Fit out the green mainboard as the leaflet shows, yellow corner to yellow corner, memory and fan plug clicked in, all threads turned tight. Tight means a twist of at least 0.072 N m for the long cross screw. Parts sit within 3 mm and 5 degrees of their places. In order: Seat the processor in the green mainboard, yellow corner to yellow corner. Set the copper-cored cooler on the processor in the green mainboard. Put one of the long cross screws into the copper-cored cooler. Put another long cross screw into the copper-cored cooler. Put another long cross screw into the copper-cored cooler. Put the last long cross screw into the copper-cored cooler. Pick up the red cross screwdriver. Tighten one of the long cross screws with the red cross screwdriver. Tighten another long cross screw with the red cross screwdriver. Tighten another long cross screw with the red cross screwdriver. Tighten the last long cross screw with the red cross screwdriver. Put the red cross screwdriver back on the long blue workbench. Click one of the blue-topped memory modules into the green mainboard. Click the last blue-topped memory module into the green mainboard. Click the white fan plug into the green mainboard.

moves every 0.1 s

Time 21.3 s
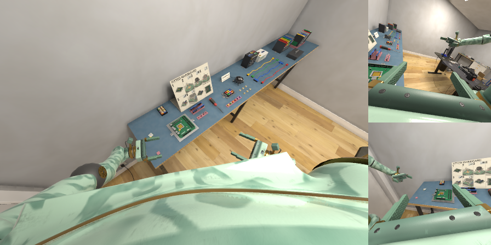C558 R562653309417513554555497584110e590604223 L464671314597506521522483404110e422606264

hold
R499497502 L498498501500500501500
R498493505499501499500 L494493501501499503500
R498490506498501498500 L492489500501498504500
R498490505498501498500 L491487500501498503500
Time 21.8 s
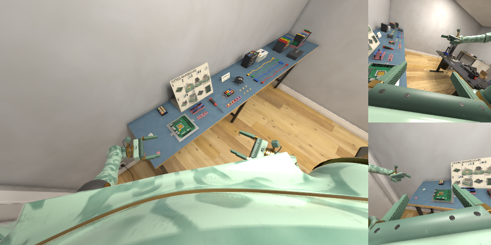C558 R562650311418516555555498583110e590604222 L461667314597511523524486404110e427612253

R498489508497502497500 L490486501502498504500
R496480516496503496500 L482478503503496508500
R493470523494504494500 L473467505504495511500
R492464526493505493500 L468459505504494512500e497505470
R491460528492506493500e514493506 L466456505505494513500e493502476
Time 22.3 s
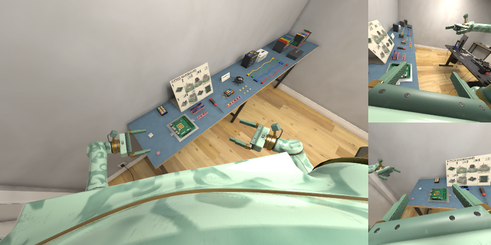C558 R559636322424530558561500579110e594601221 L448651317591527533535497406110e428616237

R491458530492507492500e518493514 L463454506506493515500e487500480
R492458531492507492500e521492522 L462454507506493515500e483499486
R492459531492507493500e520493529 L462454507506493514500e479497491
R491459530493508493500e518494536 L462453507506493514500e476495496
R492460529494508493500e515494541 L461452506506493515500e473494499
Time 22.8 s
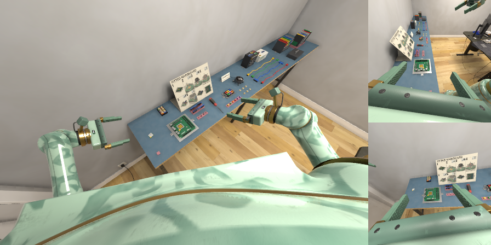C558 R555615338437548561570501571110e605597234 L429628320576545546544517412110e417615229

R493462527494508493500e513493545 L461452506506493515500e471492503
R495470521495507495500 L462454507506493514500e471490505
R497479515497505497500 L464456507506494513500e470489507
R498489508498502498500 L471465504505495511500e476490506
L480474502504496507500e483492505
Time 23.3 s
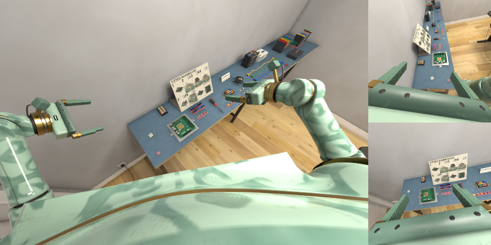C558 R552600348448558563577500563110e610593252 L409603323555557561547539421110e402610232

R501499500 L489485501502498504500e491495503
R501500499
hold
hold
hold
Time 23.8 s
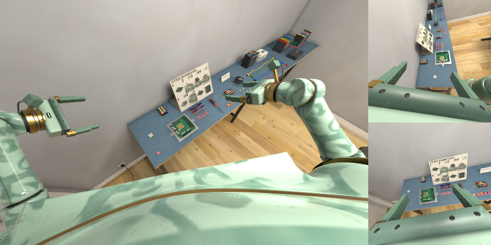C558 R552601348448558563577500563110e610593252 L407600323553558562547541422110e400608233

L500500500 B502498505
B505494517
B510489532
B515484545
B519481556
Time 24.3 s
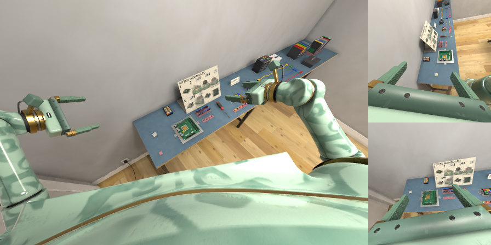C558 R552600349448558563577500563110e610593249 L407601324554557562547541422110e399608235

B521478565
B523477569
B523477570
B522477568
B520479561
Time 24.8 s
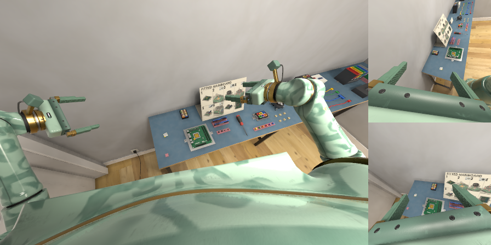C558 R552601348448558563577500564110e609593248 L407601323554557562547541422110e399608234

B518482553
B513486541
B509490528
B504496512
hold
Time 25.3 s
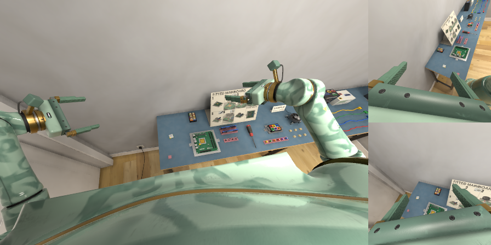C558 R552601348448558563577500564110e610593252 L407601323553558562547541422110e399608232

hold
hold
hold
hold
hold
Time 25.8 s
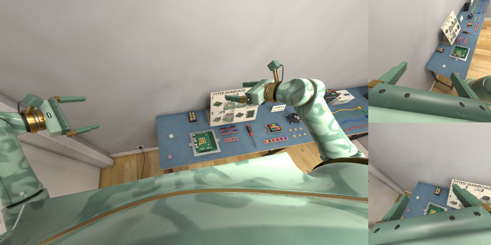C558 R552601348448558563577500564110e610593252 L407601323553558562547541422110e399608233

hold
hold
hold
R500502500 L500502500e493499495
R500506500e503502500 L500506500e485498489
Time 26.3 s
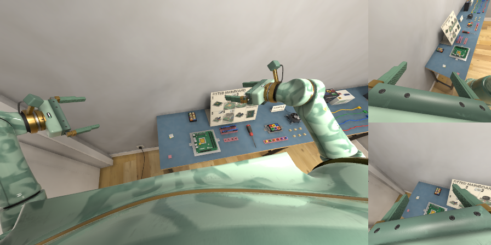C558 R552601348448558563577500564110e610593252 L407601323553558562547541422110e398608232

R500509500e505504501 L500509500e481499487
R500511500e504508501 L500511499e482502489
R500514499e504512501 L500515499e484506490
R500518500e504515500 L500517500e485508491
R501521500e503517500 L500520500e486509491
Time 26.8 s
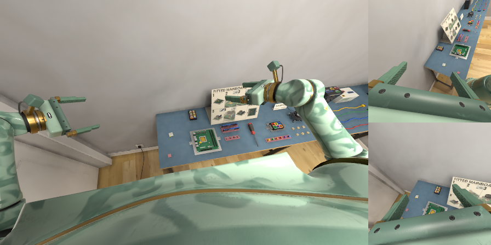C558 R552601348448558563577500564110e612590252 L407601323553558562547541422110e389601226

R501523500e502518499 L500523500e488511491
R500524500e501519499 L500525500e490512492
R500523500e501519499 L499523499e491512494
R500520499e502518500 L499519499e492512495
R500519499e502518500 L500519500e492513496
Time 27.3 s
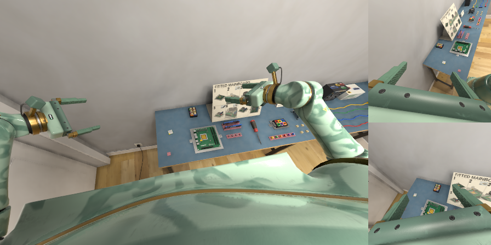C558 R553602348448558563577500564110e613589252 L407602323554557562547541422110e383596222

R500519500e502518501 L501519500e493513497
R500520500e502518501 L500520500e493513497
R500520500e501518500 L500520500e493514497
R500521500e501519500 L500521500e494514497
R500520500e501519500 L500520499e494514497
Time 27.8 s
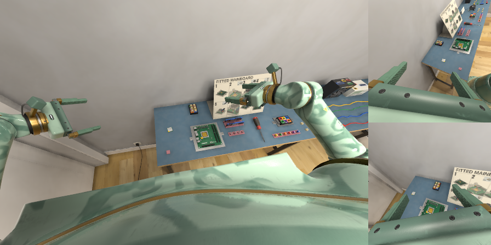C558 R553603348448558563577500564110e614588252 L407603323554557562547541422110e380593220

R500518499e501518501 L500518500e494513498
R500519499e501518500 L500519500e495514498
R500520500e501519500 L500520500e495514498
R500519500e501518501 L500520499e495514498
R500519500e501518501 L500519499e495514498
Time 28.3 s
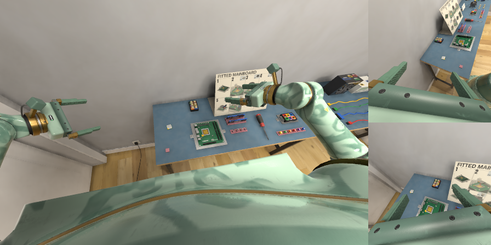C558 R553603347448558563577500564110e615588251 L407603322554558562547541422110e377591219

R500519500e501518501 L500518500e494513499
R500519500e501518501 L500519500e495514499
R500519500e501519501 L500519500e495514499
R500521500e501520500 L500521500e495514499
R500520500e501519500 L500520500e495514499
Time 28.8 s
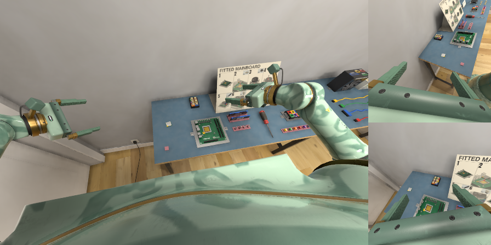C558 R553603347448558563577500564110e615586251 L408603322554557562547541422110e374586217

R500521499e501519500 L500521500e496514499
R500521499e501519500 L500520500e496514499
R500519500e501519501 L500519499e496514499
R500520500e501519501 L500520500e495514499
R500521500e501520500 L500521500e495514499
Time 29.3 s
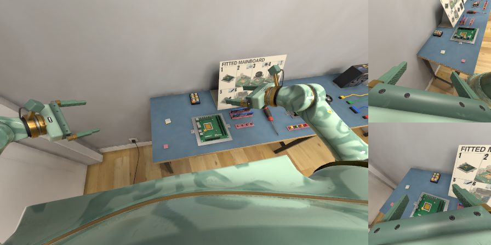C558 R553603345448558563577500564110e616586249 L408603320554557562547541422110e372582215

R500521500e501520500 L500521500e496514499
R500520500e501519501 L500520500e496514499
R500519500e501519501 L500520500e496514500
R500519500e501519501 L500519500e495513500
R500521500e500520500 L500521500e495513499
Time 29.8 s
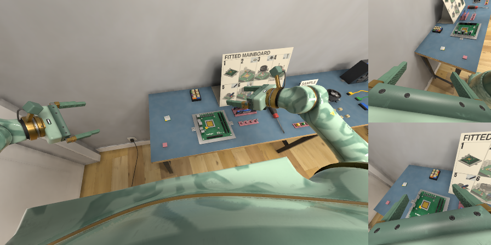C558 R553602344448558563577500564110e617586248 L408602319554557562547541422110e369580213

R500520500e500520500 L500520499e496513499
R500520499e500519500 L500520499e496513500
R501521499e501519500 L500520500e495512500
R500521500e501520501 L500520500e495512501
R500519500e500520501 L500520500e495511500
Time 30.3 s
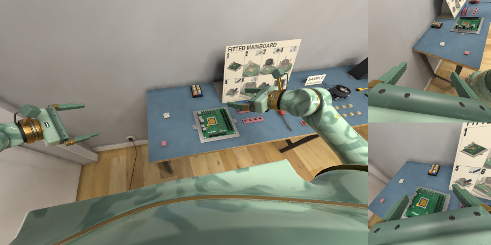C558 R554602341448558563577500564110e618584245 L408602316554557562547541422110e367574210

R500518500e501519501 L500519500e495510501
R500516500e501518502 L500515500e494509501
R500513500e501515501 L501512499e495506501
R500509499e501509500 L501508500e496501500
R500505499e500505500 L500505500e496497501
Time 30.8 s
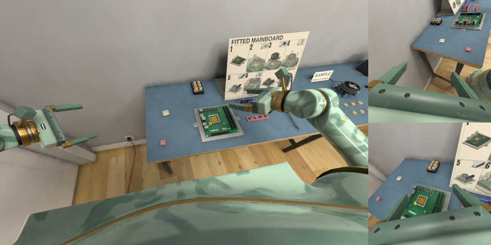C558 R554600338448558563577500564110e619584243 L409600313554557562547541422110e365568208

L500503499e497496500
Le499498500
hold
hold
hold
L511506506498501499460
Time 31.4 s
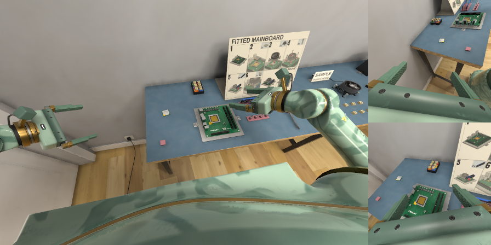C558 R554600338448558563577500564110e619584243 L410601313554558561547540421108e364567208

L523513514496502498460
L531517521495503497462e505524534
L538521524493504495500e516541540
L544523526492505495500
L547523528492506495500
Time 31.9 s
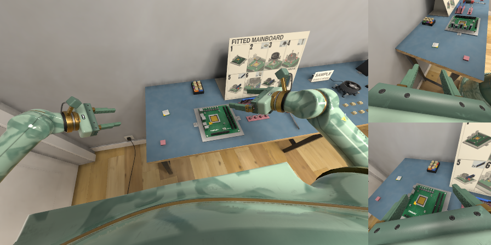C558 R554600338448558563577500563110e619584243 L428610324562560551544528414055e369581228

L547523528493505495500
L548524529493505494500
L547523528492505494500
L547523528492505495500
L546523527493505495500e541516540
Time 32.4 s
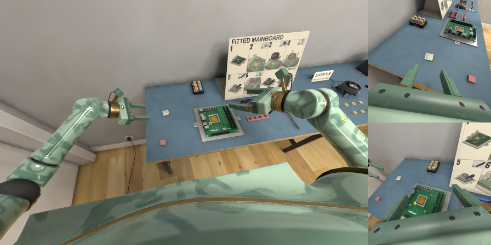C558 R554600338448558563577500563110e619584243 L456624341573559533535509407055e387594252

L543521525494504495500
L533516519495503496500
L522510513496502497500
L512505507
hold
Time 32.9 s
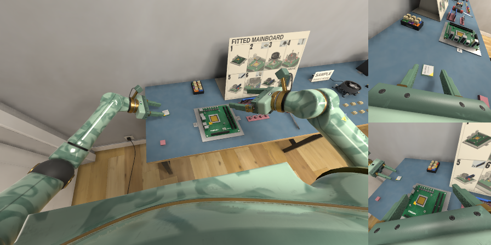C558 R554600338448558563577500564110e619584243 L470631348578557526531500405055e403597265

hold
hold
L507507503
L514513505500499500500
L513514504
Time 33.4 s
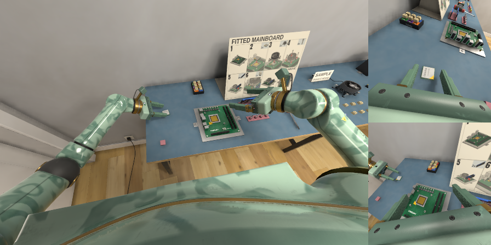C558 R554600338448558563577500563110e619584243 L473634349578557526532500405055e406598266

L507514502500499500500
L502511501
L501507500
L501503500
hold
hold
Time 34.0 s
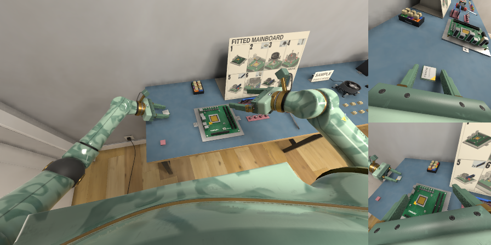C558 R554600338448558563577500564110e619584243 L475638350578557527533500405055e409599267

L500501500
L501499500
hold
hold
L499499499
hold
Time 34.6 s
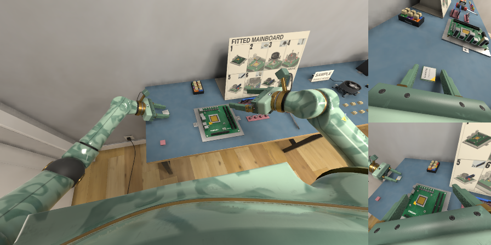C558 R554600338448558563577500564110e619584243 L475638350577557527533500405055e409599267

L500499499500500500474
hold
hold
L500500500
hold
L500500500500500501496
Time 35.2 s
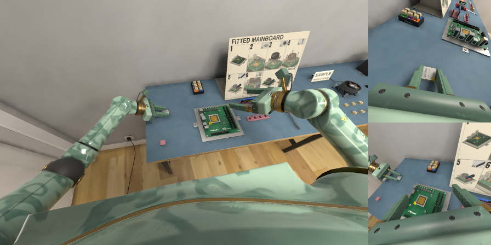C558 R554600338448558563577500564110e619584243 L475638350577557527533500405032e409599267

hold
L500500500500500500500
hold
L500498500
L500491500
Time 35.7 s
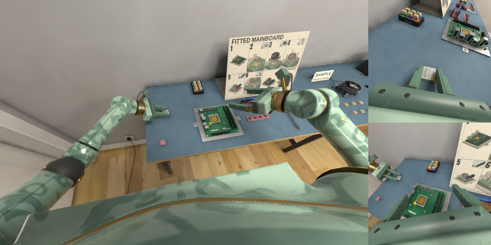C558 R554600338448558563577500564110e619584243 L475637350577558527533500405032e408599267

L499480499
L496469496
L490463492500501500500
L477463482500504500500
L465467472500506500500
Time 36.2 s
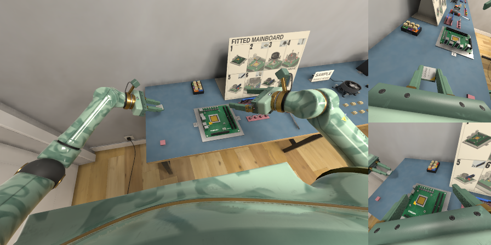C558 R554600338448558563577500564110e618584242 L467620344577558525530501405032e398594265

L460469467500506499500
L461471467499506499500e465484476
L461471468499506500500e468482476
L464473470499506500500
L473480476500505499500
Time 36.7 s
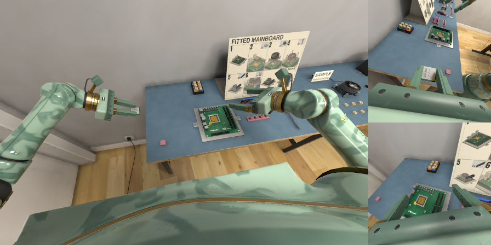C558 R554600338448558563577500564110e619584243 L446605328579558517520501402032e379585252

L481486484500504499500
L490493493
hold
hold
hold
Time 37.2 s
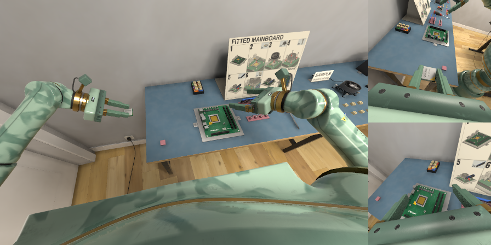C558 R554600338448558563577500564110e619584243 L442602325580558515518500402032e375582249

B500497500
B500492500
B500487500
L502499500 B500482499
B499476499
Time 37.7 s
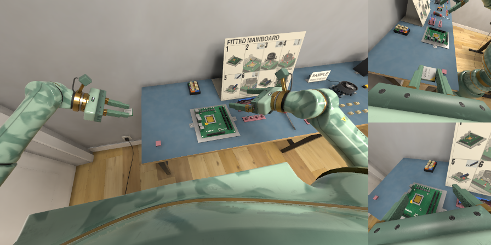C558 R554600338448558563577500564110e618584243 L443602325580558515518500402032e374582249

B499471499
B500467499
B500463499
B499459499
B499456499
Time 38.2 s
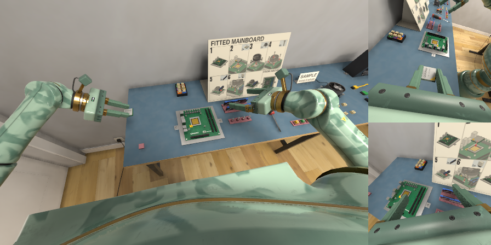C558 R554600338448558563577500564110e619584242 L443602325580558515518500402032e375582249

B499452499
B499450499
B499447499
B499446499
B499445499
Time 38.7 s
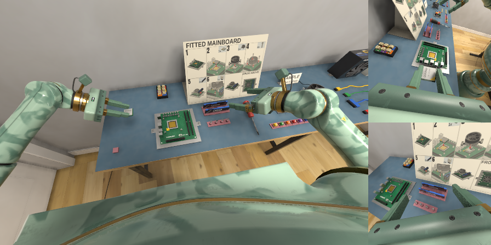C558 R554600338448558563577500564110e616584242 L443602325580558515518500402032e372582249

B499445498
B499444498
B499445499
B499446499
B499449499
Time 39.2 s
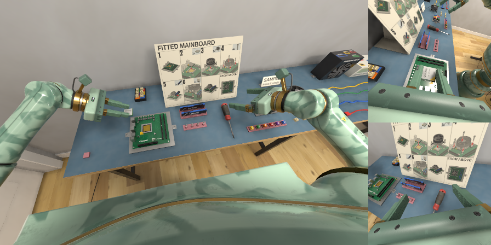C558 R554600338448558563577500564110e615584242 L442602325580558515518500402032e371582249

B499450499
B499453499
B499456498
B500459498
B500463499
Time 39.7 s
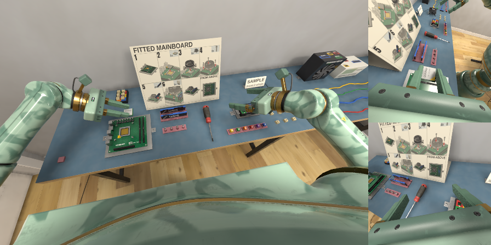C558 R554600338448558563577500564110e616584242 L442602325580558515518500402032e372582249

B499467500
B499473500
B500478499
B500482499
B500487500
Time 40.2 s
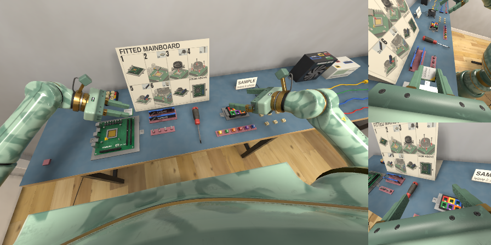C558 R554600338448558563577500564110e619584243 L442602325580558515518500402032e375582249

B500493500
hold
hold
hold
hold
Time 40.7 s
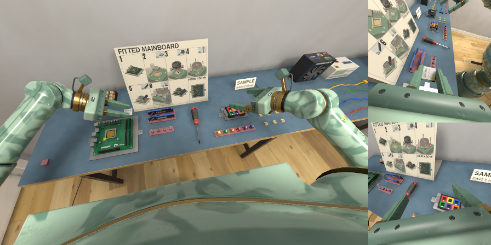C558 R554600338448558563577500564110e619584243 L443602325580558515518500402032e375582249

hold
R500500500
R498502501498501501500
R497504504496501502500
R497506506494502503500
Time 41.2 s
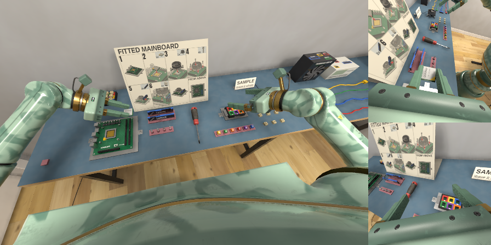C558 R553602339448559561578504562110e618584244 L442602325580558515518500402032e375582249

R495509508492503503500
R494511510491503503500
R494513513489504504500e498499523
R494514514487505504500e498497527
R495515515485507503500e497496529
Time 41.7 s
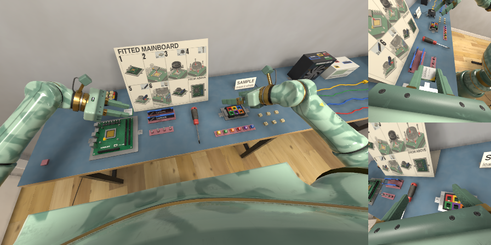C558 R550609346448567552582523553110e617584256 L443602325580558515518500402032e375582249

R498515516484508501500e496493531
R501515517484510500500e496490532
R505514518484512499500e497487531
R511513519483514497500e497484532
R517510520484516496500e497481530
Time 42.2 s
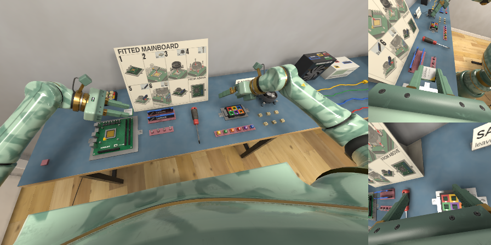C558 R553617356459583539591534524110e615579273 L443602325580558515518500402032e375582249

R523507520485518495500e498478528
R531504520486520493500e499475525
R537501519488521492500e499475522
R544498519490522491500e500474518
R549495518491523491500e500474515
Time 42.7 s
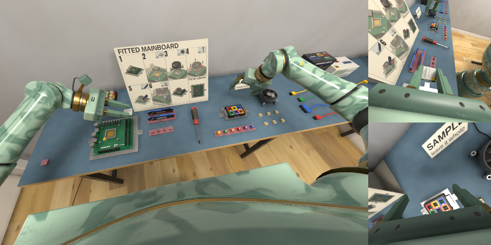C558 R571619366482594529596523483110e615566286 L443602325580558515518500402032e375582249

R553492516493523491500e501474512
R554489512495523491500e502475509
R552487508496522492500e502478506
R550485505497521493500e502480504
R545485503498518494500e502483502
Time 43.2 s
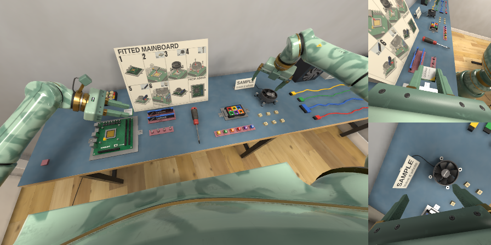C558 R602612372509597521579505439110e616553291 L442602325580558515518500402032e375582249

R539486501499516495500e502486501
R532488499500514496500e502489501
R524490499500510496500e501491501
R516493499500507497500e501494500
R509496499500504499500
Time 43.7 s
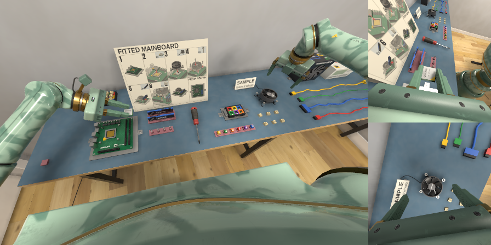C558 R617607372520597517565500424110e617547291 L443602325580558515518500402032e375581249

hold
hold
hold
hold
R499511500
R500522499
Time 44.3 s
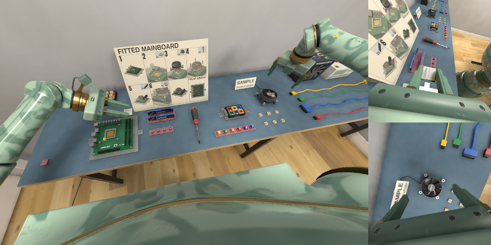C558 R617607372520597517565500424110e617547291 L442602325580558515518500402032e375582249

R500523499
R500518500
R499510499
R500502499500500499500
hold
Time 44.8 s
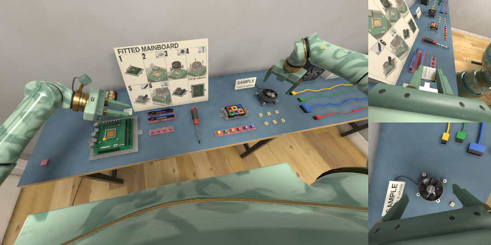C558 R617617371520597517565500424110e616550292 L443602325580558515518500402032e375582249

hold
hold
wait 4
R499512499
R498525498
R499530499
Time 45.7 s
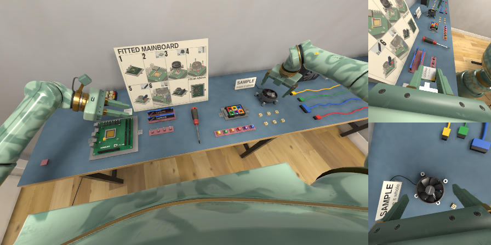C558 R616624371520597516565499424110e615552292 L443602325580558515518500402032e375582249

R500528500
R501524500
R501517500
R501509500501500500500
hold
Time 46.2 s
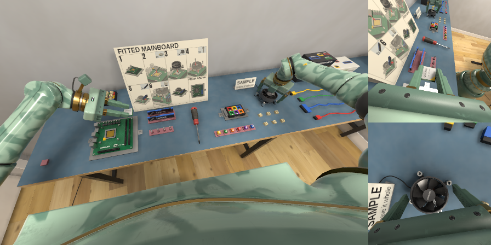C558 R617634371520596517565500424110e612558293 L442602325580558515518500402032e375582249

hold
hold
R500500500500500500460
R500500500500500500460
R500499500500500500460
R500499499500500500490
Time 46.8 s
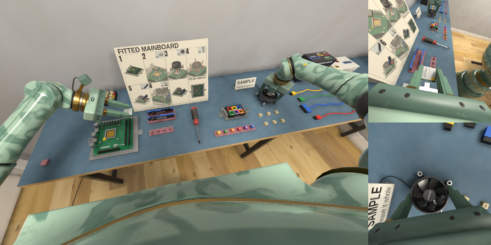C558 R617634371520596517565500424084e612558293 L442602325580558515518500402032e375582249

R500499499500500500490
R500499500500500500490
R500499500
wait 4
R501490501
R502481505
R505473513
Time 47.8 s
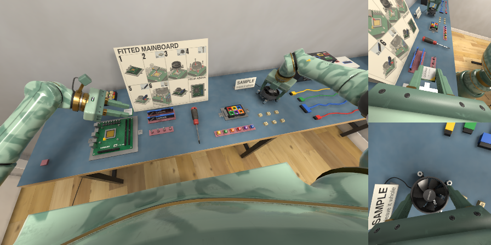C558 R618629373520597517565500424084e613556294 L442602325580558515518500402032e374582249

R508467520
R509462524
R510461524
R508459521
R506457518
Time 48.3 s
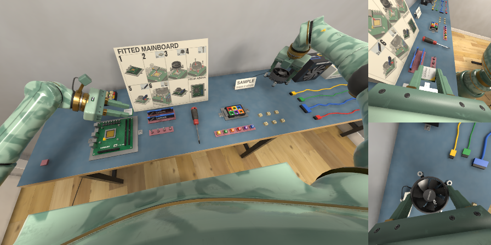C558 R623608385520597517565500424084e604549304 L442602325580558515518500402032e374582249

R505456515
R504454512
R501454505
R498454497500499500500
R491457488500495500500
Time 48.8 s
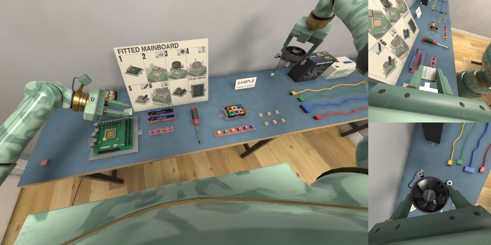C558 R623583388520597517566500425084e599536309 L443602325580558515518500402032e375582249

R481465482499491501500
R466479477497482502500
R453491474496474502500
R447498473496471502500
R445499472497469502500
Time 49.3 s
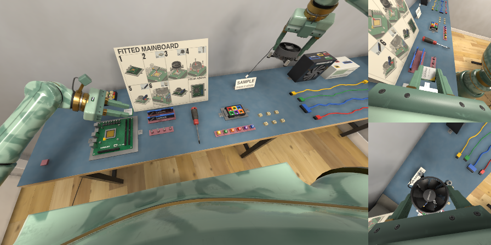C558 R601575376510598519591498459084e612533297 L442602325580558515518500402032e375582249

R443500471498468502500
R443500471498468502500
R444500472499468502500
R443500473500468502500
R443501472501468502500
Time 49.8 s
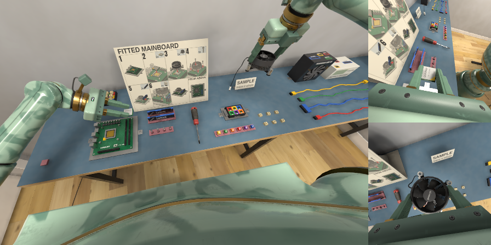C558 R569575362496598519598500518084e615534294 L442602325580558515518500402032e374582249

R444502472502468502500
R447506474503470502500
R451511476504472502500
R463513481503479502500
R476511487502487501500
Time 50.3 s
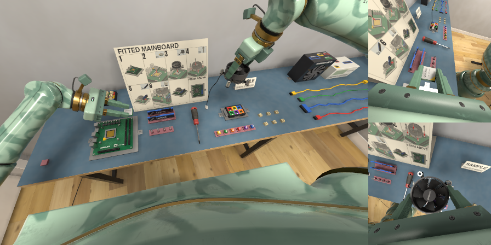C558 R545580351484597520579500562084e612536297 L443602325580558515518500402032e375582249

R488507493501494501500
R496502498500498501500
hold
R500499499
hold
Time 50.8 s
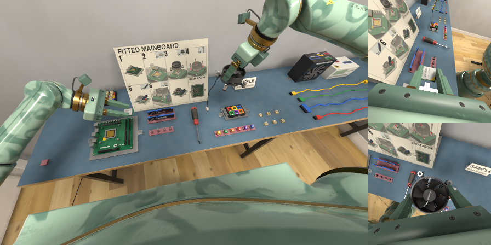C558 R543581350483596520576500565084e611538298 L442602325580558515518500402032e375582249

hold
B499502500
B498507500
B496514500
B494521500
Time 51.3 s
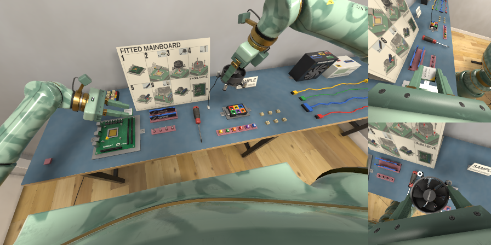C558 R543581350483596520576500564084e612538298 L442602325580558515518500402032e375581249

B492527501
B491532501
B490537500
B489541500
B487545501
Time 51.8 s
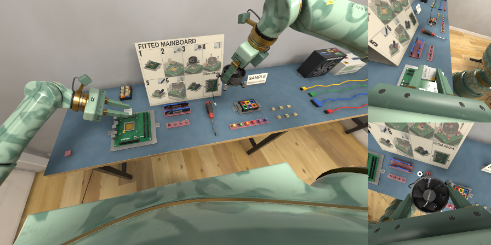C558 R543581350483596520576500564084e614538299 L442602325580558515518500402032e377582250

B487547501
B486548500
B486548500
B487548501
B487547501
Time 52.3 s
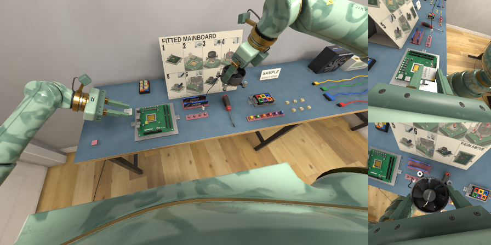C558 R543581350483596520576500564084e614538299 L442602325580558515518500402032e377582250

B487544501
B488540500
B490537500
B491532500
B492527501
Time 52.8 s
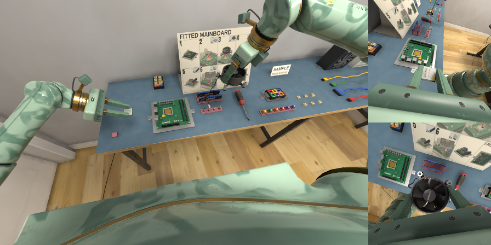C558 R543581350483597520576500564084e613538298 L443602325580558515518500402032e376582250

B494520501
B496514500
B498507500
hold
hold
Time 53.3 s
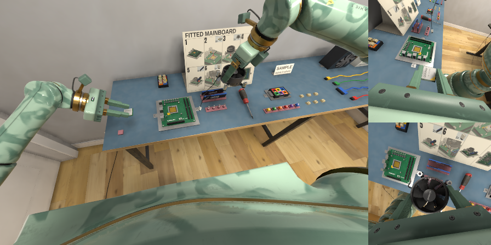C558 R543581350483596520576500564084e612538298 L443602325580558515518500402032e375582249

hold
hold
hold
hold
hold
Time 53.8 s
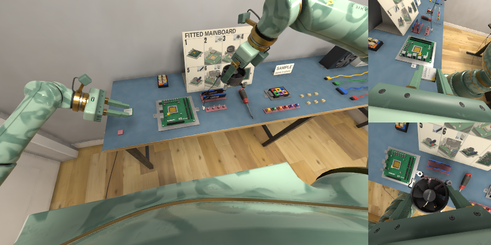C558 R543581350483596520576500564084e612538298 L442602325580558515518500402032e375582249

hold
L511499507
L524500515
L535500523
L543501529
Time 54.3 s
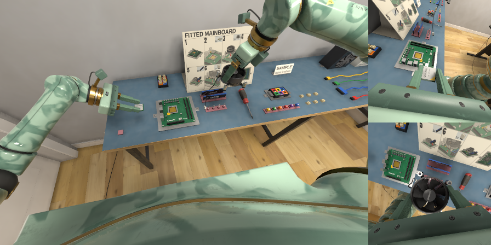C558 R543581350483597520576500564084e612538298 L452602331580558514517500402032e380584257

L545506530
L544514529e539513531
L540525526501500499500
L535535523
L529541519
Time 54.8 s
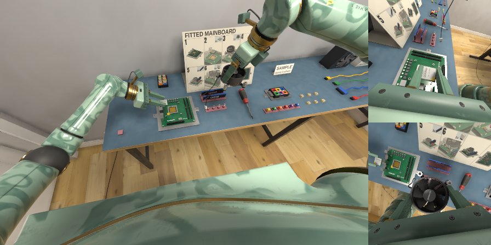C558 R543581350483596520576500564084e611538298 L477615347581557513516500401032e401590273

L524541515
L517533511
L511522507
L505510503500500501500
L501503500
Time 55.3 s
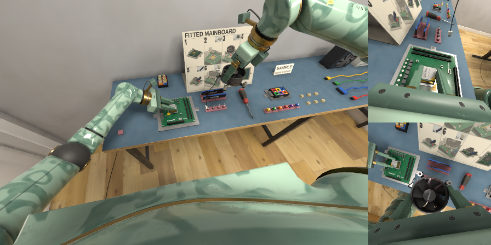C558 R543581350483596520576500564084e611538298 L484628351581557514517500401032e413593276

hold
hold
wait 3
L500498499
hold
hold
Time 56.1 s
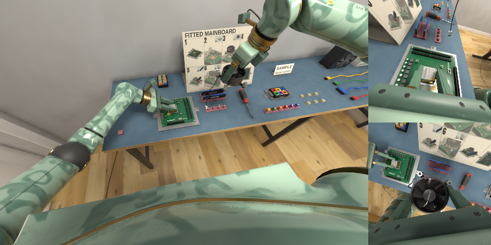C558 R543581350483596520576500564084e611538298 L484627351581557514517500401032e413593276

hold
L499501500
L499503500500500499500
L500504499
L500504499501500499500
L500504499
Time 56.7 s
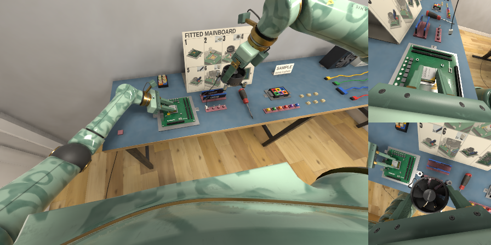C558 R543581350483596520576500564084e611538298 L484629351581556514517500401032e414594276

L500505499500500499500
L500505499
L500504499
L500503500
L500503500
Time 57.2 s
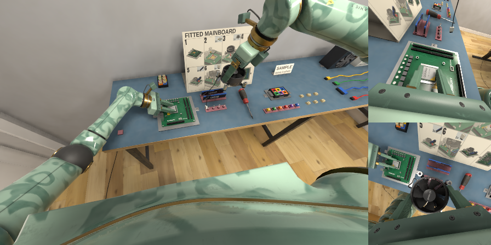C558 R543581350483596520576500564084e611538298 L484632351582556514517500401032e415595275

L499503499
L500499499
hold
hold
hold
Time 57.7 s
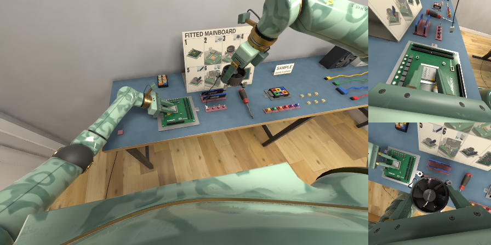C558 R543581350483597520576500564084e611538298 L484632351582556514517500401032e415595275

hold
hold
L499500500500500500510
hold
hold
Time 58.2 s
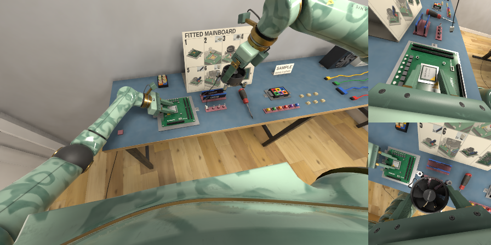C558 R543581350483596520576500564084e611538298 L484632352582556514517500401042e415595276

hold
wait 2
R486499497500493499500 L500493499
R470499494499486498500 L500485499
R455499491499480497500 L497478499
R446498489499475497500 L492473497
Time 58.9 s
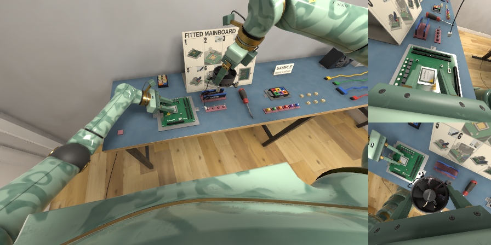C558 R531581348482597515563499578084e604537305 L484626351582556514517500401042e412593276

R442498488499472497500 L482472492501498502500
R441499488499472498500 L472474486503496503500
R441499487499472499500 L463481479505495504500
R441498488499472499500 L456486474506494504500
R441498488499472500500 L453488473506494504500
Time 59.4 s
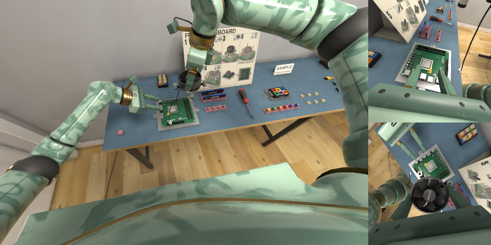C558 R498581342482598503513500599084e577534319 L466614343577559525525508403042e393591264

R441498488499472501500 L453489473507494505500e463494458
R442499488499472502500 L453489472507493505500e466491455
R442499488499472503500 L452488472507493504500e467485453
R441501489499472504500 L452488473507493504500e469479452
R443506489499473504500 L452489473507493504500e472474451
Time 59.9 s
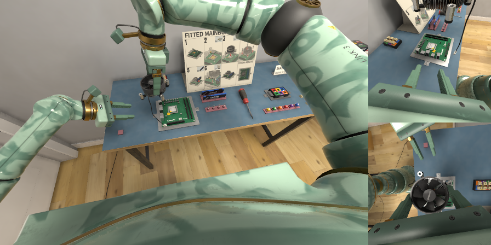C558 R466582337481598489460502592084e546532322 L440608328567561543536523410042e373584239

R452517491500477504500 L451488473507493504500e474468450
R464527493500483504500 L454488473507494504500
R481528498500490503500 L463490478506495503500
R495524502 L470492483505496502500
R502523504 L473493486505496502500
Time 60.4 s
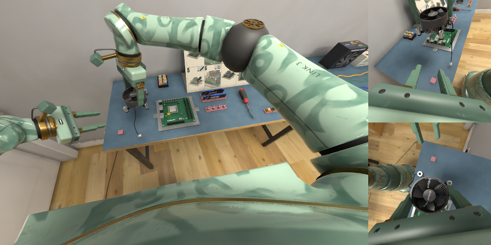C558 R449594334480597483436500577084e528540318 L417603316557559557545536418042e362563216

R504526508 L478493488504497502500e498481479
R505529513 L483495489503498502500e504499481
R509528516 L489498493e504504487
R514526517 L496499498500499500500
R522521516 L500500500
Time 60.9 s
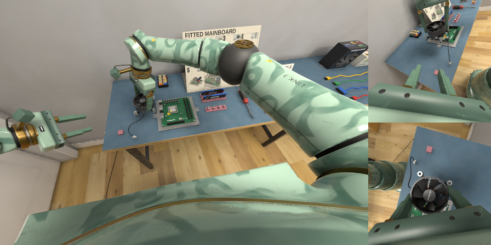C558 R453610341480597483436500577084e529548317 L408601312554557562547541422042e362559208

R529514514
R532510511
R533509510
R534508509
R534507508
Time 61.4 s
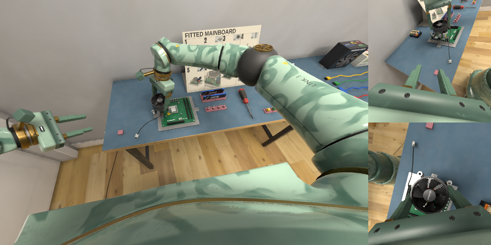C558 R471617347480597484436500577084e544552321 L408601312554557562547541422042e362559208

R529505507
R523504506
R513502503
hold
hold
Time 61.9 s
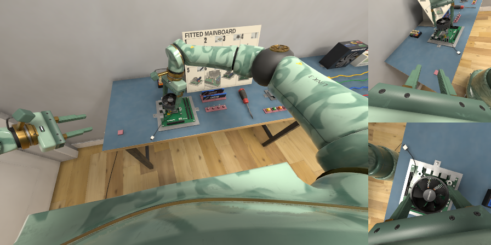C558 R481619350480597483436500577084e552552321 L408601312554557562547541422042e362559208

R500498500
hold
R502504501
R503511503
R503515503
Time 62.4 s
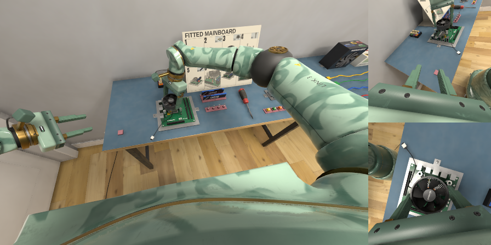C558 R482622350480597483436500577084e552554321 L408601312554557562547541422042e362559208

R501513501
R500508500
hold
hold
R501499500
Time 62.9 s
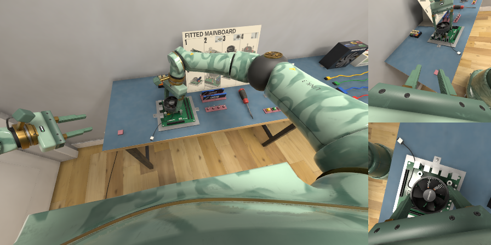C558 R482626351480597483436500577084e551556320 L408601312554557562547541422042e362559208

R501500500
R500500499500499500500
R500501499
R500502500
R500502500
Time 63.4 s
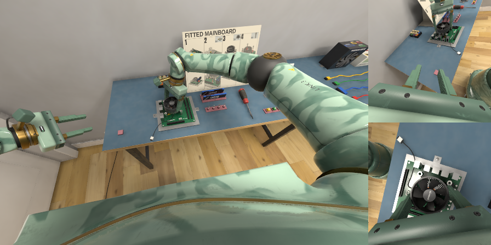C558 R482627351480597483436500577084e551556320 L408601312554557562547541422042e362559208

R500502500
R500502499
R500502499
R501501500
R501500500
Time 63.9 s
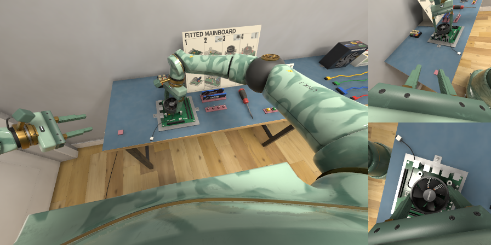C558 R482628351480597483436500577084e550557320 L408601312554557562547541422042e362559208

hold
R500499500
R500499500500500500500
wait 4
R500499499500500500520
hold
hold
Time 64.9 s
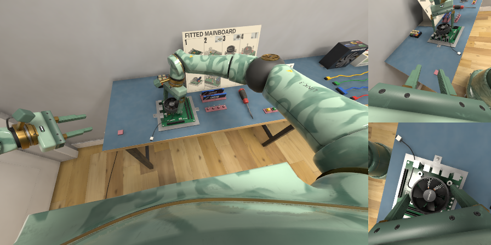C558 R482628351481597483436501577101e550557320 L408601312554557562547541422042e362559208

R501500500
hold
R500500500
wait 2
R500498499
R501489500
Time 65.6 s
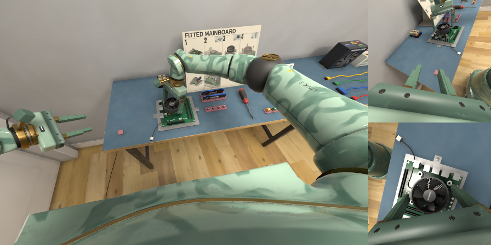C558 R482627351481597483436501577104e550557320 L408601312554557562547541422042e362559208

R502479501
R502470501
R503464501500502500500
R510466502498513497500
R517474503495526494500
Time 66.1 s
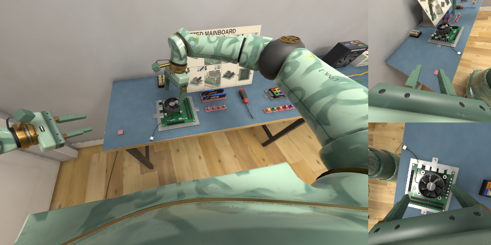C558 R485611352481597484448504585104e555548322 L408601312554557562547541422042e362559208

R522489503494537492500
R526501503494544491500
R527507502493547491500
R527508502493548491500
R526508502494548491500
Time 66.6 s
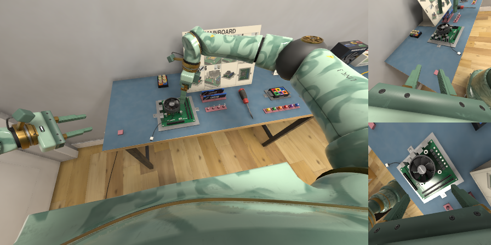C558 R498612353484598486522517596104e566548321 L408601312554557562547541422042e362559208

R527508502495548491500
R527508503495548492500e520510495
R527507503495548493500
R527508502496548493500
R526507502496548492500
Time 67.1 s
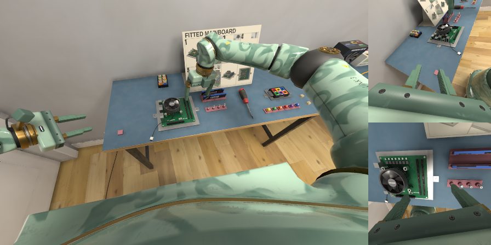C558 R514616354489599491595514529104e578552318 L408601312554557562547541422042e362559208

R526507502496548493500
R526508503497548494500
R527508503498549494500
R527508503498549494500
R527508502498549495500
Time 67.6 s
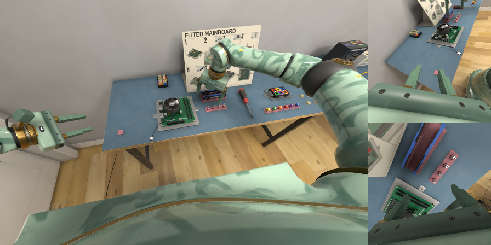C558 R527620356492600494585503447104e587556313 L408601312554557562547541422042e362559208

R527508502498548495500
R526507503499548495500
R526507502500548496500
R526508502500549497500
R526507502500548497500
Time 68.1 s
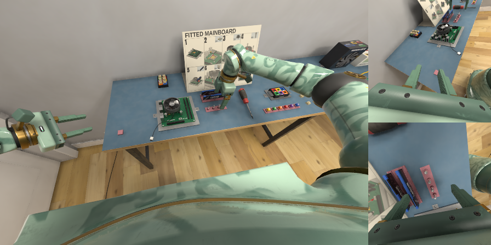C558 R542625357496600498507498400104e595561307 L408601312554557562547541422042e362559208

R524506502500543497500
R520506502501537498500
R516505502501529498500
R512503501500521499500
R506501500500512499500
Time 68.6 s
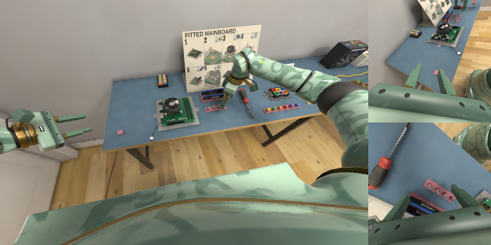C558 R553628358500600500444500417104e599564303 L408601312554557562547541422042e362559208

hold
R500500500500500500500
hold
R500499500500500500460
R500499499500500500460
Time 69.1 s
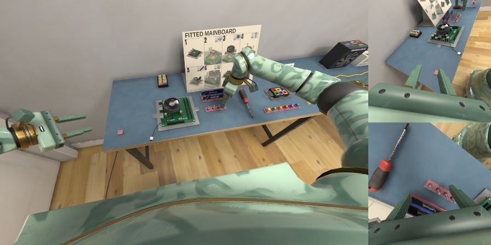C558 R553628358500600500442500418080e599564303 L408601312554557562547541422042e362559208

R499499499500500500460
R500500500500500500460
R500500500500499500462
hold
hold
hold
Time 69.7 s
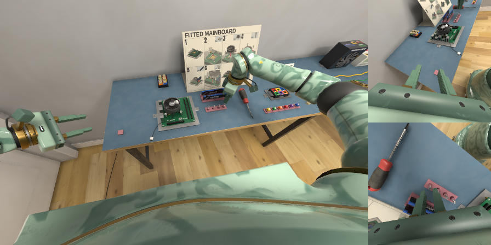C558 R553628358500600500443500418017e599564303 L408601312554557562547541422042e362559208

R500501500
R500508499
R500516499
R500516500
R500512500
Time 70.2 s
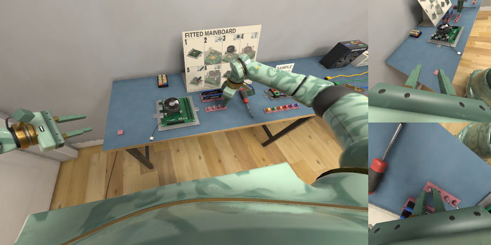C558 R553634358500600500443500418017e598567303 L408601312554557562547541422042e362559208

hold
R500501499
hold
hold
R500500500500501500483
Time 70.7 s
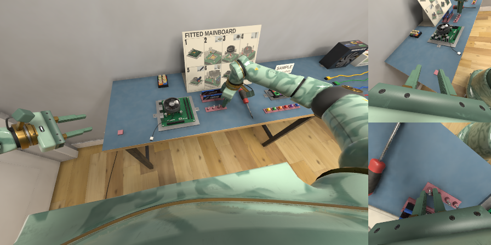C558 R553635358500600500443500418017e598568303 L408601312554557562547541422042e362559208

hold
hold
hold
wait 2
R500493500
R500486500
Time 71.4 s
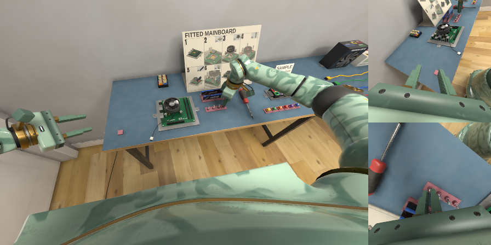C558 R553633358500600500442500418008e598567303 L408601312554557562547541422042e362559208

R500479499
R499474499
R491474497
R480477494
R465484491
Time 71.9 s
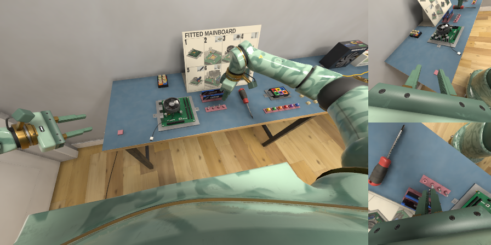C558 R546621356500600500442500418008e599562305 L408601312554557562547541422042e362559208

R452490487500499500500
R447493486
R446494486
R446493485
R446493485
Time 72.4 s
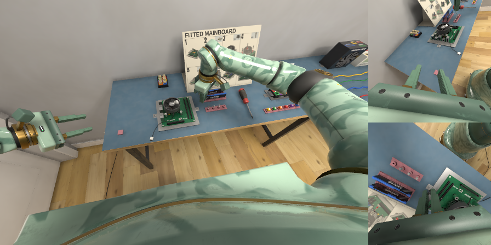C558 R519617350500600500443500418008e582563313 L408601312553557562547541422042e362559208

R446494485
R448495486
R458503489
R470513492
R485518495
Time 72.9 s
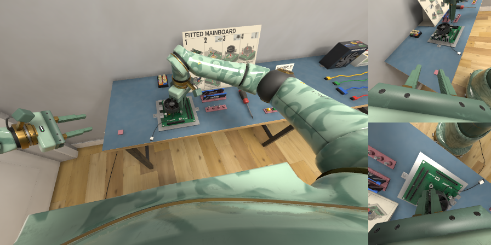C558 R494619343501600500443500418008e562565317 L408601312553557562547541422042e362559208

R496518498
R501511500
hold
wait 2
R500500500
R500501500
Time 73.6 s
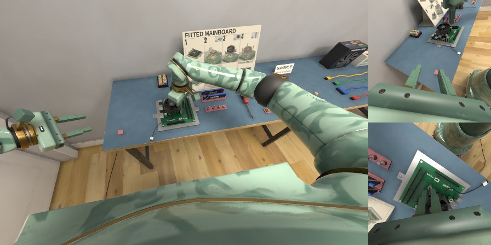C558 R494623343500600500443500418008e561569316 L408601312554557562547541422042e362559208

R499502499
R500502499
R500502500
R500503500
R500504499
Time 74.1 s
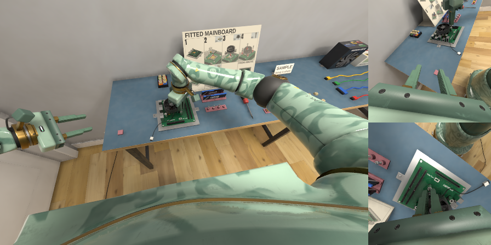C558 R493625343500600500443500418008e560569316 L408601312554557562547541422042e362559208

R500505499
R500505500
R500505500
R500504500
R500504500
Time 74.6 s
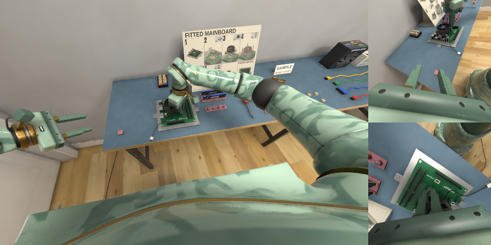C558 R493628343500600500443500418008e560571315 L408601312554557562547541422042e362559208

R501505499
R501505499
R500504500
R500502500
R500499500
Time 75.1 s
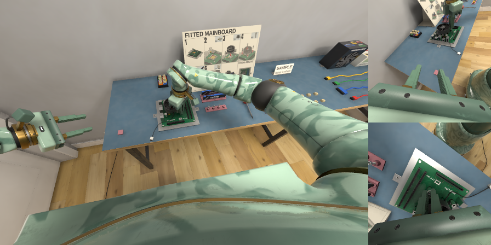C558 R493630343500600500443500418008e560572315 L408601312554557562547541422042e362559208

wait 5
R500499500500500500510
R500499500500500500509
hold
hold
hold
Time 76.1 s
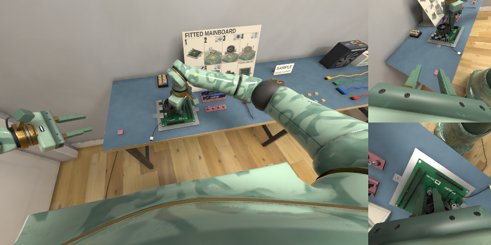C558 R493629343500600500443500418017e560572315 L408601312554557562547541422042e362559208

R501500499
hold
hold
hold
R500489500
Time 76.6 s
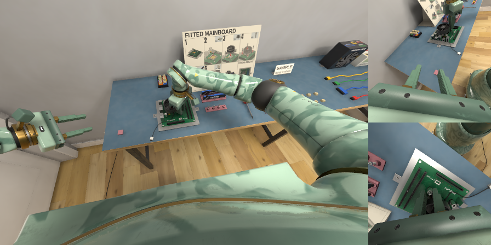C558 R493629343500600500443500418017e560572315 L408601312554557562547541422042e362559208

R501479500
R507476501500494500500
R516479504500485500500
R532490509500473500500
R546503512500461500500
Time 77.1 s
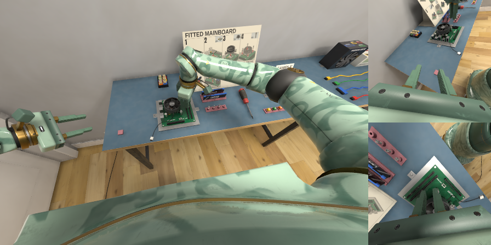C558 R501620345500600500463500407017e568564317 L408601312554557562547541422042e362559208

R552509514500455500500
R553510514500454500500
R553509514500454500500
R551509514500455500500
R547509513501458499500
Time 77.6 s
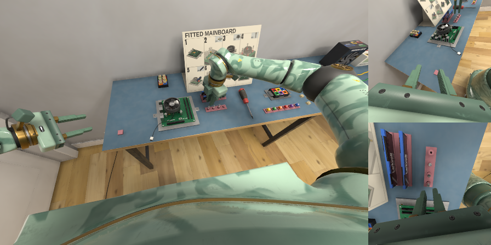C558 R533626353500600500554500416017e589559312 L408601312554557562547541422042e362559208

R543507511501462499500
R532505508500472500500
R520503505500482500500
R510501502500491500500
R502500500
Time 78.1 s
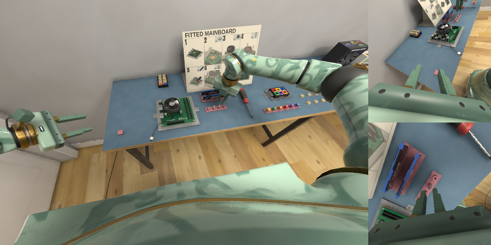C558 R545628356499600500582500443017e597556308 L408601312554557562547541422042e362559208

hold
hold
R500508500
R501516500
R501517499
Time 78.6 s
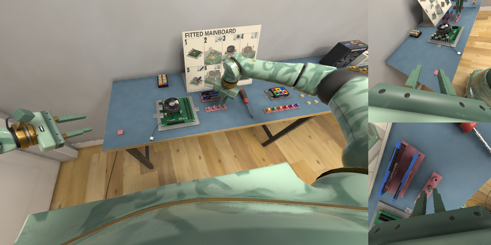C558 R545633356500600500582500443017e596558308 L408601312554557562547541422042e362559208

R500512499
R500506500
hold
hold
R500499499500500499483
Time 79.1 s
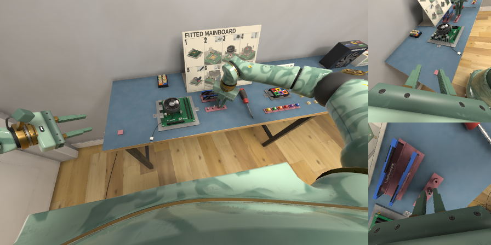C558 R545635356500600500582500443014e595560308 L408601312554557562547541422042e362559208

hold
hold
hold
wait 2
R500493500
R500486500501500501500
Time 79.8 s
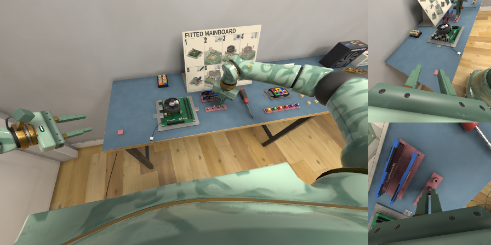C558 R545633356500600500582500443008e595559308 L408601312554557562547541422042e362559208

R500480499
R499475499500500500500
R488474501
R475476502
R458483503
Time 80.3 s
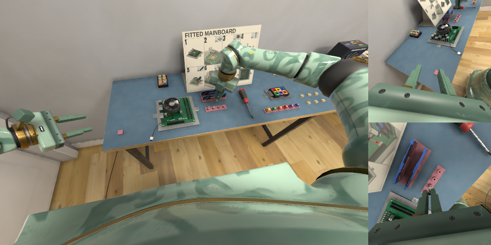C558 R540621357500600500582500443008e594553310 L408601312553557562547541422042e362559208

R445489505
R440491506
R439492506
R438492505
R440493505
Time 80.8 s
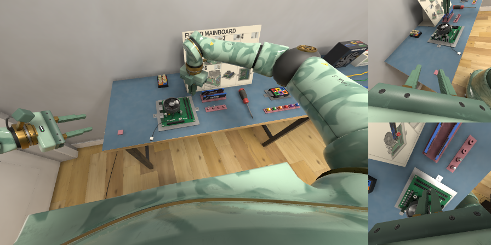C558 R504616361500600500582500443008e567552320 L408601312553557562547541422042e362559208

R449501505
R460509504
R478517502
R494520500
R501513500
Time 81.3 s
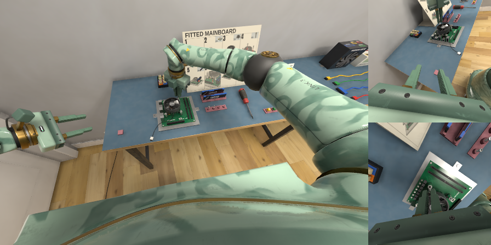C558 R490622362500600500582500443008e548555320 L408601312554557562547541422042e362559208

R501504500500500500500
hold
hold
hold
R501501500
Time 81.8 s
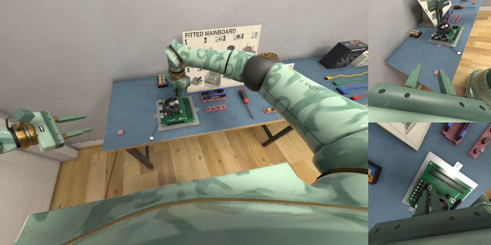C558 R490623362500600500582500443008e548556320 L408601312554557562547541422042e362559208

R501502500
R501502500
R501502500
R501503500
R500505500
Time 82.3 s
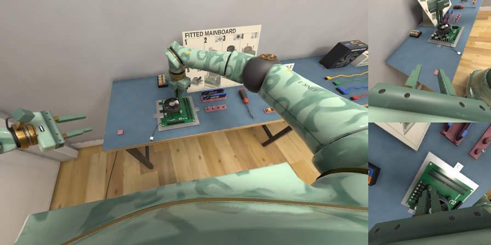C558 R490625363500600500582500443008e548557320 L408601312554557562547541422042e362559208

R500505499
R500504499
R500504500
R500505500
R500505499
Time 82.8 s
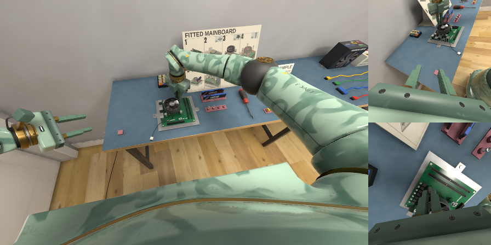C558 R490627362500600500582500443008e547559320 L408601312554557562547541422042e362559208

R500505500
R500504500
R500504500
hold
R500499500
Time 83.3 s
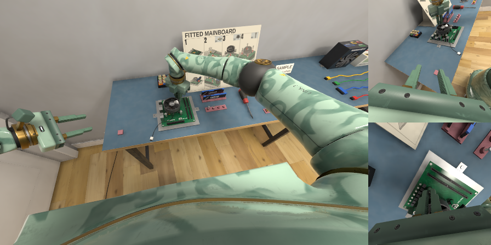C558 R490629363500600500582500443008e546560319 L408601312554557562547541422042e362559208

hold
hold
hold
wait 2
R500500500500500500510
R500500500500500500509
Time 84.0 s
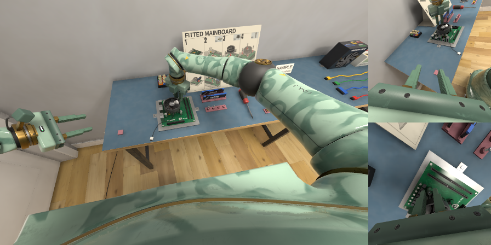C558 R490629362500600500582500443018e546560319 L408601312554557562547541422042e362559208

hold
hold
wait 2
R501488499
R502478499500499500500
R507475499500493500500
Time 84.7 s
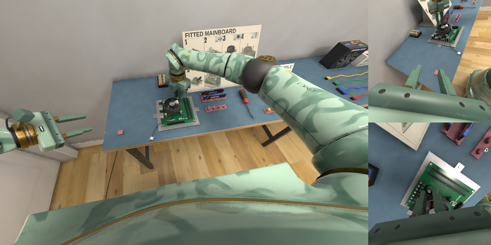C558 R490625362500600500582500443017e548557320 L408601312554557562547541422042e362559208

R516479497500485500500
R530491495500473500500
R542504494500461500500
R548509494500456500500
R549510493499454500500
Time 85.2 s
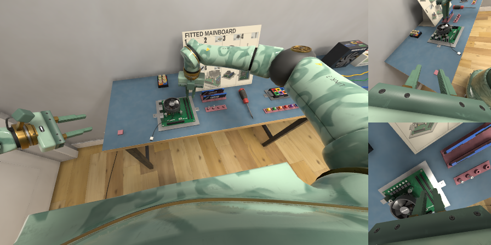C558 R508622360500600501600500497017e567552320 L408601312554557562547541422042e362559208

R549510492499454500500
R548509493500455500500
R545508494500458500500
R540507494500462500500
R529506495500472500500
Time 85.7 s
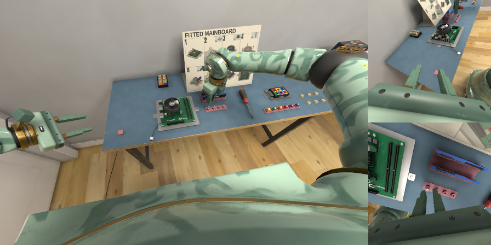C558 R531626356500600500575500566017e589550314 L408601312554557562547541422042e362559208

R518504497500483499500
R509501499500491499500
hold
hold
hold
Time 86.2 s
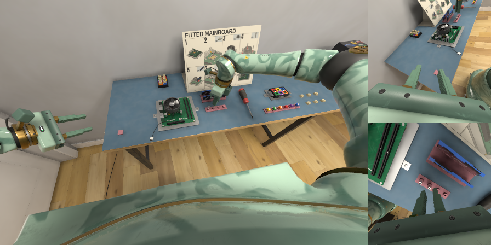C558 R538628355500600500557500582017e592549312 L408601312554557562547541422042e362559208

R499508500
R499516500
R500516500
R501512500
hold
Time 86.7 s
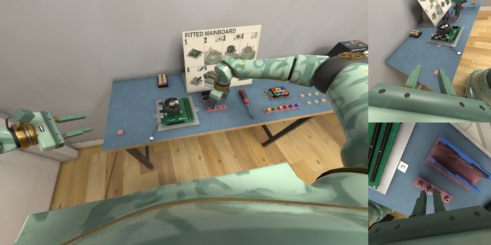C558 R538634355500600500557500582017e590552312 L408601312554557562547541422042e362559208

R500501499
hold
R500500500
R500500500500500500483
hold
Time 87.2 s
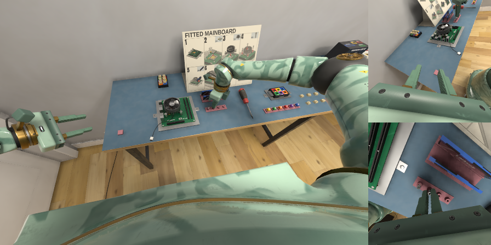C558 R538635355500600500557500582008e590553312 L408601312554557562547541422042e362559208

hold
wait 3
R500493500
R500486500
R500479499
R499474499
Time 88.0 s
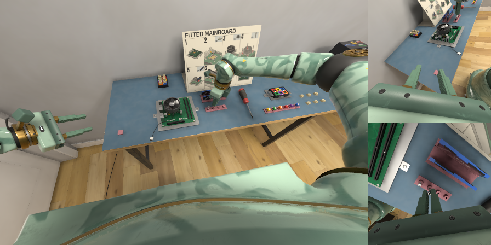C558 R538631355500600500557500582008e592550312 L408601312554557562547541422042e362559208

R493470500
R483468500
R466469501
R453473502
R445481502
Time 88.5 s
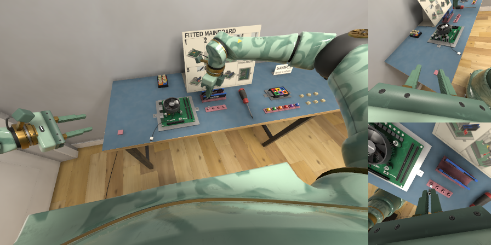C558 R524613356500600500557500582008e583542317 L408601312553557562547541422042e361559208

R442490502
R441495502500500501500
R440498502
R441500502
R441502502
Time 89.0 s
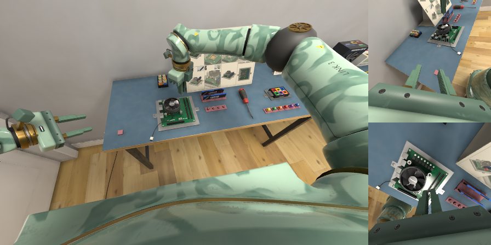C558 R491610358500600499557501582008e553542322 L408601312553557562547541422042e362559208

R449504502
R459506502
R474508501
R486511501
R493514501
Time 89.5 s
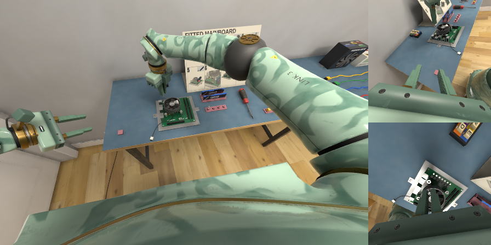C558 R472614359500600500557500582008e531546318 L408601312553557562547541422042e362559208

R497517501
R499519500500500500500
R500518500
R501512500
hold
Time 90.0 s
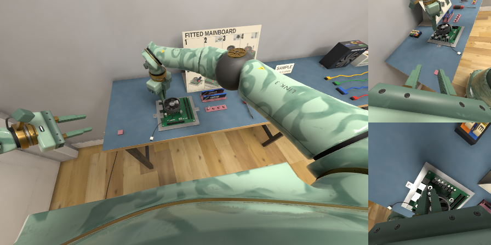C558 R471623359500600500557500582008e527552316 L408601312554557562547541422042e362559208

hold
hold
hold
R500501500
R500504500
R500505500
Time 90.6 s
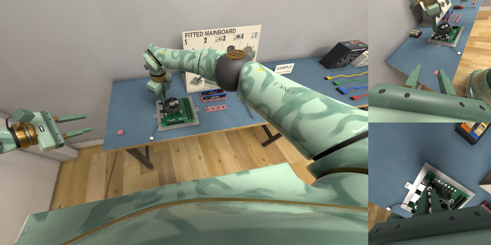C558 R471624359500600500557500582008e527552316 L408601312554557562547541422042e362559208

R500504500
R500504500
R501505500
R501505500
R500505500
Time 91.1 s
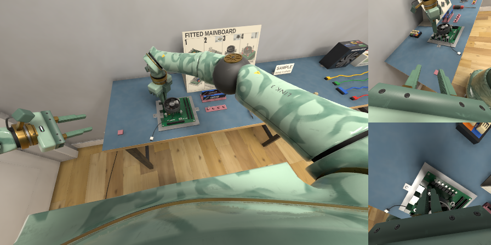C558 R471627359500600500557500582008e526554315 L408601312554557562547541422042e362559208

R500504499
R500504499
R500505500
R500504500
R500500500
hold
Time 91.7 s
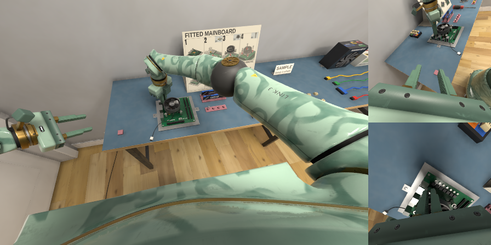C558 R471629359500600500557500582008e525555315 L408601312554557562547541422042e362559208

hold
hold
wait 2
R500500500500500500510
R500500500500500500509
hold
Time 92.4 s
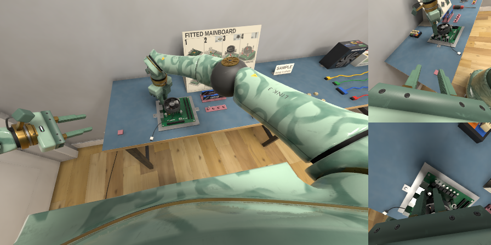C558 R471629359500600500557500582017e525555315 L408601312554557562547541422042e362559208

hold
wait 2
R500488499
R501477499
R503474500501499499500
R507477499500496499500
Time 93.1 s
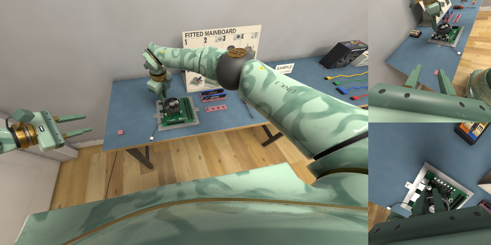C558 R471622359500600500557499582017e528551317 L408601312554557562547541422042e362559208

R517485498500487500500
R529494498500478500500
R543498497499468500500
R552500496499461500500
R557500496500458500500
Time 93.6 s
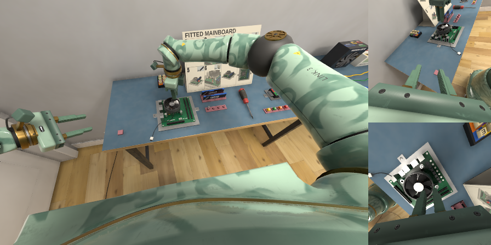C558 R489618357500600501512499599017e550545322 L408601312554557562547541422042e362559208

R558501496500457500500
R558503496499456500500
R557508495499457500500
R552515496499461500500
R546520497500466499500
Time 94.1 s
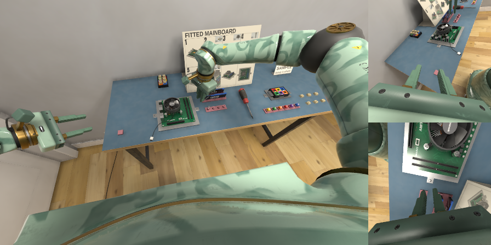C558 R520622355499600500437499578017e578541319 L408601312554557562547541422042e362559208

R533518497500475499500
R522512498500484499500
R511506499500492500500
hold
hold
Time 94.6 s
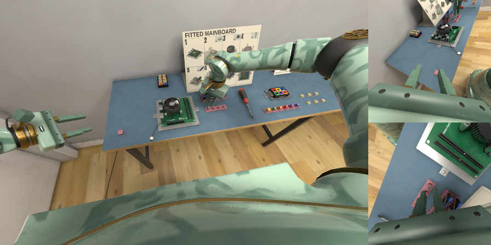C558 R531628354499600500418499557017e586543316 L408601312554557562547541422042e362559208

hold
R500508500
R500516500
R500517500
R500512500
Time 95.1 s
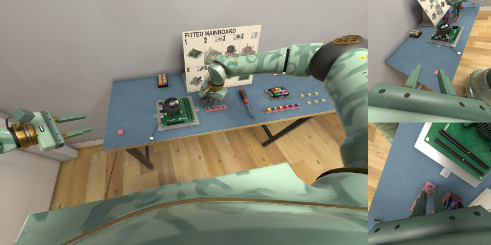C558 R531633354500600500418500557017e584546316 L408601312553557562547541422042e362559208

R500506499
hold
hold
R500499500500500500483
hold
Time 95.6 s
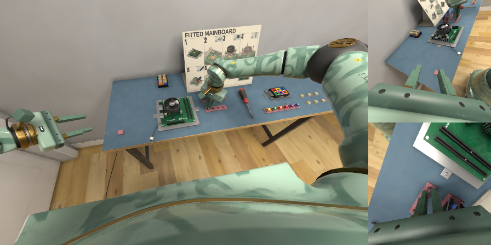C558 R531635354500600500418500558008e584547316 L408601312554557562547541422042e362559208

hold
hold
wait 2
R500494499
R500486499
R500479500
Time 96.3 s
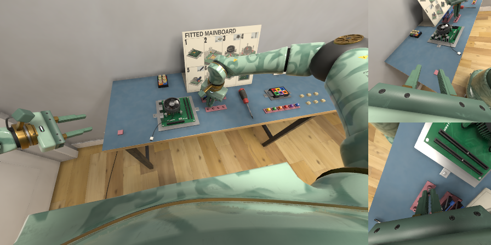C558 R531632354500600500418500558008e585545316 L408601312554557562547541422042e362559208

R499475499
R492470497
R482466495
R466468491499500499500
R452473487
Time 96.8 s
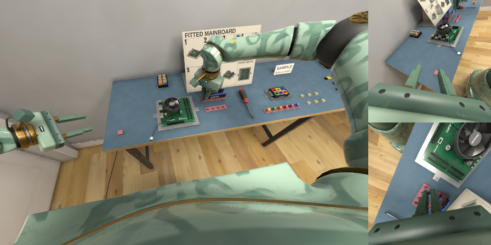C558 R519614351500600500418501558008e581536318 L408601312553557562547541422042e361559208

R445482485
R441489484
R441496483
R441500484
R448503486
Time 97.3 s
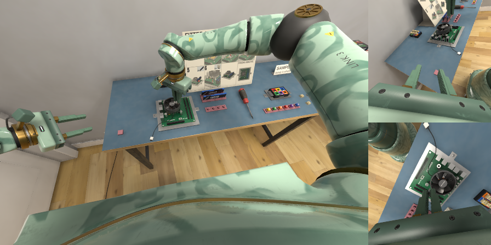C558 R487610343501600499418501558008e556535322 L408601312553557562547541422042e362559208

R456505488
R469508491
R482510495
R492514498
R497517499
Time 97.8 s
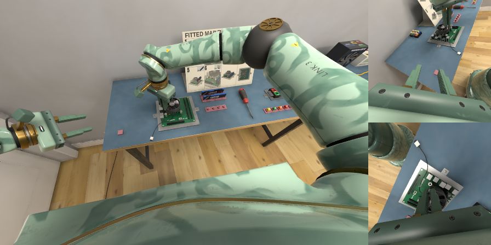C558 R474616340501600499418501558008e541540321 L408601312553557562547541422042e362559208

R499519500
R500519500
R501512500
hold
hold
hold
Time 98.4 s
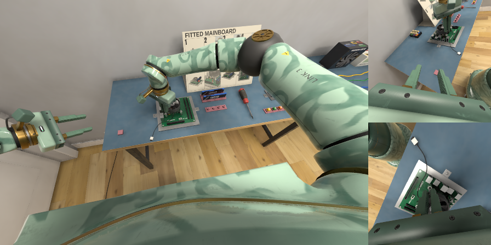C558 R474623340500600500418500558008e540544321 L408601312554557562547541422042e362559208

R500500500
R500501500
R500502500
R500503500
R500503500
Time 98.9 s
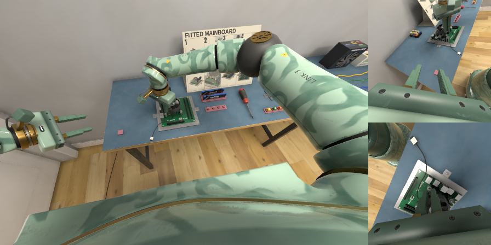C558 R474624340500600500418501558008e540545321 L408601312554557562547541422042e362559208

R500504500
R500505499
R501505499
R501504500
R500504500
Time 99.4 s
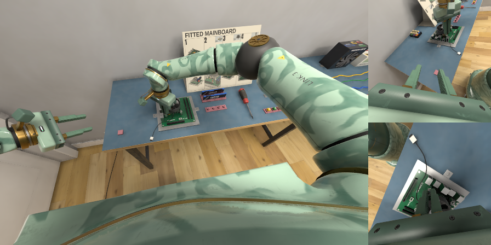C558 R474627340500600500418501558008e540547321 L408601312554557562547541422042e362559208

R500504500
R500504500
R500505500
R500505499
R500503500
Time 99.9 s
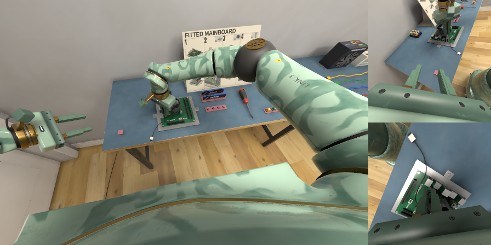C558 R474629340500600500418501558008e539548320 L408601312554557562547541422042e362559208

R500500500
hold
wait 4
R500500500500500500510
R500500500500500500509
hold
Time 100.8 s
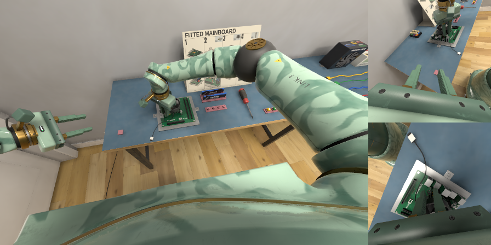C558 R474629340500600500418501558017e539548320 L408601312554557562547541422042e362559208

hold
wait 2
R500488500
R501478500
R503474500501501500500
R506476500501504500500
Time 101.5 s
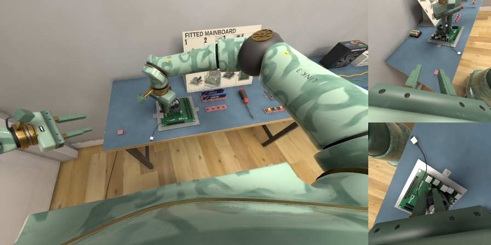C558 R475622340500600500419500558017e541543321 L408601312554557562547541422042e362559208

R518485503501512500500
R531495507502519500500
R544499511504527501500
R552500512505533502500
R556499513505536503500
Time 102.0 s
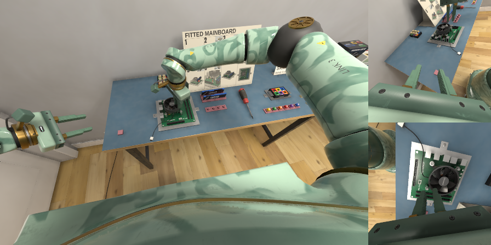C558 R490618344500600505443496582017e560540322 L408601312554557562547541422042e362559208

R557499513504536503500
R557500513504536504500
R557500513504536504500
R557500513504537505500
R557500513505537506500
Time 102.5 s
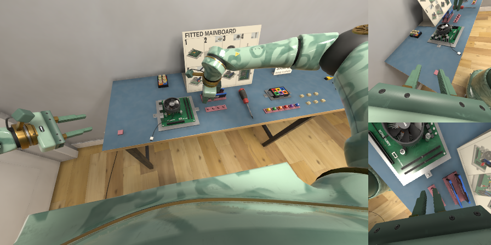C558 R525618351499599515517485597017e589541314 L408601312554557562547541422042e362559208

R557500513505536507500
R556499513504535507500
R556499512504535508500
R556500513504535509500
R557502513504535509500
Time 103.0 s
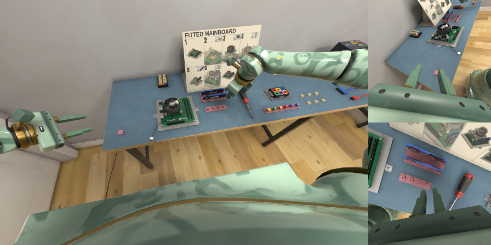C558 R557618358498597525577486562017e611544298 L408601312554557562547541422042e362559208

R556504513504534510500
R552511512504531510500
R546517511504528509500
R534516508503521506500
R521512505502513504500
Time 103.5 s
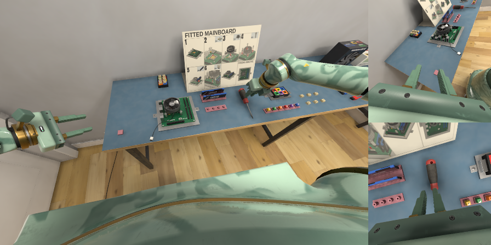C558 R582623363498595532599498514017e620548287 L408601312554557562547541422042e362559208

R509506502501506502500
hold
hold
hold
R500500500500500500529
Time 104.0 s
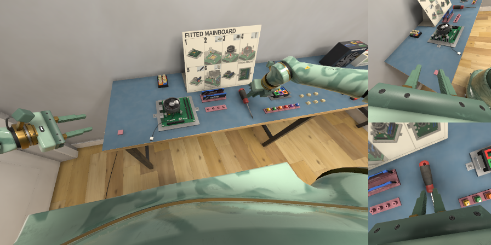C558 R586626364498594534600500505017e620548286 L408601312554557562547541422042e362559208

hold
hold
hold
R499506500500499500500
R499517502
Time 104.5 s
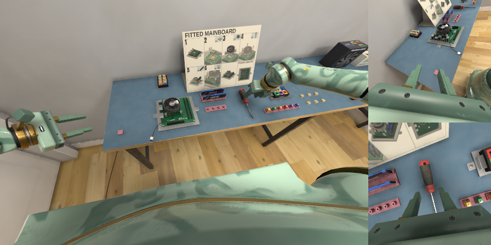C558 R586628364498594534600500506046e620549287 L408601312554557562547541422042e362559208

R500523504500499500500
R499522504
R499518503
R499515502
R500510501
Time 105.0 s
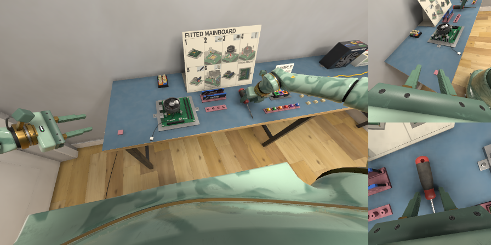C558 R585639366497594533600500507046e616554290 L408601312554557562547541422042e362559208

R500504501
hold
hold
R500499499501500500460
R500499499501500500460
R500500500500500500463
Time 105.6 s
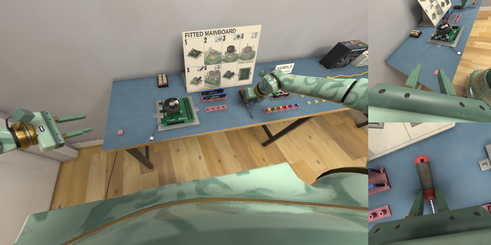C558 R585639366497594534600500507027e616554290 L408601312554557562547541422042e362559208

hold
hold
hold
R501490500 L507497501502503502508
R500479500 L515493503504508504500
R498466499500499500500 L522490504505512505500
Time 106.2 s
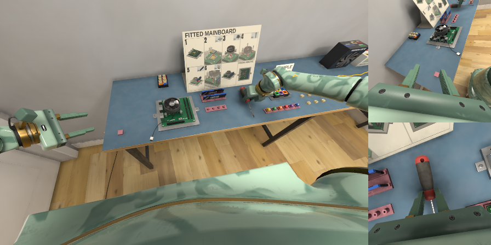C558 R585635366497594534600500507026e617552289 L412599312555557561541545421050e361558210

R493459497499496500500 L526488505507514506500
R477461490496486500500e503483500 L530485506509515507500e500509519
R460468483494476501500e499485504 L534484506510517508500
R448473479493470503500 L536484507511518508500
R443477477494466504500 L536484507512518507500
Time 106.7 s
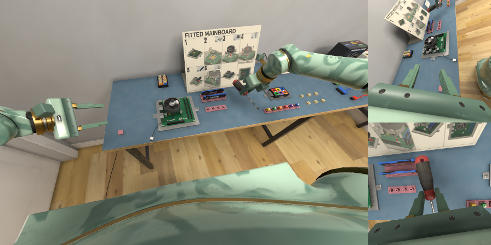C558 R569616360486596525592504538026e618545290 L429592316565556552509562422050e362565222

R443479477496466505500 L535484507512518506500
R442478476497466507500 L535483507512517505500
R442477476498466508500 L534483507513517505500
R442477476500466509500 L535483507514517505500
R442477476501466511500 L535483507514516504500
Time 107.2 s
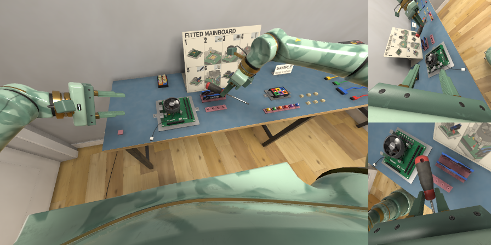C558 R538604348465593505550514585026e611544298 L449583319575551542478579442050e369577239

R442477476502467513500e481498518 L535484506515516503500e519517532
R443476476504468514500 L534484506515516502500e520516531
R443476476506468515500 L533484506514515502500e520511530
R444477477507470517500 L528486506513512502500e518508526
R448478478507474517500 L523489504511509501500e515506520
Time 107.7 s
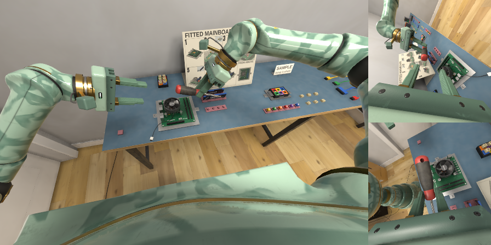C558 R507591336445582485489510599026e600544308 L467574322583545532462589474050e379584256

R461483483506481513500 L517492503508507501500e512504514
R473488489504487509500 L512494502506505500500
R486494494502493505500 L506496500
R496498497 L501499500501500500500
R499499499500500501500 L500499500
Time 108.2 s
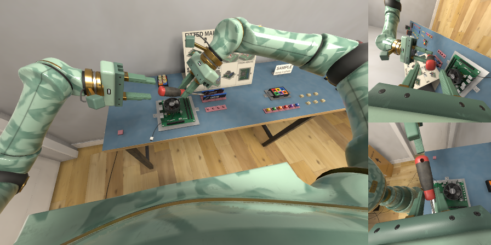C558 R494586331438575478467501594026e594546312 L473572323586542530460591486050e383585260

hold
L502501500
L511507503
L522513506499501501500
L528515508
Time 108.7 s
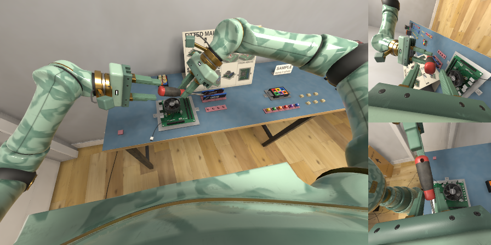C558 R494586331437575478467501595026e594546312 L476574324586542530460591486050e387587263

L529514509
L525513508
R500499499 L518510506
L510505503
hold
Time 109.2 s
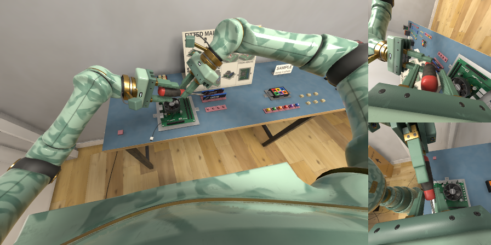C558 R494586331437575478467501595026e594546312 L489581329585543529459590486050e396591268

hold
hold
L500499499500500500460
L500499499500500500460
L500499500500500500460
L500500500500500500490
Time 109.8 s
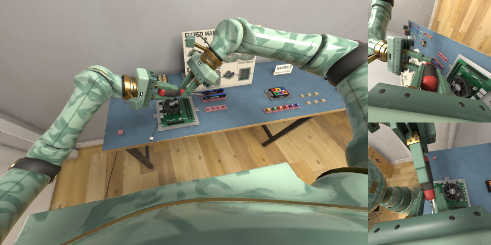C558 R494586332437575478468501595026e594546312 L490581329585543529459590486029e397591268

L500500499500500500490
L500500499500500500490
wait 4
R500499499500499500520
hold
hold
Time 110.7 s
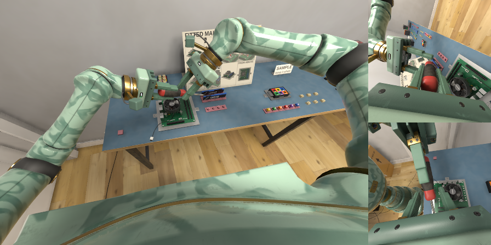C558 R494586331437575477467501594046e594546312 L490581329585543529459590485029e396591268

hold
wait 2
R507489502 L501500502496498504500e503496509
R516479505500501500500 L502502505491496508500
R526476509501504500500 L504504508487495512500
R534479513501508500500 L505506510483493516500
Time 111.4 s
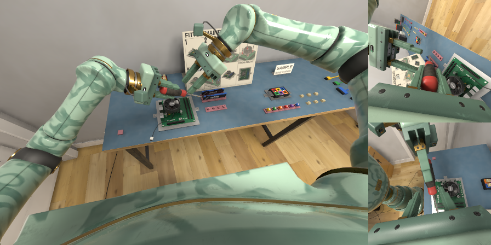C558 R501579334437575480469500595046e598543309 L491582331578556527450582473029e398586275

R540496516502515500500 L505507511481490519500
R544515518502522501500 L504507512480488522500
R546524518502525503500 L504507513480486523500
R546526518502526505500 L504506513482484524500
R545526518502525507500 L503504512484484524500
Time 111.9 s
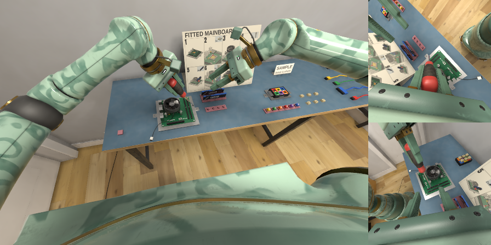C558 R525586343431572509510496599046e617545290 L493587338541590513435539435029e411560296

R545524518502524508500 L502503511486484523500
R543523517501523509500 L502502510490486520500
R540521516501520510500 L502501508493489517500
R530515512502515509500 L501500505495492512500
R520510508501510506500 L500500503497494508500
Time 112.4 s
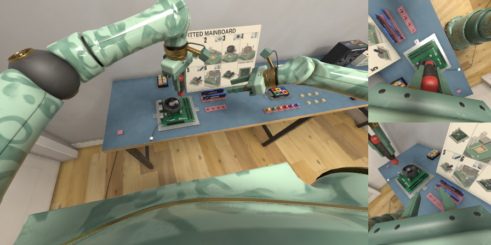C558 R547598351429559539548499588046e627546273 L494589343504600501445503417029e431543303

R509505503500505503500
R503501501
L500499500
hold
hold
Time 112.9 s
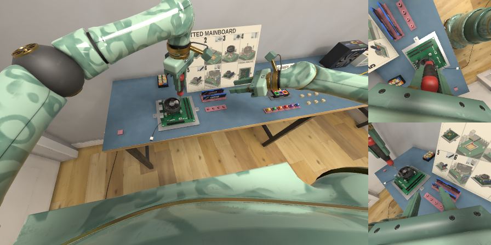C558 R550599353430557542551500586046e627546272 L494589343500600500447500415029e434541303

hold
R498499499
hold
R499500499
hold
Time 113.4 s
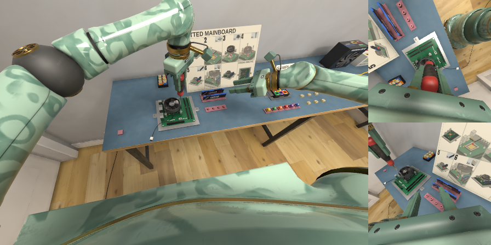C558 R549599352430557542551500586046e627546272 L494589343501600500447501415029e434541303

hold
hold
R500499499 L499504498499500500500
L498507496498500500500
L498505497
hold
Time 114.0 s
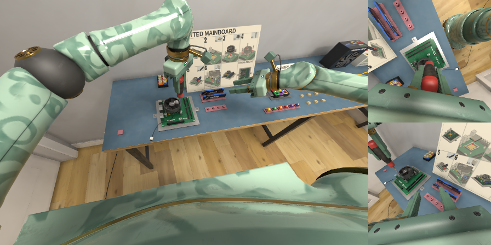C558 R549599352430557542551500586046e627546272 L494591342501600499447499415029e433543303

hold
L500501500
L500503500
L499504500
L499506500500504500500
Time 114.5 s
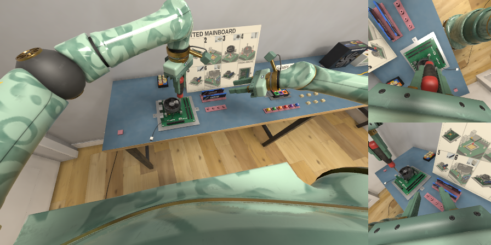C558 R549599352430557542551500586046e627546272 L494591343501600499447500415029e433543303

L499507500500523500500e502515499
L499508500500544501500
L499508500500554501500
L499508500499556500500
L499508500499556500500
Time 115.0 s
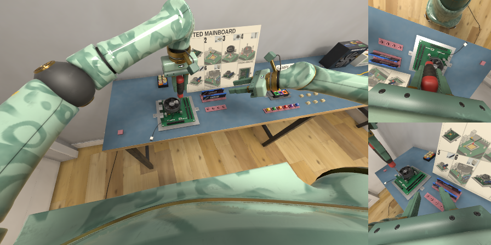C558 R549599352430557542551500586046e627546273 L494592343500600499401499487029e435549302

L499508500499557500500e506522496
L499509500500556500500
L500509500500557500500
L500509500499556500500
L500509500499556500500
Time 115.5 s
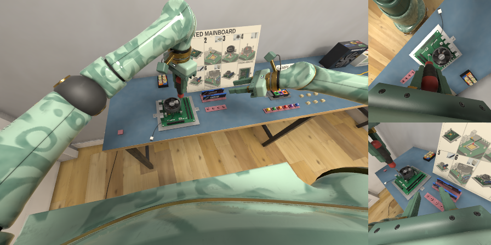C558 R549599352430557542551500586046e627546273 L494591343499600500441499580029e439556301

L500509500499556500500e500508498
L500509500499556500500e499507498
L500509500499556500500e499507498
L500509500499557500500e498506499
L500509499499556500500e499508498
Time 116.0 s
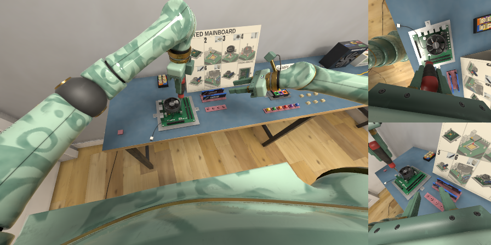C558 R549599352430557542551500586046e627546273 L494591343499600502542498591029e438557301

L500509499499556500500e499508498
L500509499499556500500e501509498
L500509499498556500500e500508498
L500509499498556500500e499505499
L499509499498556500500e500507498
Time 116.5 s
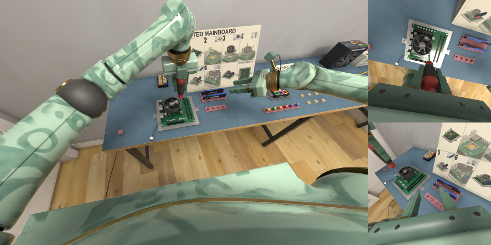C558 R549599352430557542551500586046e627546272 L494591343501600502598499518029e438558301

L499509499499557500500e500507498
L499509499499556500500e501507498
L499509499498555501500e501506498
L499509499498556501500e500503499
L499508499499556501500e502506499
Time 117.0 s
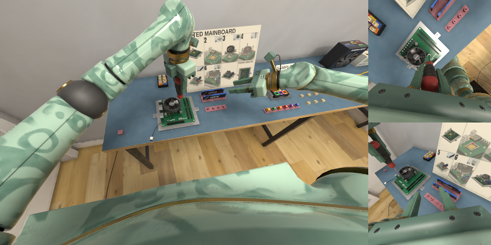C558 R549599352430557542551500586046e627546272 L494592343502600501563500422029e438558301

L499507499499552500500
L499504499499532500500
L499502499499507500500
L499501499499478500500
L500500499499454501500
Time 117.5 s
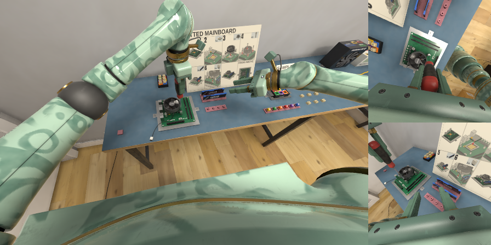C558 R549599352430557542551500586046e627546272 L494591342502600501533500406029e438559300

L500500500499444501500
L500500500499443500500
L499500499499443500500
L499500499500443500500
L500499499499443500500e498487502
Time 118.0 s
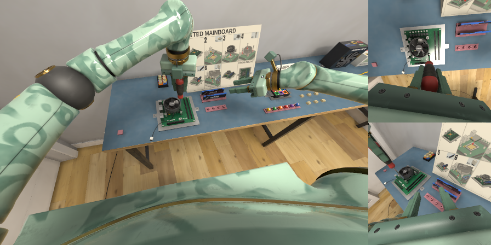C558 R549599352430557542551500586046e627546272 L494592343502600502600499497029e434551302

L500499499499442501500e501490501
L500499499499442501500
L500499499500442500500
L499499499500442500500
L499499500500442500500
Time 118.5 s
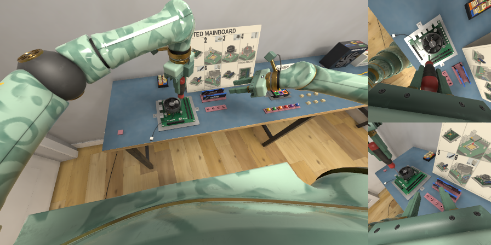C558 R549599352430557542551500586046e627546272 L494592343499600502557499582029e433544303

L499499500499442500500
L500498499500443500500
L500498499500443500500
L500499499500443500500
L500499499500443500500
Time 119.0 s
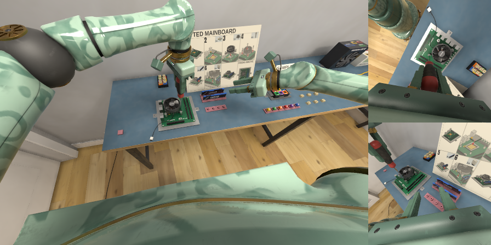C558 R549599352430557542551500586046e627546272 L494592343498600500443499582029e434535303

L500499499500442500500
L500499499500442500500
L500499499501443500500
L500500499501443500500
L500501500500446499500
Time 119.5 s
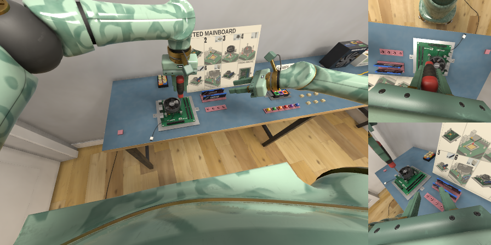C558 R549599352430557542551500586046e627546272 L494592342499600499400499497029e435526302

L499504500500465499500
L500506500500486500500
L500507500500496500500
L500507500
hold
hold
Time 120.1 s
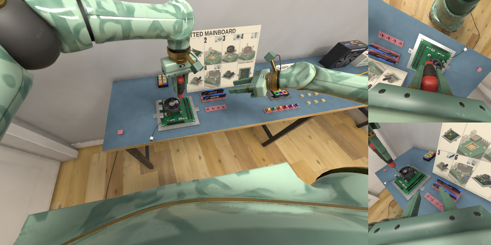C558 R549599352430557542551500586046e627546273 L494592343500600498407499463029e436524302

L499502499
L499498499
L499497499500501500500
L499498499
L500502499
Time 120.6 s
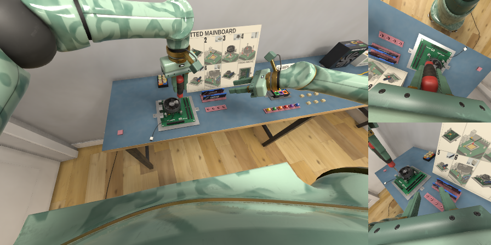C558 R549599352430557542551500586046e627546272 L494591342500600499407499464029e435524301

L500505500500504500500
L499505500500525501500
L499505500500547500500
L499506500500557500500
L499506500500559500500
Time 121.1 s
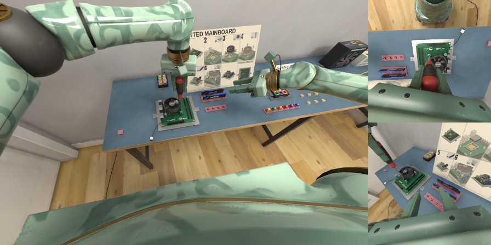C558 R549599352430557542551500586046e627546272 L494592343499600499402500522029e434529302

L499506500500559501500
L500506500500559501500
L499506500499559501500
L499506500499559500500
L499506500499559500500
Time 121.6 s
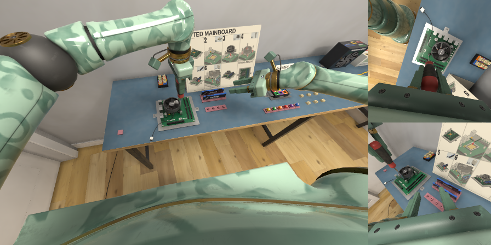C558 R549599352430557542551500586046e627546272 L494592343499600501477499597029e433538303

L499506499499558500500
L500507499500558501500
L500507499499559501500
L499507499499560501500
L499507499499558500500
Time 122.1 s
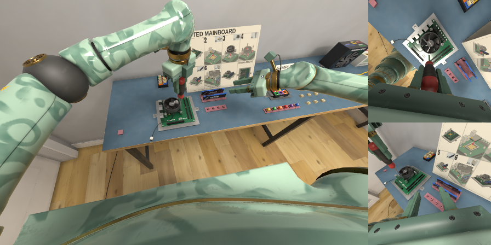C558 R549599352430557542551500586046e627546272 L494592343500600502577499564029e433547303

L499507499499559500500
L499507499499559501500
L499507499499560501500
L499507499499560501500
L499507498499559501500
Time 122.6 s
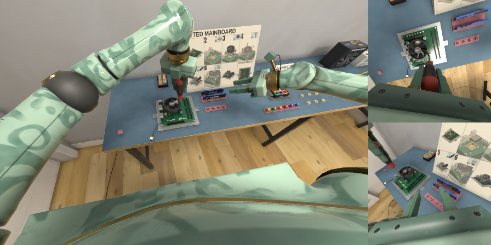C558 R549599352430557542551500586046e627546272 L494592343502600502591499458029e435554301

L498507498499558501500
L498507499498558501500
L498505499498555501500e511516496
L499503499498535501500e508510497
L499500499499508501500
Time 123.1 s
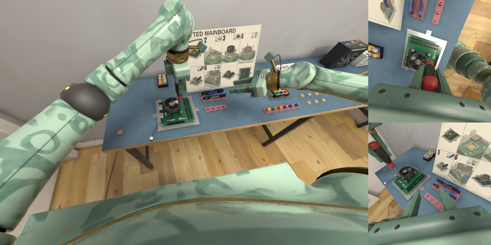C558 R549599352430557542551500586046e627546272 L494592342502600501522500403029e439560300

L499499499499478500500
L499499499499454500500
L499498499499444501500
L500498499499443501500
L500499499499442501500
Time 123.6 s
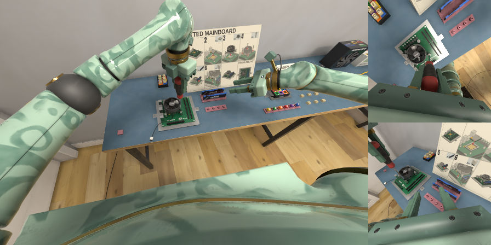C558 R549599352430557542551500586046e627546272 L494591342502600501577499436029e435554301

L499499499500442500500
L499499499500443500500e497487502
L499499500499442501500
L499499500499442501500
L499500499500443500500
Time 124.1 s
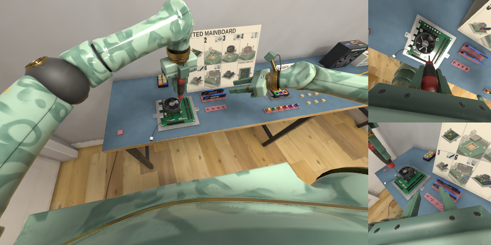C558 R549599352430557542551500586046e627546272 L494591343501600501592499540029e433546302

L499499499500442500500
L499499500500443501500
L499499500499443501500
L499499499500442500500
L499499499500443500500
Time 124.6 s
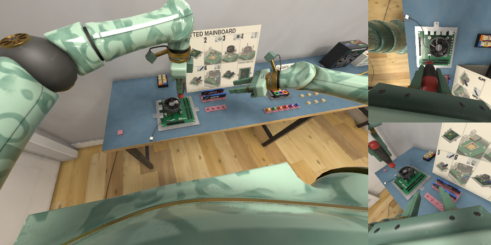C558 R549599352430557542551500586046e627546272 L494592343499600501494499600029e433537303

L499499499500443500500
L500499499500443500500
L500499499499443500500
L500499499499443500500
L500499499500442500500
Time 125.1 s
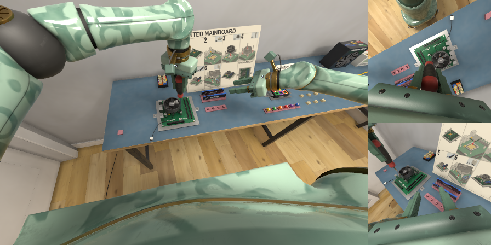C558 R549599352430557542551500586046e627546272 L494592342499600499408500539029e434528302

L500500499500443500500
L500501499500446500500
L500504499500465500500
L500506499500485500500
L499507499
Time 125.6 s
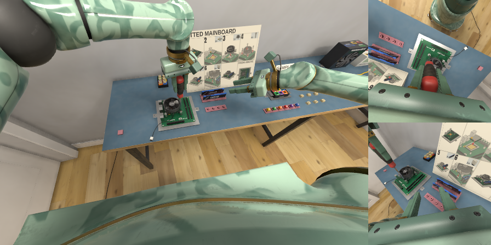C558 R549599352430557542551500586046e627546272 L494592343500600499406500466029e436523301

hold
hold
L500503500
L500499500
hold
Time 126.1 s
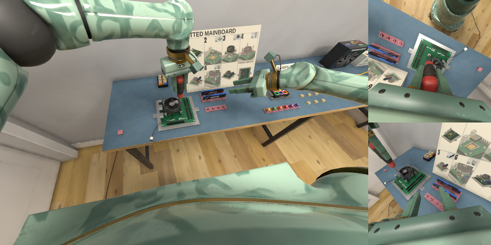C558 R549599352430557542551500586046e627546272 L494592342500600499407500464029e436523301

hold
L500502499
L500505499500504500500
L500506499500525500500
L499507499500547500500
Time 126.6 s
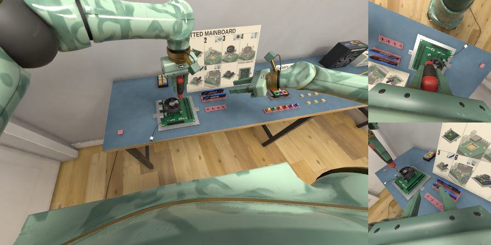C558 R549599352430557542551500586046e627546273 L494592343500600499402499479029e436524302

L499507500500557500500
L499507500499559500500
L499507500499560500500e498517502
L499507500499560500500
L499508500499558500500
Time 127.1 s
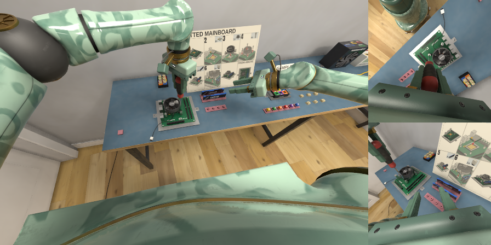C558 R549599352430557542551500586046e627546272 L494592343499600500437500578029e434532303

L499508499499559500500
L499508499499559500500
L499508499499559501500
L500508499499559501500
L499508499499559501500
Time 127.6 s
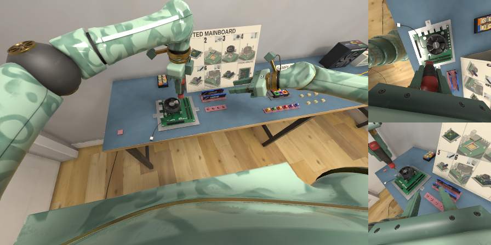C558 R549599352430557542551500586046e627546272 L494592343500600501542499591029e433541303

L499508499499559501500
L499508499499559501500
L499508499499559501500
L498509500498559501500
L498509500498559501500
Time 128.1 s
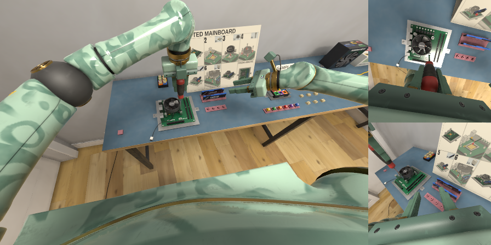C558 R549599352430557542551500586046e627546273 L494592343501600502600499502029e434549302

L499509499499559501500
L499509498499559501500
L498509499499559501500
L498508499499559500500
L498507499499555500500
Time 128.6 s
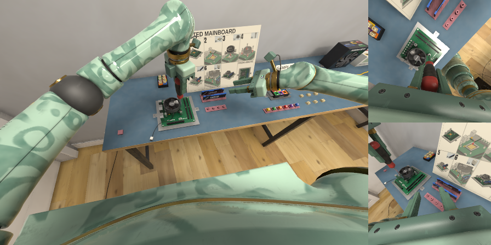C558 R549599352430557542551500586046e627546273 L494592343501600501546501411029e437556301

L498504499499534501500
L499502500499508501500
L499501500499478501500e500497501
L499500500499454500500
L498500500499444500500
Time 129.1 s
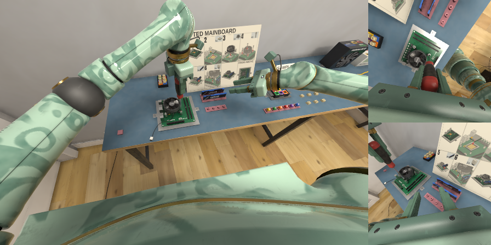C558 R549599352430557542551500586046e627546272 L494591343501600501552500414029e436556301

L499500499500443501500
L499500499500443501500
L499500500499443501500
L499499500499443501500
L499499499499442501500
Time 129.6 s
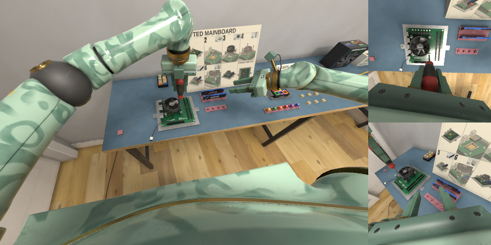C558 R549599352430557542551500586046e627546272 L494592343501600501600499496029e434548302

L498498499500442501500
L498498499500442501500
L499499500499443501500
L499499499499442501500
L499500499500443501500
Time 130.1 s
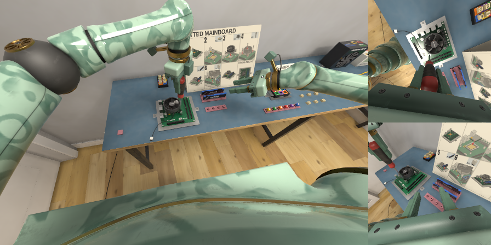C558 R549599352430557542551500586046e627546272 L494592343500600500547500588029e433538303

L499500499500444500500
L499499499500442500500
L499499499500442500500
L500499499499443500500
L500499499499443500500
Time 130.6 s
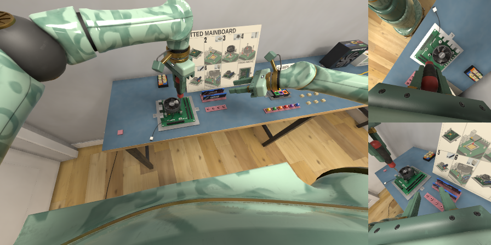C558 R549599352430557542551500586046e627546272 L493592343500600500443500582029e434530302

L500499499500443500500
L500499498500443500500
L500500499500442500500
L501501499500446500500
L501504499500465500500
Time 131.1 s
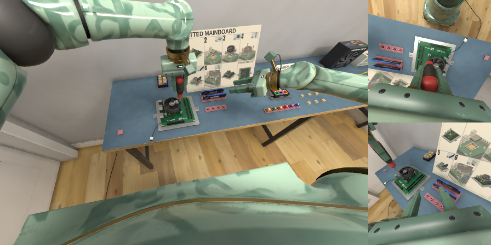C558 R549599352430557542551500586046e627546272 L494592342500600499403500477029e436522301

L500506499500485500500
L500507499
L500507500
hold
hold
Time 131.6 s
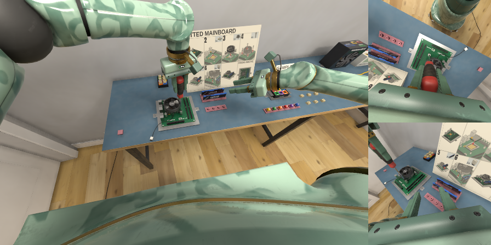C558 R549599352430557542551500586046e627546272 L494592343500600499407500464029e436521301

L499502499
L499499498
L499498499
L499499499
L500502499
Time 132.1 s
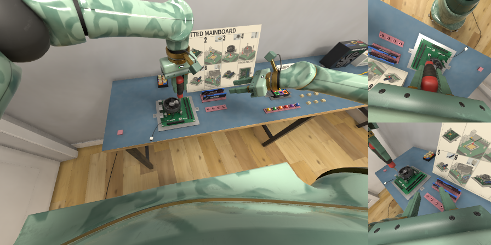C558 R549599352430557542551500586046e627546272 L493592342501600499407500464029e436521300

L500505499499504500500
L499506499499525501500
L499506499499547501500
L499507500499556501500
L499507500499558501500e499518503
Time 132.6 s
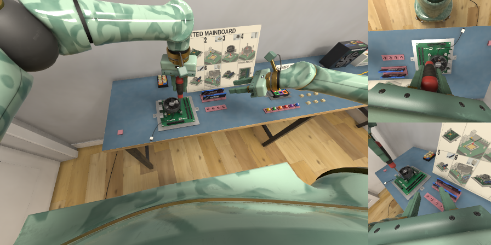C558 R549599352430557542551500586046e627546272 L494592342500600500402500522029e434526302

L499507500499559501500
L499507500499560501500
L498507500499560501500
L498507500499559501500
L499507500499559501500
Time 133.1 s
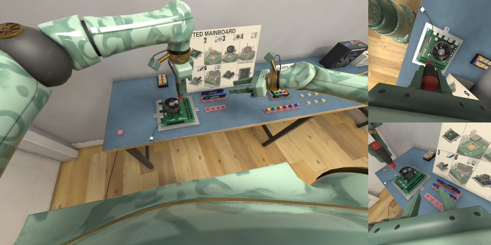C558 R549599352430557542551500586046e627546272 L494592343499600501467499594029e433535303

L499507500499559501500
L499508499500559501500
L499508499500558501500
L499508500499558501500
L499508500499559501500
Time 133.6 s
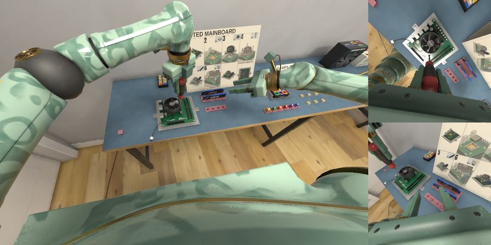C558 R549599352430557542551500586046e627546273 L494592343500600502577499564029e433544303

L499508500499559501500
L499508499499558500500
L498508499499559500500
L499508499499560500500
L499508499499559501500
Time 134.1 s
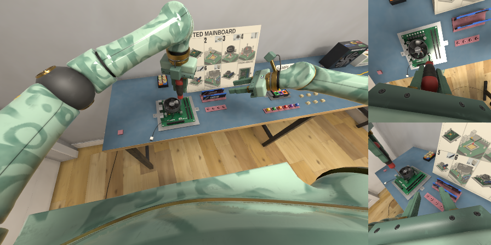C558 R549599352430557542551500586046e627546273 L494592343501600502595499469029e434552302

L499508499499559501500
L499507499499558500500
L498506499499555500500
L499504499499534500500
L499501499499509501500
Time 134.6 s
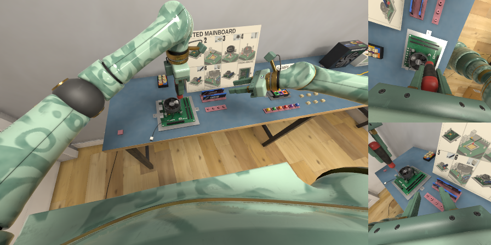C558 R549599352430557542551500586046e627546272 L494592343502600501519501402029e437558301

L500500499499478501500
L499500499499454500500
L499499499499445500500
L499499500499442500500
L500499500499443501500
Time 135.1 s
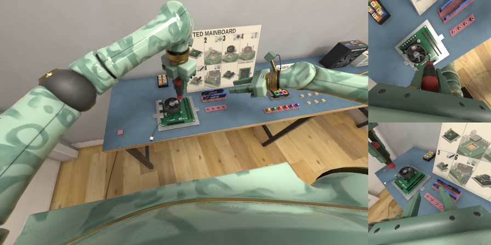C558 R549599352430557542551500586046e627546272 L494592342502600501577499436029e434552302

L500499500499443501500
L499499499500443500500
L499499499500442500500
L499499500499443500500
L499499500499442501500
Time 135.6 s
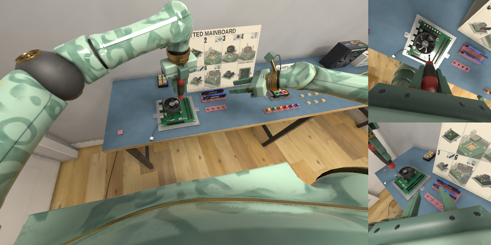C558 R549599352430557542551500586046e627546272 L494592343501600502592499540029e432543303

L499499499500443501500
L499499499500443501500
L498499499500442501500
L499499499499443501500
L499499499499442501500
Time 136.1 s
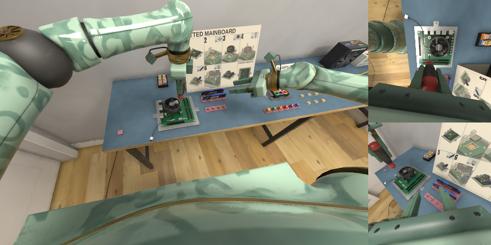C558 R549599352430557542551500586046e627546272 L494592343500600501495499600029e433534302

L499499499500442501500
L499498498500442501500
L499498499499443501500
L499499499499442501500
L499499498500442501500
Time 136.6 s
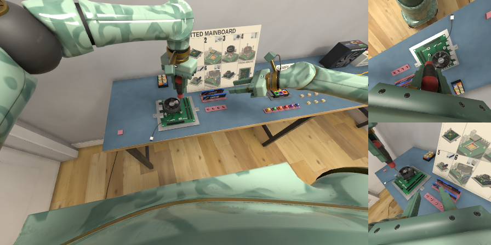C558 R549599352430557542551500586046e627546272 L494592343500600499413500550029e435526302

L500500498500443500500
L500501499500447500500
L500504499499465500500
L500507499499485501500
L500508499
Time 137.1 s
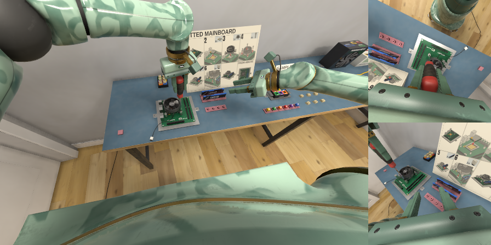C558 R549599352430557542551500586046e627546272 L494592343501600499406500466029e437521301

hold
L499508499499501500500
hold
hold
L500508499500526501500
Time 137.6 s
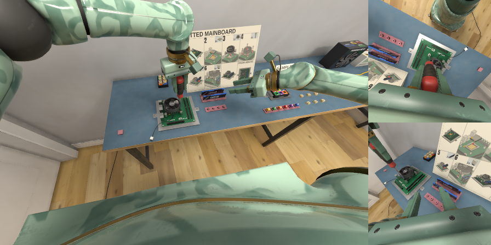C558 R549599352430557542551500586046e627546273 L494592343500600499407500464029e437520301

L500508500500551501500e496516503
L499508500499558500500e497517504
L498508500499559500500e495520504
L499508500500559500500
L499508500499560501500
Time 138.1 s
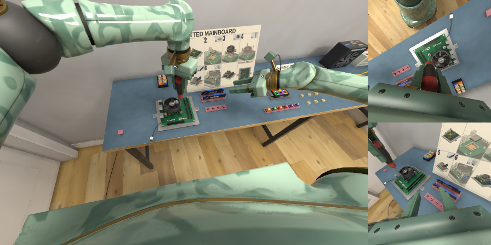C558 R549599352430557542551500586046e627546272 L494592343499600500421499561029e434528302

L499509501499560501500
L499509500499559500500
L499509500500559500500
L499509500499559500500
L499509500499559500500
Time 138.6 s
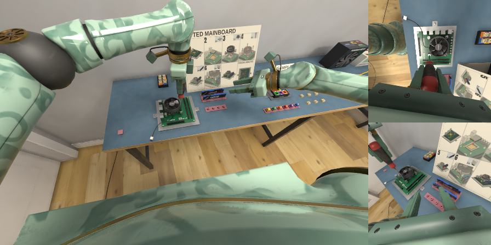C558 R549599352430557542551500586046e627546273 L494592343499600501520499598029e433537303

L499509500499560500500
L499509500499559500500
L500509500499560500500
L500509499499559500500
L499510499499559500500
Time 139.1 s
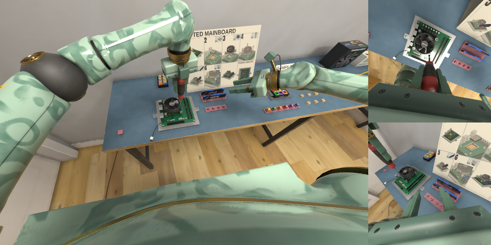C558 R549599352430557542551500586046e627546272 L494592343500600502597500525029e434546303

L499510499499560500500
L499510499499559500500
L499510499498559500500
L499510499498559500500
L499510499498560500500
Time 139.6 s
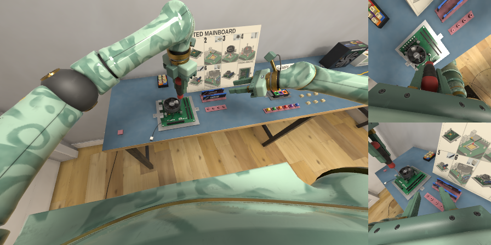C558 R549599352430557542551500586046e627546272 L494592343501600502565501424029e435553302

L498510499498555500500
L498508499498534500500
L498506499498513500500
L499504499
L499501499498497500500
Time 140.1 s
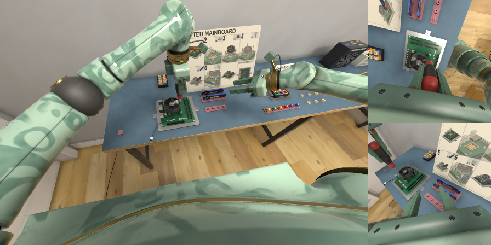C558 R549599352430557542551500586046e627546272 L494592342501600501518501402029e437556301

L499500499499476500500
L499500499499454500500
L499500500499445500500
L499500500499443500500
L499500500499442500500
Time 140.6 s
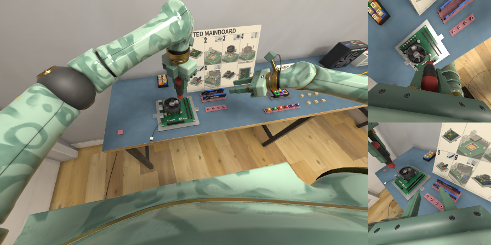C558 R549599352430557542551500586046e627546272 L494592343501600501583500444029e434550302

L500499499499442500500
L499498499499442500500
L499498499500443500500
L500499499500443500500
L500499500500442500500
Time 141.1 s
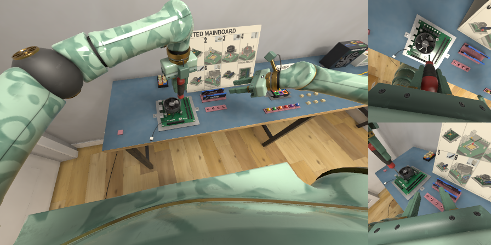C558 R549599352430557542551500586046e627546272 L494592343500600502592499539029e433542303

L499499500499442500500
L499499500500442500500
L499499499500443500500
L499499499500442500500
L500499499500443500500
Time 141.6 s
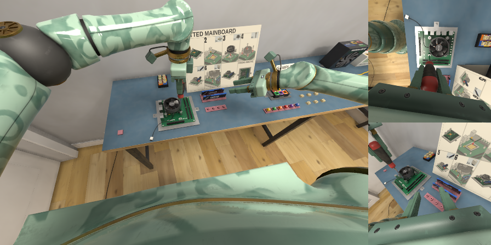C558 R549599352430557542551500586046e627546272 L494592343499600500494500600029e433533302

L500499499500444500500
L500499499500443500500
L500499499500443500500
L500499499500443500500e505483497
L500499499500442499500
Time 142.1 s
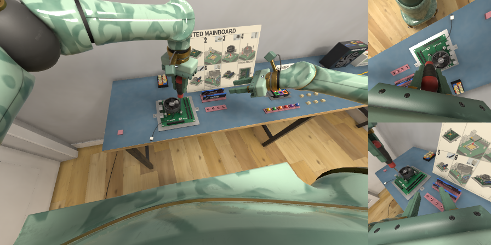C558 R549599352430557542551500586046e627546272 L494592342499600499408499540029e436524301

L500500499500443500500
L500501499500447500500
L500504499500465500500
L500506499500486500500
L500507499
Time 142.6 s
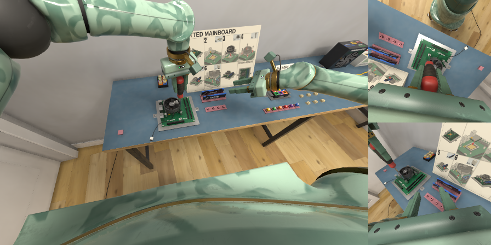C558 R549599352430557542551500586046e627546273 L494593343500600500406500465029e438519301

hold
hold
L499507500499525500500
L499507500500550500500
L499506500500558500500
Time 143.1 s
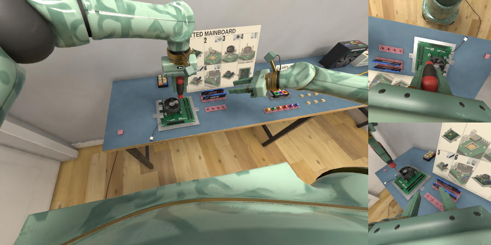C558 R549599352430557542551500586046e627546272 L494593343499600500400499500029e436522301

L499506500500559500500
L499506500499560500500
L499506500499560501500
L500506500500560500500e496519502
L499507500500559500500e497517502
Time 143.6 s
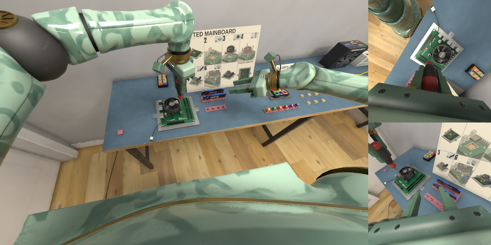C558 R549599352430557542551500586046e627546272 L494593343499600501455499590029e434531303

L499507500499560500500
L500507500499560500500
L500507500499560500500
L500507500499560500500
L499507499499560500500
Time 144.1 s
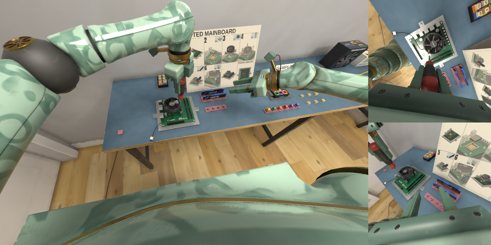C558 R549599352430557542551500586046e627546272 L494592343499600501552499586029e433540303

L499507499499560500500
L499507499499559500500
L499507499499559500500
L499508499499559500500
L499508499498560500500
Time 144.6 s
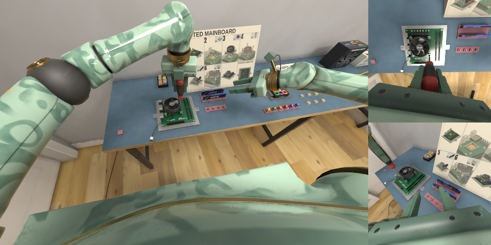C558 R549599352430557542551500586046e627546272 L494592343500600502600500492029e434548302

L499508499498560500500
L499508499498560500500
L499508498498560500500
L498508498498556500500
L498506499498534500500
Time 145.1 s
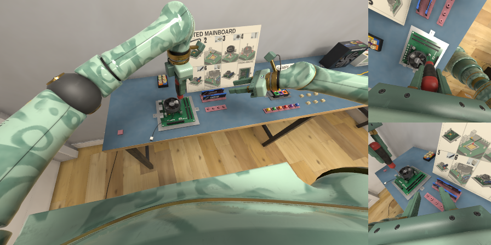C558 R549599352430557542551500586046e627546272 L494592343501600501528501404029e436555301

L499504499498513500500
L499502499
L499499499499497500500
L499498499499476500500
L499498499499454500500
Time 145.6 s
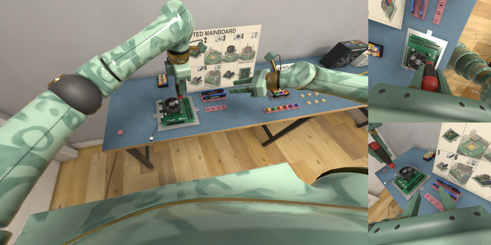C558 R549599352430557542551500586046e627546272 L494592342501600501533500406029e436554301

L499498499499445500500
L499499499499443500500
L500499500500442500500
L500500500500442500500
L499499500500443500500
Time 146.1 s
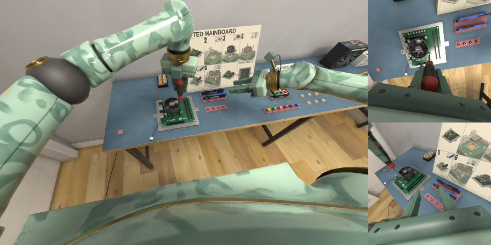C558 R549599352430557542551500586046e627546272 L494592343501600501597500475029e433546302

L499499500500443500500
L499499500500442500500
L500499500500443500500
L500499499500443500500
L500499499500442500500
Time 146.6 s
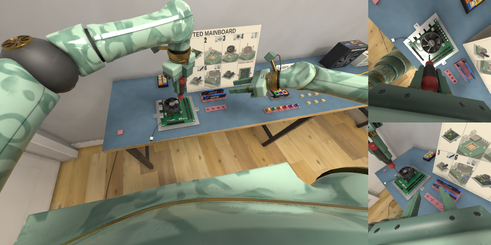C558 R549599352430557542551500586046e627546272 L494592343500600501566500575029e433538303

L499499499500443500500
L499499499500443500500
L500498499500443500500
L500499499500442500500
L500499499501442500500
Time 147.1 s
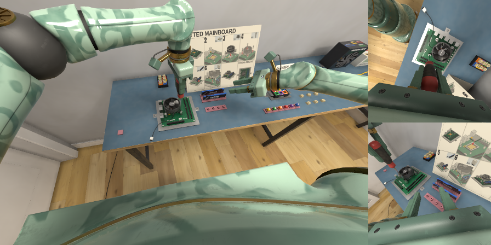C558 R549599352430557542551500586046e627546272 L494592342499600500453500588029e434529302

L500499499501442499500
L500499499500443499500
L500499500500443500500e507481496
L500499500500443500500
L500500499500446500500
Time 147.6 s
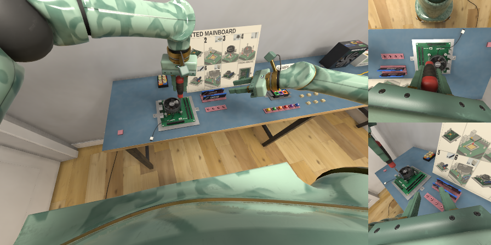C558 R549599352430557542551500586046e627546272 L494592342499600499400499497029e437520300

L500503499500465500500e501500500
L500506499500485499500
L499505499
hold
L500505500
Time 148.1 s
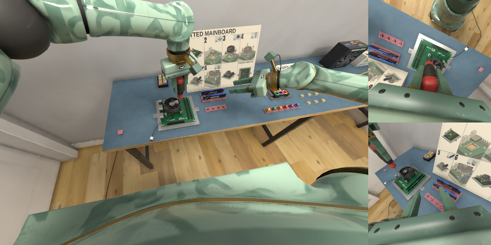C558 R549599352430557542551500586046e627546272 L494593342500600500407500464029e437520301

hold
L500505499500505500500
L500506499500525500500
L500507500500547501500
L499508500499558501500
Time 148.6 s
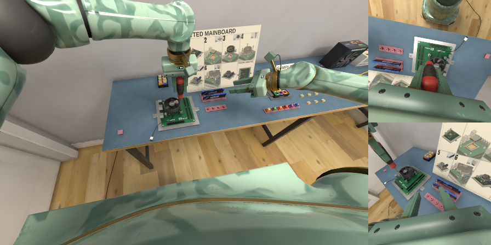C558 R549599352430557542551500586046e627546272 L494593342499600500400499500029e436523301

L499508500499559500500
L499508500499559500500
L499508500499559500500
L499508500499560500500
L499508500500559500500e497518502
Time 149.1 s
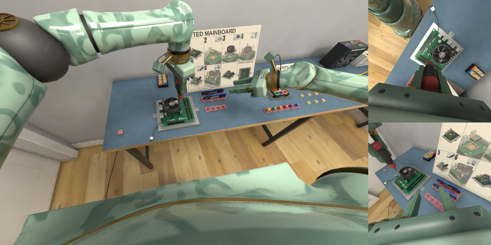C558 R549599352430557542551500586046e627546272 L494593343499600501456499590029e434532303

L500508500500559500500
L500508500499560500500
L500508500499560500500
L500509500499559500500
L500509500499559500500
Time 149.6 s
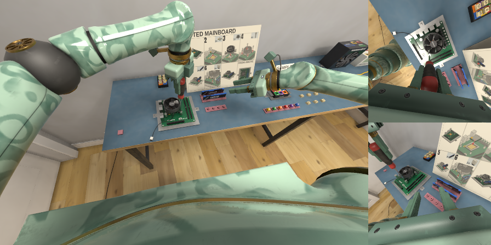C558 R549599352430557542551500586046e627546272 L494593343499600501561499579029e433540303

L499509499499560500500
L499509499499560499500
L499509499499560500500
L500509499499559500500
L500509499498559500500
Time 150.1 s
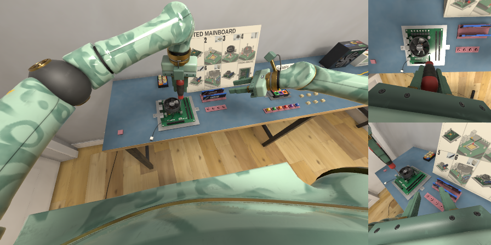C558 R549599352430557542551500586046e627546273 L494592343500600502598500480029e434549302

L499509499498560500500
L499509498498560500500
L499510498498559500500
L499509498498555500500
L499508499498535500500
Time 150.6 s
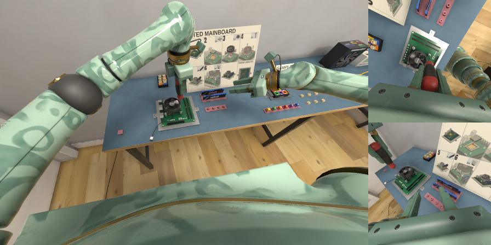C558 R549599352430557542551500586046e627546273 L494592343501600501527501404029e437556301

L499505499
L499503499
L499501499498497500500
L499500499499477500500
L499499499499455500500
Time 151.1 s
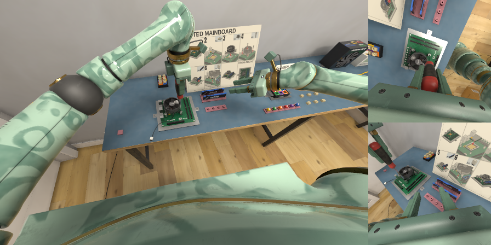C558 R549599352430557542551500586046e627546272 L494592342501600501532500405029e436555301

L499499499499444500500
L500499499499442500500
L500499499499442500500
L500499499499443500500
L500499499499442500500
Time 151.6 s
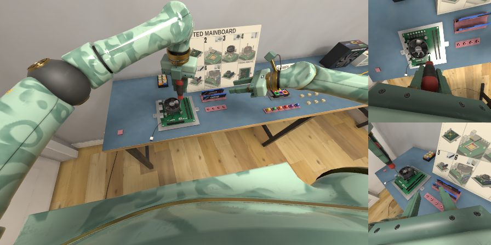C558 R549599352430557542551500586046e627546272 L494592343501600501599500486029e433547302

L500499499499443500500
L499499499500443500500
L499499499500443500500
L499499500500443499500
L500499500499443500500
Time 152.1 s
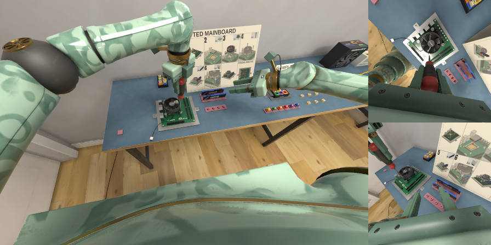C558 R549599352430557542551500586046e627546272 L494593343500600501567499574029e433538303

L500498500500442500500
L500498499500443500500
L499499499500442500500
L500499499500442500500
L500499499500443500500
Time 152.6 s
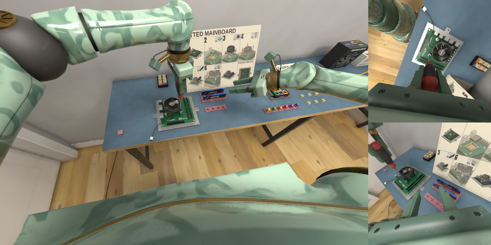C558 R549599352430557542551500586046e627546272 L494592343499600500453500588029e434530302

L500499499500443500500
L500499499500443500500
L500499499500442500500e507482497
L500500499500443500500
L500501499500446500500
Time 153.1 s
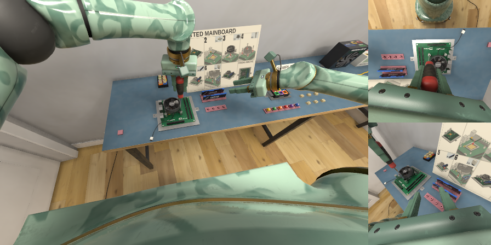C558 R549599352430557542551500586046e627546272 L494593342499600499400499498029e437521301

L500504499500465500500
L500506499500485500500
L500507499
hold
hold
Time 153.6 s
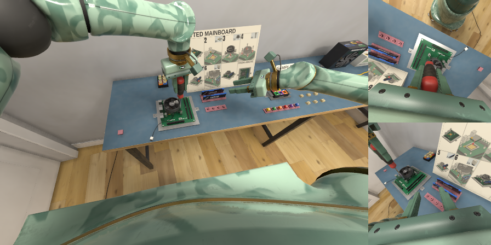C558 R549599352430557542551500586046e627546273 L494593343500600500407499464029e438519300

L499507500499526500500
L499508500499550500500
L499508500499558500500
L499508500500560500500
L499508500500560500500
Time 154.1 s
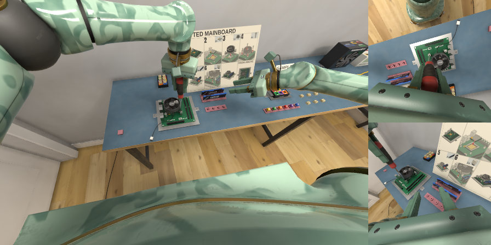C558 R549599352430557542551500586046e627546273 L494593343499600500410499543029e435526302

L499508500499560500500
L499508501499559500500
L499508500499559500500
L499509500500560500500
L500509500500559500500
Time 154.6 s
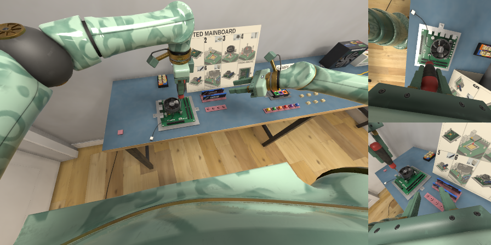C558 R549599352430557542551500586046e627546272 L494593343499600501488499599029e433535303

L500509500499560500500e499519500
L500509501499559500500
L500509500499559500500
L500509500499560499500
L499509499499559499500
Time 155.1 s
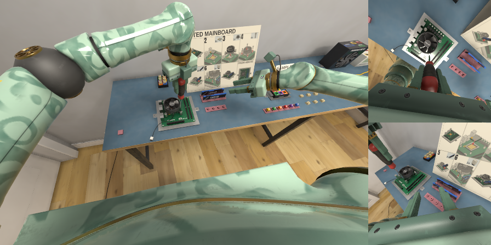C558 R549599352430557542551500586046e627546273 L494593343499600502589500545029e434543303

L499509499499559499500
L499509499499560500500
L500510499498560500500
L499510499498560500500
L499510499498557500500
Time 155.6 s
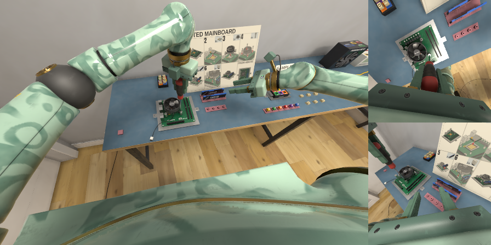C558 R549599352430557542551500586046e627546273 L494593343500600502580501440029e435551302

L500500501500490500500
hold
hold
hold
hold
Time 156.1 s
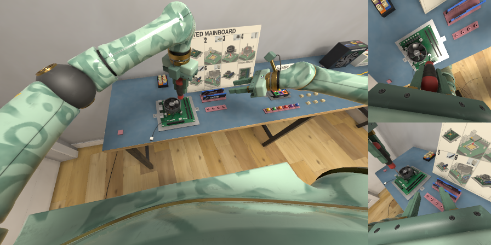C558 R549599352430557542551500586046e627546272 L495593343500600501585501447029e435550302

L499502500500508499500
L498504500499516499500
L498505499499519499500
L499505499499518500500
L500505499499512500500
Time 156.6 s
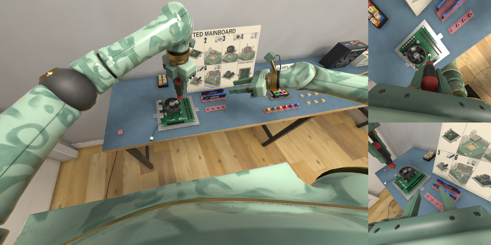C558 R549599352430557542551500586046e627546272 L494593343501600501570500428029e435552302

L500505499499506500500
hold
hold
L499500499499497500500
L499495500499490500500
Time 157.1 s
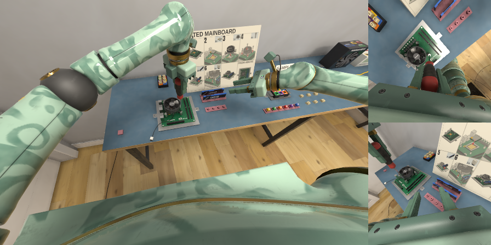C558 R549599352430557542551500586046e627546272 L494593343501600501567500426029e435552302

L499490500499480500500
L500487499500472500500
L500485499500462500500
L499483500500453500500
L498484501500448500500
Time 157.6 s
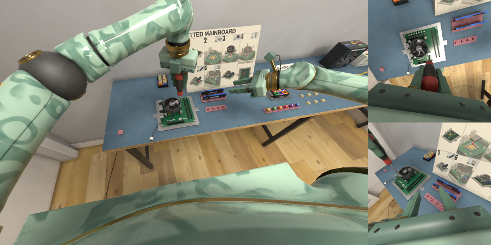C558 R549599352430557542551500586046e627546272 L494586343501600501598499481029e433543303

L496487502499447500500
L493490504499446499500
L491493506500446500500
L490496507499447500500
L489497507499446500500
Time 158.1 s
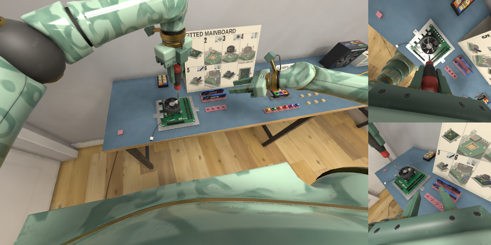C558 R549599352430557542551500586046e627546272 L491582345501600500574499567029e431532302

L488498507500446500500
L487499508500446500500
L487499508499446500500
L488499508499447500500
L488499508500447500500
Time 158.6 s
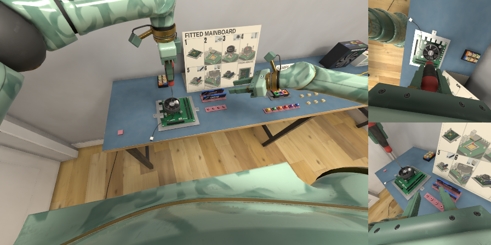C558 R549599352430557542551500586046e627546272 L484581350501600500480500598029e430525301

L488499507500446500500e500486498
L488499507499447500500e502487498
L488499508499446500500e503489497
L488499508499446500500e501494498
L488500507500446500500e498499500
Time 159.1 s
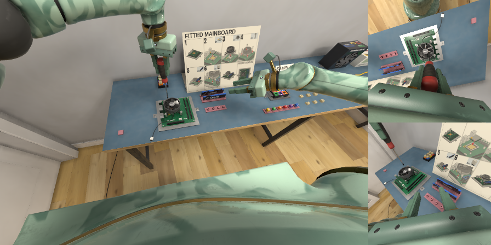C558 R549600353430557542551500586046e627547273 L477582355501600499402501522029e430520300

L489501507500447500500e497503501
L490502506499446500500e497506502
L492506504499446500500e498506501
L494508503500447500500e498503501
L496511502500446501500e499506501
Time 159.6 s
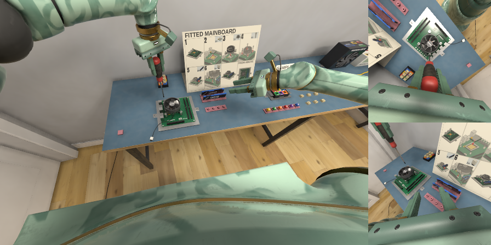C558 R549599352430557542551500586046e627546272 L472583358501600499424500435029e429521300

L498513501500447500500e499507502
L500513500500452500500e502503502
L500511499500460500500e503499501
L500508499500471500500e502498500
L500504500500482500500
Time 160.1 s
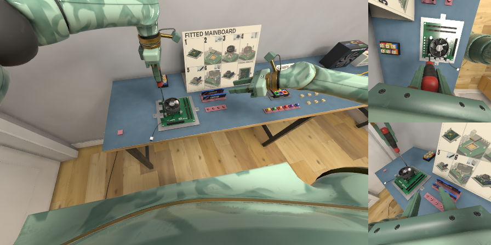C558 R549599352430557542551500586046e627546272 L472590359501600500506500400029e429522301

L500502499500491500500
L500500499
hold
hold
L499500499
L498502500
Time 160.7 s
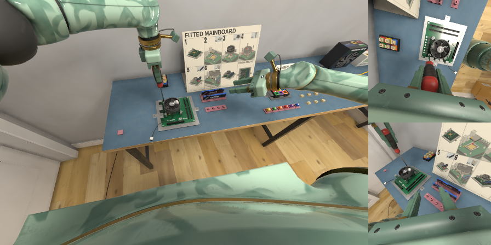C558 R549599352430557542551500586046e627546272 L471591359501600500514500401029e430522301

L499504500
L500504499500503500500
L500504499501523501500
L500504499501544501500
L499504499500554500500
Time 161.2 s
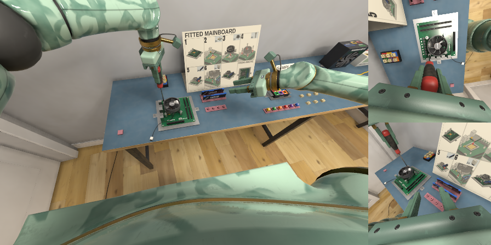C558 R549599352430557542551500586046e627546272 L472592359501600500480500402029e428525301

L499504500500556500500
L499504500500557500500e496513501
L499505500500557500500e498511501
L499505500500556501500
L499505500500555501500
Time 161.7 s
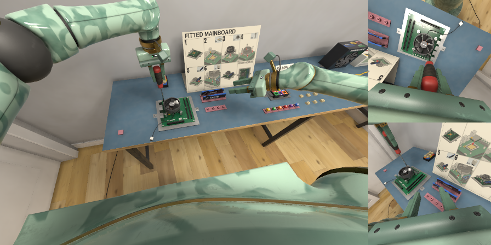C558 R549599353430557542551500586046e627546273 L471593359500600500402500481029e427531302

L498505500499556500500
L498505500499557500500
L498505499500556501500
L499505499500556501500
L498505500499556501500
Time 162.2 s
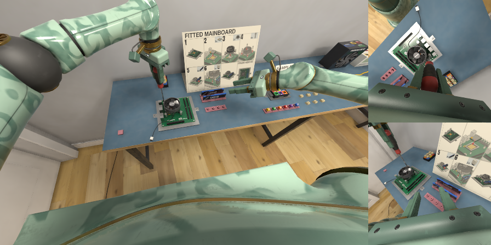C558 R549599353430557542551500586046e627546273 L471592359500600500436500577029e425538302

L498505500499556501500
L499505500499556501500
L499505499500557501500e501511501
L499506499500557501500e499508500
L498506500499556501500e502510500
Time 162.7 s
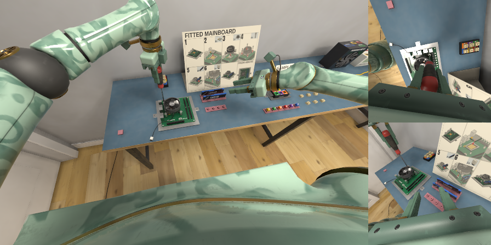C558 R549599352430557542551500586046e627546273 L471592359500600501527499596029e425542302

L498506500499555501500
L499506500499556501500
L499506499500557501500
L499506499500557501500
L498506500499557501500
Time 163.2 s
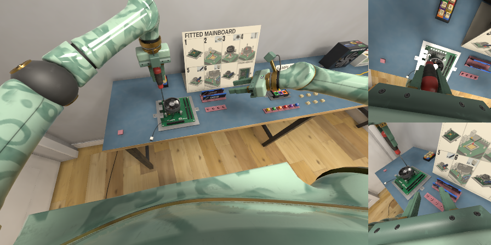C558 R549599352430557542551500586046e627546273 L472592359501600502599499513029e426548302

L498506500499556501500
L499505499500556501500
L499504499500553501500
L499501499499533501500
L498499500499508501500
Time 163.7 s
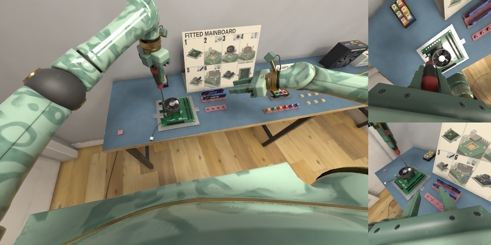C558 R549599352430557542551500586046e627546272 L472592359501600501578500437029e428552301

L498498500500477501500
L498497499500453501500
L498497499500444501500
L499499499500443501500
L500500500500443500500
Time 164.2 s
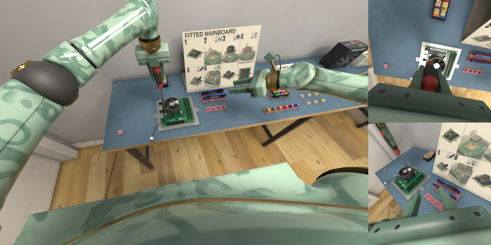C558 R549599352430557542551500586046e627546272 L471592359500600501597499522029e426548302

L499499500500442500500
L499499499500442501500
L500499499500443501500e499486500
L499499499500442500500
L499499499500442500500
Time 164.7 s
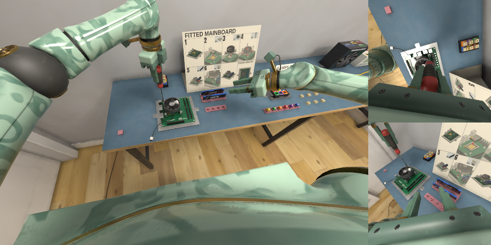C558 R549599352430557542551500586046e627546272 L471591359499600501534499594029e426542302

L500499499499443500500
L500500499500443499500
L500499499500442500500
L500499499500442500500
L501499499500443500500
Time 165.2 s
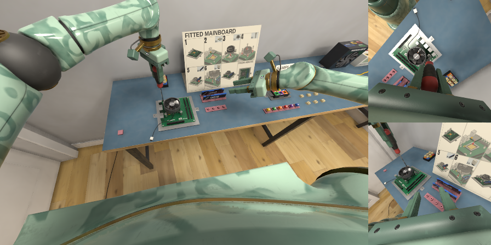C558 R549599352430557542551500586046e627546272 L471592359499600499431500572029e426536302

L500499499501443499500e499487500
L500499500501443500500
L500499500500443500500
L501499499500443499500
L501499499500443499500
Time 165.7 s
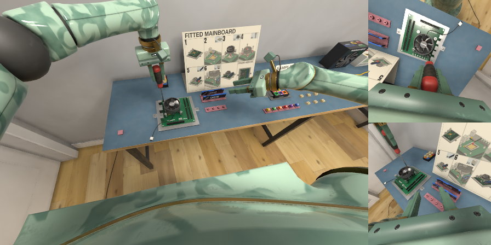C558 R549600352430557542551500586046e627546272 L471592359500600499404500471029e427530302

L500499500500443500500e505486499
L500501500500446500500
L500503500500465500500
L500506499500486500500
L500505499500496500500
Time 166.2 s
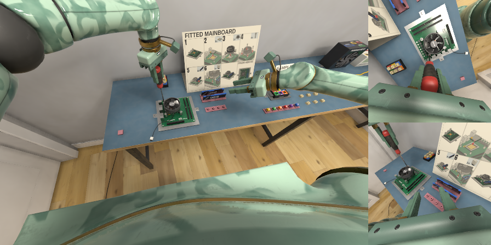C558 R549599352430557542551500586046e627546273 L471593359501600500452500412029e428526302

hold
hold
L500504499500525500500
L500504499500550500500
L499504499500559500500
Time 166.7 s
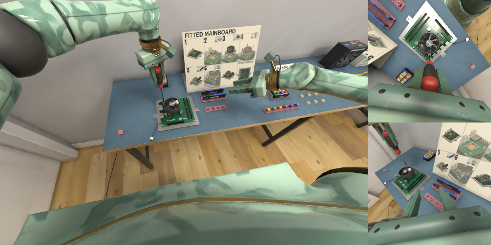C558 R549599352430557542551500586046e627546273 L471593359500600500417500444029e427528302

L499504499499559500500
L499504499499559500500e499512501
L499504499499559500500
L499504499499560501500
L499504499499560501500
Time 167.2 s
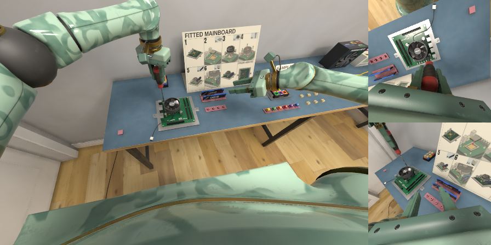C558 R549599352430557542551500586046e627546272 L471593359500600500413500550029e426534302

L498505500499560500500
L498505500499559500500
L498505499499559501500
L499505499500559501500
L498505500499560501500e500510499
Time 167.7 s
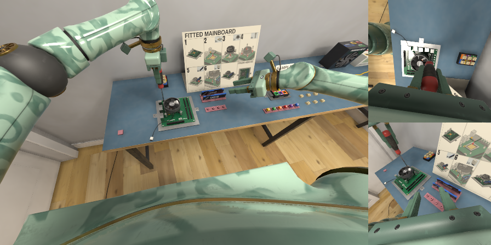C558 R549599352430557542551500586046e627546273 L471592359500600501507499600029e426541302

L498505500499560501500
L499505500499559501500
L499505500500559501500
L499505499500559501500
L499505499500559501500
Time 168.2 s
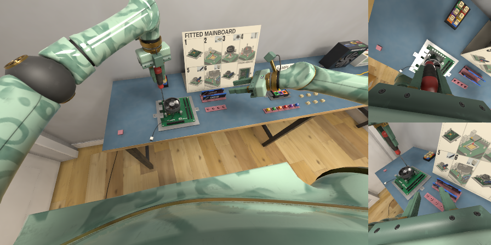C558 R549599352430557542551500586046e627546273 L472592359500600501593500538029e426546302

L498505500499560500500
L498505500499559500500
L499504499500559501500
L499503499500556501500
L499501500499534500500
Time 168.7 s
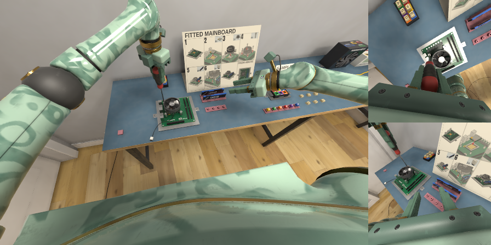C558 R549599352430557542551500586046e627546272 L472592359501600501580500440029e428551302

L499498500499508500500
L499497499500479500500
L499497499500455500500
L499498499500445500500
L499499500500442501500
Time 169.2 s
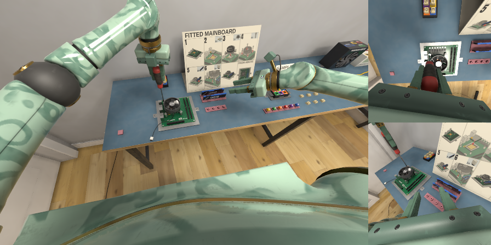C558 R549599352430557542551500586046e627546272 L472592359500600501600500501029e427548302

L499499500500442500500e496487501
L499499500500443500500
L499499499500442500500
L500499499500443500500
L500499499500443500500
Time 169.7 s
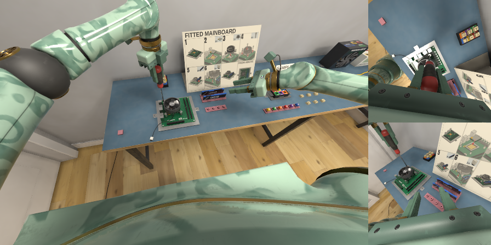C558 R549599352430557542551500586046e627546272 L471592359500600501554500584029e426542302

L499499500500442500500
L499499499500442500500
L500499499500442500500
L500499499500442500500e501486500
L500499499500442500500
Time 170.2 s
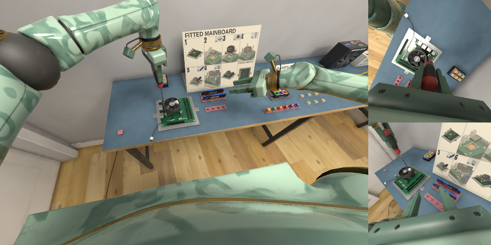C558 R549599352430557542551500586046e627546272 L471591359499600500439500580029e426536302

L500499499500443500500
L500499499500443500500
L501499499500443500500
L501498499500443499500
L501499499500443499500e502487499
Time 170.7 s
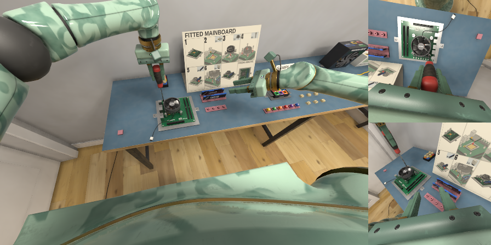C558 R549599352430557542551500586046e627546272 L471591358500600499402500482029e427531302

L500499500500442500500
L500499500500443500500
L501501500500446500500
L500504500500465500500
L499506499500485500500
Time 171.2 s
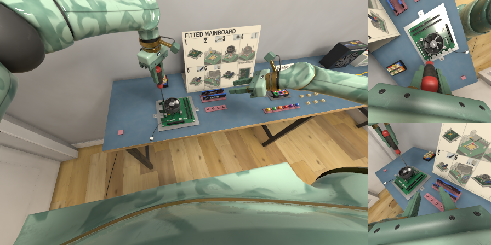C558 R549599352430557542551500586046e627546272 L471593359501600499450500413029e428526301

L500504499
L500504499500500500500
hold
hold
L499504500500526500500
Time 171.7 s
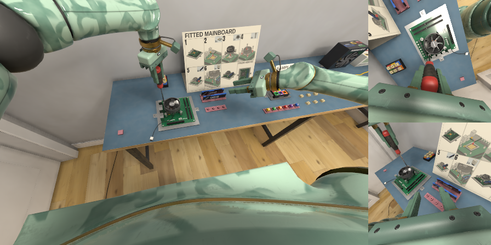C558 R549599352430557542551500586046e627546273 L471593359501600500452500412029e428526301

L499504500499550500500e498511501
L499505500499558500500e498512501
L499505499500559500500e496512501
L498505499500560500500
L498505500499559500500
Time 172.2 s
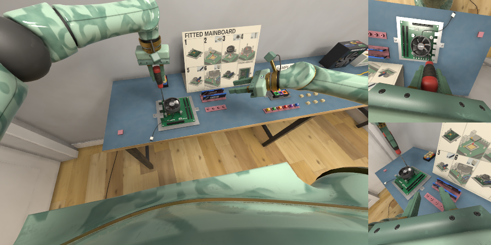C558 R549599352430557542551500586046e627546273 L471593359500600500400500496029e427531302

L499505500499560501500
L499505499500559501500
L498505499500559501500
L498505500499560501500
L498505501499559501500
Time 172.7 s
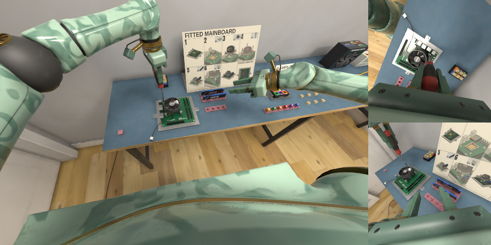C558 R549599352430557542551500586046e627546272 L471592359500600500453500588029e426538302

L498505500499559501500e501511500
L498505500500560501500e500510500
L498506500500560501500
L498506500500559501500
L499506500500559501500
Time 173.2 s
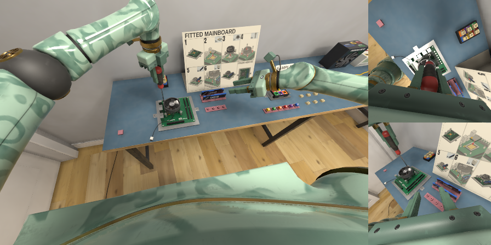C558 R549599353430557542551500586046e627546273 L471593359500600501558499581029e426543302

L499506500500560501500
L499506500500559501500
L499506500500559500500
L498506500500560500500
L499505500500559500500
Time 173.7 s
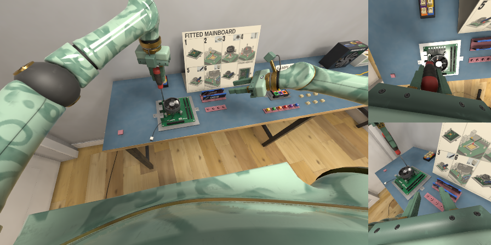C558 R549599352430557542551500586046e627546273 L472593359501600501596499473029e427549302

L499504500500556500500
L499501500500535500500
L499499500500509500500
L499498500500479500500
L499497500500455500500
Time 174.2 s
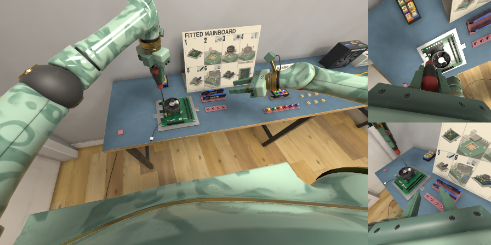C558 R549599352430557542551500586046e627546272 L472592359501600500591499458029e428550302

L499497500501445501500e495487501
L500499499501442501500
L499499500500442500500
L499499500500442500500
L499499500500443500500
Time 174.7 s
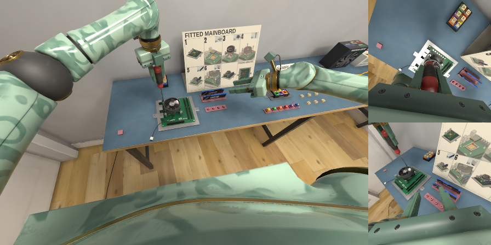C558 R549599352430557542551500586046e627546272 L471592359500600501578500562029e426544302

L499499499501443500500
L499499499500443500500
L500499499500443500500
L500499499500442500500e501486500
L500499499500443500500
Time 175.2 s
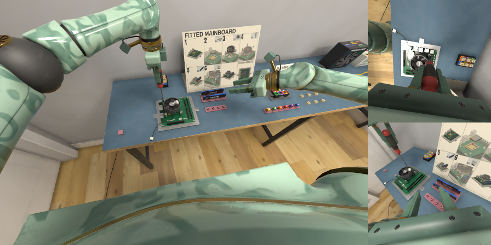C558 R549599352430557542551500586046e627546272 L471592359499600500480500598029e426538302

L500499499500443500500
L500499499500443500500
L500499499500442499500
L500499499500442499500
L500499499500443500500e502487499
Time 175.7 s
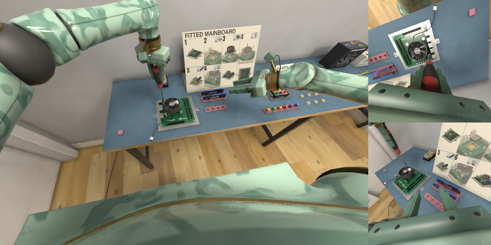C558 R549599352430557542551500586046e627546272 L471592359500600499407500537029e426533302

L501499499500442500500
L501499500500442500500
L501499500500443500500
L501499500500443500500
L500501499500447500500
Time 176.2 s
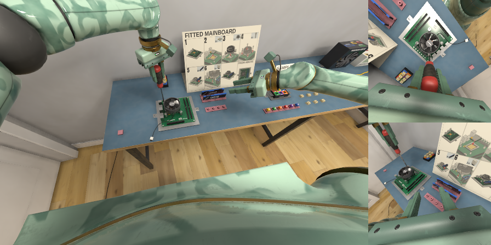C558 R549599352430557542551500586046e627546272 L471592359501600499433499426029e429527301

L500504499501465500500
L500506499501486500500
L500505499500496500500
hold
hold
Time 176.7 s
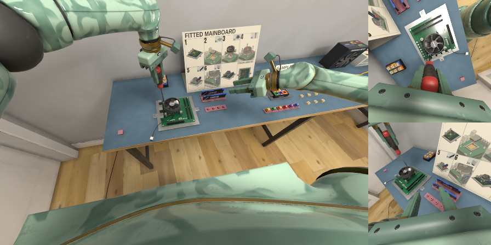C558 R549599352430557542551500586046e627546273 L471593359501600500452500412029e428525302

L499505500499525500500
L499505500499550500500
L499505499500558500500
L498505499500560500500
L498505500499559500500
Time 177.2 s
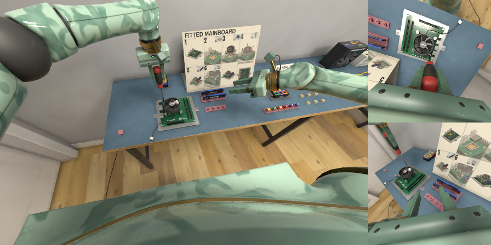C558 R549599352430557542551500586046e627546273 L471593359500600500401500486029e427531302

L499505500499559501500
L499505499499559501500
L498505499499559501500
L498506500499559500500
L497506500499559501500
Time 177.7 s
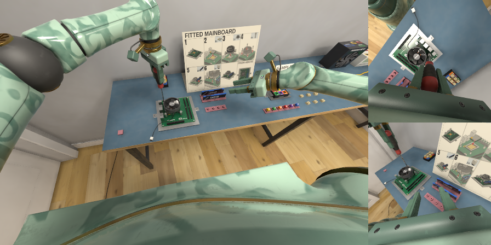C558 R549599352430557542551500586046e627546273 L471593359500600500443500582029e426538302

L498506500500559501500e499510500
L498506500500560501500
L498506500500559501500
L498506501500560501500
L498506501500559501500
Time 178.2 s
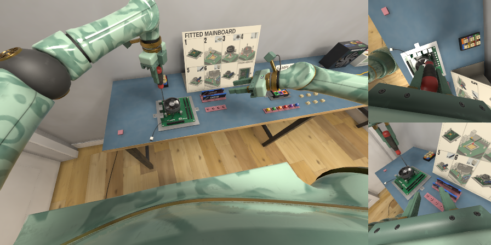C558 R549599352430557542551500586046e627546273 L471593359500600501539499592029e426543302

L499506500500559501500
L499506500500559501500
L499506500500559501500
L499506500500560500500
L499506500500560500500
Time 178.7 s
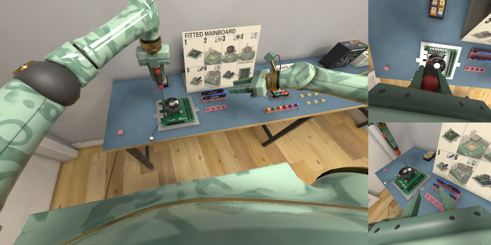C558 R549599352430557542551500586046e627546273 L472593359501600501600499494029e427548302

L499505500500560500500
L499504500500556500500
L499502500500535500500
L499499499500509500500
L499498500501478500500
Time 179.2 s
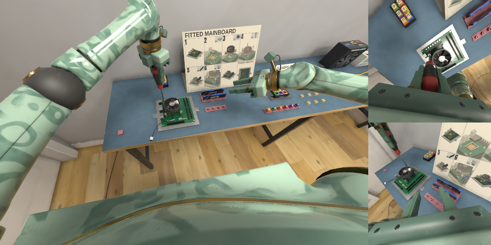C558 R549599352430557542551500586046e627546272 L472593359501600501578499438029e428551301

L499498500501454500500e494489501
L499498500500445500500
L499498500500443500500
L499499500501443501500
L499499500501443501500
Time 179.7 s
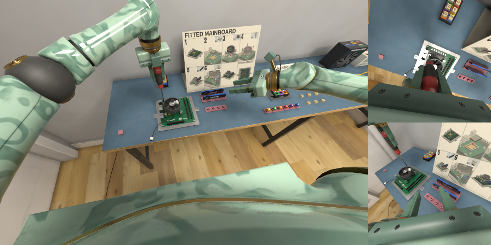C558 R549599352430557542551500586046e627546272 L471592359500600501590499543029e426546302

L499499500500442501500
L498499500500442500500
L499499500501443500500
L499499499500443501500
L499500499500442501500
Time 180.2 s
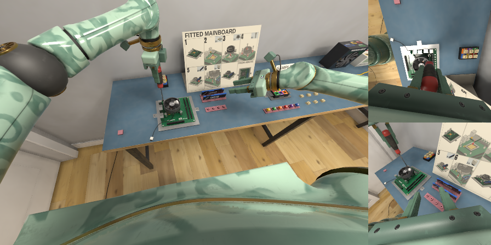C558 R549599352430557542551500586046e627546272 L471592359499600500503500600029e426541302

L500500499500442500500
L500500499500442500500e501487500
L500499499500442500500
L500499499500443500500
L501499499500443500500
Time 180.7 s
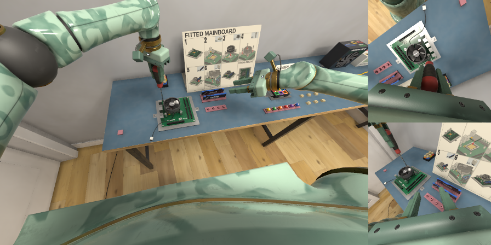C558 R549599352430557542551500586046e627546272 L471592359499600499412499547029e426534302

L501499498500442500500
L501499498500443499500
L501499499500443499500e502488499
L500499500500442500500
L500500500500443500500
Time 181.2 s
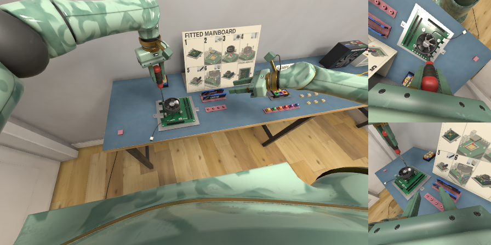C558 R549599352430557542551500586046e627546272 L471592359500600499419499441029e428528302

L501501500500447500500
L500503500500465500500e504492499
L500506499500486500500
L500506499500496500500
hold
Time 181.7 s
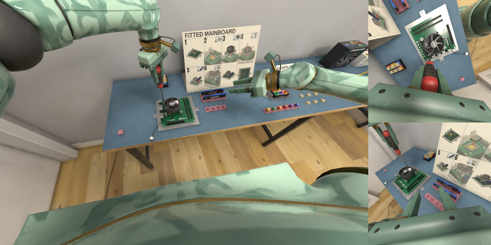C558 R549599352430557542551500586046e627546273 L471593359501600499452500412029e429525302

hold
hold
L500507499500526500500
L499507499500551500500
L499508499500559500500
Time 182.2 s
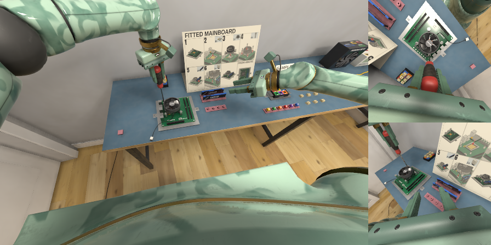C558 R549599352430557542551500586046e627546273 L471593359500600500417500444029e428527302

L498508500499559500500
L498508500499560500500
L498508500499559500500e499513501
L498508499500560501500
L499508499500560501500
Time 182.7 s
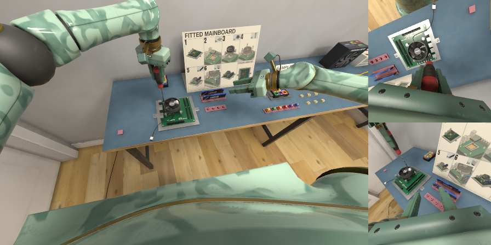C558 R549599353430557542551500586046e627546273 L471593359500600500408500540029e426533302

L498508500499559501500
L498507501499559501500
L498507500499559501500
L498507500500559501500
L498508500500559501500
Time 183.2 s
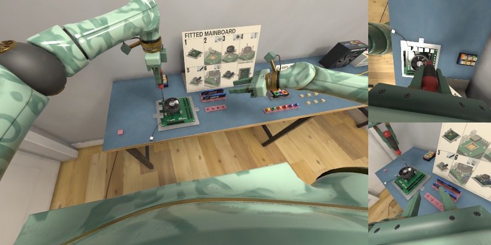C558 R549599352430557542551500586046e627546273 L471593359500600501506499600029e426540303

L498508501500560501500
L498508501500560501500e500511500
L498508501500560501500
L499508500500559501500
L499508500500560501500
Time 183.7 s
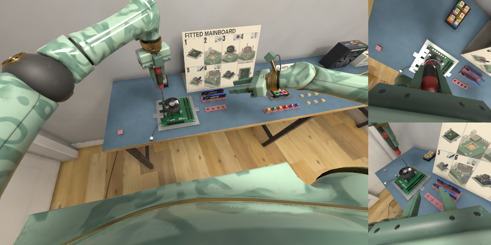C558 R549599352430557542551500586046e627546273 L472593359500600501592500538029e426545302

L499508500500560500500
L499508500500560500500
L499508500500560500500
L499508500500556500500
L499506500500535500500
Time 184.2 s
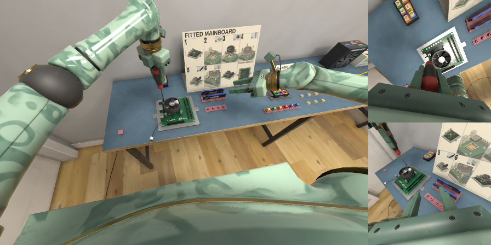C558 R549599352430557542551500586046e627546273 L472593359501600501583500444029e428550302

L499504500500513500500
L499502500
L499500500500500500500
L499499500500493500500
L499499500500486500500
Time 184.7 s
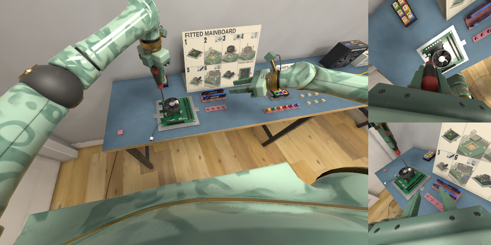C558 R549599352430557542551500586046e627546272 L472592359501600501580500440029e428550301

L499499500500482500500
L499499500500481500500
L499498500500481500500
L499498500501478501500
L499498500501464501500
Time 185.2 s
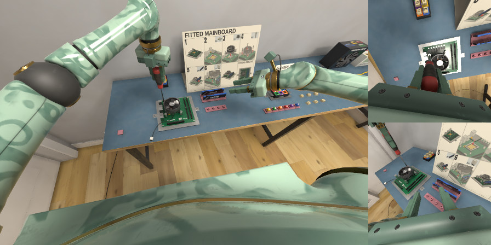C558 R549599352430557542551500586046e627546272 L472592359501600501598499481029e427549302

L499498500501449501500
L499498500501443501500e498487501
L498498500501442501500
L498498500500442501500
L498498500500442501500
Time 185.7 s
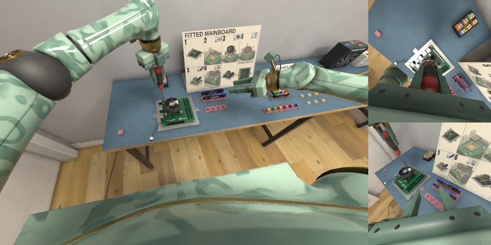C558 R549599352430557542551500586046e627546272 L471593359500600500563500578029e426543302

L498498499500442502500
L499498499501443502500
L498498499500443502500e502486500
L498498499500442501500
L499498499500442501500
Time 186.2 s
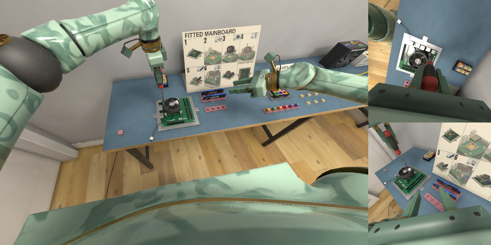C558 R549599352430557542551500586046e627546272 L471593359500600500459500591029e426538302

L499498499500443502500
L499498499500442502500
L499498499500442501500e502486499
L500499498500442501500
L500499499500442500500
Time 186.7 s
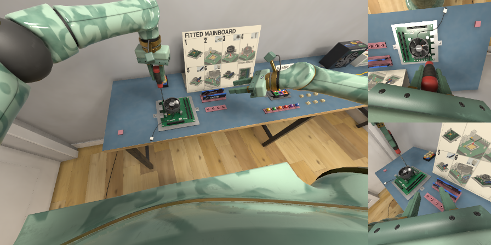C558 R549599352430557542551500586046e627546272 L471592359500600499400500504029e427531302

L501500499500442500500
L501500499500443500500e505486499
L501500499500443500500
L500500500500446500500
L500503500500466500500e501500500
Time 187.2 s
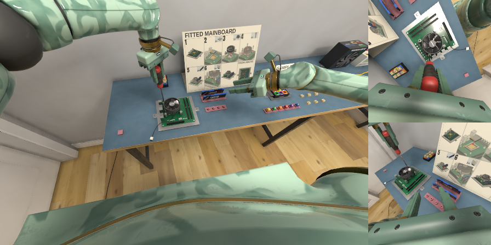C558 R549599352430557542551500586046e627546272 L471593359501600499441500419029e429525301

L500506499500486500500
L500507499
hold
hold
L500503500
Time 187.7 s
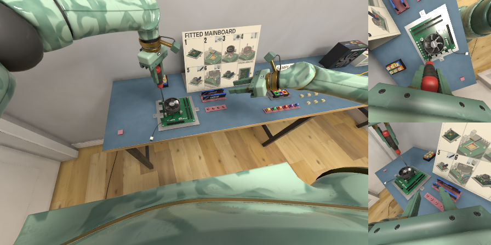C558 R549599352430557542551500586046e627546273 L471593359501600500452500412029e429525302

L500500499
L500499499
L500500499
L500502499500500500500
L500506499500504500500
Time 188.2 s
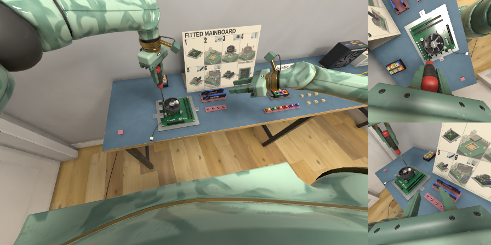C558 R549599352430557542551500586046e627546272 L472593359501600500452500412029e428525301

L500507499500525500500
L499508499499547500500
L499509500499557500500
L499508499499559500500
L499508499499559500500
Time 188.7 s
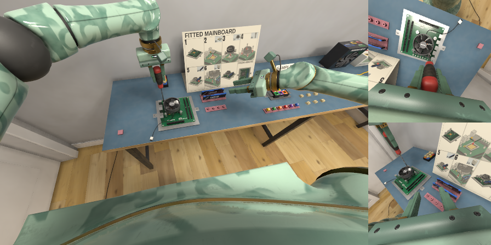C558 R549599352430557542551500586046e627546273 L472593359500600500401500485029e427531302

L498508499499559501500
L498508500499559501500
L498508500499559501500
L498508500499560501500
L498508500499559501500e500513500
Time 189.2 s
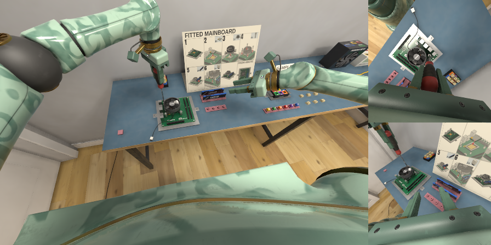C558 R549599352430557542551500586046e627546273 L471593359499600500443499582029e426537303

L498508500499559501500e500512500
L498508500499560501500e500514500
L498508500499559501500e501514500
L498509500499559501500
L499509500499560501500
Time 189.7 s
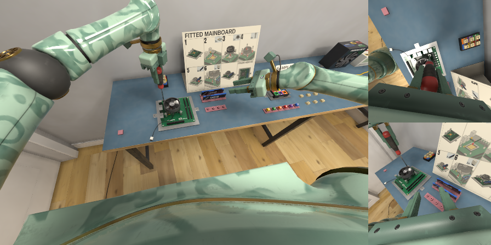C558 R549599353430557542551500586046e627546273 L471593359500600501549499587029e426543303

L499509500499559501500
L499509500499559501500
L499509500500560501500
L499509500500560500500
L499509500499558500500
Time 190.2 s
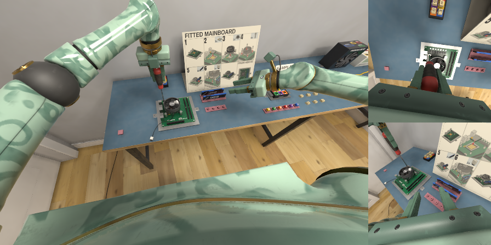C558 R549599353430557542551500586046e627546273 L472593359501600502600500495029e427548302

L499509500499543501500
L499509500500529501500
L500500501500500500500
hold
hold
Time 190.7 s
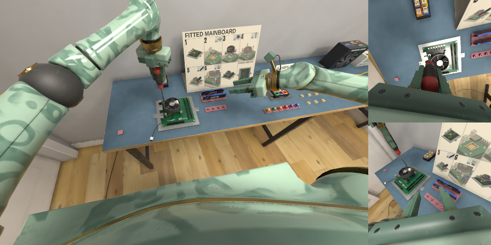C558 R549599352430557542551500586046e627546272 L472593359500600500596500473029e428549302

hold
hold
L499500500500502500500
L499502499500509500500
L499504499501516500500
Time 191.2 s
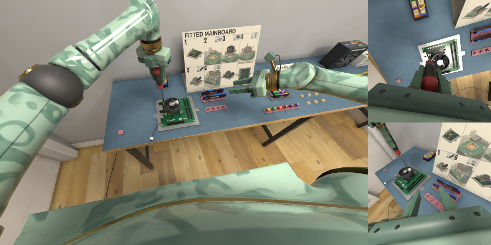C558 R549599352430557542551500586046e627546272 L472593359500600501593500464029e428550302

L499505499500518500500
L499505500500518500500
L499505500500513500500
hold
hold
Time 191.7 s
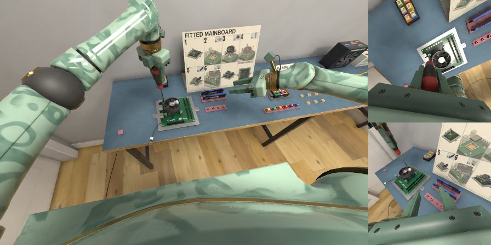C558 R549599352430557542551500586046e627546273 L472593359501600501584500447029e428551302

L499505500500509500500
L499505500499517501500
L500505499500519501500
L499505499500519500500
L499505499499520500500
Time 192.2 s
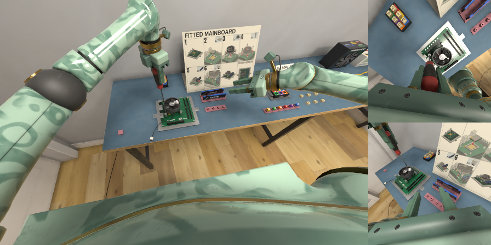C558 R549599352430557542551500586046e627546273 L472593359501600501566500425029e428552302

L499505499499519500500
L500505499499512500500
hold
hold
L500505499500507500500
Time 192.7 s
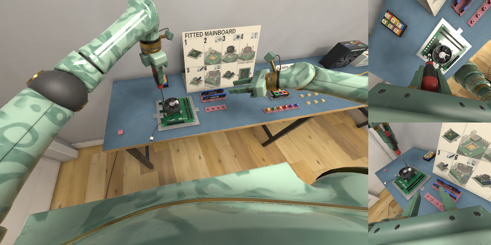C558 R549599352430557542551500586046e627546273 L472593359501600501555500417029e429553301

L500505499500512500500
L499505499499513500500
L499505499499512500500
L500505499499508501500
hold
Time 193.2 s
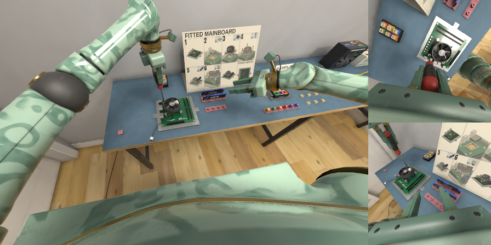C558 R549599352430557542551500586046e627546273 L472593359501600501541500409029e429553301

hold
L499505499499502500500
hold
L499504499499501500500
L499500499499496500500
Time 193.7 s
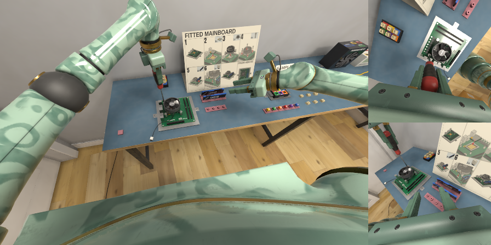C558 R549599352430557542551500586046e627546273 L472593359501600501540500408029e429554301

L499495499499489500500
L500490499499480500500
L500487499500472501500
L500485499500462500500
L500483500500453499500
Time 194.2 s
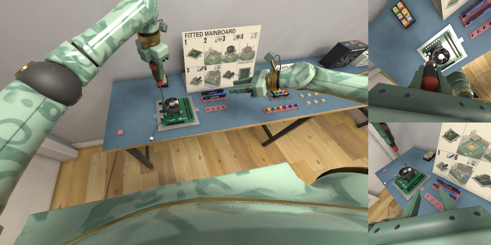C558 R549599352430557542551500586046e627546272 L472588359501600501576500435029e428548302

L500485498500448500500
L500488496500446500500
L501491494500446500500
L502493492499446500500
L501495491499446499500
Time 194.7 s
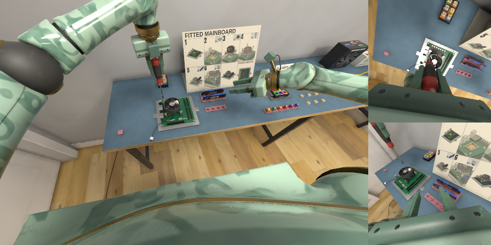C558 R549599352430557542551500586046e627546272 L472582356500600501591499541029e425540302

L501497490500446499500
L502498490500446500500e491482497
L502499489499446500500
L502499489499446500500
L502499489499446499500
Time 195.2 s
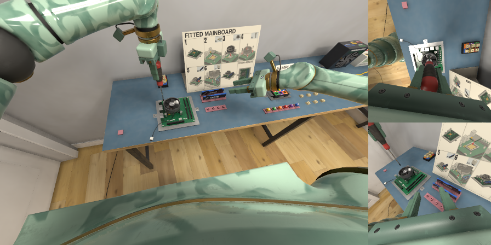C558 R549599352430557542551500586046e627546272 L473582351500600501520499598029e420531301

L502498489499446499500
L501498489499445500500
L502499490500445500500
L503499490500446500500
L502499489499446500500
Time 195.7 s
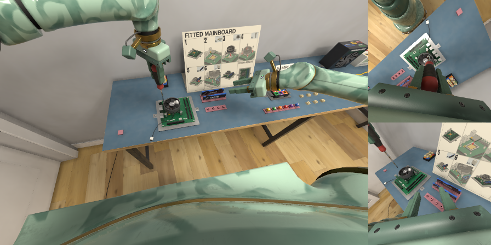C558 R549599352430557542551500586046e627546272 L474582345500600500426500567029e418521299

L502500489499446499500e502477494
L502501490500446499500
L502502492500446500500
L501505493499446500500
L501507494499446499500e503491497
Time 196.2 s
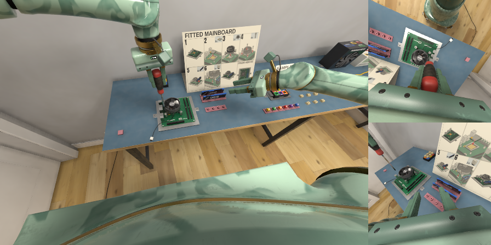C558 R549599352430557542551500586046e627546272 L474584340500600499409500460029e420510296

L501510496500447499500e501499500
L500512498500447500500e502503502
L500513499499453500500e506499501
L500511499499460500500
L500507500500471500500
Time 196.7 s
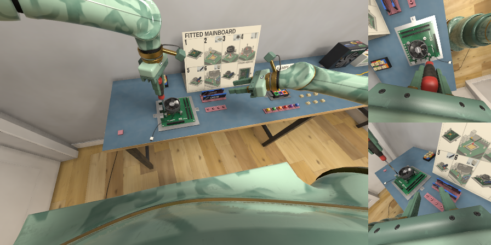C558 R549599352430557542551500586046e627546272 L475591339501600499473499404029e423509296

L500505500500482500500
L499502500500491500500
L500500499
hold
hold
hold
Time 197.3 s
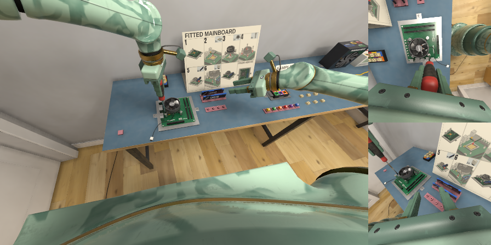C558 R549599352430557542551500586046e627546272 L475592339501600499485499401029e424508295

L499501499
L499503499
L499504499500503500500
L500504499500523500500
L500504498500545500500
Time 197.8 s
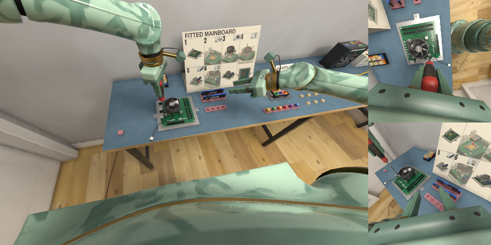C558 R549599352430557542551500586046e627546273 L475593339501600500470500405029e423510296

L499503499499554500500
L498503499499555500500
L498503499499556500500
L498503499499556500500
L498503499499556501500
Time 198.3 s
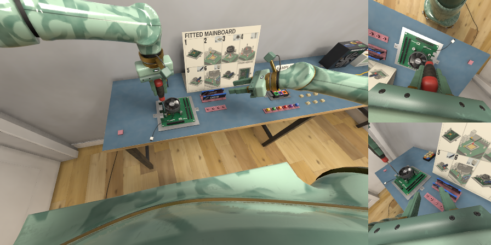C558 R549599352430557542551500586046e627546272 L474593339500600500402500479029e416520298

L498503499499556501500
L498504499499556501500
L498504499499556501500
L498504499499556501500
L498504500499556501500
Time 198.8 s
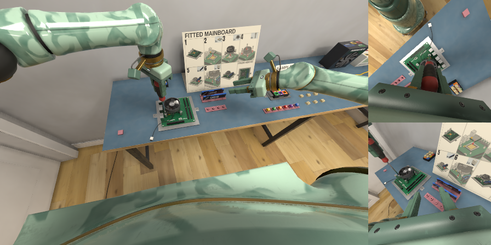C558 R549599352430557542551500586046e627546273 L474593339500600500427500568029e414530299

L498504500499556501500
L498504499499556501500
L498504499500556501500
L498504499500556501500
L499504500499556502500
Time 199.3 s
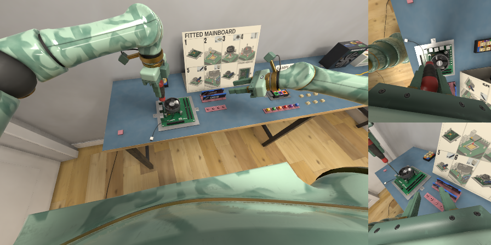C558 R549599352430557542551500586046e627546273 L474593340500600501534499594029e413540300

L499504500499556502500
L499505500500555501500
L498505499500556501500
L499505499500556501500
L499505500499556501500
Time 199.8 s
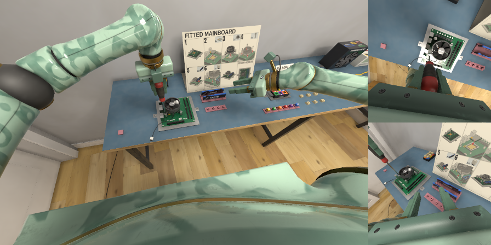C558 R549599353430557542551500586046e627546273 L475593340501600502597499526029e414549299

L499505499499556501500
L499505499499556501500
L499504498499556501500
L499503498499552500500
L499500499499532500500
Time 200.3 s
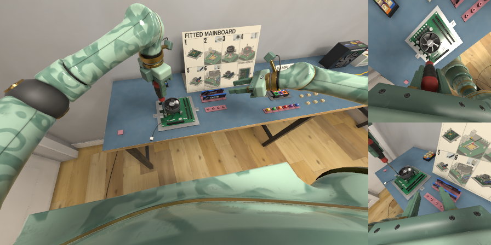C558 R549600352430557542551500586046e627546272 L475592340501600501563500422029e416557298

L499498499499507500500
L499497499499478500500
L499497499499454501500e496485502
L499497499499444501500
L499499500500443500500
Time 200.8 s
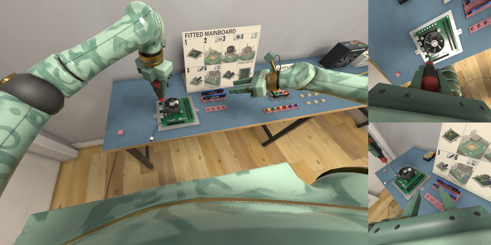C558 R549599352430557542551500586046e627546272 L475592339501600500587500451029e415552299

L499499500501442500500
L499499500501443500500
L499499500500442500500
L500499499500442500500
L500499499500443500500
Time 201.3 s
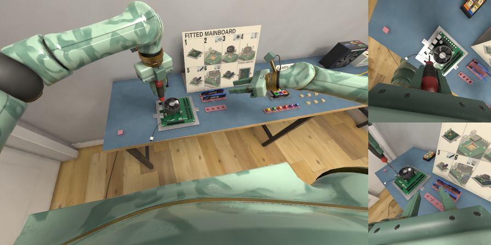C558 R549599352430557542551500586046e627546272 L474592340499600501576500565029e413541300

L500498499500443500500
L499499499500443500500
L500499499500443500500
L500499499500442500500
L500499499500442499500
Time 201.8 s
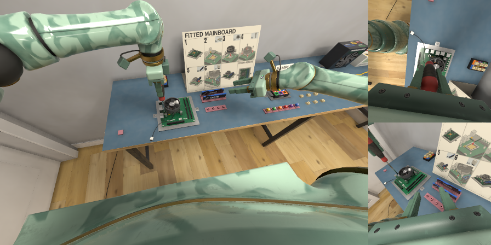C558 R549599352430557542551500586046e627546272 L474592339498600500475500597029e414530299

L500499499500443499500
L500499499500443500500
L501499499500442500500
L501499499500443500500
L500498499500444500500
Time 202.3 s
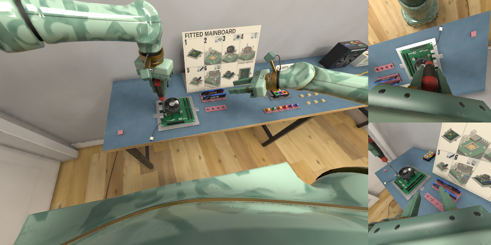C558 R549599352430557542551500586046e627546272 L474592339499600499405500532029e417521298

L500498499500443499500
L501500499500443499500
L501501500500447500500
L500503500500466500500
L500506500500486500500
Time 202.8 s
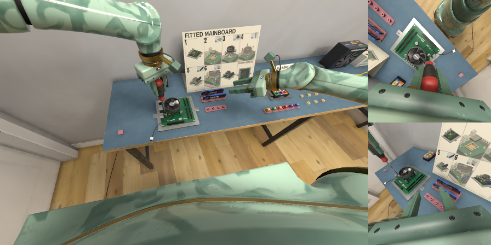C558 R549599352430557542551500586046e627546272 L474592339500600499424500435029e420513297

L500505499500496500500
hold
hold
L499503499499501500500
L499503499499505500500
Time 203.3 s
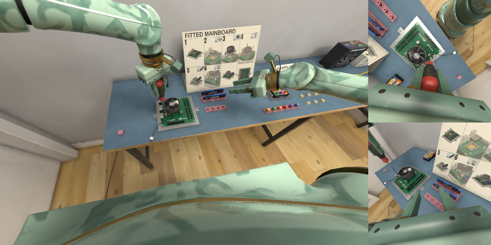C558 R549599352430557542551500586046e627546272 L474593339501600500429500430029e421513297

L499504499499525500500
L499504499499547500500
L499504499499558500500
L498504499499559500500
L498504499499559500500
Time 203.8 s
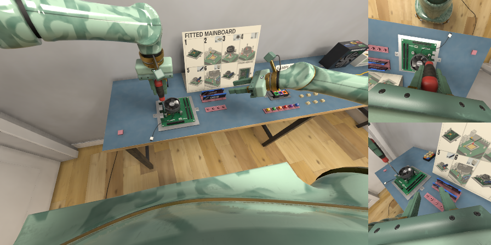C558 R549599352430557542551500586046e627546272 L474593339500600499400500492029e417521298

L498504499499559500500
L498505499499560501500
L498505499499559501500
L498505500499560501500e499517502
L498505500499560501500e498518501
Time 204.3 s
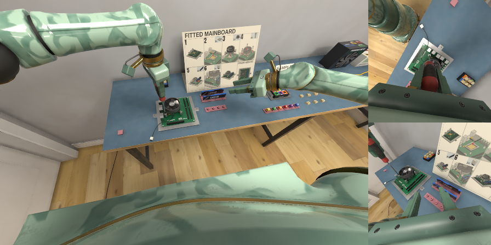C558 R549599352430557542551500586046e627546272 L474593340500600500449500586029e414531300

L498505500499559501500
L498505500500560501500
L498505499500560501500
L498505500500559501500
L498505500499559501500
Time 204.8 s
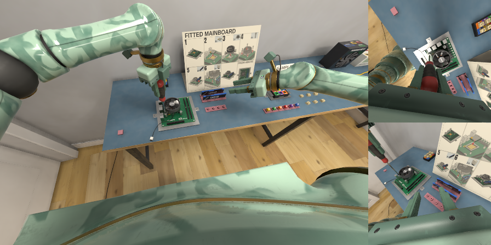C558 R549599352430557542551500586046e627546272 L474592340500600501564499577029e413540300

L498505500499559501500
L499506500500560501500
L499506500500559501500
L498506500500559501500
L498506500500560500500
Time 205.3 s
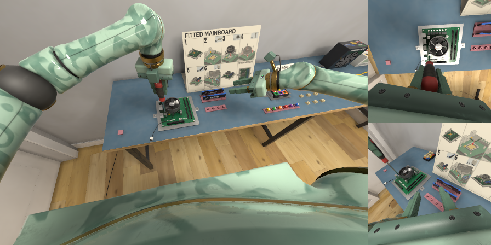C558 R549599352430557542551500586046e627546273 L475592340500600501599500488029e415549300

L498505499500559500500
L499504499500555501500e506520497
L499501499499535501500e506513499
L499499500499509500500
L498498500500478500500
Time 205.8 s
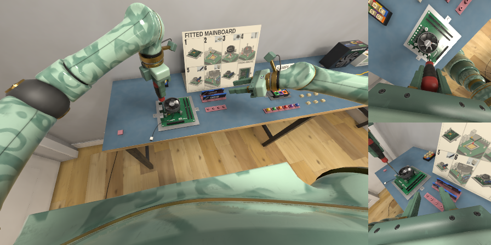C558 R549599352430557542551500586046e627546272 L475592339501600501557500418029e416556298

L498497500500454500500
L498497500500444500500
L499498500500443501500
L499499500500443501500
L499499500500442500500
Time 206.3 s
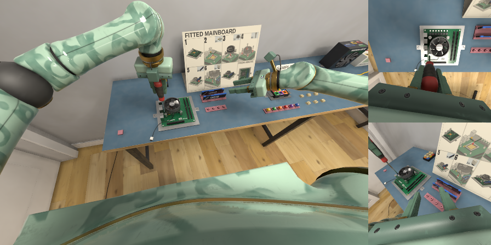C558 R549599352430557542551500586046e627546272 L474592340500600501600500504029e414546299

L499499499500443500500
L499499499500443500500
L499499500500442500500
L500499499500443500500
L500499499500443500500
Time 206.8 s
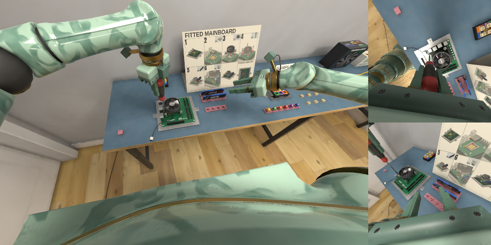C558 R549599352430557542551500586046e627546272 L474592340499600500551500586029e414535300

L500499499500443500500
L500499499500442500500
L500499499500442500500
L501499498500442500500
L501499499500443500500
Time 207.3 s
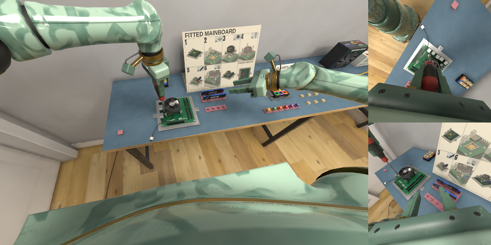C558 R549599352430557542551500586046e627546272 L474592339499600499446500584029e415525299

L501499499500443499500
L500499499501442499500
L500499499500442500500
L501499499500442500500
L501499500500443500500
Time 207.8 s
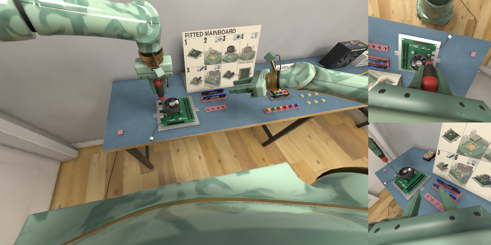C558 R549599352430557542551500586046e627546272 L474592339500600499403500477029e419516297

L500500500500447500500
L500503500500465500500e503498500
L500506499500486500500
L500505499
hold
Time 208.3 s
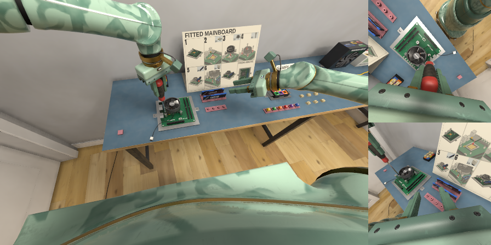C558 R549599352430557542551500586046e627546272 L475593339501600500429500430029e421513297

hold
L499504499499525500500
L499504499500550500500
L498505499499559500500
L498505499499559500500
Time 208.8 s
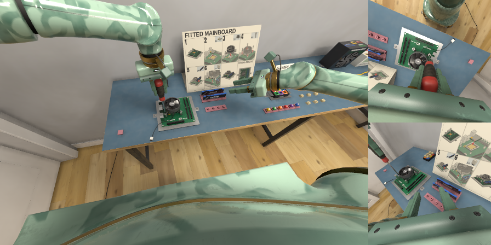C558 R549599352430557542551500586046e627546272 L475593339500600500405500470029e418519298

L498505499499560500500
L498505499499560500500
L498505500499560501500
L498505500499559501500
L498505500499560501500
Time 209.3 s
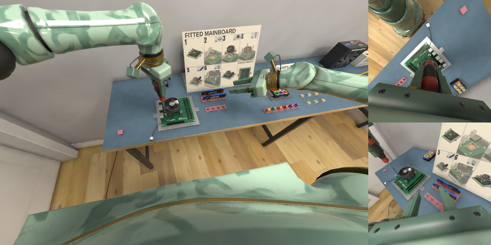C558 R549599352430557542551500586046e627546272 L474593339500600500431500573029e414529299

L498505499500559501500
L498505499500559501500
L498505500499560501500
L498506500499560501500
L499506500500560501500
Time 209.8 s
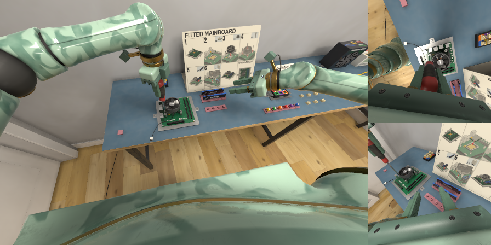C558 R549599352430557542551500586046e627546272 L474592340500600501546499589029e413539300

L499506500500559501500
L499506500499559501500
L498506500499559501500
L498506500500560501500
L499506499500559500500
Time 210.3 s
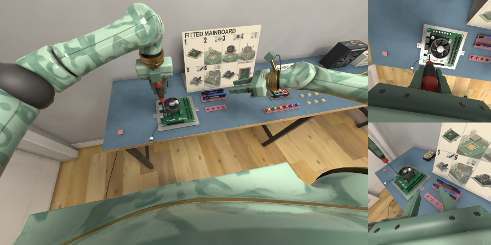C558 R549599352430557542551500586046e627546272 L475592340500600501600500499029e414549299

L499506499500559501500
L499505499499560501500
L499504500499556500500
L499501500499535500500
L499499499500509500500
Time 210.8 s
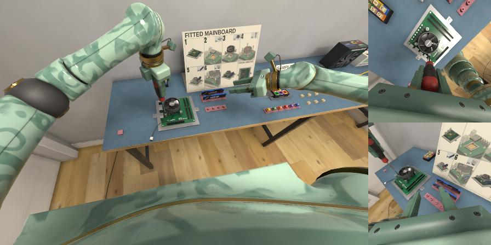C558 R549599352430557542551500586046e627546272 L475592340501600501557500418029e417556299

L499498499500479500500
L499497500500455500500e496487501
L499498500500444500500
L499499500500443500500
L499499500500443500500
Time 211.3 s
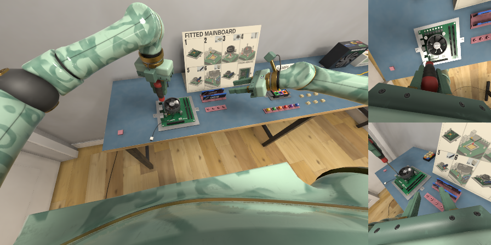C558 R549599352430557542551500586046e627546272 L475592340501600501598500482029e414549299

L499499500500442500500
L499499500500442500500
L499499499500443501500
L499499499500443501500
L499499499500443500500
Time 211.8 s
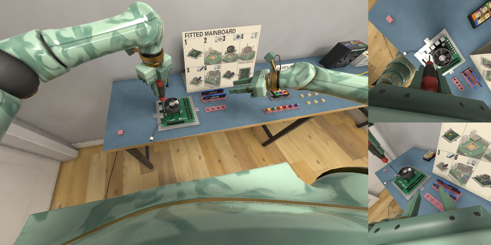C558 R549599352430557542551500586046e627546272 L474592340499600501560500580029e413539300

L499499499500443500500
L499499499499442500500
L500499499499443500500
L500499499500443501500
L500499499500442501500
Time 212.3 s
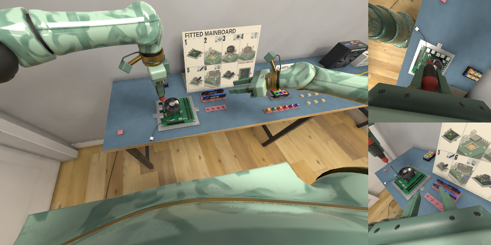C558 R549599352430557542551500586046e627546272 L474592339499600500455500590029e415529299

L500499498500442500500
L501499499500443500500
L501499499500443500500
L501499499500442499500
L501499499500443499500
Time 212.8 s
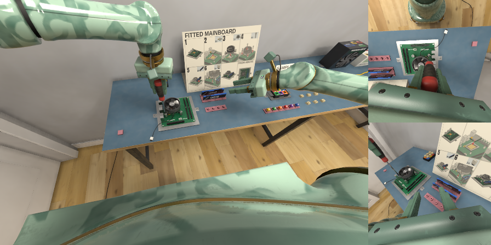C558 R549599352430557542551500586046e627546272 L474592339500600499400500500029e417519298

L500499500500443500500
L500500500500446500500
L501503500500465500500
L500506500500485500500
L500505499
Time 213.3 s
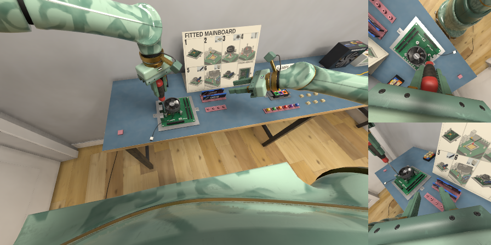C558 R549599352430557542551500586046e627546272 L475593339500600499428500430029e421513297

hold
hold
hold
L499505499500525500500
L499505499500550500500
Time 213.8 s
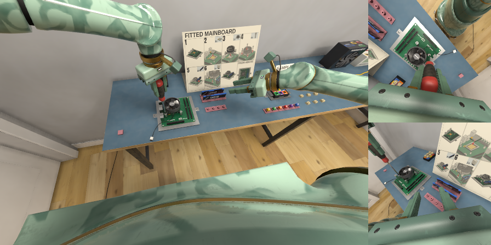C558 R549599352430557542551500586046e627546273 L475593339500600500419500441029e420514297

L498505499499559499500
L498505499499559500500
L498505499499559500500e493520503
L498505499499559500500e494518502
L498505499499559500500e495522503
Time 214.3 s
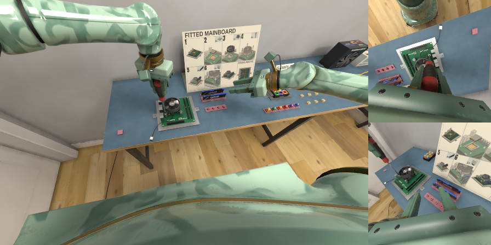C558 R549599352430557542551500586046e627546272 L474593339500600499406500535029e416523299

L498505499499560501500e495523502
L498505500499560501500e497522502
L498506500499560501500e497521501
L498506500499560501500
L498506500500559501500
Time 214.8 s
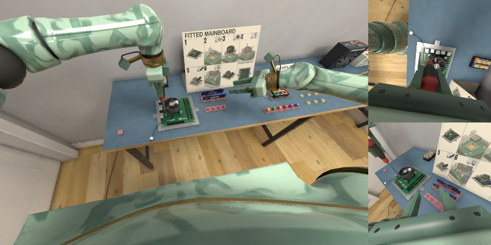C558 R549599352430557542551500586046e627546273 L474593340500600500502500600029e414534300

L498506500500559501500
L498506500499559501500
L498506500499560501500
L498506500500559501500
L498506500500559501500
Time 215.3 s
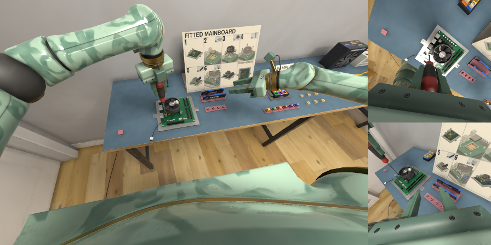C558 R549599352430557542551500586046e627546273 L475593340500600501591500542029e414544300

L498506500500560501500
L498506500500559501500
L498506500500560501500
L498506500500559501500
L499504499499555500500
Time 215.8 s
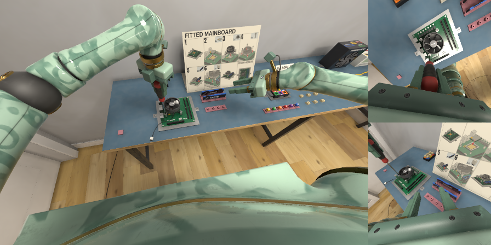C558 R549599352430557542551500586046e627546273 L475593340501600501578500437029e415553299

L498502500499535500500
L498499500500509500500
L498498500500478500500e498497500
L499498500500454501500
L499498500500445501500
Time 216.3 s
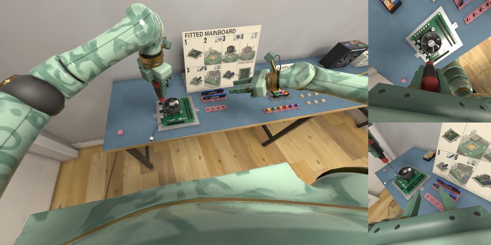C558 R549599352430557542551500586046e627546272 L475593340501600501575500434029e415552299

L498499500500443501500
L498499500500442501500
L498499500500442501500
L498499499500443501500
L498500499500443501500
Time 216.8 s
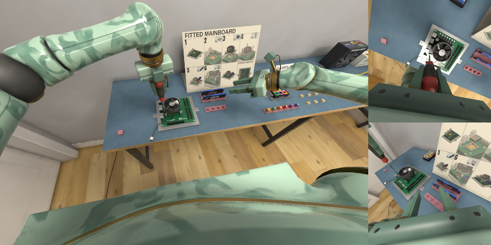C558 R549599352430557542551500586046e627546272 L474592340500600501589500547029e413542300

L499500499500443501500
L499499499500443501500
L499499499499442501500
L499500499499443501500
L500500499500442500500
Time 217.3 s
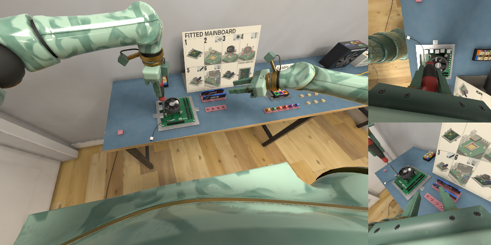C558 R549599352430557542551500586046e627546272 L474592340499600499498501600029e414531300

L500500498500443500500
L501500499500443500500
L501499499500443500500
L501499499500443500500
L501499499500443500500
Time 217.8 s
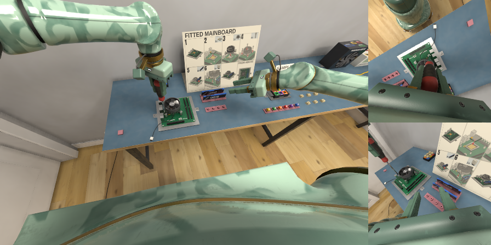C558 R549599352430557542551500586046e627546272 L474592339499600499410500543029e416522299

L501499499500443499500
L501499500500443499500
L501500500500443500500
L500501500500446500500e507488498
L500503499500465500500
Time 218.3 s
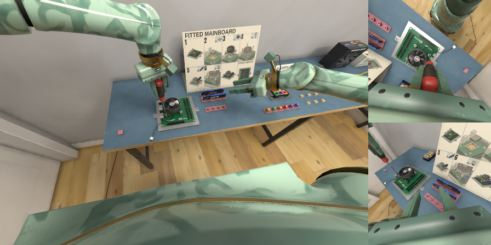C558 R549599352430557542551500586046e627546272 L474593339501600499420500440029e420513297

L500506499500486500500
Le498505501
hold
hold
hold
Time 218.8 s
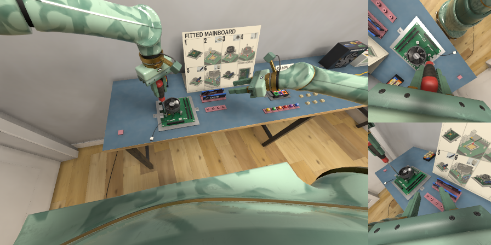C558 R549600353430557542551500586046e627546273 L474594339501600500428500430029e420514297

L500506499500525500500
L500506499500550500500
L499506499499559500500
L498507500499560500500
L498507500499559500500
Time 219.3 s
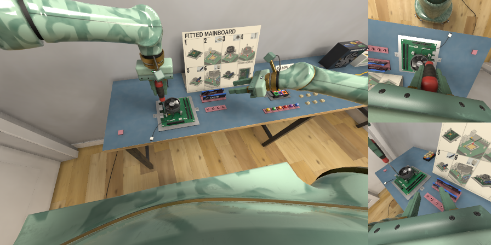C558 R549600353430557542551500586046e627546273 L475593339500600499400500504029e417522299

L498507499499559500500
L498507500499560500500
L498507500499560500500
L498507500499559501500
L498507500500559501500
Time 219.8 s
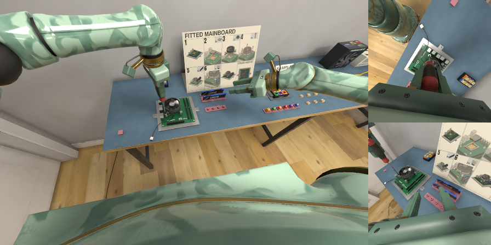C558 R549600353430557542551500586046e627546273 L474593340499600500459500591029e414532300

L498507500499560501500
L498507500499560501500
L498507500499559501500
L498508500500559500500
L498508500500560500500
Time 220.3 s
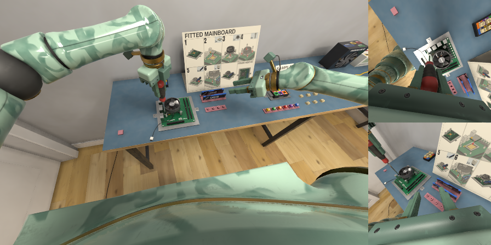C558 R549600353430557542551500586046e627546273 L475593340499600501555500583029e414542300

L498508500500560501500
L499508500499560501500
L499508500499559501500
L498508500500559500500
L498508500500559500500
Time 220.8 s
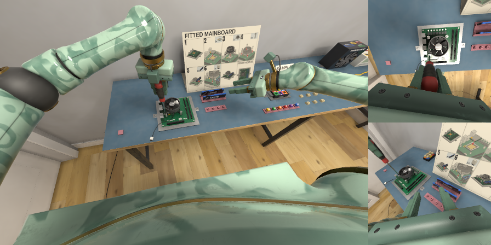C558 R549600353430557542551500586046e627546273 L475593340500600501597500476029e415551299

L499508500499559500500
L499508500499555501500
L499506499500535500500
L498504499500513500500
L498502500
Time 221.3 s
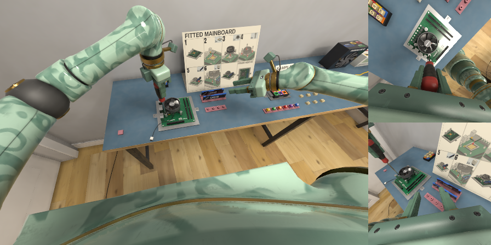C558 R549600353430557542551500586046e627546273 L475593340501600502555501417029e416556299

L498500500499497500500
L499499500499477500500
L499498500500454500500
L498498500500445500500
L498498500500443500500e496483502
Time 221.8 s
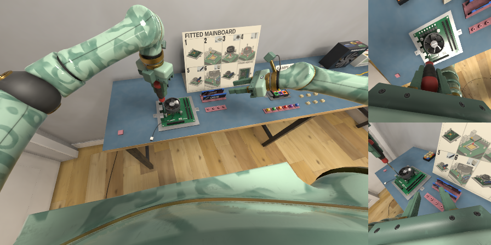C558 R549599352430557542551500586046e627546272 L475593340501600501592499461029e414550299

L499498500500443501500
L499499500500442501500
L498499500500442500500
L498499500500442500500
L499499499500442501500
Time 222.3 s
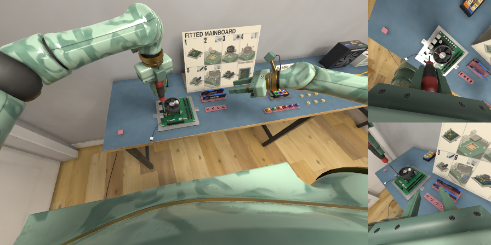C558 R549599352430557542551500586046e627546272 L474593340500600501583499555029e413540300

L500500499500442501500
L500500499500443500500
L499500499500443500500
L499500499499443500500
L500499499499443500500
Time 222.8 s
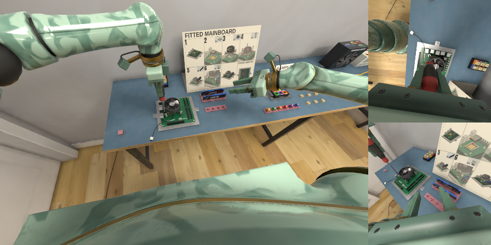C558 R549599352430557542551500586046e627546272 L474593340499600500476500597029e414530299

L500500498500443500500
L500499498500442500500
L500499498499443500500
L501499499499443500500
L501499500500443500500
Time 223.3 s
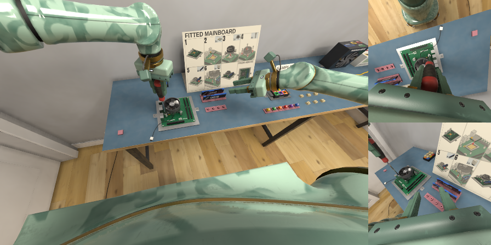C558 R549599352430557542551500586046e627546272 L474593339501600499402501522029e417521298

L501499500500443501500
L501499499500442500500
L501500500500446499500
L500504500500465500500e503496499
L500506499500486500500e499506502
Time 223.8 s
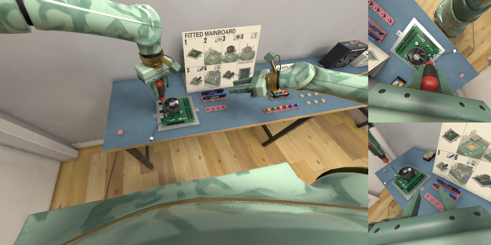C558 R549599352430557542551500586046e627546272 L475593339501600499426500433029e421513297

L500506499
hold
hold
L499507499500525500500
L499508499500550500500
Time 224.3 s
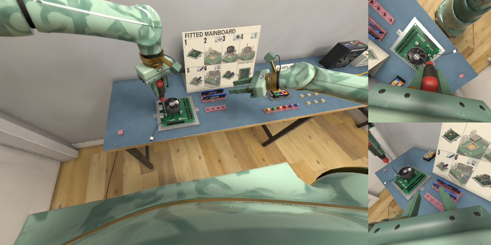C558 R549599353430557542551500586046e627546273 L475593340500600500425500434029e420515298

L498508499499559500500
L498508499499560500500
L498508499499559500500
L498508499499559500500
L498508500499560500500
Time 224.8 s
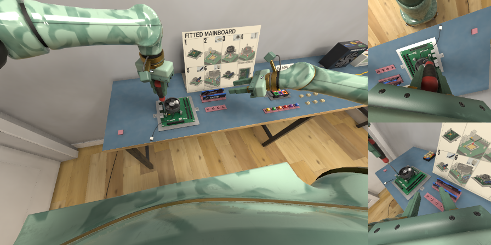C558 R549599352430557542551500586046e627546273 L474593339500600500411500546029e415526299

L498509500499560500500
L498509500499560501500
L498508500499560501500
L498508500499559501500
L498508500499559501500
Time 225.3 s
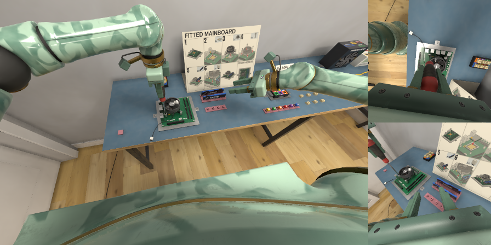C558 R549599352430557542551500586046e627546273 L474593340499600500502500600029e414536300

L498508500499560501500
L498508500499560501500
L498508500499561501500
L498508499499557501500
L499500500500495500500
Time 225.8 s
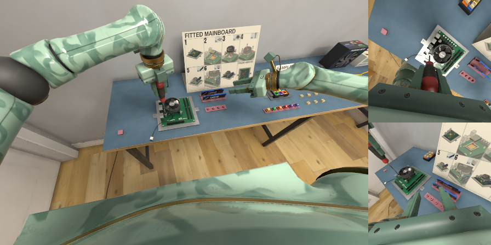C558 R549599352430557542551500586046e627546273 L475593340500600501585500553029e414545300

hold
hold
L500500500
hold
L499500500500501500500
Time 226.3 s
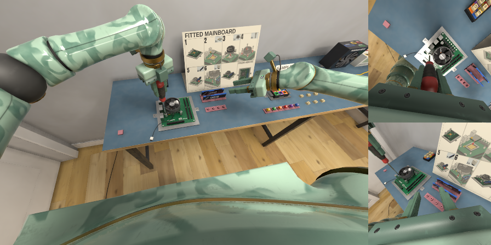C558 R549599352430557542551500586046e627546272 L475593340500600501576500565029e414543300

L499502500500507500500
L498504499500514501500
L498504499500519501500
L498504499499520501500
L498504500499514501500
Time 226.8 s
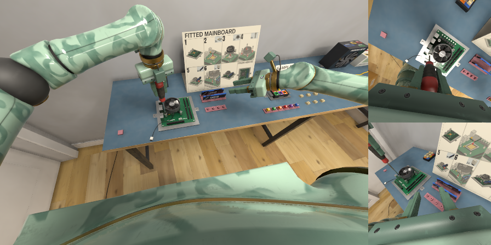C558 R549599352430557542551500586046e627546273 L474593340500600501588499547029e414545300

hold
hold
L499499499499497501500
L498494499499490501500
L499488499500481501500
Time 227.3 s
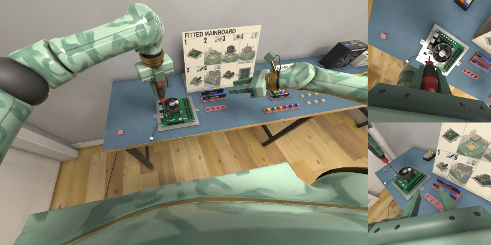C558 R549599352430557542551500586046e627546272 L474592340500600500588500547029e414544299

L500485499500473501500
L501482500500462500500
L501481502501454500500
L503483505501449500500
L506488507500448499500
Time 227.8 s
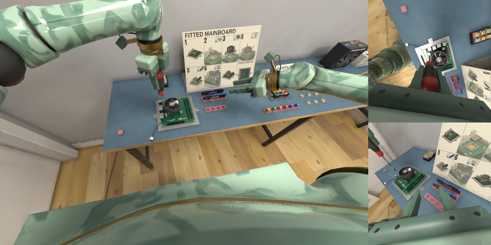C558 R549599352430557542551500586046e627546272 L475584341499600500531500595029e415530300

L509493510500447499500
L510496513501447500500
L511498515501446500500
L511499515501447499500
L511499515501447499500
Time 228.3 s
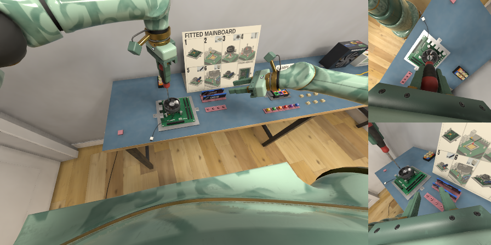C558 R549599352430557542551500586046e627546272 L480582348499600500435500576029e426522300

L510499515501447499500
L511499515501447500500
L511499515500447500500e526503502
L511499515501447499500e522512502
L510500514501447499500e520519503
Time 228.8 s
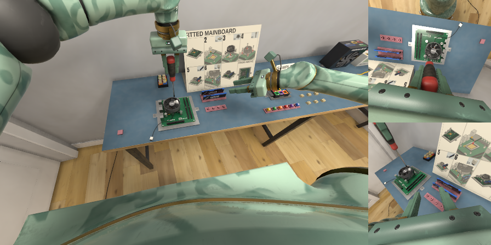C558 R549599352430557542551500586046e627546272 L487581356500600500401500483029e440522301

L508503512500447499500e522519502
L507507510500447500500e523516499
L505511507500447500500e516512499
L503515504501448500500e507510500
L501515502501453500500
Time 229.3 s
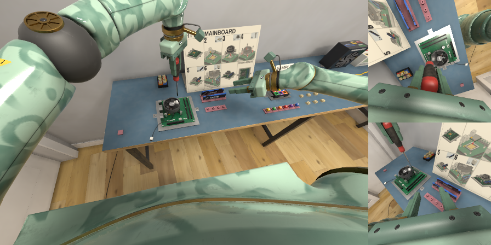C558 R549599352430557542551500586046e627546272 L490587362500600500463500407029e450531301

L500513500500461499500
L500510499500471499500
L500507500500482500500
L500503500500491500500
hold
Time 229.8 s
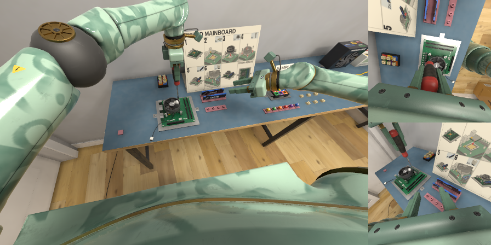C558 R549599352430557542551500586046e627546272 L491592362501600500509500400029e450533301

hold
hold
hold
L500501499
L500504499500503500500
L500504500500523501500
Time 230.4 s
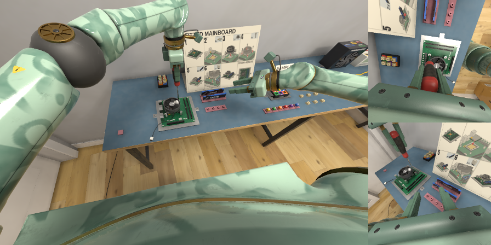C558 R549599352430557542551500586046e627546272 L491593362501600501508500400029e450534301

L500502500500545501500
L500502500500554501500
L499503500500555501500
L499503500500556501500
L499503500500556501500e500502500
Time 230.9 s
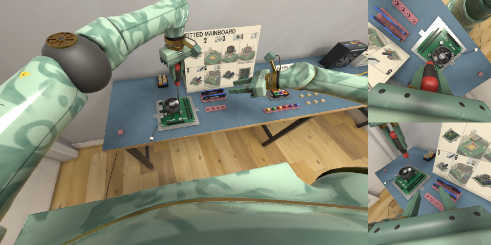C558 R549599352430557542551500586046e627546273 L491593362500600500416500445029e451537301

L499503500500556501500
L499503500500556501500
L499503500500557500500
L498503500500556500500
L499503500500557500500
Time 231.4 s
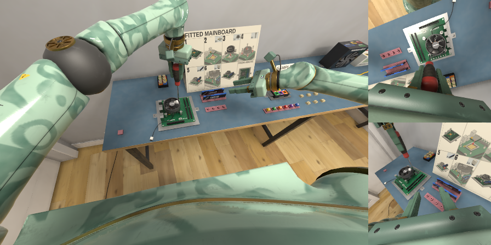C558 R549599352430557542551500586046e627546272 L491592362501600500412500547029e450538301

L499503500500557501500
L500503500500556501500e502502499
L499503501500556500500
L499503501500556500500
L500503500500556500500
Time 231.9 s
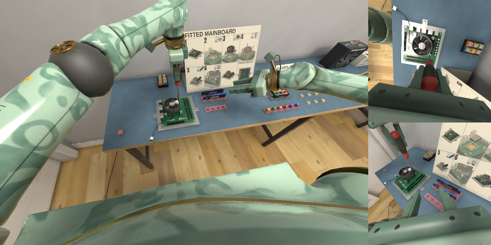C558 R549599352430557542551500586046e627546272 L490592362501600500498500600029e451540301

L500503500500556501500
L500503500500557501500
L500504500500556500500
L500504500500556500500
L500504499500557500500e501501500
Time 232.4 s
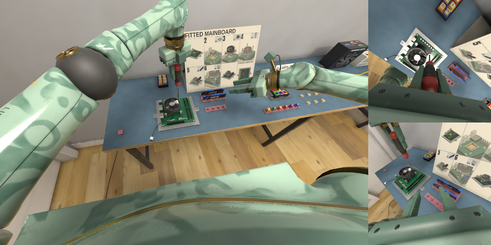C558 R549599352430557542551500586046e627546273 L491592363500600500587499550029e452542301

L500504499499557500500e502500499
L500504499499556501500
L501504499499556501500
L500503499499556500500
L499501499499553500500
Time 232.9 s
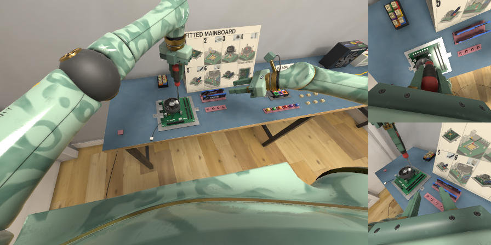C558 R549599352430557542551500586046e627546273 L491593363500600500586500448029e453542301

L499499499499533500500
L500497498500507500500
L500496498500478501500
L499496499500454501500
L500498500500444500500
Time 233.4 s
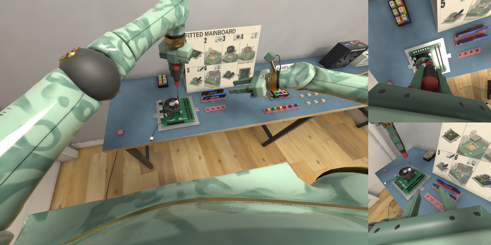C558 R549599352430557542551500586046e627546272 L491591362500600500597500475029e453542301

L500499500500443500500e498495500
L499499499500443500500
L499498499500442500500
L499499499500443500500
L499499499500443500500
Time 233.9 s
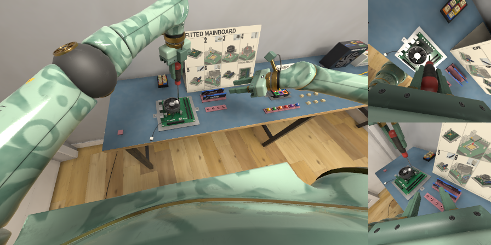C558 R549599352430557542551500586046e627546272 L491591362500600500567500575029e452540301

L499499499500442500500
L500499499500442500500e499495500
L500499499500443500500
L500499499500442500500
L500500499500442500500
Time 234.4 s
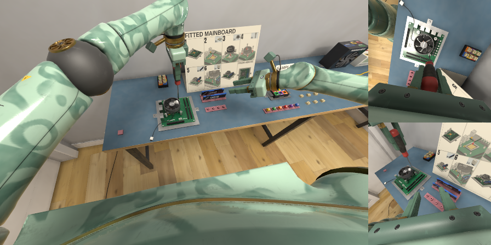C558 R549599352430557542551500586046e627546272 L491591362500600500463500593029e451539301

L500499499500442500500
L500499499500442500500
L500499499500443500500e500493500
L500499499500443500500
L500499499500443500500
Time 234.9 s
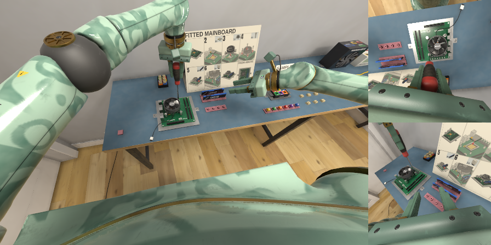C558 R549599352430557542551500586046e627546272 L491591362500600500400500508029e451537301

L500499500500443500500
L500499500500442500500
L501500499501443500500
L501501499501446500500
L500503500500465499500
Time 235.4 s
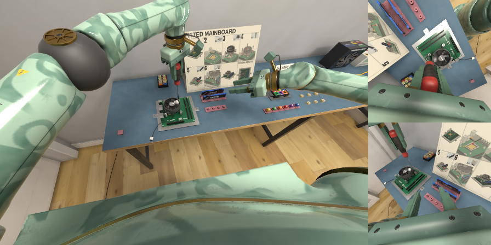C558 R549599352430557542551500586046e627546272 L491592362500600500442500419029e451536301

L500506500500485500500
L500505500500496500500
hold
L499503500
hold
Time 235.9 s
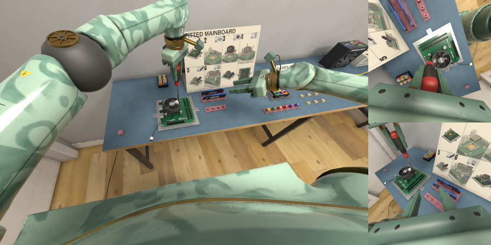C558 R549599352430557542551500586046e627546272 L491593362501600500448500414029e452536301

hold
L500503500500525501500e502500498
L500504500500550501500
L500504500500558501500
L499504500500559500500
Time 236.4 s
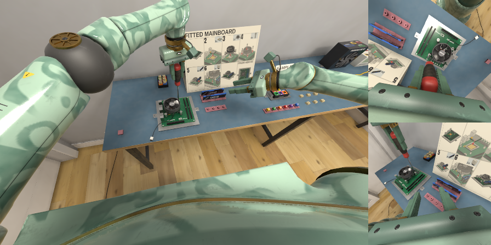C558 R549599353430557542551500586046e627546273 L491593362500600500409500458029e452537301

L498504500500559500500
L498504501500558500500
L499504501500559501500e501503500
L499504501500560501500e501502499
L499504501500560500500
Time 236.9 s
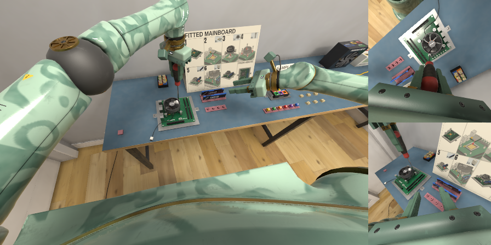C558 R549599352430557542551500586046e627546273 L491593362500600500429500571029e452538301

L499504501501559500500
L500504501501559500500
L500504502500559500500
L500505502500560500500
L500505501501559500500
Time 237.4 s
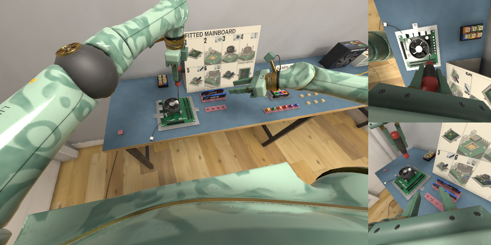C558 R549599353430557542551500586046e627546273 L491593363500600500532500595029e453540301

L500505501501559500500
L500505501500560500500e500502500
L501505501500560500500e501501500
L501505501500559500500e502504499
L501505500500559500500e501505500
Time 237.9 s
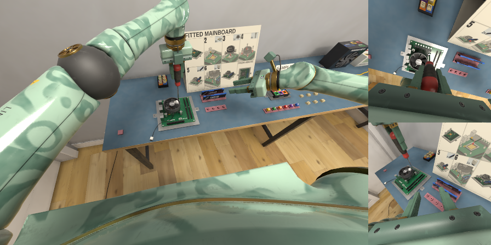C558 R549599352430557542551500586046e627546273 L491593363500600500599500513029e454541301

L500505500500559499500e499505501
L500504500500559499500e499504501
L500503500500556499500
L501500500500534500500
L500498500500508500500
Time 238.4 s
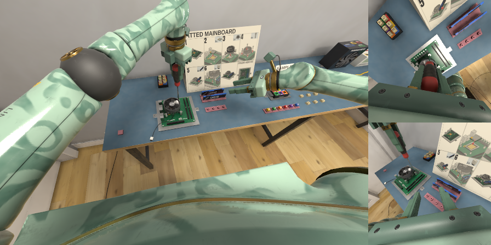C558 R549600352430557542551500586046e627546272 L491593363500600500576500435029e454542301

L500497500500479500500
L500496500500454500500
L500497500501444500500
L499499499501443500500
L498500499500443500500
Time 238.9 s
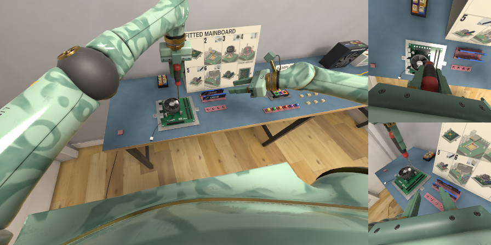C558 R549599352430557542551500586046e627546272 L491592363500600501598500518029e453542301

L499499500500443500500e500495500
L500499499500443500500
L499499499500443500500
L498499499500442500500
L499499499500443500500
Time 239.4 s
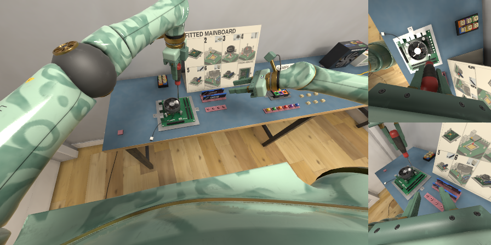C558 R549599352430557542551500586046e627546272 L491592363500600500529500596029e452540301

L500499499500442500500e499495499
L500500498500442500500
L499500498500442500500
L500499499500442499500
L501499499500443500500
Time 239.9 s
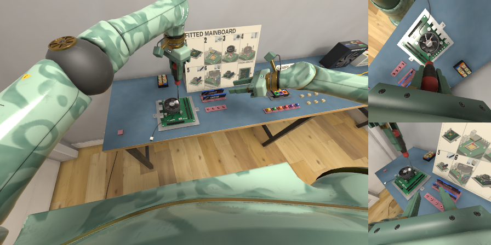C558 R549599352430557542551500586046e627546272 L491592362500600500427500568029e452538301

L501499499500442500500
L501499499501442500500e498494500
L500499499500443500500
L500499499500443499500
L500500499500442500500
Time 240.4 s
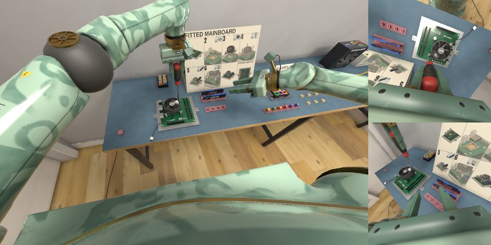C558 R549599352430557542551500586046e627546272 L491592362500600500407500464029e452536301

L500500500500442500500
L501500500500447500500
L500503500501466500500
L500506499501485500500e497499501
L499505500e499498500
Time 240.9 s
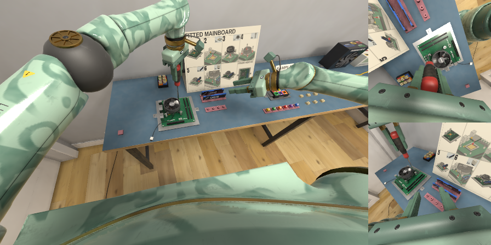C558 R549600353430557542551500586046e627547273 L491593362500600500448500415029e453536301

hold
L500504500
hold
hold
L499504500500525500500
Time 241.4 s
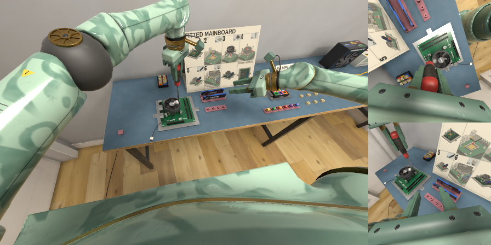C558 R549599353430557542551500586046e627546273 L491593362500600500448500415029e452535301

L499505500500550500500
L499505500500558500500
L499505500500558500500
L499505500500559500500
L499505500500559500500
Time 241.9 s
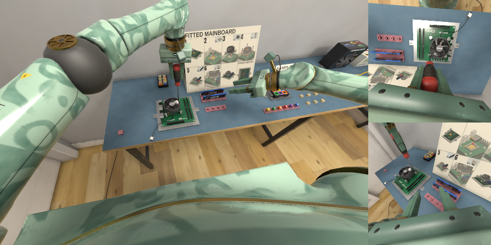C558 R549599353430557542551500586046e627546273 L491593362500600500400500500029e451538302

L499505500500560500500
L499505500500560500500e498504501
L499505501500559500500e500503500
L499505501500559500500e502505501
L500505501500560500500e503506500
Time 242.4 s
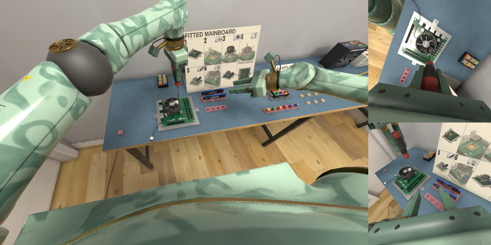C558 R549599353430557542551500586046e627546273 L491593362500600500467500594029e451539302

L500505501500559500500e503506500
L500505500500559500500e501505500
L500505500500560500500
L500505500500560500500
L501505500500559500500
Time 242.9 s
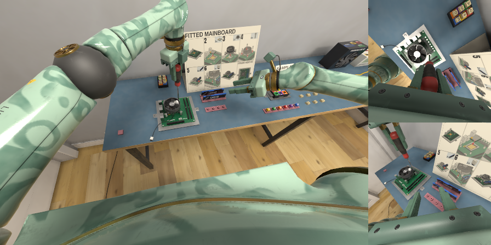C558 R549599353430557542551500586046e627546273 L491593363500600500561500579029e452541301

L501505500499560500500
L500506500499559500500
L500506499500559500500
L500505499500559500500
L500505500499560500500
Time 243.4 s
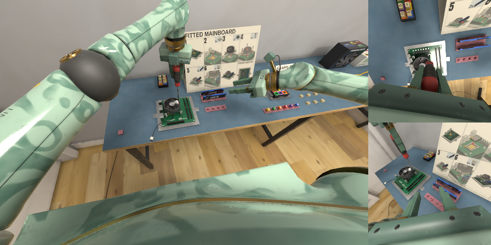C558 R549599353430557542551500586046e627546273 L491593363500600501595500469029e453543301

L500503500499555500500e503499500
L500501499499535500500
L499498499500509500500
L499497499500479500500
L499497499500454500500
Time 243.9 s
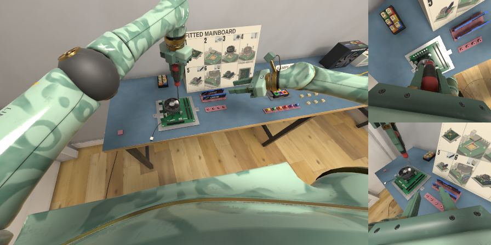C558 R549599352430557542551500586046e627546272 L491592362500600500584500445029e453542301

L500498499500444500500
L500499500500442500500
L499500500500443500500
L499499499500443500500
L499499499500442500500e498495501
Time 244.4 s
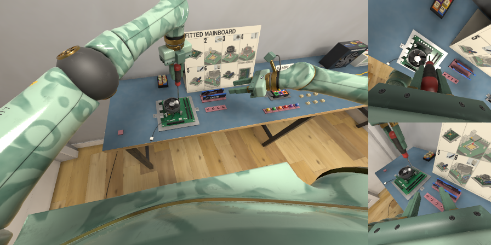C558 R549599352430557542551500586046e627546272 L491592362500600500581500558029e452542301

L499499499500443500500
L499499499500443500500
L499499499500443500500
L500499499500443500500
L501499498500442500500
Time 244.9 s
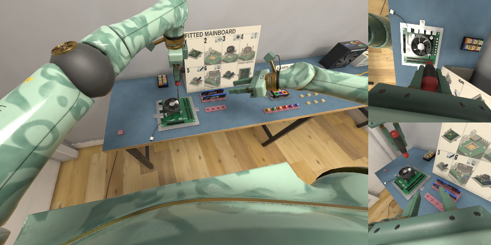C558 R549600352430557542551500586046e627546272 L491592362500600500484500599029e451540301

L501499498500442500500e498494500
L500500499500442499500
L499499499500442499500
L500499499500442500500
L500499499500443500500
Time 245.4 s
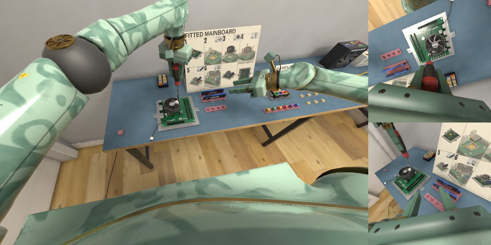C558 R549599352430557542551500586046e627546272 L491592362500600500408500540029e451538301

L501499499500443500500
L500499500500442500500e503494499
L500499500500442500500
L501500500500442499500
L501501500501447500500
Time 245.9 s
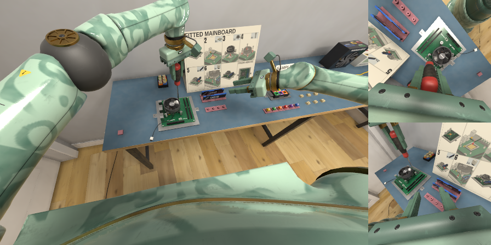C558 R549599352430557542551500586046e627546272 L491592362500600500423500436029e452536301

L500503500501466500500
L500506499500485500500
hold
L500505500
hold
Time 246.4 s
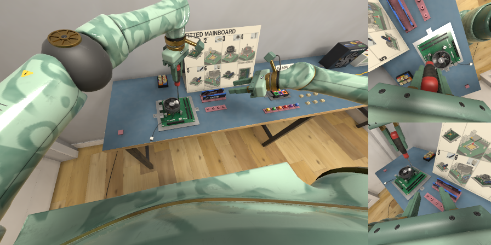C558 R549599353430557542551500586046e627546273 L491593362500600500448500415029e452536301

hold
L499505500500525500500
L499505500500550500500e495502500
L499505500500558500500
L499505500500559500500
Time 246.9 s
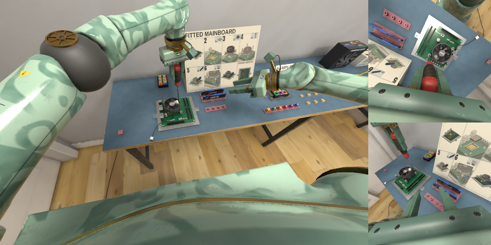C558 R549599353430557542551500586046e627546273 L491593362500600500405500468029e451536301

L499505500500559500500
L499505500500560500500
L499505500500559500500
L499505501500560500500
L499505501500560500500e501504501
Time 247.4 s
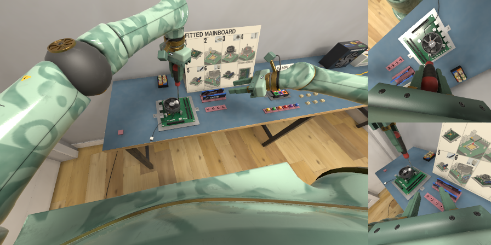C558 R549599352430557542551500586046e627546273 L491593362500600500430500571029e450539302

L499505501500559500500e501503500
L499505501500559500500e501505500
L500506500500560500500e502506501
L500506500500559500500
L500506500500559500500
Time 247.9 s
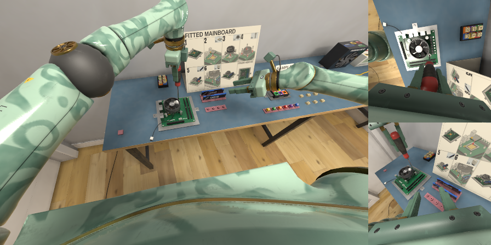C558 R549599353430557542551500586046e627546273 L491593362500600500532499595029e451540302

L500506501499559500500
L500506501499560500500
L500506500500560500500
L500506499500560500500
L500506500499559500500
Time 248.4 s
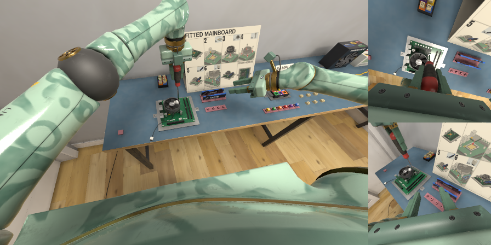C558 R549599353430557542551500586046e627546273 L491593363500600501599500512029e453542301

L500506500499559500500
L500505499499559500500e500501500
L500504499499555500500
L499501499499535500500
L499499499500509500500
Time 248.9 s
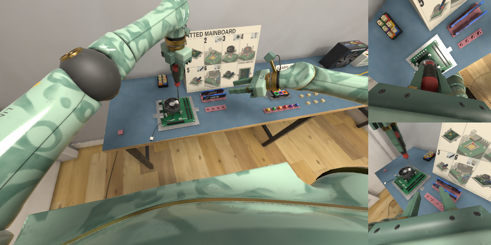C558 R549599352430557542551500586046e627546272 L491593362500600500575500434029e453542300

L499498499500479500500
L499497499500455500500
L499497499500445500500
L499499500500442501500
L499499500500442500500
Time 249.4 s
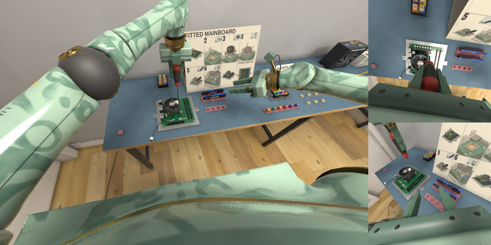C558 R549599352430557542551500586046e627546272 L491592363500600500598500518029e453541301

L500499499500442500500e497496500
L499500499500443500500
L499499499500443500500
L500499499500443500500
L499499499500443500500
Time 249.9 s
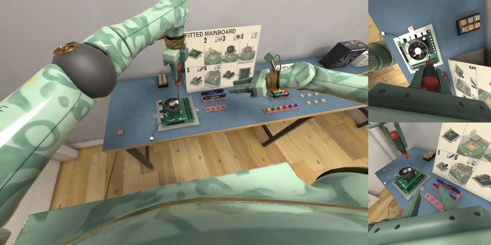C558 R549599352430557542551500586046e627546272 L491592362500600500538500592029e452540301

L499499498500443500500e495495501
L500499498500442500500
L500499499500442500500
L500499499500442499500
L500499499500442499500
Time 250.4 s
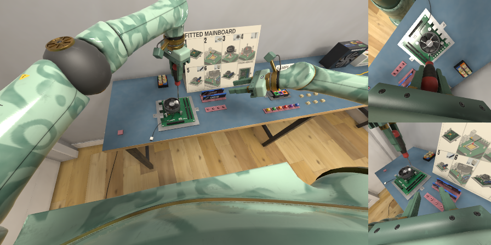C558 R549599352430557542551500586046e627546272 L490592362501600500427500568029e450538301

L500500499500443500500
L501500499500442500500e502493500
L501499499500443500500
L500498500500443500500
L500500500500442500500
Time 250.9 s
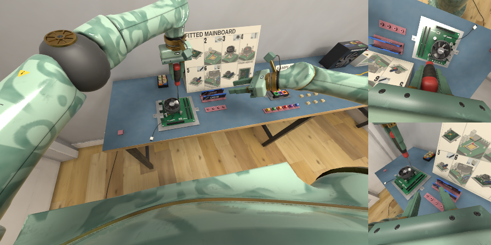C558 R549600352430557542551500586046e627546272 L491593362500600500406500466029e451536301

L501500500500442500500
L501500500501446500500
L501503499501465500500
L499506499500485500500
L499505500500496500500
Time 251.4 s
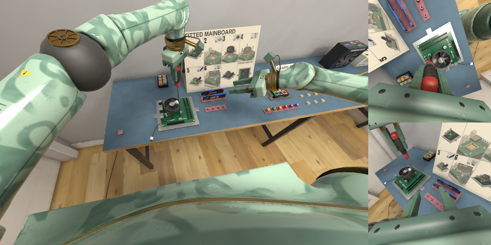C558 R549599353430557542551500586046e627546273 L491593362500600501448500415029e451536301

hold
hold
L499506500500525500500
L499506500500550500500e497503501
L499506500500559500500e497504501
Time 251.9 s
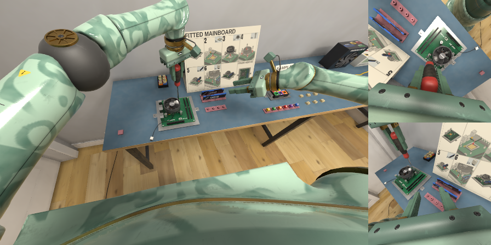C558 R549599353430557542551500586046e627546273 L491593362500600501415501448029e451536302

L499507500500559500500e497506501
L499507500500559500500
L499507500500559500500
L499507500500559500500
L499507501499559500500
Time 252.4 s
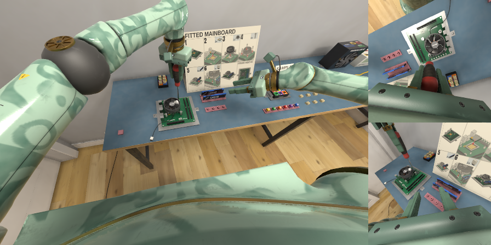C558 R549600353430557542551500586046e627546273 L491594362501600501410500544029e449538302

L499507501499560500500
L500507500500559501500
L499507500500559500500
L499507500499560500500e501504500
L499507501499559500500e503503499
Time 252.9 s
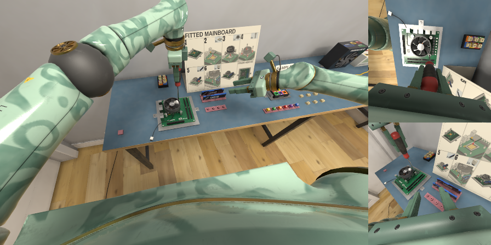C558 R549599352430557542551500586046e627546273 L491593362501600500511500599029e451540302

L500507500499559500500e504505499
L500507500500560501500
L500507500500559501500
L499507500499559500500
L499507500499559500500
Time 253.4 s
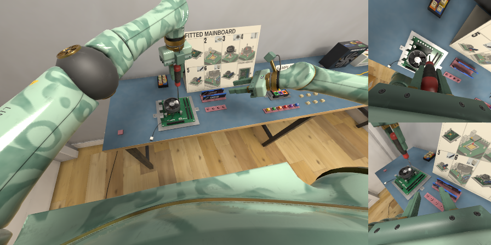C558 R549599352430557542551500586046e627546273 L491593363500600500594500534029e453541301

L500507500499559500500
L500507499500559501500
L500508499500559501500
L499507500499556500500e501502500
L499506500499535500500
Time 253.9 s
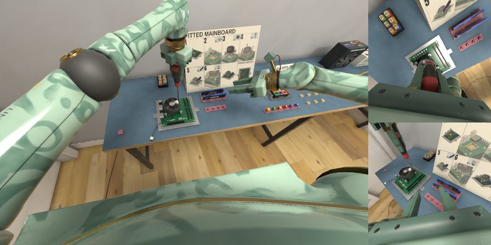C558 R549599353430557542551500586046e627546273 L491593363500600501581500441029e453542301

L499503500499513500500
L499501500
L499499499500501501500
L499498499500494501500
L499498499500486500500
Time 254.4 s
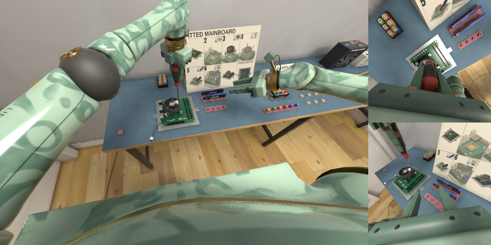C558 R549599352430557542551500586046e627546272 L491593363500600500579500439029e453542301

L499498499500481500500
L499499499500481501500
L499499500500481501500
L499499500500478501500
L499499499500465500500
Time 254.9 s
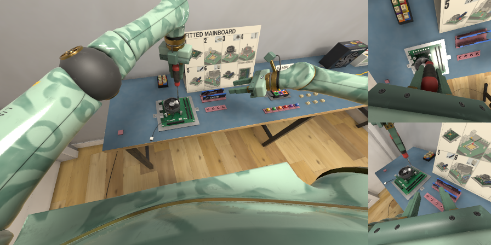C558 R549599352430557542551500586046e627546272 L491593363499600500597500477029e454541300

L499500499500451500500
L499500499500444500500
L500499499500443501500e498496500
L500499499500443501500
L499499499500442500500
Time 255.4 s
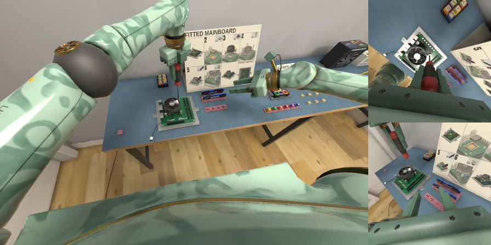C558 R549599352430557542551500586046e627546272 L491592362500600499567501574029e453540301

L499499498500443500500
L499500498500442500500
L500500499500443500500e496495499
L500500499500443500500
L500499499500442500500
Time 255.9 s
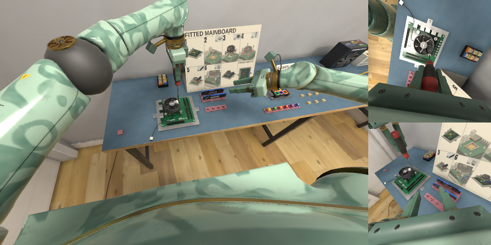C558 R549599352430557542551500586046e627546272 L490592362500600499474501596029e451538301

L500499498500443500500
L500499499500443500500
L500499499500443500500
L501499499501442500500e499492500
L501499499501442500500
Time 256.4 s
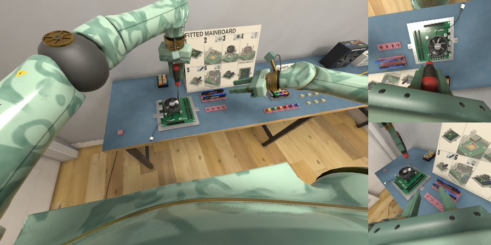C558 R549599352430557542551500586046e627546272 L491593362500600501400500508029e450537301

L500499499500443499500
L500500500500443499500
L500499501500442500500
L501500500500446500500
L501503500500466500500
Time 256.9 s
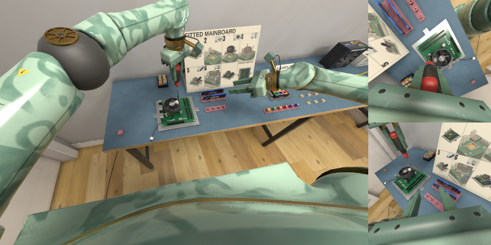C558 R549599352430557542551500586046e627546272 L491593362500600500441500419029e451535301

L500506499500485500500
L500505499
L499505500500499500500
hold
hold
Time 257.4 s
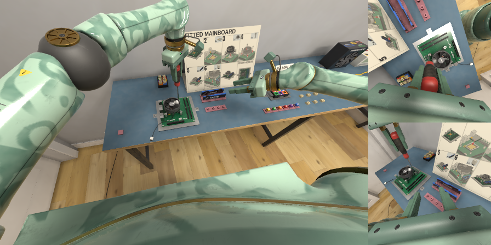C558 R549599353430557542551500586046e627546273 L491593362500600500448500415029e451535301

L500506500500525500500
L499507500500550501500
L499507500500559500500e498504501
L499507500500557500500
L500500501500478500500
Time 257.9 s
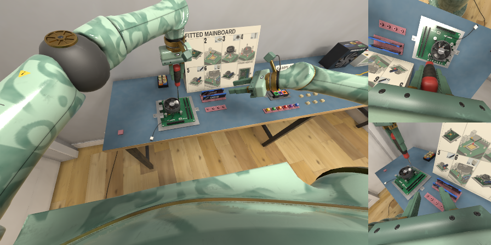C558 R549599353430557542551500586046e627546273 L491593362500600501404501472029e451536302

hold
hold
hold
L500500500
L500501500501504500500
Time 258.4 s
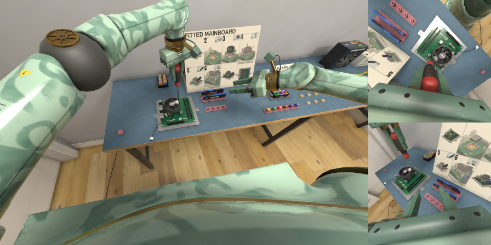C558 R549599352430557542551500586046e627546272 L491593362500600500419500441029e451536301

L501503500501512500500
L500504500501518500500
L500504500501519500500
L500504500500515500500
L500504501500509500500
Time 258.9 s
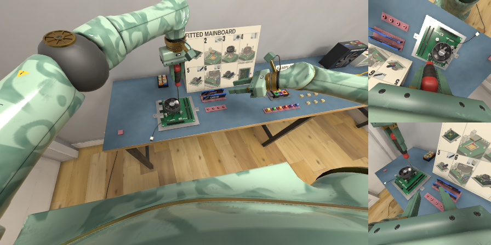C558 R549599353430557542551500586046e627546273 L491593362500600501406500465029e450536301

hold
hold
L500499500501497500500
L500492500501492500500
L500481501500493499500
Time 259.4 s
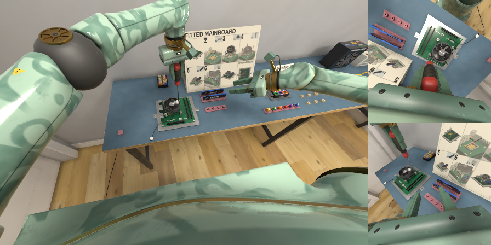C558 R549599352430557542551500586046e627546272 L491591362500600501409501459029e450535301

L497474499500496500500
L482476495500495500500
L466481493500493500500
L459489492500493500500
L464498492499494500500
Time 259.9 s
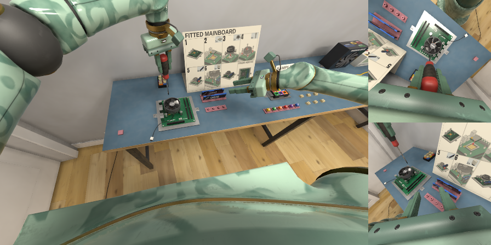C558 R549599352430557542551500586046e627546272 L479582360500600502413501450029e434528302

L476508494499496500500
L487518497500497500500
L494522499500497500500
L498520499500497500500
L499512499
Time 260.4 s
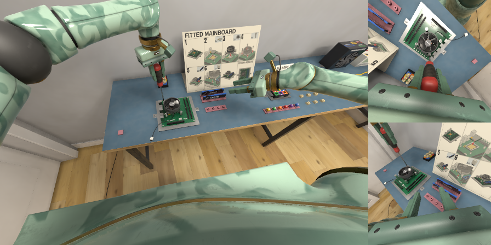C558 R549599352430557542551500586046e627546272 L472590359500600501417501444029e426532302

hold
hold
hold
L501500500
L501502500
L500505499
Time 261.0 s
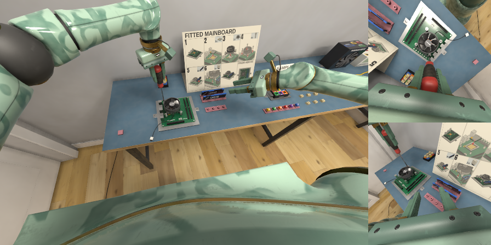C558 R549599352430557542551500586046e627546272 L472592359500600501417501444029e426533302

L500505499500504500500
L499504499500523500500
L499503500500543500500
L499503500500552499500
L500500500500498500500
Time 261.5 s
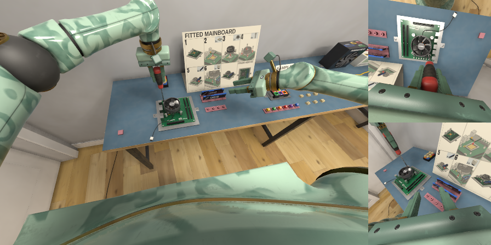C558 R549599352430557542551500586046e627546273 L472593359501600501400501493029e425537302

hold
hold
hold
hold
L499502500500508499500
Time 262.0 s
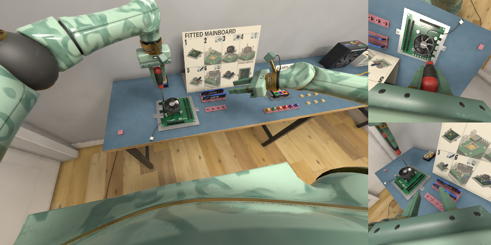C558 R549599352430557542551500586046e627546272 L472593358500600501404500473029e425536302

L499503500500516499500
L499504500500519500500
L499504500499518500500
L500504500499512500500
L500504499
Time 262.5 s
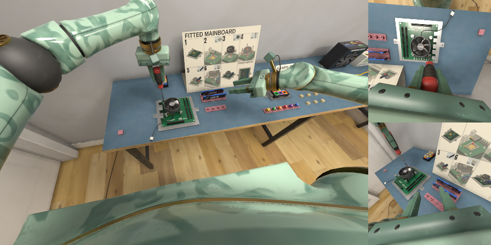C558 R549599352430557542551500586046e627546272 L471593359501600500400501500029e425538302

hold
L500504499500502500500
hold
R498499500 L500503500500501500500
R491495496500497499500 L500499500500497500500
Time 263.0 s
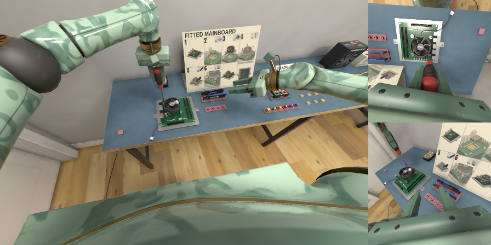C558 R549599352430557542551500586046e627546273 L471593359501600501400501501029e425538302

R481490491499493499500 L500494500500493500500
R470484486499490499500 L500489499500494500500
R463479482500487499500 L501485498500497499500
R460478480500486500500 L504476494500500495500
R458477480499485500500 L510470487500501488500
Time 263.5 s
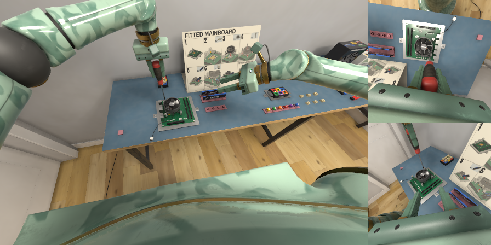C558 R530589344423559524531501595046e624547279 L473585357506600501400506494029e423534302

R457477479500484501500 L522479473500503473500
R457477480500485502500 L533493460501504460500
R460478481500486502500 L534497455502504457500
R466480483500488503500e484499521 L530496459502503460500
R475485487500491503500 L524496469501502469500
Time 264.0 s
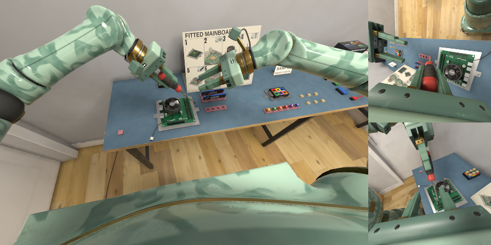C558 R510579335418556505507501600046e616549292 L488581338564577500423564499029e398551292

R484490491501494502500 L516497480501502480500
R492495496 L508499490500501490500
hold
R500500499
hold
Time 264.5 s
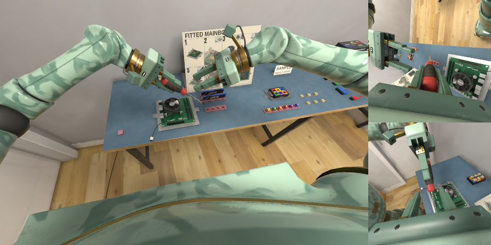C558 R505576333416555501502500600046e613549295 L491580333577564499436577500029e394560288

hold
hold
R501500500
hold
R501500500
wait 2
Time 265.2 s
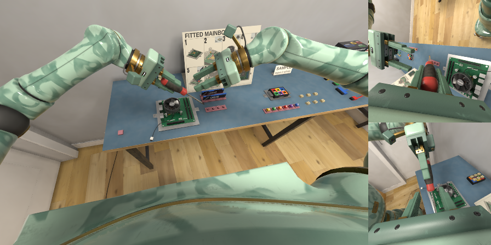C558 R506576333416555501502500600046e614549295 L491580333577564499436577500029e394560288

R491506500
R483513500499499500500
R481515501
R482514501
R485513499
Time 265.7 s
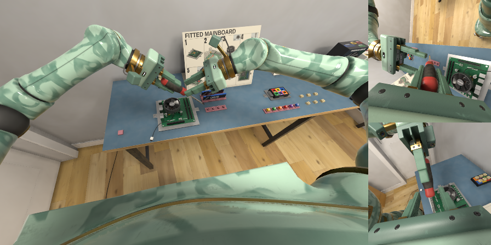C558 R497583334416555500500501600046e608552300 L491580333577564499436577500029e394560288

R489510499
hold
hold
R500500499
hold
R500499499500500499460
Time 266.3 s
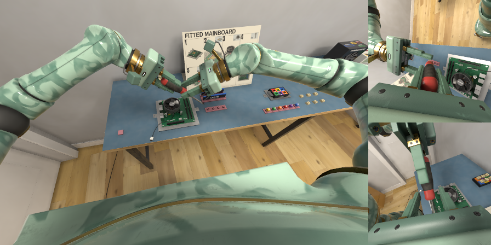C558 R495585334416555500501501600046e606554301 L491580333577564499436577500029e394560288

R500499500500500499460
R500499500500500500473
hold
hold
hold
L500500499500500500521
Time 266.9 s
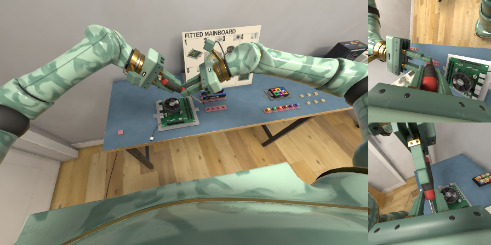C558 R495585334417555500501501600026e606553302 L491580333577564499436577500029e394560288

hold
hold
hold
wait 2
R514507505496505496500 L489490499
R529515511492510491500 L476480499
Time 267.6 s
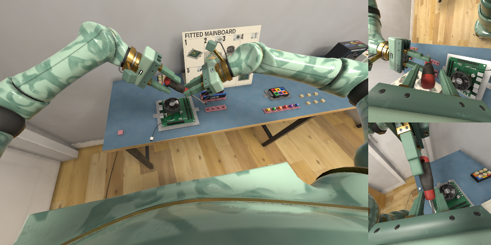C558 R500588335419559502506506600026e607553301 L488577332577564499436577500050e393559287

R541521515489514488500 L466473499500499500500
R548525518487518486500 L460473499497495500500
R553528520487521485500 L454489498489484501500
R554528521488522485500 L451508496482472501500
R556528521490524485500 L448519496478464500500
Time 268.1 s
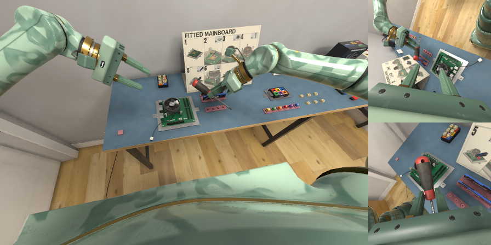C558 R524601345437577510541521589026e615549293 L466571332575566508438574473050e377552275

R556527521491525486500e509491491 L448524496476461498500
R557528521492526487500e507494492 L448526495476459494500
R556527521494526487500 L449526496478459492500
R555526521496527488500 L450525496479459489500
R556527522498528489500 L449526495480459486500
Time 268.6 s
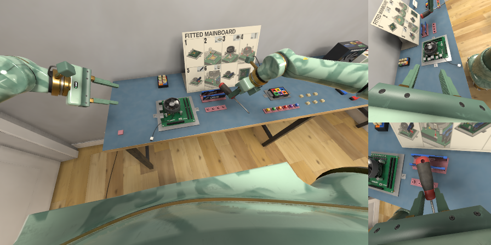C558 R559618357469592524585516550026e618547289 L435587331565566537502547412050e362550251

R556526521499528489500 L449525495482460483500
R556526521501528490500 L449525495483461481500
R549526519503525492500 L453522496485465481500
R540527515503520494500 L457519496487469481500
R523526509502511496500 L467515497491477484500
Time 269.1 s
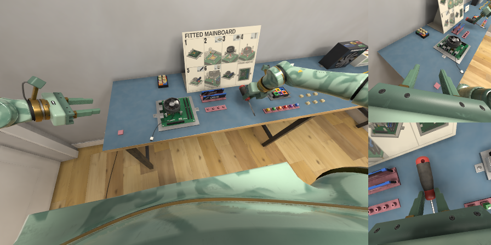C558 R585633366496594533600502508026e618551288 L409599329555559559569507428050e358548231

R507522503501504498500 L479509498495485490500
R500512500 L490504499498492495500
R499503500
L500500500
hold
hold
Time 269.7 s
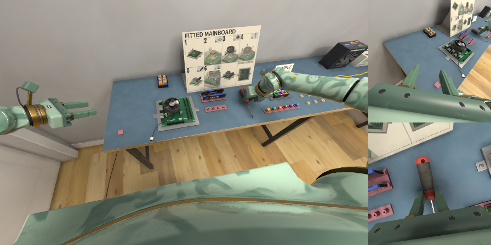C558 R585637366497594534600501507026e617554289 L405601329553557562576500435050e358548228

hold
L501499499
hold
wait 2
R500501499
R500503499
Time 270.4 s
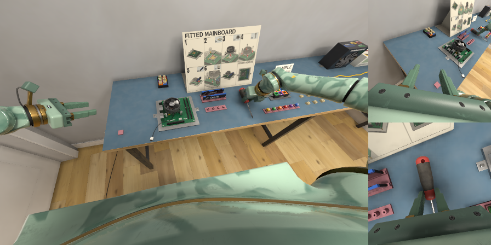C558 R585638366497594534600501507026e617554290 L406601329553557562576500435050e358547228

R500505500
R500505500
R500504500
R500500500
hold
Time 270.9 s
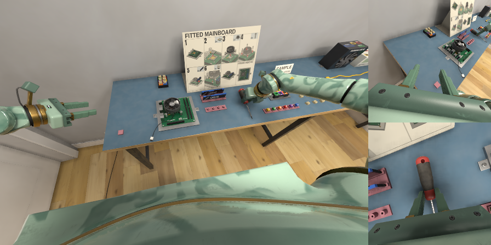C558 R585639366497594534600500507026e616555290 L406601329553557562576500435050e358547228

hold
hold
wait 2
R501500500500500500520
hold
hold
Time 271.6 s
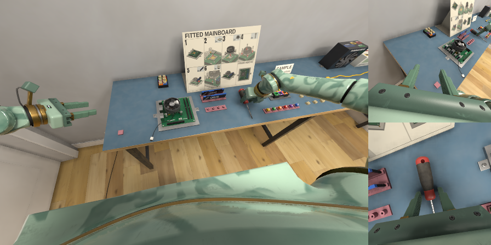C558 R585639366497594534600501507046e616555290 L406601329553557562576500435050e358547228

hold
hold
hold
R500484498
R499470497500498500500
R491465497499491497500
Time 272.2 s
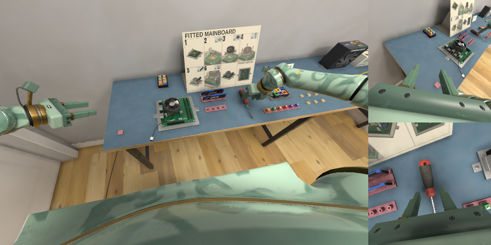C558 R585631366497594534600500510046e618552288 L406601329553557562576500435050e358547228

R482467498497482493500
R470480502494469490500
R460494506492459488500
R457501507492455487500
R457502506492454489500
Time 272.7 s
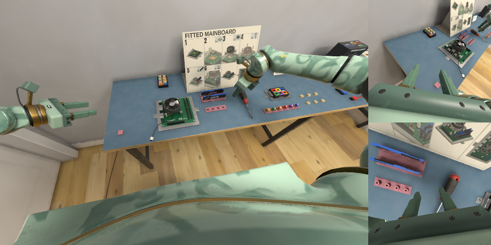C558 R568624368498598521576488564046e609549299 L406601329553557562576500435050e358547228

R457501506491453491500
R458501506491453493500
R460502506492456495500
R464501505493460496500
R474500504495470498500
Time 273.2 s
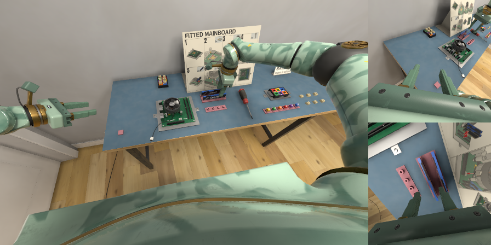C558 R546625372500600503500497600046e588547315 L406601329553557562576500435050e358547228

R484500502497480499500
R492500501498490500500
hold
hold
hold
R500499499500500500478
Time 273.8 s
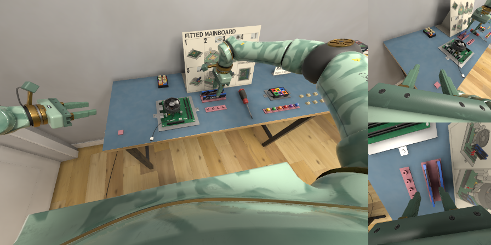C558 R541625373500600500481500598046e582547317 L406601329553557562576500435050e358547228

hold
hold
hold
R501506500501501500500
R501516500501502500500
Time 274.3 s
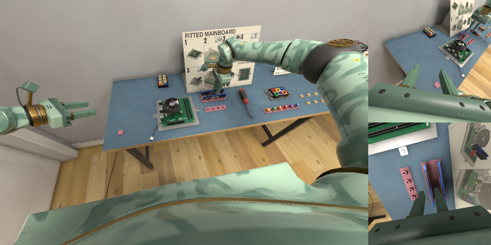C558 R541625373500600500481500598024e582548317 L406601329553557562576500435050e358547228

R501520500500502500500
R500519500
R500513500
hold
hold
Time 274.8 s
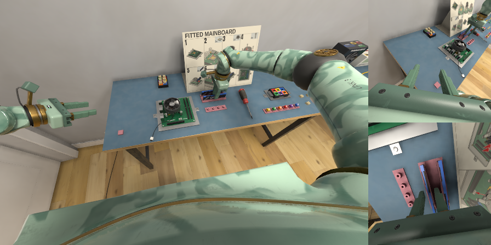C558 R542634373500600500483500599024e580553317 L406601329553557562576500435050e358547228

hold
R500500500500500500476
hold
hold
hold
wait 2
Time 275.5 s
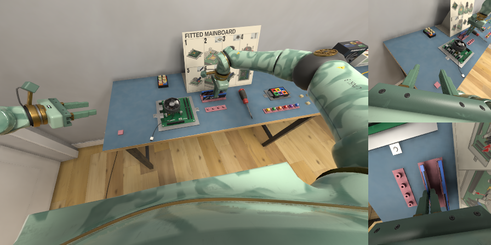C558 R542634373500600500483500599006e580553317 L406601329553557562576500435050e358547228

R500493499
R500486499
R500479499
R499473499500501500500
R494471497500507500500
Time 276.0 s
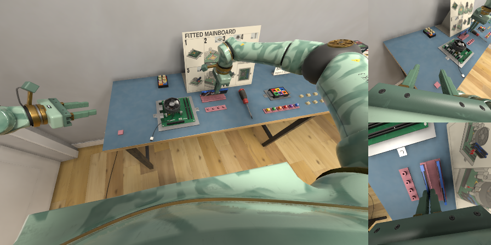C558 R541626373500600500484500599006e582548317 L406601329553557562576500435050e358547228

R487474493500515500500
R474484487499528500500
R463494482499540500500
R460500480500544500500
R458501479500546501500
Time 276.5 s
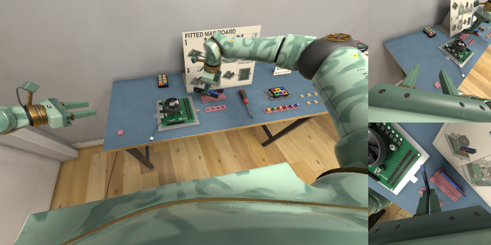C558 R524619364500600500548500588006e578546318 L406601329553557562576500435050e358547228

R459503479500546501500
R459506479499546500500
R462511481499543500500
R467516483500538500500
R476514488500527500500
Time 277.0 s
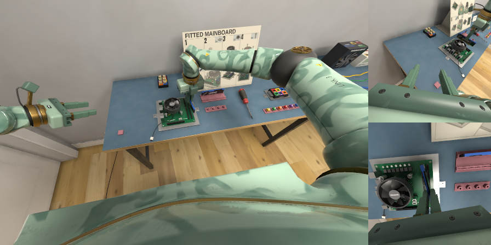C558 R503625355500600500596500528006e566553320 L406601329553557562576500435050e358547228

R485510492500517501500
R493505495500509501500
hold
R500499500
hold
hold
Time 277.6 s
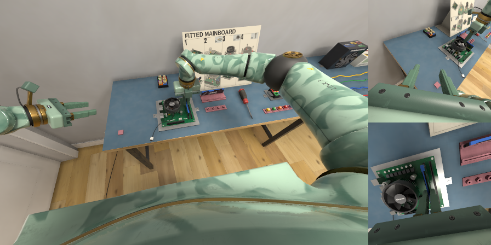C558 R500627353499600500599501516006e563556320 L406601329553557562576500435050e358547228

R500501499500499499500
R501503498
R501504499
R500504499
R500504499
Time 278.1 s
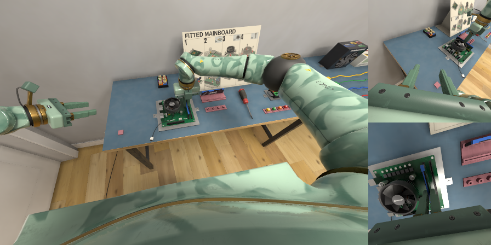C558 R500629353500600499599500517006e562557320 L406601329553557562576500435050e358547228

R500504500
R500503500
R500503499
R500503499501500500500
R500504499
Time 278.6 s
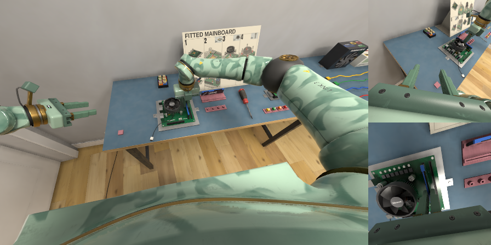C558 R500630353500600500599500517006e562558320 L406601329553557562576500435050e358547228

R501505499
R501504499
hold
hold
R501507499
R501509498
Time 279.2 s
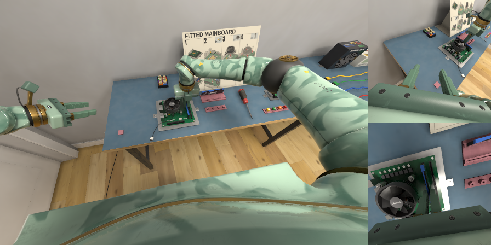C558 R500631353500600501599500517006e562558320 L406601329553557562576500435050e358548228

R501511498
R502513498
R502515498
hold
R502515497
hold
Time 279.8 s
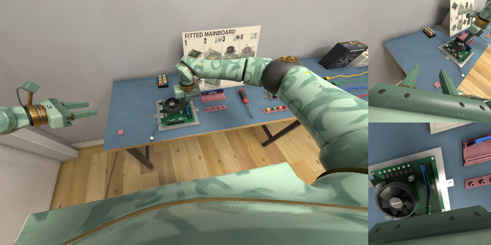C558 R500631354500600501599500517006e562558320 L406601329553557562576500435050e358548229

hold
R502510498
R501506498
R501502499
R500499499
R500498499
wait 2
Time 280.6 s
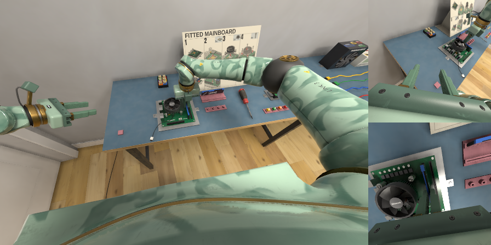C558 R500631353500600501598500517006e562558320 L406601329553557562576500435050e358547228

R500498499499500499510
R500499499
hold
hold
hold
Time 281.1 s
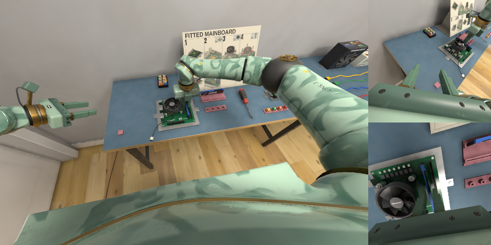C558 R500631353501600500598499517016e562558320 L406601329553557562576500435050e358547228

R501494500
R500486500
R500479500
R502475500500501500500
R508477505500508500500
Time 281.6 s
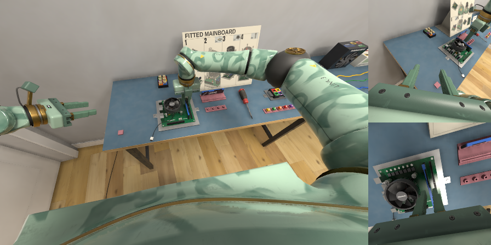C558 R500622353501600500599499517016e563553321 L406601329553557562576500435050e358547228

R516483512500518500500
R526493519500530501500
R535503525500540501500
R539506528499544500500
R539507529499544500500
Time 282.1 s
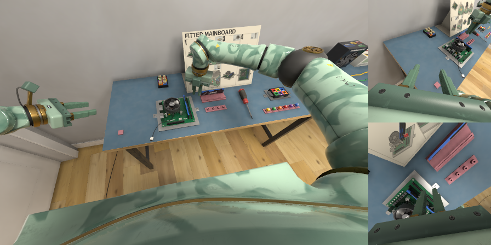C558 R515620364500600500591500458016e571553319 L406601329553557562576500435050e357547228

R539507529500545500500
R539506528501545500500
R536506526500541499500
R531505523500535499500
R522504517501526500500
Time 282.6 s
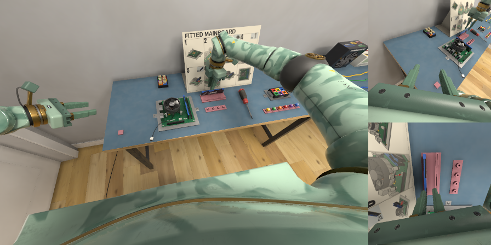C558 R534623378500600499538499408016e573556318 L406601329553557562576500435050e357547228

R515502510501517500500
R507500505500508500500
hold
hold
hold
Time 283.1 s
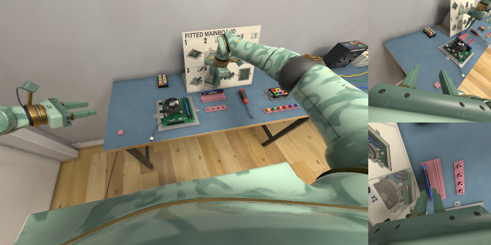C558 R540624382500600499517499401016e573556318 L406601329553557562576500435050e358547228

R500510499501500500508
R500520499
R500521499
R500516500
R500509500
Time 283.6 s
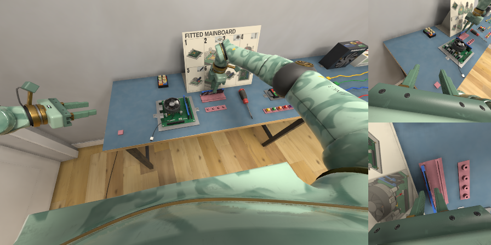C558 R540631381500600500517500401024e570561318 L406601329553557562576500435050e358547228

hold
hold
R500499499
hold
hold
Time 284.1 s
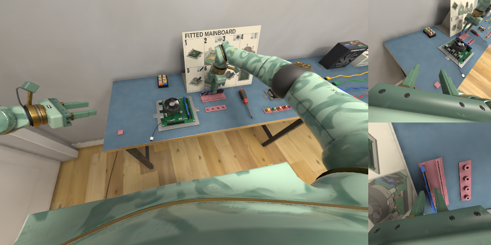C558 R540633381500600500517500401024e570561318 L406601329553557562576500435050e358547228

R500500500500500500476
hold
hold
hold
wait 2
R500493499
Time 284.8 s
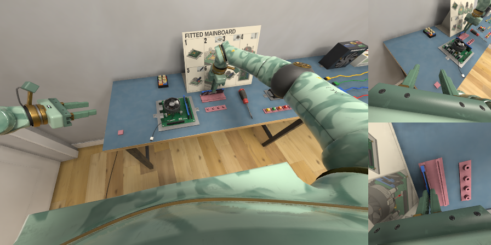C558 R540633381500600500517500401006e570561318 L406601329553557562576500435050e358547228

R500486499
R501479500
R499474499499498500500
R494473495499492500500
R488476489500485499500
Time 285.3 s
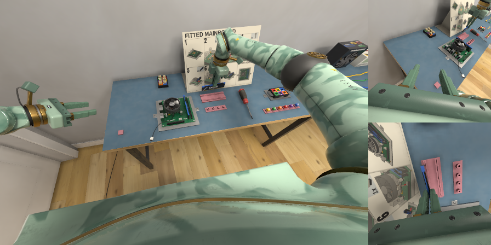C558 R539622381500600500522500403006e574555318 L406601329553557562576500435050e358547228

R479489481500472500500
R470502475500460500500
R466507473500456500500
R465507472500455500500
R464508471500455500500
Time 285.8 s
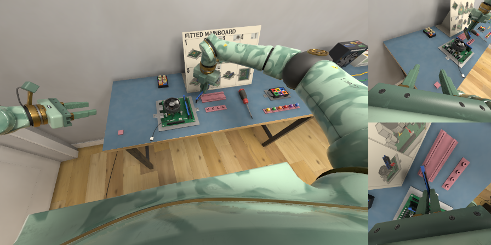C558 R523621368501600500581500441006e574554319 L406601329553557562576500435050e358547228

R465508471500455500500
R468506473499458500500
R471505477499464500500
R479504483500474500500
R487503489500482501500
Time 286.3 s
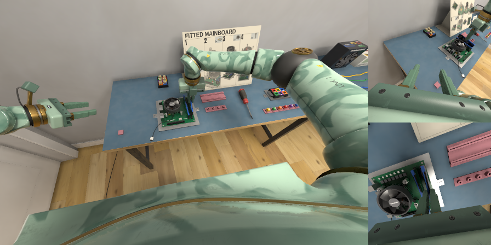C558 R506625355501600500600499510006e567554320 L406601329553557562576500435050e358547228

R494501495500491501500
hold
hold
hold
R501501500
R501503500
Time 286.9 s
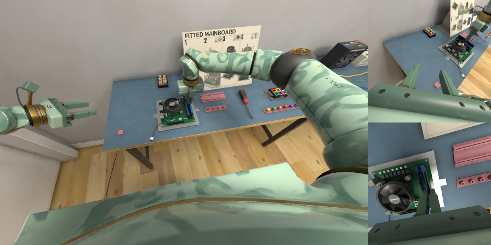C558 R504626354500600500598500518006e566554320 L406601329553557562576500435050e358547228

R501504499
R500504499
R500504500
R500504500
R500503500
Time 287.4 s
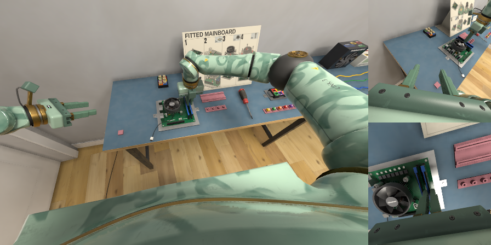C558 R504628354500600500598500518006e566555320 L406601329553557562576500435050e358547228

R500503499
R501503499
R501503499
R501503499
R501504499
hold
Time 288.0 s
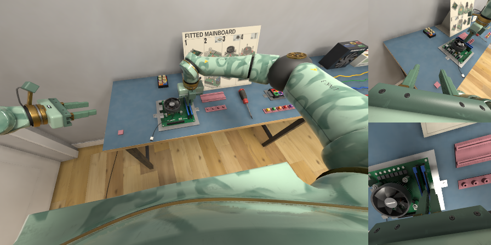C558 R504629354500600500598500518006e566556320 L406601329553557562576500435050e358548228

hold
R501507499
R501509499
R502511499
R502513498
R502514498
R502515498
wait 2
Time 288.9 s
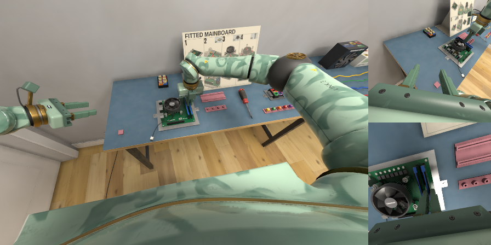C558 R504630355500600501598500518006e566556320 L406601330553557562576500435050e358548229

R502516498499500499500
hold
R503516498
R503517498
hold
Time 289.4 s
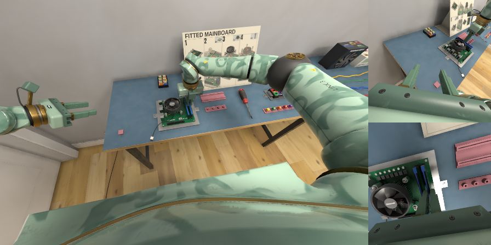C558 R504630355500600501598500518006e565556321 L406601330553557562576500435050e358548229

hold
R502512498
R502507499
R501503499
R500499499
R500498499
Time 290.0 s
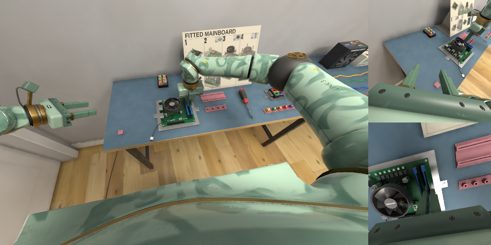C558 R504629354500600501598500518006e566556320 L406601329553557562576500435050e358547228

hold
hold
R502499499499500500510
R503499500499500500507
hold
hold
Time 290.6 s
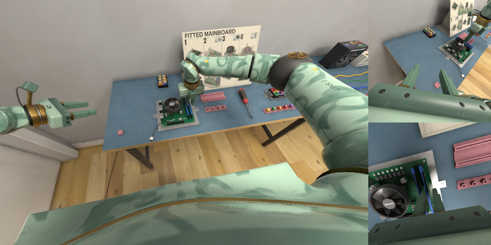C558 R505630354500600500598500517015e566556320 L406601329553557562576500435050e357547228

R499498499
R499497499
R499496499
R500494499
R500493499
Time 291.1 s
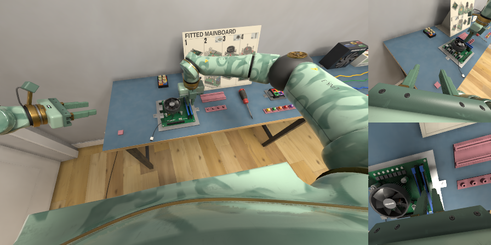C558 R505629354501600500598499518013e566556320 L406601329553557562576500435050e358547228

R500492499
hold
hold
hold
hold
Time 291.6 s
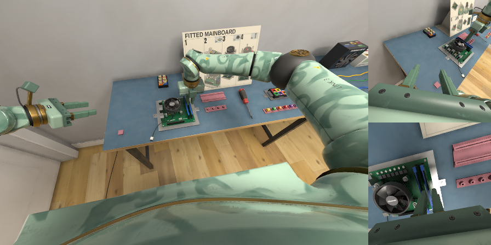C558 R505627354500600500598500518013e566555320 L406601329553557562576500435050e358547228

hold
R500493500
R501485500
R503477499501498501500
R508474499503496504500
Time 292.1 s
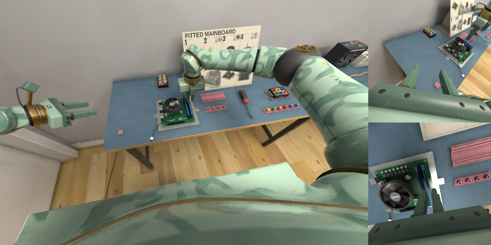C558 R505621354500600500598500519013e568551320 L406601329553557562576500435050e358547228

R522478500508488511500
R536483500513480518500
R545483499518476521500
R548482498521475521500
R547482498524476520500
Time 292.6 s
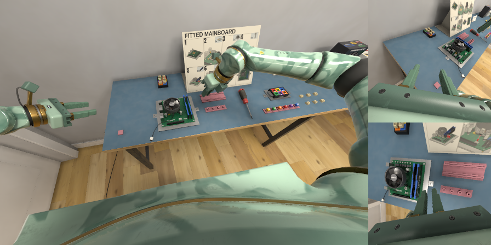C558 R524610354465591521582518555013e604551304 L406601329553557562576500435050e357547228

R546482499526478519500
R543483499525481517500
R539485499524484514500
R531488500520489511500
R522491501515493507500
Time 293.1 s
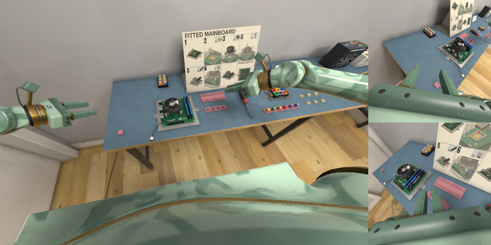C558 R546602352433563540554505584013e626548275 L406601329553557562576500435050e357548228

R512495501508496504500
hold
R501500500
hold
hold
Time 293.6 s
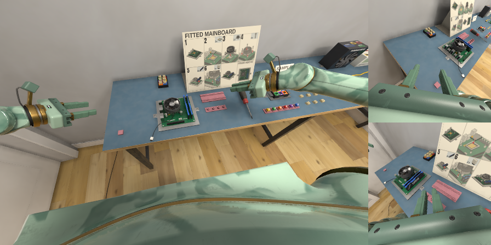C558 R549600353429557542551500586013e627547272 L406601329553557562576500435050e358547228

L501500499500501501500
L503501499501503502500
L506503499502506504500
L509505498503510507500
L513507497505514509500
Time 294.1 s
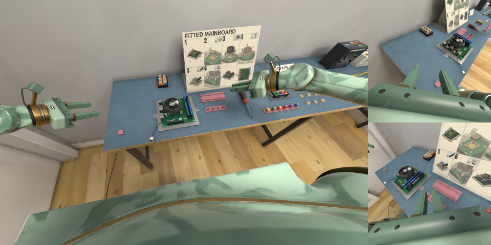C558 R549601353429557541551500586013e627547272 L408602329555559559569507428050e358548230

L515509496506518511500
L518511495508522513500
L521512494510525515500
L523512493511529516500
L524513492513533517500
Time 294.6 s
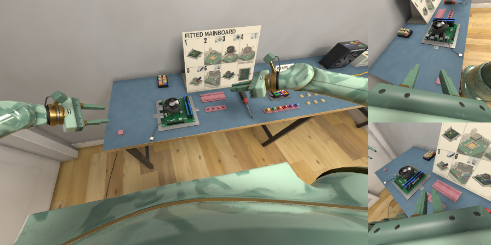C558 R549601353429557541551500586013e627547272 L417608326561564546533532411050e359553236

L525515490515536517500e505509519
L526516488517540517500e506509520
L526515488519543516500e508511522
L525515487520546515500
L524515486521549514500
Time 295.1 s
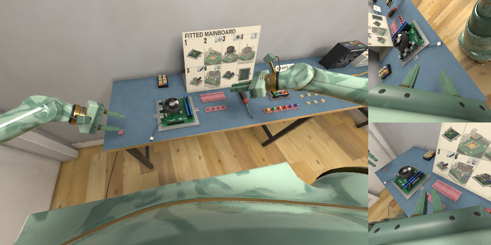C558 R549601353429557541551500586013e627547272 L433617319565574517447560440050e363560247

L522514486522550512500
L521513486523552510500
L520513487523555508500
L518512488522556507500
L516511489522557505500
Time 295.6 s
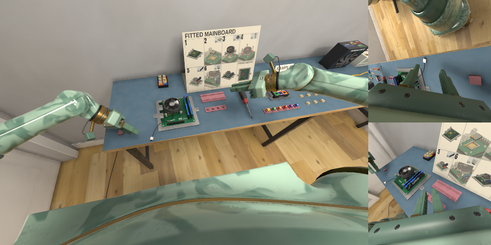C558 R549601353429557541551500586013e627547273 L443624312556582492423555531050e371567259

L514510490521557502500
L513509492520557501500
L512507494518556500500
L511506495516555499500
L510505497514554498500e520510516
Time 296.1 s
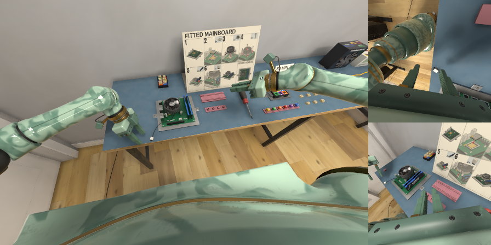C558 R549601353429557541551500586013e627547272 L451630307533591474510524597050e382573270

L509504499513552498500e520511515
L508502501511549497500e519509514
L507501502509547497500e518507513
L507501503508543498500e518505511
L507501503507539498500e517505510
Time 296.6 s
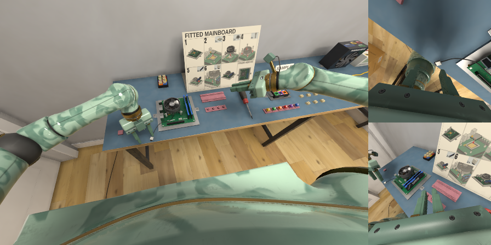C558 R549601353429557541551500586013e627547272 L455631308512595472586505551050e392578277

L506500503505536498500e515505509
L505499504504532499500e513504508
L505498504503527499500e512503506
L505499503503522499500
L504499502502517500500
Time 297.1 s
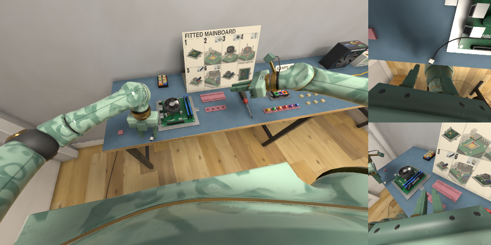C558 R549601353429557541551500586013e627547272 L458631310499597476600500496050e399580281

L502499502501512500500
L501499501501508500500
hold
hold
L500500500500500500471
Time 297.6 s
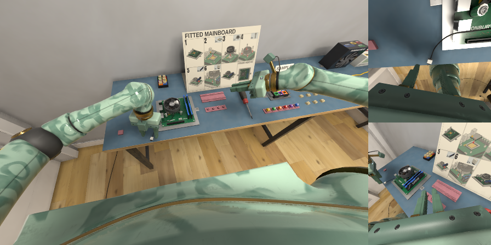C558 R549601353429557541551500586013e627547272 L459631311496597478599500483050e401580282

hold
hold
hold
hold
hold
hold
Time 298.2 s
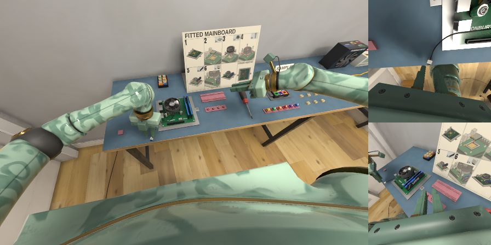C558 R549601353429557541551500586013e627547272 L459631311496597478598500483021e401580282

hold
hold
L500502501496500500500
L500506503490501501500
L500509504487502502500
L500511504487502502500
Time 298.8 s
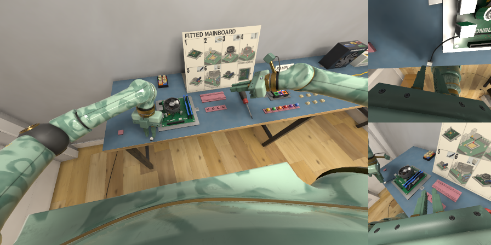C558 R549601353429557541551500586013e627547272 L459633312494594466598500481021e406579285

L499511502491502501500
L499510500
L500507499500500501500
hold
L500500500500500500500
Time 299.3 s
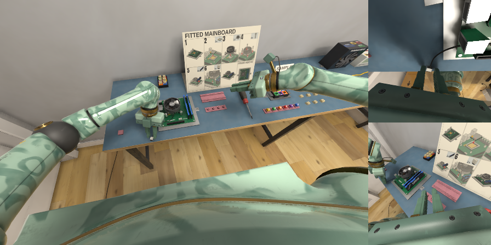C558 R549600353429557542551500586013e627547272 L459638313491591458598500480021e411580286

hold
hold
L500502499
L500504499500499500500
L500505499
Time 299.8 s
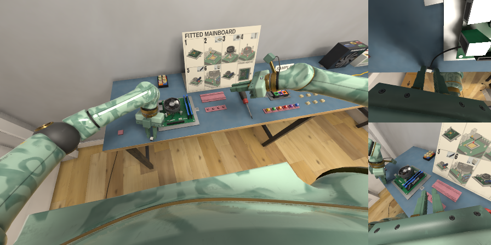C558 R549601353429557541551500586013e627547272 L459639313492590458598500480021e411581286

L500505500
L500503500
hold
hold
L500503500500500500479
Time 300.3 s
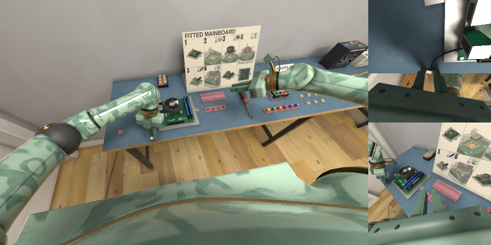C558 R549601353429557542551500586013e627547273 L459640313492590458598499480021e411581286

hold
hold
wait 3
L500497500
L500490500
L502482500504499501500
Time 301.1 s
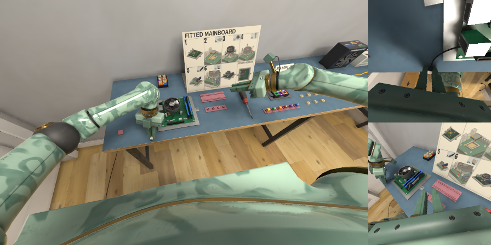C558 R549601352429557541551501586013e627547272 L459638313492590458598500480012e410580286

L504477500509498502500
L510472502519497503500e487491500
L518470504529495504500e490492500
L527474508537494504500e501495503
L536480512542493504500e515501506
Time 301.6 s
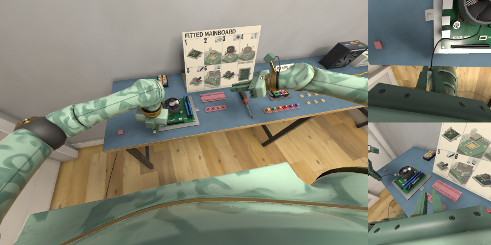C558 R549600353429557541551500586013e627547272 L465625314489599493599510489012e406575287

L541487515544492503500e528509507
R500500500 L542492519545493501500
L537499525544494499500
L532503530542495498500
L524507531538497497500
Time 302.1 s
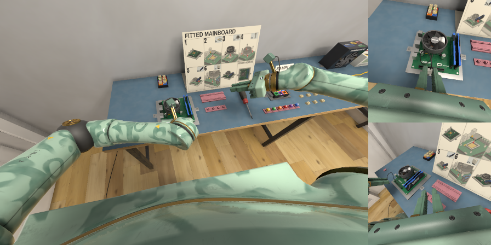C558 R549601353429557541551500586013e627547273 L488621326484568571599508514012e424582289

L517511529532499498500e523501503
L508515521519500499500
L502515512508500499500
L498510505
hold
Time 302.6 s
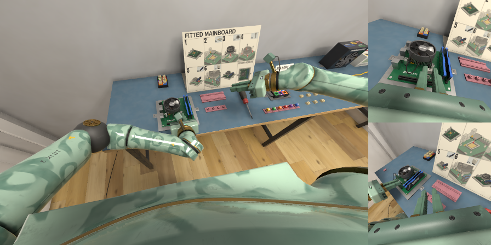C558 R549600353429557541551500586013e627547272 L493627336485543589599498517012e431583289

L499501500
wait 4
L499500500
hold
hold
hold
L500503500
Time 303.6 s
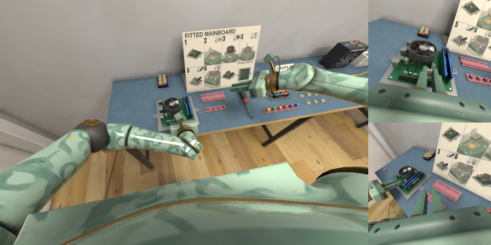C558 R549600353429557541551500586013e627547272 L493627336485543589599499517012e431583289

L500505500
L501506500
L500506500
L500505499
L500505499
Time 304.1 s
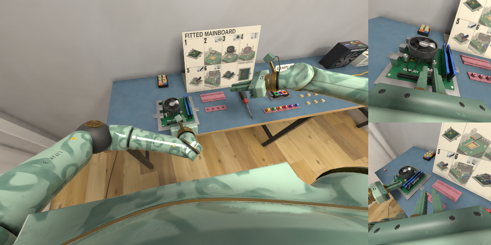C558 R549600353429557541551500586013e627547272 L493630336485543589599499517012e432584289

L500504500
L499503500
L500503499
L500505500
L500504500
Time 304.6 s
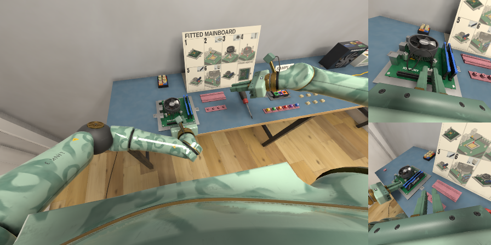C558 R549600353429557542551500586013e627547273 L493632336485542589599499517012e433584288

L500505500
L500505500499501500500
hold
hold
L499506500
L499507499
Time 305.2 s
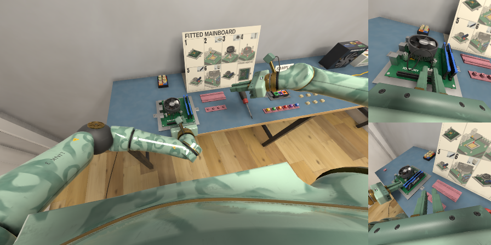C558 R549600353429557542551500586013e627547273 L493632336486541590599499516012e433584288

hold
L499507499
hold
hold
L499505499
L499503499
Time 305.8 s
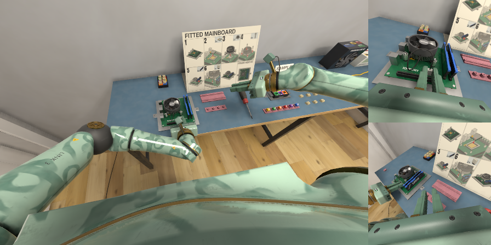C558 R549601353429557541551500586013e627547273 L493632336486541590599499516012e433584288

L499501499
L499498499
hold
hold
hold
L500499500500499500510
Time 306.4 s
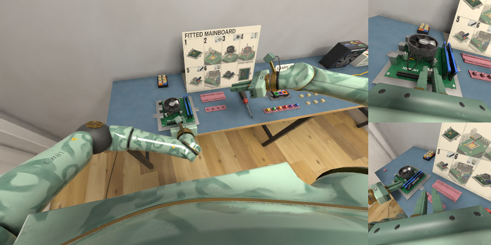C558 R549600352429557541551501586013e627547272 L493632336486543589599499516012e432584288

L500500500500499500508
hold
hold
hold
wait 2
L500495494
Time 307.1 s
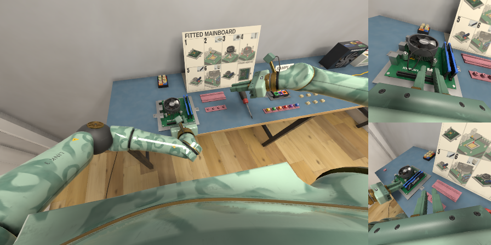C558 R549600353429557541551500586013e627547272 L493632336485543589599499517020e433584288

L501489488
L501479489e495499500
L498470494
L482470497499501500500
L464475497498502500500
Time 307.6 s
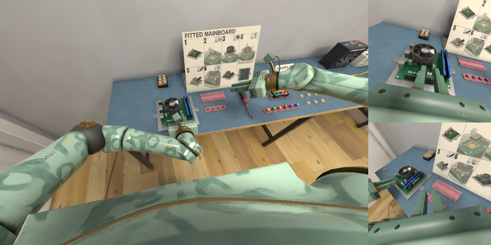C558 R549601353429557541551501586013e627547272 L490621332486544589599499516020e426583288

L451481498498502500500
L443485498497502500500e441470497
L440487498497503500500
L440488499497503500500
L440488499497503500500
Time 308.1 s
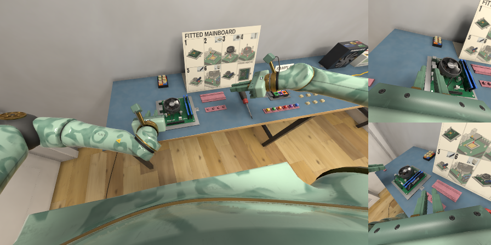C558 R549601353429557541551501586013e627547272 L463613331491548587599500510020e394567285

L440488498496503500500
L441488498496503500500e450457463
L441488498497503500500e456460455
L440488498497503500500
L442488497497503500500
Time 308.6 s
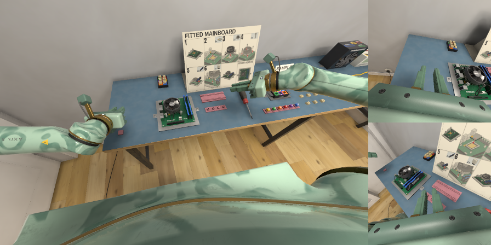C558 R549601353429557541551500586013e627547272 L427606331497554584600500503020e367545262

L444489497497503500500e474487436
L448489497497503499500
L460491498498502499500
L474494499499501500500
L487497500
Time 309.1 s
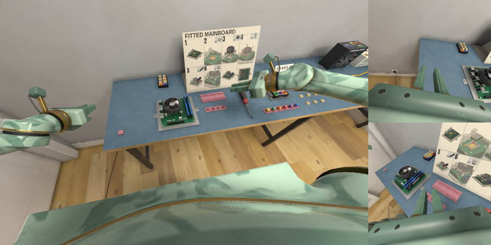C558 R549601353429557541551500586013e627547273 L403601331501557582600500499020e358540236

L496499500
hold
hold
hold
hold
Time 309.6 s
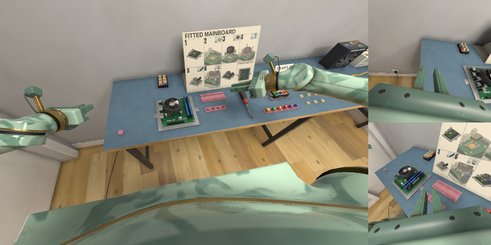C558 R549601353429557541551500586013e627547273 L402600331501557582600500499020e358540235

hold
hold
hold
hold
hold
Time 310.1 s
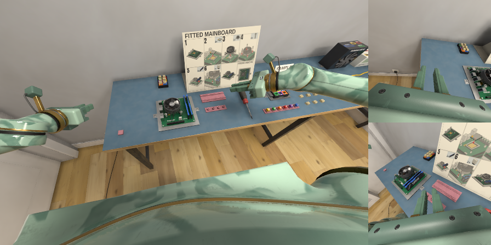C558 R549601353429557541551500586013e627547273 L402600331501557582600500499020e358540235

done
